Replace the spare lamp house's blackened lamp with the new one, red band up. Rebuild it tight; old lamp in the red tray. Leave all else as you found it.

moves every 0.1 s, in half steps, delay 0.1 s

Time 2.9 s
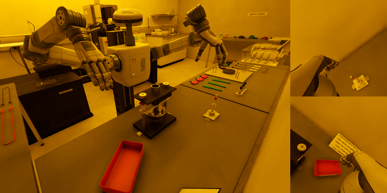C529 R459543364500600500569500427096t515488623i521606624m504606625r487607622l472604602e372523415 L575542412500600500431500573096t515512623i521394624m504394625r487393622l472396602e589526501

hold
R500494500 L500494500
R500482500e500482500 L500480500e500482500
R500462500e500464500 L500462500e500464500
R500446500e500448500 L500446500e500448500
R500440502e502444502 L498442500e498446498
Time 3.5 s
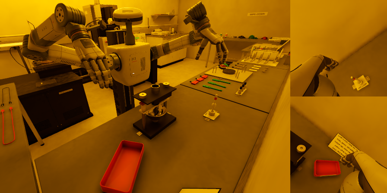C529 R459540364500600500569500427096t515488623i521606624m504606625r487607622l472604602e372520415 L575538412500600500431500573096t515512623i521394624m504394625r487393622l472396602e588523501

R500446500e502446502 L500446500e498448498
R500452500e500452500 L500452500e500452500
R500464498e498460498 L502464500e504458501
Re498474498 L500480500e504472501
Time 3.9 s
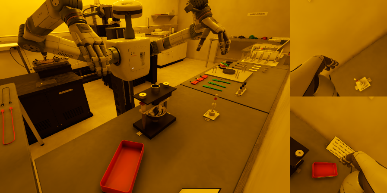C529 R459530364500600500569500427096t515488623i521606624m504606625r487607622l472604602e372510415 L575528412500600500431500573096t515512623i521394624m504394625r487393622l472396602e588513501

R500494500
hold
hold
hold
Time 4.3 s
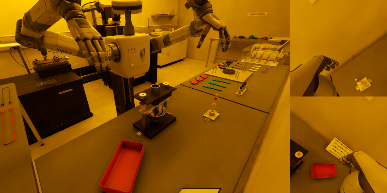C529 R459527364500600500569500427096t515488623i521606624m504606625r487607622l472604602e372506415 L575526412500600500431500573096t515512623i521394624m504394625r487393622l472396602e589510501

hold
B500497500
B500488500
B500474500
B500459500
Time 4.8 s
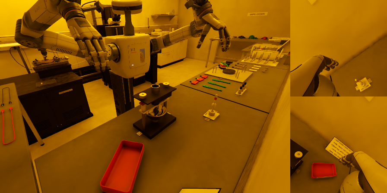C529 R458527363500600500569500427096t515488623i521606624m504606625r487607622l472604602e370506414 L575526412500600500431500573096t515512623i521394624m504394625r487393622l472396602e587510500

B500447500
B500439500
B500437500
B500437500
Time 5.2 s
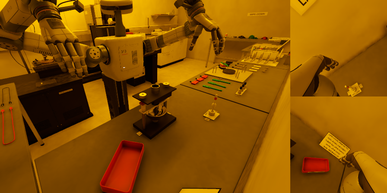C529 R443527349500600500569500427096t515488623i521606624m504606625r487607622l472604602e356506400 L559526397500600500431500573096t515512623i521394624m504394625r487393622l472396602e573510486

B500442500
B500451500
B500462501
B500477500
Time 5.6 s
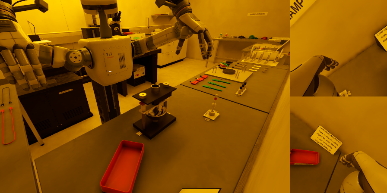C529 R425527332500600500569500427096t515488623i521606624m504606625r487607622l472604602e339506384 L542526380500600500431500573096t515512623i521394624m504394625r487393622l472396602e555510470

hold
hold
hold
hold
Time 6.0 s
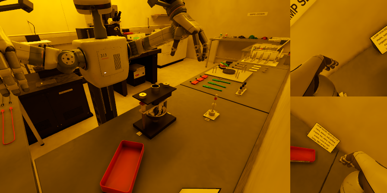C529 R421527328500600500569500427096t515488623i521606624m504606625r487607622l472604602e334506380 L538526377500600500431500573096t515512623i521394624m504394625r487393622l472396602e551510466

hold
hold
hold
hold
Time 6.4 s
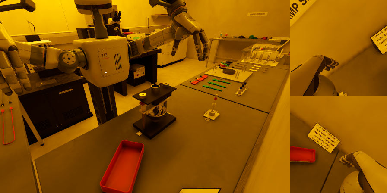C529 R421527328500600500569500427096t515488623i521606624m504606625r487607622l472604602e334506380 L538526377500600500431500573096t515512623i521394624m504394625r487393622l472396602e551510466

hold
hold
hold
hold
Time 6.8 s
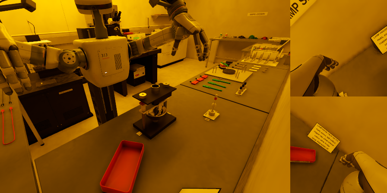C529 R422527329500600500569500427096t515488623i521606624m504606625r487607622l472604602e334506380 L538526377500600500431500573096t515512623i521394624m504394625r487393622l472396602e551510466

Lr500504501
Li501500500m501500500r500524499l501512505
Li502500500m502500500r501558481l504543504
Li502500500r502559455l507563480
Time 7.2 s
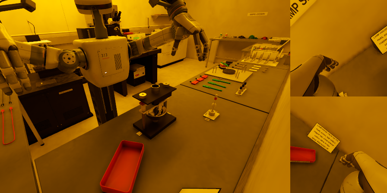C529 R422527329500600500569500427096t515488623i521606624m504606625r487607622l472604602e334506380 L538526377500600500431500573096t515512623i521394624m504394625r488401623l472398604e551510466

Lr503538450l506550456
Lr501511465l503521459
Lr501501486l500502476
Ll500500494
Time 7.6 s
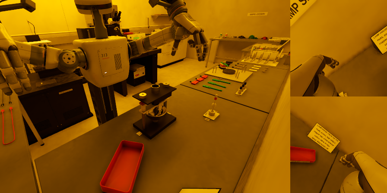C529 R422527329500600500569500427096t515488623i521606624m504606625r487607622l472604602e334506380 L538526377500600500431500573096t515512623i523394624m506394625r490460572l479462569e551510466

Lr500500498l501500498
Rr500497501 Ll501500498
Ri501500500m501500500r500476499l501488505
Ri502500500m502500500r501442481l505457504
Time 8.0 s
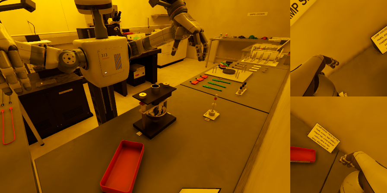C529 R422527329500600500569500427096t515488623i521606624m504606625r487605622l472604602e334506380 L538526377500600500431500573096t515512623i523394624m506394625r490460567l479462561e551510466

Ri502500500r502440455l507437480
Rr502462451l505450456 Ll500499499
Rl503478458
Rr501499488
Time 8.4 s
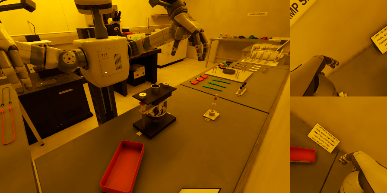C529 R422527329500600500569500427096t515488623i523606624m506606625r489540576l478538575e334506380 L538526377500600500431500573096t515512623i523394624m506394625r490460567l479461560e551510466

hold
Rr501500498l501500498
R500502500r500500498l500500498
R498504498502502498500r500500498l500500498
R496508499503504496500r500500498
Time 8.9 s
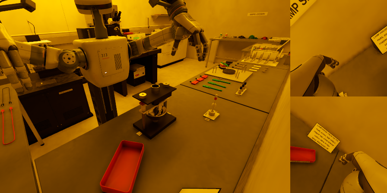C529 R422527329500600500569500427096t515488623i523606624m506606625r490539569l479538562e334506380 L538526377500600500431500573096t515512623i523394624m506394625r490460567l479461560e551510466

R492512497507506493500r500500498l500500499
R492518497509508491500
R494522497511508489500r500501499l500501499e489542489
R496526499513508488500e490548485
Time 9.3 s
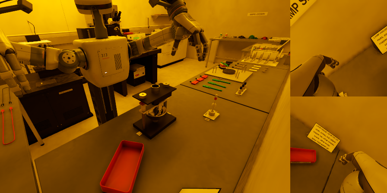C529 R421529328504600504566500425096t515488623i523606624m506606625r490539567l479538561e333510379 L538526377500600500431500573096t515512623i523394624m506394625r490460567l479461560e551510466

R500530500515508488500e492552483
R506534499516510486500e496554480
R514536502518508486500e499560476
R523538505518506486500e508562469
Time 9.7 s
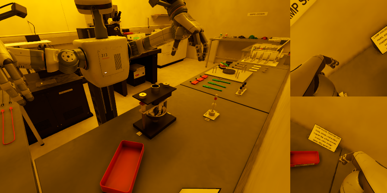C529 R421534329513598512562501421096t515488623i523606624m506606625r490540566l479539560e331519376 L538526377500600500431500573096t515512623i523394624m506394625r490460567l479461560e551510466

R534538510520504485500e516564464
R546536514521504487500e521562459
R557530519519500490500e532556452
R568526526517498492500e542550448
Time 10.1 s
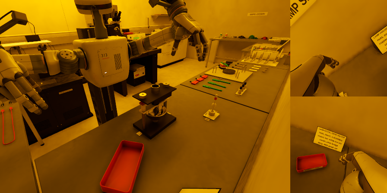C529 R427541331523594524559506420096t515488623i523606624m506606625r490540566l479539560e333531370 L538526377500600500431500573096t515512623i523394624m506394625r490460567l479461560e551510466

R574522531515496494500e550544447
R581516536514494496500e558530446 Le500498500
R586510544512492498500e564518446
R589502549508492501500e572504445 Le500498502
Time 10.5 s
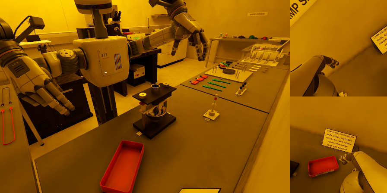C529 R440545336526590534561512422096t515488623i523606624m506606625r490540566l479539560e342539360 L538525377500600500431500573096t515512623i523394624m506394625r490460567l479461560e551509466

R592498555505492505500e578490446 Le498498502
R581494554499494508500e577478454
R576490557493494511500e576462460
R570488556489494511500e574452466
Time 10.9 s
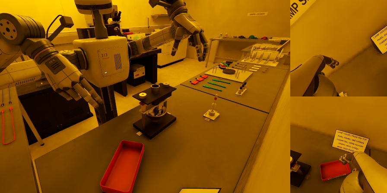C529 R456545346522590538565516425096t515488623i523606624m506606625r490540566l479539560e356538351 L538526377500600500431500573096t515512623i523394624m506394625r490460567l479461560e551509466

R561488553488496514500e571446473
R552488548486500514500e564438482
R544488543481502512500e559434490
R537488538479504513500e552430497
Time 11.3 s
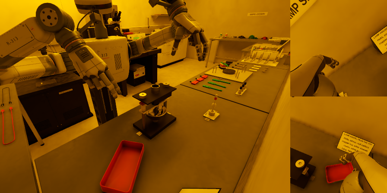C529 R468543356513594532565516426096t515488623i523606624m506606625r490540566l479539560e370528345 L538525377500600500431500573096t515512623i523394624m506394625r490460567l479461560e551509466

R530488532479504513500e549428504
R523490525479506513500e541430509
R517490520479506511500e532436512
R512490515479508509500e528442515
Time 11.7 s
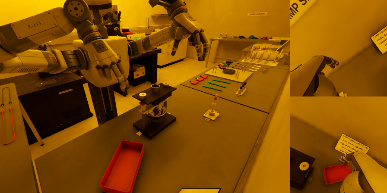C529 R474541362506598519562511422096t515488623i523606624m506606625r490540566l479539560e379515345 L538526377500600500431500573096t515512623i523394624m506394625r490460567l479461560e551509466

R509490511481508506500e522444517
R507490505483508506500e520454516
R504492503486506504500e514462516
R502494502490504503500e510470513
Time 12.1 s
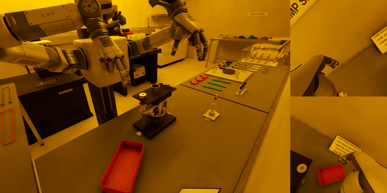C529 R476540363502600506557504418096t515488623i523606624m506606625r490540566l479539560e384504348 L538525377500600500431500573096t515512623i523394624m506394625r490460567l479461560e551509466

R500496502492504503500
R500496500
hold
hold
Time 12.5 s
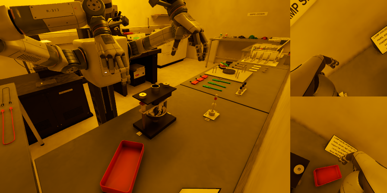C529 R476539363500600500555500417096t515488623i523606624m506606625r490540566l479539560e386500350 L538525377500600500431500573096t515512623i523394624m506394625r490460567l479461560e551509466

hold
Rt500501500i501499500m500499500 L500500500500502500500t500499500i501501500m500501500
R504500503500506500500t500512501i500485501m500488500 L497500506500508500500t500488501i501515501m500512500
R509500505500516500500i500485501 L492502515500520500500i500515501
R520502512500532500500t500514501i500487500m500488500 L486506530500542500500t500486501i500513500m500512500
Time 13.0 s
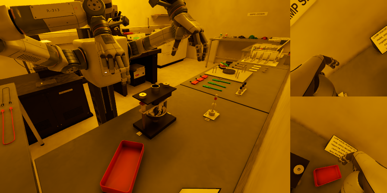C529 R476539363500600500554500416096t515491624i524601625m506603625r490540566l479539560e386500350 L538526377500600500432500574096t515509624i524399625m506397625r490460567l479461560e551509467

R528504517500546500500t500511500i500489500m500488500 L481510541500560500500t500489500i500511500m500512500
R537508524498562500500t500511500i500495500m500488500e590450529 L476520549500576500500t500489500i500505500m500512500
R539514525498570500500t500505500i500495500m500495500e602446540 L474530550500584500500t500494500i500505500m500505500
R541520525498576500500t500504500i500497500m500496500e604434559 L474544548500588502500t500495500i500503500m500504500
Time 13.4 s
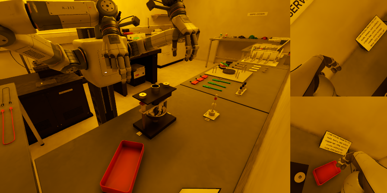C529 R480539366500600501530501405063t515507624i523584625m506586625r490540566l479539560e398494353 L534527384501600500461500592063t515493624i524416625m506414625r490460567l479461560e557515474

R539524525500576500500t500512499i500493500m500494499r500500499l500500499e600432572 L477550543500588502500t500488499i499508500m500506499r500499498l500500499
R539526523500578500500t500502500i500499500m501497500r499500500e597436582 L477556541500590502500t500498500i500501500m500502500r500499500l500501500
R539528523500576500500t501516498i500492499m500491498r500500498l500500499e596456577 L477556541500590500500
R539530521500576500500t500496500i500502500m500502500r500500501l501500500e597482562 L477556541500590500500
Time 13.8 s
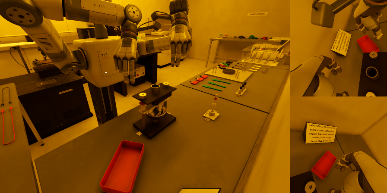C529 R488544371500600500481500402049t515516624i523579625m506580625r490540566l478539559e417482365 L529536392500600500517500599048t515483624i523421625m506420625r490460565l479461559e562527482

R537530520500576500500r500500501e590504545 L477556539500588500500
R528530517500570500500r500500501l500500501 L480554535500584502500t500501500l500499500
R520530512500560500500 L483552528502576502500
R509524507500544500500 L490540517502558500500
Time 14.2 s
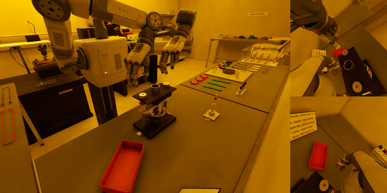C529 R495549375500600500437500422053t515513624i523581625m506582625r490540566l479539559e434481375 L525547400500600500567500574054t515488624i524418625m506418625r490460566l478461560e563538484

R502516502500528500500 L495528507500538500500
R500508500 L498512500500518500500
hold
L500500500
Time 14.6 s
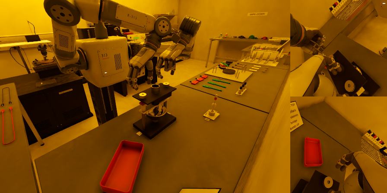C529 R496553375500600500422500438054t515512624i523581625m506582625r490540566l478539560e439483376 L524553402500600500586500551055t515488624i524418625m506418625r490459566l478461560e563543481

hold
hold
R500506500500506500500t500506500i500495500m500495500 L500506500500504500500t500495500i500505500m500505500
R500516500500512500500 L502516502500510500500
R500530500500522500500i500495500 L502532502500518500500i500505500m500505500
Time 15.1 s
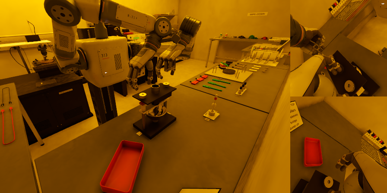C529 R496553375500600500421500438052t515513624i523580625m506581625r490540566l478539560e439484376 L524553402500600500586500550053t515487624i524419625m506419625r490459566l478461560e563543480

R502542502500530500500t500504500i500495500m500496500 L504544501500524500500t500496500i500505500m500505500
R502544502500532500500t500503500i500495500m500496500 L502546500500526500500t500496500i500505500m500505500
R500540500500528500500t500503500i500495500m500496500 L502540500500524500500t500496500i500505500m500505500
R500532500500518500500t500503500i500495500m500496500 L500532500t500496500i500505500m500505500
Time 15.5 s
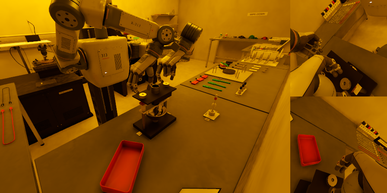C529 R496560376500600500412500453040t515519624i523573625m506575625r490540566l478539560e443487375 L524560402500600500592500538040t515482624i524426625m506426625r490459566l478461560e562547479

R498526500t500504500i500495500m500496500 L500524500500506500500t500496500i500505500m501505500
Ri500495500m500496500 L500514502t500496500i500505500m501505500
R500506500t500504500i500495500m500496500 L500506502t500495500i500505500m500505500
Rt500504500i500495500m500496500 Lt500495500i500505500m500505500
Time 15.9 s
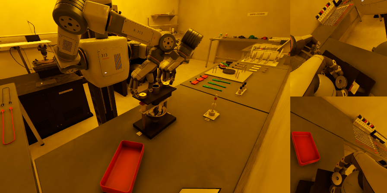C529 R496565376500600500408500460030t515523624i523567625m506570625r490540566l478539560e445490374 L524565402500600500595500532030t515477625i524432625m507432625r490459566l478461560e562550479

Rt500504500i500500499m500496500 L500500500t500495500i500500499m500500499
Rt500499500m500496500 Lt500499499i500501499m500501499
Ri500501500m500496501 Lt501487496i499506498m500507497r500500498l501500499
R500500500500488500500t500505499i500497500m500499500 L500500500500492500500t502477493i498513497m499513496r500500497l501500497
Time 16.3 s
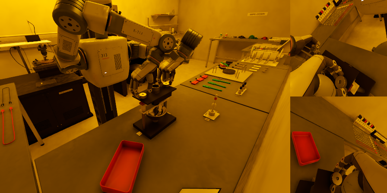C529 R496565376500600500408500460026t515526624i524567625m506566625r490540566l478539560e445490374 L524565402500600500595500532025t515474625i524434625m507433625r490459566l478461560e562550479

R500500500500474500500t501517496i499491498m500494497r500500497l501500498e492488503 L500500500500482500500t503470489i498517495m499517493
R500500500500460500500t502525493i498488497m500490495 L500498500500474500500m499515494r500500497l501500497
R500498500500454500500t501521494i499490497m500491496r500500497l501500497 L500500500500470500500m500515494r500500497l501500498
R500498500500448500500t501521493i499489497m500490496r500500497l501500497 L500500500500468500500l501500498
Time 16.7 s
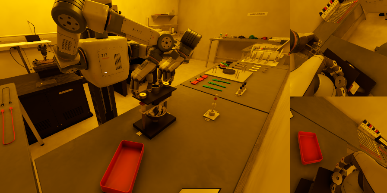C529 R496565376500600500415500448022t516528624i524565625m506565625r490540564l479539558e444488374 L524565402500600500591500540021t515472624i525436625m506435625r490460563l479461557e562550481

R500498500500442498500i499488496r500500497 L500500500500464500500r500500497l500500498
R500500500500432500500t501522493r500500497l500500498 L500500500500456500500
R500498500500420500500m500489496r500500497l500500498e458484487 L500500500500448500500r500499497l500500498e509488539
R500500500500402500500t501523492l500500498 L500500500500436500500
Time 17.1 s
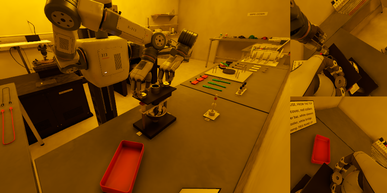C529 R496565376500600500440500420021t516528624i525565625m506565625r490540561l479539555e439486372 L524565402500600500579500561021t513472624i525437625m507435625r490460560l479461554e563550486

R500500500500388500500t501524492r500501497l500501498e423488465 L502500500500428498500t507471488r500499497l500499498
R500500500500380500500t501524491i497488496l500501498 L502500500500422498500
R500500500500376500500t501525491i497487496m499488495 L502500500500420500500
R500500500502376500500t502527490i497486496m499487495r499501499l500501499e389530433 L500500500500420500500t505471489i496515495m498516493r500499499l500499499
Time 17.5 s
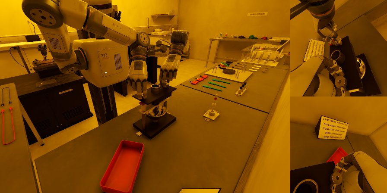C529 R496565376500600500504500400021t516528624i524565625m506565625r490541558l479540553e427485367 L524565402501600500546499589021t515471624i525436625m507435625r490459557l478460552e565547493

R498500500502376500500t502529489i498485495m500486494l500501499 L500500500500420500500
R498500498500380500500i498484495e392554441 L500500500500424500500
R500500498500384498500m500486494r500501499l500501499 L500500502500424500500
R500500500500396498500 L500500502500412500500
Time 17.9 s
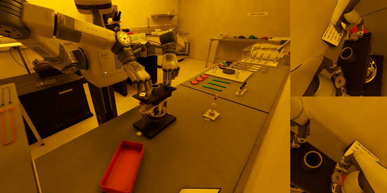C529 R496565376499600500575501434021t516529624i524565625m506565625r490541557l478541551e406492355 L524565402500600500496500600021t516471624i524436625m505436625r490458556l478459551e565543494

R500500500502406500500e446556469 L500500502500396500500
R500500500500412500500 L498500500500382502500e481444412
R500500500500416500500 L498500500500376502500e468402407
R500500500500418500500 L498500500502376500500e455368413
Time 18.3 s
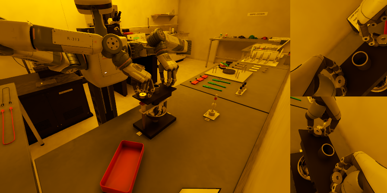C529 R496565376500600500600500491020t516529624i524564625m506564625r490542556l478542551e395503348 L524565402500600500438500579021t517471624i524435625m505436625r490458556l478459551e563537483

R500500500502416500500 L498500500502374500500e439358417
R500500500500416500500 L498500500502374500500e424362423
R500500500500416500500 L498500500502376500500e415372432
R500500500500416500500 L498500500502374500500e406382439
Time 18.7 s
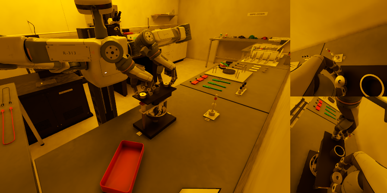C529 R496565376500600500590500543020t516529624i524564625m506564625r490542556l478542551e396514344 L524565402500600500401500510020t516471624i524435625m505436625r490458556l478459551e553513468

R500500500500416500500 L500500500500374500500t502472489i498517494m500514494r499499499l500499500e401398448
R500500500500416500500 L500500502500374500500e408422455
R500500502500418500500 L500500502498376500500e427452461
R500500502500440500500 L500500502500410500500
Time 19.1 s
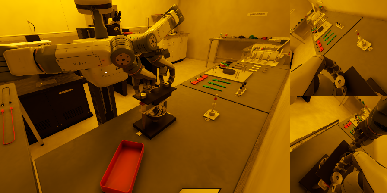C529 R496565375500600500556500583020t515529624i524564625m506565625r490542556l478542551e405521342 L524565402500600500424500435020t516471624i525436625m505436625r490457556l478458551e535493457

L500500502500454502500
R500500502500492500500
hold
hold
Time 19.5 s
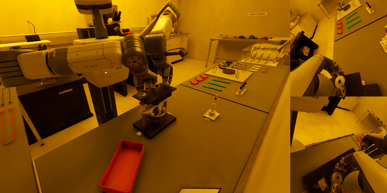C529 R496565376500600500532500595020t515529624i524564625m506564625r490542556l478542551e412523342 L524565402500600500456500410020t515472624i525437625m505436625r490457556l478458551e531491454

Rt501518494i498491497m500492497r500501500 L500500502500502500500t502482495i497510497m501508497
R500500502498504500500t500503500i500498500m500499500r500501500 L500500502500506500500t500497500i500502500m500502500
R500500500498516500500t500498500i500502500m500502500r500499500 L500500500500526500500t500502500i500498500m500498500
R500500500500532500500t500497500i500504500m500504500r500499500 L498500500500550500500t500503500i501496500m499496500e498484514
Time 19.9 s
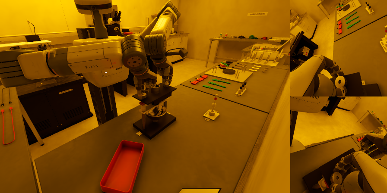C529 R496565376500600500532500595022t515528624i524565625m506565625r490543556l478542551e412523342 L524565402500600500455500411022t515473624i525436625m506436625r490457556l478458551e531491454

R498500498500556500500t500495500i500506500m500506500r500499501l500499501 L498500500500584500500t500504500i500494500m500494500r500501501l500501501
R498500500500572498500t500496500i499506500m500505500r500498503 L498500500500608500500t500504500i499494500m501494500r500501502l501502504
R498498500500582498500i499503500m500503500r500499506l501498505e436468504 L498500500500624500500t500502500i499497500m501497500r500502506l500501503e528480561
R500500502500586498500t500499500l501499503 L498498502498628500500i499499500r500501504l501502505
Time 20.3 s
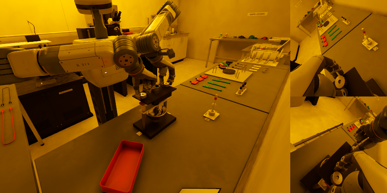C529 R496565375499600500560500580033t515523625i524570626m506570625r490541557l478541552e404521342 L524565402500600500420500441032t515477624i525430625m505430625r490458557l478459552e532488458

R500498502500586500500t500501500r500500503l501499506 L500498502498628500500r501503504l500500503
R500500502500584500500t500501500r500500502l500499504e466442520 L500500502500626500500r501502503l500500503e561510597
R500500500500584500500r500500502l500499504 L502502502500628500500r500501503l501500502
R500500500500584500500r500500502 L500500502500626500500r500499504l501501503e566540611
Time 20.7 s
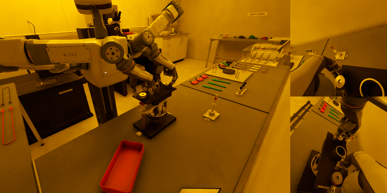C529 R496565376500600500593500537034t515523624i523572626m506571625r490540562l479539558e395513344 L524565402500600500402500520034t515478624i524429625m506429625r490461562l478460557e541487474

R500498502500584500500r500500502 L502500502500624500500
R502500502500584500500r500500502 L502500502500622500500r500499501e557562604
R502500500500594500500e541456521 L504500499498612500500r500499500
R502500500500604500500 L504500499498600502500
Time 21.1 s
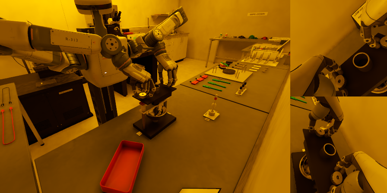C529 R495565376500600500599500484034t515523624i523572626m506571625r490540565l478539559e395500349 L524565403500600501447499585034t515478624i524429625m506429625r490460566l479461560e553496493

R500500502500616500500 L504500498500592502500
R502500502500624500500e606438555 L504502498500588502500
R502498502500628500500 L504502499500586502500
R502498502500630500500e617456568 L502502500498586500500
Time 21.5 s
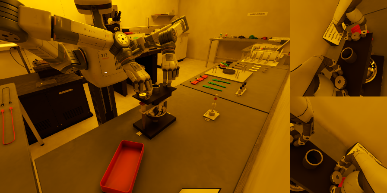C529 R496565376500600500565500424034t515523624i523572626m506571625r490540566l478539559e409491356 L524565402500600501506499600034t515478624i524429625m506429625r490459566l479461560e559507502

R502500502500630502500 L502500500498586500500
R502502500500630502500e606488559 L500500498500586500500
R500502500500630502500 L500502498500586500500
R500500500500630502500e578508547 L500500498500586500500e503532443
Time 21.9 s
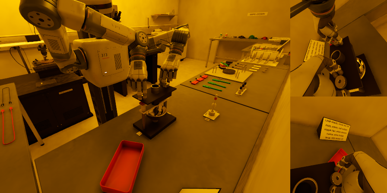C529 R496565376501600500488500401034t515523624i523572626m506571625r490540566l478539559e430486367 L524565403500600500557500582034t515478624i524429625m506429625r490459566l479461560e562517499

R500500500502628502500e565512538 L500500500500586500500
R500500500502626500500 L500500500500584500500
R500500500500590500500 L498500498500560500500
R500502500500546500500 L500500498500530500500
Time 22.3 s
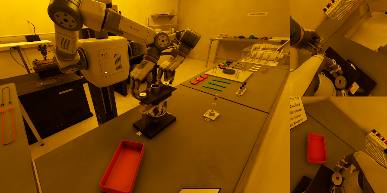C529 R496565376500600500418500443034t515523624i523572626m506571625r490540566l478539559e443488374 L524565403500600500592500539034t515478624i524429625m506429625r490459566l479461560e562523488

hold
R498498502500500500500
hold
hold
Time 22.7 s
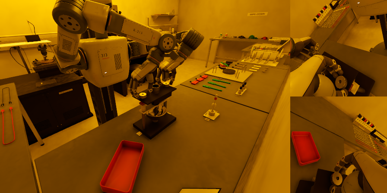C529 R496565376500600500408500461034t515523624i523572626m506571625r490540566l478539559e444489374 L524564402500600500596500527034t515478624i524429625m506429625r490459566l479461560e562524485

L500502498
R500502498 L500502498
hold
hold
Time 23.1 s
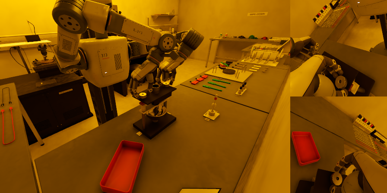C529 R496565376500600500408500460034t515523624i523572626m506571625r490540566l478539559e444489374 L524565402500600500596500527034t515478624i524429625m506429625r490459566l479461560e562524485

R502500500
hold
hold
Rt500505500i500494500m501495500 Lt500495500i500505500m500505500
hold
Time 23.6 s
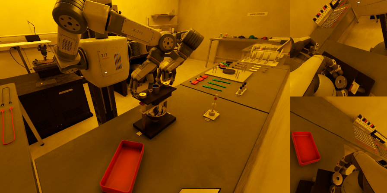C529 R496565375500600500408500460034t515523624i523572626m506571625r490540566l478539559e445489374 L524565402500600500596500527034t515478624i524429625m506429625r490459566l479461560e562524484

R500500500500498500500t500505500i500494500m500495500 Lt500495500i500505500m500505500
Rt500499500i500494500m500495500 L500500502500498500500t500498500i500505500m500505500
R500500500500496500500t500504499i500497499m500498499 Lt500501500i500501500m500505500
R500500502500496500500t501514497i499494498m500495498r500500498l501500498 L500500502500496500500t500495499i499503499m500502499
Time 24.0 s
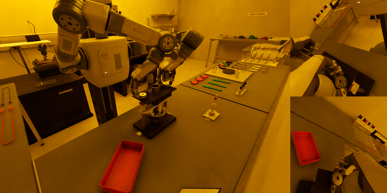C529 R496565375500600500409500459025t515526625i524566626m506567626r490540566l478539559e444489374 L524565402500600500596500527025t515474625i524434626m506434625r490459566l479461560e562524485

R502500502500484500500t502524493i499491497m499492496r500500497 L502502500500490500500t501485496i499506498m500505497r500500498l500500498
R502500502500468500500t502526492i498489497m499490496l501500497 L502502502500478500500t502477493i498510497m500508496r500500497
R500500502500432500500i498487496m499488496r500500497e478482499 L500500502500454500500t502482495i499508498m500507497l501500497e503486540
R500500502500398500500r500500497l501500497 L500498502500432500500i498509497m500508497r499500497
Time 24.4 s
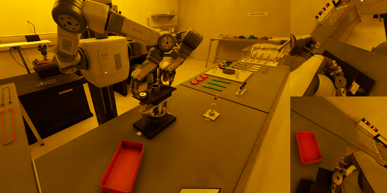C529 R496565376500600500413500451022t516528624i524565626m506566625r490540563l479539557e444489374 L524565402500600500594500534022t515472624i524435625m506435625r491459564l479461558e562524486

R498500502500374500500r500500497 L500498500500418500500t503482495i498510497m500509497r499500497l501499497
R498500502500372500500r500500497l500500498e425480467 L500500500500416500500t503481494i498511497m500510496e495462559
R498500502500372500500r500500497l500500498 L500500500500414500500t504478493i498512497m500511496r500500497l500500498
R498500502500370500500e401500448 L500498502500414498500t503477492i498513496r500499497l500500498
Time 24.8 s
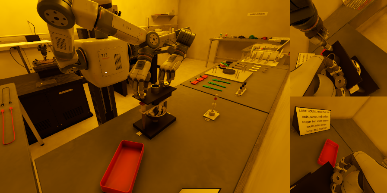C529 R496565376500600500467500405022t516528624i523565625m505565625r491540560l479539554e434485371 L524565402500600501568500573022t515472624i524435625m506435625r490459561l479460555e563519497

R498500500502370500500t500524492r499501498l500501498 L500498502500414498500m500511496l500500498
R498500500502370500500e383536432 L500500500500414500500r500499498l500499498
R498500500502372498500 L500500500500414500500t503478493m499512495r500499498l500499498
R498500498500374498500r500501499l500501499e387562438 L500500502500414500500
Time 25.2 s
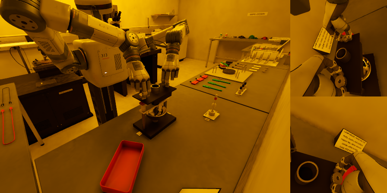C529 R496565376499600500548501412022t516528624i523565625m505565625r490541557l479540552e415487360 L524565402500600500520500598021t515471624i524435626m506435625r490459558l478460553e559509503

R498500498500386498500 L498500502500408500500e478454467
R500500498500398500500 L498500502500402500500
R500500498502408500500r500502499l500501499 L498500502500388500500
R499500496502412500500 L498498500502378500500
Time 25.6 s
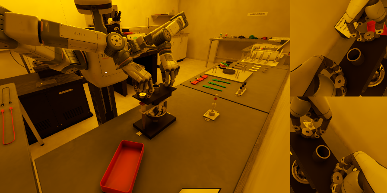C529 R496565376499600499595500470022t515528624i523565625m505566625r490541556l478541551e398498350 L524565403499600500463500593021t516471624i524435625m505435625r490458556l478459551e555500498

R499500496502414498500 L498498500502370500500e437442385
R501500496502412500500 L500498498502368500500
R501500496502414500500 L500498500500368500500e429466388
R502500498502412500500 L500500498500368500500t500478493r500499499l500499499
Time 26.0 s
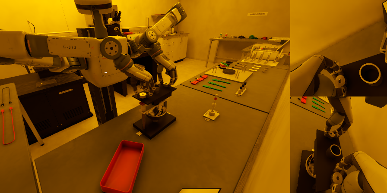C529 R496565376500600499597500525022t515528624i523565625m505565625r490543556l478542550e394510345 L524565403499600500407499538021t517471624i524434626m505435625r490458556l478459551e545490478

R502500498502414500500e543548487 L500498500502370500500e436490411
R502500498502414500500 L500498500502372500500e444500422
R502500498502414502500 L500498500502372500500
R502500500500414502500 L502498502500372500500
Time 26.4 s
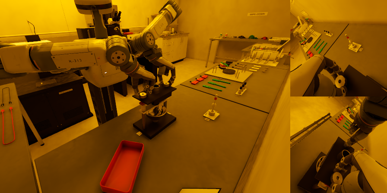C529 R496565376500600500568500573022t515528624i524565625m505565625r490543556l478542550e401519342 L524565402500600500411500455021t516472624i524435625m505436625r490457555l478458551e533487461

R504500499500436502500e559516503 L502498502500404500500e490518467
R502500500500466500500 L502498502500448500500
Rt499524491m501489495
R502500500
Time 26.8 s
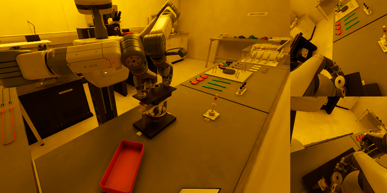C529 R496565376500600500532500595022t516528625i524565625m505565625r490543556l478542550e411523342 L524565402500600500455500411021t515472624i524436625m505436625r490457555l478458550e530490454

Lt502476492i498512496m501510496
Rt499516495i499492497m499492497 L500498502500502500500t501484496i499508498m501507498
Rt500504500i500498500m499498500 Lt500496499i500502499m500502499
R502500500500506502500t500499500i500502500m499501500 L500498502500510500500t500502500i500498500m499499500
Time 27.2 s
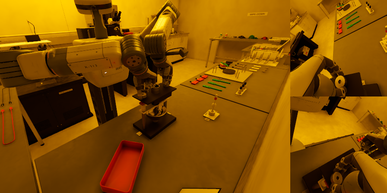C529 R496565376501600500532500595022t515528624i524565625m507566625r490543556l478542550e411523342 L524565402500600500456500410022t515472624i524435625m506435625r490457555l478458550e530491454

R502500500500520502500t500497500i500504500m500504500 L500500500500530500500t500503500i500496500m499496500
R500500500500538502500t500495500i499506500m500506500r500500501l500500501 L500500500500556500500t500504500i500494500m500494500r500500501l500500501
R500500500500560500500t499496500m500504500r500498504l500499503e449482498 L498500500500590500500t500504500r500501504l501502504
R498500500500574500500r500499504l501497504 L498500500500612500500t500502500r500503505l501502506
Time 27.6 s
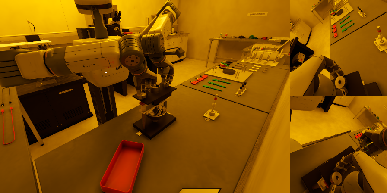C529 R496565375500600500542500591030t515524625i524569625m506569625r490543556l478542551e409523342 L525565402500600500441500419029t515476625i524432625m505432625r490457556l478458551e531490455

R498498500500584500500t500500499r500498506l500499504 L498498500500626500500m501499500r500502506l500501503e528478563
R498498502500584500500t500501500i501500500r500500504l500499502 L498500502500626500500i499500500r500501503l501502503
R500500502500586500500r500500504l500500502e454446516 L500500502500628500500r500500502l501501503
R500500502500584500500r500500502 L500500502500628500500r500500502l501501504e561514599
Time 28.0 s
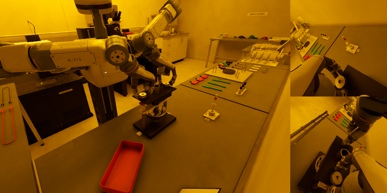C529 R496565375500600500581501559034t515523624i523571626m506571625r490541562l478540555e398517342 L524564402500600500402500482034t515478625i524429625m506429625r490460562l478460556e536486466

R502500502500584500500r500500502l501500502 L502500502500628500500r500500502l500500502
R500498502500584498500r500500502 L500500502498626500500r500500502l500500501e569544612
R500500502500584498500r500500502l500500502 L502500502498624500500r500500502l500500501
R500500500500586500500r500499501l500500502 L502500502500620500500
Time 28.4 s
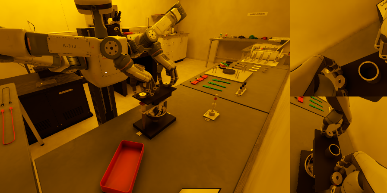C529 R496565376500600500600500508033t515523625i524571626m506571625r490541565l479539557e394505347 L524564403500600501421500561034t515478625i523429625m506429625r490460564l479461559e548491485

R500500500500594502500e545458523 L504500499500608500500e544564579
R502500500500606500500 L504502498500598502500
R502500500500618500500e590448541 L504502498500590502500
R502498500500624500500 L504500499500586502500
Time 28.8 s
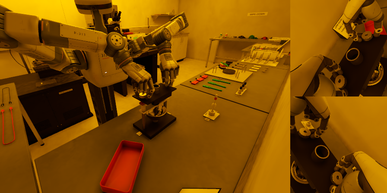C529 R496565376499600500587501451033t515523625i524571626m506571625r490540566l478539559e401496352 L524564403501600501481500598034t515478625i523429625m506429625r490460566l479461560e557502500

R502498502500630500500e617446566 L504500499498586502500
R502498504500628500500 L502500500498584502500
R502500502500630502500e613474566 L502502498500586500500
R502502500500630502500 L500500498500586500500
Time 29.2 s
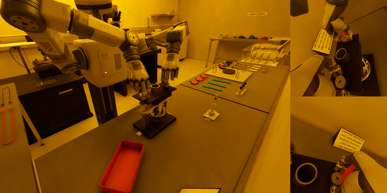C529 R496564376501600500525500403033t515523625i524571626m506571625r490540566l478539559e421486362 L524564403500600500535500594034t515478625i523429625m506429625r490460566l479461560e561513502

R502502500500632502500 L500500498500588500500e508538451
R500502502500630502500e578510545 L500500500500586500500
R500500500502630502500e565514538 L500500500500586500500
R500500500500622500500 L498500498500582500500
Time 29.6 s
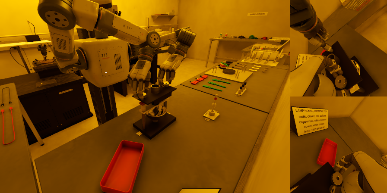C529 R496565376500600500445500417033t515523625i524571626m506571625r490540566l478539559e438486372 L525564403500600500579500561034t515478625i523429625m506429625r490460566l479461560e563521494

R500500498500582500500 L498500498500556500500
R498500498500538500500
R498500500 L500500500500506500500
hold
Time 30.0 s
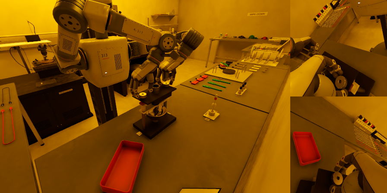C529 R496565375500600500408500460033t515523625i524571626m506571625r490540566l478539559e445489375 L524564402500600500596500527034t515478625i523429625m506429625r490460566l479461560e562524485

hold
hold
Rt500506500i500494500m500495500 L502502500500498500500t500494500i500504500m500505500
hold
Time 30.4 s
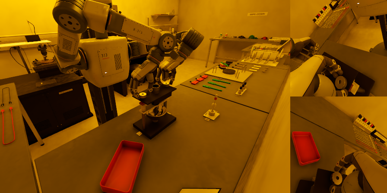C529 R496565376500600500408500460033t515523625i524571626m506571625r490540566l478539559e444489375 L524564402500600500596500526034t515478625i523429625m506429625r490460566l479461560e562524484

R498500500500498500500t500506500i500494500m500495500 Lt500494500i500504500m500505500
Rt500500499i499493500m500494500 L500500500500498498500t500498500i500505500m499500500
R500500500500498500500t500505499i499496499m500498499 Lt500500499
R500500500500496500500t501515496i499493498m500495498r500500498l501500499 L500500500500496500500t500495499i500501500m500503499
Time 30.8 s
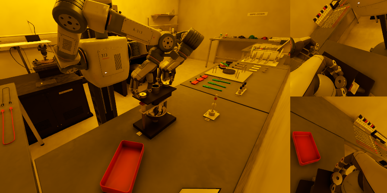C529 R496565376500600500409500459024t515526625i524565626m506566626r490540566l478539559e444489375 L524564402500600500596500527025t515473625i523433625m506432626r490460566l479461560e562524485

R502500502500484500500t502525492i498490496m500492496r500500497l501500497 L500500500500490500500t501486496i499504498m500507498r500500498l500499498
R502500502500466500500t502527491i498488496m500490496 L502500500500478500500t501484496i499505498r500500497l501500497
R500500502500430500500m499489495r500500497e478480499 L500500500500454500500t502483495i499507498m500508497l501499497e503486540
R500498500500398500500t502524492i498486496r500500497l500500498 L500500500500432500500t502483495i499508498r500500497l501499497
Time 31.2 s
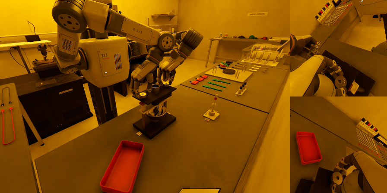C529 R496565376500600500413500451021t516529624i524565626m506566625r490540563l479539557e444488375 L525565402500600500594500533023t515472624i524434625m506433625r490460564l479461558e562524486

R498498500500378500500l500500498 L500498500498418500500t502483495m500509497r500500497
R498498500500372500500r500500497l500501498e425482467 L500498500498416500500t502483495l500500498e495462559
R498498500500370500500 L500498500500414500500t502482495r500500497l500500498
R498498500500370500500t501524491r500501497l500501498e401502448 L500500500500414500500t503481494i498509497m500510496l500500498
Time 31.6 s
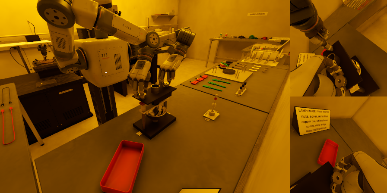C529 R496565376500600500467500406021t516529624i524565626m505565625r490540560l479540554e434484371 L525565403500600500568500573022t515471624i524434625m506434625r490460561l479460555e563519497

R498500498500370500500 L500500498500414500500r500499497l500499498
R498500498500370500500e385534434 L500500498500414500500t503480494i498510497l500499498
R500500498500372500500t500524492m501489496r499501499l500501498 L500500500500414500500l500499498
R500500498502378500500e391560439 L500500500500414500500t502479493r499499499
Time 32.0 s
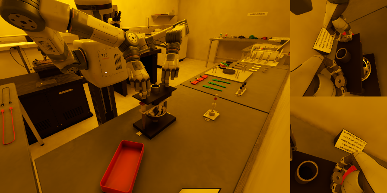C529 R496565376499600500549500413021t516529624i524565626m505565625r491541557l479541552e415487360 L524565403500600500520500598022t515471624i524434625m506434625r491459557l479459553e559509503

R500500498502388498500 L500500500500408500500t502478492i499511497m499511496l500499499e477454465
R500500498502398498500r500501499 L500500500500400500500t502477492r499499499
R502500498502408500500 L500500500500390500500i498511497r500498499
R502500498502412500500 L500500500500378500500
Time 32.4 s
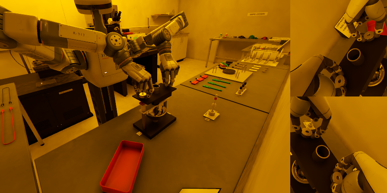C529 R496565376500600499595500469021t515529624i524565626m506566625r490542557l478542551e398498350 L524565403500600500462500593021t515470624i524434625m506434625r490458556l478458551e555499497

R502500498502412500500 L500500498500372500500e437444387
R502500498500412500500 L502500498500368500500
R502500498500412500500 L502500500500368500500e430466390
R502500498500414500500 L502500500500368500500
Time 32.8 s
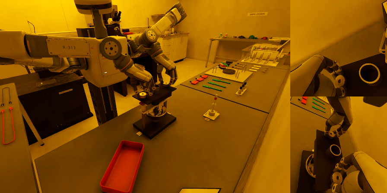C529 R496565376500600500597500526021t515529624i524564626m507565625r490542556l478542551e395510345 L524564402500600500407500537021t515470624i524434625m505434625r490457556l478458551e545490478

R502500498500412500500e543548487 L502500500502368500500e440494409
R502500498500414500500 L502500500502370500500e446500422
R502500500500412500500 L502500502500370500500
R502500500500414500500 L504500501500372500500
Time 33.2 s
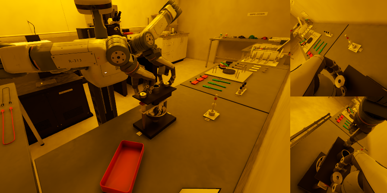C529 R496565375500600500568500573021t515529624i524565626m507565625r490542556l478542551e401519342 L524564402500600500411500455021t515471624i524434625m505435625r490457556l478458551e533487461

R502500502500434500500e557516503 L504500503500402502500e490520469
R502500502500466500500 L502500504500448502500
hold
R500500502498498502500
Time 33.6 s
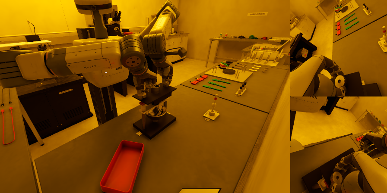C529 R496565375501600501533499595021t516529624i524565626m507565625r490542556l478542551e411523342 L524564402500600500455500411021t514471624i524435625m505435625r490457556l478458551e530490454

hold
hold
Rt500516495i498491497m499493497r500501500 Lt502485496i499507498m501507498
R502500500500504500500t500504499i500498499m500498499r500501500 L502500504500506502500t500496499i500502499m500502499
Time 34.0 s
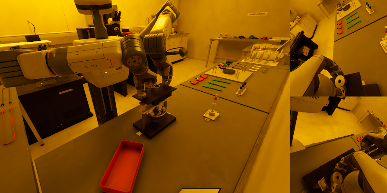C529 R496565375500600500532500595021t515529624i524565626m507565625r490542556l478542551e412523342 L524564402500600500456500410021t515471624i524435625m505435625r490457556l478458551e530490454

R502500500500516500500t500498500i500502500m500502500r500499500 L502500502500526502500t500501500i500498500m500499500
R502500500500534500500t500497500i500504500m501504500r500499500 L500500502500552500500t500503500i500496500m499496500
R500500500498556500500t500494500i499507500m500506500r500499501l500500501 L500500500498586500500t500503499i500495500m500495500
R498500500498572500500t500495500r500498503l500498504e440474502 L498500500500610500500i500497500e518478546
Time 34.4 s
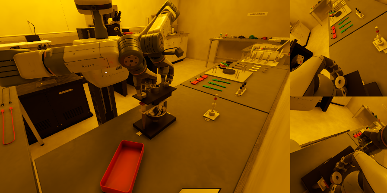C529 R496565375500600500544500590028t515525625i524568626m507568625r490542556l478542551e409523342 L524564402500600500438500421028t515475625i524432625m505432625r490457556l478458551e530490455

R498498500500582500500t500497500i500503500m500502500r500499506l500499503 L498500502500624502500i500499500m500499500
R498498502500584500500i500500499r500499504l501498505 L498500502500628500500t500502500r500501502l500500502e538484574
R500500502500584500500t500501500i500499500m500499500r500500503l500500503 L500500502500628500500m501500500r500502506l501502505
R502500502500584498500i500499500r500500502l500500503e464438521 L502500502500628500500t500501501i500499501r500502504l501503505
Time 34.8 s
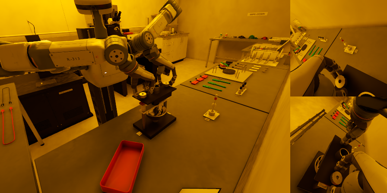C529 R496565375499600500583501555035t515522625i524572625m507571625r490540561l478540556e399517342 L524564402500600500401500489032t515477624i524430625m505430625r490457557l478458552e535487465

R500500502500586498500r500500502l500500502 L500500502500626500500m501499500r500503504l501502505
R500498502500586500500r500500502 L500500502498628502500r500502504l500500503e571542614
R500498502502584500500r500500502l501500501 L500500502498624502500l500500502
R500500500500584500500r500500502l501500501 L504500501500622500500l500500502
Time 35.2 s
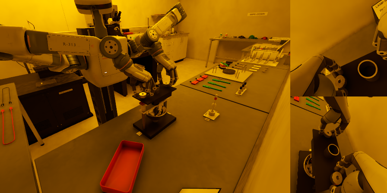C529 R496565376500600500600500504033t516523625i524571626m507571625r490540564l478540558e394505347 L524564403500600501425499566033t515478625i524429626m506429625r490461563l479460558e547490484

R500502500500592500500r500500502e539458523 L504500499500612500500r500499502e547564585
R500500500500604500500l500499501 L504500498498602500500
R502498502500616500500 L502500498498592502500
R502498500500624500500e608438557 L504502498500588502500
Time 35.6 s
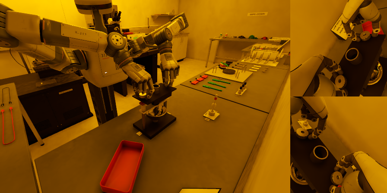C529 R496565376500600500584500446033t516523625i524571626m507571625r490540566l479539559e400496352 L524564403501600500486500599033t515478625i524429626m506429625r490460565l478461559e556502500

R504500501500628500500 L504502499500584502500
R502500500500632500500e618456570 L504502499500586502500
R502500502500632502500 L502500500498586500500
R500500502500630502500 L500500500500588500500
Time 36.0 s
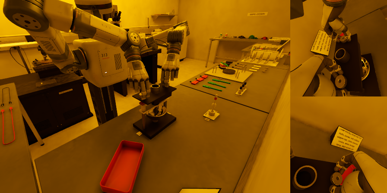C529 R496565376501600500518500402033t516523625i524571626m507571625r490540566l479539559e420486362 L525564403500600501539499592033t515478625i524429626m506429625r490460566l479461559e561512502

R502502502500628502500e593506549 L500500500500586500500e508540455
R500502500502628502500 L500500498500586500500
R500500500502630502500e568512540 L500500498500584500500
R498500500502624502500 L498502498500582500500
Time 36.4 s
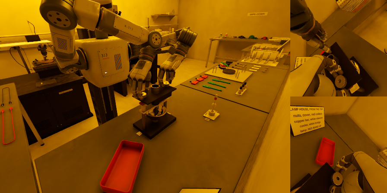C529 R496564376501600500439500421033t516523625i524571626m507571625r490540566l479539559e437486372 L525564403500600500582500557033t515478625i524429626m506429625r490460566l479461559e563521494

R500500500500590502500 L498500498500560500500
R500500498500546500500 L498500498500532500500
L500500500
Le500496502
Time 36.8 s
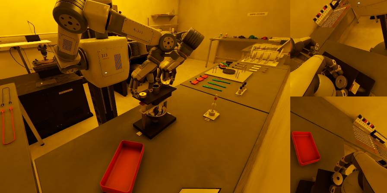C529 R496565375500600500408500461033t516523625i524571626m507571625r490540566l479539559e445489375 L524564402500600500596500527033t515477625i524429626m506429625r490460566l479461559e562525485

L500500502
hold
R500502500t499505500i500494500m500495500 Lt500494500i500507500m500504501
hold
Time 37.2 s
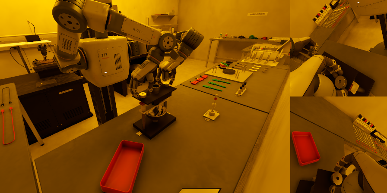C529 R496565375500600500408500460033t516523625i524571626m507571625r490540566l479539559e444489375 L524564402500600500596500527033t515477625i524429626m506429625r490460566l479461559e562524485

R500500502500498500500t500505500i500494500m500495500 Li500507500m500505500
Rt500501500i500494500m500499500 L500500500500498500500t500500499i500502499m500506499
Rt500503499i500498499m500498499 Lm500506499
R500500500500498500500t501512497i499494498m499494498r500500498l500500499 Lt501491498i499506498m500503499
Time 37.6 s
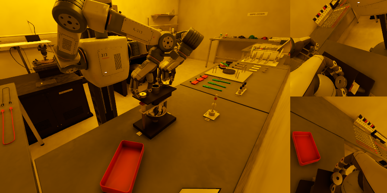C529 R496565376500600500409500460025t515526625i524565626m507567626r490540566l479539559e444489375 L524564402500600500596500527025t515475624i524434626m506434626r490460566l479461559e562524484

R500500502500492500500t501519495i498492497m499491497r500500497l501500497 L502500500500496500500t502481496i498511498m500506498r500500497l500500498
R500500502500480500500 L502500502500488500500t502480495i498511498m500507497l501500497
R500498502500458500500i498491497r500500497l501501497 L500500500500470500500i498511497r500500497
R500500502500420500500t501519494i499489497m500491497r500500497l501501497e472480500 L500500500500446500500m499508496r500500497l501499498e504482548
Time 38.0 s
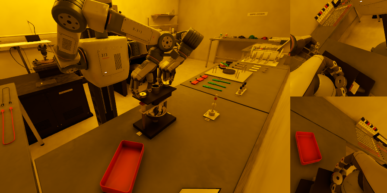C529 R496565376500600500412500452022t516528624i524565625m506566625r490540563l479539557e444488375 L524564402500600501595500532022t515472624i524435626m507435626r490460563l479460557e562524485

R500500502500390500500t501522493i499488497m500489496r500500497 L502500502498426500500t502483495r500500497l500500498
R500498502500372500500t501524492i498487496m500488495r500500497l500500498 L500498502498416498500t502481495i498511497l500500498
R500500502500372500500r500500497l500500498e423482465 L500500500500414500500t502480493i498513496m500509496r500500497l500500498e495462557
R500500500500370500500l500500498 L500500500500414500500t503478493i498514496m500511496l500499498
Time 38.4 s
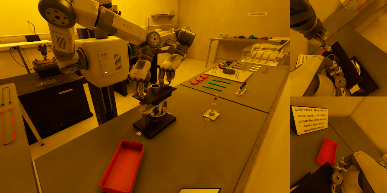C529 R496565376500600500463500407022t516529624i524565626m506566625r491540560l479540554e437485372 L524564402500600500570500571022t514472624i524435626m506435625r490460560l479460555e563520495

R498498500500370500500r500501498l500501498 L500498500500414500500r500499497l500499498
R498500500500370500500e387524434 L500498500500414500500l500499498e479438525
R498500500500370498500 L500500500500414500500t503477492i497515495m500512495l500499498
R498500500502372498500t500523492r499501499l500501499e383554434 L500500500500414500500r499499499
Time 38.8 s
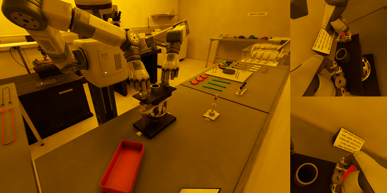C529 R496565376499600500545500411022t516528624i524564625m506566625r491541557l479541552e419486362 L524564402500600500522500598021t515472624i525436626m506435625r491459557l478459552e560511502

R498500498502378500500 L500500500500414500500
R500500498500390500500 L500500502500408500500i497514495m499511495r499498499e479458460
R500500498500402498500r500502499 L500500502500398500500t503483495i498511497m499507497
R500500498502408498500 L500500502500384500500
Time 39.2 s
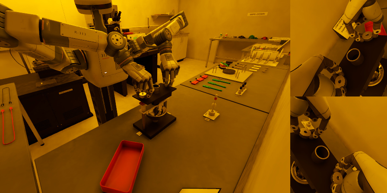C529 R496565376499600499594500466021t515528624i524564625m506566625r490541556l478542551e400496352 L524564402500600500466500594021t515471624i524435626m506435625r490458556l478458551e555500500

R499500496502412500500 L500498500502374500500t502481494i498513496m500509497
R499500496502414500500 L498500498502370500500t501480494e433444385
R501500496502414500500 L500500498500368500500i497514495
R502500498502414500500e522558479 L500500500500368498500m500510496e428470392
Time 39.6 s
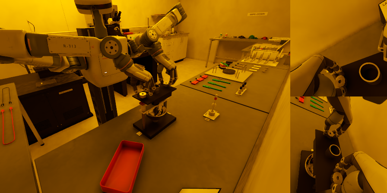C529 R496564376500600499597500523022t515528624i524564625m506566625r490543556l478542551e394508346 L524564402499600500409499541021t515472624i525435626m506435625r490457556l478458551e547491482

R502500498502414500500 L500500500502370500500t503479493i497513496
R502500498500412500500 L500500500502370500500e439492413
R502500498502412500500 L500500500500370500500t503477492i497514496m499510496
R502500498500414502500e568530497 L502498500500370500500t503476492i497515495m499511496e462510438
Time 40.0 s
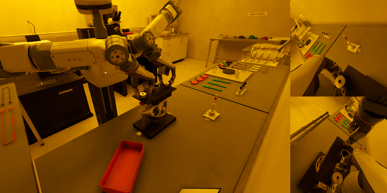C529 R496564376500600499570500571021t515528624i524564625m506565625r490543556l478542551e399518342 L524564402500600500409500459021t515472624i524436626m506435625r490457556l478458551e535487463

R504500499502420502500 L502500502500378500500
R504500499500444502500 L502498502500418500500
L500500502500462500500
Lt503479493i498513496m500509496
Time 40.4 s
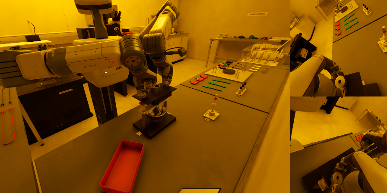C529 R496564376500600500533500595021t515528624i524565625m506565625r490543556l478542551e411523342 L524564402500600500455500411021t515472624i524436626m505435625r490457556l478458551e530490454

Lt502483495i498511497m501507497
R502500500 Lt502480494i498512496m501508497
Rt500512497i499494498m500494498 Lt501490497i499506498m500504498
Rt499500500i500499500m500499500 L502500500500502500500t500499500i500501500m499500500
R502500500500510500500t500498500i500502500m500502500 L502500500500514500500t500502500i500498500m499498500
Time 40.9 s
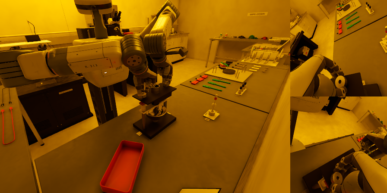C529 R496564376500600500532500595022t515528624i524565625m506566625r490543556l478542551e412523342 L524564402500600500456500410022t515473624i524435626m506435625r490457556l478458551e530490454

R502500500500524500500t500496500i500504500m500504500 L500500500500536500500t500503500i500496500m499496500
R500500498500546502500t500496500i500506500m500506500r500499502l500499501e462484499 L500500500500568500500t500505500i500493500m500494500r500501502l500501501
R500500500500564502500i500506500m500504500r500497503l500498505 L498500500500598500500r501503503l500500503e508478535
R498500500500578500500i500503500r500499505l500499504 L498498500500618500500t500502500i500497500r500502506l500501503
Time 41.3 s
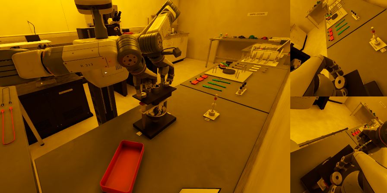C529 R496565375500600500549500587032t515523625i524570626m506571625r490542557l478541551e408523342 L525564402500600500432500427032t515477625i524430626m505430625r490458557l478459552e531489456

R498500502500584500500r500499503l501498504 L498498502500626500500m501500500r500501504l501502506
R498500502500586500500i500499500r500500502l501499504e447454513 L500498502500628500500t500499500m501500500r500500503e547492581
R500500502500586500500r500500502l501499504 L500500502500628500500i499501500r500500502l500500503
R500498502500586498500r500500502l500501503 L500500502500628500500r500500502l500500502e561516601
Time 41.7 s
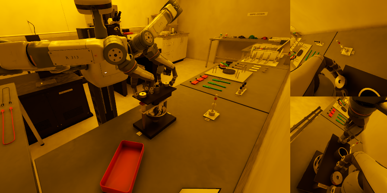C529 R496565375499600500587501550034t515522625i524572626m506571625r490541561l479539557e398516343 L524564402500600500400500499034t515478625i524428626m506429625r490460562l479461558e536486467

R500498502502586500500t500501500r500500502l500500502 L500500502500628500500r500500502
R502498502502584500500r500500502l500500501e500428532 L502500502500626500500r500500502e569548612
R502500500500584500500r500500502 L502500500500626500500r500500502l501500501
R500502500498588500500r500500502e532444528 L504502499498620502500r500500502e554566596
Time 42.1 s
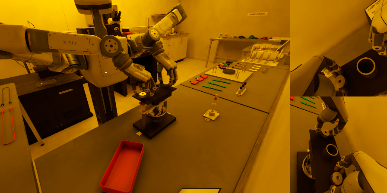C529 R496564376500600500600500498033t515523625i524571626m506571625r490541564l478539560e394504347 L524564402500600501431500572033t515478625i523429626m506429625r490460565l478461559e548491486

R500500500500598500500e551458524 L504500499498608502500
R500500500500610500500r500499501 L504500499498594502500
R502498500500620500500 L504500498500588500500
R502500502500626500500e613442562 L504502499500586502500
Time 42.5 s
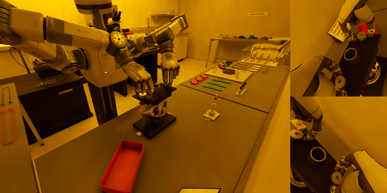C529 R496564376500600500579500438033t515523625i524571626m506571625r490540566l478539560e402494353 L524564403500600500493500600033t515478625i523429626m506429625r490460566l479461560e557503501

R504500501500630500500 L502500500500586502500
R502500502500630502500e616464570 L502500500498584502500
R500500502500630502500 L500500498498586500500
R500500500500630502500 L500502498498586500500
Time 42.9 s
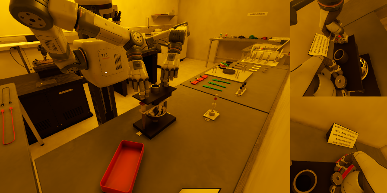C529 R496564376501600500508500400033t515523625i524571626m506571625r490540566l478539560e422486364 L525564403500600500546500589033t515478625i523429626m506429625r490460566l479461560e561513502

R502502502500628502500e586510544 L500502498500586500500e508536449
R502502500502630502500e576512543 L502500498500586500500
R500500500500630502500 L500500498500586498500
R498500498500610500500e543518519 L498500500500574500500
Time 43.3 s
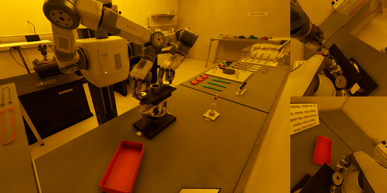C529 R496564376500600500431500427033t515523625i524571626m506571625r490540566l478539560e439486373 L525564402500600500586500552033t515478625i523429626m506429625r490460566l479461560e563521493

R498500500500568500500 L498500500500546500500
hold
hold
R500500500500500500500
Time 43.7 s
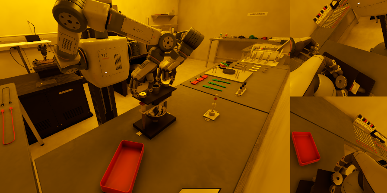C529 R496564376500600500408500460033t515523625i524571626m506571625r490540566l478539560e444488375 L524564402500600500596500527033t515478625i523429626m506429625r490460566l479461560e562524485

hold
Rt500504500i500496500m500497500 Lt500496500i500505500m500504500
Rt500506500i500494500m500495500 Lt500494500i500507500m500505500
R500500500500498500500i500494500 Li500507500m500505500
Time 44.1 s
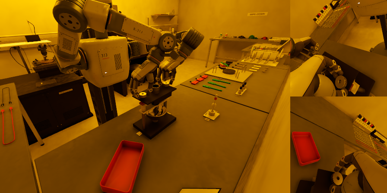C529 R496565375500600500408500460030t515525625i524569626m506570625r490540566l478539560e445488375 L525564402500600500596500527029t515476625i523432626m506431625r490460566l479461560e562524485

Rt500501500i500494500m500495500 L500500500t500495500i500502499m500505500
R500500500500498500500i500499500m500495500 Lt500496499i500504499m500502499
R500500500500498500500t500509498i499496499m500497499 L500500500500498500500t501487496i499508497m500505497r500499498l500500498
R500500500500496500500t501519494i498492497m500494497r500500498l501501498 L500500500t502478493i499513497m499509496r500500497
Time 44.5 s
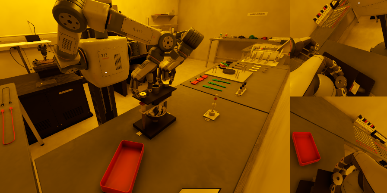C529 R496564375500600500409500459025t515525625i524565626m506566626r490540566l478539560e444488375 L524564402500600500596500527025t515474625i524434626m506434626r490460566l479461560e562524485

R500500502500486500500t501522493i498491497m500493496r500500497 L500500500500492500500t502475492i498514496m499511496r500500497l501500497
R500500502500472500500t501518495m500493497l501500497 L500500500500482500500t502476492r500500497
R498498502500440500500r500500497l500500497 L500500500500458500500i498514495m500511496r500500497l501500498e505488536
R500498502500404500500r500500497 L500500500500436500500r500500497l500500498
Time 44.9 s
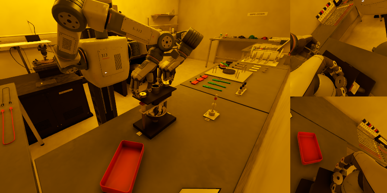C529 R496565376500600500414500449022t516528624i524565625m506566625r490540563l479539557e444488375 L524564402500600500594500535021t515472624i524436626m506435625r490460562l479461557e562524486

R500498502500380500500r500500497l500500498e443474483 L500500500500420500500r500500497l500500498
R498498500500372500500t500519494i499490497m500492497r500500497l501501498 L500498500500416500500e496464561
R498498500500370500500t501522493i499489497m500491497l501501498 L500500500500414500500t505476492i497513496r500499497l500499498
R498498498500370500500t501524492i498487496m500490496r500501498l500501498e402500446 L500500500500414500500
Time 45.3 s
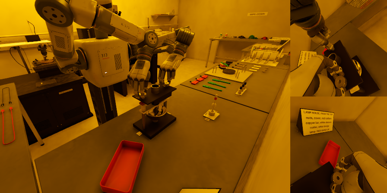C529 R496564376500600500473500404022t516528624i524565625m506566625r491540559l479540554e435484372 L524564402500600501565500576021t513471624i525436625m506435625r490460559l479460554e563519496

R498498498500368500500i498488496r500501498l500500498 L500500500500412500500
R498500498500368500500l500501498e383530432 L500500500500412500500r499499498l500499498
R498500498502372500500r499501499 L500500500500414500500
R500498498502376498500e387562436 L500500500500416500500
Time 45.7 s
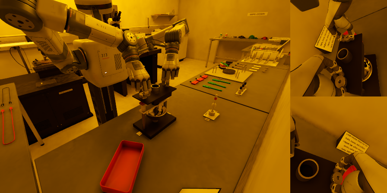C529 R496564376499600500555500416021t516529624i524565625m506566625r491541557l479541552e416486361 L524564402500600500515500599021t514471624i525436626m506435625r490459557l478459552e560509503

R499498496502386498500 L500500500500410500500i497514495r500498499l500499499e474448469
R499500496500398498500r500502499l500500499 L500500500500404500500t504480494i497513496m500509497e475456449
R501500496500406500500 L500500500500390500500
R501498496502410500500 L500500500500380500500t505478492m500510496
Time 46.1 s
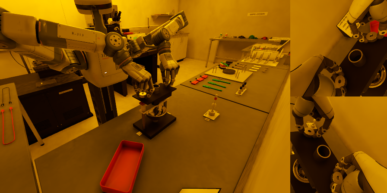C529 R496564376500600499596500474021t516529624i524565625m506566625r490542556l478542551e398497351 L524564402500600500458500591021t515472624i525436626m506435625r490457555l478458551e555499498

R501498496502414500500 L498500500502372500500t504476492i497515495e438440389
R501498496504414499500 L500500498502370500500
R502498498502414500500 L500500498500368500500e427462386
R502500498504414499500 L500500498500368500500
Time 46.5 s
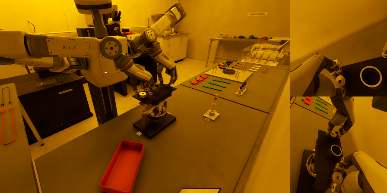C529 R496564376500600499596501529021t517529624i524565625m506566625r490543556l478541550e394509345 L524564402500600500405499532021t515472624i524436626m506435625r490457555l478458551e545490479

R504498498502414500500 L500500500500368500500e440492407
R504498498502412500500t499523492 L500500500502368500500e441498419
R504498498502412502500 L502500500502370500500
R502498500502412502500e570526499 L502500500500370500500e469516445
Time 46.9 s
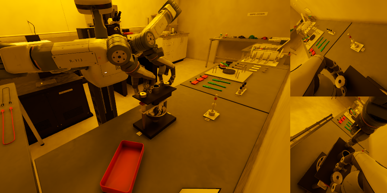C529 R496564375501600499565501576021t517529624i524565625m506566625r490543556l478541550e401519342 L524564402500600500414500449021t515472624i524436626m506435625r490457555l478458551e534487462

R504498499502432502500 L502500500500396500500
R502498502502460502500 L502500502500440500500
R502498500 Lt506476491
Lt506479493i497513496m500509497
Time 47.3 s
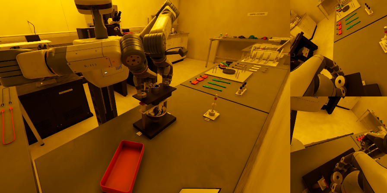C529 R496564375500600499532500595021t516529624i524565625m506566625r490543556l478541550e411523342 L524564402500600500455500411021t514472624i524436626m506435625r490457555l478458551e529490454

Rt498519494i498489497m499491497 Lt505483495i497511497m500507498
Rt499515495i499491497m500493497 Lt503487497i498508498m500505499
Rt500505499i500497499m500498499 L502500500t500495499i500503499m500501499
R502498500500504500500t500499500i500501500m501501500 L502500500500504500500t499500500i501499500m500499500
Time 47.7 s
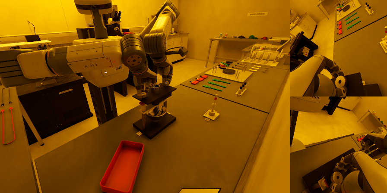C529 R496564375500600500532500595022t516529624i525565625m506566625r490543556l478541550e412523342 L524564402500600500455500411022t516473625i524436626m507435625r490457555l478458551e530490454

R502498500502518500500t500497500i499503500m500503500 L500500500500524500500t500502500i501497500m500497500
R502500500500534500500t500496500i499505500m500505500 L500500500500550500500t500504500i500495500m500495500
R500500500500556502500e451484498 L498500500500584500500t500504500i500494500m500494500r500502504l500502503
R498500502500572500500t500498500m500501500 L498500500500608500500i499496500m500497500l501503505
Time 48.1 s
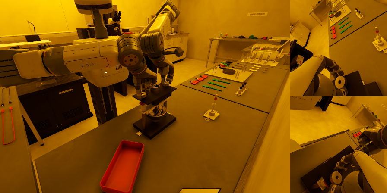C529 R496564375500600500545500590030t516525625i524570625m506570625r490543556l478541550e409523342 L524564402500600500438500421030t515476625i525432626m506431625r490457556l478458551e530489455

R498498500500582500500t499498500r500498504l501498502e436464506 L498498500500624500500t500501500r500502507l501502506e526478561
R498500502500584500500r500499504l500498505 L498498502500626500500r500500504
R500500500500584500500m500501500r500498507l500499504 L500500502500628500500t500499500r500500502l500500504e549494586
R500500502500586500500m500501500l500499506 L500502502500628502500r500500502l500500502
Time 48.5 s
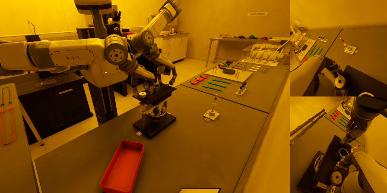C529 R496564375500600500583501555033t516523625i524571625m506570625r490542559l478539554e399517343 L524564402500600500401500488034t515478625i524429626m506429625r490459562l479460557e535486465

R502498502500586500500t499500500r500500503e477432527 L502500502500628500500r500500502l500500502e568526606
R500500502500586500500r500500502l501500504 L500500502498628500500r500500502
R500500502500584500500r500500502 L502498502498626500500r500500502e567554613
R500500502500584500500 L502500502500622502500
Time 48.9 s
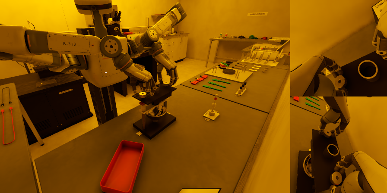C529 R496564375500600500600500504033t515523625i524571625m506571625r490541564l479539559e394505347 L524564402500600500425500566033t515477625i524429626m506429625r490459564l478461559e547490484

R500500500500592500500r500500502e539454523 L504500499500612500500r500501501
R500500500500604500500 L504502498498600500500
R502498500500614498500 L504500498498590502500
R502498500500622500500e604440555 L504502498500586502500
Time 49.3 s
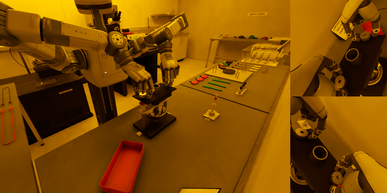C529 R496564376500600500584500446033t515523625i524571625m506571625r490541566l479539560e400495352 L524564402501600500486500599033t515477625i524429626m506429625r490460566l478461559e556502500

R502500502500628500500 L504500499500586502500
R502500502500632502500e620456572 L502500500500586500500
R502502500500630502500 L502500500500586500500
R502500500500630502500 L500502500500586500500e514548468
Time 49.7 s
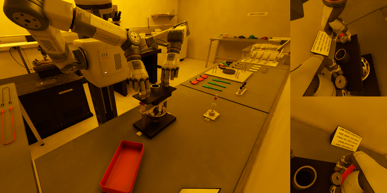C529 R496564376501600500518500402033t515523625i524571625m506571625r490541566l479539560e420486363 L525564402500600501539499592033t515477625i524429626m506429625r490460566l478461559e561512502

R502500502500630502500 L500502498500586500500
R502500502500628502500e582512544 L500500498498586500500e503532445
R500502500500630502500e570512542 L500500498500586500500
R500500498500624500500 L500500498500584500500
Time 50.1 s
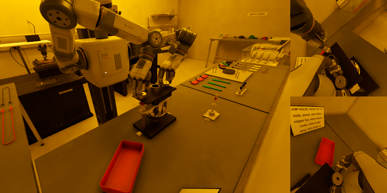C529 R496564376500600500439500421033t515523625i524571625m506571625r490541566l479539560e437486372 L525564402500600500582500557033t515477625i524429626m506429625r490460566l478461559e563521494

R498500500500590500500 L498500500500560500500
R498500500500546500500 L498500498500532500500
hold
hold
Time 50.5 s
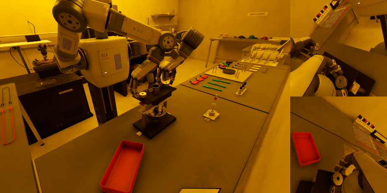C529 R496564375500600500408500460033t515523625i524571625m506571625r490541566l479539560e444488375 L524564402500600500596500526033t515477625i524429626m506429625r490460566l478461559e562524485

R500500500
hold
Rt500504500i500496500m500497500 Lt500495500i500505500m500503500
Rt500506500i500495500m500496500 Lt500494500i500507500m500505500
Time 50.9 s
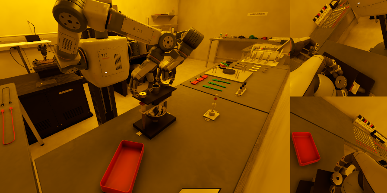C529 R496564375500600500408500460033t515523625i524571625m506571625r490541566l479539560e444488375 L524564402500600500596500527033t515477625i524429626m506429625r490460566l478461559e562524484

Ri500495500m500496500
R500500500500498500500t500501500i500495500m500496500 L500500502500498500500t500499499i500507499m500505500
R500500500i500495500m500495500 Li500502499m500505500
Rt500504499i500499500m500499500 L500500500500498500500t500496499i500504499m500501500
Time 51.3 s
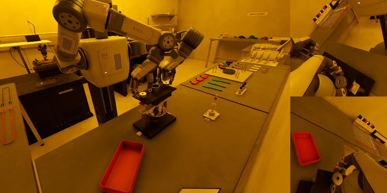C529 R496564375500600500409500459025t515526625i524565626m506567625r490541566l479539560e444488375 L524564402500600500596500527025t515474625i524435626m506434625r490460566l478461559e562524484

R500500502500498500500t501514496i499496498m500496498r500500498l500500499 L502500500500498500500t501485497i499507498m500504498r500499498l501500499
R502500502500486500500t502523493i498492497m499493497r500500497l500500497 L502500500500492500500t502479495i498510498m499506497r500500497l501500497
R502500500500472500500t502526491i498489496m499490495 L502500500500482500500t502481495i498510497r500500497
R500500500502438500500t502524492r500500497l501500497e480482501 L500500500500458500500i498511497m499508497r500500497e505486538
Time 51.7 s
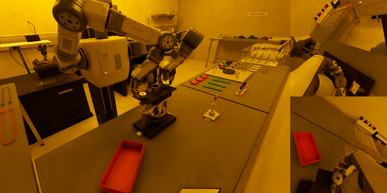C529 R496564375500600500411500455022t516529624i524565625m506566625r490541564l479539558e444488375 L525564402500600500595500530022t515471624i524435626m506434625r490460564l479460558e562524485

R500500502502404500500t501523492i498488496m500489496r500500497l501501498 L500500500500436500500m500508497r500500497l501500498
R498498502500378500500l501501498 L500500500500420500500r500500497l501500498
R498500502500370500500r500500497l500500498e428494455 L500500500498414500500t502482495i498511497r500500497l500500498e498466563
R498498500500370500500 L500500500498414500500r500499497l500500498
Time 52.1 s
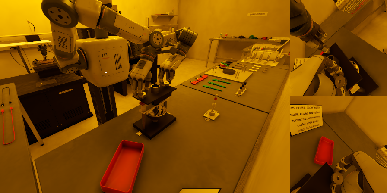C529 R496564376500600500453500412022t516529624i523565625m506566625r490541561l479540555e438485374 L525564402500600501575500566022t514472624i524435626m506435625r490460560l479460555e563521493

R498500500500370500500r500500497l500500498 L500500500500412500500t503483495l500500498
R496500499500370498500 L500500500500414500500t503482495r500499498l500499498
R498500498500370498500 L500500500500414500500t503483495e476434515
R498500498502372500500t500523492m500490496r499501498l500501498 L500500500500414500500t502482495r499499499l500499499
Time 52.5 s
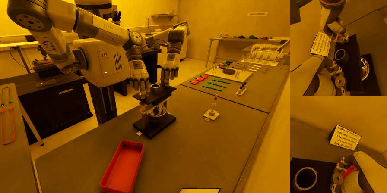C529 R496564376500600500535500406022t516529624i523565625m506566625r491540558l479540553e422487362 L525564402500600500529500596022t515471624i524435626m506435625r490459557l479460552e561512502

R498500496500374500500e388564440 L500500500500414500500r499499499l500499499
R498500496502384498500 L500500500500410500500t502483495
R499500496502396498500r500502499l500501499 L500500500500402500500r500499499l500499499e461434450
R499500496502404498500 L500500500502392500500
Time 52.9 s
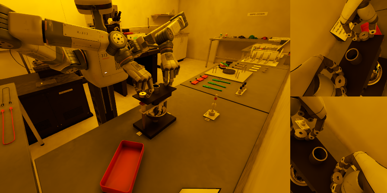C529 R496564376499600500591500459022t516529624i523565625m506566625r490541556l478541551e402497351 L524564403500600500474500596021t515471624i524435626m506435625r490458556l478459551e556501501

R499500496500410500500 L500500500502380500500e440430405
R501500496502412500500 L500502498500372500500
R501500494502414500500 L500500498500368500500e423446385
R501500494502414500500 L500500498500368500500
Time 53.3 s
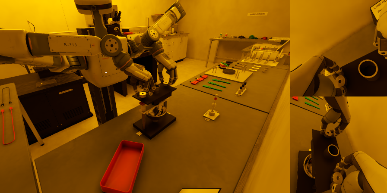C529 R496564376499600499599501516022t516529624i523565625m506566625r490543556l478542550e394508346 L524564402500600500414500551022t515471624i524435626m506435625r490458556l478458551e546488485

R501500496502414500500t499523492i499488497 L500500498500370500500t502481494i498513496m500508497r500499500
R503500496502414500500e541548487 L500502498500370500500t502483495i498511496m500507497e442498407
R503500496502414500500 L502500498502370500500t502482495i498512497m500508497
R504500498502414500500 L502500500502370500500t503479493i497512496m500509496
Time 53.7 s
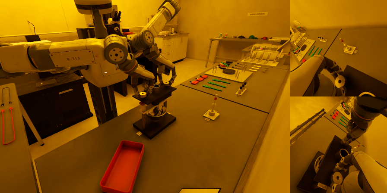C529 R496564376500600499575500566022t516529624i524565625m506566625r490543556l478542550e399519342 L524564402500600499405499469021t514472624i525436626m506435625r490457556l478458551e533484466

R504500498502414502500e571526501 L502500500500370500500t504477492i497514496m499510496e477524444
R504500498502430502500 L502500500500396500500t504476492i497514495m499511496
R504500499502458502500 L502500502500440500500
hold
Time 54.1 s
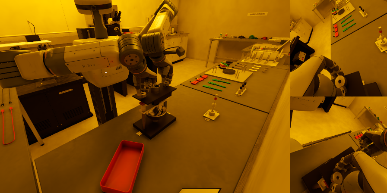C529 R496564375501600500534500594021t516529624i524565626m506566625r490543556l478542550e410523342 L524564402500600500452500412021t514472624i524436626m506435625r490457556l478458551e528488455

L500500502500498500500t503483495i498510497m500507497
hold
Rt498517495i498491497m500492497 Lt502487497i499508498m500505498
R502500500500502500500t499506499i499497499m500497499 Lt500495499i500503499m500502499
R502500500500506500500t500499500i500501500m500501500 L502500500500506500500t500501500i500499500m500499500
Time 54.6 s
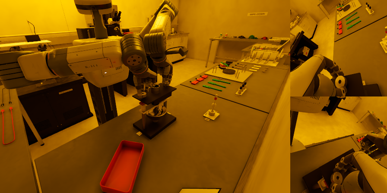C529 R496564375500600500531500595022t516529624i524565625m507566625r490543556l478542550e412524342 L524564402500600500456500410022t515472625i524436626m506436625r490457556l478458551e528488454

R502500498500518500500t500497500i500503500m500503500 L502500500500526500500t500502500i500497500m500497500
R502500498500534502500t500496500i500505500m500505500 L500500498500550500500t500504500i500495500m500495500
R502500498500556502500e453484498 L498500500500582500500t500504499i500494499m500493500r500502503l501502502
R500500500500572502500m500501500 L498500500500608500500i500496500m500496501r500503504l500501503
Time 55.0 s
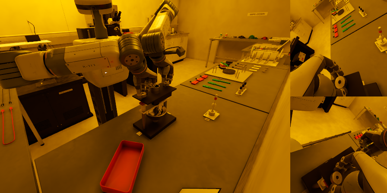C529 R496564375500600500541500591028t516525624i524568626m507569625r490543556l478542550e409524342 L525564402500600500443500418028t515475625i524433626m506432625r490457556l478458551e528488455

R498500502500582500500i500502500r500499502l500499501e438466504 L498500502500624500500t500501500r500502507l501502506e526476563
R498500502500584500500i500501500r500498506l501498505 L498500502500628500500l500501504
R500498502500586498500t499499500r500499505l500498504 L500500502500628500500r500501503
R500498500502586498500m500501500r500499503l501499506e462444519 L500500502500628500500r500500502l500500502e563510599
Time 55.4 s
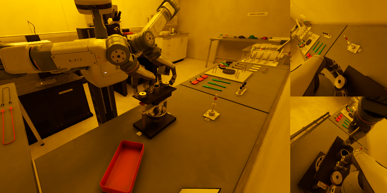C529 R496564375500600499579501561032t516523624i524571625m507570625r490542558l478541552e399518342 L524564402500600500402500478035t515478624i524428626m506428626r490460562l479460556e533484465

R500500502502586500500r500498503l500499504 L502500502500628500500r500500502
R500500502500586500500r500498503l501499504 L500498502500628500500r500500502e571540612
R500500502500586500500r500499503l500500502 L502498502500626500500r500500502l501500501
R502498500500584500500 L504500501498622500500e563566603
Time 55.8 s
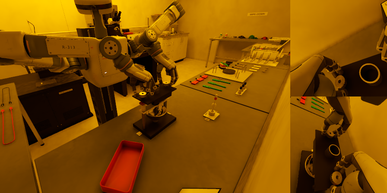C529 R496564375500600500599500511033t515523624i524571625m507571625r490539563l479539558e394507346 L524564402500600501418500557034t515478625i524429626m506428626r490460565l478460558e545488484

R500500500500592500500r500501501l500500501e539458519 L504502499498612502500l500500501
R502500502500600500500r500501501 L504500498498598502500
R500500502500612500500r500501501 L502500498500588502500
R502498500500620500500 L504500498500584500500
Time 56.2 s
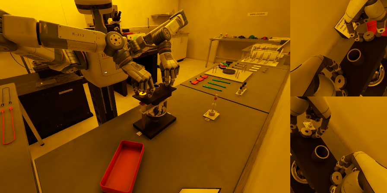C529 R496564376500600500589500454033t515523624i524571625m507571625r490540565l478539560e400498350 L524564403500600500478500598034t515478625i524429626m506428626r490460566l478461559e555500500

R502500502500626500500e614446558 L504502499500584500500
R502500502500630500500 L504502499500586500500
R502500502500630502500e615470566 L502502500500586502500
R502500500500630502500 L500500500500588502500
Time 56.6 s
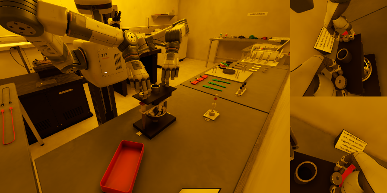C529 R496564376501600500531500405033t515523624i524571625m507571625r490540566l478539560e419489360 L525564402501600501531499595034t515478625i524429626m506428626r490460566l478460559e560511502

R502502500500630502500e596496556 L500500498500586500500e511542456
R500502500502632502500e583502552 L500500498498586500500
R500500502502630502500 L500500498498586500500
R500500500500626502500 L500502500500586500500
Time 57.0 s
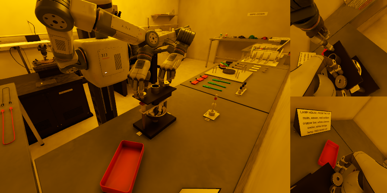C529 R496564375501600500450500414033t515523624i524571625m507571625r490540566l478539560e437487370 L525564402500600500577500564034t515478625i524429626m506428626r490460566l478460559e562519495

R500500498500594502500 L500500498500564500500e493510444
hold
R498500500500514500500 L498500500500510500500
hold
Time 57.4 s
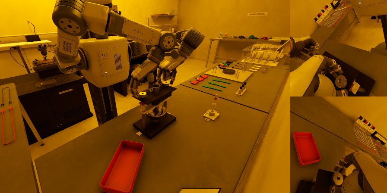C529 R496564375499600500408500460033t515523624i524571625m507571625r490540566l478539560e444491373 L525564402500600500596500527034t515478625i524429626m506428626r490460566l478460559e562522485

hold
Rt500505500i499495500m500496500 L502500500500498498500t500494500i500506500m501506500
hold
R498500500500498500500t500505500i500494500m500496500 L500500500t500494500i500507500m500506500
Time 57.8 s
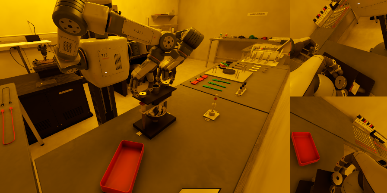C529 R496564375500600500408499460032t515523624i524570626m507571625r490540566l478539560e444491373 L525564402500600500596500526032t515477625i524430626m506430626r490460566l478460559e562522485

Rt500500499i500495500m500496500 L498500502500498500500t500498500i499502500m500502500
R500500500500496500500i500499500m500496501 Lt501491498i499505499m500505498r500500499
R500500500500496500500m500495501 L500500500500496500500t502481494i498509497m500509496r500500497l501500498
R502500502500484498500t500507499i499496499m500499499 L500500500500490500500t503475491i498513495m499512494
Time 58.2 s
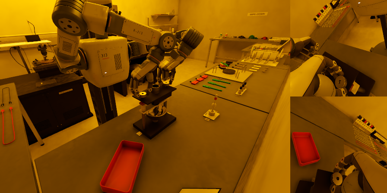C529 R496564375499600500409499459026t515525624i524565626m507566625r490540566l478539560e444491373 L524564402500600500596500528025t514474625i524434626m506434626r490460566l478460559e562522485

R502500502500468498500t501515497i499491498m499495497r500500498l501500498 L500500500500478500500i498512496m499512495r500500497l501500497
R502500502500432500500t501518496i499490497m499493496r500500497e478480499 L500498500500456500500t503475491i499513496m499513495r500500497
R500498502500400500500i499490497l501500497 L502498500500432500500t503475492r500500497l500500498
R500498502500378500500t501515496r500500497l501500497 L502498502500418500500r500500497l500500498
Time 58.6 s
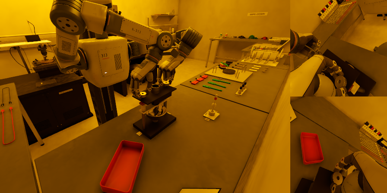C529 R496564376500600500419500441022t515528624i524565626m506566625r490540564l479539558e442489372 L524564402500600500591499541022t514472624i524435625m506435625r490460562l479460556e562522488

R498498502500372500500m500492497r500500497e427482467 L500498502498414500500e496466561
R498500500500370500500t501517495i498489497m500491496r500500497l500500497 L500500500498414500500i497513496r500499497l500499498
R498498500500370500500t501519494i498488496m500490496r500500497e401502450 L500500500500414500500
R498500500500370500500t501522493i498487496m500489496l500500498 L500500500500414500500t505476492r500499498l500499498e477438527
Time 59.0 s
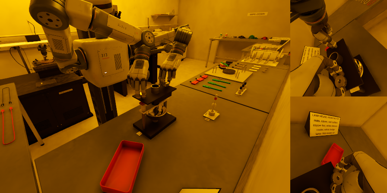C529 R496564376500600500486500401022t516528624i524564626m506565625r490540561l479539555e430486367 L525564402500600500558500581021t514471624i525435625m506435625r490460559l479460554e562516499

R498498500500372500500r500501497l500501498 L500500500500414500500
R498498498500372500500e385552434 L500498500500414500500r499499498l500499498
R500500498502376500500m500489495 L500500500500414500500
R500500498502388498500r499501499l500501499e407562453 L500500500500414500500
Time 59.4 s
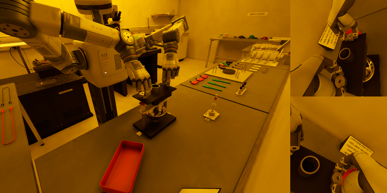C529 R496564376499600500564500424021t515528624i524564626m506565625r491541557l479540552e410492355 L524564403500600500507500600021t514471624i525435625m506435625r490459557l478459552e557504503

R501502496502404498500 L500500500500414500500r500498499
R501500496500422498500 L500500500500412500500e461444444
R502500498500434500500r500502499l500501499 L500500500500414500500
R502500498500442500500 L500500500500414500500e451448430
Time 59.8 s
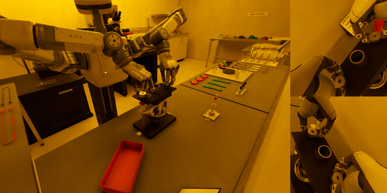C529 R496564376500600500598500479021t515528624i524564625m506565625r490542556l478541552e396502348 L524564403500600500453500588021t515471624i525435625m506435625r490457556l478458551e551493496

R502502498502444500500 L500500498500414500500
R502502498502444500500t501518494i498489496m500491496 L500500498500414500500
R500500498502444500500t501521493i498488496 L500500498500414500500e448470426
R502500498500444500500t501522493m500490496 L500500500500414500500
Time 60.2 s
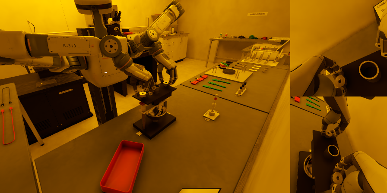C529 R496564376500600500599500516021t515528624i524564625m506565625r490543556l478542551e394510345 L524564403500600500414500550021t515471624i525435625m506435625r490457556l478458551e542485482

R500500498500444500500 L500500500500414500500
R500502500500442500500i497488496e525530491 L500500500500414500500
R502502500500442500500 L502500498500416500500e480516438
R502502500500442500500 L502500498500414500500
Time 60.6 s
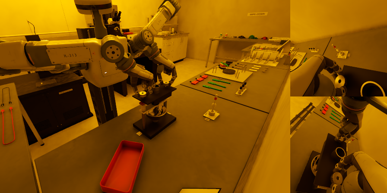C529 R496564376500600500586500550021t515528624i525563625m507565625r490543556l478542551e397517343 L524564402500600500400500497021t515471624i525435625m506435625r490457556l478458551e534482469

R502500500500444500500 L502502500500416502500t502476492i497514496m500511496
R502500498500442502500 L502500500500414502500e474510455
R502498500500442502500 L502498500500416500500
R502496500500444500500 L502496500502416500500
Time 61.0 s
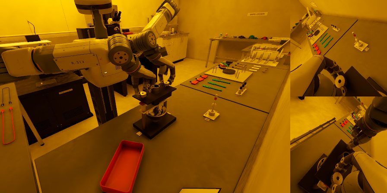C529 R496564376500600500562499578021t515528624i524564625m507565625r490543556l478542551e403522341 L524564402500600499417499444021t515471624i525435626m506435625r490457556l478458551e530486460

R502494500500446500500e547506504 L502496502502420500500e489514473
R502496500500464500500 L502496502500446500500
R500498500498482500500 L500498502500474500500
hold
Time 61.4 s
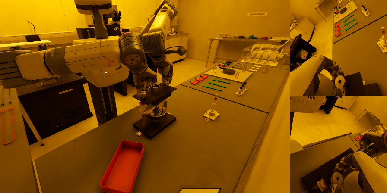C529 R496563376500600501533499594021t515528624i524564625m507565625r490543556l478542551e411524342 L524563402500600500454500411021t514472624i525436626m506435625r490457556l478458551e527488454

hold
L502500500500502500500
R502492500 L500492500
R502478500 L500478502
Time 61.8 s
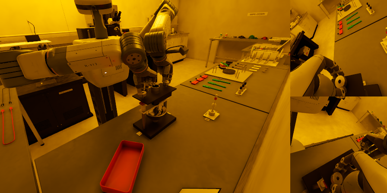C529 R496563376501600500532500595021t515528624i524564625m507565625r490543556l478542551e412523342 L524563402500600500456500410021t514472624i525436626m506435625r490457556l478458551e527488454

R486464504500508502500 L509466511500516500500
R455460510500520502500 L524460529500544500500
R419466516500532500500t502519494i498490497m499492497 L539466556500572500500
R394480522500536500500t501515496i499492498m500493498e369492498 L555480582500586500500e552468624
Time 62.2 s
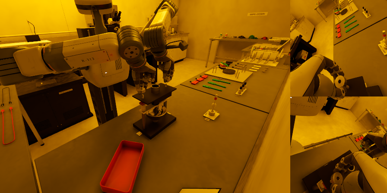C529 R493558376500600500537500593021t515528624i524563625m507565625r490543556l478542551e408521342 L526558404500600500446500416021t514472624i525436626m506435625r490457556l478458551e528485458

R382496523500538500500t502517495i499491497m500493497e358500508 L565492597500592500500e563482649
R382508523500538500500t502519494i498489496m500491496e353510517 L573498600500592500500e568502669
R390526522500540500500t502521493i498488496m499490495 L573500598500592500500e568526683
R400552519500546502500t502522492 L573502600500594500500e562554700
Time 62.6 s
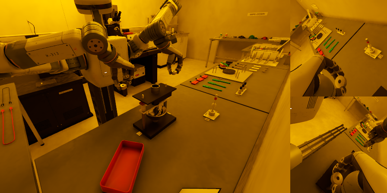C529 R473556380500600500558500582022t515528624i524564625m506565625r490543556l478542551e383521343 L538555420500600500409500459021t514472624i525436626m506435625r490457556l478458551e539481484

R423582514502548502500m500490496 L566508594500594500500t504475491e552584707
R453604510500544502500t502522493 L561520587500592500500e539616699
R480618504500540500500 L551538570500592498500e532652675
R496622501500538500500 L541556553500594498500e521678649
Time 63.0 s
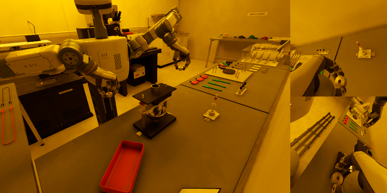C529 R457569383500600500579500561021t515528624i524563625m506565624r490543556l478542551e360529349 L550556438499600499402499518021t514471624i525436626m506435626r490457556l478458551e550496522

R500626498500538500500 L529578539502594498500e505678620
R500626498500536500500 L519596526502594500500e486652599
R498618498500534500500 L510610513500594500500e477616571
R500604498498530500500 L504616503500594500500
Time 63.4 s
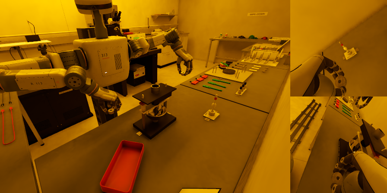C529 R457593383500600500592500540021t515528624i524563625m506565624r490543556l478542551e356536351 L556570446499600501430499571021t514471624i525436626m506435626r490457556l478458551e551527546

R500582500498524500500 L502620502500592500500
R500558500498516500500 L500622500500592500500
R500536500 L500618500498588500500
R500524498t502516495i498491497m500493497 L500606500498580500500e523506471
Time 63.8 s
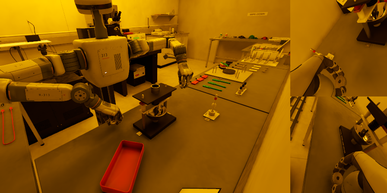C529 R456609383500600500597500524021t515528624i524563625m506565624r490543556l478542551e358540349 L557592447500600501482499598021t514471624i525436626m506435626r490457556l478458551e549537552

R500516498t502515496m500493498 L502588500498564500500e526508466
R500510498 L502562498498544500500t505476492i497514495
L500538500498522498500
L500524500500510498500
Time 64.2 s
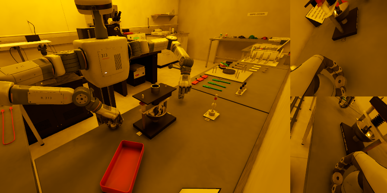C529 R457613383500600500597500523022t515527624i524563625m506565625r490543556l478542551e359542349 L557609447499600500525500597021t514471624i525436626m506435626r490457556l478458551e552538547

L498516500
R500500500 L500508500
L500504500
hold
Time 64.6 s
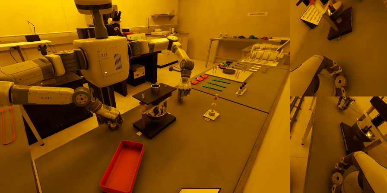C529 R456613383500600500597500523022t515527624i524563625m506565625r490543556l478542551e359542349 L557612447500600500529500596021t515472624i524435626m506435626r490457556l478458551e553539545

hold
hold
Rt501513497i498493498m500495498 Lt502480494i497512496m500509497
Rt501505499i499497499m500498499 Lt501492498i499504499m500503499
Rt500499500i500501500m500501500 Lt500501500i500499500m500499500
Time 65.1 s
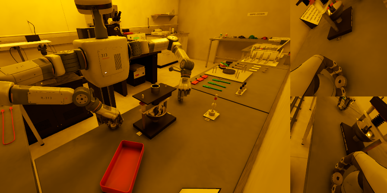C529 R456613383500600500597500523022t515527624i524563625m506565625r490543556l478542551e359542349 L557612447500600500529500596022t515472624i524435626m506435626r490457556l478458551e553539545

Rt500497500i500503500m500503500 Lt500503500i501497500m500497500
Rt500495500i500505500m500505500 Lt500504500i500495500m500495500
Rt500486500i500516500m500515500r500499502l500499501 Lt500514499i500485499m500485499r500501502l500501501
Rt500489500i500514500m500513500r500498506l501498505 Lt500520500i499480500m500480500r500502506l501502505
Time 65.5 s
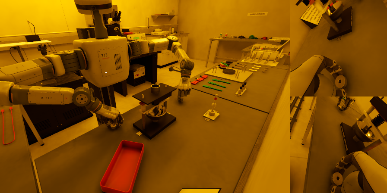C529 R456613383500600500597500523031t515523624i524568625m507569625r490543556l478542551e359542349 L557613447500600500529500596030t515476624i524431626m506431626r490457556l478458551e553539545

Rr500498504l500499504 Lt500516500i499485500m501485500r500502504l500501504
Rm500502500r500497504l500499503 Lt500508500r500501507l500501503
Rr500499505l501498503 Lr500501505l501502503
Lr500501505
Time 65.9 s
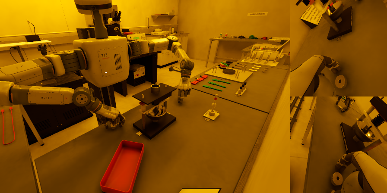C529 R456613383500600500597500523052t515513624i524580625m507581625r490540561l478540555e359542349 L557613447500600500529500596065t515493624i523413626m506413626r490459562l478460555e553539545

Rl501499503 Lr500500502l501501503
R500498500r500500502 L500498500r500500501
R500488500 L500488500
R500472500l500501501 L500474500l500499501
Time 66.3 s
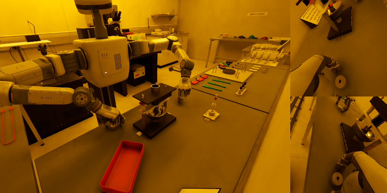C529 R456613383500600500597500523053t515513624i524581625m507580625r490540566l479538559e359542349 L557612447500600500529500596065t515494624i523413626m507413626r490460566l479462559e553539545

R500442500 L500446500
R500414500 L500420500
R502392498 L500396500
R502382498 L500384500
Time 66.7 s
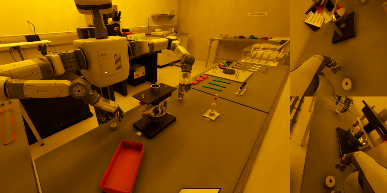C529 R457601383500600500597500523053t515513624i524581625m507580625r490540566l479539559e357539350 L557601447501600500529500596065t515494624i523413626m507413626r490460566l479461559e552538547

R502376500 L500380500
R500374502e497462504 L500378500
R500376498e501460504 L498380500e503474494
R503378490 L498380496
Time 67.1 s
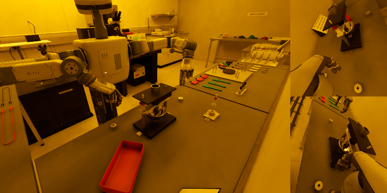C529 R457578383500600499597500523053t515513624i524581625m507580625r490540566l479539559e355534352 L557579447501600500529500596065t515494624i523413626m507413626r490460566l479461559e551536549

R510388466 L488384483
R517402441 L474394467
R525432414502500500500 L456418443
R531460395 L442442425
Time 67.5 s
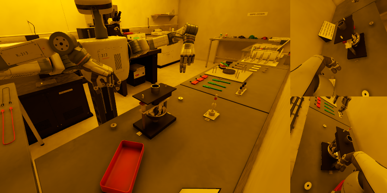C529 R459557376500600500597500523053t515513624i524581625m507580625r490540566l479539559e357527351 L554558443500600500529500596065t515494624i523413626m507413626r490460566l479461559e553530545

R532484387e527492489 L430468412e525442424
R531496391e527492489 L426486407e522444417
R524500416 L423498405e517444411
R515502446 L421502405e512448406
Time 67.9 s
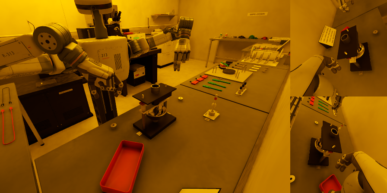C529 R464554355500600501597500523053t515513624i524581625m507580625r490540566l479539559e362526349 L541552427501600501529499596065t515494624i523413626m507413626r490460566l479461559e557519531

R507502473 L424502407e506448402
L424500407e501452397
R500500498 L424498407e495454394
L424500407e486456393
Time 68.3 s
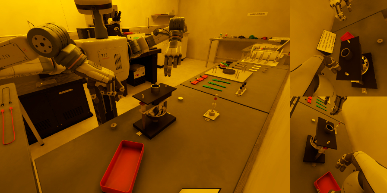C529 R466554350500600500597500523053t515513624i524581625m507580625r490540566l479539559e364525348 L527552409500600501529499596065t515494624i523413626m507413626r490460566l479461559e559509512

L428500410e481462398
L435500419e478468406
L450500438e481478428
L469500460
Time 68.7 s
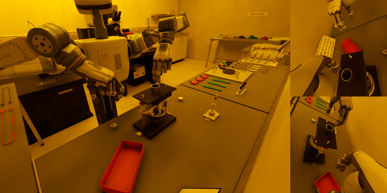C529 R466554350500600500597500523053t515513624i524581625m507580625r490540566l479539559e364525348 L513552393500600501529499596065t515494624i523413626m507413626r490460566l479461559e556502492

L483500480
hold
hold
hold
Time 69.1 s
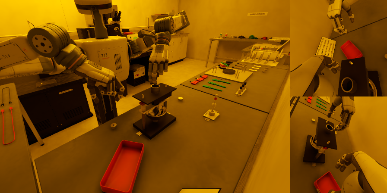C529 R466554350500600500597500523053t515513624i524581625m507580625r490540566l479539559e364525348 L510552389500600500529500596065t515494624i523413626m507413626r490460566l479461559e554500486

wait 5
L500512502t500494500i500504500m500505500
L500528500
L500548500i500504500m500505500
L500556498t500496500i500504500m500505500
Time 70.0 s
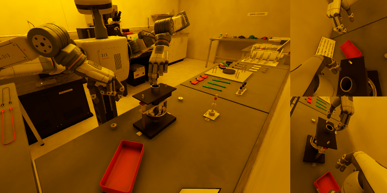C529 R466554350500600500597500523053t515513624i524581625m507580625r490540566l479539559e364525348 L510554389500600500529500596058t515490624i523416626m506417626r490460566l479461559e554501486

L500552500t500496500i500505500m500505500e505512493
L500536500t500496500m500506500
L500518500t500496500i500505500m500506500
Lt500496500i500505500m500506500
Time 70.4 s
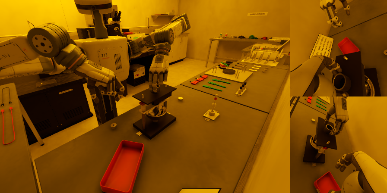C529 R466554350500600500597500523053t515513624i524581625m507580625r490540566l479539559e364525348 L510563389500600500529500596048t515485624i523421626m506423626r490460566l479461559e555503485

Lt500496500i500506500m500506500
Lt500496500i500506500m500506500
Lt500496500i500506500m500501500
Lt500496500i500506500m500500499
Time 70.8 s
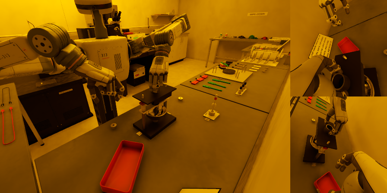C529 R466554350500600500597500523053t515513624i524581625m507580625r490540566l479539559e364525348 L510564389500600500529500596037t515481624i523428626m506429626r490460566l479461559e555504484

Lt500499500i500501500m500502499
Lt501487497i499507498m500509497r500500499l500500499
Lt502474493i499514496m499515495r500500497l500500497
Lt503465488i498519494m499519493l501500497
Lm499518493r500500497
Lt503465488i498519494m499518493r500500497l501499498
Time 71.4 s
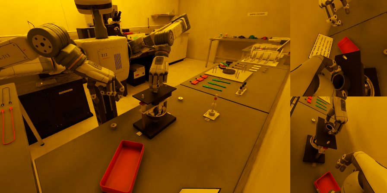C529 R466554350500600500597500523053t515513624i524581625m507580625r490540566l479539559e364525348 L510564389500600500529500596032t515478624i524431625m506431625r490460563l479461557e555504484

Ll500500498
L500494500r500500497l500500498
L500484500i497518494r500500497l500500498
L500470500
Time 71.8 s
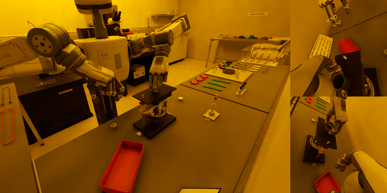C529 R466554350500600500597500523053t515513624i524581625m507580625r490540566l479539559e364525348 L510564389500600501529499596031t515478624i525432625m506431625r490460560l479461554e555504484

L500454502t504465487r500499497l500499498
L511450493
L533448478
L561462458m500518493r499499499l500499499e500508484
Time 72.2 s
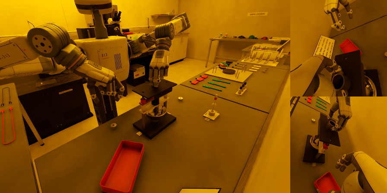C529 R466554350500600500597500523053t515513624i524581625m507580625r490540566l479539559e364525348 L511556388500600500529500596031t515478624i524432625m505432625r490459557l479460552e555502485

L585478441e502520471
L600494429e503530459
L606498426r500498499l500499499e502536449
L608502426e497536444
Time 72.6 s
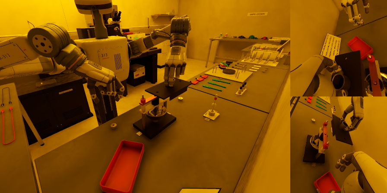C529 R466554350500600500597500523053t515513624i524581625m507580625r490540566l479539559e364525348 L527553377500600501529499596031t515478624i524432625m506432625r490458556l478459551e555505480

L606508428e492538437
L591534438e493544442
L567570453e498552456
L539606473e507558475
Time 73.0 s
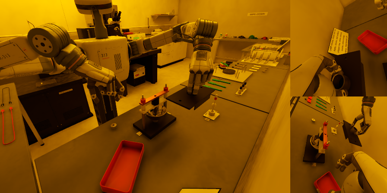C529 R466554350500600500597500523053t515513624i524581625m507580625r490540566l479539559e364525348 L546557364500600501529499596031t515478624i524432625m506431625r490457556l478458550e554513469

L517622490e513560488
L504626499e514558498
L498628502e510554501
L498622500e507558493
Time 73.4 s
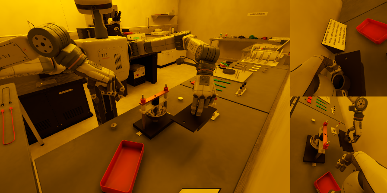C529 R466554350500600500597500523053t515513624i524581625m507580625r490540566l479539559e364525348 L549580362500600501529499596031t515478624i524432625m506431625r490457556l478458550e556524466

L500612500e503552496
L498590500
L498564502
L498538500
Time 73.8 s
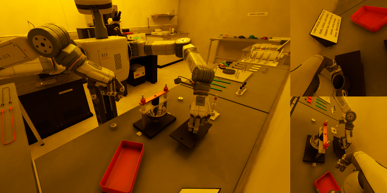C529 R466554350500600500597500523053t515513624i524581625m507580625r490540566l479539559e364525348 L549600362500600500529500596031t515478624i524432625m506432625r490457556l478458550e557534465

L500524500
L500516500
hold
hold
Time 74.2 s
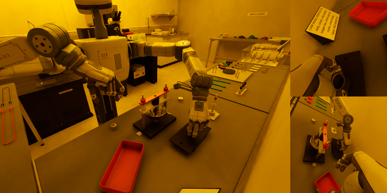C529 R466554350500600500597500523053t515513624i524581625m507580625r490540566l479539559e364525348 L549605362500600500529500596031t515478624i524432625m506432625r490457556l478458550e557538464

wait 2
Rt500501500 Lt502473492i498514496m500513495
Rt500507500i499497500m500497500r500500499 L500500500t501491498i499505499m500505499
Rt500503500i500497500r500501500 Lt500501500i500499500m500499500
Rt501509500i500495500m500496500r500500499l500500499 Lt500503500i500497500m500497500
Rt500499500i500499500m500500501r500500501l500500501 Lt500504500i500495500m500495500
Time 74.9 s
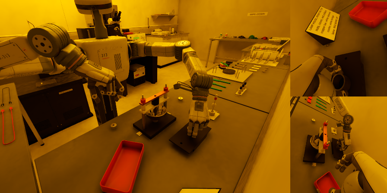C529 R466554350500600500597500523046t515517624i524578625m506578625r490540566l479539559e364525348 L549605362500600500529500596035t515480624i524430626m506430626r490457556l478458550e557538464

Rm500501500 Lt500506500i500491500m500491500r500502504l500502504
Rm500501500l500500501 Lt500504500i500493500m500493500l501503504
Lt500502500i500497500m500496500r500502507l500501504
Rr500500499 Lt500499500r500500504l500500502
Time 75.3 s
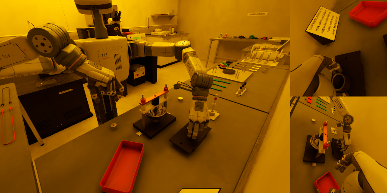C529 R466554350500600500597500523046t515516624i523577625m507578625r490540567l478539560e364525348 L549605362500600500529500596048t515485624i524422625m506422626r490459559l478460554e557538464

Lr500500504l500500502
L500498500r500500502
L500488500r500500502l501500502
L500472500r500500502
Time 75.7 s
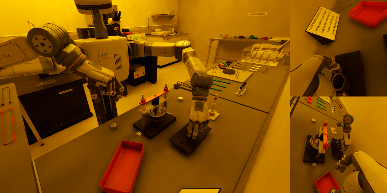C529 R466554350500600500597500523047t515516624i523577625m507578625r490540566l478539560e364525348 L549605362500600500529500596047t515484624i524422626m506422626r490459564l478460556e557538464

L500442500l500500502
L500414500r500501501l500500502e499450508
L500390500e497438508
L498382502e495438509
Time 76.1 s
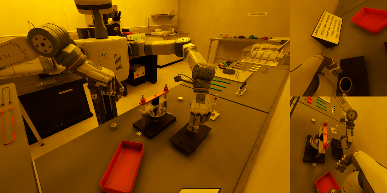C529 R466554350500600500597500523047t515516624i523577625m507578625r490540566l478539560e364525348 L549593362500600500529500596047t515484624i524422626m506422626r490459566l478460559e557534465

L498378502l501501501e493442509
R502500502 L499378504e491444509
R509500507 L492382513e492442515
R518500516 L481388529
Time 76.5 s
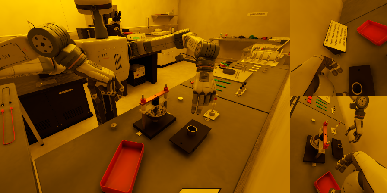C529 R466554351500600500597500523047t515516624i523577625m507578625r490540566l478539560e364525348 L549571363500600500529500596047t515484624i524422626m506422626r490460566l479461560e556522466

R538500531 L465410557
R556500547 L453434578
R574500561 L444464596e516464591
R581500568 L440484602e514470595
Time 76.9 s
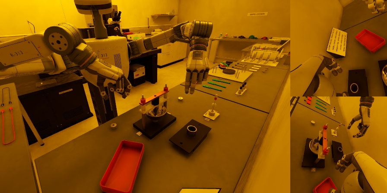C529 R474554357500600500597500523047t515516624i523577625m507578625r490540566l478539560e369523346 L542555373501600500529500596047t515484624i524422626m506422626r490460566l479461560e556513475

R586500572 L437498605e512478595
R584500572 L436502603e510486592
R577510565 L440508596e506496582
R563520552 L448516583e503500570
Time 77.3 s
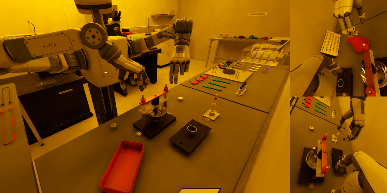C529 R489554370500600500597500523047t515516624i523577625m507578625r490540566l478539560e385517344 L530554393501600500529500596047t515484624i524422626m506422626r490460566l479461560e559508493

R540528531 L467526555e502504544
R518526514 L483528526
R504518501 L493520507
hold
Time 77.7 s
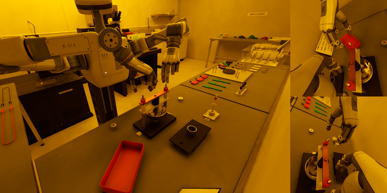C529 R496559376500600500597500523047t515516624i523577625m507578625r490540566l478539560e395515343 L524558402500600500529500596047t515484624i524422626m506422626r490460566l479461560e559508503

L500502500
hold
hold
hold
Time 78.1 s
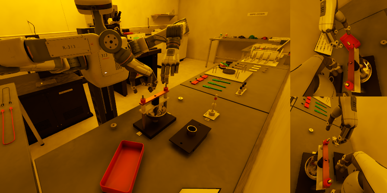C529 R496559376500600500597500523047t515516624i523577625m507578625r490540566l478539560e395516343 L524559403500600500529500596047t515484624i524422626m506422626r490460566l479461560e559509503

R498512500t500505500i500495500m500495500 L500514498t500495500i500505500m500506500
R496528501e496504499 L500528500
R496548501t500505500m500495500e496510497 L500548500t500495500i500506500m500506500
R498556498t500504500i500496500m500495500 L502556500t500496500i500506500m500506500
R498550500t500504500i500496500m500495500 L500552500t500496500i500506500m500506500
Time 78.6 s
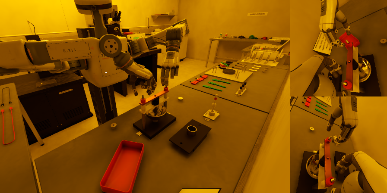C529 R496563376500600500597500523037t515520624i523573625m506573625r490540566l478539560e395517343 L524563402500600500529500596037t515480624i524428626m506427626r490460566l479461560e560510502

R500534500i500496500m500495500 L500536500t500496500i500506500m500506500
R500518500t500504500i500496500m500495500 Lt500496500i500506500m500506500
Rt500504500i500496500m500495500 Lt500496500i500506500m500506500
Rt500504500i500496500m500495500 L500500500t500495500i500506500m500506500
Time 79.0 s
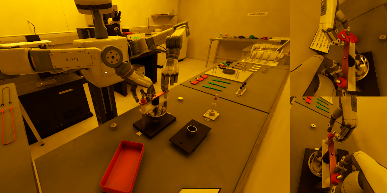C529 R496571376500600500597500523028t515524624i523568625m506567625r490540566l478539560e395520342 L524571402500600500529500596025t515476624i524435626m506435626r490460566l479461560e561513502

Rt500504500i500496500m500495500 Lt500495500i500506500m500506500
Rt500504500i500496500m500495500 Lt500495500i499502500m500501499
Rt500504500i500496500m500499500 Lt500498500
Rt500504500i500495500 Lt500494498i499505498m500505498l500500499
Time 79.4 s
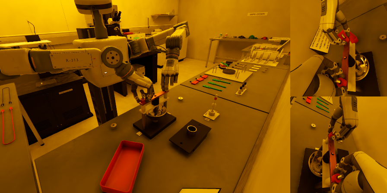C529 R496571376500600500597500523018t515529624i523563625m507562626r490540566l478539560e395520342 L524571402500600500529500596016t515471625i524440626m506440626r490460566l479461560e561513502

Rt500499500i500497500 Lt501488496i499509497m500509497r500500497l500500497
Rt500506498i500498499m500495498l501500499
Rt501512496i499496498m499492497r500500497l501500497 Lt500488497r500500497l501500497
Rt501513496i499495498 Lr500500497l501499497
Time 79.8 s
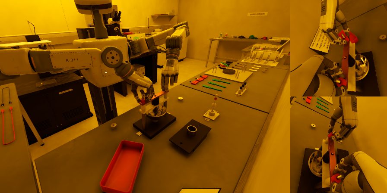C529 R496571376500600500597500523016t515530624i524561626m507562625r490540566l479539560e395520342 L524571402500600500529500596014t516470624i524441626m507441625r490460564l479461557e561513502

R498498502r500500497l501500497 Lt500487496
Rt501511497r500500497l501500497 Lt501486495i498508497m499508496r500500497l500500498
Ri499494498r500500497 Lr500500497l500500498
Rr500500497l500500498 Lt501485495i498509497l500500498
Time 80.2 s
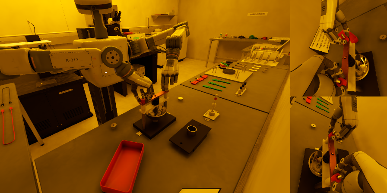C529 R496571376500600500597500523014t515532624i524561625m506561625r490540562l479539556e395520342 L524571402500600500529500596013t515469624i524441626m507441625r490460561l479460555e561513502

Rt501511497m500493497r500500497l500500498 Lt501485496r500499498l500499498
Rt501512497l500500498 Lm500508497r500499498
Rr499501498l500501498 Ll500499499
Ri499494498
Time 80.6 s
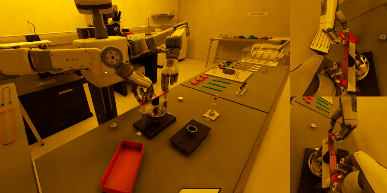C529 R496571376500600500597500523013t515532624i524561625m506560625r491540559l479539553e395520342 L524571402500600500529500596013t516469624i524441625m506441625r490460558l479460552e561513502

R500492502t501513496m500492497l500501499 L500492502t501484495r499499499l500499499
R500480502i499493498r500501499l500501499 L500480502
R500458502 L500458502
R498436502t501514496r500501499l500501499 L500436502m499509496r500498499
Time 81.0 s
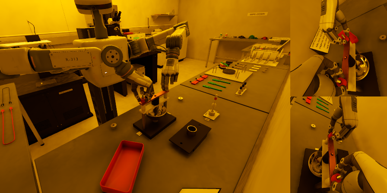C529 R496570376500600500597500523013t515532624i524561625m506560625r490541557l478541552e395519342 L524569402500600500529500596013t516469624i524441626m506441626r490459556l478459551e561513502

R484430498 L506430515e491478521
R457440491r500502499e455484510 L517440542e494488549
R423462484t501515495e421500510 L533464570e498510579
R399480479e395516513 L544490593e499534603
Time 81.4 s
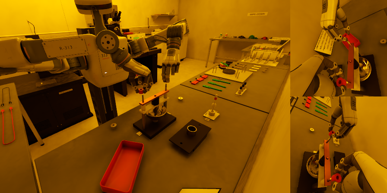C529 R493558375500600500597500523013t515532624i524560625m506560625r490542556l478541551e391516343 L526558405500600500529500596013t516469624i524441626m506441625r490457556l478458551e559510506

R386498476 L544526595e497550603
R382510475 L539558586e496560593
R390532476i498492497m500491496 L528588563e497558569
R406558478 L516608534e501550538
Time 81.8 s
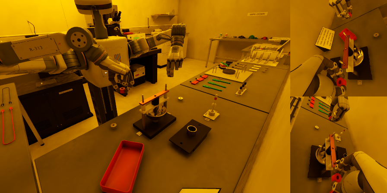C529 R473556371501600500597499523013t515532624i524561625m506560625r490543556l478541551e370521346 L534561422500600500529500596013t516469624i524441626m506441625r490457556l478458551e559518525

R431588482 L508620513e504538516
R460608489 L502622502
R483618496 L502622500
R496622499 L502622500
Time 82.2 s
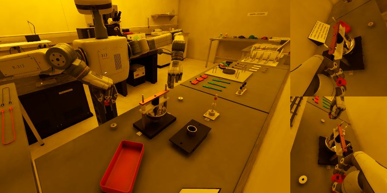C529 R458570368500600500597499523013t515532624i524560625m506560625r490543556l478541551e354532352 L536582427500600500529500596013t516469624i524441626m506441625r490457556l478458551e559526529

R500622502 L500614502e510530481
R500624500 L498602500e509526479
R500614500 L500578500e508516481
R500602498 L500554500e504518487
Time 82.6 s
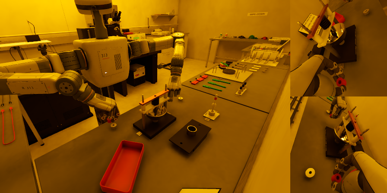C529 R458593368500600500597500523013t515532624i524560625m506560625r490543556l478541551e354537352 L536603427500600501529499596013t516469624i524441626m506441625r490457556l478458551e561532526

R500580500e515512488 L500534500e503512492
R500556502 L500524500e503506492
R500534500 L500514500e501504496
R500526500 L500510500t500485495i498510497e502500498
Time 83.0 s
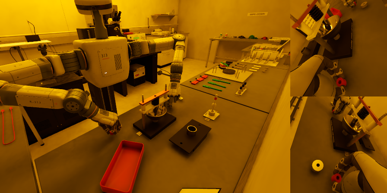C529 R458609368500600500597500523013t515532624i524560625m506560625r490543556l478541551e357540350 L536612427500600500529500596013t516469624i524441626m506441625r490457556l478458551e562534524

R500516500 Le500504500
R500506500
hold
Lt500483495i498508497m500507497
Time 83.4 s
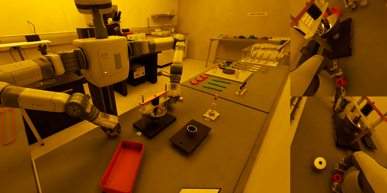C529 R458613368500600500597500523013t515532624i524560625m506560625r490543556l478541551e357540350 L536613427500600500529500596013t515470624i524442626m506442625r490457556l478458551e562535523

hold
Rt500512496i499494498m500494497 Lt500487497i498506498m500505498
Rt500504499i500498499m500498499 Lt500496499i500502499m500502499
Rt500499500i500501500m500501500 Lt500501500i500499500m500499500
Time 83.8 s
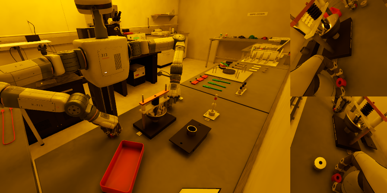C529 R458613368500600500597500523013t515532624i524560625m506560625r490543556l478541551e357540350 L536613427500600500529500596013t515470624i524442626m506441625r490457556l478458551e562535523

Rt500497500i500503500m500503500 Lt500503500i500497500m500497500
Rt500495500i500505500m500505500 Lt500505500i500495500m500495500
Rt500483500i500518500m500519500r500498504l500500503 Lt501517499i500480499m500481499r500502504l500501504
Rt500470499i500525500m500526500r500499504l500499503 Lt501516500i500479500m500480500r500501504l500501503
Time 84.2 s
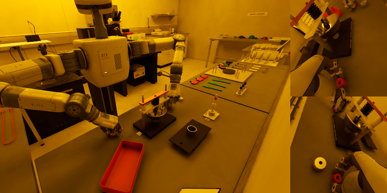C529 R458613368500600500597500523019t515529624i524564625m506563625r490543556l478541551e357540350 L536613427500600500529500596019t514473624i524439626m506438625r490457556l478458551e562535523

Rt500469498i500520500m500523499r500498507l501498506 Lt500510500i500485500m500486500r500502507l501502506
Rt500485499m500516499l500499503 Ll500501503
Rt500501500m500506499r500500504l500500503 Lr500500504l500500503
Rt500507501m500499500r500500502l500500502 Lt500499500r500500502l500500502
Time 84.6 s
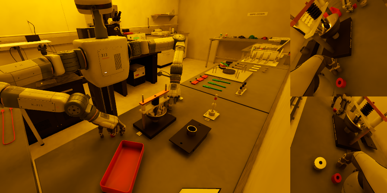C529 R458613368500600500597500523075t515499623i524587625m506590625r490540563l478540556e357540350 L536613427500600500529500596053t515488624i524419626m506420625r490459562l478461556e562535523

Rm500496501r500500502 Lr500500502
hold
Rr500500501l501500501 Lr500500502l501500501
R500498500m500498500 L500498500
R500486500 L500488500
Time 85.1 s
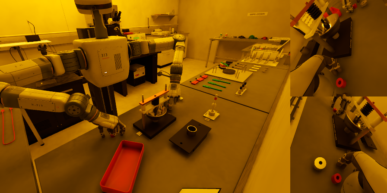C529 R458613368500600500597500523068t515505624i524588625m506589625r490541565l478540558e357540350 L536613427500600500529500596052t515487624i524419626m506420625r490459565l478461559e562535523

R500470500500502500500l500499501 L500472500
R500440500500508500500 L500444500
R500412500500514500500 L500418500
R500390500500522500500 L500396500
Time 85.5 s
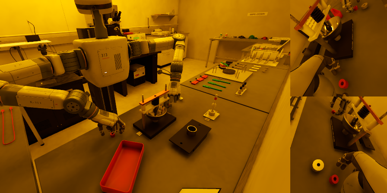C529 R458608368500600500598500522067t515505624i524588625m506587625r490541566l479539560e356539351 L536608427500600500529500596052t515487624i524419626m506420625r490459566l479461559e562534525

R500380500500528500500 L500386500e489462522
R500378500500530502500e493472507 L500382500
R500376500500530502500 L500382500
R504376501500530500500 L500382500
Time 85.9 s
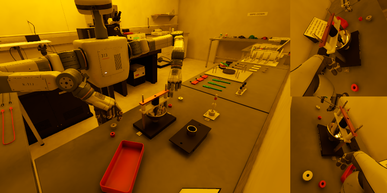C529 R458586368500600500600500505067t515505624i524588625m506587625r490541566l479539560e352536353 L536588427500600500529500596052t515487624i524419626m506420625r490459566l479461559e560527529

R511378505500532500500 L504382501
R532388512500534500500 L517386504
R555402521500538502500e585420471 L534394510
R585430534500538500500 L558420515
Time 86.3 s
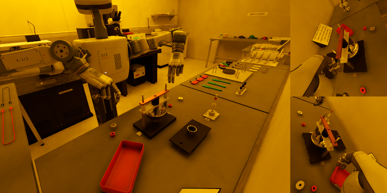C529 R460564369500600500599500485067t515505624i524588625m506587625r490541566l479539560e356528351 L536566427501600500529500596052t515487624i524419626m506420625r490459566l479461559e558522530

R604456541500538500500 L573446521
R613482548500534500500 L567476520
R615494548500532500500 L548490512
R615500548500530500500e659434510 L523498505
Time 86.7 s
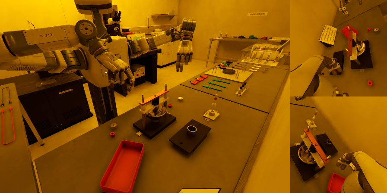C529 R477554376500600500592500462067t515505624i524588625m506587625r490541566l479539560e380512346 L548554430500600500529500596052t515487624i524419626m506420625r490459566l479461559e557522533

R615502548500530500500e654440525
R613506548500532498500e650450537
R607516547500532498500e642468542
R579546534500532498500e617490536
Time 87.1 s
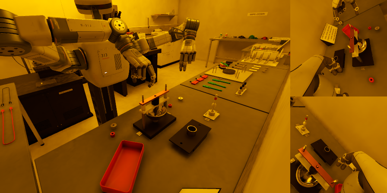C529 R499554384499600500583500444067t515505624i524588625m506587625r490541566l479539560e410501350 L551553431500600500529500596052t515487624i524419626m506420625r490459566l479461559e557522533

R547572520500530500500e588510523
R519574508500522500500e554518511
R504552501500514498500
R500524500500506498500
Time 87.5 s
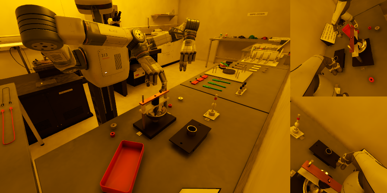C529 R510565390499600500571501430067t515505624i524588625m506587625r490541566l479539560e428501355 L551554431500600500529500596052t515487624i524419626m506420625r490459566l479461559e557522533

hold
R500502500
hold
hold
hold
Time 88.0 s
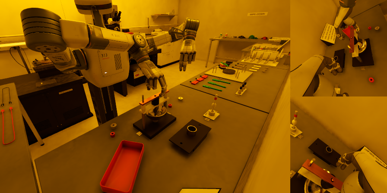C529 R510568389500600500569500428067t515505624i524588625m506587625r490541566l479539560e429502355 L551553431500600500529500596052t515487624i524419626m506420625r490459566l479461559e557522533

R500512500t500506500i500494500m500495500
R500526500
R500546498t500506500i500494500m500495500
R500556498t500505500i500495500m500495500
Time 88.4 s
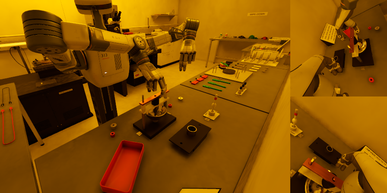C529 R510571389500600500569500428058t515510624i524583625m506583625r490541566l479539560e430503355 L551553431500600500529500596052t515487624i524419626m506420625r490459566l479461559e557522533

R500552498t500505500i500495500m500495500
R500536500i500495500m500495500
Rt500504500i500495500m500495500
R500506500t500504500i500495500m500495500
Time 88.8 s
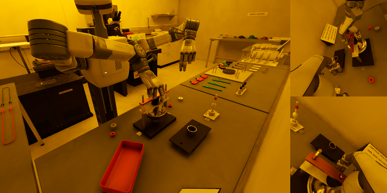C529 R510579389500600500569500428047t515515624i524577625m506577625r490541566l479539560e432508353 L551554431500600500529500596052t515487624i524419626m506420625r490459566l479461559e557522533

Ri500495500m500495500
Rt499504500i500496500m500495500
R500500500t499504500i500496500m500495500
Ri500496500m500495500
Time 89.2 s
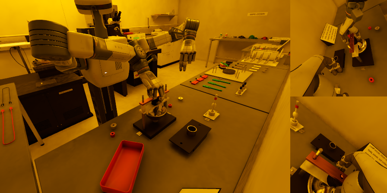C529 R510580389500600500569500428036t515520624i524571625m506571625r490541566l479539560e432508353 L551554431500600500529500596052t515487624i524419626m506420625r490459566l479461559e557522533

Rt500504500i500496500m500495500
Rt500501500i499500500m500499500
Rt501514498i499495499m500495498r500500499l500501499
Rt503527492i498489497m500489495r500500497l501500497
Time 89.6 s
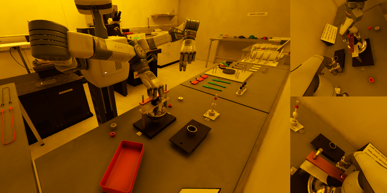C529 R510579389500600500569500428033t515520624i524569625m506569626r490541566l479539560e432508353 L551554431500600500529500596052t515487624i524419626m506420625r490459566l479461559e557522533

Rt504535488i498483495m500484493
Rt503533488r500500497l501500497
Rt503533488i498481494m499482493r500500497l501500497
Lt500497500i499501500m500501500
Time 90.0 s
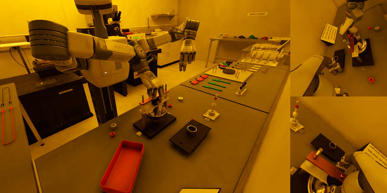C529 R510580389500600500569500428029t515524624i524569625m506568625r491540562l479539556e432508353 L551554431500600500529500596052t515487624i524419626m506420625r490459566l479461559e557522533

Rr500500497l500500498 Lt501492499i499504499m500504499r500500498l500500499
Lt500497500i500502500m500501500r500501500l500501500
Rt503534487r499500497l500500498 Lt500491499i500505499m500505499r500500498l500500499
Lt500498500i500501500m500501500r500500501l500500501
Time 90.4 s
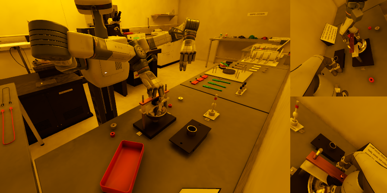C529 R510580389500600500569500428029t515524624i524568625m505567625r491540559l479539554e432508353 L551554431500600500529500596045t515482624i524422625m506422625r490460566l479461559e557522533

Lt500502500
R500492500t502534487r500501499l500501499 Lt500505501m501499501
R500480500e497484506
R500464500
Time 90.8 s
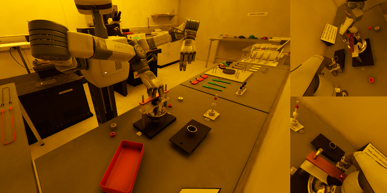C529 R510579389500600500569500428029t515524624i524569625m505567625r490541557l479540552e432508353 L551554431500600500529500596044t515482624i523423625m506423625r490460566l479461560e557522533

R500448500r500501499l500501499
R500436500
R500432500
R496430497r500502499l500501500
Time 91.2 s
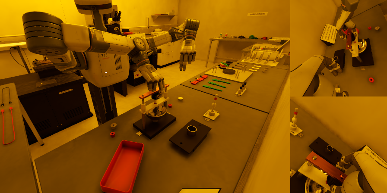C529 R510570389500600500569500428029t515524624i524569625m505567625r490542556l478541551e430504354 L551554431500600500529500596045t515483625i523423625m507423625r490460566l478461560e557522533

R487424490e464466505
R464430470e439472494
R433448448e408488477
R411472431e383510464
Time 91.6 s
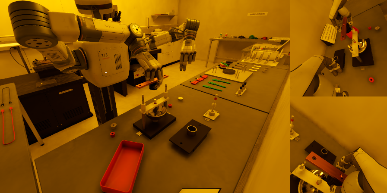C529 R506557386500600500569500428029t515524624i524569625m505567625r490543556l478542551e424498355 L551554431500600500529500596045t515483625i523423625m507423625r490460566l478461560e557522533

R399490422e370526464
R399498420e367536470
R399500420e366544479
R399498422e366548489
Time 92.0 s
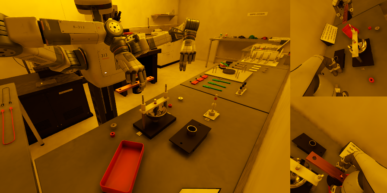C529 R488555371501600500569500428029t515524624i524569625m505567625r490543556l478542551e401502348 L551554431500600500529500596045t515483625i523423625m507423625r490460566l478461560e557522533

R399498422e369552500
R399498422e370558510 L500500500
R401498422e377562518 Le496492502
R401500422e384566527
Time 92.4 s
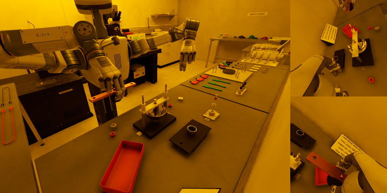C529 R469555356501600500569500428029t515524624i524568625m505567625r490543556l478542551e375512348 L551554431500600500529500596045t515483625i523423625m507423625r490460566l478461560e557522533

R401500422e391566534
R404514425
R410536429
R428568443 L496500497
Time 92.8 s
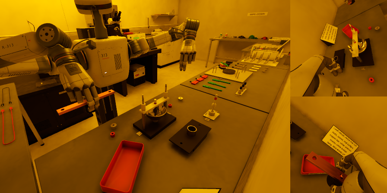C529 R451556342501600500569500428029t515524624i524568625m505567625r490543556l478542551e354525353 L551553431500600500529500596045t515483625i523423625m507423625r490460566l478461560e557521533

R451596462 L488500485
R475614481 L472500467
R491624493 L453500447
R500624498 L435500430
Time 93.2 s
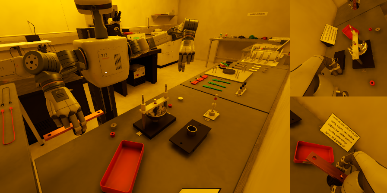C529 R442575335500600500569500428029t515524624i524568625m505568625r490543556l478542551e343537360 L548553427500600500529500596045t515483625i523423625m507423625r490460566l478461560e558520531

R500626500 L423500417e510456418
R500620502 L416502412e504452407
R500610502 L416506410e500452401
R500586502 L428524424e497466414
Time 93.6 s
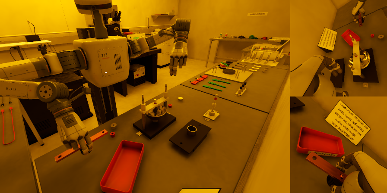C529 R442598335500600500569500428029t515524624i524568625m505568625r490543556l478542551e342540361 L533554412500600501529499596045t515483625i523423625m507423625r490460566l478461560e559512516

R500560500 L449554446
R500536500 L474568473
R500522502 L491560491
R502512502 L500536498
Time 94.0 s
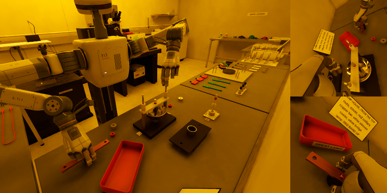C529 R442610335500600500569500428029t515524624i524568625m505568625r490543556l478542551e344540359 L524563402500600501529499596045t515483625i523423625m507423625r490460566l479461560e559509503

hold
hold
R498500500
hold
R498502500t501526492i498486496m500487495
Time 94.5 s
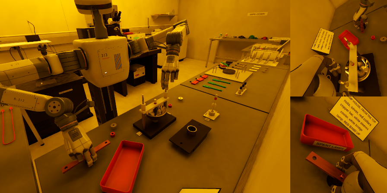C529 R442611335500600500569500428029t515524624i524568625m505567625r490543556l478542551e345541358 L524566402500600500529500596045t515483625i523423625m507423625r490460566l479461560e560511502

Rt500509498i499495499m500495499
Rt500499500i500501500m500501500
Rt500497500i500503500m500503500
R500502500t500496500i500505500m500505500
Rt500493500i500509500m500509500r500498504l501498502
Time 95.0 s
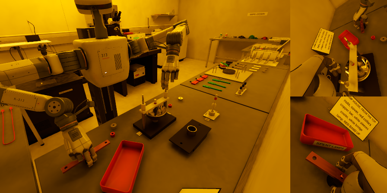C529 R442611335500600500569500428034t514521624i524571625m505570626r490543556l478542551e344541359 L525566402500600500529500596045t515483625i523423625m507423625r490460566l479461560e560511502

Rt500495500i500506500m501507500l500499503
Ri500502500m501503500r500498507l501498506
Rt501500500r500500504
Rr500500502l500500503
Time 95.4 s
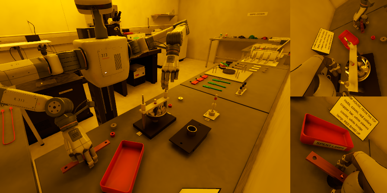C529 R442611335500600500569500428046t514516624i524577625m506577626r490541561l478540556e345541358 L525566402500600500529500596045t515483625i523423625m507423625r490460566l479461560e560511502

R500498500r500500502l500500502
R500488500l500500502
R500470500
R500442500500494500500r500500502
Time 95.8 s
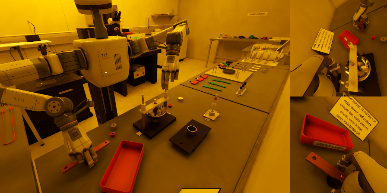C529 R442610335500600500569500428045t515516624i524577625m506577626r490541564l478539559e344541359 L525566402500600500529500596045t515483625i523423625m507423625r490460566l479461560e560511502

R500416500500488500500
R500394500500480500500
R500384500500476500500r500499501
R500380500500472500500
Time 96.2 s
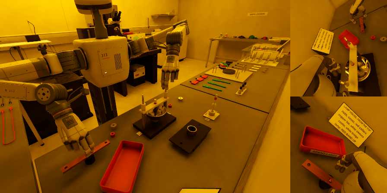C529 R442594335500600500575500434045t515516624i524577625m506577626r490541566l478539559e341540361 L524566402500600500529500596045t515483625i523423625m507423625r490460566l479461560e560511502

R500380500500472500500
R504380503502470500500
R511382507502470500500
R529390521500466500500
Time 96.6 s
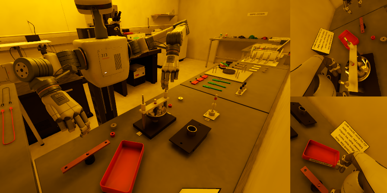C529 R442571335500600500586500449045t515516624i524577625m506577626r491540566l478539559e340539362 L524566402500600500529500596045t515483625i523423625m507423625r490460566l479461560e560511502

R547404534500464500500e544454468
R569430552500464502500e556440463
R584456562500468502500e564438462
R594482571500470500500
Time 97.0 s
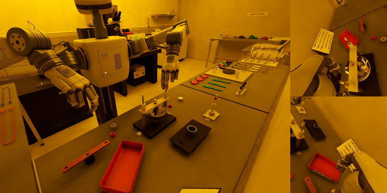C529 R452555342500600500595500470045t515516624i524577625m506577626r491540566l478539559e348531356 L524566402500600500529500596045t515483625i523423625m507423625r490460566l479461560e560511502

R598496572502472500500 L500500500
R598500572502472500500
R598500572500472500500
R596500573500472498500e596458476
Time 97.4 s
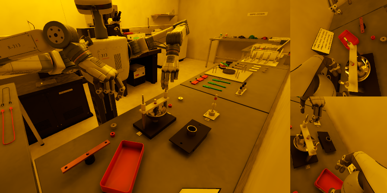C529 R470553356499600500599501488045t515516624i524577625m506577626r491540566l478539559e363521349 L524566402500600500529500596045t515483625i523423625m507423625r490460566l479461560e560511502

R596502573500472498500e600460481
R596504571502472498500e601466485
R591512569500472500500e603478487
R569538554500472500500e581500488
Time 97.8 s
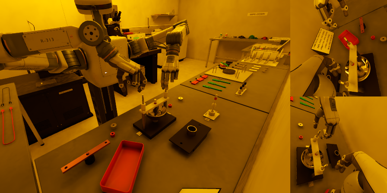C529 R488554370500600500600500507045t515516624i524577625m506577626r491540566l478539559e382514345 L524566402500600500529500596045t515483625i523423625m507423625r490460566l479461560e560511502

R544562533500474498500e553520489
R520566514502480498500
R504548503502488498500
R500524500500494500500
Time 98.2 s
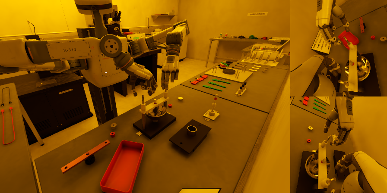C529 R496564376500600500598500522045t515516624i524577625m506577626r491540566l478539559e395515343 L524566402500600500529500596045t515483625i523423625m507423625r490460566l479461560e560511502

R498510500
hold
R500500500
R500500500
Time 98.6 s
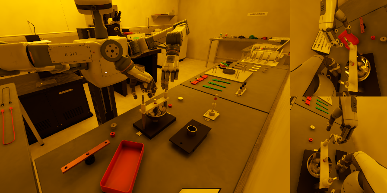C529 R496566376500600500597500523045t515516624i524577625m506577626r491540566l478539559e395517343 L524566402500600500529500596045t515483625i523423625m507423625r490460566l479461560e560511502

R500506500t500505500i500495500m500494500 L500506500t500494500i500504500m500505500
R500520500 L500518502
R500538500t500505500i500495500m500494500 L499536504t500494500i500504501m500505500
R500556500t500504500i500495500m500494500 L498554502t500495500i500504501m500505500e506514497
R498556500t500504500i500495500m500494500 L500554502t500496500i500505500m500505500e505514495
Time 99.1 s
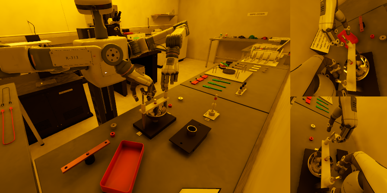C529 R496570376500600500597500523035t515521624i524571625m506570626r491540566l478539559e395519342 L524570403500600500529500596034t515477625i523427626m507428625r490460566l479461560e561512502

R500544500t500504500i500495500m500494500 L500542500t500496500i500507500m500505500e503510496
R498526500t500504500i500495500m500494500 L498526500t500495500i500507500m500505500
R500512500t500504500i500495500m500494500 Lt500495500i500506500m500505500
Rt500504500i500495500m500494500 L500502500t500495500i500507500m500505500
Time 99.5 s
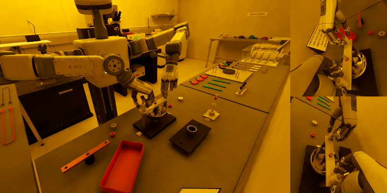C529 R496578376500600500597500523023t515526624i524565626m506563626r491540566l478539559e395522341 L524578403500600500529500596022t515472625i524435626m507435625r490460566l479461560e561514501

Rt499505500i500495500m500494500 Lt500495500i500506500m500506500
Rt499505500i500494500m500499499 Lt500495500i500506500m500506500
Rt500505500i500494500 Lt500498499i500502499m500501499
Rt500501500i500498500m500497499 Lt500493498i499504498m499503498r500500499l500500499
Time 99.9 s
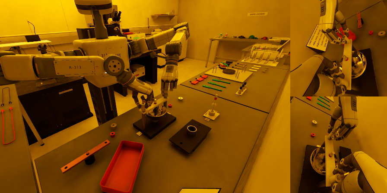C529 R496578376500600500597500523014t515530625i524560626m506559626r491540566l478539559e396522341 L524578403500600500529500596014t516469625i524441626m507439626r490460566l479461560e561514501

Rt501506498i499497498m500493498r500500499 Lt500488496i499506498m499505497r500500497l501500497
Rt501509497i499496497m499492497r500500497l501500497 Lt501486496i499507498m499507497
R498498500t501510497i499495498 L500498500t500491497i499505498m500505498r500500497l501499497
R498490500t501508498m499494498r500500497 L500490500r500500497l501500498
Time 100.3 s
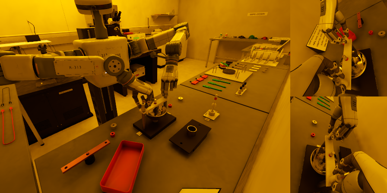C529 R496578376500600500597500523012t515532624i524559625m506558626r491540564l479539558e396522341 L524578403500600500529500596012t516467624i524441626m506439625r490460564l479461557e561514501

R498478500m500494498r500500497l500500498 L500478500r500500497l500500498
R500460500t501509497l500500498 L500460502r500500497l500500498
R500442500t501510497i499494498m500493497r500500497l500500498e493474505 L500444502
R500432500t501511497r499500497l500501498e497466508 L500432500r500499497l500499498
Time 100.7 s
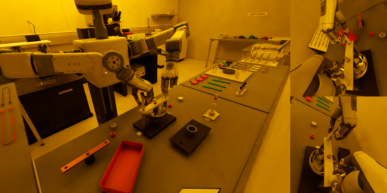C529 R496574375500600500597500523012t515532624i524559626m506558626r491540561l479540555e395521342 L524573403500600500529500596012t516467624i524441625m506439625r490460560l479460554e561513501

R498428502l500501498 L500430500
R498428502t500511497r500501498l500501498 L500428500r500499497l500499498
R496432499i498493498r500501498l500501498 L504432503t500490498
R474442489 L526442513r499499498e495488523
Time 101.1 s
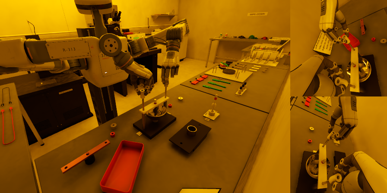C529 R496560376500600500597500523011t515532624i524559625m506558626r490540558l478541552e394516343 L524560403500600500529500596012t516467624i524441625m506439625r490459557l478459552e560510503

R447454477 L556454525t500490497l500499499e499502538
R417482466m500493497r500501499 L583478538e505522554
R406512461 L598504544e507536558
R415552464r500502499 L594540543i499506499m500506498r500499500
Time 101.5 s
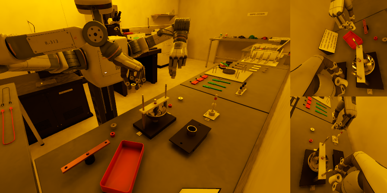C529 R485553371500600500597500523011t515532624i524559626m506557626r490541557l478541551e386515344 L535553408500600500529500596012t515467624i524441625m506439625r490458556l478458551e559510509

R432582470 L581572536t501489497
R459604481 L553600523i499506498
R481614492e474540501 L528614513e508542517
R496618499e492532497 L509620505500500500500e508538501
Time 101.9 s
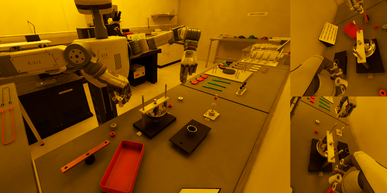C529 R474569366500600500597500523011t515532624i524559626m506557626r490542556l478541551e370525345 L549567414500600500529500596012t515467624i524442625m507439626r490457556l478458551e561519518

R498620498e499532496 L504622501e508534499
R500618500e505534493 L500622500t501490497i499504499m499505498
R500616500e509536493 L500622498t500491498
R500604500e509534493 L498610500
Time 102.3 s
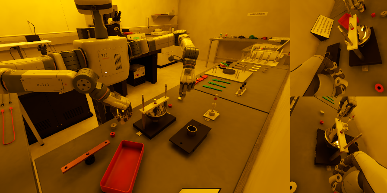C529 R473591366500600500597500523011t515532624i524559626m506557626r490543556l478541551e370532345 L550590414500600500529500596012t515467624i524441625m506439626r490457556l478458551e563526517

R500588500e513530494 L500592500t501490497i499505498
R500562500e507518495 L500568502t501489496i499506498m500506497
R500542502 L500546500
R500524500 L500526500
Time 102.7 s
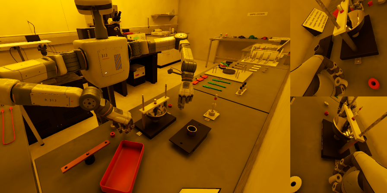C529 R473607366500600500597500523011t515532624i524559626m506557626r490543556l478541551e372537343 L550606414500600500529500596012t515467624i524442625m506439625r490457556l478458551e564532514

R498520500 L498520500
L500512500
R500504500
hold
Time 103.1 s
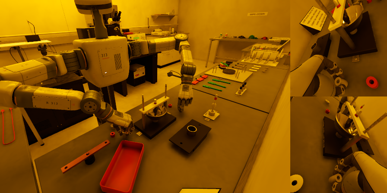C529 R473610366500600500597500523011t515532624i524559626m506557626r490543556l478541551e373538343 L550610414500600500529500596012t515467624i524442625m506440625r490457556l478458551e564533513

Lt501488497
hold
Rt500506498i499497499m500497499 Lt500494498i499503499m500503499
Rt500501500i500499500m500499500 Lt500500499i500501500m500501500
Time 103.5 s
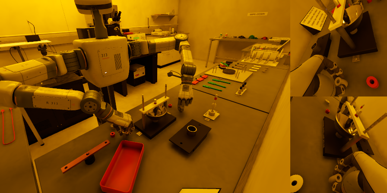C529 R473610366500600500597500523011t515531624i524558626m506557626r490543556l478541551e373538343 L550610414500600500529500596012t516467624i524442625m506439625r490457556l478458551e564534513

Rt500498500i500502500m500502500 Lt500502500i500498500m500498500
Rt500496500i500504500m500504500 Lt500504500i500496500m500496500
Rt500490500i500512500m500514500r500499502l500499501 Lt500510500i501486500m500489500r500501502l500501501
Rt500480500i500522499m500524499r500497503l500499504 Lt500522500i500475500m500478500r500503503l501503503
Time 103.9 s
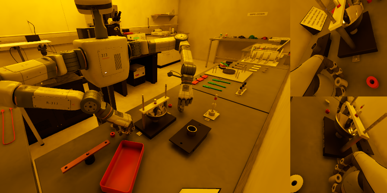C529 R473610366500600500597500523018t515528624i524562626m506560626r490542556l478541551e373538343 L550610414500600500529500596018t515471624i524439625m506436625r490457556l478458551e564533513

Rt500487500i500517500m500518499r500498506l500499503 Lt500518500i500480500r500502506l500501504
Rr500499504l501499506 Lt500511500m500489500r500501504l500501503
Rr500500503l501499504 Lr500500503l500499504
Rr500500502l501499504 Lr500500502l501501504
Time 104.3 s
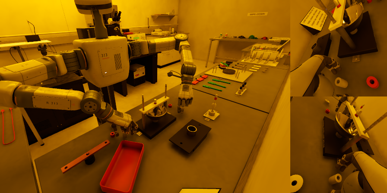C529 R473610366500600500597500523052t515513624i524580626m506581625r490540562l479540557e373538343 L550609414500600500529500596058t515490624i524417626m506416625r490460561l478460555e564533513

Rr500500502l500500502 Lr500500502l501501504
Rr500500502 Lr500500502
Rr500500502 Lr500500502
Rr500500502 Lr500500502
R500494500 L500492500
R500484500 L500480500
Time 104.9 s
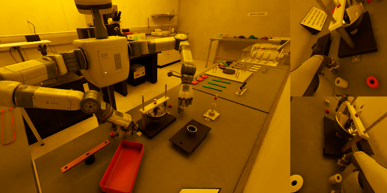C529 R473610366500600500597500523052t515513624i524581626m506581625r490540565l479539559e373538343 L550610414500600500529500596059t515490624i524416626m506416625r490460565l479461559e564533513

R500460500 L500452500500496500500
R500434500 L498422500500486500500
R500410500 L500394500500478500500
R500394500e487464508 L500380500500472500500e489448524
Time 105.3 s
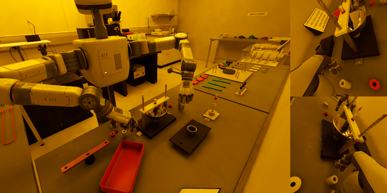C529 R473603366500600500597500523052t515513624i524581626m506581625r490540566l479539559e372537344 L550602414500600500526500597059t515490624i524416626m506416625r490460566l479461559e564531515

R500388500e489460507 L500374500500468500500e486444520
R500384500e493460507 L500372500500466500500e484442516
R500384500e497464506 L494372497500464500500
R500382498e501464506 L485374490502464500500
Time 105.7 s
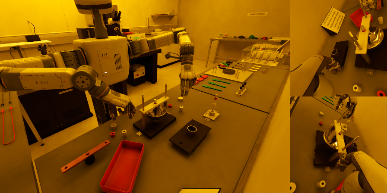C529 R473583366500600500597500523052t515513624i524581626m506581625r490540566l479539559e369530345 L550579414500600500506500600059t515490624i524416626m506416625r490460566l479461559e561521520

R494390487e497470506 L463390476502462500500
R486396468e489478507 L438410459500458500500
R475416447e481490508 L417440446500458500500
R467440430e477500509 L401466436500460500500
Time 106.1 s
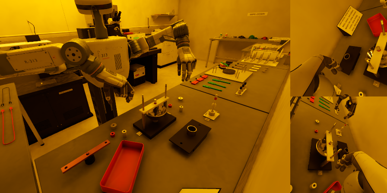C529 R472562364500600500597500523052t515513624i524581626m506581625r490540566l479539559e369524346 L544558411500600500481500598059t515490624i524416626m506416625r490460566l479461559e558509515

R467470432e477504509 L392488431500464500500
R477486446 L390498429500466500500
R486496470 L397510432500466502500
L403528438500462502500
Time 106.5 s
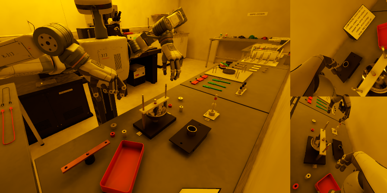C529 R467554352500600500597500523052t515513624i524581626m506581625r490540566l479539559e365524348 L525553398501600500458500591059t515490624i524416626m506416625r490460566l479461559e551494495

L427558453500462502500
L458586473498466500500e464498408
L487590492498472500500e482512436
L500570502498480500500e491514459
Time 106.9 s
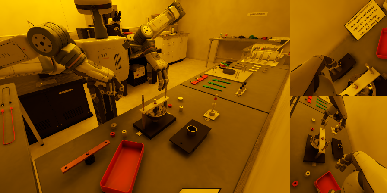C529 R466554350500600500597500523052t515513624i524581626m506581625r490540566l479539559e364525348 L510562389500600501438500579059t515490624i524416626m506416625r490460566l479461559e542489473

L502542504500488500500
R500500500 L500518502
hold
hold
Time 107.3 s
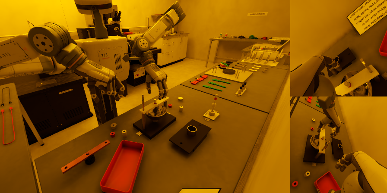C529 R466554351500600500597500523052t515513624i524581626m506581625r490540566l479539559e364525348 L510572389500600500431500572059t515490624i524416626m506416625r490460566l479461559e541491467

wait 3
Rt500499500i500501500m500499500
Rt500494501i498507501m499489497
Rt500485501i495516501m498471480
Rt500479499i494521498m499466461
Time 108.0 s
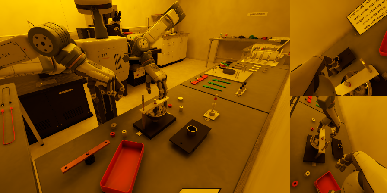C529 R466554350500600500597500523054t515512625i523583626m506578624r490540566l479539559e364525348 L510572389500600500431500573059t515490624i524416626m506416625r490460566l479461559e541491467

Rt500481498i493517497m501478460
Rm501491474
Rm501499488
Rm501499493
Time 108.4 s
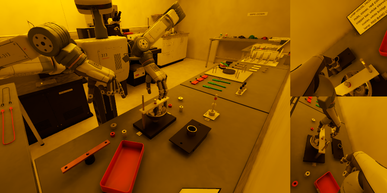C529 R466554350500600500597500523071t515489623i516605624m506545581r490540566l479539559e364525348 L510572389500600500431500573059t515490624i524416626m506416625r490460566l479461559e541491467

hold
Rm500499498
hold
hold
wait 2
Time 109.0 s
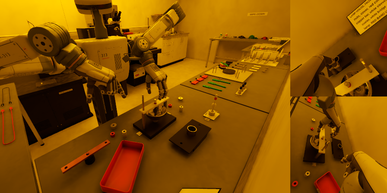C529 R466554350500600500597500523072t515488623i515606624m506543575r490540566l479539559e364525348 L510572389500600500431500573059t515490624i524416626m506416625r490460566l479461559e541491467

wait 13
Rt500513502i500487502 L500514498t500494500i500505500m500505500
Rt500517502i500483502 L502528498
Rt500515501i500485501 L502550498i500505500m500505500
Rt500510500i500489500 L500558498t500496500i500505500m500505500
Rt500510500i500489500 L500552498t500496500i500505500m500505500e501522476
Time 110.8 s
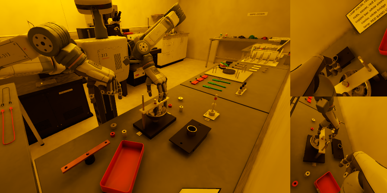C529 R466554350500600500597500523048t515503625i515590626m506543575r490540566l479539559e364525348 L510577389500600500431500572049t515485624i524421626m506421625r490460566l479461559e541493465

Rt500504500i500498500 L500536498i500505500m500505500
Rt501511499i501491499m500500498r500500499l500500499 Lt500496500i500506500m500505500
Rt500503500i500496500m500500499r499500500l501500500 L500506500t500496500i500506500m501505500
Rt500503500m500501500 Lt500496500i500506500m501505500
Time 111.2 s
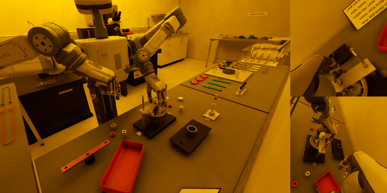C529 R466554350500600500597500523036t515512625i515582625m506543574r490540566l479539559e364525348 L510585388500600500431500573038t515481624i524427626m506427625r490460566l479461559e542497462

Rt500504500i500495500m500500501 Lt500496500i500506500m500505500
Rt501515498i502485498m500500498r500501498l500500498 Lt500496500i500506500m500505500
Rt500501500i500501500m500500501r501500500l500499500 Lt500501500i500501500m500506500
Rm500500501r500500501l500500501 Lt500495499i499503499m500502499
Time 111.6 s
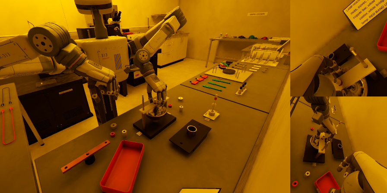C529 R466554350500600500597500523023t516520624i516572625m506544574r490540565l479539559e364525348 L510585388500600500431500573029t515478625i524434626m506433626r490460566l479461559e542497462

Lt501484496i498508497m499506497r500500498l500500498
Lt502475493i498512496m499510495r500500497l501500497
Lt502473492i498513496m499511495
Rt500499500 Lm500512495r500500497l501499497
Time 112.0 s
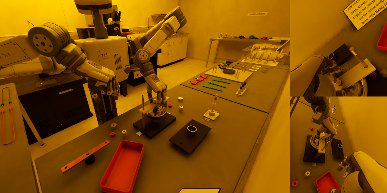C529 R466554350500600500597500523029t515517625i515577625m506544574r490540566l479539560e364525348 L510585388500600500431500573027t515477624i523435625m506434625r490460564l479461558e542497462

Li498513496r500500497
Ll500500498
Rt500505500i500497500 L500492500r500500497l500500498
Rt501513498i501489498m500500498r500500498l500500498 L500482502
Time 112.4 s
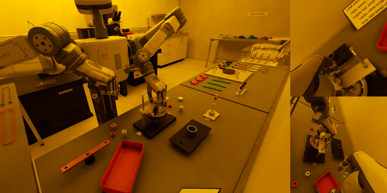C529 R466554350500600500597500523029t515516625i515578625m506544574r490540566l479539560e364525348 L510585388500600500431500573026t515476624i523435625m507435625r490460561l479460555e542497462

Rt500505499i500495499m500500499r500500499l500500499 L500466502r500499497l500499498
Rt501513497i501487497m500500498r500500498l500500498 L500452500
Rt499495501i499504501m500500501r500500501l501500501 L500442500
L500440500r500499499l500499499e493470527
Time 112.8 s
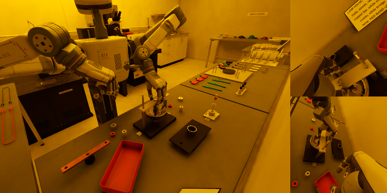C529 R466554350500600500597500523016t516525623i516569624m506544573r490540565l478539559e364525348 L510580388500600500431500573026t515476624i523435625m507435625r490459558l479460553e542495464

L500440502e491470527
L500440500e491472525
L500440500r499499499l500499499e495476525
L500440500e495478523
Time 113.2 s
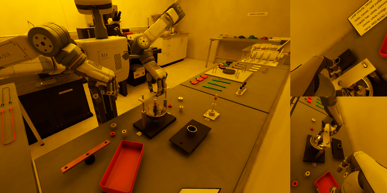C529 R466554350500600500597500523023t515520624i515574625m506544574r490540566l479539560e364525348 L510568389500600500431500573026t515476624i523435625m507434625r490459557l478459552e540490469

L510446513e502482534
L524454533e513488555
L546470561e530498581
L563484585e542510606
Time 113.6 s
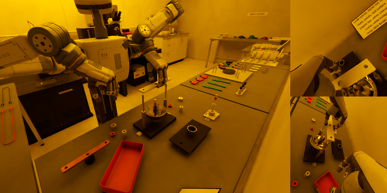C529 R466554350500600500597500523023t514520624i515574625m506544574r490540566l479539560e364525348 L512558391500600500431500573026t515476624i523435625m507435625r490458556l478458551e540486475

R507498505500502500500 L575496599e548524623
R514500512500506500500 L578500605e543534634
R532500526500516500500 L578502605e537544636
R550500544500526500500 L578500605e528554642
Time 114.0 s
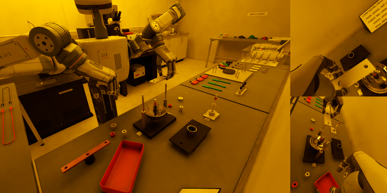C529 R467554351500600500598500522023t514520624i515574625m506544574r490540566l479539560e365524348 L525556408500600500431500573026t515476624i523435625m507435625r490458556l478458551e549490497

R566500558500536500500 L575508601e521566636
R577500567500540500500 L575522599e515580631
R581498570500544500500 L565548586e512586609
R582500572500544500500 L549582566e514594579
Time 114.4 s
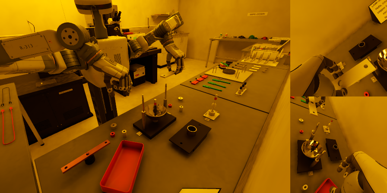C529 R478554361500600500600500502023t514520624i515574625m506544574r490540566l479539560e374518346 L539558427500600500431500573026t515476624i523435625m507435625r490458556l478458551e553502523

R582500572500544498500 L531608540e517590542
R581500570500544498500 L514622518e522580511
R583500570500544498500 L504626503e523568491
R583500570500546500500 L500628500e522562483
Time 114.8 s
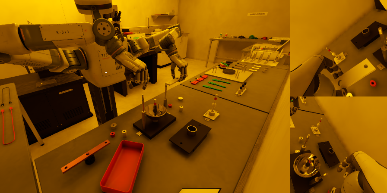C529 R493554374500600500597500474023t514520624i515574625m506544574r490540566l479539560e393506347 L546576436500600500431500573026t515476624i523435625m507435625r490458556l478458551e556518533

R575510565500546500500 L500622500e520558481
R561524555500544500500 L500612500e515552476
R543546539500542498500 L498592500
R523568521502542498500 L498566500
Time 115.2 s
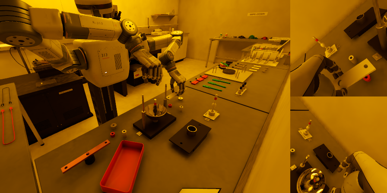C529 R507555387499600499585500447023t514520624i515574625m506544574r490540566l479539560e416496354 L546599437500600500431500573026t515476624i523435625m507435625r490458556l478458551e560529530

R509572507502536498500 L500538498e505526495
R500560500500526500500 L500526498
R500534500500514500500 L500516500
R498516500
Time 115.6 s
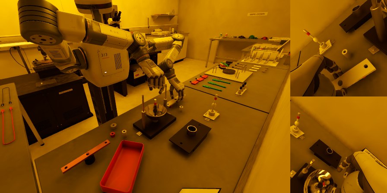C529 R511567389500600500571500429023t514520624i515574625m506544574r490540566l479539560e429496357 L546609436500600500431500573026t515476624i523435625m507435625r490458556l478458551e561535528

L500500500
hold
R500500500
R500502502t500506500i500495500 Lt501480495i500510498m499509497r500499500
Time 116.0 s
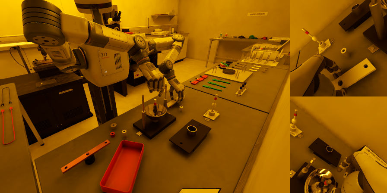C529 R510569389500600500569500428023t514520624i515574625m506544574r490540566l479539560e430497357 L546610436500600500431500573026t515476624i523435625m507435625r490458556l478458551e561535527

R500512502 Lt500493499i500503499m500503499
R500526500t500506500i500495500 Lt500501500i500499500m500499500r500501500
R500546500t500505500i500495500 Lt500503500i499497500m500497500r500501500
R500556500t500504500i500495500 Lt500504500i499495500m500495500
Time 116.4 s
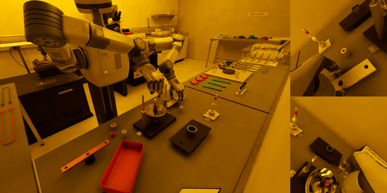C529 R510572389500600500569500428015t515526624i515569625m506544574r490540566l479539560e430498357 L546610437500600500431500573030t515478624i524433626m507433625r490458556l478458551e561535527

R500550500t500504500i500495500e516520502 Lt500505500i500493500m500493500r500501504l500502503
R500536500t500504500i500495500e510512503 Lt500502500l501503505
Rt500504500i500495500e504506503 Lt500499500m500497500r500501507l500501503
Rt500505500i500495500 Ll501502503
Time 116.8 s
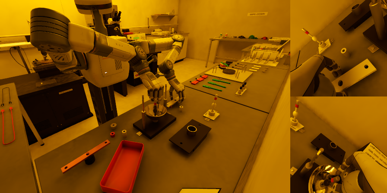C529 R510581389500600500569500428007t515531624i515563626m506544574r490540566l479539560e433502357 L546610436500600500431500573040t515482624i523426626m507426625r490459560l478460554e561536528

Rt500505500i501495500 Lt500499500r500500504l501501503
R500500498t500505500i501495500 Lr500500502
Rt500501500i500497500 Lr500500502
Rt501505498i501495498r500500499l500500499 Ll500500502
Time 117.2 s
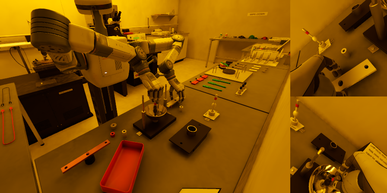C529 R510581389500600500569500428001t515535625i516559626m506544574r490540566l479539560e433503357 L546610436500600500431500573039t515480624i523426626m507426625r490460565l479461558e561536528

Rt501510496i501490496m500500497r500500497l500500497 Lr500500501
Rt501514495i502488495
Rm500500497r500500497l501500497
Ri502488496m500500497r500500497l501501498
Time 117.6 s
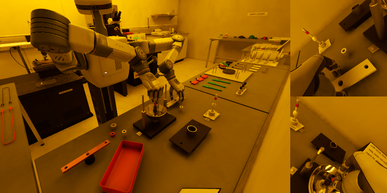C529 R510581389500600500569500428000t515536624i516557625m506544572r490540563l479539557e433503357 L546610436500600500431500573039t515480624i523426626m507426625r490460566l479461559e561536528

Rt502513496i502487496m500500497l501501498
R500494500t502514495i502487495m500500497r500500497l500500498 L500494500
R500484500m500500497l500500498 L500480500
R500468500m500500497r500501497l500500498 L500454500e496480513
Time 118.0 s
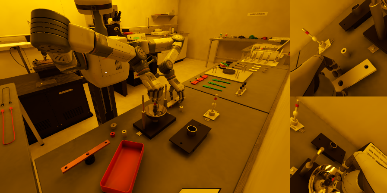C529 R510581389500600500569500428000t515536624i516557625m506544568r490540560l479540554e433503357 L546609436500600500431500573039t515480624i523426626m507426625r490460566l479461559e561536528

R500448500m500500497l500501498 L500424500e492468517
R500426500 L500398500e488462520
R500404498m500500497r500501498l500501498 L502384498e489462522
R503408473 L513382490e489460509
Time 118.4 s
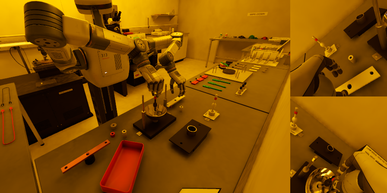C529 R510570389500600500569500428000t515536624i516557625m507544565r490541558l478541552e430499357 L546595436500600500431500572039t515480624i523426626m507426625r490460566l479461559e560531531

R508430436 L531386476
R506464401m500501499r500502499 L555406457
R499486379504496498500 L577436438
R482498375507490493500e413542453 L591464426
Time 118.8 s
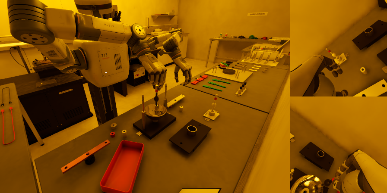C529 R511558377500600500569500428000t515537624i516557625m507545563r490542556l478541551e422496356 L553575431500600500431500573039t515480624i523426626m507426625r490460566l479461559e559524531

R461504382513484488500e389550452 L595486425
R440502389516478484500e367562454 L599496423
R424504397520474481500e356576462 L599500423
R419504399522472481500e362580475 L597502423
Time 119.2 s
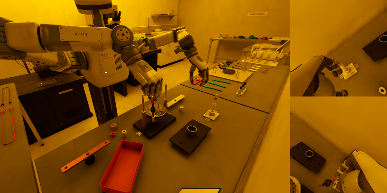C529 R504558355507599509577501436000t515537624i516557625m507545563r490543556l478541551e404505347 L571572417500600500431499573039t515480624i523426626m507426625r490460566l479461559e561521520

R419504399524472483500e376576490 L594502428
R421504403526472483500e397570499 L577502442
R423506405526472485500 L555502459
R431520414527470487500 L531500478
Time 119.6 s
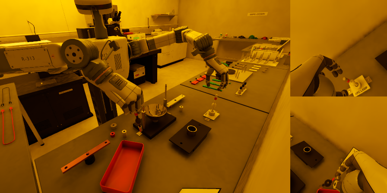C529 R489559337515595527587500451000t515537624i516557625m507545563r490543556l478541551e380519344 L587572405500600501431499573039t515480624i523426626m507426625r490460566l479461559e563520507

R440540425527470489500 L515502490
R459564447527470489500
R478582469527472489500
R490582485523476491500
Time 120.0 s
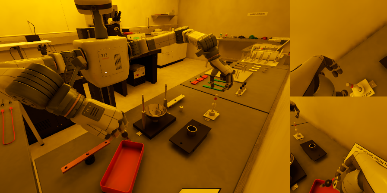C529 R479567325515587546595500468000t515537624i516557625m507545563r490543556l478541551e374530344 L590572403500600500431500573039t515480624i523426626m507426625r490460566l479461559e563520503

R497566494516484496500
R500538498508492497500e512514497
hold
R500504502
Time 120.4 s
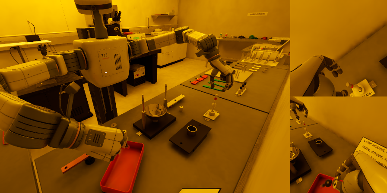C529 R478578324513582556597500477000t515537624i516557625m507545563r490543556l478541551e377538342 L590572402500600500431500573039t515480624i523426626m507426625r490460566l479461559e563520503

hold
Rt503513495 L500500500
L500502500t500495500i500506500m500505500
R500508500 L500512500
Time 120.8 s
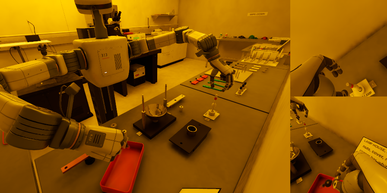C529 R478578324513582556597500477000t515536624i516557625m507545563r490543556l478541551e377537342 L590572403500600500431500573039t515480624i523426626m507426625r490460566l479461559e563520503

R500518500 L498528500t500495500i500506500m500505500
R500536500 L500548500t500496500i500506500m500505500
R500548498500502500500 L500558500t500496500i500506500m500505500e503516496
R500546500 L500552500t500496500i500506500m500505500
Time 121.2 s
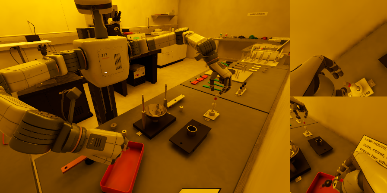C529 R478583324513582556597500477000t515536624i516557625m507545563r490543556l478541551e377539342 L590578403500600500431500573025t515474624i523434626m507433625r490460566l479461559e563522503

R500534500 L500536500t500496500i500506500m500505500
R500514500 L500518500t500496500i500506500m500505500
Lt500496500i500506500m500505500
R500500500 L500500500t500495500i500506500m500505500
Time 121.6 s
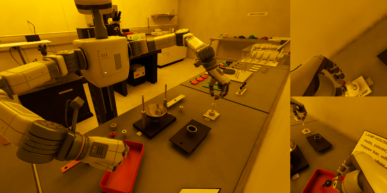C529 R478588324514582556597500476000t515536624i516557625m507545563r490543556l478541551e377541342 L590584403500600500431500573014t515469624i524442626m507439625r490460566l479461559e564524503

Lt500495500i500507500m500505500
Lt499495500m500506500
Lt499500500i500504499m500506500
Lt500495498i499504498m499502498
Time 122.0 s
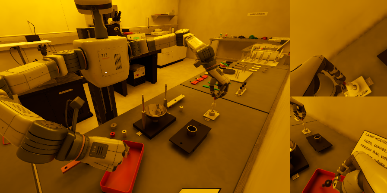C529 R478588324514582556597500476000t515536624i516557625m507545563r490543556l478541551e377541342 L590584403500600500431500573005t515466625i524448626m507444626r490460566l479461559e564524503

Lt501489496i499505498m499503497r500500498l500499498
Lt502484495i499505498m499504497r500500497l501500497
Lm500506497l501499497
Lt501488496m500507497r500500497l501499497
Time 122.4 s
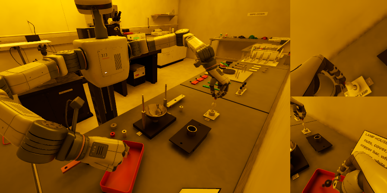C529 R478588324514582556597500476000t515536624i516557625m507545563r490543556l478541551e377541342 L590584403500600500431500573001t515463624i524450625m506444625r490460564l479461557e564524503

R500504500 L500498500i498505498m500508496r500500497
R500512498 L500496500t501488496l500500498
R497520492496500502500 L500492500r500500497l500500498
R496524482486500504500 L500486500t501487496l500500498
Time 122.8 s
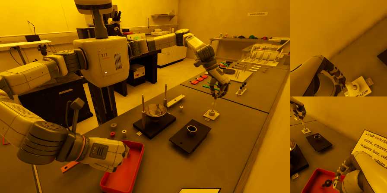C529 R478590324514582556597500476000t515536624i516557625m507545563r490543556l478541551e377542342 L590584403500600500431500573001t515463624i524450625m507444625r490460561l479460554e564524503

R493528477475500507500 L500482500r500499497l500499498
R493534475465500508500e498486500 L500478500e500496498
R493540477461500511500 L500476500e498490500
R495542476459500509500 L500472500m499509496r500499499l500499499e496484502
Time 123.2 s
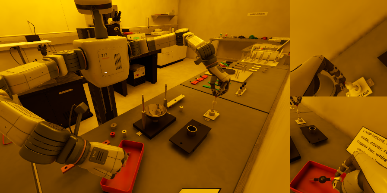C529 R477595319510591541597500476000t516536624i516557625m507545563r490543556l478541551e377541342 L590580402500600500431500572001t515463624i524450625m507444625r490459558l478459552e564523503

R496546480459500509500 L500466500
R496548484461500509500 L500464500
R497546488463500509500 L500468500r500499499
R499540492467500508500t499506498i501494498 L500472500
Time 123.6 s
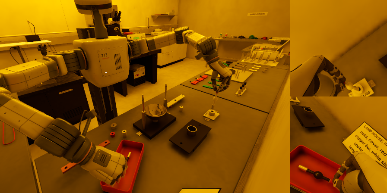C529 R476604314504598517597500476000t517541622i517552623m507545563r490543556l478541551e377539342 L590574403500600500431500572001t515463624i524450625m506444625r490458557l478458551e563521503

R499534496475500507500t499507498i501493497r499500500 L500478500
R500528500482500504500t498498502i499502502m499499512r500497510l501498509 L500486500
R500520500490500501500i500501502 L500492500
Rt499500502
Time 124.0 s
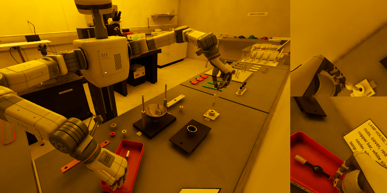C529 R476610313501600501597500476000t515541623i516554625m506544569r490541561l479540555e377539342 L590571403500600500431500573001t515463624i524450625m506444625r490458556l478458551e563519503

Rt500502501i500502500m500500503
R498508500500500502500t500503501
Rt500503499i500494499m500500499
Rt501507497i502488497m500500497r500501498l500500498
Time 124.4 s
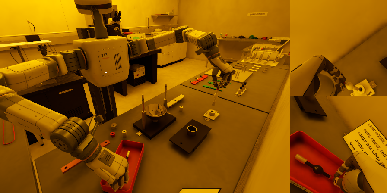C529 R476610313501600500597499476000t515542625i516556625m506544575r490540566l479539560e377539342 L590570403500600500431500573001t515463624i524450625m506444625r490458556l478458551e563519503

Rt501508496i502487496r500500497
Rt500506498i501491497m500500497l500500497
Rm500500497r500500497
Rm500500497l500500498 L501502496
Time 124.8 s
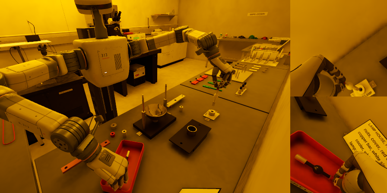C529 R476610313500600499597499476000t515542624i516552626m506544571r490540563l479539557e377539342 L590570403500600500431500573001t515463624i524450625m506444625r490458556l478458551e563519503

Rl500501498
Rr500501499
hold
hold
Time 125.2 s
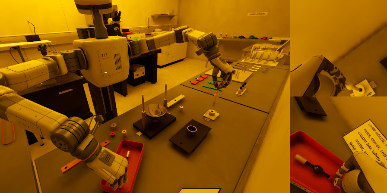C529 R476610313500600499597499476000t515541624i516552626m506544569r490541561l478540555e377539342 L590570402500600500431500573001t515463624i524450625m506444625r490458556l478458551e563519503

Rt500505498i501493498 L487494496
Rt500498499i500501499m500500502r500500502l500500502 L472484489
Rt500490500i499509500m500500505r500499505l500499504 L445468481
Rt500488500i498513500m500500505 L422454474
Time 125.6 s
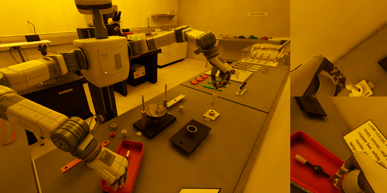C529 R476610313500600499597500476000t515540624i517552626m506544570r490541562l478540556e377539342 L587569402500600500431500573001t515463624i524450625m506444625r490458556l478458551e563519503

Rt500488501i499514499l501499503 L401450466e487458473
R500500500t500492500i499508499 L389454464e485456462
R500486500t500497500i500503500 L382468462e482458454
R500466500t500501500e496484501 L378478463m499510495r499499499e483468448
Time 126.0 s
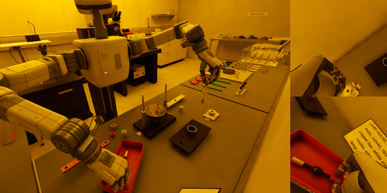C529 R476611313500600500597500476012t515527624i515565625m506544574r490540566l479539560e377539342 L568560395500600500431500572001t515463624i524450625m506444625r490458556l478458551e561512498

R500436500500494500500i500499500e490476503 L378492463e481470442
R500406500500488500500e489470505 L376496463e476468435
R500382500500484500500e491468505 L375500467e471468433
R500374500500482500500e495468505 L372500474500500502500e469470433
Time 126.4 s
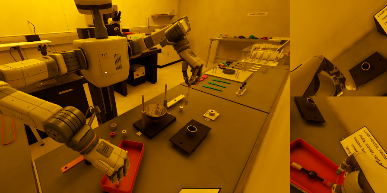C529 R476598313500600500598500481011t515528624i515565625m506544574r490540566l479539560e376535342 L546558388501600500431500572001t515463624i524450625m505445625r490457556l478458551e557506487

R501370504500480500500e499466504 L371500488e468470440
R500372514500478500500e502466504 L373502502e467470446
R501384540500478500500e501468504 L383516513e468476452
R503402568500476500500e495470507 L395534517
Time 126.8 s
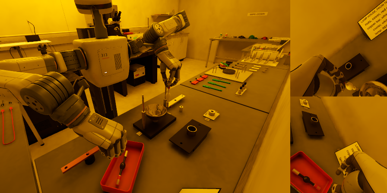C529 R476574315500600500600500493011t515529624i515565625m506544574r490540566l479539560e375529343 L522559387500600500431500572001t515463624i524450625m505445625r489457556l478458551e551500476

R504434598500476500500 L431554513
R505462616502476502500 L469566506
R504486627502478502500 L496560501
R506498628502480502500 L502546500t500487495i499504498
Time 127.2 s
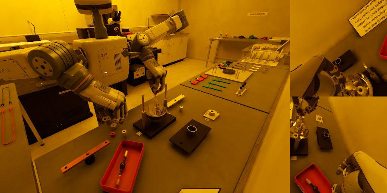C529 R476562333500600500600500509011t515529624i515565625m506544574r490540566l479539560e373525345 L510569389500600500431500572001t515463624i524450625m505445625r489457556l478458551e547500468

R505500622500482500500 L502522500
R502500613500484500500e502488502
R501500587502486500500e502488502 L500500500
R501502558502490500500
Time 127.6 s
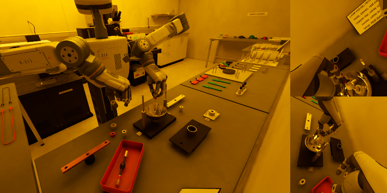C529 R477562356500600499598501520011t515529624i515565625m506544574r490540566l479539560e372524345 L510573389500600500431500572000t515463624i524450625m505445625r489457556l478458551e548503466

R502500528
hold
hold
R500500500
hold
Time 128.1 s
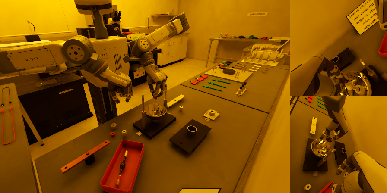C529 R477562361500600500597500523011t515529624i515565625m506544574r490540566l479539560e373522345 L510573389500600500431500572000t515463624i524450625m505445625r489457556l478458551e548503466

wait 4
L500500502499500496500
L498504502497500492500t499488495i499504499m500510494
L498508502497500492500
L498514500497500494500
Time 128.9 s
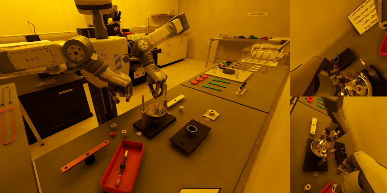C529 R477562361500600500597500523011t515529624i515565625m506544574r490540566l479539560e373523345 L510573389502600500431502572000t515463624i524450625m505445625r489457556l478458551e548503466

L500516500t499490497i499502499m501508496
L500518500t498492498m501507497
L500520500
L500520500i499501500e499504492
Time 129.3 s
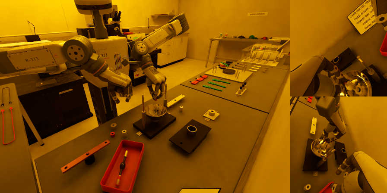C529 R477562361500600500597500523011t515529624i515565625m506544574r490540566l479539560e373523345 L510576389504600498431504572001t515463624i524451625m507444625r489457556l478458551e548504464

L500522500t500491497e499504492
L500522500
L498522500
L500516500
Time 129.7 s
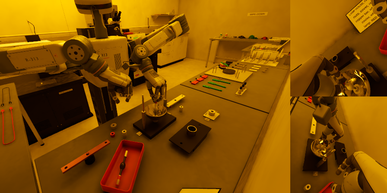C529 R477562361500600500597500523011t515529624i515565625m506544574r490540566l479539560e373522345 L510580389504600498431504572001t514463624i523451625m507444626r489457556l478458551e548505463

L500510500
R500500500
Lt501489496m499509495
Lt502488496i499502499m499510495
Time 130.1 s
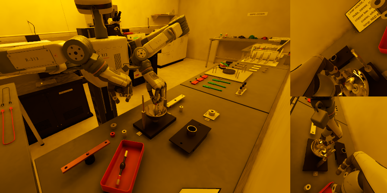C529 R477562361500600500597500523011t515529624i515565625m506544574r490540566l479539560e373522345 L510582389504600498431504572001t514463624i523451625m507444625r489457556l478458551e548506462

Lt502487496m499511495
Rt500499500i500502501m500500501
Rt500491502i500512503m500501512 Lm499510495
Rt500476502i501526502m499509532
Rt500466500i504533499m499537547
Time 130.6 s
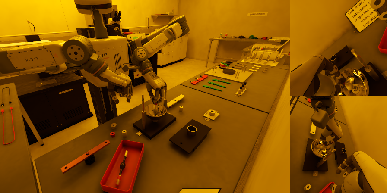C529 R477562361500600500597500523019t515524625i515572628m506543581r490540566l479539560e373522345 L510582389504600498431504572000t514463624i523451625m507444625r489457556l478458551e548506462

Rt500469497i508528496m499558537
Rm501546518
Rm501530502
Rt500497499
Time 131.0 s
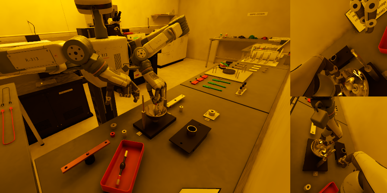C529 R477562361500600500597500523095t515490624i523601626m505598626r490540566l479539560e373522345 L510582389504600498431504572000t514463624i523451625m506444625r489457556l478458551e548506462

hold
Rt500511501i501491500m501488500 Lt501493498i500501499m500506497
Rt500516501m501487500 Lt500501500i500501500m500501500
Rt500515501m500488500 Lt500502500i500498500m500498500
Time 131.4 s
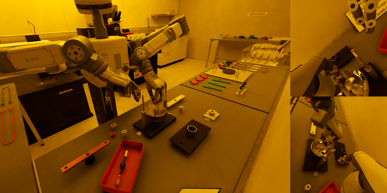C529 R477562361500600500597500523088t515494624i524596627m506599625r490540566l479539560e373522345 L510582389504600498431504572001t514463624i523451625m507443625r489457556l478458551e548506462

Rt500512500i500492499m500488500 Lt500504500i500496500m500496500
Rt500513500i500490499m500488500 Lt500510500i500484500m500489500r500501502l500501501
Rt500506500i500490500m500488500 Lt501523500i500464500m500476499r501504503l501503503
Rt500504500i500495500m500495500 Lt501523500i500472500m500477499r500501505l500501504
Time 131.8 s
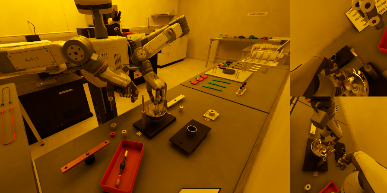C529 R477562361500600500597500523057t515511624i524584625m506583625r490540566l479539560e373522345 L510582389504600498431504572017t514470624i523441625m506435625r490458557l478459551e548506462

Rt500503500i500495500m500496500 Lt501516500i500481500m500485500r500501503l501501503
Ri500496500 Li500495500r500499505l500499504
Rt501500500i500499500m500499500 Ll501501504
Rt501505500i500497500m500496500r500500499l500500499 Lr500499503l501501504
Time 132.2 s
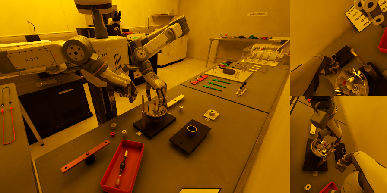C529 R477562361500600500597500523048t515515624i524578625m506578625r490540566l479539560e373522345 L510582389504600498431504572059t515490624i524416625m507416625r490459562l478460556e548506462

Rt500503500i500498500m500498500r499500500l499500500 Lr500500502
Rt500508499i499495499m500496499r500500499l500500498 Ll500500501
Rt499499500i500501500m500502500r500500501l500500501 Lr500501501
Lr500501501
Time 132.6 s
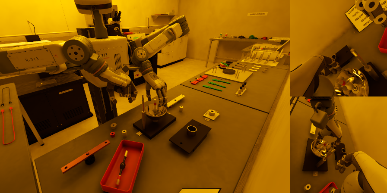C529 R477562361500600500597500523040t515520624i523575625m506575625r490540565l479539559e373522345 L510582389504600498431504572059t515491624i523416625m507416625r490459565l479461559e548506462

Rl500500501
Rt500498500 L500492500502500502500
L500480500502500504500
L502454500503500506500
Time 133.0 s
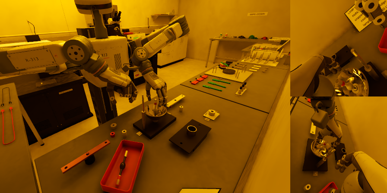C529 R477562361500600500597500523046t515516624i524578625m506578625r490540566l478539560e373522345 L510581389504600499431503572059t515491624i523416625m507416625r490460566l478461559e548506462

L502424500501500506500
L502396502501500506500e495454539
L502382504e489446542
L517394524
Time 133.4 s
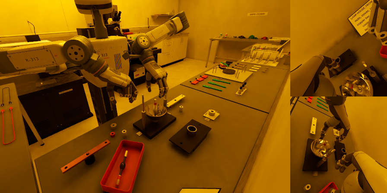C529 R477562361500600500597500523047t515516624i524578625m506578625r490540566l478539560e373522345 L510567389500600500431500572059t515491624i523416625m507416625r490460566l479461559e548501467

L541426555
L563460583
L575484597e540518624
L577498601e536528628
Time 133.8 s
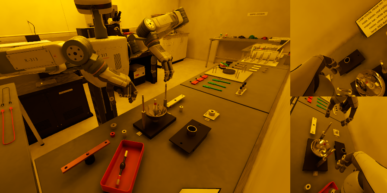C529 R477562361500600500597500523047t515516624i524578625m506578625r490540566l478539560e373522345 L518553400500600500431500573059t515491624i523416625m507416625r490460566l479461559e551497482

L575502601e531538633
L575502601e523548634
L575504601e513556635
L573518598e504564628
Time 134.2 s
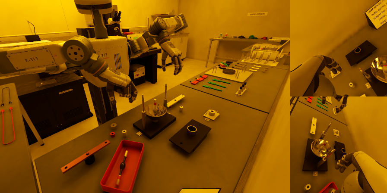C529 R477562361500600500597500523047t515516624i524578625m506578625r490540566l478539560e373522345 L533553419500600500431500573059t515491624i523416625m507416625r490460566l479461559e557503507

L568540590
L556570574
L539598550
L519616526
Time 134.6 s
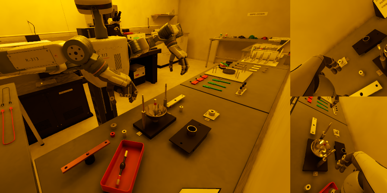C529 R477562361500600500597500523047t515516624i524578625m506578625r490540566l478539560e373522345 L544562435499600500431500573059t515491624i523416625m507416625r490460566l479461559e557517530

L507626509e505542509
L502624502
L500616500
L498598500
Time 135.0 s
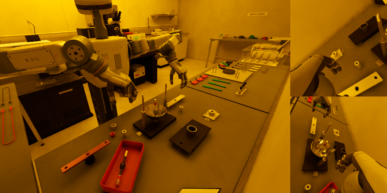C529 R477562361500600500597500523047t515516624i524578625m506578625r490540566l478539560e373523345 L546585437500600500431500573059t515491624i523416625m507416625r490460566l479461559e558526534

L498572500
L500540500
hold
hold
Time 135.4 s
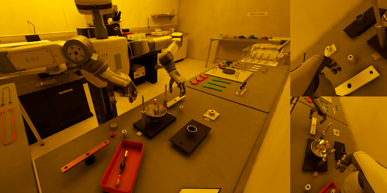C529 R477562361500600500597500523047t515516624i524578625m506578625r490540566l478539560e373523345 L546598437500600500431500573059t515491624i523416625m507416625r490460566l479461559e560531531

hold
L500512500t500494500i500505500m500505500
L500528500500502500500
L500548500i500505500m500505500
L500558500t500496500i500505500m500505500
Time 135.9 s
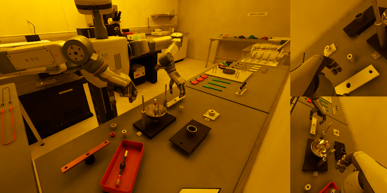C529 R477562361500600500597500523047t515516624i524578625m506578625r490540566l478539560e373523345 L546600437500600500431500573052t515487624i523420625m507419625r490460566l479461559e560532531

L498552500t500496500i500505500m500505500e506514481
L498536500i500505500m500505500e504508487
L500516500t500496500i500505500m500505500e501502494
Lt500496500i500505500m500505500e500500498
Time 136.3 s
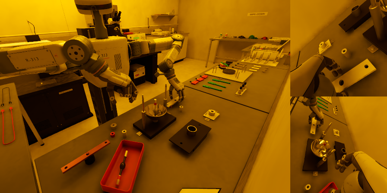C529 R477562361500600500597500523047t515516624i524578625m506578625r490540566l478539560e373522345 L546609437500600500432500573042t515482624i523426625m506425625r490460566l479461559e561535528

Lt500496500i500505500m500505500
Lt500496500i500505500m500505500
Lt500496500i500505500m500505500
Lt500496500i500505500m500505500
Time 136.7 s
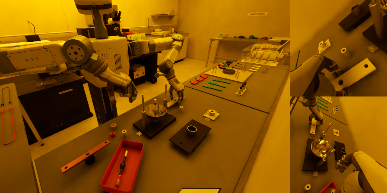C529 R477562361500600500597500523047t515516624i524578625m506578625r490540566l478539560e373523345 L546610437500600500432500573031t515478624i523432626m506431625r490460566l479461559e561535528

Li500502499m500502499
Lt501486497i499506498m500506497r500500498l500500498
L500500500t502476493i499510497m499509496r500500497l501500497
Lt502474492i498512497m499511496
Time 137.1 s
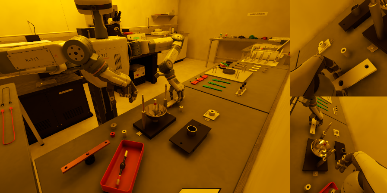C529 R477562361500600500597500523047t515516624i524578625m506578625r490540566l478539560e373523345 L546610437500600500432500573028t515477625i524434625m507434625r490460565l478461559e561535528

Lt502474492i498514496m499513495r500500497l501499497
Lr500500497
Ll501499498
L500492500r500500497l500500498
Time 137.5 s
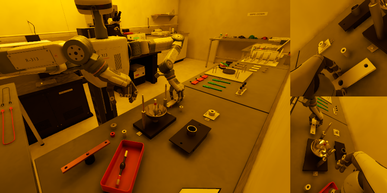C529 R477562361500600500597500523047t515516624i524578625m506578625r490540566l478539560e373523345 L546610437500600500432500573026t515476624i523434625m506434625r490460561l479460555e561535528

L500482500
L500458500r500499497l500500498
L500430500
L500402500
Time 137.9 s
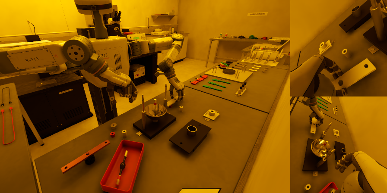C529 R477562361500600500597500523047t515516624i524578625m506578625r490540566l478539560e373523345 L546607437500600500432500573026t515476624i523434625m506434625r490460558l479460553e561534529

L500382498r499499499l500499499
L500372500e486456518
L500370500
L495372495m500512496r500499499l500499499
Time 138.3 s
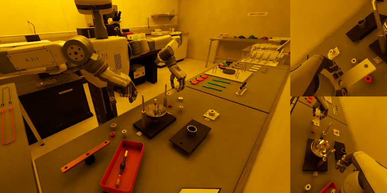C529 R477562361500600500597500523047t515516624i524578625m506578625r490540566l478539560e373523345 L546586437500600500432500573026t515476624i523434625m506434625r490458557l478459552e558528533

L486374482
L471390459
L452416436e503418413
L437448413e502414385
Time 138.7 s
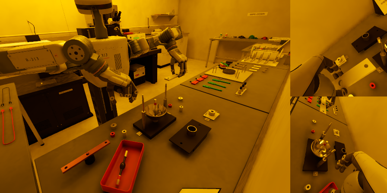C529 R477562361500600500597500523047t515516624i524578625m506578625r490540566l478539560e373522345 L544563434500600500432500573026t515476624i523434625m507434626r490458556l478458551e558519530

L427472400500498500500e497420365
L424492395e490438356
L422500397e482450357
L422502395e470458359
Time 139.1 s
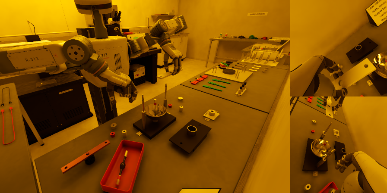C529 R477562361500600500597500523047t515516624i524578625m506578625r490540566l478539560e373522345 L531556417500600500431500573026t515476624i523434625m507434626r490458556l478458551e557504507

L422500397e463466366
L427504402e456476375
L435510414e458486390
L452518436
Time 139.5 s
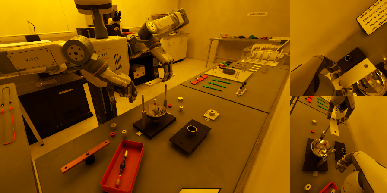C529 R477562361500600500597500523047t515516624i524578625m506578625r490540566l478539560e373522345 L517557397500600501431500573026t515476624i523434625m507434626r490458556l478458551e551497481

L474526467
L493524489
hold
hold
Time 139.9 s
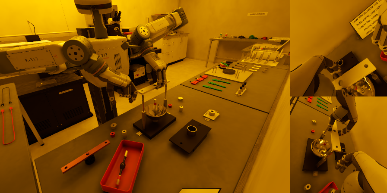C529 R477562361500600500597500523047t515516624i524578625m506578625r490540566l478539560e373522345 L510561389500600500431500573026t515476624i523434625m507434626r490458556l478458551e547497470

hold
hold
L500500500
L502502500
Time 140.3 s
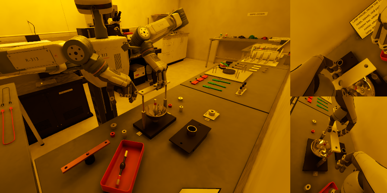C529 R477562361500600500597500523047t515516624i524578625m506578625r490540566l478539560e373522345 L510561389500600500431500573026t515476624i523434625m507434626r490458556l478458551e547498470

L502504500
L502506498
L502508498
L502508498
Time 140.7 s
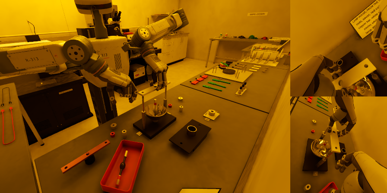C529 R477562361500600500597500523047t515516624i524578625m506578625r490540566l478539560e373522345 L511562388500600500431500573026t515476624i523434625m507434626r490458556l478458551e547498470

L502506502
L501504504
L499502504
L496502501
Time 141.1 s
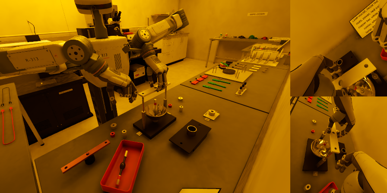C529 R477562361500600500597500523047t515516624i524578625m506578625r490540566l478539560e373522345 L511563389500600500431500573026t515476624i523434625m507434626r490458556l478458551e547499469

L496502499
L498502496
L502502498
hold
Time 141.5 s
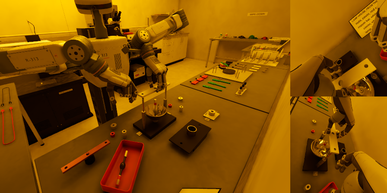C529 R477562361500600500597500523047t515516624i524578625m506578625r490540566l478539560e373522345 L510564388500600500431500573026t515476624i523434625m507434626r490458556l478458551e547499469

L502504500
L500506502
hold
hold
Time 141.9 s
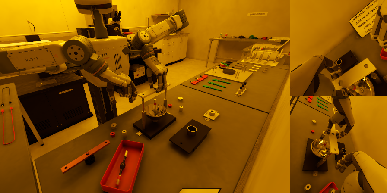C529 R477562361500600500597500523047t515516624i524578625m506578625r490540566l478539560e373522345 L511565388500600500431500573026t515476624i523434625m507434626r490458556l478458551e548500469

hold
L502500498501500508500
L504504498502500516500
L506508497
L504510499501500508500
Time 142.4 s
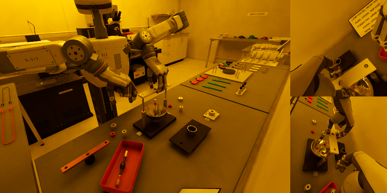C529 R477562361500600500597500523047t515516624i524578625m506578625r490540566l478539560e373522345 L511565388495600501431496573026t515476624i523434625m507434626r490458556l478458551e549501470

L500514500
L500522498500500500500i499512497m499512495r500499500
L496532501499500490500e492500483
L496538501498500484500e485496476
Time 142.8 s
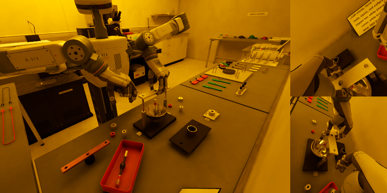C529 R477562361500600500597500523047t515516624i524578625m506578625r490540566l478539560e373522345 L511568388492600501431494572026t515476624i523435625m507434626r490457556l478458551e550503470

L496540501498500486500
L496538501
L498532502
L498526500
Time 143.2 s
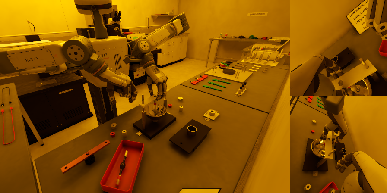C529 R477562361500600500597500523047t515516624i524578625m506578625r490540566l478539560e373522345 L511575388500600500431500572026t515476624i524435626m506434625r490457556l478458551e548504466

L500524500
L500522500
L500524500
L500524500
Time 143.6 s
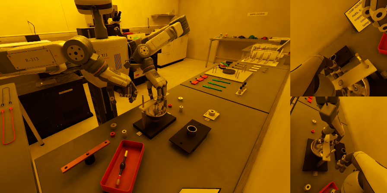C529 R477562361500600500597500523047t515516624i524578625m506578625r490540566l478539560e373522345 L510580389500600500431500573026t515476624i524435626m506434625r490457556l478458551e549506464

L500522500
L500516500
hold
hold
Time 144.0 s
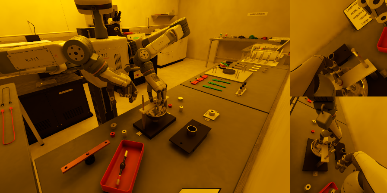C529 R477562361500600500597500523047t515516624i524578625m506578625r490540566l478539560e373522345 L510584388500600500431500573026t515476624i524435626m506434625r490457556l478458551e549509463

L500500500
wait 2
Rt500501500i500499500m500499500 Lt501487497i499507498m500506498
Lt501500500i500501500m500501500
Lt500502500i500498500m500498500
Lt500504500i500496500m500496500
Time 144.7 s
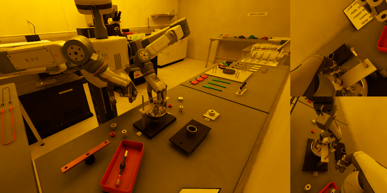C529 R477562361500600500597500523045t515517624i524577625m506577625r490540566l478539560e373522345 L510584388500600500431500573029t516478625i524434626m507434626r490457556l478458551e549509463

Lt500509499i500487499m500488499r500501502l500501501
Lt500508500i500489500m500490500r500500504l501503503
Lt500503500i500493500m500494500r500501504l501502505
Lt500499500i500499500r500503504
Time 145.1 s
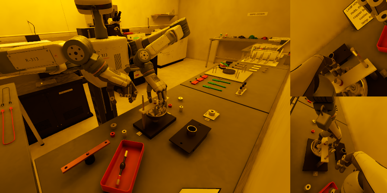C529 R477562361500600500597500523045t515517624i524577625m506577625r490540566l478539560e373522345 L510584388500600500431500573048t515486624i524422626m507423625r490457559l478460553e549509463

Lr500503504l500500502
Li500501500r500501504l500500502
L500494500t500499500r500499503
L500480500r500500502l500500502e495482505
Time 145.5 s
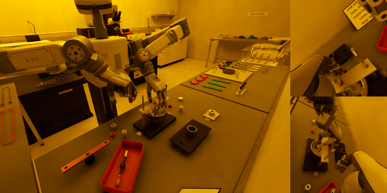C529 R477562361500600500597500523045t515517624i524577625m506577625r490540566l478539560e373522345 L510584388500600500431500573046t515484624i524423626m507423626r490460564l478461557e549509463

L500452500500504500500r500500502l500500502
L500420500500512500500
L500396500500522500500
L502380502500528500500l501500501e501456556
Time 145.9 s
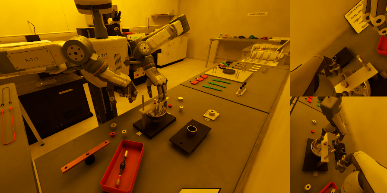C529 R477562361500600500597500523045t515517624i524577625m506577625r490540566l478539560e373522345 L510574388500600500435500576045t516483624i524423626m507423626r490460566l478461559e549505466

L520390514500534500500
L548412532500538500500
L579446550500538500500
L599476564500536500500
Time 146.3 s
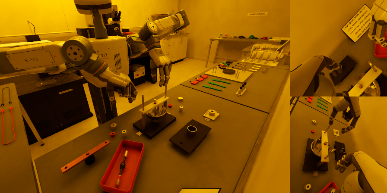C529 R477562361500600500597500523045t515517624i524577625m506577625r490540566l478539560e373522345 L515555392500600500453500588045t516483624i524423626m507423626r490460566l479461559e552499479

L606496569500534500500e540556628
L606504569500534500500e530558625
R495502505 L601518568500536500500e521564614
R488504516 L597538562500540500500e515570599
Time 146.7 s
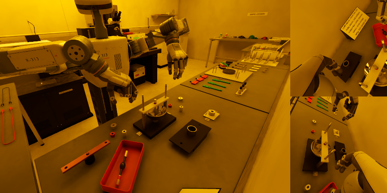C529 R477562361500600500597500523045t515517624i524577625m506577625r490540566l478539560e373522345 L535554405500600500474500596045t516483624i524423626m507423626r490460566l479461559e559509503

R483524524 L579568550500542500500e510570575
R481554527 L557594535500542498500e508568547
R484590520 L531616520502540498500e507558527
R491614509 L513626508502538498500
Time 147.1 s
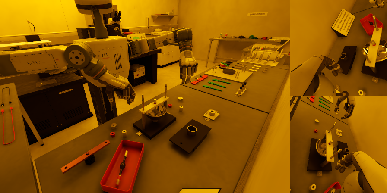C529 R474569365500600500597500523045t515517624i524577625m506577625r490540566l478539560e370524346 L549567413500600500500500600045t516483624i524423626m507423626r490460566l479461559e562522518

R496622502 L504626501500534500500
R500616500 L500620498500532500500
R500598500 L500600500500526500500
R500570500e505516495 L498570500500518500500
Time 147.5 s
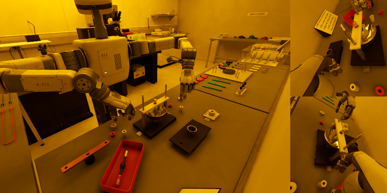C529 R473590366500600500597500524045t515517624i524577625m506577625r490540566l478539560e370531345 L550590414500600501522500598045t516483624i524423626m507423626r490460566l479461559e563532519

R500540500 L500540500498510500500
R498516500
L500504500
hold
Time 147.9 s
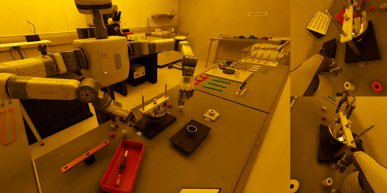C529 R473598366500600500597500523045t515517624i524577625m506577625r490540566l478539560e371534344 L550598414500600500528500596045t516483624i524423626m507423626r490460566l479461559e564536517

hold
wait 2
R500512500t500505500i500495500m500495500 L500512502t499495500i500506500m500505500
R498528500 L502528502
R498548500t500505500i500495500m500495500 L502550502i500506500m500506500e501510494
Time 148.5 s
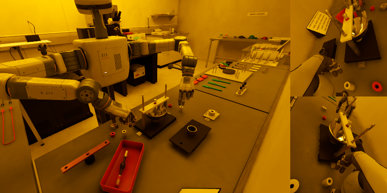C529 R473599366500600500597500523040t515519624i524574625m506574625r490540566l478539560e371534344 L550599414500600500528500596040t515481624i524426626m507425626r490460566l479461559e564536517

R498558500t500504500i500495500m500495500 L504560501t500496500i500506500m500506500
R498550500t500504500i500495500m500495500 L502552502i500506500m500506500
R498536500t500504500i500495500m500495500 L500536502t500496500i500507500m500506500
R500516500t500504500i500495500m500495500 L500516500t500496500i500507500m500506500
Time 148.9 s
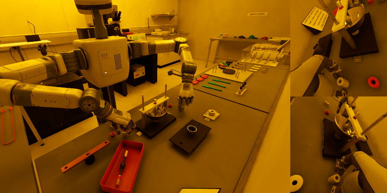C529 R473608366500600500597500524029t515524624i524568625m506568625r490540566l478539560e372537344 L550608414500600500528500596028t515477624i524434626m507433626r490460566l479461559e564539516

Rt500505500i500495500m500495500 L500506500t500496500i500507500m500506500
Rt500505500i500495500m500495500 Lt500496500i500507499m500506499
Rt500505500i500495500m500495500 Lt500496500i500507499m500506499
Rt500505500i500495500m500495500 Lt500496500i500506500m500505500
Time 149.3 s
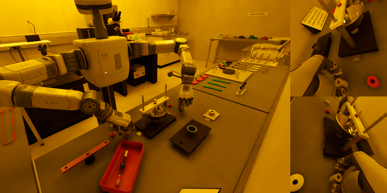C529 R473610366500600500597500524017t515530625i524562626m506562625r490540566l478539560e372538343 L550610414500600500528500596016t515472624i524442625m507440625r490460566l479461559e564540516

Rt500505500i500494500m500495500 Lt500501500i500503500m499500500
Rt500502499i500499499m500499499 Lt500495499i499501499m499501499r500500499
Rt500507498i499497499m500498499r500500499l500500499 Lt501489497i499502498m500503498r500500497l500500498
Rt501512496i499496498m500496498r500500497l501500497 Lt501487497i499503498m500504498
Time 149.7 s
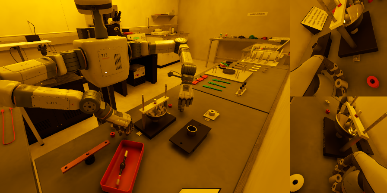C529 R473609366500600500597500523014t515530625i524559626m506559625r490540566l478539560e372538343 L550610414500600500528500596014t515472624i524445625m506442625r490460566l479461559e564540516

R500494500t501514496i499494498m499494498 L500494500t501491498r500500497l501500497
R500484502m499494497r500500497l501501497 L500482500i499505498m500505498r500500497
R500462500i498493498m500493497r500500497l501500497 L500460500t501492498r500500497l501499498
R500440500r500500497l500500498 L500434500t501491498r500500497l500500498
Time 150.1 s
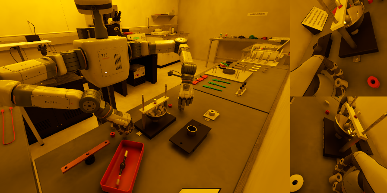C529 R473608366500600500597500523011t515533624i524559625m506559625r490540563l479540556e372538343 L550608414500600500528500596012t515470624i524444625m506442625r490460562l479461556e564540516

R500414500r500500497l500500498e487468506 L500408500e496466513
R500394502e487462508 L500390500r500500497l500500498e497458506
R500380500r500501497l500501498e487460508 L500378500t501490497l500499498
R500378500e489464507 L500374500m499505498r500499498l500499498
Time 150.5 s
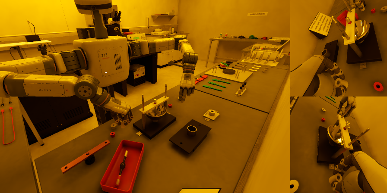C529 R473591366500600500597500523011t515532624i523559626m507559625r491540559l479540554e370533345 L550590414500600500528500596012t515470624i524444625m507442625r491460559l479460554e564534518

R502380500e497462506 L498374498t501489497r499499498l500499498
R504378501r499501498l500501498e505460505 L494374497i498505499
R517382506e524454501 L479382491m500506498r500499499l500499499
R536390516e546448496 L457394479i498506498r500498499
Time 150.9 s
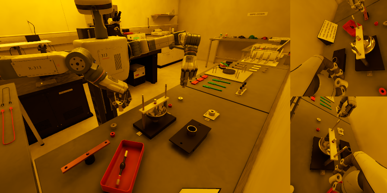C529 R473568366500600500597500523011t515532624i523559626m507559625r490541557l478541552e369526346 L549567414500600500528500596012t515470624i524444625m506442625r490459557l478459552e563527518

R564412524r500502499l500501500 L429418465
R587442533 L408450455t500489497
R595474536 L401480452t500488497
R591498537e596468496 L406502455e494468438
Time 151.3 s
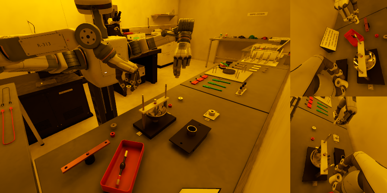C529 R485553371500600500597500523011t515532624i523559626m507559625r490543556l478542551e381516345 L536553408500600500528500596012t515470624i523444625m506442625r490457556l478458551e562518511

R566516528e568482499 L431516468500500500500i499507498e494478454
R536524516e536494499 L460526483
R511522505 L485524494
L498514498
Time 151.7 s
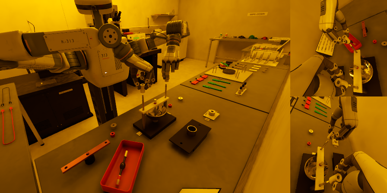C529 R496556376499600500597501524011t515532624i523559626m507559625r490543556l478542551e395512344 L524556402500600500528500596011t515470624i524444626m506442625r490457556l478458551e561514502

hold
hold
hold
R500506498 L500504500
R500512498 L498510498
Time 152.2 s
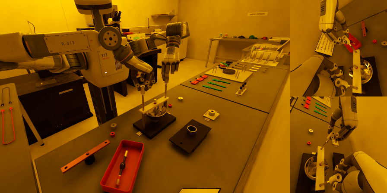C529 R496557376500600500597500523011t515532624i523559626m507559625r490543556l478542551e395513344 L524557402500600500528500596011t515470624i524445626m506442625r490457556l478458551e561515502

R498516498 L498514498
R498518500 L498518498
R500524500 L500526500
R500536500 L500536500
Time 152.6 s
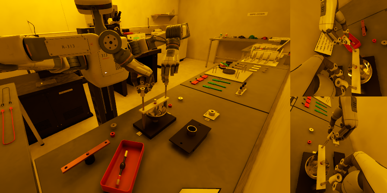C529 R496560376500600500597500523011t515532624i523559626m507559625r490543556l478542551e395514344 L524560402500600500528500596011t515470624i524445626m506442625r490457556l478458551e562515501

R500552500 L502552500
R500566498 L500564500
R500568500e503520494 L500568500e506522497
R500562500 L500562500e503516496
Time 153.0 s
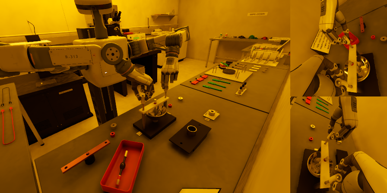C529 R496570375500600500597500523011t515532624i523559626m507559625r490543556l478542551e395518342 L524570402500600500528500596011t515470624i524445626m506442625r490457556l478458551e563519501

R498546500 L500546502
R498530500 L500530502
R500514500
L500504500
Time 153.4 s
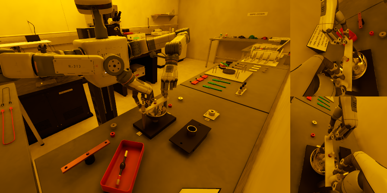C529 R496578375500600500597500524011t515532624i523559626m507559625r490543556l478542551e395521342 L524578402500600500528500596011t515470624i524445626m506442625r490457556l478458551e563522501

hold
hold
Rt501507499i500496499m499497499 Lt500494499i499503499m500503499
Rt500501500i500499500m500499500 Lt500499500i500501500m500501500
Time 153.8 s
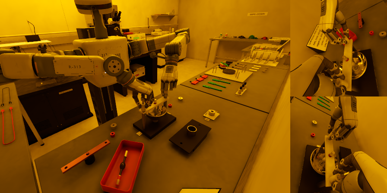C529 R496578376500600500597500523012t515532624i523559626m507559625r490543556l478542551e396521342 L524578402500600500528500596012t515470624i524445626m506442625r490457556l478458551e563522500

Rt500498500i500502500m500502500 Lt500502500i500498500m500498500
Rt500496500i499505500m501504500 Lt500504500i500496500m500496500
Rt500490500i500512500m500512500r500499502l500499501 Lt500510499i500485499m500487499r500501502l500501501
Rt500478499i500524499m500524499r500496503l501498505 Lt500519499i500475499m500478499r500503503l500501504
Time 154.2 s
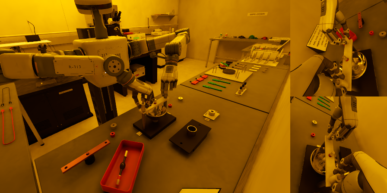C529 R496578376500600500597500523018t515529625i523562626m507562625r490543556l478542551e396521342 L524578402500600500528500596018t515474625i524441626m506439625r490457556l478458551e563522500

Rt500478500i500524500m500525500r500499505l500499503 Lt500512500i500480500m500482500r500502506l500501503
Rm500516500r500499503l501498505 Lm500490500r500501504l501501505
Rt500494500i500506500r500501505l501499504 Li500498500m500498500r500500503l500500503
Rr500499505 Lr500500502l500500503
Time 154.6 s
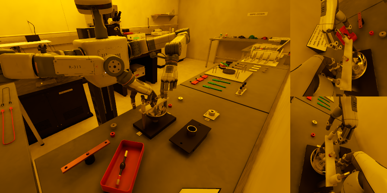C529 R496578376500600500597500523066t515506625i523588626m507587625r490541561l478540556e396521342 L524578402500600500528500596053t515487624i524419626m506419625r490460562l478460556e563522500

Rr500499505l500500502 Lr500500502
Rr500500502l500500501 Lr500500502
Rr500500501l500500501 Lr500500502l501500501
Lr500500502
R500492500 L500494500
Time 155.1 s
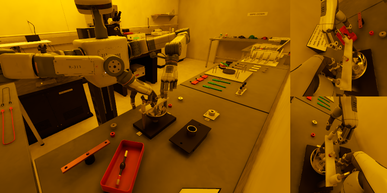C529 R496578376500600500597500523067t515506625i524588626m507587625r490540566l479539559e396521342 L524578402500600500528500596053t515487624i524420625m506419625r490460565l478460558e563522500

R500482500 L500482500l500501501
R500458498500504500500 L500456500
R500430500500510500500 L500426500
R496404497500518500500e486452514 L505400505
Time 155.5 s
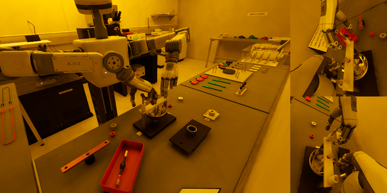C529 R496574375500600500598500522067t515506625i524588626m507587625r490540566l479539559e395520342 L524573402500600500528500596053t515487624i524420625m506419625r490460566l479461559e563521501

R489392493500524500500e480444519 L512390515
R467406476500530500500 L533406534
R440440455500530500500 L556444561e495500571
R415474436500530500500 L577478581e496522593
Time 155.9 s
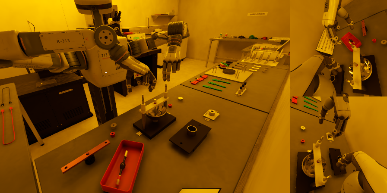C529 R492556373500600500600500506067t515506625i524588626m507587625r490540566l479539559e391511345 L528555406500600500528500596053t515487624i524420625m506419625r490460566l478461560e562516504

R404492429500528500500 L584496590e493534602
R402498428500528500500 L582500588
R402500428500528502500 L577500585
R402502428500528502500 L565500570
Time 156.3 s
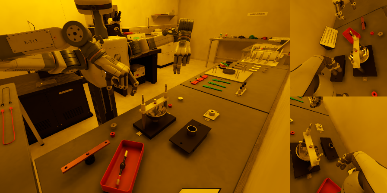C529 R475553360501600500599499488067t515506625i524588626m507587625r490540566l479539559e372516347 L543553422500600499528501596053t515487624i524420625m506419625r490460566l478461560e560521522

R404502427500528502500 L547500551
R404506427500528502500 L528500529
R404512427498530502500
R411530433498532500500
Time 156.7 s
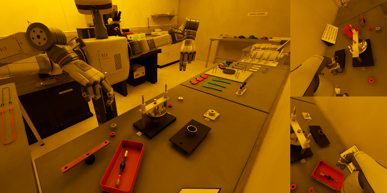C529 R457554346500600501595500470067t515506625i524588626m507587625r490540566l479539559e355526353 L551553431500600500528500596053t515487624i524420625m506419625r490460566l478461560e558526532

R422558441500536500500
R444586459500536502500
R466606474500534502500
R487616490498530502500
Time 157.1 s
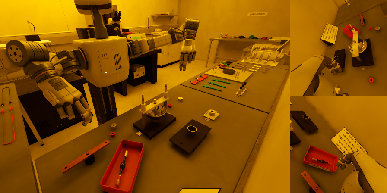C529 R443566336500600500586500449067t515506625i524588626m507587625r490540566l479539559e343536360 L551553431500600500528500596053t515487624i524420625m506419625r490460566l478461560e558526532

R496620497498528500500
R500616500500528500500
R500610500500526500500
R500592500500520500500
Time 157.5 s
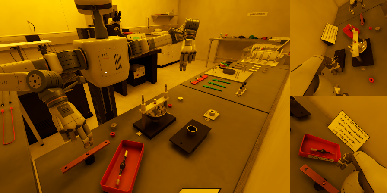C529 R442588335500600500575500434067t515506625i524588626m507587625r490540566l479539559e341540362 L551553431500600500528500596053t515487624i524420625m506419625r490460566l478461560e558526532

R500564500498514500500
R500536500
R500514502500504500500
R500504500
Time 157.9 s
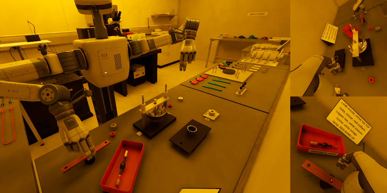C529 R442599335500600500569500428067t515506625i524588626m507587625r490540566l479539559e342540360 L551553431500600500528500596053t515487624i524420625m506419625r490460566l478461560e558526532

hold
hold
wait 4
R500512500t500504500i500496500m499495500
R500528500500498500500
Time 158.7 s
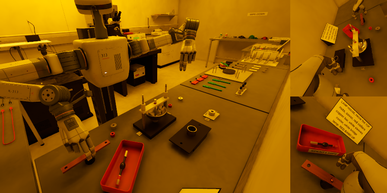C529 R442599335500600500569500427067t515506625i524588626m507587625r490540566l479539559e343540360 L551553431500600500528500596053t515487624i524420625m506419625r490460566l478461560e558526532

R500548500500496500500t500504500i500496500m500495500
R500558498t500504500i500496500m500495500
R500550500t500504500i500496500m500495500
R500534500t500504500i500495500m500495500
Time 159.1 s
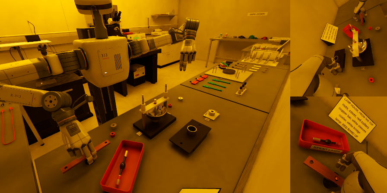C529 R442606335500600500570500429057t515510625i524583626m506581625r490540566l479539559e344541359 L551553431500600500528500596053t515487624i524420625m506419625r490460566l478461560e558526532

R500518502t500504500i500495500m500495500
Rt500504500i500495500m500495500
Rt500504500i500495500m500495500
Rt500504500i500495500m500495500
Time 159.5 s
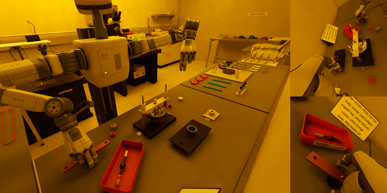C529 R442611335500600500570500429046t515515625i524577626m506575625r490540566l479539559e344541359 L551553431500600500528500596053t515487624i524420625m506419625r490460566l478461560e558526532

Rt500504500i500494500m500495500
Rt500505500i500494500m500495500
Rt500505500i500494500m500495500
Rt500505500i500494500m500500499
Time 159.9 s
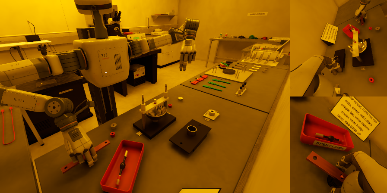C529 R442611335500600500570500429035t515520625i524570626m506570626r490540566l479539559e344541359 L551553431500600500528500596053t515487624i524420625m506419625r490460566l478461560e558526532

Rt500507499i500496499m500496499
R500500500t501520495i499490497m500490496r500500498l500500498
Rt503532489i498484495m499484494r500500497l501500497
Rt504535487i497482494m499483493
Rt504536487i497481494m499482493r500500497l501501497
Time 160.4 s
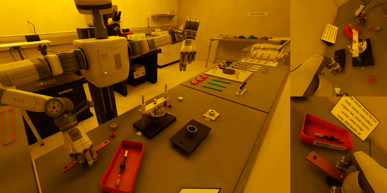C529 R442611335500600500570500429029t515523624i524568626m506567625r490540564l479539557e345541359 L551553431500600500528500596053t515487624i524420625m506419625r490460566l478461560e558526532

R500492500t504535487i497480494r500500497
R500482500l500500498
R500458500r500500497l500500498
R500430500
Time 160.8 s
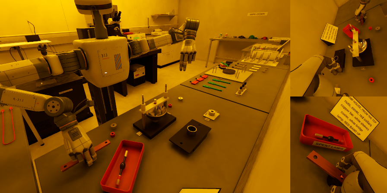C529 R442610335500600500570501428029t515523625i523568626m505567625r490540561l479540555e344541359 L551553431500600500528500596053t515487624i524420625m506419625r490460566l478461560e558526532

R502402500i498480493r500501497l500501498
R502382500
R500374500
R500370502t503535487r499501499l500501499
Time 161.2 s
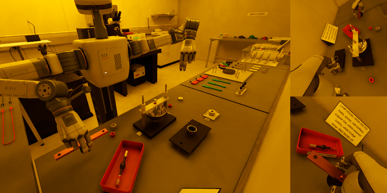C529 R442591335500600500570500428029t516523625i524568626m505567625r491541558l479541552e342540361 L551553431500600500528500596053t515487624i524420625m506419625r490460566l478461560e558526532

R502372504
R509372507500500500500
R524380517r500501499l500500499e535464473
R547396536e552448463
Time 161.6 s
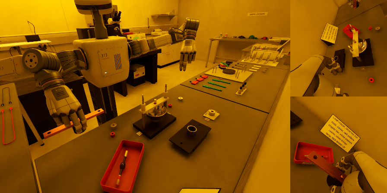C529 R443568336500600500570500428029t515523625i524568626m505567625r490541557l478542552e343537359 L551553431500600500528500596053t515487624i524420625m506419625r490460566l478461560e558526532

R569426554e571438457
R587456570e587432455
R596480577
R601494578500502500500
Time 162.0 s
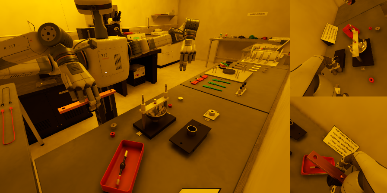C529 R456555346500600500570500428029t515523625i524568626m505567625r490542556l478542551e356527352 L551553431500600500528500596053t515487624i524420625m506419625r490460566l478461560e558526532

R601498578
R601498580e626440478
R599498580
R599498580
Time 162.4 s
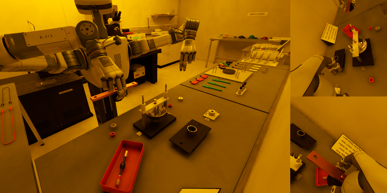C529 R475555361500600500569500428029t515523625i524568626m505567625r490542556l478542551e378516346 L551553431500600500528500596053t515487624i524420625m506419625r490460566l478461560e558526532

R599498580
R599498578e633460517
R599498578e631462528
R599500578e628468538
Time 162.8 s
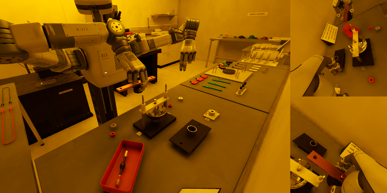C529 R494555376500600500569500428029t515523625i524568626m505567625r490542556l478542551e404507346 L551553431500600500528500596053t515487624i524420625m506419625r490460566l478461560e558526532

R587514570e613484536
R567538554
R540552533 L500500500
R518548514
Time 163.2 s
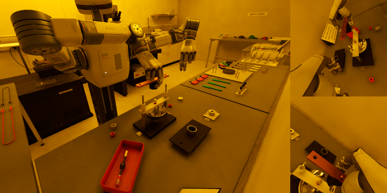C529 R509559388499600500569500428029t515523625i524568626m505567625r490542556l478542551e425503353 L551553431500600500528500596053t515487624i524420625m506419625r490460566l478461560e558526532

R502530504
R498512500
hold
Rt502535486r500501500
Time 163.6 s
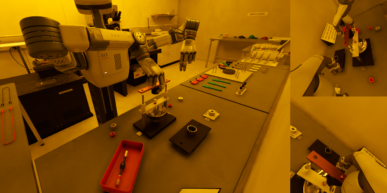C529 R510565389500600500569500428029t515523625i524568626m505567625r490542556l478542551e430506353 L551553431500600500528500596053t515487624i524420625m506419625r490460566l478461560e558526532

hold
hold
R500502500
R500504500500498500500
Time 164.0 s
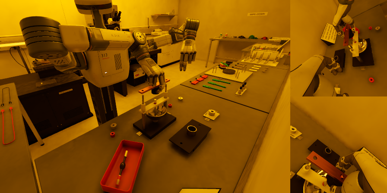C529 R510565389500600500569500428029t514523624i524567626m505567625r490543556l478542551e430506353 L551553431500600500528500596053t515487624i524420625m506419625r490460566l478461560e558526533

R498506500500496500500
R498506498500496500500
R498508500
R500508500
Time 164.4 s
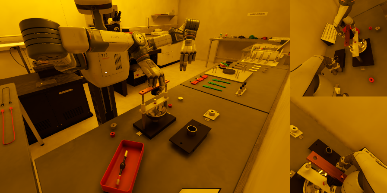C529 R510566389500600500571500429029t514523624i524567626m505567625r490543556l478542551e429507352 L551553431500600500528500596053t515487624i524420625m506419625r490460566l478461560e558526533

R500510502
R500510500
R500512500
R500512500
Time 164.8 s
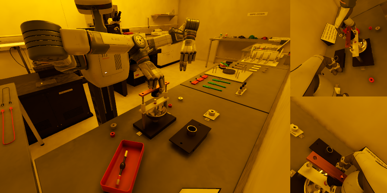C529 R510569389500600500571500429029t514523624i524567626m505567625r490543556l478542551e430508352 L551553431500600500528500596053t515487624i524420625m506419625r490460566l478461560e558526532

hold
hold
hold
R498500500503500496500
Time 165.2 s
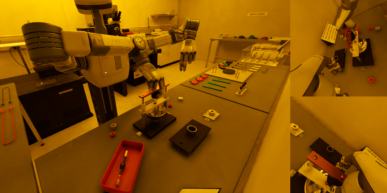C529 R510570389500600500571500429029t514523624i524567626m505567625r490543556l478542551e430509352 L551553431500600500528500596053t515487624i524420625m506419625r490460566l478461560e558526532

R498504500505500493500
R498510500
R500516500t504535487i497480493e500504498
R502516500498500502500
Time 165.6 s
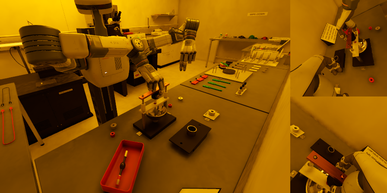C529 R510571389503600503571500429029t514523624i524567626m505567625r490543556l478542551e429511351 L551553431500600500528500596053t515487624i524420625m506419625r490460566l478461560e558526533

R502512498495500507500
R502508498
R500510498
R500510500
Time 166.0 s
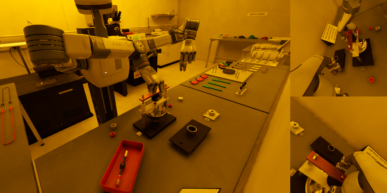C529 R510574389500600500571500429029t514523624i523567626m505567625r490543556l478542551e431511351 L551553431500600500528500596053t515487624i524420625m506419625r490460566l478461560e558526532

hold
hold
hold
R500504500
R500512500
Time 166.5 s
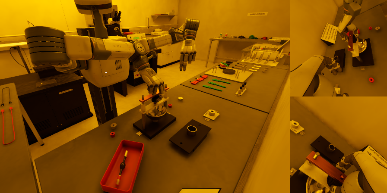C529 R510576389500600500571500429029t515523624i523567626m505567625r490543556l478542551e431512351 L551553431500600500528500596053t515487624i524420625m506419625r490460566l478461560e558526532

R500518500
R500516500
R500514500
R500510500
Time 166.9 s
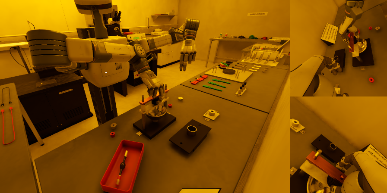C529 R510579389500600500571500429029t515523624i523567626m505567625r490543556l478542551e432513351 L551553431500600500528500596053t515487624i524420625m506419625r490460566l478461560e558526532

hold
hold
hold
R498502500t502519495i499490497m500491497 Lt500497500i500501500m500501500
Rt500499500i500499500m500499500 Lt501492500i500504500m500503500r500500499l500500499
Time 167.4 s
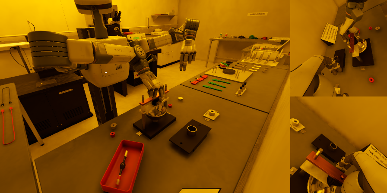C529 R511580389500600500571500429029t515523624i523568626m505567625r490543556l478542551e432514351 L551553431500600500528500596053t515487624i524420625m506419625r490460566l478461560e558526533

Rt500498500i500502500m500502500 Lt500498500i500501500m500501500r500500501l501500500
Rt500497500i500504500m500504500 Lt500494499i500504500m500504500r500500499l501500499
Rt500492500i500510500m500511500r500499502l500499501 Lt500502500i500501500m500501500r500500501l500500501
Ri500509500r500498504l501497503 Lt500502500
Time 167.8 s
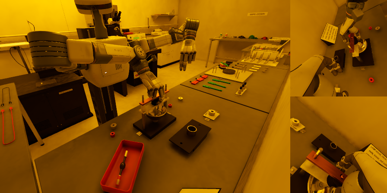C529 R510580389500600500571500429036t515519624i524571626m505570625r490543556l478542551e432514351 L551553431500600500528500596043t515481624i524423625m506423625r490460565l479461559e558526533

Rt500496500i500506500m501506500r500499503l501498505 Li500499500
Rt500501500r500499506
hold
Ri500499500r500499505l500501503
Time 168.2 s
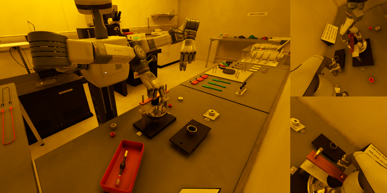C529 R510580389500600500571500429049t515514624i524578626m506578626r490541562l479539556e432514351 L551553431500600500528500596046t515484624i524423625m506423625r490460566l478461560e558526533

R500492500r500500502
R500480500r500500502l500500502
R500454500500496500500
R500426500500490500500l500500501e476464505
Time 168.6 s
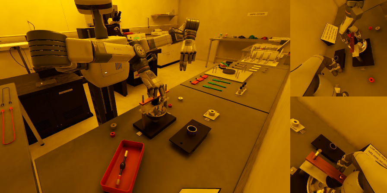C529 R510578389500600500571500429047t515515624i524578626m506578626r490541565l478540558e432513351 L551553431500600500528500596047t515484624i524422625m506423625r490460566l478461560e558526533

R498400498500480500500l500500501e460452505
R492386497500472500500
R466402486500468500500
R430434473500468500500
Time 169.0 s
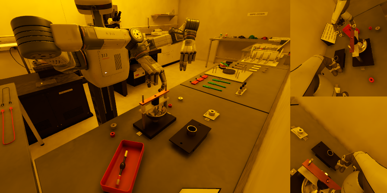C529 R509560388500600500580500439047t515515624i524578626m506578626r490541566l478540559e425506351 L551553431500600500528500596047t515484624i524422625m506423625r490460566l478461560e558526532

R400470458500468500500
R385490452500468500500e349536467
R383498452500470500500e346544479 L492500497
R385500454500472500500e346552491 L483500496
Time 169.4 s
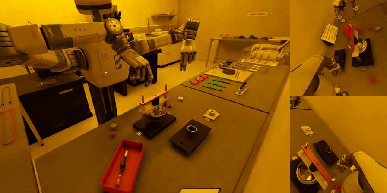C529 R491553381500600500590500457047t515515624i524578626m506578626r490541566l478540559e403509345 L551553431500600500528500596047t515484624i524422625m506423625r490460566l478461560e558526533

R385506454500470500500e345562505 L465508490
R387512454500468502500 L441520483
R394534457500466502500 L429544479
R408560461500462502500 L435572480
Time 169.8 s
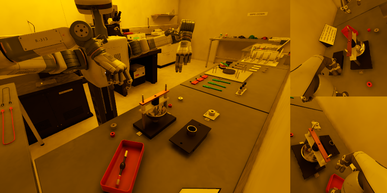C529 R470555372500600500597500476047t515515624i524578626m506578626r490541566l478540559e374519346 L543556429500600500528500596047t515484624i524422625m506423625r490460566l478461560e559526531

R434590472500462500500 L458598487
R462608483500464500500 L479612495
R483620494500466502500 L496618499e503528506
R496622499500468502500 L500616500
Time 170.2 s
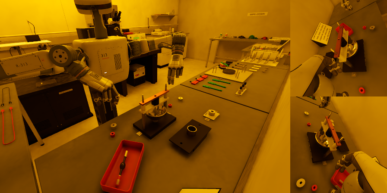C529 R458572367500600500600500499047t515515624i524578626m506578626r490541566l478540559e354533352 L536574427500600500528500596047t515484624i524422625m506423625r490460566l478461560e560529530

R500620498500472500500 L502612500
R500616498500474500500 L500606500
R500596500500478500500e508514497 L500588500
R500568500500484500500e509506495 L500562502
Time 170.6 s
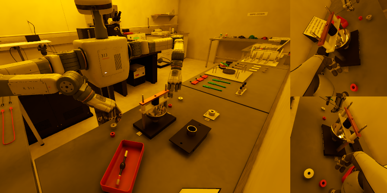C529 R458594367500600500598500518047t515515624i524578626m506578626r490541566l478540559e353539352 L536594427500600500528500596047t515484624i524422625m506423625r490460566l478461560e561535529

R500538500500490498500 L500534502
L500514502
hold
R500500500
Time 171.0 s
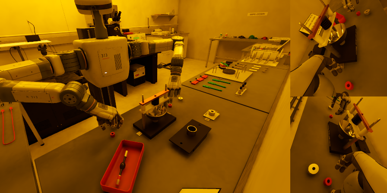C529 R458601367500600500597500524047t515515624i524578626m506578626r490541566l478540559e354540351 L536601427500600500528500596047t515484624i524422625m506423625r490460566l478461560e561538529

hold
R500502500t500505500i500494500m500495500 L500502500t500495500i500505500m500504500
R500512502 L502512500
R498528502t500505500i500494500m500494500 L502528500t500495500i500505500m500504500
R498546502t500505500i500493500m500494500 L502546502t500496500i500505500m500504500
R498558500t500504500i500494500m500494500 L502558502t500496500i500505500m500504500
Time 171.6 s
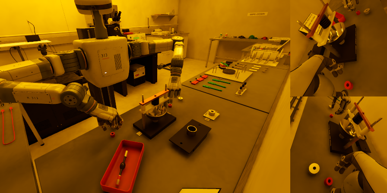C529 R458603368500600500597500524037t515520624i524572626m506573626r490541566l478540559e355541351 L536603427500600500528500596038t515480624i524427625m506426625r490460566l478461560e561538528

R500552500t500504500i500493500m500494500 L500552502t500496500i500505500m500504500
R500536500t500505500i500493500m500494500 L500536500t500496500i500505500m500504500
R500516500t500505500i500493500m500494500 L500516500t500496500i500505500m500504500
Rt500505500i500493500m500494500 Lt500496500i500505500m500504500
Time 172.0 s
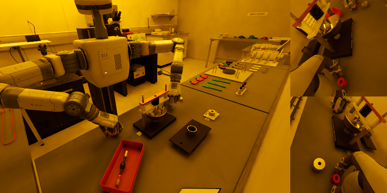C529 R458612368500600501597500524025t515525625i524563626m506565626r490541566l478540559e356543350 L536612427500600500528500596028t515475624i524433625m506431625r490460566l478461560e562541527

Rt500505500i500493500m500494500 Lt500496500i500505500m500504500
Rt500505500i500493500m500494500 Lt500495500i500505500m500504500
Rt500504499i500496499m500498499 Lt500495500i500505500m500504500
Rt501511497i499495497m500496497r500500498l501500499 Lt500501500i500501500m500504500
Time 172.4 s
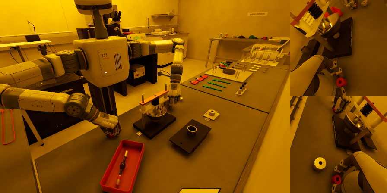C529 R458613368500600500597500524015t515528625i524557627m506559626r490541566l478540559e356543350 L536613427500600500528500596019t515471625i524439626m506436625r490460566l478461560e562542527

Rt502518494i498493496m499494496r500500497l501500497 Lm500504500
Rt502519494i498491496m499492496 Lm500505500
Rt502519494i498490496m499491496r500500497 Lt500494499i499504499m500500499
R500494500r500500497l500500498 L500494500t500488498i499506499m500501499r500500498l501500498
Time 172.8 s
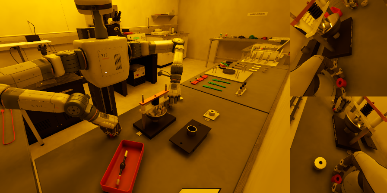C529 R458613368500600500597500524013t515530624i524557626m506559625r490541563l479540557e356543350 L536613427500600500528500596017t515473625i524440626m506441625r490460566l478461560e562542527

R500484500l501501498 L500484500i499505499r500500497e500488500
R500462500r500500497l501501498 L500462500t501489497i499506498m500504498l501500497
R500436500i497490497l500501498 L500436500t502489497m500505498r500500497l501500497
R500412500r500501497l500500498 L500412500t502488496i499507497m500506497r500500497
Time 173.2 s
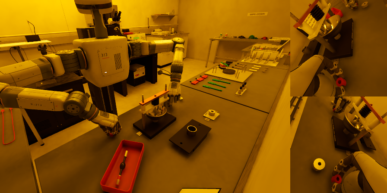C529 R458610368500600500597500524012t515530624i525556625m506559625r490540560l479540554e356542351 L536610427500600500528500596014t515469625i524441626m506439625r490460564l479461558e561540527

R500390500 L500390500t502487496r500500497l500500498
R500380500r499501498l500501498 L500378500i498508497r500500497l500500498
R500376500 L500376500t501486496l500500498e495464505
R502376502 L498378498t502484495i498509497m499506498r500499497l500499498e496460499
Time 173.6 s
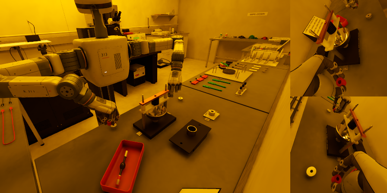C529 R458591368501600500597499523012t515530624i524556626m505559625r490541557l479541552e353538352 L536591427500600500528500596013t515469624i524441625m507440625r490460560l479461555e560535530

R506374501i497489496m500492497r500501499 L497376494t502483495l500499498e497456492
R521382503e534456486 L492382481m499507498l500499498
R543394509e559450474 L483392458i498510497m500507497r499499499
R574416515e586446465 L469418431
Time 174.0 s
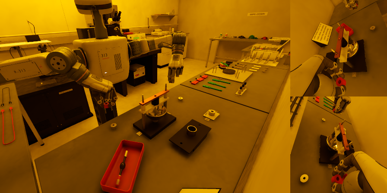C529 R459568368501600500597499523012t515530624i524556626m506559625r490542556l478542551e356533351 L536568426500600500528500596013t515468624i524441625m506440625r491460558l479460552e560527529

R599448518e610450462 L458448409
R616476522 L453480401r500499499l500499499
R622492525 L456500405
R614502524 L467516432
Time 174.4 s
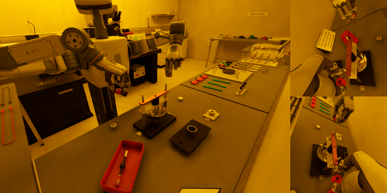C529 R475556371500600500597500524012t515530624i524556626m506559625r490542556l478542551e374523345 L529556411500600500528500596013t515469624i524441626m506440625r490459557l478459551e562518511

R601512521 L483524464r500498499
R574520515e572488497 L495524489
R542524511
R512522502
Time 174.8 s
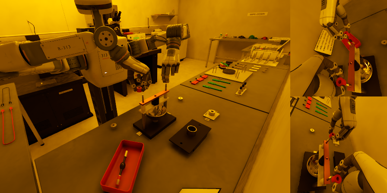C529 R495557375500600501597500524012t515530624i524556626m506559625r490542556l478542551e394519342 L524560402500600501528499596013t515469624i524441626m506440625r490457556l478458551e562517501

hold
L500500500
hold
hold
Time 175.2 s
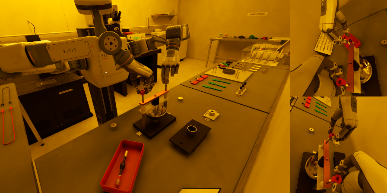C529 R496560376500600500597500524012t515530624i524556626m506559625r490542556l478542551e395520342 L524560402500600500528500596013t515469624i524441626m506440625r490457556l478458551e562517501

hold
R500500500
R500502500 L498502500
R500508502 L498506500
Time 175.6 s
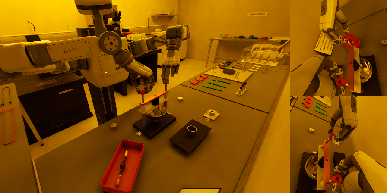C529 R496560376500600500597500524012t515530624i524556626m506559625r490542556l478542551e395520342 L524560402500600500528500596013t515469624i524441626m506440625r490457556l478458551e562518501

R501512504 L498512502
R500516502 L500514502
R500516500 L500516500
R500520500 L500522500e500500500
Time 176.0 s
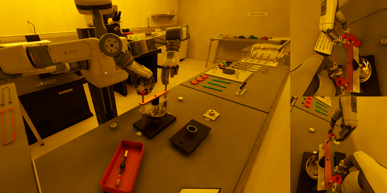C529 R496562376500600500597500524012t515530624i524556626m506559625r490542556l478542551e396521342 L524562402500600500528500596013t515469624i524441626m506440625r490457556l478458551e562518502

R500528500 L500528500
R500538500 L500536500
R500538500 L500536500
R500528500 L500530500
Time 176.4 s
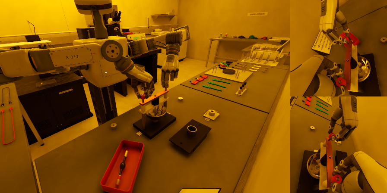C529 R496567376500600500597500524012t515530624i524556626m506559625r490542556l478542551e396523341 L524567402500600500528500596013t515469624i524441626m506440625r490457556l478458551e563519502

R500516498 L500516500
R500508500t501518494i497488495r500501499 L500506500
hold
hold
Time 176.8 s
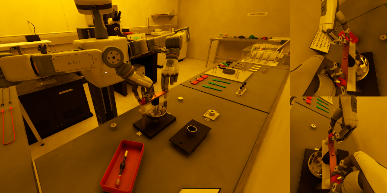C529 R496571376500600500597500524012t515530624i524556626m506559625r490542556l478542551e396524341 L524571402500600500528500596013t515469624i524441626m506440625r490457556l478458551e563521501

hold
Rt502514496i499492497m500494497 Lt502488496i498508497m500505498
Rt501505499i500497499m500498499 Lt501496499i499503499m500502499
Rt500499500i500501500m500501500 Lt500501500i500499500m500499500
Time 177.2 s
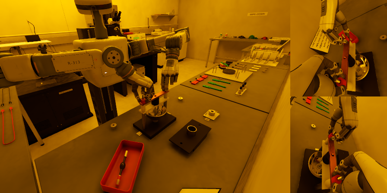C529 R496571376500600500597500524013t514530624i524556626m506559625r490543556l478542551e396524341 L524571402500600500528500596013t515469624i524441626m506440625r490457556l478458551e563521501

Rt500497500i500504500m500503500 Lt500503500i500497500m500497500
Rt500496500i500506500m500505500 Lt500504500i500495500m500495500
Rt501484499i499522499m500519499r500498504l501498502 Lt500516499i501480499m500482500r500502504l500501504
Rt501484500i499529498m500520500l501498506 Lt500523500i500473499m500475500r500501503l500501503
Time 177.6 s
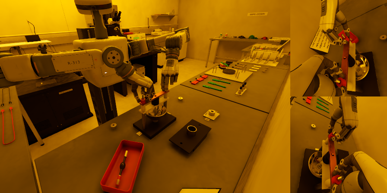C529 R496571376500600500597500524019t514526624i524559625m506562625r490543556l478542551e396524341 L524571402500600500528500596019t515472624i524438626m506437625r490457556l478458551e563521501

Rt501490500i499528497m500514500r500498507l500499504 Lt500518500i499479500m500480500r500502507l501502506
Ri500511499l500499503 Lt500509500i499491500r500501504l500500503
Ri501497501r500499504l500500502 Lm500498500r500500504l500500503
Ri501492502r500500502 Lr500500502l500500502
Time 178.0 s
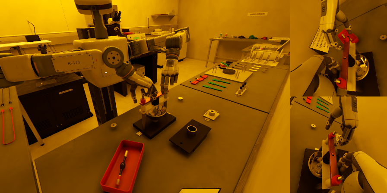C529 R496571376500600500597500524057t514512624i523588623m506580625r490540562l478540556e396525341 L524571402500600500528500596065t515493624i524413626m506413625r490459562l478460556e563521501

Rt500501500m501500500r500500502l500500502 Lr500500502
Rr500500502l500500502
Lr500500502l501500501
R500498500 L500498500r500501501
R500488500 L500488500r500501501
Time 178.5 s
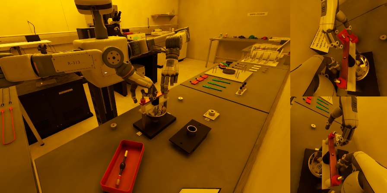C529 R496571376500600500597500524052t515513624i524581625m507580625r490540566l478539559e396524341 L524571402500600500528500596065t515493624i524413625m506413625r490459565l478460558e563521501

R500474500 L500472500l500501501
R500450500 L502442498
R496428497e499468508 L505420493
R478420483 L520420467
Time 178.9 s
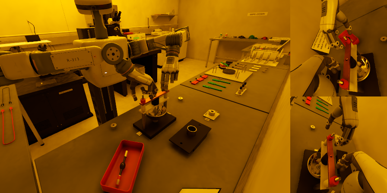C529 R496567376500600500597500523052t515513624i524581625m507580625r490540566l478540559e396523341 L524566402500600500528500596065t515493624i524413625m506413625r490460566l479461560e563519501

R455430463 L537438439e489474449
R434458444 L551466411e491486427
R421482429 L560486398e489496417
R414498426 L563500395e487506411
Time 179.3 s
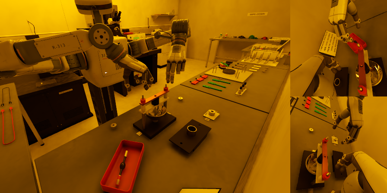C529 R490554371500600500597500523052t515513624i524581625m507580625r490540566l478540559e388520342 L530553393500600500528500596065t515493624i524413625m506413625r490460566l479461560e561515494

R414502428 L564506397
R421500435 L562520401
R430500442 L557540408
R448500456 L547570426e485540431
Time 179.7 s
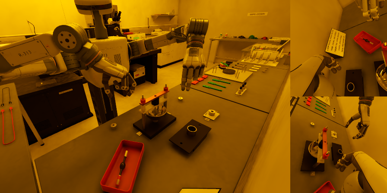C529 R474554357501600500597499523052t515513624i524581625m507580625r490540566l478540559e372526345 L542554373500600501528500596065t515493624i524413625m506413625r490460566l479461560e558517476

R466502470 L534594447e492546455
R484500486 L519614473e501550480
L509618489
L504614498
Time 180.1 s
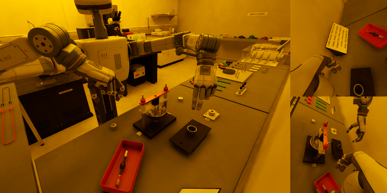C529 R466554351501600500597499524052t515513624i524581625m507580625r490540566l478540559e365528347 L549570362500600501528500596065t515493624i524413625m506413625r490460566l479461560e556526466

L502604500
L500578500
L498552500
L498524500
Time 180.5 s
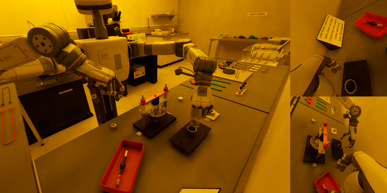C529 R466554351500600500597500523052t515513624i524581625m507580625r490540566l478540559e365529347 L549590362500600500528500596065t515493624i524413625m506413625r490460566l479461560e557536466

hold
hold
hold
L502512502t500495500i500505500m500505500e500498502
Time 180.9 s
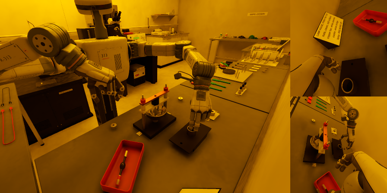C529 R466554351500600500597500523052t515513624i524581625m507580625r490540566l478540559e365529347 L549593362500600500528500596065t515493624i524413625m506413625r490460566l479461560e557537466

L502528502
L502548502t500495500i500505500m500505500
L500560502t500496500i500505500m500505500
L500554502t500496500i500505500m500505500
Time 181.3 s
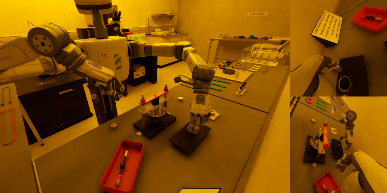C529 R466554351500600500597500524052t515513624i524581625m507580625r490540566l478540559e365528347 L549599362500600500528500596055t515488624i524419625m506418625r490460566l479461560e557539466

L500536500t500496500i500505500m500505500
L500516500t500496500i500505500m500505500
L500506500t500496500i500505500m500505500
Lt500496500i500505500m500505500
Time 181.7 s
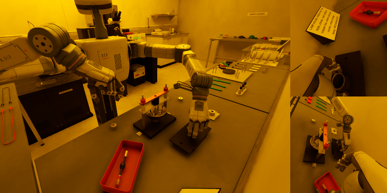C529 R466554351500600500597500523052t515513624i524581625m507580625r490540566l478540559e365528347 L549605362500600500528500596044t515484624i524425625m506425625r490460566l479461560e557543465

Lt500496500i500505500m500505500
Lt500496500i500505500m500505500
Lt500496500i500501500m500499500
Lt500494499i499503499m500502499
Lt501481496i499509498m500509497r500500498l500499498
Lt503469490i498517495m499516494r500500497l501500497
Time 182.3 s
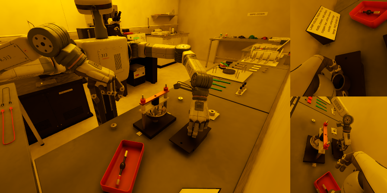C529 R466554351500600500597500523052t515513624i524581625m507580625r490540566l478540559e365528347 L549605362500600500528500596035t515479624i524430625m506429625r490460566l479461560e557543465

Lt503466488i498519495m499517494l501499497
Lt503465488i498519495m499517494r500500497l501499497
Lr500500497
Li497519494r500500497l500500498
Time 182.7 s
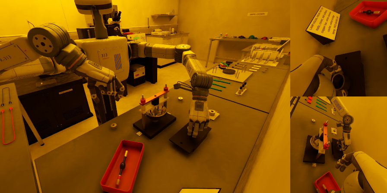C529 R466554351500600500597500523052t515513624i524581625m507580625r490540566l478540559e365528347 L549605362500600500528500596031t515478624i524431626m506431625r490460562l479460556e557543465

L500492500t503465487r500500497l500500498
L500480500
L500456500r500499497l500499498
Re500498500 L500426500e500458502
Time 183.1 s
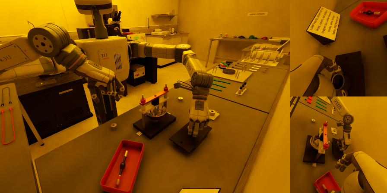C529 R466554350500600500597500523052t515513624i524581625m507580625r490540566l478540559e365528347 L549603362500600500528500596031t515478624i523431626m505431625r490460559l479460553e557543466

L498396500e501442504
L498376498m500517493r499499499l500499498e498440500
R498500500 L498368500e496442501
L500368500e492440499
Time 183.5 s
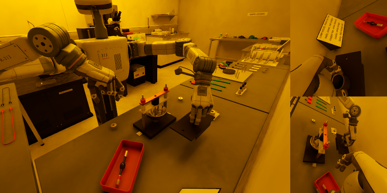C529 R466554351500600500597500523052t515513624i524581625m507580625r490540566l478540559e365528347 L549585362500600500528500596031t515478624i523431626m506431625r490459557l478459551e558534466

L496370502r500499499e488434502
L489370507
L467388522
L435418545
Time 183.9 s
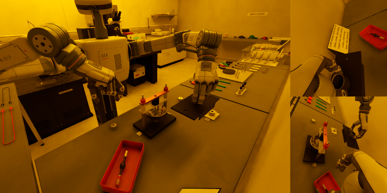C529 R466554350500600500597500523052t515513624i524581625m507580625r490540566l478540559e365528347 L548561363500600500528500596031t515478624i523431626m506431625r490458556l478458551e556523467

L409456562e511462555
L398480571e512466559
L392494574e507466556
L392498574e504470550
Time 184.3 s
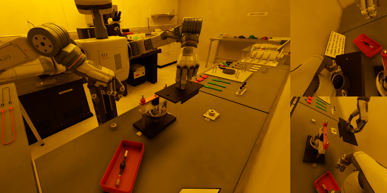C529 R466554351500600500597500523052t515513624i524581625m507580625r490540566l478540559e365528347 L532553374500600500528500596031t515478624i523431626m506431625r490458556l478458551e557515475

L396502570e501472540
L407506564e498476531
L432516549e499484520
L463522527
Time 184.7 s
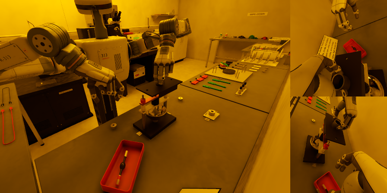C529 R466554351500600500597500523052t515513624i524581625m507580625r490540566l478540559e365528347 L513554387500600500528500596031t515478624i523431626m506431625r490458556l478458551e557509483

L487522508
hold
hold
L500498500
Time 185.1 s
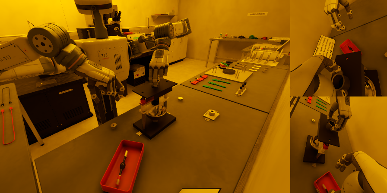C529 R466554350500600500597500523052t515513624i524581625m507580625r490540566l478540559e365528347 L510557389500600500528500596031t515478624i523431626m506431625r490458556l478458551e558509484

hold
hold
hold
L498498500500498500500
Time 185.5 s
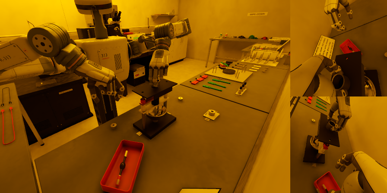C529 R466554350500600500597500523052t515513624i524581625m507580625r490540566l478540559e365528347 L510557389500600500528500596031t515478624i523431626m506431625r490458556l478458551e558509484

L498498500500496500500
L498500498500496500500
L498500498
L498502500500498500500
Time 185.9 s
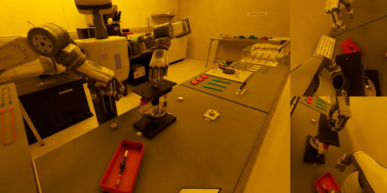C529 R466554351500600500597500523052t515513624i524581625m507580625r490540566l478540559e365528347 L510557389500600500526500597031t515478624i523431626m506431625r490458556l478458551e557509484

L500504500
L502506500
L502506500
L500504502
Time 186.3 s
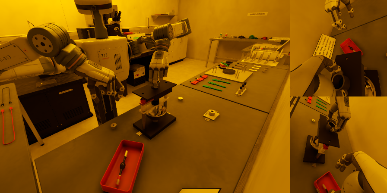C529 R466554351500600500597500523052t515513624i524581625m507580625r490540566l478540559e365528347 L510559389500600500525500597031t515478624i523431626m506431625r490458556l478458551e558509484

hold
L496500502
L496500501
L498500498
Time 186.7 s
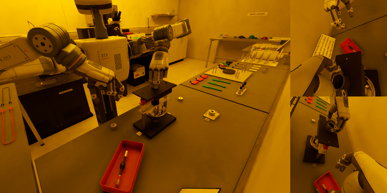C529 R466554351500600500597500523052t515513624i524581625m507580625r490540566l478540559e365528347 L510559389500600500525500597031t515478624i523431626m506431625r490458556l478458551e558510484

hold
L504500498
L502502500
L500504502
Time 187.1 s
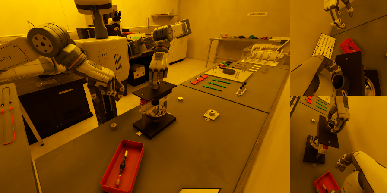C529 R466554350500600500597500523052t515513624i524581625m507580625r490540566l478540559e365528347 L510560389500600500525500597031t515478624i523431626m506431625r490458556l478458551e558510484

hold
hold
hold
hold
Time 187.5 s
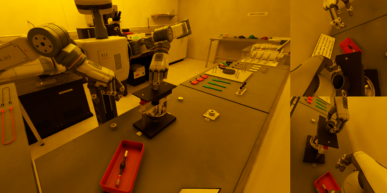C529 R466554350500600500597500523052t515513624i524581625m507580625r490540566l478540559e365528347 L510561389500600500525500597031t515478624i523431626m506431625r490458556l478458551e558510484

hold
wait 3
L502500500501500508500
L506502499500500514500
L506506499
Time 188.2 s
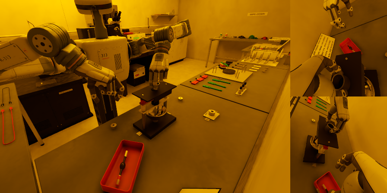C529 R466554350500600500597500523052t515513624i524581625m507580625r490540566l478540559e365528347 L510561389497600501525500597031t515478624i523431626m506431625r490458556l478458551e558511484

L504508499501500506500
L498508500502500500500
L496508499504500498500
L494508501501500492500
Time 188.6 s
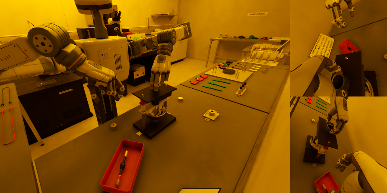C529 R466554351500600500597500523052t515513624i524581625m507580625r490540566l478540559e365528347 L510563389494600501525501597031t515478624i523431626m506431625r490458556l478458551e559514485

L494506503498500488500
L494502503497500488500
hold
hold
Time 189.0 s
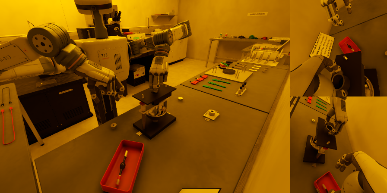C529 R466554351500600500597500523052t515513624i524581625m507580625r490540566l478540559e365528347 L510564389500600500525500597031t515478624i523431626m506431625r490458556l478458551e558512483

hold
Rt500499500i500501500m500502500 L500500500t503473492i498514496m500513495r500499500
Lt501491498i500505499m500505499r500499500
Lt500501500i500499500m500499500r500501500
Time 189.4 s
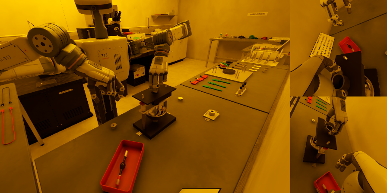C529 R466554351500600500597500523053t515513624i524581625m507581625r490540566l478540559e365528347 L510564389500600500525500597032t515478624i523431626m506431625r490457556l478458551e558512483

Lt500503500i500497500m500497500r500501500
Lt500504500i500495500m500495500
Lt500511500i500486500m500486500r500501504l500502504
Lt500509500i500489500m500490500l500501503
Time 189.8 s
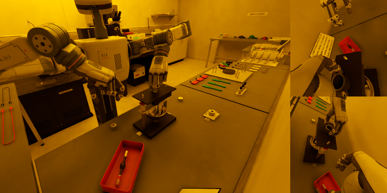C529 R466554351500600500597500523054t515512624i524581625m507582625r490540566l478540559e365528347 L510564389500600500525500597040t514482624i524427626m506426626r490458556l478458551e558512483

Lt501505500i500493500r500501507l501502506
Li500499500l501501503
Lr500500504l500500502
Lt500499500r500500502l500500502
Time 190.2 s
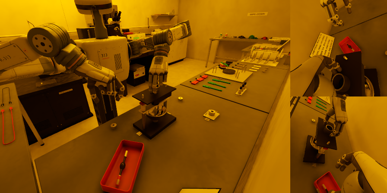C529 R466554351500600500597500523054t515512624i524581625m507582625r490540566l478540559e365528347 L510564389500600500525500597056t515489624i524418626m506418625r490460563l479461556e558512483

Lr500500502
L500498500
L500486500l500500502e496488502
L502472504e495484509
L512452517e497480525
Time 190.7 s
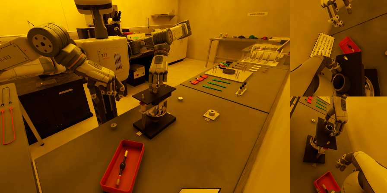C529 R466554351500600500597500523054t515512624i524581625m507582625r490540566l478540559e365528347 L510562389500600500525500597056t515488624i524418626m506418625r490459566l478461559e558511483

L527442535
L550454562
L569480584
L579498597500502500500e517534617
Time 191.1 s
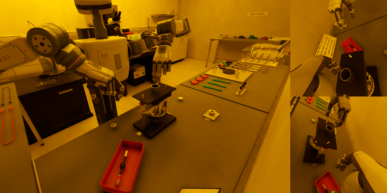C529 R466554350500600500597500523054t515512624i524581625m507582625r490540566l478540559e365528347 L516554397500600500525500597056t515488624i524418626m506418625r490459566l478461560e559509491

R501500504 L581500599
R496500513 L579500599
R489500528 L579500599
R483498557 L579500599
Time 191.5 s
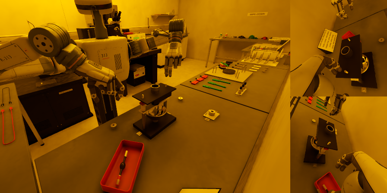C529 R466554352500600500597500523054t515512624i524581625m507582625r490540566l478540559e364528347 L531554415500600499526501597056t515488624i524418626m506418625r490459566l478461560e561517514

R476500584 L579500599
R471506606e473496513 L579506597502502500500e474540596
R468518613 L577514595e471538586
R471542602 L569538586
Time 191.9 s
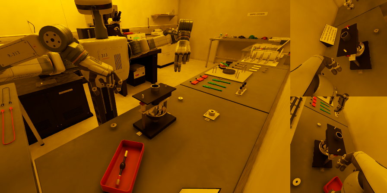C529 R461554368500600500597500523054t515512624i524581625m507582625r490540566l478540559e360529349 L546554434500600500527500596056t515488624i524418626m506418625r490459566l478461560e558526533

R474570584 L560568573
R485598554 L540598547
R492616529 L523614525
R499622508 L507622509500502500500
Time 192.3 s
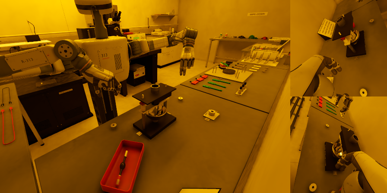C529 R457568382500600500597500523054t515512624i524581625m507582625r490540566l478540559e356531351 L556568446500600500527500596056t515488624i524418626m506418625r490459566l478461560e552534547

R500622500500500500500 L502624502
R500616500 L500618500500502500500
R498606502e502524498 L500608500
R498582502e504514498 L500584500
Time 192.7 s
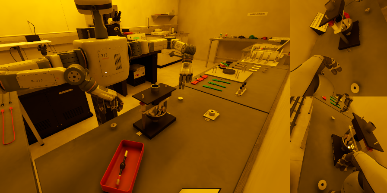C529 R457591383500600500597500523054t515512624i524581625m507582625r490540566l478540559e355538351 L556590447500600500528500596056t515488624i524418626m506418625r490459566l478461560e551538549

R498554500 L500556500
R500526500 L500526500
hold
R500500500
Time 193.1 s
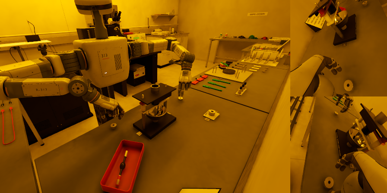C529 R457601383500600500597500523054t515512624i524581625m507582625r490540566l478540559e356540351 L556600447500600500528500596056t515488624i524418626m506418625r490459566l478461560e551540548

hold
hold
R498512498t500505500i500495500m500495500 L502512500t500495500i500504500m500505500
R498528498 L502528500
R498546496t500505500i500495500m500495500 L502546500t500495500i500505500m500505500e505500493
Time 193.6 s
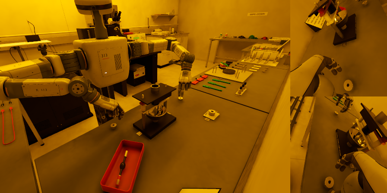C529 R456602383500600500597500523050t515514624i524579625m507580625r490540566l478540559e356540351 L556602447500600500528500596051t515486624i524420626m506420626r490459566l478461560e551540548

R500556498t500504500i500495500m500495500 L500554500t500496500i500506500m500505500e507500491
R500548498t500504500i500495500m500495500 L500548500t500496500i500506500m500505500e509502491
R498536500t500504500i500495500m500495500 L500536502t500496500i500506500m500505500e505504493
R500516500t500504500i500495500m500495500 Lt500496500i500507500m500505500
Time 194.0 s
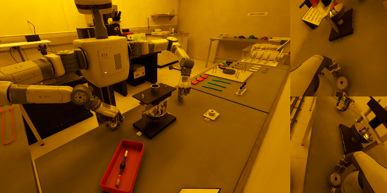C529 R456611383500600500597500523038t515520624i524573625m507573625r490540566l478540559e357542350 L557611447500600500528500596039t515481625i524427626m506426626r490459566l478461560e552541547

R500506500t500504500i500495500m500495500 L500506500t500496500i500507500m500505500
Rt500504500i500495500m500495500 Lt500496500i500507500m500505500
Rt500504500i500495500m500495500 Lt500495500i500507500m500505500
Rt500504500i500495500m500495500 Lt500495500i500507500m500505500
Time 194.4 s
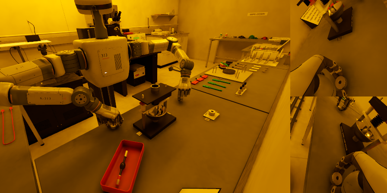C529 R456612383500600500597500523028t515524624i524567625m507567625r490540566l478540559e357543350 L557612447500600500528500596028t515477625i524435626m506433626r490459566l478461560e553541546

Rt500505500i500495500m500495500 Lt500498500m500505500
Rt500504499i499498499m500498499 Lt500500499i500502499m500506500
Rt501513496i499495498m499495497r500500498l501500499 Lt500492498i499505498m500502498
Rt502521493i498492497m499491496r500500497l501500497 Lt501482496i499509497m500505497r500500498l501500498
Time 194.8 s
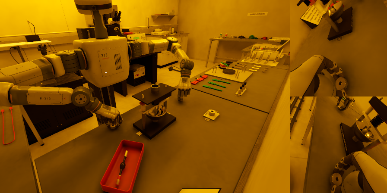C529 R456612383500600500597500523024t515525625i524564625m507565626r490540566l478540559e357543350 L557612447500600500528500596024t515477625i524439626m506437626r490459566l478461560e553541546

R500494500t502523493i498490497m499490496 L500494500t502479495i498509497m500505497r500500497
R500484500500498500500i498489497m500489496r500500497 L500482502500496500500i498510497l501500497
R500460500500492500500r500500497l500500498 L500462500500482500500t503482495m500507497r500500497
R500434500500484500500l500500498 L500438500500462500500r500500497l501500498
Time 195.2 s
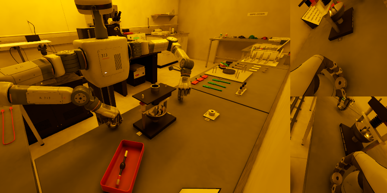C529 R456610382500600500597500524021t515528624i523564625m506564625r490540562l479540556e357543350 L557610447500600500527500596022t514474624i524439626m506436625r490460563l479461557e553541547

R500410500500476500500r500500497l500501498 L498416500500440500500l500500498
R500394500500470500500 L500396500500424500500r500500497l500500498
R500384500500466500500r500501497l500501498 L500386500500414500500t502480494i498512496m500509497l500500498
R500378502500462500500 L500382500500410500500t503477493i498514495m500510496r500499497l500499498
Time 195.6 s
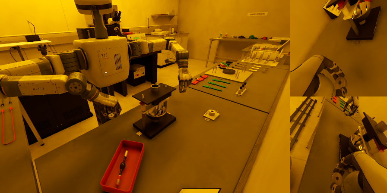C529 R456593382500600500592500539022t515527624i523564625m506564625r491540559l479541554e356539351 L557594447500600500488500599022t515474624i524438626m506437625r490460560l479460554e549540552

R502374502500460502500 L500378498500406500500t503476493i497514495l500499498
R506374499502460502500t501521493r499501499l500501498e534456486 L499378496500404500500l500499498
R520380497502458502500 L495384489500402500500r499499499e545436422
R545392492502456500500 L485398478500402502500r499499499l500499499
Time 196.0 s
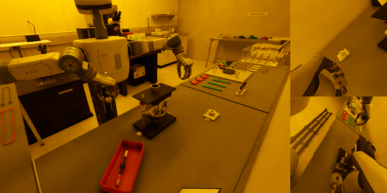C529 R457570382500600500579500561021t515527624i523564625m506564625r490541557l478541552e359533349 L557571447500600500434500575021t515474624i524439626m507436625r491459557l479459552e551536549

R575416486500454500500r500501499 L471416459502400502500
R602448481500454502500 L458438441502398502500e538388322
R618476479500458502500 L446462422502400502500r500499499e507366304
R624492478502460500500 L436480409502402502500e471350300
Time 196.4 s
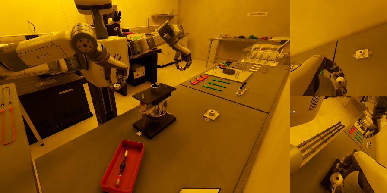C529 R471555380500600500558500582021t515528624i523564625m506564625r490542556l478542551e378524343 L551556439500600499402500520021t515474624i524438626m507436625r490458556l478458551e559520525

R616502479500464498500 L429492404502404500500e433350303
R604510481500466498500 L425496401502406500500e400362313
R579518486500472500500 L425500401502406500500e375384326
R545524492500482500500 L427500400500406500500e363412338
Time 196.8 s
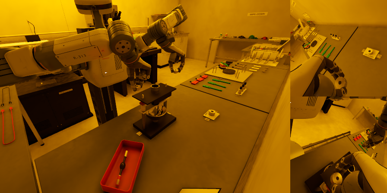C529 R492556376500600500537500593021t515528624i523564625m506564625r490542556l478542551e405522342 L538555421500600500408500460021t515474624i524438626m507436625r490457556l478458551e550493489

R516524498 L432502408498410500500e381456358
R500514498 L440508421498420500500
L456516441498436500500
L480526470500460500500
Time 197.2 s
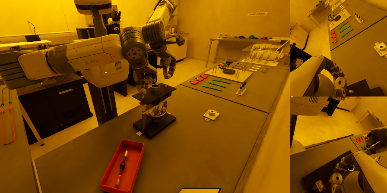C529 R496560376500600500532500595021t515528624i523564625m506564625r490542556l478542551e413524342 L526556405500600500444500417021t515474624i524438626m507436625r490457556l478458551e528482462

L495524491500480500500
hold
L498504500
hold
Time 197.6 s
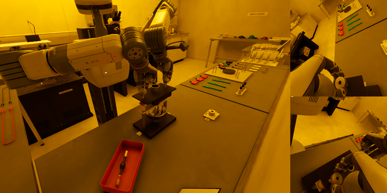C529 R496560376500600500532500595021t515528624i523564625m506564625r490542556l478542551e413524342 L525559402501600500456500410021t515474624i524438626m507436625r490457556l478458551e526486455

hold
hold
hold
R498504502 L501502504t504476492
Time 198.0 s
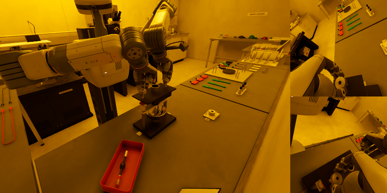C529 R496560376500600500532500595021t515528624i523564625m506564625r490542556l478542551e413524342 L524559402500600500456500410021t515474624i524438626m507436625r490457556l478458551e526486455

R498508500 L503506506
R500512500 L503512506
R500512500 L502514502
R500512500 L500514500
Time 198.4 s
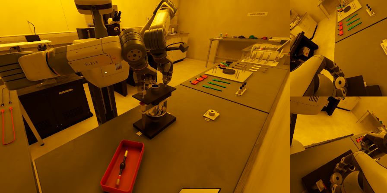C529 R496561376500600500532500595021t515528624i523564625m506564625r490542556l478542551e412525342 L525561403500600500455500410021t516474624i524438626m507436625r490457556l478458551e526486455

R500512500 L500514500
R500512500 L498516500
R500512500500502500500t500521493r500501499 L500514500500502502500
R500506500500512500500 L500508500500518502500
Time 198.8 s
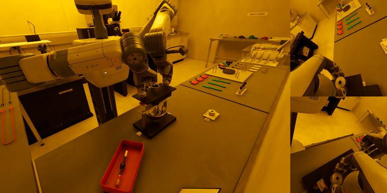C529 R496563376500600500532500595021t515528624i523564625m506564625r490542556l478542551e412526342 L525563403500600500455500411021t516474624i524438626m507437625r490457556l478458551e527487454

R500502500500526500500 L498504500500540500500
R502502500500544500500 L498504500500566500500e499482520
R502502500500558500500 L498504498500586500500
R502502498498572500500e446474501 L496504499500608502500
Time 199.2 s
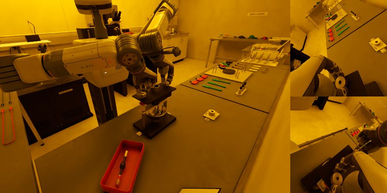C529 R496564376500600500550500587021t513527624i523563625m507564625r490543556l478542551e409526341 L525564403500600500432500427021t518474624i524438626m507437625r490457556l478458551e527486456

R502502498498580500500 L496504501500624502500t500477493m499509496e550500564
R502502498498586500500t503521494 L496504501500632502500
R500502498500588498500 L496504501500636500500
R500502500500588500500e468446516 L496504502500634500500
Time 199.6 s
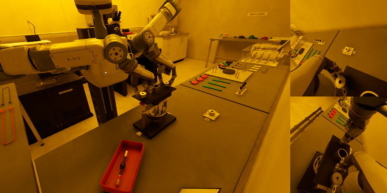C529 R496564376500600500586501551021t514527624i524563625m507564625r490543556l478542551e399520342 L525564402500600500400500495021t518473624i524437626m506437625r490457556l478458551e534485467

R500502500500588500500 L496504502500636500500
R500502500500586500500 L499504504500632500500e575554615
R498502500500586500500 L499504504500630500500t499479493
R498502500500594500500 L499504504500622500500
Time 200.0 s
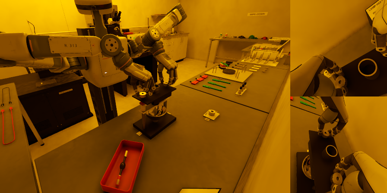C529 R496564376500600500600500497021t514527624i524563625m507564625r490543556l478542551e394510345 L524564402500600500431500572021t517473624i524437626m506436625r490457556l478458551e548491486

R498502500500602502500e556438529 L499506504500612500500e544568577
R498502502500614502500 L501504504500600500500
R498502502500624502500e605430551 L501504504500594502500
R498502502498632502500 L502504504500590502500
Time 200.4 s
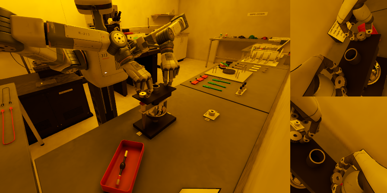C529 R496564376501600501577500436021t514528624i524564625m507565625r490543556l478542551e403499350 L524564402501600500494500600021t516472624i524437626m506436625r490457556l478458551e557503501

R500502502498634502500e625448567 L502504504500590502500
R501502504501636504500 L502504504500590500500
R501502504500636502500t504520494i499488496e611484563 L502504504500590500500
R501502504500636502500 L502506502500590500500
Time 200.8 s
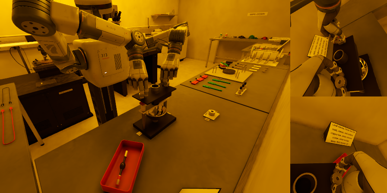C529 R496564376501600500502500400021t514528624i524564625m507565625r490543556l478542551e424490361 L524564402500600500549500587021t515472624i524437626m506436625r490457556l478458551e561514501

R501502504500634502500e584510544 L504504501500590500500e507540445
R501502504502632502500e570508540 L502504502500590500500
R500502502502630502500e555504539 L502504502502590500500
R502502502502596502500 L502504502500566502500
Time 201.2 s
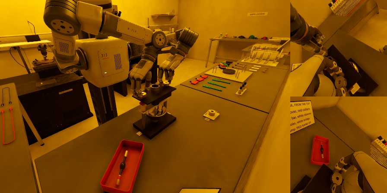C529 R496564376501600499426500433021t515527624i525563625m507564625r490543556l478542551e440490369 L524564402501600500588500547021t515473624i524437626m506436625r490457556l478458551e563521492

R502502502
R502502502502514500500 L502504500500510500500
hold
R502502502
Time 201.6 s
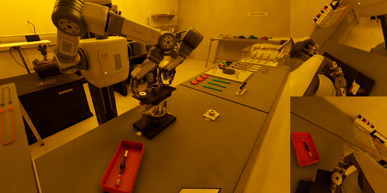C529 R496564376500600500408500461021t515528624i525563625m507564625r490543556l478542551e444491372 L524564402500600500596500527021t515473624i524438626m506436625r490457556l478458551e562524485

Rt502513497i498493498m499493498 Lt500486497i499509497m500506498
R502502502500498500500t500502500i500499500m500499500 Lt500498500i500502500m500501500
R502502502500488500500t500498500i500502500m500502500 L504504501500492500500t500502500i500498500m500498500
R502502502502466500500t500497500i500504500m500504500 L504504501500478500500t500503500i499496500m500496500
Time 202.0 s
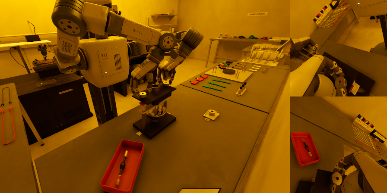C529 R496564376500600499408500461023t515526625i525564625m506565626r490543556l478542551e444491372 L524564402500600500596500527023t515475624i524437626m506436625r490457556l478458551e562524485

R502502502502438500500t500495500i500506500m500506500r500499501l500499501e482484498 L504504501500460500500t500505500i500490500m500494500r500501501l500501501
R502500504502408500500t500496500i499506500m500506500r500499502 L502500500500440500500t500504500i499491499m500494500r500503503l500501504
R501498504500384500500t500498500i499504500m500503500r500499505l501498505 L500498500500424500500t500501500i500494499m501496500r500502506l500501503e502472560
R498498502500374500500i499501500r500499504 L498498502500416500500i500500499m501499500r500501504l501501505
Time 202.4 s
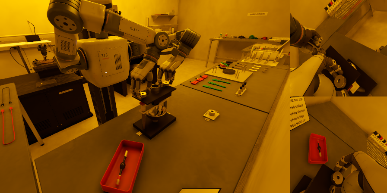C529 R497564376500600501434500425034t515522624i525571625m506572626r490542557l478541552e441489372 L525565402500600500585500553035t515479624i524428626m506429625r490460558l478459553e563523490

R496498501500372498500t500501500m500499500r500499507l501498504e419486462 L498498502500416500500r500500503l501501504
R498500498500372498500l500499504 L498500500500414500500t500499500i500502500r500500502l501501504
R498500498500372500500r500499504l500500504 L500500498500414500500r500500502e480438533
R498500500500372500500r500500502 L498500498500414500500r500500502
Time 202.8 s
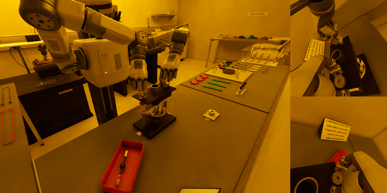C529 R496564376500600500510500401033t515523624i524571625m506571625r490541564l479539558e427486365 L525564403500600500545500590034t515478624i524429625m507429625r490460563l479461558e562516501

R498500498500372500500e385546436 L498498500500414500500r500500502l500500501
R498500498500376498500 L498498500500416500500r500500502
R499500496500382498500e401562450 L500498500500416500500r500500502
R502500498502394498500 L500502500500408500500e478462456
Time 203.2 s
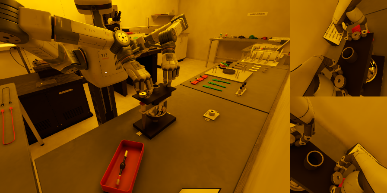C529 R496564376500600500580500439033t515523624i524571625m506571625r490540566l479539560e407494354 L524564403500600500492500600033t515478624i524429625m507429625r490460565l478461559e557503503

R501500496502404500500 L500500498500396500500
R501500496502412500500 L500500498500384500500
R501500496500416500500 L500498498500378500500
R500502498500414500500 L498500498500372500500e435446385
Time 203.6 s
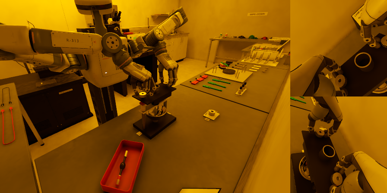C529 R496564376500600500600500497033t515523624i524571625m506571625r490540566l479539560e395505347 L524564403499600500431499573033t515478624i524429625m507429625r490460566l478461559e552495492

R500502498500416500500 L498500496500370500500
R500500498502414500500 L500500498502370500500e430472390
R502500498502414500500 L500502500502370500500
R502500500500414500500e547540490 L500500500502370502500e439494413
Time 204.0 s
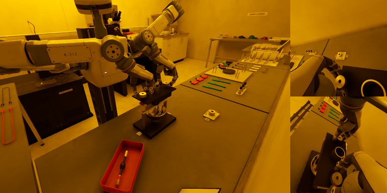C529 R496564376500600500587500549033t515523624i524571625m506571625r490540566l479539560e396516343 L524564402500600499400500499033t515478624i524429625m507429625r490460566l478461559e540487472

R502500502500414498500 L498500498502372502500
R500500502500414498500 L500500500500372502500e462512438
R500502502500420500500 L500500502502380500500
R502502500500446500500e547508504 L502500502502418500500
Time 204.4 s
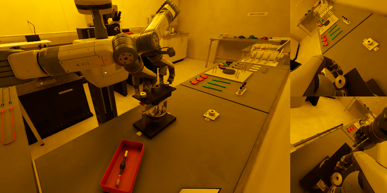C529 R496564376500600500548500588033t515523624i524571625m506571625r490540566l479539560e406523341 L524564402500600499434499425033t515478624i524429625m507429625r490460566l478461559e531488458

R502500500500474500500 L502500500500462500500
hold
hold
hold
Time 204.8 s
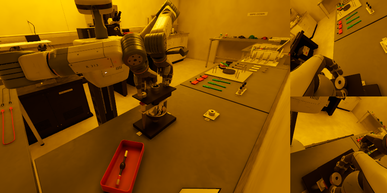C529 R496564376500600500531499595033t515523624i524571625m506571625r490540566l479539560e412524342 L524564402500600499456500410033t515478624i524429625m507429625r490460566l478461559e530490454

hold
R502502500
R500502500 L500502500
R500502500 L500502500
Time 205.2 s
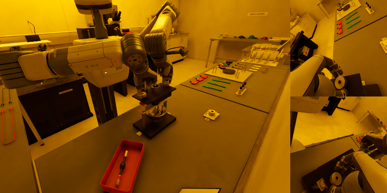C529 R496564376500600500532500595033t515523624i524571625m506571625r490540566l479539560e412524342 L525564402500600499456500410033t515478624i524429625m507429625r490460566l478461559e530490454

hold
hold
hold
hold
Rt500505500i500495500m500495500 Lt500495500i500504500m500504500
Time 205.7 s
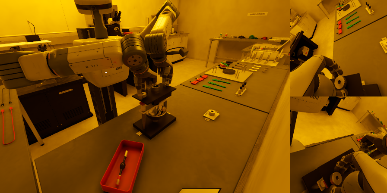C529 R496564376500600500532500595033t515523624i524571625m506571625r490540566l479539560e412524342 L525564402500600499456500410033t515478624i524429625m507429625r490460566l478461559e530490454

L500500500500502500500
R500500500500502500500t500505500i500494500m500494500 Li500504500m500505500
Rt500499500i500494500m500494500 Lt500501500i500504500m500505500
R498500502t500501500i500499500m500499500 L498500502500502500500i500504500
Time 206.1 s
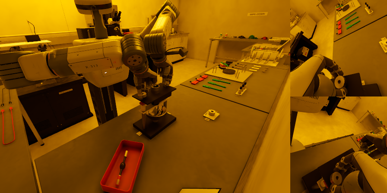C529 R496564376500600500532500595025t515526625i524566626m506566626r490540566l479539560e412524342 L524564402500600499455500411026t515475625i524433625m507433625r490460566l478461559e530490454

R498502500500502500500t501511498i499496499m500496498r500500499l500500499 Li500505500m500499500
Rt502522494i498493497m499493496r500500497l501500497 L498500500500502500500i500502500
R498500500500508500500t503527491i498489496m499490495 L498500498500510500500t501489498i499503499m500504499r500500499l500500499
R500500500500532500500m499489495r500500497 L498500498500550500500t502481495i498507497m499510497r500500497l501500497
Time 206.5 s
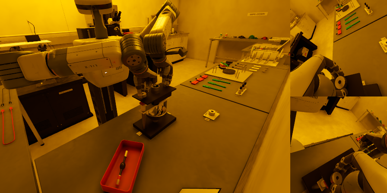C529 R496564376500600500533500594023t515527624i524565625m506565625r490540564l479539558e411524342 L524564403500600500454500411027t515476625i524436626m507433625r490460566l478461559e530490454

R500500500500562500500i499487497m500488496r500500497l501500498 L498500498500594500500t501486497i499507498m499508498
R498498500500582500500l500500498e434472500 L498500500500624500500t501486496i499509497m500507497r500500497e518476550
R498498502500588500500i498487496r500500497l500500498 L498498500500634500500t500484496i499510497m500508497r500500497l501500498
R500500502500588500500m500488495r500500497l500500498 L498500502500634500500t499482494i498512496m500509496l501500498
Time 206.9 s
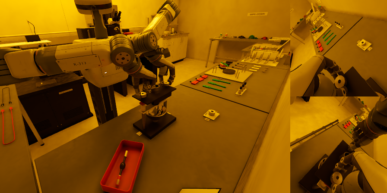C529 R496564376500600500567500574021t514528624i525564626m506565625r490540561l479539555e404522341 L524564402500600500412500452022t517473624i524435625m506436625r490460563l479461557e532487459

R500500502500590500500e454448516 L498498502500636500500t499479493i498512496m500510496r500500497l500500498e556500596
R500500502500590500500t505524492r499501498l500501498 L498498502500634500500i498513496m500511496r500500497l500500498
R500500500500590500500 L498498502500634500500l500500498e569530616
R500500502500588500500 L498500502498634502500r500499498l500499498
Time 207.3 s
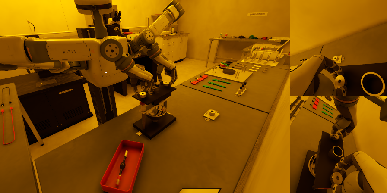C529 R496564376500600500597500526021t513528624i525564625m506565625r490541558l479540553e395513344 L524564402500600501407500536021t516472624i524435625m506436625r490460559l479461554e541487475

R498500502500590500500r500501499l500501499 L498498502498632502500e567562616
R498500502500594500500 L500498502498622502500
R498498502500600500500 L500498502498610500500m499512495r499499499l500499499
R498498502500612502500t506525492r500501499l500501499e580430544 L500500502498598500500
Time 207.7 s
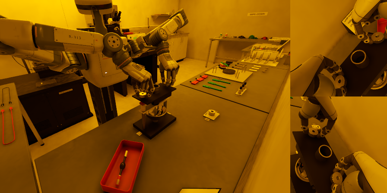C529 R496564376500600500595500468021t513528624i525564625m506565625r490542557l478541552e396501349 L524564402500600501463499593021t516472624i524435625m506436625r490459558l479460552e553497496

R498498502500626502500 L500498502498594502500
R501498504498634502500e620430570 L500498502500590502500t499480494r500499499l500499499
R501498504498634500500 L500498502500588502500
R502498504498634502500e618466572 L500498502500588502500
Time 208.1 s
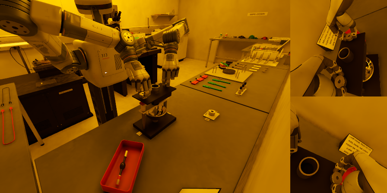C529 R496564376500600500544500410021t515528624i525564625m506565625r490542556l478542551e413489358 L524564402501600501522499597021t515472624i524436625m505436625r490458557l478458551e559509502

R502498504500636502500 L502498502500590502500r500498499
R502498502500636502500e600498558 L502498502500590502500e513546456
R502498502500636502500 L502498502500590502500
R502498502500636502500 L502498500500590502500
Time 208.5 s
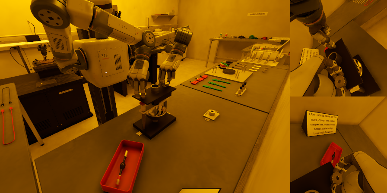C529 R496564376501600500461500408021t514528624i525564625m506565625r490542556l478542551e433485370 L524564402501600500571499570021t515472624i524436625m505436625r490457556l478458551e562519497

R502498502502632502500e557528517 L500498500502588502500e495524428
R500498500502598500500t506525491i497488496r500501500 L500498500502564502500
hold
Lt499482494i498511496m501511495
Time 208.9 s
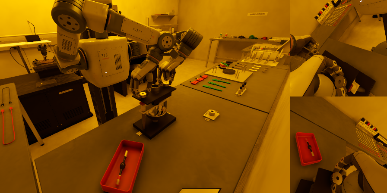C529 R496564376500600499409500458021t514528624i524564625m506565625r490543556l478542551e444489374 L524565402500600500596500528021t515472624i524436625m505436625r490457556l478458551e562524486

R500496502502502502500 Lt499487496i498509497m501509496
Lt499484495i498510497m501510496
Lt500481494m500511495
Rt504515496i499493498m500493498 Lt500488497i499506498m500507497
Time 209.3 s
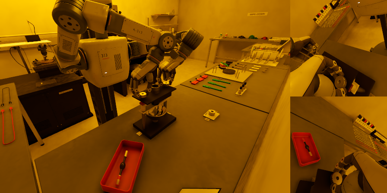C529 R496564376500600499408500460021t515528624i524564625m506564625r490543556l478542551e444489374 L524565402500600500596500527022t514473624i524436625m507436625r490457556l478458551e562524485

Rt501503500i500499500m500499500 Lt500498500i500501500m500501500
R500498502502490500500t500498500i500502500m500502500 L500498502500494500500t500502500i500498500m500498500
R502498502502468500500t500497500i500504500m500504500 L500498502500480500500t500504500i500496500m500496500
R502500504502440500500t500495499i500506499m500506499r500499501l500499501 L502500502500460500500t500504500i500496500m500496500
R501500504500408500500i500505500r500500503l500500503 L502500502500438500500i500497500e504484550
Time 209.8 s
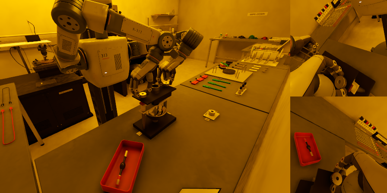C529 R496564376500600500411500454027t515525625i524566625m506567626r490543556l478542551e444489374 L524564402500600500595500532027t514475624i524434625m507433625r490457556l478458551e562524486

R499500504500386500500t500498500r500499504l500499504 L500500502500424500500i500498500m500498500r500502502l500501502
R498498502500374500500r500499503l501498506e434478474 L498500500500418500500t501500500r500502504l500502504e496462561
R498498500500372500500t500501500r500497504 L498500500500416500500
R498500498500372500500m500499500r500498504l500500502 L498500500500414500500i499499500r500501504l501501504
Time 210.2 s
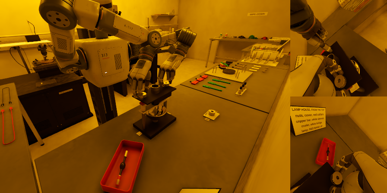C529 R496564376500600500459500409035t515521624i524571625m506572625r490542560l478541555e435486371 L525564403500600500572500569033t514478624i524430625m507430625r490458558l478459553e563520496

R498500500500374500500r500498503l500500502e398514442 L498498500500414500500r500501504l501501504
R498500500500374500500r500500502 L498498498500416500500r500501505l501501504
R498500500500372500500r500500502e385544436 L500498498500416500500r500500504e472434506
R498500498500374500500 L498500500500416500500r500500502
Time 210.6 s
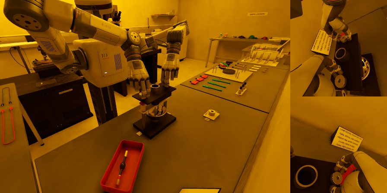C529 R496564376500600500540500408034t515522624i524571625m506571625r490540564l478540559e417487361 L525564403500600501525499597033t515477624i523429625m507429625r490460563l479461558e560510503

R499500496500380500500e400564446 L500500500500414500500r500500501l500500501
R501500496502394498500 L498502500500406500500r500500501e478458456
R501500496502406498500 L500500498500398500500
R501502496502412500500 L500500498498384500500
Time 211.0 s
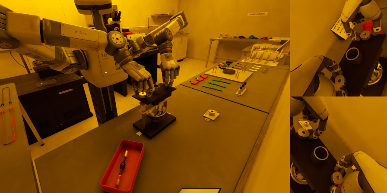C529 R496564376499600499593500463034t515522624i524571625m506571625r490540565l478540559e399498350 L524564403500600501471499596033t515477624i523429625m507429625r490460565l478461559e555499499

R501500496500414500500 L500500498500376500500
R499500496500414500500 L498500498500370500500e433446385
R500500498502414500500 L498500498502370500500
R500502500502414500500 L500498498502370500500e430472392
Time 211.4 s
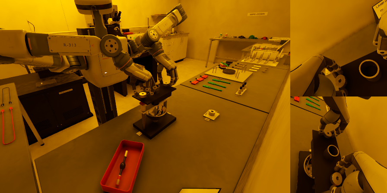C529 R496564376500600500598501518034t515522624i524571625m506571625r490540565l478540559e394509345 L524564403499600500412500548033t515477624i523429625m507429625r490460566l478461560e546491482

R502502500500414500500 L500502498502370500500
R502500500500414498500e547540490 L500502498502372500500e441494413
R502500500500416498500 L498502500502372502500e448502426
R502500500500414500500 L500500500500372502500
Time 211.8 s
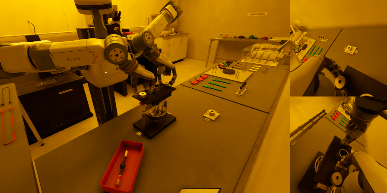C529 R496564376500600500575500567034t515522624i524571625m506571625r490540565l478540559e400519342 L524564402500600500405500468033t515477624i523429625m507429625r490460566l478461560e535487463

R500500502500420500500 L500500502500378500500
R502500502500444500500 L502500500500418500500
hold
L498500500500492500500
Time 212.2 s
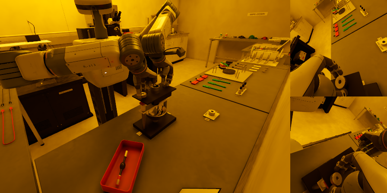C529 R496564376500600500534500594034t515522624i524571625m506571625r490540565l478540559e411524342 L525564402500600500453500412033t515477624i523429625m507429625r490460566l478461560e530490454

hold
hold
L502500500
Rt500504500i500495500m500496500 Lt500495500i500505500m500505500
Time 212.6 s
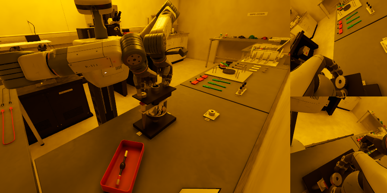C529 R496564376500600500532500595034t515522624i524571625m506571625r490540565l478540559e412524342 L524564402500600500456500410033t515477624i523429625m507429625r490460566l478461560e530490454

L500500500500502500500
Rt500504500i500495500m500496500 Lt500495500i500505500m500505500
R500500500500502500500t500501500i500495500m500496500 L500500500500502500500t500501500i500505500m500505500
Rt500499500i500495500m500496500 L500500502500502500500i500505500m500501500
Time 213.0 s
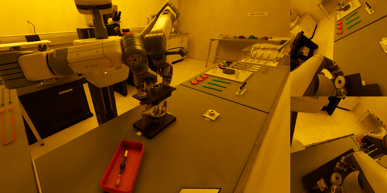C529 R496564376500600500532500595026t515525624i524567625m506567625r490540565l478540559e412524342 L524564402500600500455500411025t515474625i523434625m507434626r490460566l478461560e530490454

Ri499499500m500496500 L500500500500504500500t501491498i500503499m499504498r500500499l500500499
R500502498500502500500t501509498i499496499m500498499 Lt502480495i499506498m499507497r500500497l501500497
Rt502519495i498493497m500495497r500501498l501500498 L500500498t502476493i499507497m499509496
R500502498500518500500t503526492i498488496m499491496r500500497e484488500 L500500500500528500500i499508497r500500497l501499497
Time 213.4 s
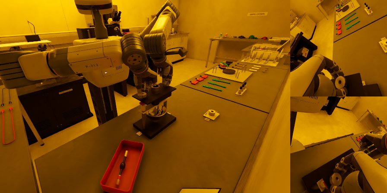C529 R496564376500600500533500594025t514525624i524565626m506564625r490540565l478540559e412524342 L524564402500600500454500411023t515474624i524436625m506436625r490460565l478461558e530490454

R500500498500548500500t503523493l501501497 L500500500500572500500i498510497m500510496r500500497l501499497e503480524
R500500500500574500500i498487496m499490496r500500497 L498500500500612500500t501479493
R500500500500588500500m500490496r500500497l500500498 L498500500500630500500t501478493i498511497r500500497l500500498
R500500500500590500500r500500497l500500498 L500500502500634500500t501477493m500511496l500500498e538484576
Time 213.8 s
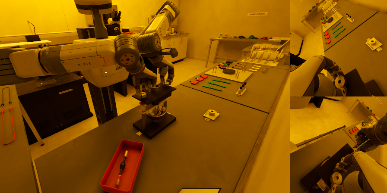C529 R496564376500600500555500583021t515528624i524565625m505565625r490540562l479540556e405521342 L524564402500600500424500435021t516472624i523435625m506436625r490460561l479460555e531488457

R500500500500590500500e447450515 L500500502500634502500i499513496r500499497l500500498
R500500500500590500500r500501497l500501498 L500500502500634500500t500477492l500499498
R500500500500588500500 L500500502500634500500i498512496e570524610
R500500500500588500500 L500500502498634500500r499499498l500499499
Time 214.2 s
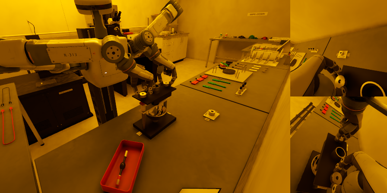C529 R496564376500600500592500539021t515528624i524565625m506564624r491540559l479541554e395513344 L524564402500600501401500515021t516472624i524436625m506436625r490459558l479460552e539487473

R500500500500590500500t502522493r499501498l500501498 L500500502500636502500e574558622
R500500502500594500500 L500500502500628502500
R500500502500598500500 L500500502500616502500
R500500502500606500500t502514496i499491497m500493498r500502499l500500499e566432542 L500500502498604502500e539562566
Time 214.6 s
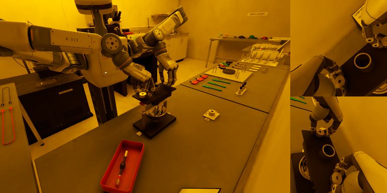C529 R496564376500600500599500483021t514528624i524565625m506565625r490541556l478542552e395501349 L524564402500600501447499585021t516471624i524435625m506435625r490458556l478459551e552496493

R500500502500618500500t502517495i499490497m500492497 L502500502498596502500
R500500502500630500500t503519494i498488496m500491496e611430567 L502500502498592502500
R500500502500632500500t503522493i498487496m500489496 L502500502500588502500
R502500502500634502500e620458575 L502500500500588502500
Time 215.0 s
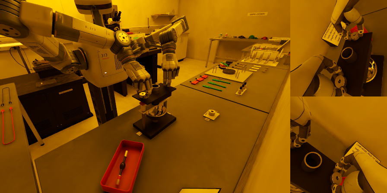C529 R496564376500600500562500421021t514528624i524564625m506565625r490543556l478542551e410488358 L524564402501600500509500600021t515471624i524435625m506435625r490458556l478459551e559507503

R502500502500634502500e616488560 L502500500500588502500
R502500502500636502500t503519494i497489497m499491497e608514541 L502500500500588502500
R502502502500634502500t504522493i497488496m499489496e593522533 L502500500502588502500
R502502502500634500500e579520534 L500500500502590502500
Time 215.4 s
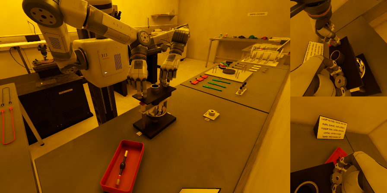C529 R496564376500600500481500402021t514528624i525564625m506565625r490543556l478542551e431485369 L525564402501600499561500579021t515471624i524435625m506435625r490458556l478459551e562517499

R502500500500636500500 L500500500502590502500
R500500500500616500500 L500500500502576502500
R500500500502570500500 L500500500502546502500
hold
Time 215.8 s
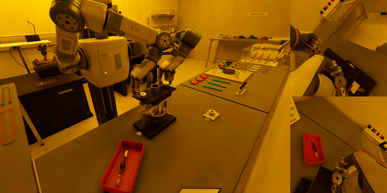C529 R496564376500600499414499449021t514528624i524564625m506565625r490543556l478542551e443489374 L525565402500600500594500535021t515471624i524435625m506435625r490458556l478459551e562524487

L500500502500504500500
R502500500500500500500t503517495i498490497m500492497
Rt502515496i498491497m500493497e501496506
hold
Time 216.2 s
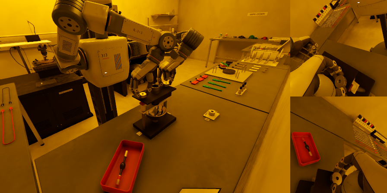C529 R496564376500600500408500460021t514528624i524564625m506564625r490543556l478542551e444490373 L525565402500600500596500527021t515471624i524435625m506435625r490458556l478459551e562524485

hold
Rt502513497i499492498m500494498 Lt501481495i498511497m500511496r500499500l500499500
R500500500500494500500t501505499i500497499m500497499 L500500500500496500500t500492498i499505499m500505498
R502500502500476500500t500499500i500501500m500501500 L500500500500484500500t500501500i500499500m500499500r500501500l500501500
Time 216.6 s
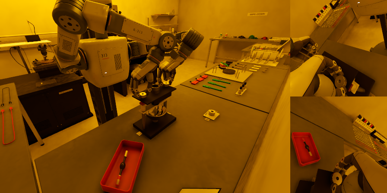C529 R496564376500600500408500460022t514527624i524564625m506565625r490543556l478542551e444490374 L524565402500600500596500527021t515472624i524435625m506435625r490458556l478459551e562525485

R502500502500450500500t500497500i500503500m500503500 L502500502500466500500t500502500i500497500m500497500r500501500l500501500e502484530
R502500502500418500500t500496500i500505500m500505500 L502500502500444500500t501504500i500495500m500495500
R500500502500392500500t500496500e454476486 L502500502500428500500t501504500i500495500m500495500r500500503l500500502
R498500502500378500500 L500500500500418500500i500495500m500496500r500501504l501501503
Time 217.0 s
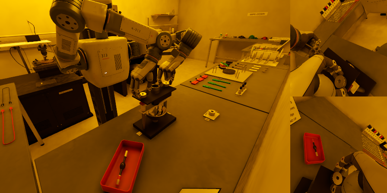C529 R496564376500600500423500436028t514525624i524568625m506568625r490543556l478542551e442488374 L525565403500600500589500545028t514474624i524432625m506432626r490459556l478459551e563522490

R498500500500372500500t500499500m500501500r500498504l500499503e423482463 L498500500500416500500i500498500m500499500r500499505l501502504
R498500500500372500500 L496498501500416500500i500501500r500501505l501501505
R498500498500372500500t501500500i500501500r500498507l501498506e400508444 L498498500500416500500i500501500r500501504
R498500500500372500500l500499503 L500498498500414500500i500501500r500501503l500500504
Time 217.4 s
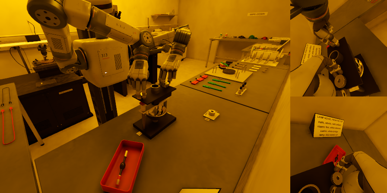C529 R496564376500600500494500400033t514522624i524570625m506570625r490541558l478541553e429485367 L525565403500600501554499584034t515477624i524428625m506429626r490459562l478461556e562516500

R498500498502372500500r500499504l500500503e385540434 L500500498500414500500r500500502l500500502e475434509
R498500498502376500500r500500502l500500502 L498500498498416500500r500500502
R498500496502378498500r500500502e394564445 L498500500500416500500
R499502496500390498500r500500502 L498500500500410500500e477456463
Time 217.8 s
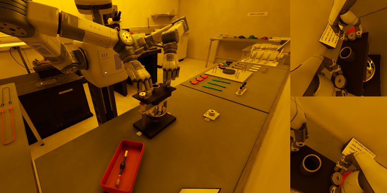C529 R496564376499600500569501428033t515522624i524571625m506570625r490540564l478540557e408491355 L525565403500600500502500600033t515478624i524429625m506429626r490460565l478461559e558505502

R501502496500402498500l501500501 L500500500500400500500
R504500498502412500500 L500500498500388500500
R502500498502416500500 L500500498500380500500
R499500496502416500500l500499501 L498500498500374500500e437446387
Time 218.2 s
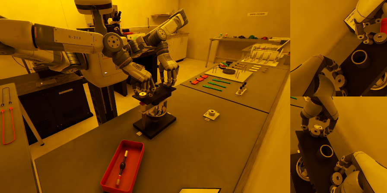C529 R496564376500600500599500487033t515522624i524571625m506570625r490540566l479540559e396503348 L524565403500600500443500582033t515478624i524429625m506429626r490460566l478461559e553496493

R499502496500416500500 L498500498500372500500
R500502498500414500500 L500500498502370500500e430470390
R502502500500414498500 L500502498502370500500
R502500500500414498500e543546487 L500502498502370502500e440494409
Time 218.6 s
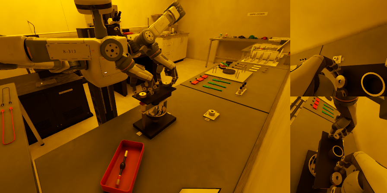C529 R496564376499600500592501539033t515522624i524571625m506570625r490540566l478539559e396514344 L524564402500600499401500515033t515478624i524429625m506429626r490460566l478461559e541488473

R502500500500414500500 L498500498502370502500e448500422
R500500500500414500500 L500500500502372502500
R500500502500416500500 L500500502502374500500
R502500502500436500500e553516503 L502500502500404500500
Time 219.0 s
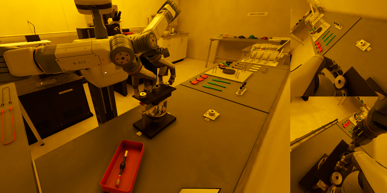C529 R496564375500600500557500582033t515522624i524571625m506570625r490540566l478539559e405522342 L524564402500600500423500437033t515478624i524429625m506429626r490460566l478461559e531488458

R502500502500466500500 L502500500500450500500
hold
R498498500
hold
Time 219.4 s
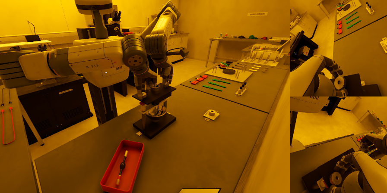C529 R496564376500600500532500595033t515522624i524571625m506570625r490540566l478539559e412524342 L525565402500600500456500410033t515478624i524429625m506429626r490460566l478461559e531491454

hold
Rt500502500i500497500m500498500 Lt500498500i500502500m500503500
Rt500504500i500495500m500495500 L500500502500502500500t500496500i500505500m500506500
R498500500500502500500i500495500 Lt500496500i500505500
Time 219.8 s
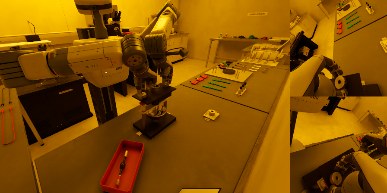C529 R496564376500600500532500595033t515523624i524571625m506570625r490540566l478539559e412524342 L525565402500600500456500410033t515477624i524430625m506429626r490460566l478461559e531491454

Rt500504500i500495500m500495500 L500500500500502500500t500499500i500505500m500506500
R500500500t500499500i500495500m500495500 L500500500500502500500t500501500i500505500m500506500
Rt500503499i499498499m500498499 Li500505500m500501500
R500500500500502500500t501513497i499494498m500495498r500500498l501500498 L500500500500502500500t500494499i500502499m500503498
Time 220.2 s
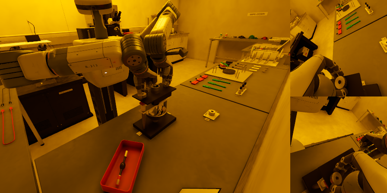C529 R496564376500600500533500595025t515525624i524566626m506565626r490540566l478539559e412524342 L525565403500600500455500411026t515476624i524435626m506436626r490460566l478461559e531491454

R500500498500508500500t502523494i498491497m500492496r500500497 L500500498500510500500t501483496i499505498m500506497r500499498l501500498e494492501
R500500498500534500500t502524493i498490497m500491496l501501497 L498500496500550500500t502476494i499508497m500510496r500500497e498484512
R500500498500562500500t502523493i498488497m500489496r500500497 L498500498500594500500t501482496i499507498m500508497l501499497
R500500500500582500500t502516496i499491498m500492498r500500497l501500498e434472500 L498500500500624500500t501484496i499508498r500500497
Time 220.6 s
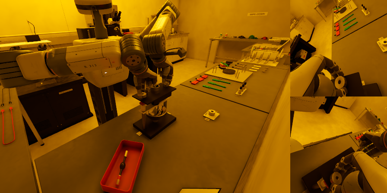C529 R496564375500600500539500592022t515528624i524565625m506564625r490540563l479539557e410523342 L525565402500600500446500416023t516474624i524436625m506436625r490460564l479461558e530490455

R500500500500588500500t502515496r500500497l500500498 L498500500500634500500t500484495i498509497m499509496r500500497l501500498e531480569
R500500500500590500500t503517495i498490497m500491496r500500497l500500498 L500500500500634500500t500481494i498511496m499510495r500500497l500500498
R500502500500588500500t503516495i498491497m500492496l500500498 L500500502500634500500t500479493i498512496m499512495r500500497l500500498e554500594
R500502500500590500500r500501497l500501498 L500500502500634500500t500478493l500500498
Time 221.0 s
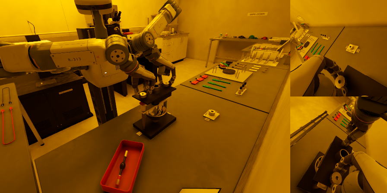C529 R496564375500600500581500558022t514527624i524564625m506564625r490540560l479540554e398517343 L524565402500600500401500483022t517473624i524435625m506436625r490460561l479460555e535486466

R500500502500588500500m499492497l500501498 L498500502500634502500r500499497l500499498e571532614
R500500502500590500500 L500500502500634502500t499479493i498512496l500499498
R500500502500590500500e514426532 L501500504500632502500e567562616
R500500502500594500500r499501499l500501499 L501500504498620500500r500499499l500499498
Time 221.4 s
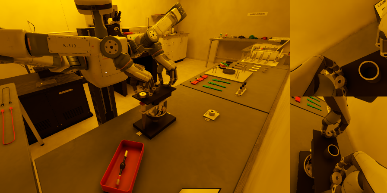C529 R496564376500600500600500505022t514527624i524564625m506564625r490541557l479541552e394506347 L524565402500600501423499564021t517472624i524436625m505436625r490459558l478459552e548491486

R498500502500600500500t504520494i498490497m500491497 L500500502498610500500
R498500502500612500500t504522493i498489497m500490496e576432547 L500500502498600502500
R500500502500624500500t504523493m500489496r500502499 L502500502500594502500t498480493i498513496r499499499
R500500502500632502500e620434572 L502500502500588502500
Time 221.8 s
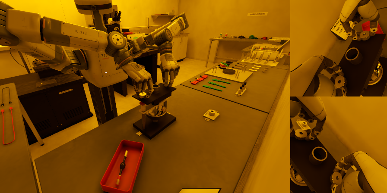C529 R496564376500600501583500445021t514528624i524564625m506564625r490541556l478542551e402493354 L524565402501600500487500599021t517472624i524435625m505436625r490458557l478458551e557504501

R502500502500636502500i498488496 L502500502500588502500
R502500502498636502500 L502500502501586504500
R502500502498636502500e613506546 L502500502502588504500
R502500502500636502500 L502500502502590502500
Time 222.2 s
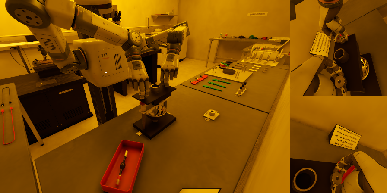C529 R496564376501600500514500401021t514527624i524564625m506564625r490543556l478542551e423484366 L524565402501600500542500591021t516472624i524435625m505436625r490458556l478458551e561514501

R502502502502634502500e587522535 L502500500502590502500e505536445
R502500502502634502500 L502500500502588502500
R502500502502632502500e558522525 L502500500502586502500
R502500500502598502500t506524492 L502500500502564502500
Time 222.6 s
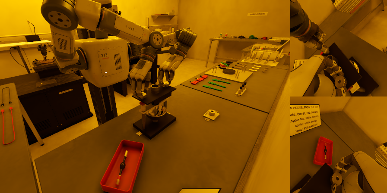C529 R496564376501600499434500425021t513527624i524564625m506564625r490543556l478542551e440487373 L524565402501600499585499553021t516472624i524436625m505436625r490458556l478458551e563522492

R502500500502550502500
L500500502502508502500
R502500502
L502500500
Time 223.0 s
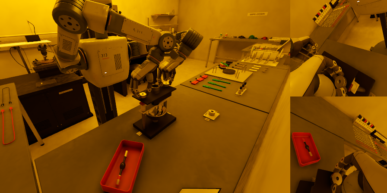C529 R496564376500600499408500460021t513527624i524564625m506564625r490543556l478542551e444489374 L524565402501600499596499527021t515472624i524436625m505436625r490458556l478458551e562524485

Rt504515496i499493498m500493497 Lt499487497i499507498m501508497
R502500500502498500500t501502500i500499500m500499500 Lt500498500i500501500m500501500
R502500500502490500500t500498500i500502500m500502500 L502500500502492502500t500502500i500498500m500498500
R502500502502468500500t500497500i500504500m500504500 L502500500502478502500t500503500i500496500m499496500
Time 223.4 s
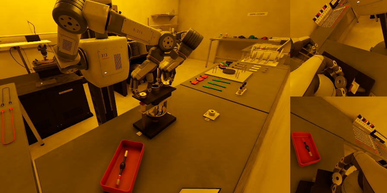C529 R496564376500600499408500460022t513527624i524564625m506564625r490543556l478542551e444489374 L524565402501600499596500527023t515473624i524435625m506435626r490458556l478458551e562524485

R502502504502440500500t501496500i500506500m500506500r500499501l500499501 L502500502502460500500t500504500i500496500m500496500e503484536
R502502504502408500500m500506500r500499502l500500503 L500500502500440500500t500503500
R501500504502386500500t501498500m501503500r500498506l500499503e449478482 L500500502500424500500t500501500i500498500m500497500r500501501l500501501
R498498502500374500500t501500500i499501500r500499504l501497504 L498500502500416500500r500501502l500501502
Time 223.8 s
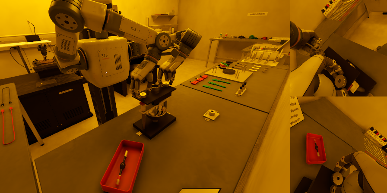C529 R497565375500600500427500432032t514522624i524570625m505570625r490542557l478541552e441488373 L525565402501600500588499548031t515477624i524431625m505431626r490458556l478458551e563522490

R498498502500372500500r500497504l501498505 L500500500500414500500m501499500r500501504l500501503
R498500500500372500500r500498503l500500503e409498451 L498498500498416500500l501503504e487450544
R498500498500374500500r500499503l500501503 L498498498498416500500i499499500r500501506l501501505
R498500498500372500500l500500502 L498498500500414500500
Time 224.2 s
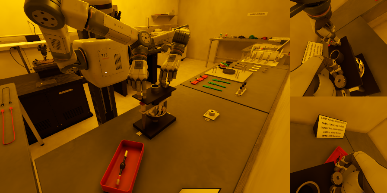C529 R496565376500600501500501400034t515522624i523571625m506571625r490539563l478539557e427485366 L525565403500600500550499586032t515477624i524430625m506429626r490459560l478460554e562516500

R498500500500374500500r500500502e385546434 L498500500500414500500r500500504l501500503
R500500498500376498500r500501501 L498500498500418500500r500500502l500500502
R499500496500380498500r500501501e399562448 L500500498500414500500r500500502
R499500496502392498500r500501501 L500500500500406502500l500500501e476456455
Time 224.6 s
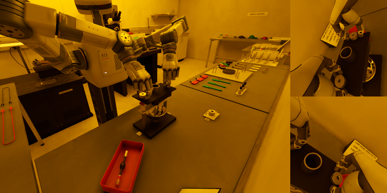C529 R496564376499600500573500432034t515522624i523571625m506571625r490539565l478539559e407492355 L524565403500600500499500600033t515477624i523429625m506429626r490460565l479461558e557505502

R499502496502406500500 L500500500500396500500
R502502498502412500500 L500500500500386500500
R504502498500416500500 L499498496500378500500
R501500496502416500500 L498500496500372500500e435448385
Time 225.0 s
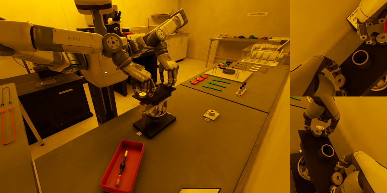C529 R496564376499600500600500490034t515522624i523571625m506571625r490540566l478539559e395504348 L524565403500600500439500579033t515477624i523429625m506429626r490460566l478461559e552496492

R499500496502414500500 L498500496500370500500
R500500498500414500500 L500500498502368500500e430472390
R502502500500414498500 L500500500502368500500
R502502500500414498500e547542488 L500502500502368502500e438494411
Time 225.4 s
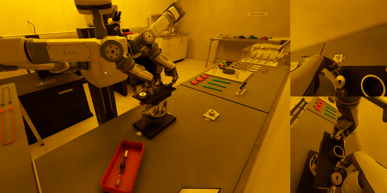C529 R496564375500600500590500543034t515522624i523571625m506571625r490540566l478539559e396515343 L524565402500600499400500510033t515477624i523429625m506429626r490460566l478461559e541488472

R502502500500412500500 L498502500502370502500
R500500500500412500500 L500500500500370502500e464512438
R500500502500420500500 L500500500502380500500
R502500502500446500500 L502500500500420500500
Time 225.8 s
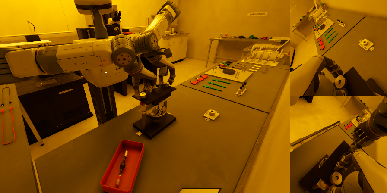C529 R496564375500600500553500585034t515522624i523571625m506571625r490540566l478539559e406522342 L524565402500600500427499431033t515477624i523429625m506429626r490460566l478461559e531489457

L500502500500464500500
L500500502
hold
R498500498500500500500
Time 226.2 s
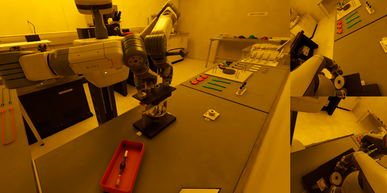C529 R496564376500600500532500595034t515522624i523571625m506571625r490540566l478539559e412524342 L525565402500600500456500410033t515477624i523429625m506429626r490460566l478461559e530491454

hold
hold
Rt500505500i500495500m500495500 Lt500496500i500505500m500506499
L498500500500502500500
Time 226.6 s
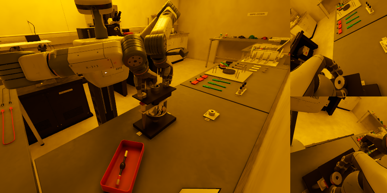C529 R496564375500600500532500595034t515522624i523571625m506571625r490540566l478539559e412524342 L525565402500600500456500410033t515477624i523429625m506429626r490460566l478461559e531491454

R500500500500502500500t500505500i500495500m500495500 Li500505500m500506500
Rt500501500i500499500m500495500 Lt500501500i500505500m500505500
Rt500499500m500495500 L500500500500502500500t500502500i500505500m500499500
R500500500500502500500t501504499i500497499m500498499 Lt500499500i500501500m500501500
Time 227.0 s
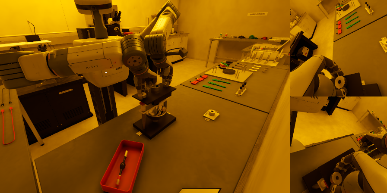C529 R496564376500600500532500595025t515526625i524567626m506566626r490540566l478539559e412524342 L524565402500600500455500411025t515475624i523435626m506435626r490460566l478461559e530491454

Rt501514496i499493498m500495497r500500498l501500498 L500500498500504500500t501489498i500503499m500505498r500500499
R500500498500508500500t501516496i499493498r500500497 L500500498500510500500t501482496i499507497m500509497r500500497l501500497
R500500498500534500500t502517496i499492498m499493497l501501497e472484500 L498500498500550500500t501485497
R500500498498562500500i499491498r500500497 L498500500500594500500t501485496i499509497m500509496r500500497
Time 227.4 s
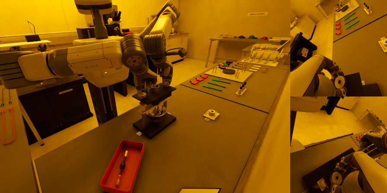C529 R496565376500600500534500594023t515527624i524566625m507565625r490540564l479539558e411524342 L524565402500600500452500412023t516473624i524436625m506436625r490460565l479461559e530491454

R498500500498582500500t502516496r500500497l501500498 L498500500500624500500r500500497l501499498e516474550
R498500500500588498500t502517495m500492497r500500497l500500498 L498500500500632500500t501484495m500510496l501499498
R500500500500588498500t502518495i498489497m500491497r500500497l500500498 L498500500500634500500t500482494i498510497m499510496r500500497l500499498
R500500500500588500500t503520494l500500498e456448516 L498500500500634500500t500479493i498512496m499512495r500500497l500500498e556500592
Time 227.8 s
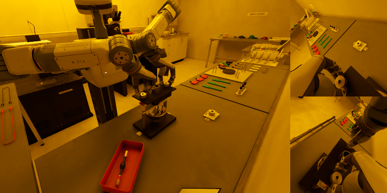C529 R496565375500600500572501569022t515528624i524566625m506565625r490540561l479540555e401519342 L524565402500600500407500462022t516473624i524436625m507436625r490460561l479460555e534487462

R500500500500588500500t503521493i498488496m500490496r500501497l500501498 L498500502500634500500l500500498
R500500500500588500500t503522493l500501498 L500498502500632500500r500499497l500499498e569530614
R500500502500590500500l500501498 L500500502500634500500l500499498
R500500502500592500500m499490496r499501499e514426534 L500500502500634502500e567564618
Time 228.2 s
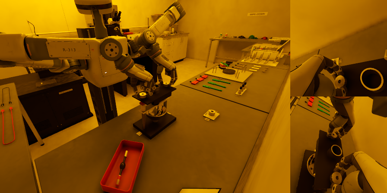C529 R496565375500600500598500520022t515528624i524566625m507565625r490541558l479541553e394509345 L524565402500600501411500546021t516472624i524436625m506436625r490460558l479460553e545489480

R500500502500596500500l500501499 L501500504498622502500
R500500502500600500500 L500498502498610502500r500499499l500499499
R500500502500612500500t503523492r500501499e578430547 L500498502498598502500e533558554
R500500502500624500500 L500498502500594502500
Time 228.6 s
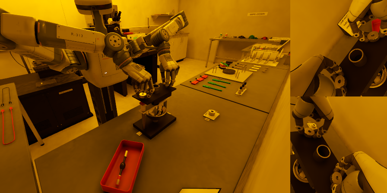C529 R496565376500600500592500461022t514528624i524565625m506565625r490542557l478542551e399496352 L524565402500600501470499596021t516472624i524436625m506436625r490459557l478459551e556501498

R500498502500632500500e618434570 L502498502498590502500r499498499
R502500502500636500500 L502500502498590502500
R502500502498636502500e622468573 L502498502500588502500
R504500501498636502500e613506548 L502498502500588502500
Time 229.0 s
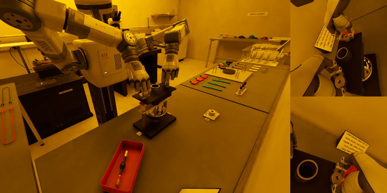C529 R496565376501600501535500406022t514528624i524565625m506564625r490542556l478542551e418485363 L524565402501600500529500596021t515472624i524436625m506436625r490457556l478458550e560511502

R504500501500636502500 L502498500502590502500
R502500502502636502500e587524533 L502498500500590502500
R502500500502636502500t506523492r500501500 L502498500502590502500
R502500500502632502500e557522523 L502498502500586502500e495522430
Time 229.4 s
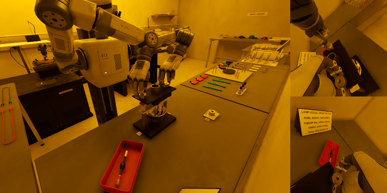C529 R496565376501600500451500413022t513528624i524565625m506565625r490542556l478542551e437486371 L524565402501600500577499564021t516472624i524436625m506436625r490457555l478458550e563521495

R502500500502598502500 L500498500502564502500
R502498500502550502500
L500498502502508502500
Lt500482494m500512495
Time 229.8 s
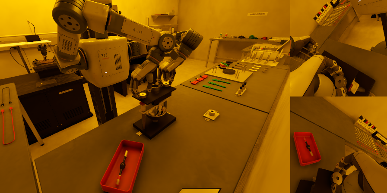C529 R496565376500600500409500459022t514528624i524565625m506565625r490543556l478542551e444489374 L524565402501600500596499528021t515472624i524436625m506436625r490457555l478458550e562524485

Lt501480493m500513494
Rt503514496i499493498m500494498 Lt501487497i498508498m500508497
Rt501502500i500499500m500499500 Lt501498500i500501500m500501500
R502500500502490500500t500498500i500502500m500502500 L502498500500494500500t500502500i500498500m500498500
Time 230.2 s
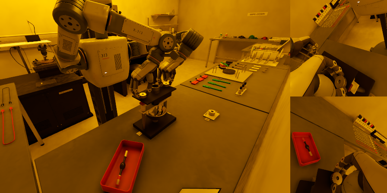C529 R496565376500600499408500460022t514528624i524565625m506565625r490543556l478542551e445489374 L524565402500600500596500527022t515473624i524436625m506435625r490457555l478458550e562524485

R502500500502468500500t500497500i500504500m500504500 L502498500500480500500t500503500i500496500m500496500
R502500502502440500500t500497500i500505500m500504500 L502500500500460500500t500504500i500496500m500496500
R501500504500408500500i500503500 L500500502500438500500i500497500m500497500e505484552
R501500504500386500500t501498500m500502500r500499501l500499501 L500500502500424500500t500501500
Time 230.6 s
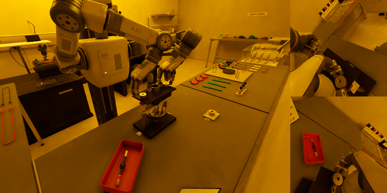C529 R496565375500600500421500439030t513524624i524570625m506569625r490543556l478542551e443488374 L525565402501600500590500543030t515476624i524431625m506431626r490457555l478458550e563524488

R499500504500374500500r500500503l500500503e432478474 L498500502500416500500i500499500m500499500r500501501l500501501e498464563
R498498502500372500500i500501500r500498506l500499504 L498500500500414502500i500499500r500501502l501503503
R498500500500372500500t501500500r500499503l501497504 L498500500500414502500r500502506l500501504
R498500498500372500500r500497504l501498505e396512441 L500498500500414500500t500501500i499499500r500501504l501502504e482444533
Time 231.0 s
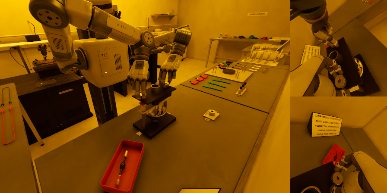C529 R496565376500600500489500401033t514523624i524570625m506570625r490542561l478541554e432485369 L525565403500600500556500583032t515477624i524430625m506430626r490458557l478460552e562518498

R498500498500372500500r500498503 L500498500500416500500r501503504l501501505
R498500498500374500500r500499503e385542436 L498498498500416500500r500501505l500500503
R498500498502376500500r500500502l500500502 L498500498500416500500l500500503
R499500496502380500500e400564446 L500500500500414500500r500499503
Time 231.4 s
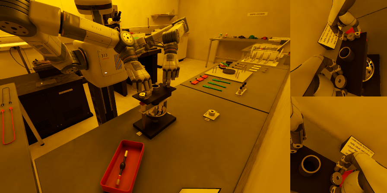C529 R496565376499600500566500425033t515523624i524571625m506570625r490540564l479539559e412489358 L524565403500600500505500600033t515477624i524429625m506430626r490460564l478461557e559508503

R499500496502394498500r500501502 L500500500500406500500e478458456
R501500496500408498500 L498500500500398500500r500500501l501500501
R502500498502414498500 L498500498500386500500
R501502496500414500500 L500500498500378500500e444442394
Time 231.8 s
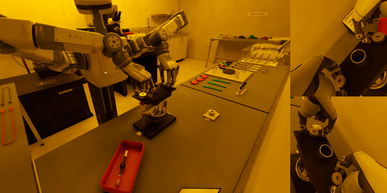C529 R496564376500600499599500483033t515523624i524571625m506570625r490540566l478539560e397501349 L524565403500600500447499585033t515477624i523429625m506430626r490460566l479461559e554499496

R501502496502414500500 L499500496500372500500
R499500496500414500500 L498500496500370500500e429458386
R502500500500414500500 L500500498502368500500
R502500500500414500500 L500500500502370500500
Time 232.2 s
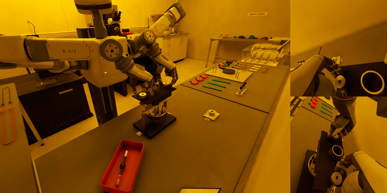C529 R496565375500600500593500537033t515523624i524571625m506570625r490540566l478539560e395512344 L524565402500600499402500520033t515478624i523429625m506430626r490460566l479461559e544489476

R502502500500414500500e547544488 L500502500502370502500e441496413
R502502500500414500500 L498502498502370502500
R500500500500414498500 L500500500502370500500e460510437
R500500502502418500500 L500500502502380500500
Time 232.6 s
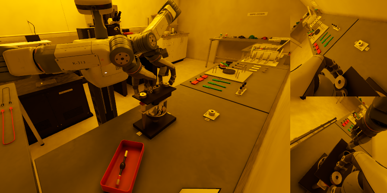C529 R496565375500600500560500580033t515523624i524571625m506570625r490540566l478539560e403521342 L524565402500600500420500440033t515478624i523429625m506430626r490460566l479461559e533488460

R502500502500444500500 L502500502500418500500
hold
hold
hold
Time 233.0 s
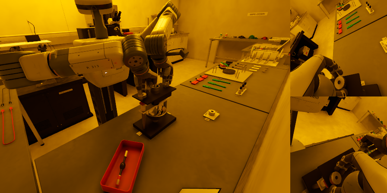C529 R497565376500600500531500595033t515523624i524571625m506570625r490540566l478539560e412524342 L525565402500600500456500410033t515478624i523429625m506430626r490460566l479461559e531491454

hold
hold
Rt500505500i500496500m500495500 Lt500496501i500505500m500506500
hold
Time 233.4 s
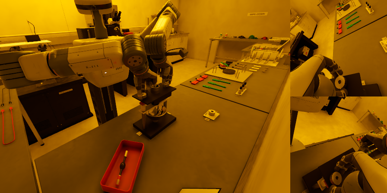C529 R496565375500600500532500595033t515523624i524571625m506570625r490540566l478539560e412524342 L525565402500600500456500410033t515477624i523429625m506430626r490460566l479461559e531491454

R498500500500502500500i500496500m501495500 L500500500500502500500t500495500i500505500m500506499
Rt500499500i500496500m501495500 Lt500499500i500505500m500506500
Ri500496500m500499500 L500500500500502500500i500505500m500501499
R500500500500502500500t501505499i500499500m500498499 L500500500500502500500t500494499i500502500m500502499
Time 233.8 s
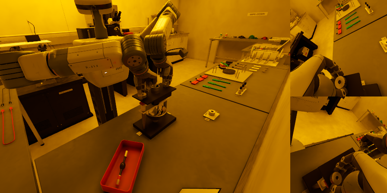C529 R496565376500600500533500595026t515525624i524566625m507565626r490540566l478539560e412524342 L525565402500600500455500411025t515476625i524435626m506436626r490460566l479461559e531491454

Rt502516496i499496498m499494497r500500497l501500498 Lt501483496i499504498m500505497r500500498l500500499
R498500498500508500500t502523493i499493497m500491496l501500497 L498500498500510500500t502475492i499508497m500510496r500500497l500500497
R498500500500532500500t502517495i499493498m500492497r500500497e472484500 L498500498500550500500t502477493i499509497l501500497
R500500500500562500500r500500497l501500497 L498500500500594500500i499511497m500511496r500500497e504478532
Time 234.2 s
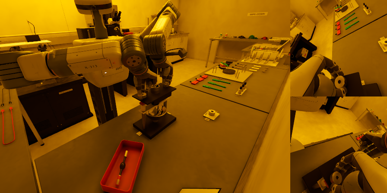C529 R496565375500600500536500593022t515528624i524566625m506565625r490540564l479539558e411524342 L524565402500600500451500413022t515473624i524435625m506435625r490460564l479461557e531491454

R498498500500582500500t502515496r500500497 L498498500500624500500r500500497l501499498
R498500500500590500500t502516496i498492498m499491497r500500497l500500498 L498500500500634500500m500512495l500500498
R500500500500588500500t503519495i498491498m499490496r500500497l500500498e443456509 L500500500500634500500t501476492i497512496m499513495r500500497l500500498e545488581
R500500500500590498500t503521493i498490497m499488495l500500498 L500500502498634500500l500500498
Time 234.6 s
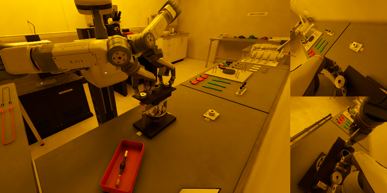C529 R496565375499600500577500564022t514528624i524566625m506565625r490540560l479539555e401519342 L524565402500600500404500473022t516472624i525436625m506436625r490460561l479460555e534487462

R500500500500588498500t502515496i499493498m500492497r500501497l500501498 L500500502500632500500r500499497l500499498e563512603
R500500502500588500500l500501498 L500500502500632500500i498513496m500512495l500499498
R500500502500588500500 L500500502500634500500e571548618
R500500502500590500500r499501499l500501499 L500500502500632502500t499476492r500499498l500499499
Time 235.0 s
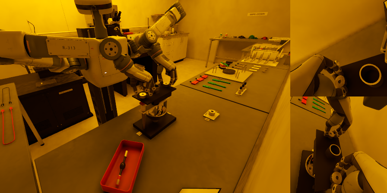C529 R496565375500600500599500512022t514528624i524566625m506565625r491541557l479540552e394509346 L524565402500600501417500555021t517472624i524435625m505436625r490459558l478459552e545489480

R500500502500596500500t503517495l500501499e535450524 L500500502500622502500
R500500502500602500500t504520494i498491498m500490496r499501499 L502500502500610502500
R500500502500612500500t504523492i498490497m500489495r500501499l500501499 L502500500498600502500t499477492r499498499l500499499e531558555
R502500502500624500500 L502500502498592502500
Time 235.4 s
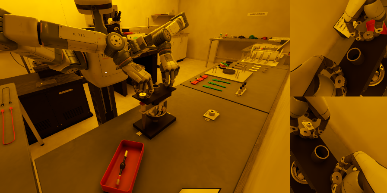C529 R496565376500600500588500452022t514528624i524565625m506565625r490542556l478541551e399498350 L524565402501600501479499598021t517472624i524435626m505436625r490459556l478459551e556501498

R502500502500632502500r500501499 L502500502498588502500
R502500502500634502500e625454567 L502500500500588502500
R502500502500634502500 L502500500500588502500
R502500502498636502500e613482564 L502500500500590500500
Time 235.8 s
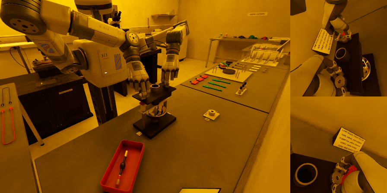C529 R496565376501600501524501403021t514528624i523565625m506564625r490543556l478542551e418489360 L524565402500600500536500593021t516472624i524435626m505436625r490457556l478458551e560512502

R504500501500636502500 L502500500500588500500t498477492
R504500499500634502500e587504551 L502500500502588500500
R502500500502636502500 L502500500502590502500
R502500500500632502500e556518527 L502500500502588502500e495522428
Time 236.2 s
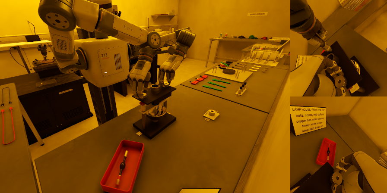C529 R496565376501600500442500419021t513528624i523565625m506565625r490543555l478542551e437487370 L524565402501600500580500559021t515472624i524435626m505436625r490457556l478458551e563521495

R502500500502598502500 L500500498502564500500
R502500500502550502500 L500500498502534500500
R500498500t507522493m499488496
hold
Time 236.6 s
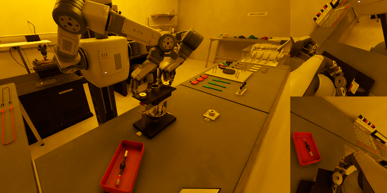C529 R496565376500600499408500460021t512528624i523565625m506565625r490543555l478542551e444490374 L524565402500600500596500527021t515472624i524435626m505435625r490457556l478458551e562524485

hold
hold
hold
hold
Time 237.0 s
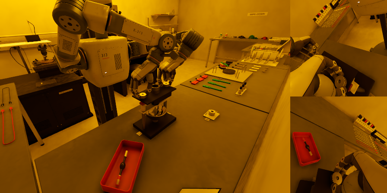C529 R496565376500600499408500460021t514528624i523565625m506564625r490543555l478542551e444490374 L524565402500600500596500527021t515472624i524435626m505436625r490457556l478458551e562524485

L500498498
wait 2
Rt503514496i499494498m500493497 Lt499486496i499508497m500508497
R502500500502496500500t501502500i500499500m500499500 L500498498500496500500t500498500i500501500m500501500
R502500500502476500500t500498500i500502500m500502500 L500498498500484500500t500502500i500498500m500498500
R502500500502450500500t500497500i500504500m500504500 L500500500500466500500t500503500i500496500m500496500
R502500502502416502500t500496500i500505500m500504500 L500500500500444500500t500505500i500494500m500494500r500501501l500501501
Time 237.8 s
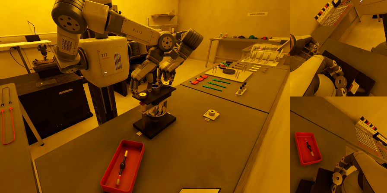C529 R496565375501600499412500452026t513526624i523566625m505566626r490543555l478542551e444489374 L524565402500600500594500533026t515475625i524434626m505434626r490457556l478458551e562524485

R501500504502392502500i500502500e456478489 L500500502500428500500r500501502l501503503e502476560
R499500504500378500500t501498500m500502500r500499501l500499501 L500500502500420500500t500502500i500498500m501497500r500502506l500501503
R496498502500374500500i500500501r500499502 L498498502500418498500r500501504l501501505
R498500500500372500500i500501500m501501500r500500505l501498505e414494454 L498500500500416500500t500499500e490454548
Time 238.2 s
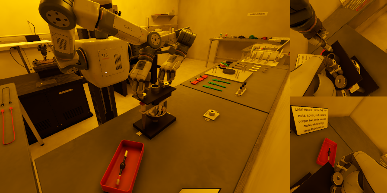C529 R496565376500600500462500407032t514523624i523569625m505570625r490542556l478541551e437486372 L525565402500600501570500571034t515478625i524429626m506429626r490459560l478460554e563520495

R498500498500374500500t501500500m501501500r500499504l501499504 L498500498500416500500r501502503
R498500500500374500500r500498507l501499506e393520439 L500500500498416500500r501502503l500500502
R498500500500376500500r500499505 L498498500500416500500r500501503
R498500498500374500500r500499505l500499504e385554436 L498498500500414500500l500500502
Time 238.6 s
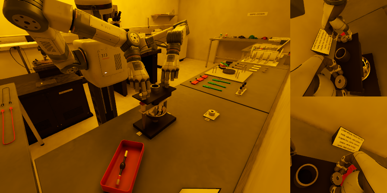C529 R496565376499600500542500409033t515523624i523570625m506571625r490540563l479540557e419487362 L525565402500600500524500597034t515477625i524429626m506429626r491461563l478460557e560511502

R499502496502376500500r500500502 L498500498500412500500r500499502l501501502
R499500496502384498500e407564453 L500502498500406500500
R501500496502398498500 L500500498500398500500
R502500498502408498500 L500500500500386500500e447428418
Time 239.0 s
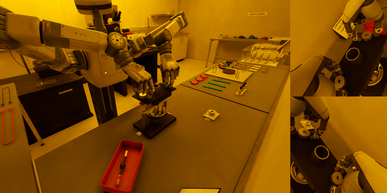C529 R496565376500600499594500465033t515522624i523570625m506571625r490540566l478539560e400498351 L524565402500600501467499594033t515477625i524429626m506429626r490460565l479461560e555500499

R502502498502416500500 L500500500500378500500
R501500496502418500500 L500500498500374500500e428440390
R499500496500418500500 L498500496500372500500
R500500498500416500500 L498500498502372500500e428472390
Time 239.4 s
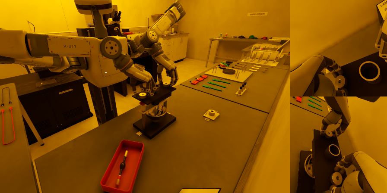C529 R496565376500600500598500520033t515522624i523570625m506571625r490540566l478539560e394508346 L524565402499600499410500544033t515477625i524429626m506429626r491460566l479461560e545488483

R500502500500416500500 L498500500502372500500
R502502500500416500500 L500500500502372500500
R502502500500416500500e551538491 L500502498502372502500e458514421
R502500500500414500500 L500502498500372502500
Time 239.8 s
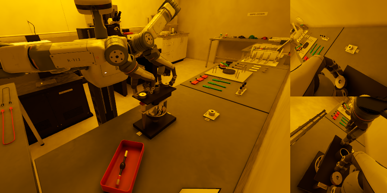C529 R496565375500600500574500567033t515522624i523570625m506571625r490540566l478539560e399518342 L524565402500600500407500464033t515477625i524429626m506429626r491460566l479461560e533485464

R502500502500418498500 L500500500500378500500
R500500502500444498500 L500500502500414500500
R500500502500474500500
hold
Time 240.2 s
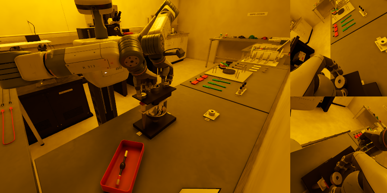C529 R496565375500600500538500593033t515522624i523570625m506571625r490540566l478539560e410524342 L524565402500600500450500413033t515477625i524429626m506429626r491460566l479461560e529489454

L498500500500500500500
R500500500500500500500 L500500500
hold
hold
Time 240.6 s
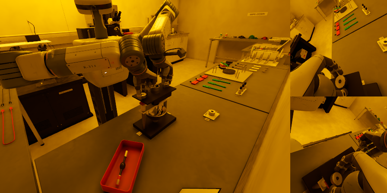C529 R496565376500600500537500593033t515522624i523570625m506571625r490540566l478539560e410524342 L524565402500600500451500413033t515477625i524429626m506429626r491460566l479461560e529489454

hold
hold
R498498502
L500500502
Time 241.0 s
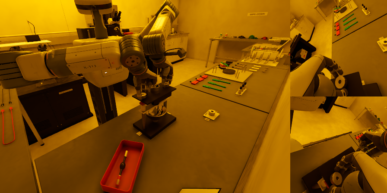C529 R496565376500600500537500593033t515522624i523570625m506571625r490540566l478539560e411524342 L524565402500600500451500413033t515477625i524429626m506429626r491460566l479461560e529489454

hold
hold
hold
Rt500504500i500497500m500495500 Lt500494500i500506500m500506500
R500500498500502500500t500505500 L500500498
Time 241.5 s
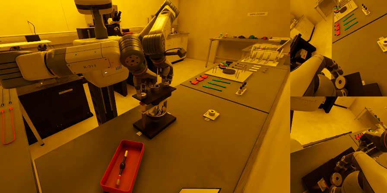C529 R496565376500600500537500593033t515522624i523570625m506571625r490540566l478539560e410524342 L524565403500600500451500413033t515477625i524429626m506429626r491460566l479461560e529489454

Ri500497500m500495499 L500500498500502500500t500494500i500506500m500506500
R500500500t500499500i500497501m500494500 Lt500500499i500506500m500506500
Ri500497501m500499500 L500500500500502500500t500493498i499504499m500504498
R500500500500502500500i500496500 L500500500500502500500t502479494i498509497m499509496r499499498l500500498
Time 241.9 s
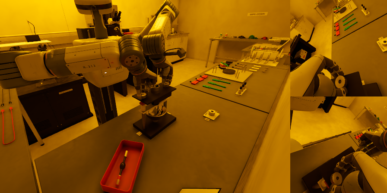C529 R496565376500600500538500593026t515525624i523567625m506566626r490540566l478539560e410524342 L524565402500600500450500413025t515474625i524435626m506434626r491460566l479461560e529489454

Ri500494499 Lt503467488i497514495m499513493r500500497
R500500498500506500500t500502500i500498499m500498499e494492501 L500500500500510500500t504464486i498516494m499515493l501500497
R500500500500530500500t501514497i499492498m500492497r500500499l501500499e474484499 L498500500500548500500i498517494r500500497e498486516
R500500498500558500500t502526492i498486496m499486495r500500497l501500497 L498500500500590500500t503466486m500515493r500500497l501499497
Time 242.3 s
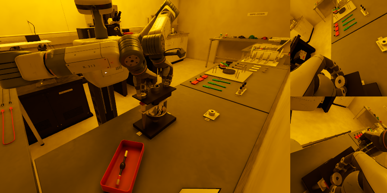C529 R496565376500600500539500592026t515524624i524565626m506566626r490540566l478539560e410524342 L524565402500600500448500414021t515472624i524436625m505436625r490460563l479461557e529489454

R498500498500578500500t504533487i497482494m499483493 L498500500500616500500
R500500498500582500500t504529490i498484495m499485494r500500497l501500497e440466506 L498500500500624500500r500500497l500500498e530480565
R500500498500582500500t505530488i497483493m499483492r500500497l501501497 L500500500500626500500l500500498
R500498498500584500500 L498500502500626500500
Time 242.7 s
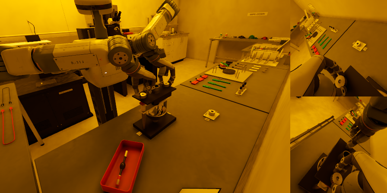C529 R496565376500600500573500568021t514528624i524563626m506565625r490540563l479539557e400519342 L524565402500600500407500463020t515471624i525436625m506436625r491460560l479460554e532486462

R500500500500584500500r500500497l500500498 L500500502500626500500r499499498l500499498e563512597
R500498500498584500500r500501497l500500498 L500500502500626500500
R500498500498582500500t503527490i498484495m500486494l500500498e496428529 L500500502500626500500e568540610
R500498500500582500500t502520494i498487496m501489496r500501498l500501498 L500500502500624502500r500499499l500499499
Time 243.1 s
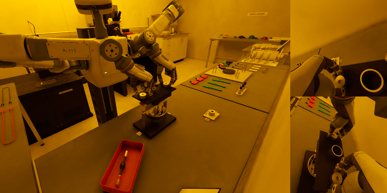C529 R496565376500600500598500521021t515528624i524564625m505564625r490540559l479539554e394509345 L524565402500600500410500543020t515471624i525436625m506436625r490459558l479459552e543487479

R498498500500584500500r499501498 L500500500500618502500
R498500500500588500500l500501499 L500500500498606502500i496518493r500499499e546562579
R498500500500592500500t504524492i498486495m500486494r500501499l500501499 L500500500498586500500
R498500500500598500500t505528490i498484495m499485494r500502499e572438545 L500500500498568500500
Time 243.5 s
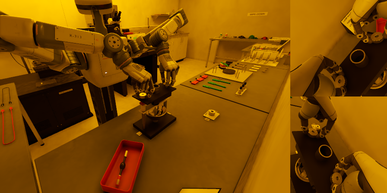C529 R496565376500600500595500468022t514527624i524563625m506565625r490541557l479541552e398498351 L524565402500600501464499593020t516471624i525436625m506436625r490458557l478458551e554498497

R498498500500600500500t505531488i497483493m499483492l500501499 L498500500500556500500r500498499
R498498502500600502500e590446555 L498500500500552502500
R498498502500598502500t505523492i497487495m500487494 L498500500500552500500
R498498502500598500500i497488496m500488495 L498498500500552500500
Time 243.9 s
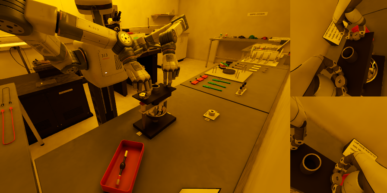C529 R496565376500600500558500418021t513528624i525563625m506564625r490543556l478542551e412487359 L525565402500600500503500600020t517471624i524435625m505436625r490457556l478458551e558505502

R498498502500600500500t506521493i497489496e585478554 L496498501500554500500t499467486i497519493m500514494
R498498502500598500500t506523493i497488496 L496500501500552500500
R498498502500600502500t507526491i497486495m499485494e576516527 L496500501500554500500
R498498502500592500500t508529489i497484494m499484493 L496500501500550500500t496467486m501513495
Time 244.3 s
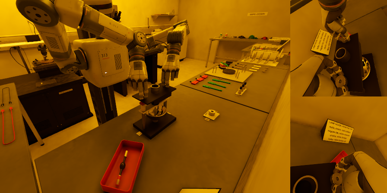C529 R496565376500600500498500400021t513527624i524563625m507565625r490543556l478542551e428483369 L525565402500600500535500594020t519472624i524435625m505437625r490457556l478458551e560512502

R498498502500562500500t509530488m498483492 L496498501500536500500
R498498502500530500500i497484494m498482492
Rt510530488 L496498502t495467486
hold
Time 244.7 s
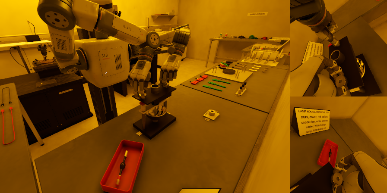C529 R497565375500600499456499410020t511528623i524562625m506565625r490543556l478542551e436486371 L525565402500600500556500583020t519471624i524436625m506437625r490457556l478458551e562517499

hold
R496498502502510500500 L496500502500510500500t494467486
R496498502502520500500 L496500502500520500500e501504490
R496498502500526500500t511530488i497484494 L496500502500528500500
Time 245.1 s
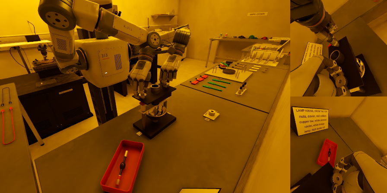C529 R496565376500600500453500412020t512528623i524562625m505565625r490543556l478542551e436486371 L525565402500600500559500581020t518472624i524436625m506437625r490457556l478458551e562517499

R496498502500526500500 L496498502500526500500
L496498502500518500500
R498498502502510500500
Rt512530488i496483494 L496498502502504498500t493467486
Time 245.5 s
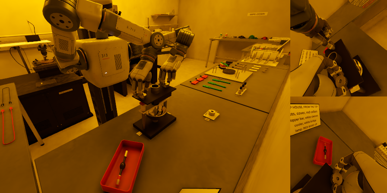C529 R496565376500600499441499419020t512528623i525562625m505565625r490543556l478542551e439487372 L525565402499600500569501573020t518471624i524435625m506437625r490457556l478458551e562519497

hold
hold
L496500502500502500500
Rt513530488i495483493m500482491
hold
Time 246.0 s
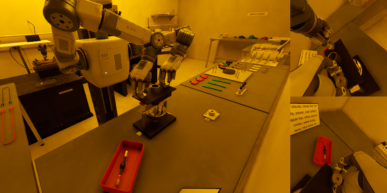C529 R496565376500600500440500420020t512528623i526562625m505565625r490543556l478542551e439487372 L525565402500600500569500572020t517472624i524435625m506437625r490457556l478458551e562519497

R498498502500504500500 L496498502500508500500
R498498502500514500500 L496498502500516498500t493467486m500512495
R498498502502522500500 L496500502502524498500
R498498502502528498500 L496500502502528500500
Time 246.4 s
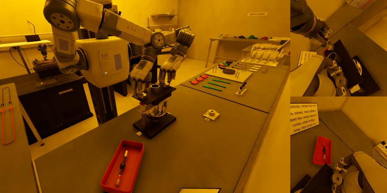C529 R496565375499600499438499421020t514528624i525562625m506564625r490543556l478542551e440487372 L525565402500600500572501570020t517472624i524435625m506437625r490457556l478458551e563519496

R498498502502522498500 L496498502502524500500
R498498502500514500500t513531487
hold
L496500502500504500500
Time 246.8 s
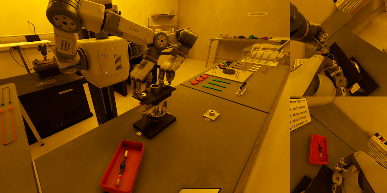C529 R496565375500600500428500430020t513528624i525562625m506565625r490543556l478542551e441488372 L525565402500600500580500560020t516472624i524435625m506437625r490457556l478458551e563521493

hold
Lt493467486i497518494
hold
R498498502502510498500 L496498502500512498500
R498498502502520498500 L496500502500522498500
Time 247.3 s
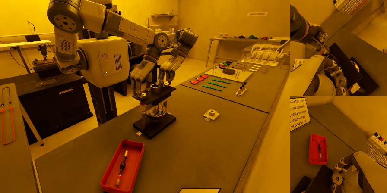C529 R496565375499600499428499431020t514528624i525562625m506565625r490543556l478542551e441488373 L525565402499600500581501559020t516472624i524435625m506437625r490457556l478458551e563521493

R498498502502528500500 L496500502500528498500
R498498502500528500500 L496500502502528500500e497500476
Rt514531487 L497500506502520500500t500470488i497519493
R497498506500510500500t505529488 L497498510t516476491i497519494m499513494
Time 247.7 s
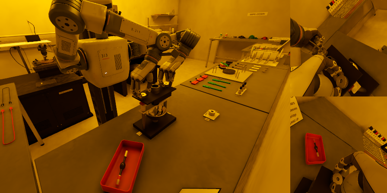C529 R496565375500600500419500442018t521529624i524560625m506564625r490543556l478542551e442489373 L524565401500600499588501548007t501461620i524436625m506441624r490457556l478458551e563523490

Rt490516493i498491496m499487494 Lt514489497m499511495
Rt490509497i498488496m499487495 Li498515494m499512494
Rm499487495 Lt514488496i498516494m499514494
Rt491503499i499491497m500490496r500500501l500500501 Lt513493498i498512495m499510495r500501501
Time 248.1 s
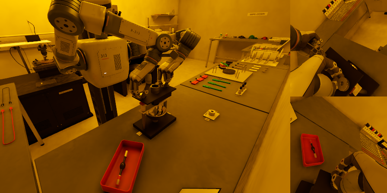C529 R495565374499600499416499446000t528551616i522556623m505558623r490543556l478542551e443490372 L523565400499600500590501543000t504448616i523441625m507442624r490457556l478458551e562522489

Rt491484506i502508501m501507500r500499502l500500503 Lt509514506i500495500m499494500r500502503l500500502
Rt487461508i502527502m501526502r500499505l501498506 Lt505539508i501476501m499475501r500501505l501503505
Rt487456508i501530502m501528502r500498505l501498505 Lt503548507i501470501m500472501r500502506l501502505
Rt485448506i501526500m501525500r500499504 Lt506555506i500474500m499475500r500501504l500501503
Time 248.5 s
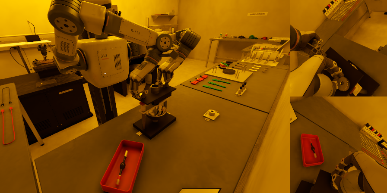C529 R495565373499600499416499446001t528550617i523565625m506566625r490542558l478541554e443490372 L523565400499600499590501543000t504449617i524435625m507434625r490458559l478459553e562522489

Rt482444501i500513499m500512499l500500502 Lt512554502i499488499m499481500l500500502
Rt485464496r500500502l500500502 Lt513523498m499487499r500500502l500500502
Rt498496499r500500502 Lt506500501m500496500
Rt503499500r500500502 Lt501490502m500501500r500500502l500500502
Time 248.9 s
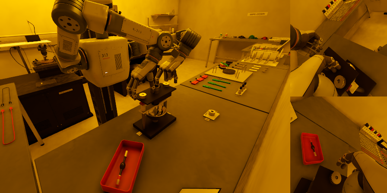C529 R496564376499600499416499446076t513499624i524590625m506590625r490541563l478540558e443490373 L525565403500600499590501544084t514508622i524410625m506408625r490459563l478461557e563522490

Rt503504500r500500502l501500501 Lt498490502r500500502
Rt502505501 Lm499497500
Rr500499501l500499501 Lm499497500
R500494498t500503501r500499501l500499501 L499494496
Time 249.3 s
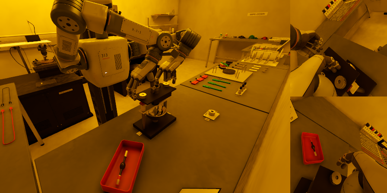C529 R496565376500600500416499445075t515500624i524591625m506591625r490541565l479540559e443490373 L524565403500600500590501543073t515498624i524409625m507410625r490459565l478461559e563522490

R500482498 L500484498
R500462498500494500500 L500462498502494500500
R498442498500486500500 L500440500502486500500m499496500
R489428493500476500500 L505428507500476500500m500498500
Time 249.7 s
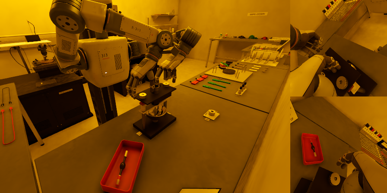C529 R496562376500600500417500444073t515503625i524591625m506591625r490540566l479539560e442489373 L524562402500600500590500544073t515497625i524409625m506409625r490459565l478461559e562521489

R478428487500468500500e448462501 L515426520500468498500m500501500e496462545
R460440473500462500500e428464489 L531440538500462500500e496468565
R445456461500460500500e412460489 L545454553500460500500
R431468448500460500500e397464485 L555468566500460500500
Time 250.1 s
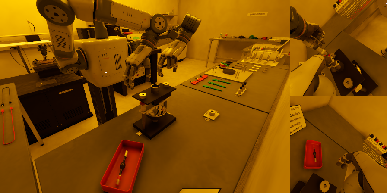C529 R493549373500600500429500430073t515503625i524591625m506591625r490540566l479539560e433482373 L527549406500600500580500560073t515497625i524409625m506408625r490459565l478461559e561515496

R426474443500460500500e388476478 L559474571500460500500
R426478445500462500500e387494470 L560478573500462500500
R429480449500466500500e393506469 L555480568500464500500
R442484457500472500500 L545484555502472500500
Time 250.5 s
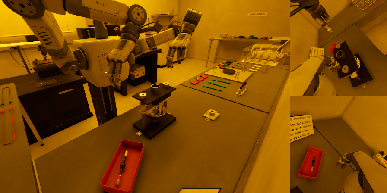C529 R479543363500600500449500414073t515503625i524591625m506591625r490540566l479539560e413478369 L538544418500600500562501579073t515497625i524409625m506409625r490459565l478461559e560515514

R460488469500480500500 L533488538502480500500
R478494483500488500500 L519494522502488500500
L509498509
R500500498
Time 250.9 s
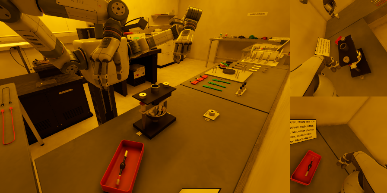C529 R471541357500600500463501407073t515503625i524591625m506591625r490540566l479539560e399480365 L544541427500600500549500587073t515497625i524409625m506409625r490459565l478461559e559517524

hold
hold
hold
hold
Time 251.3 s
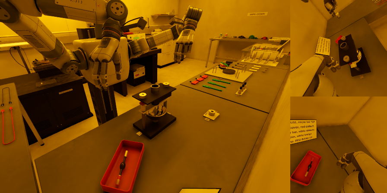C529 R471541357500600500463500407073t515503625i524591625m506591625r490540566l479539560e399480365 L545541427500600500549500587073t515497625i524409625m506409625r490459565l478461559e559517524

hold
hold
hold
hold
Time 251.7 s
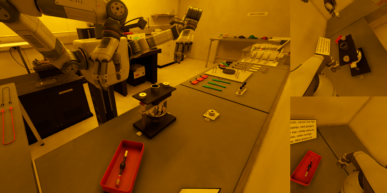C529 R471541357500600500463500407073t515503625i524591625m506591625r490540566l479539560e399480365 L545541427500600500549500587073t515497625i524409625m506409625r490459565l478461559e559517524

hold
hold
hold
hold
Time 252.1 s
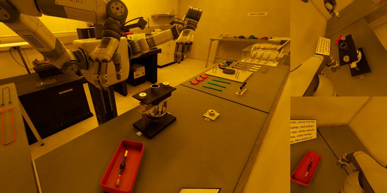C529 R471541357500600500463500407073t515503625i524591625m506591625r490540566l479539560e399480365 L545541427500600500549500587073t515497625i524409625m506409625r490459565l478461559e559517524

done
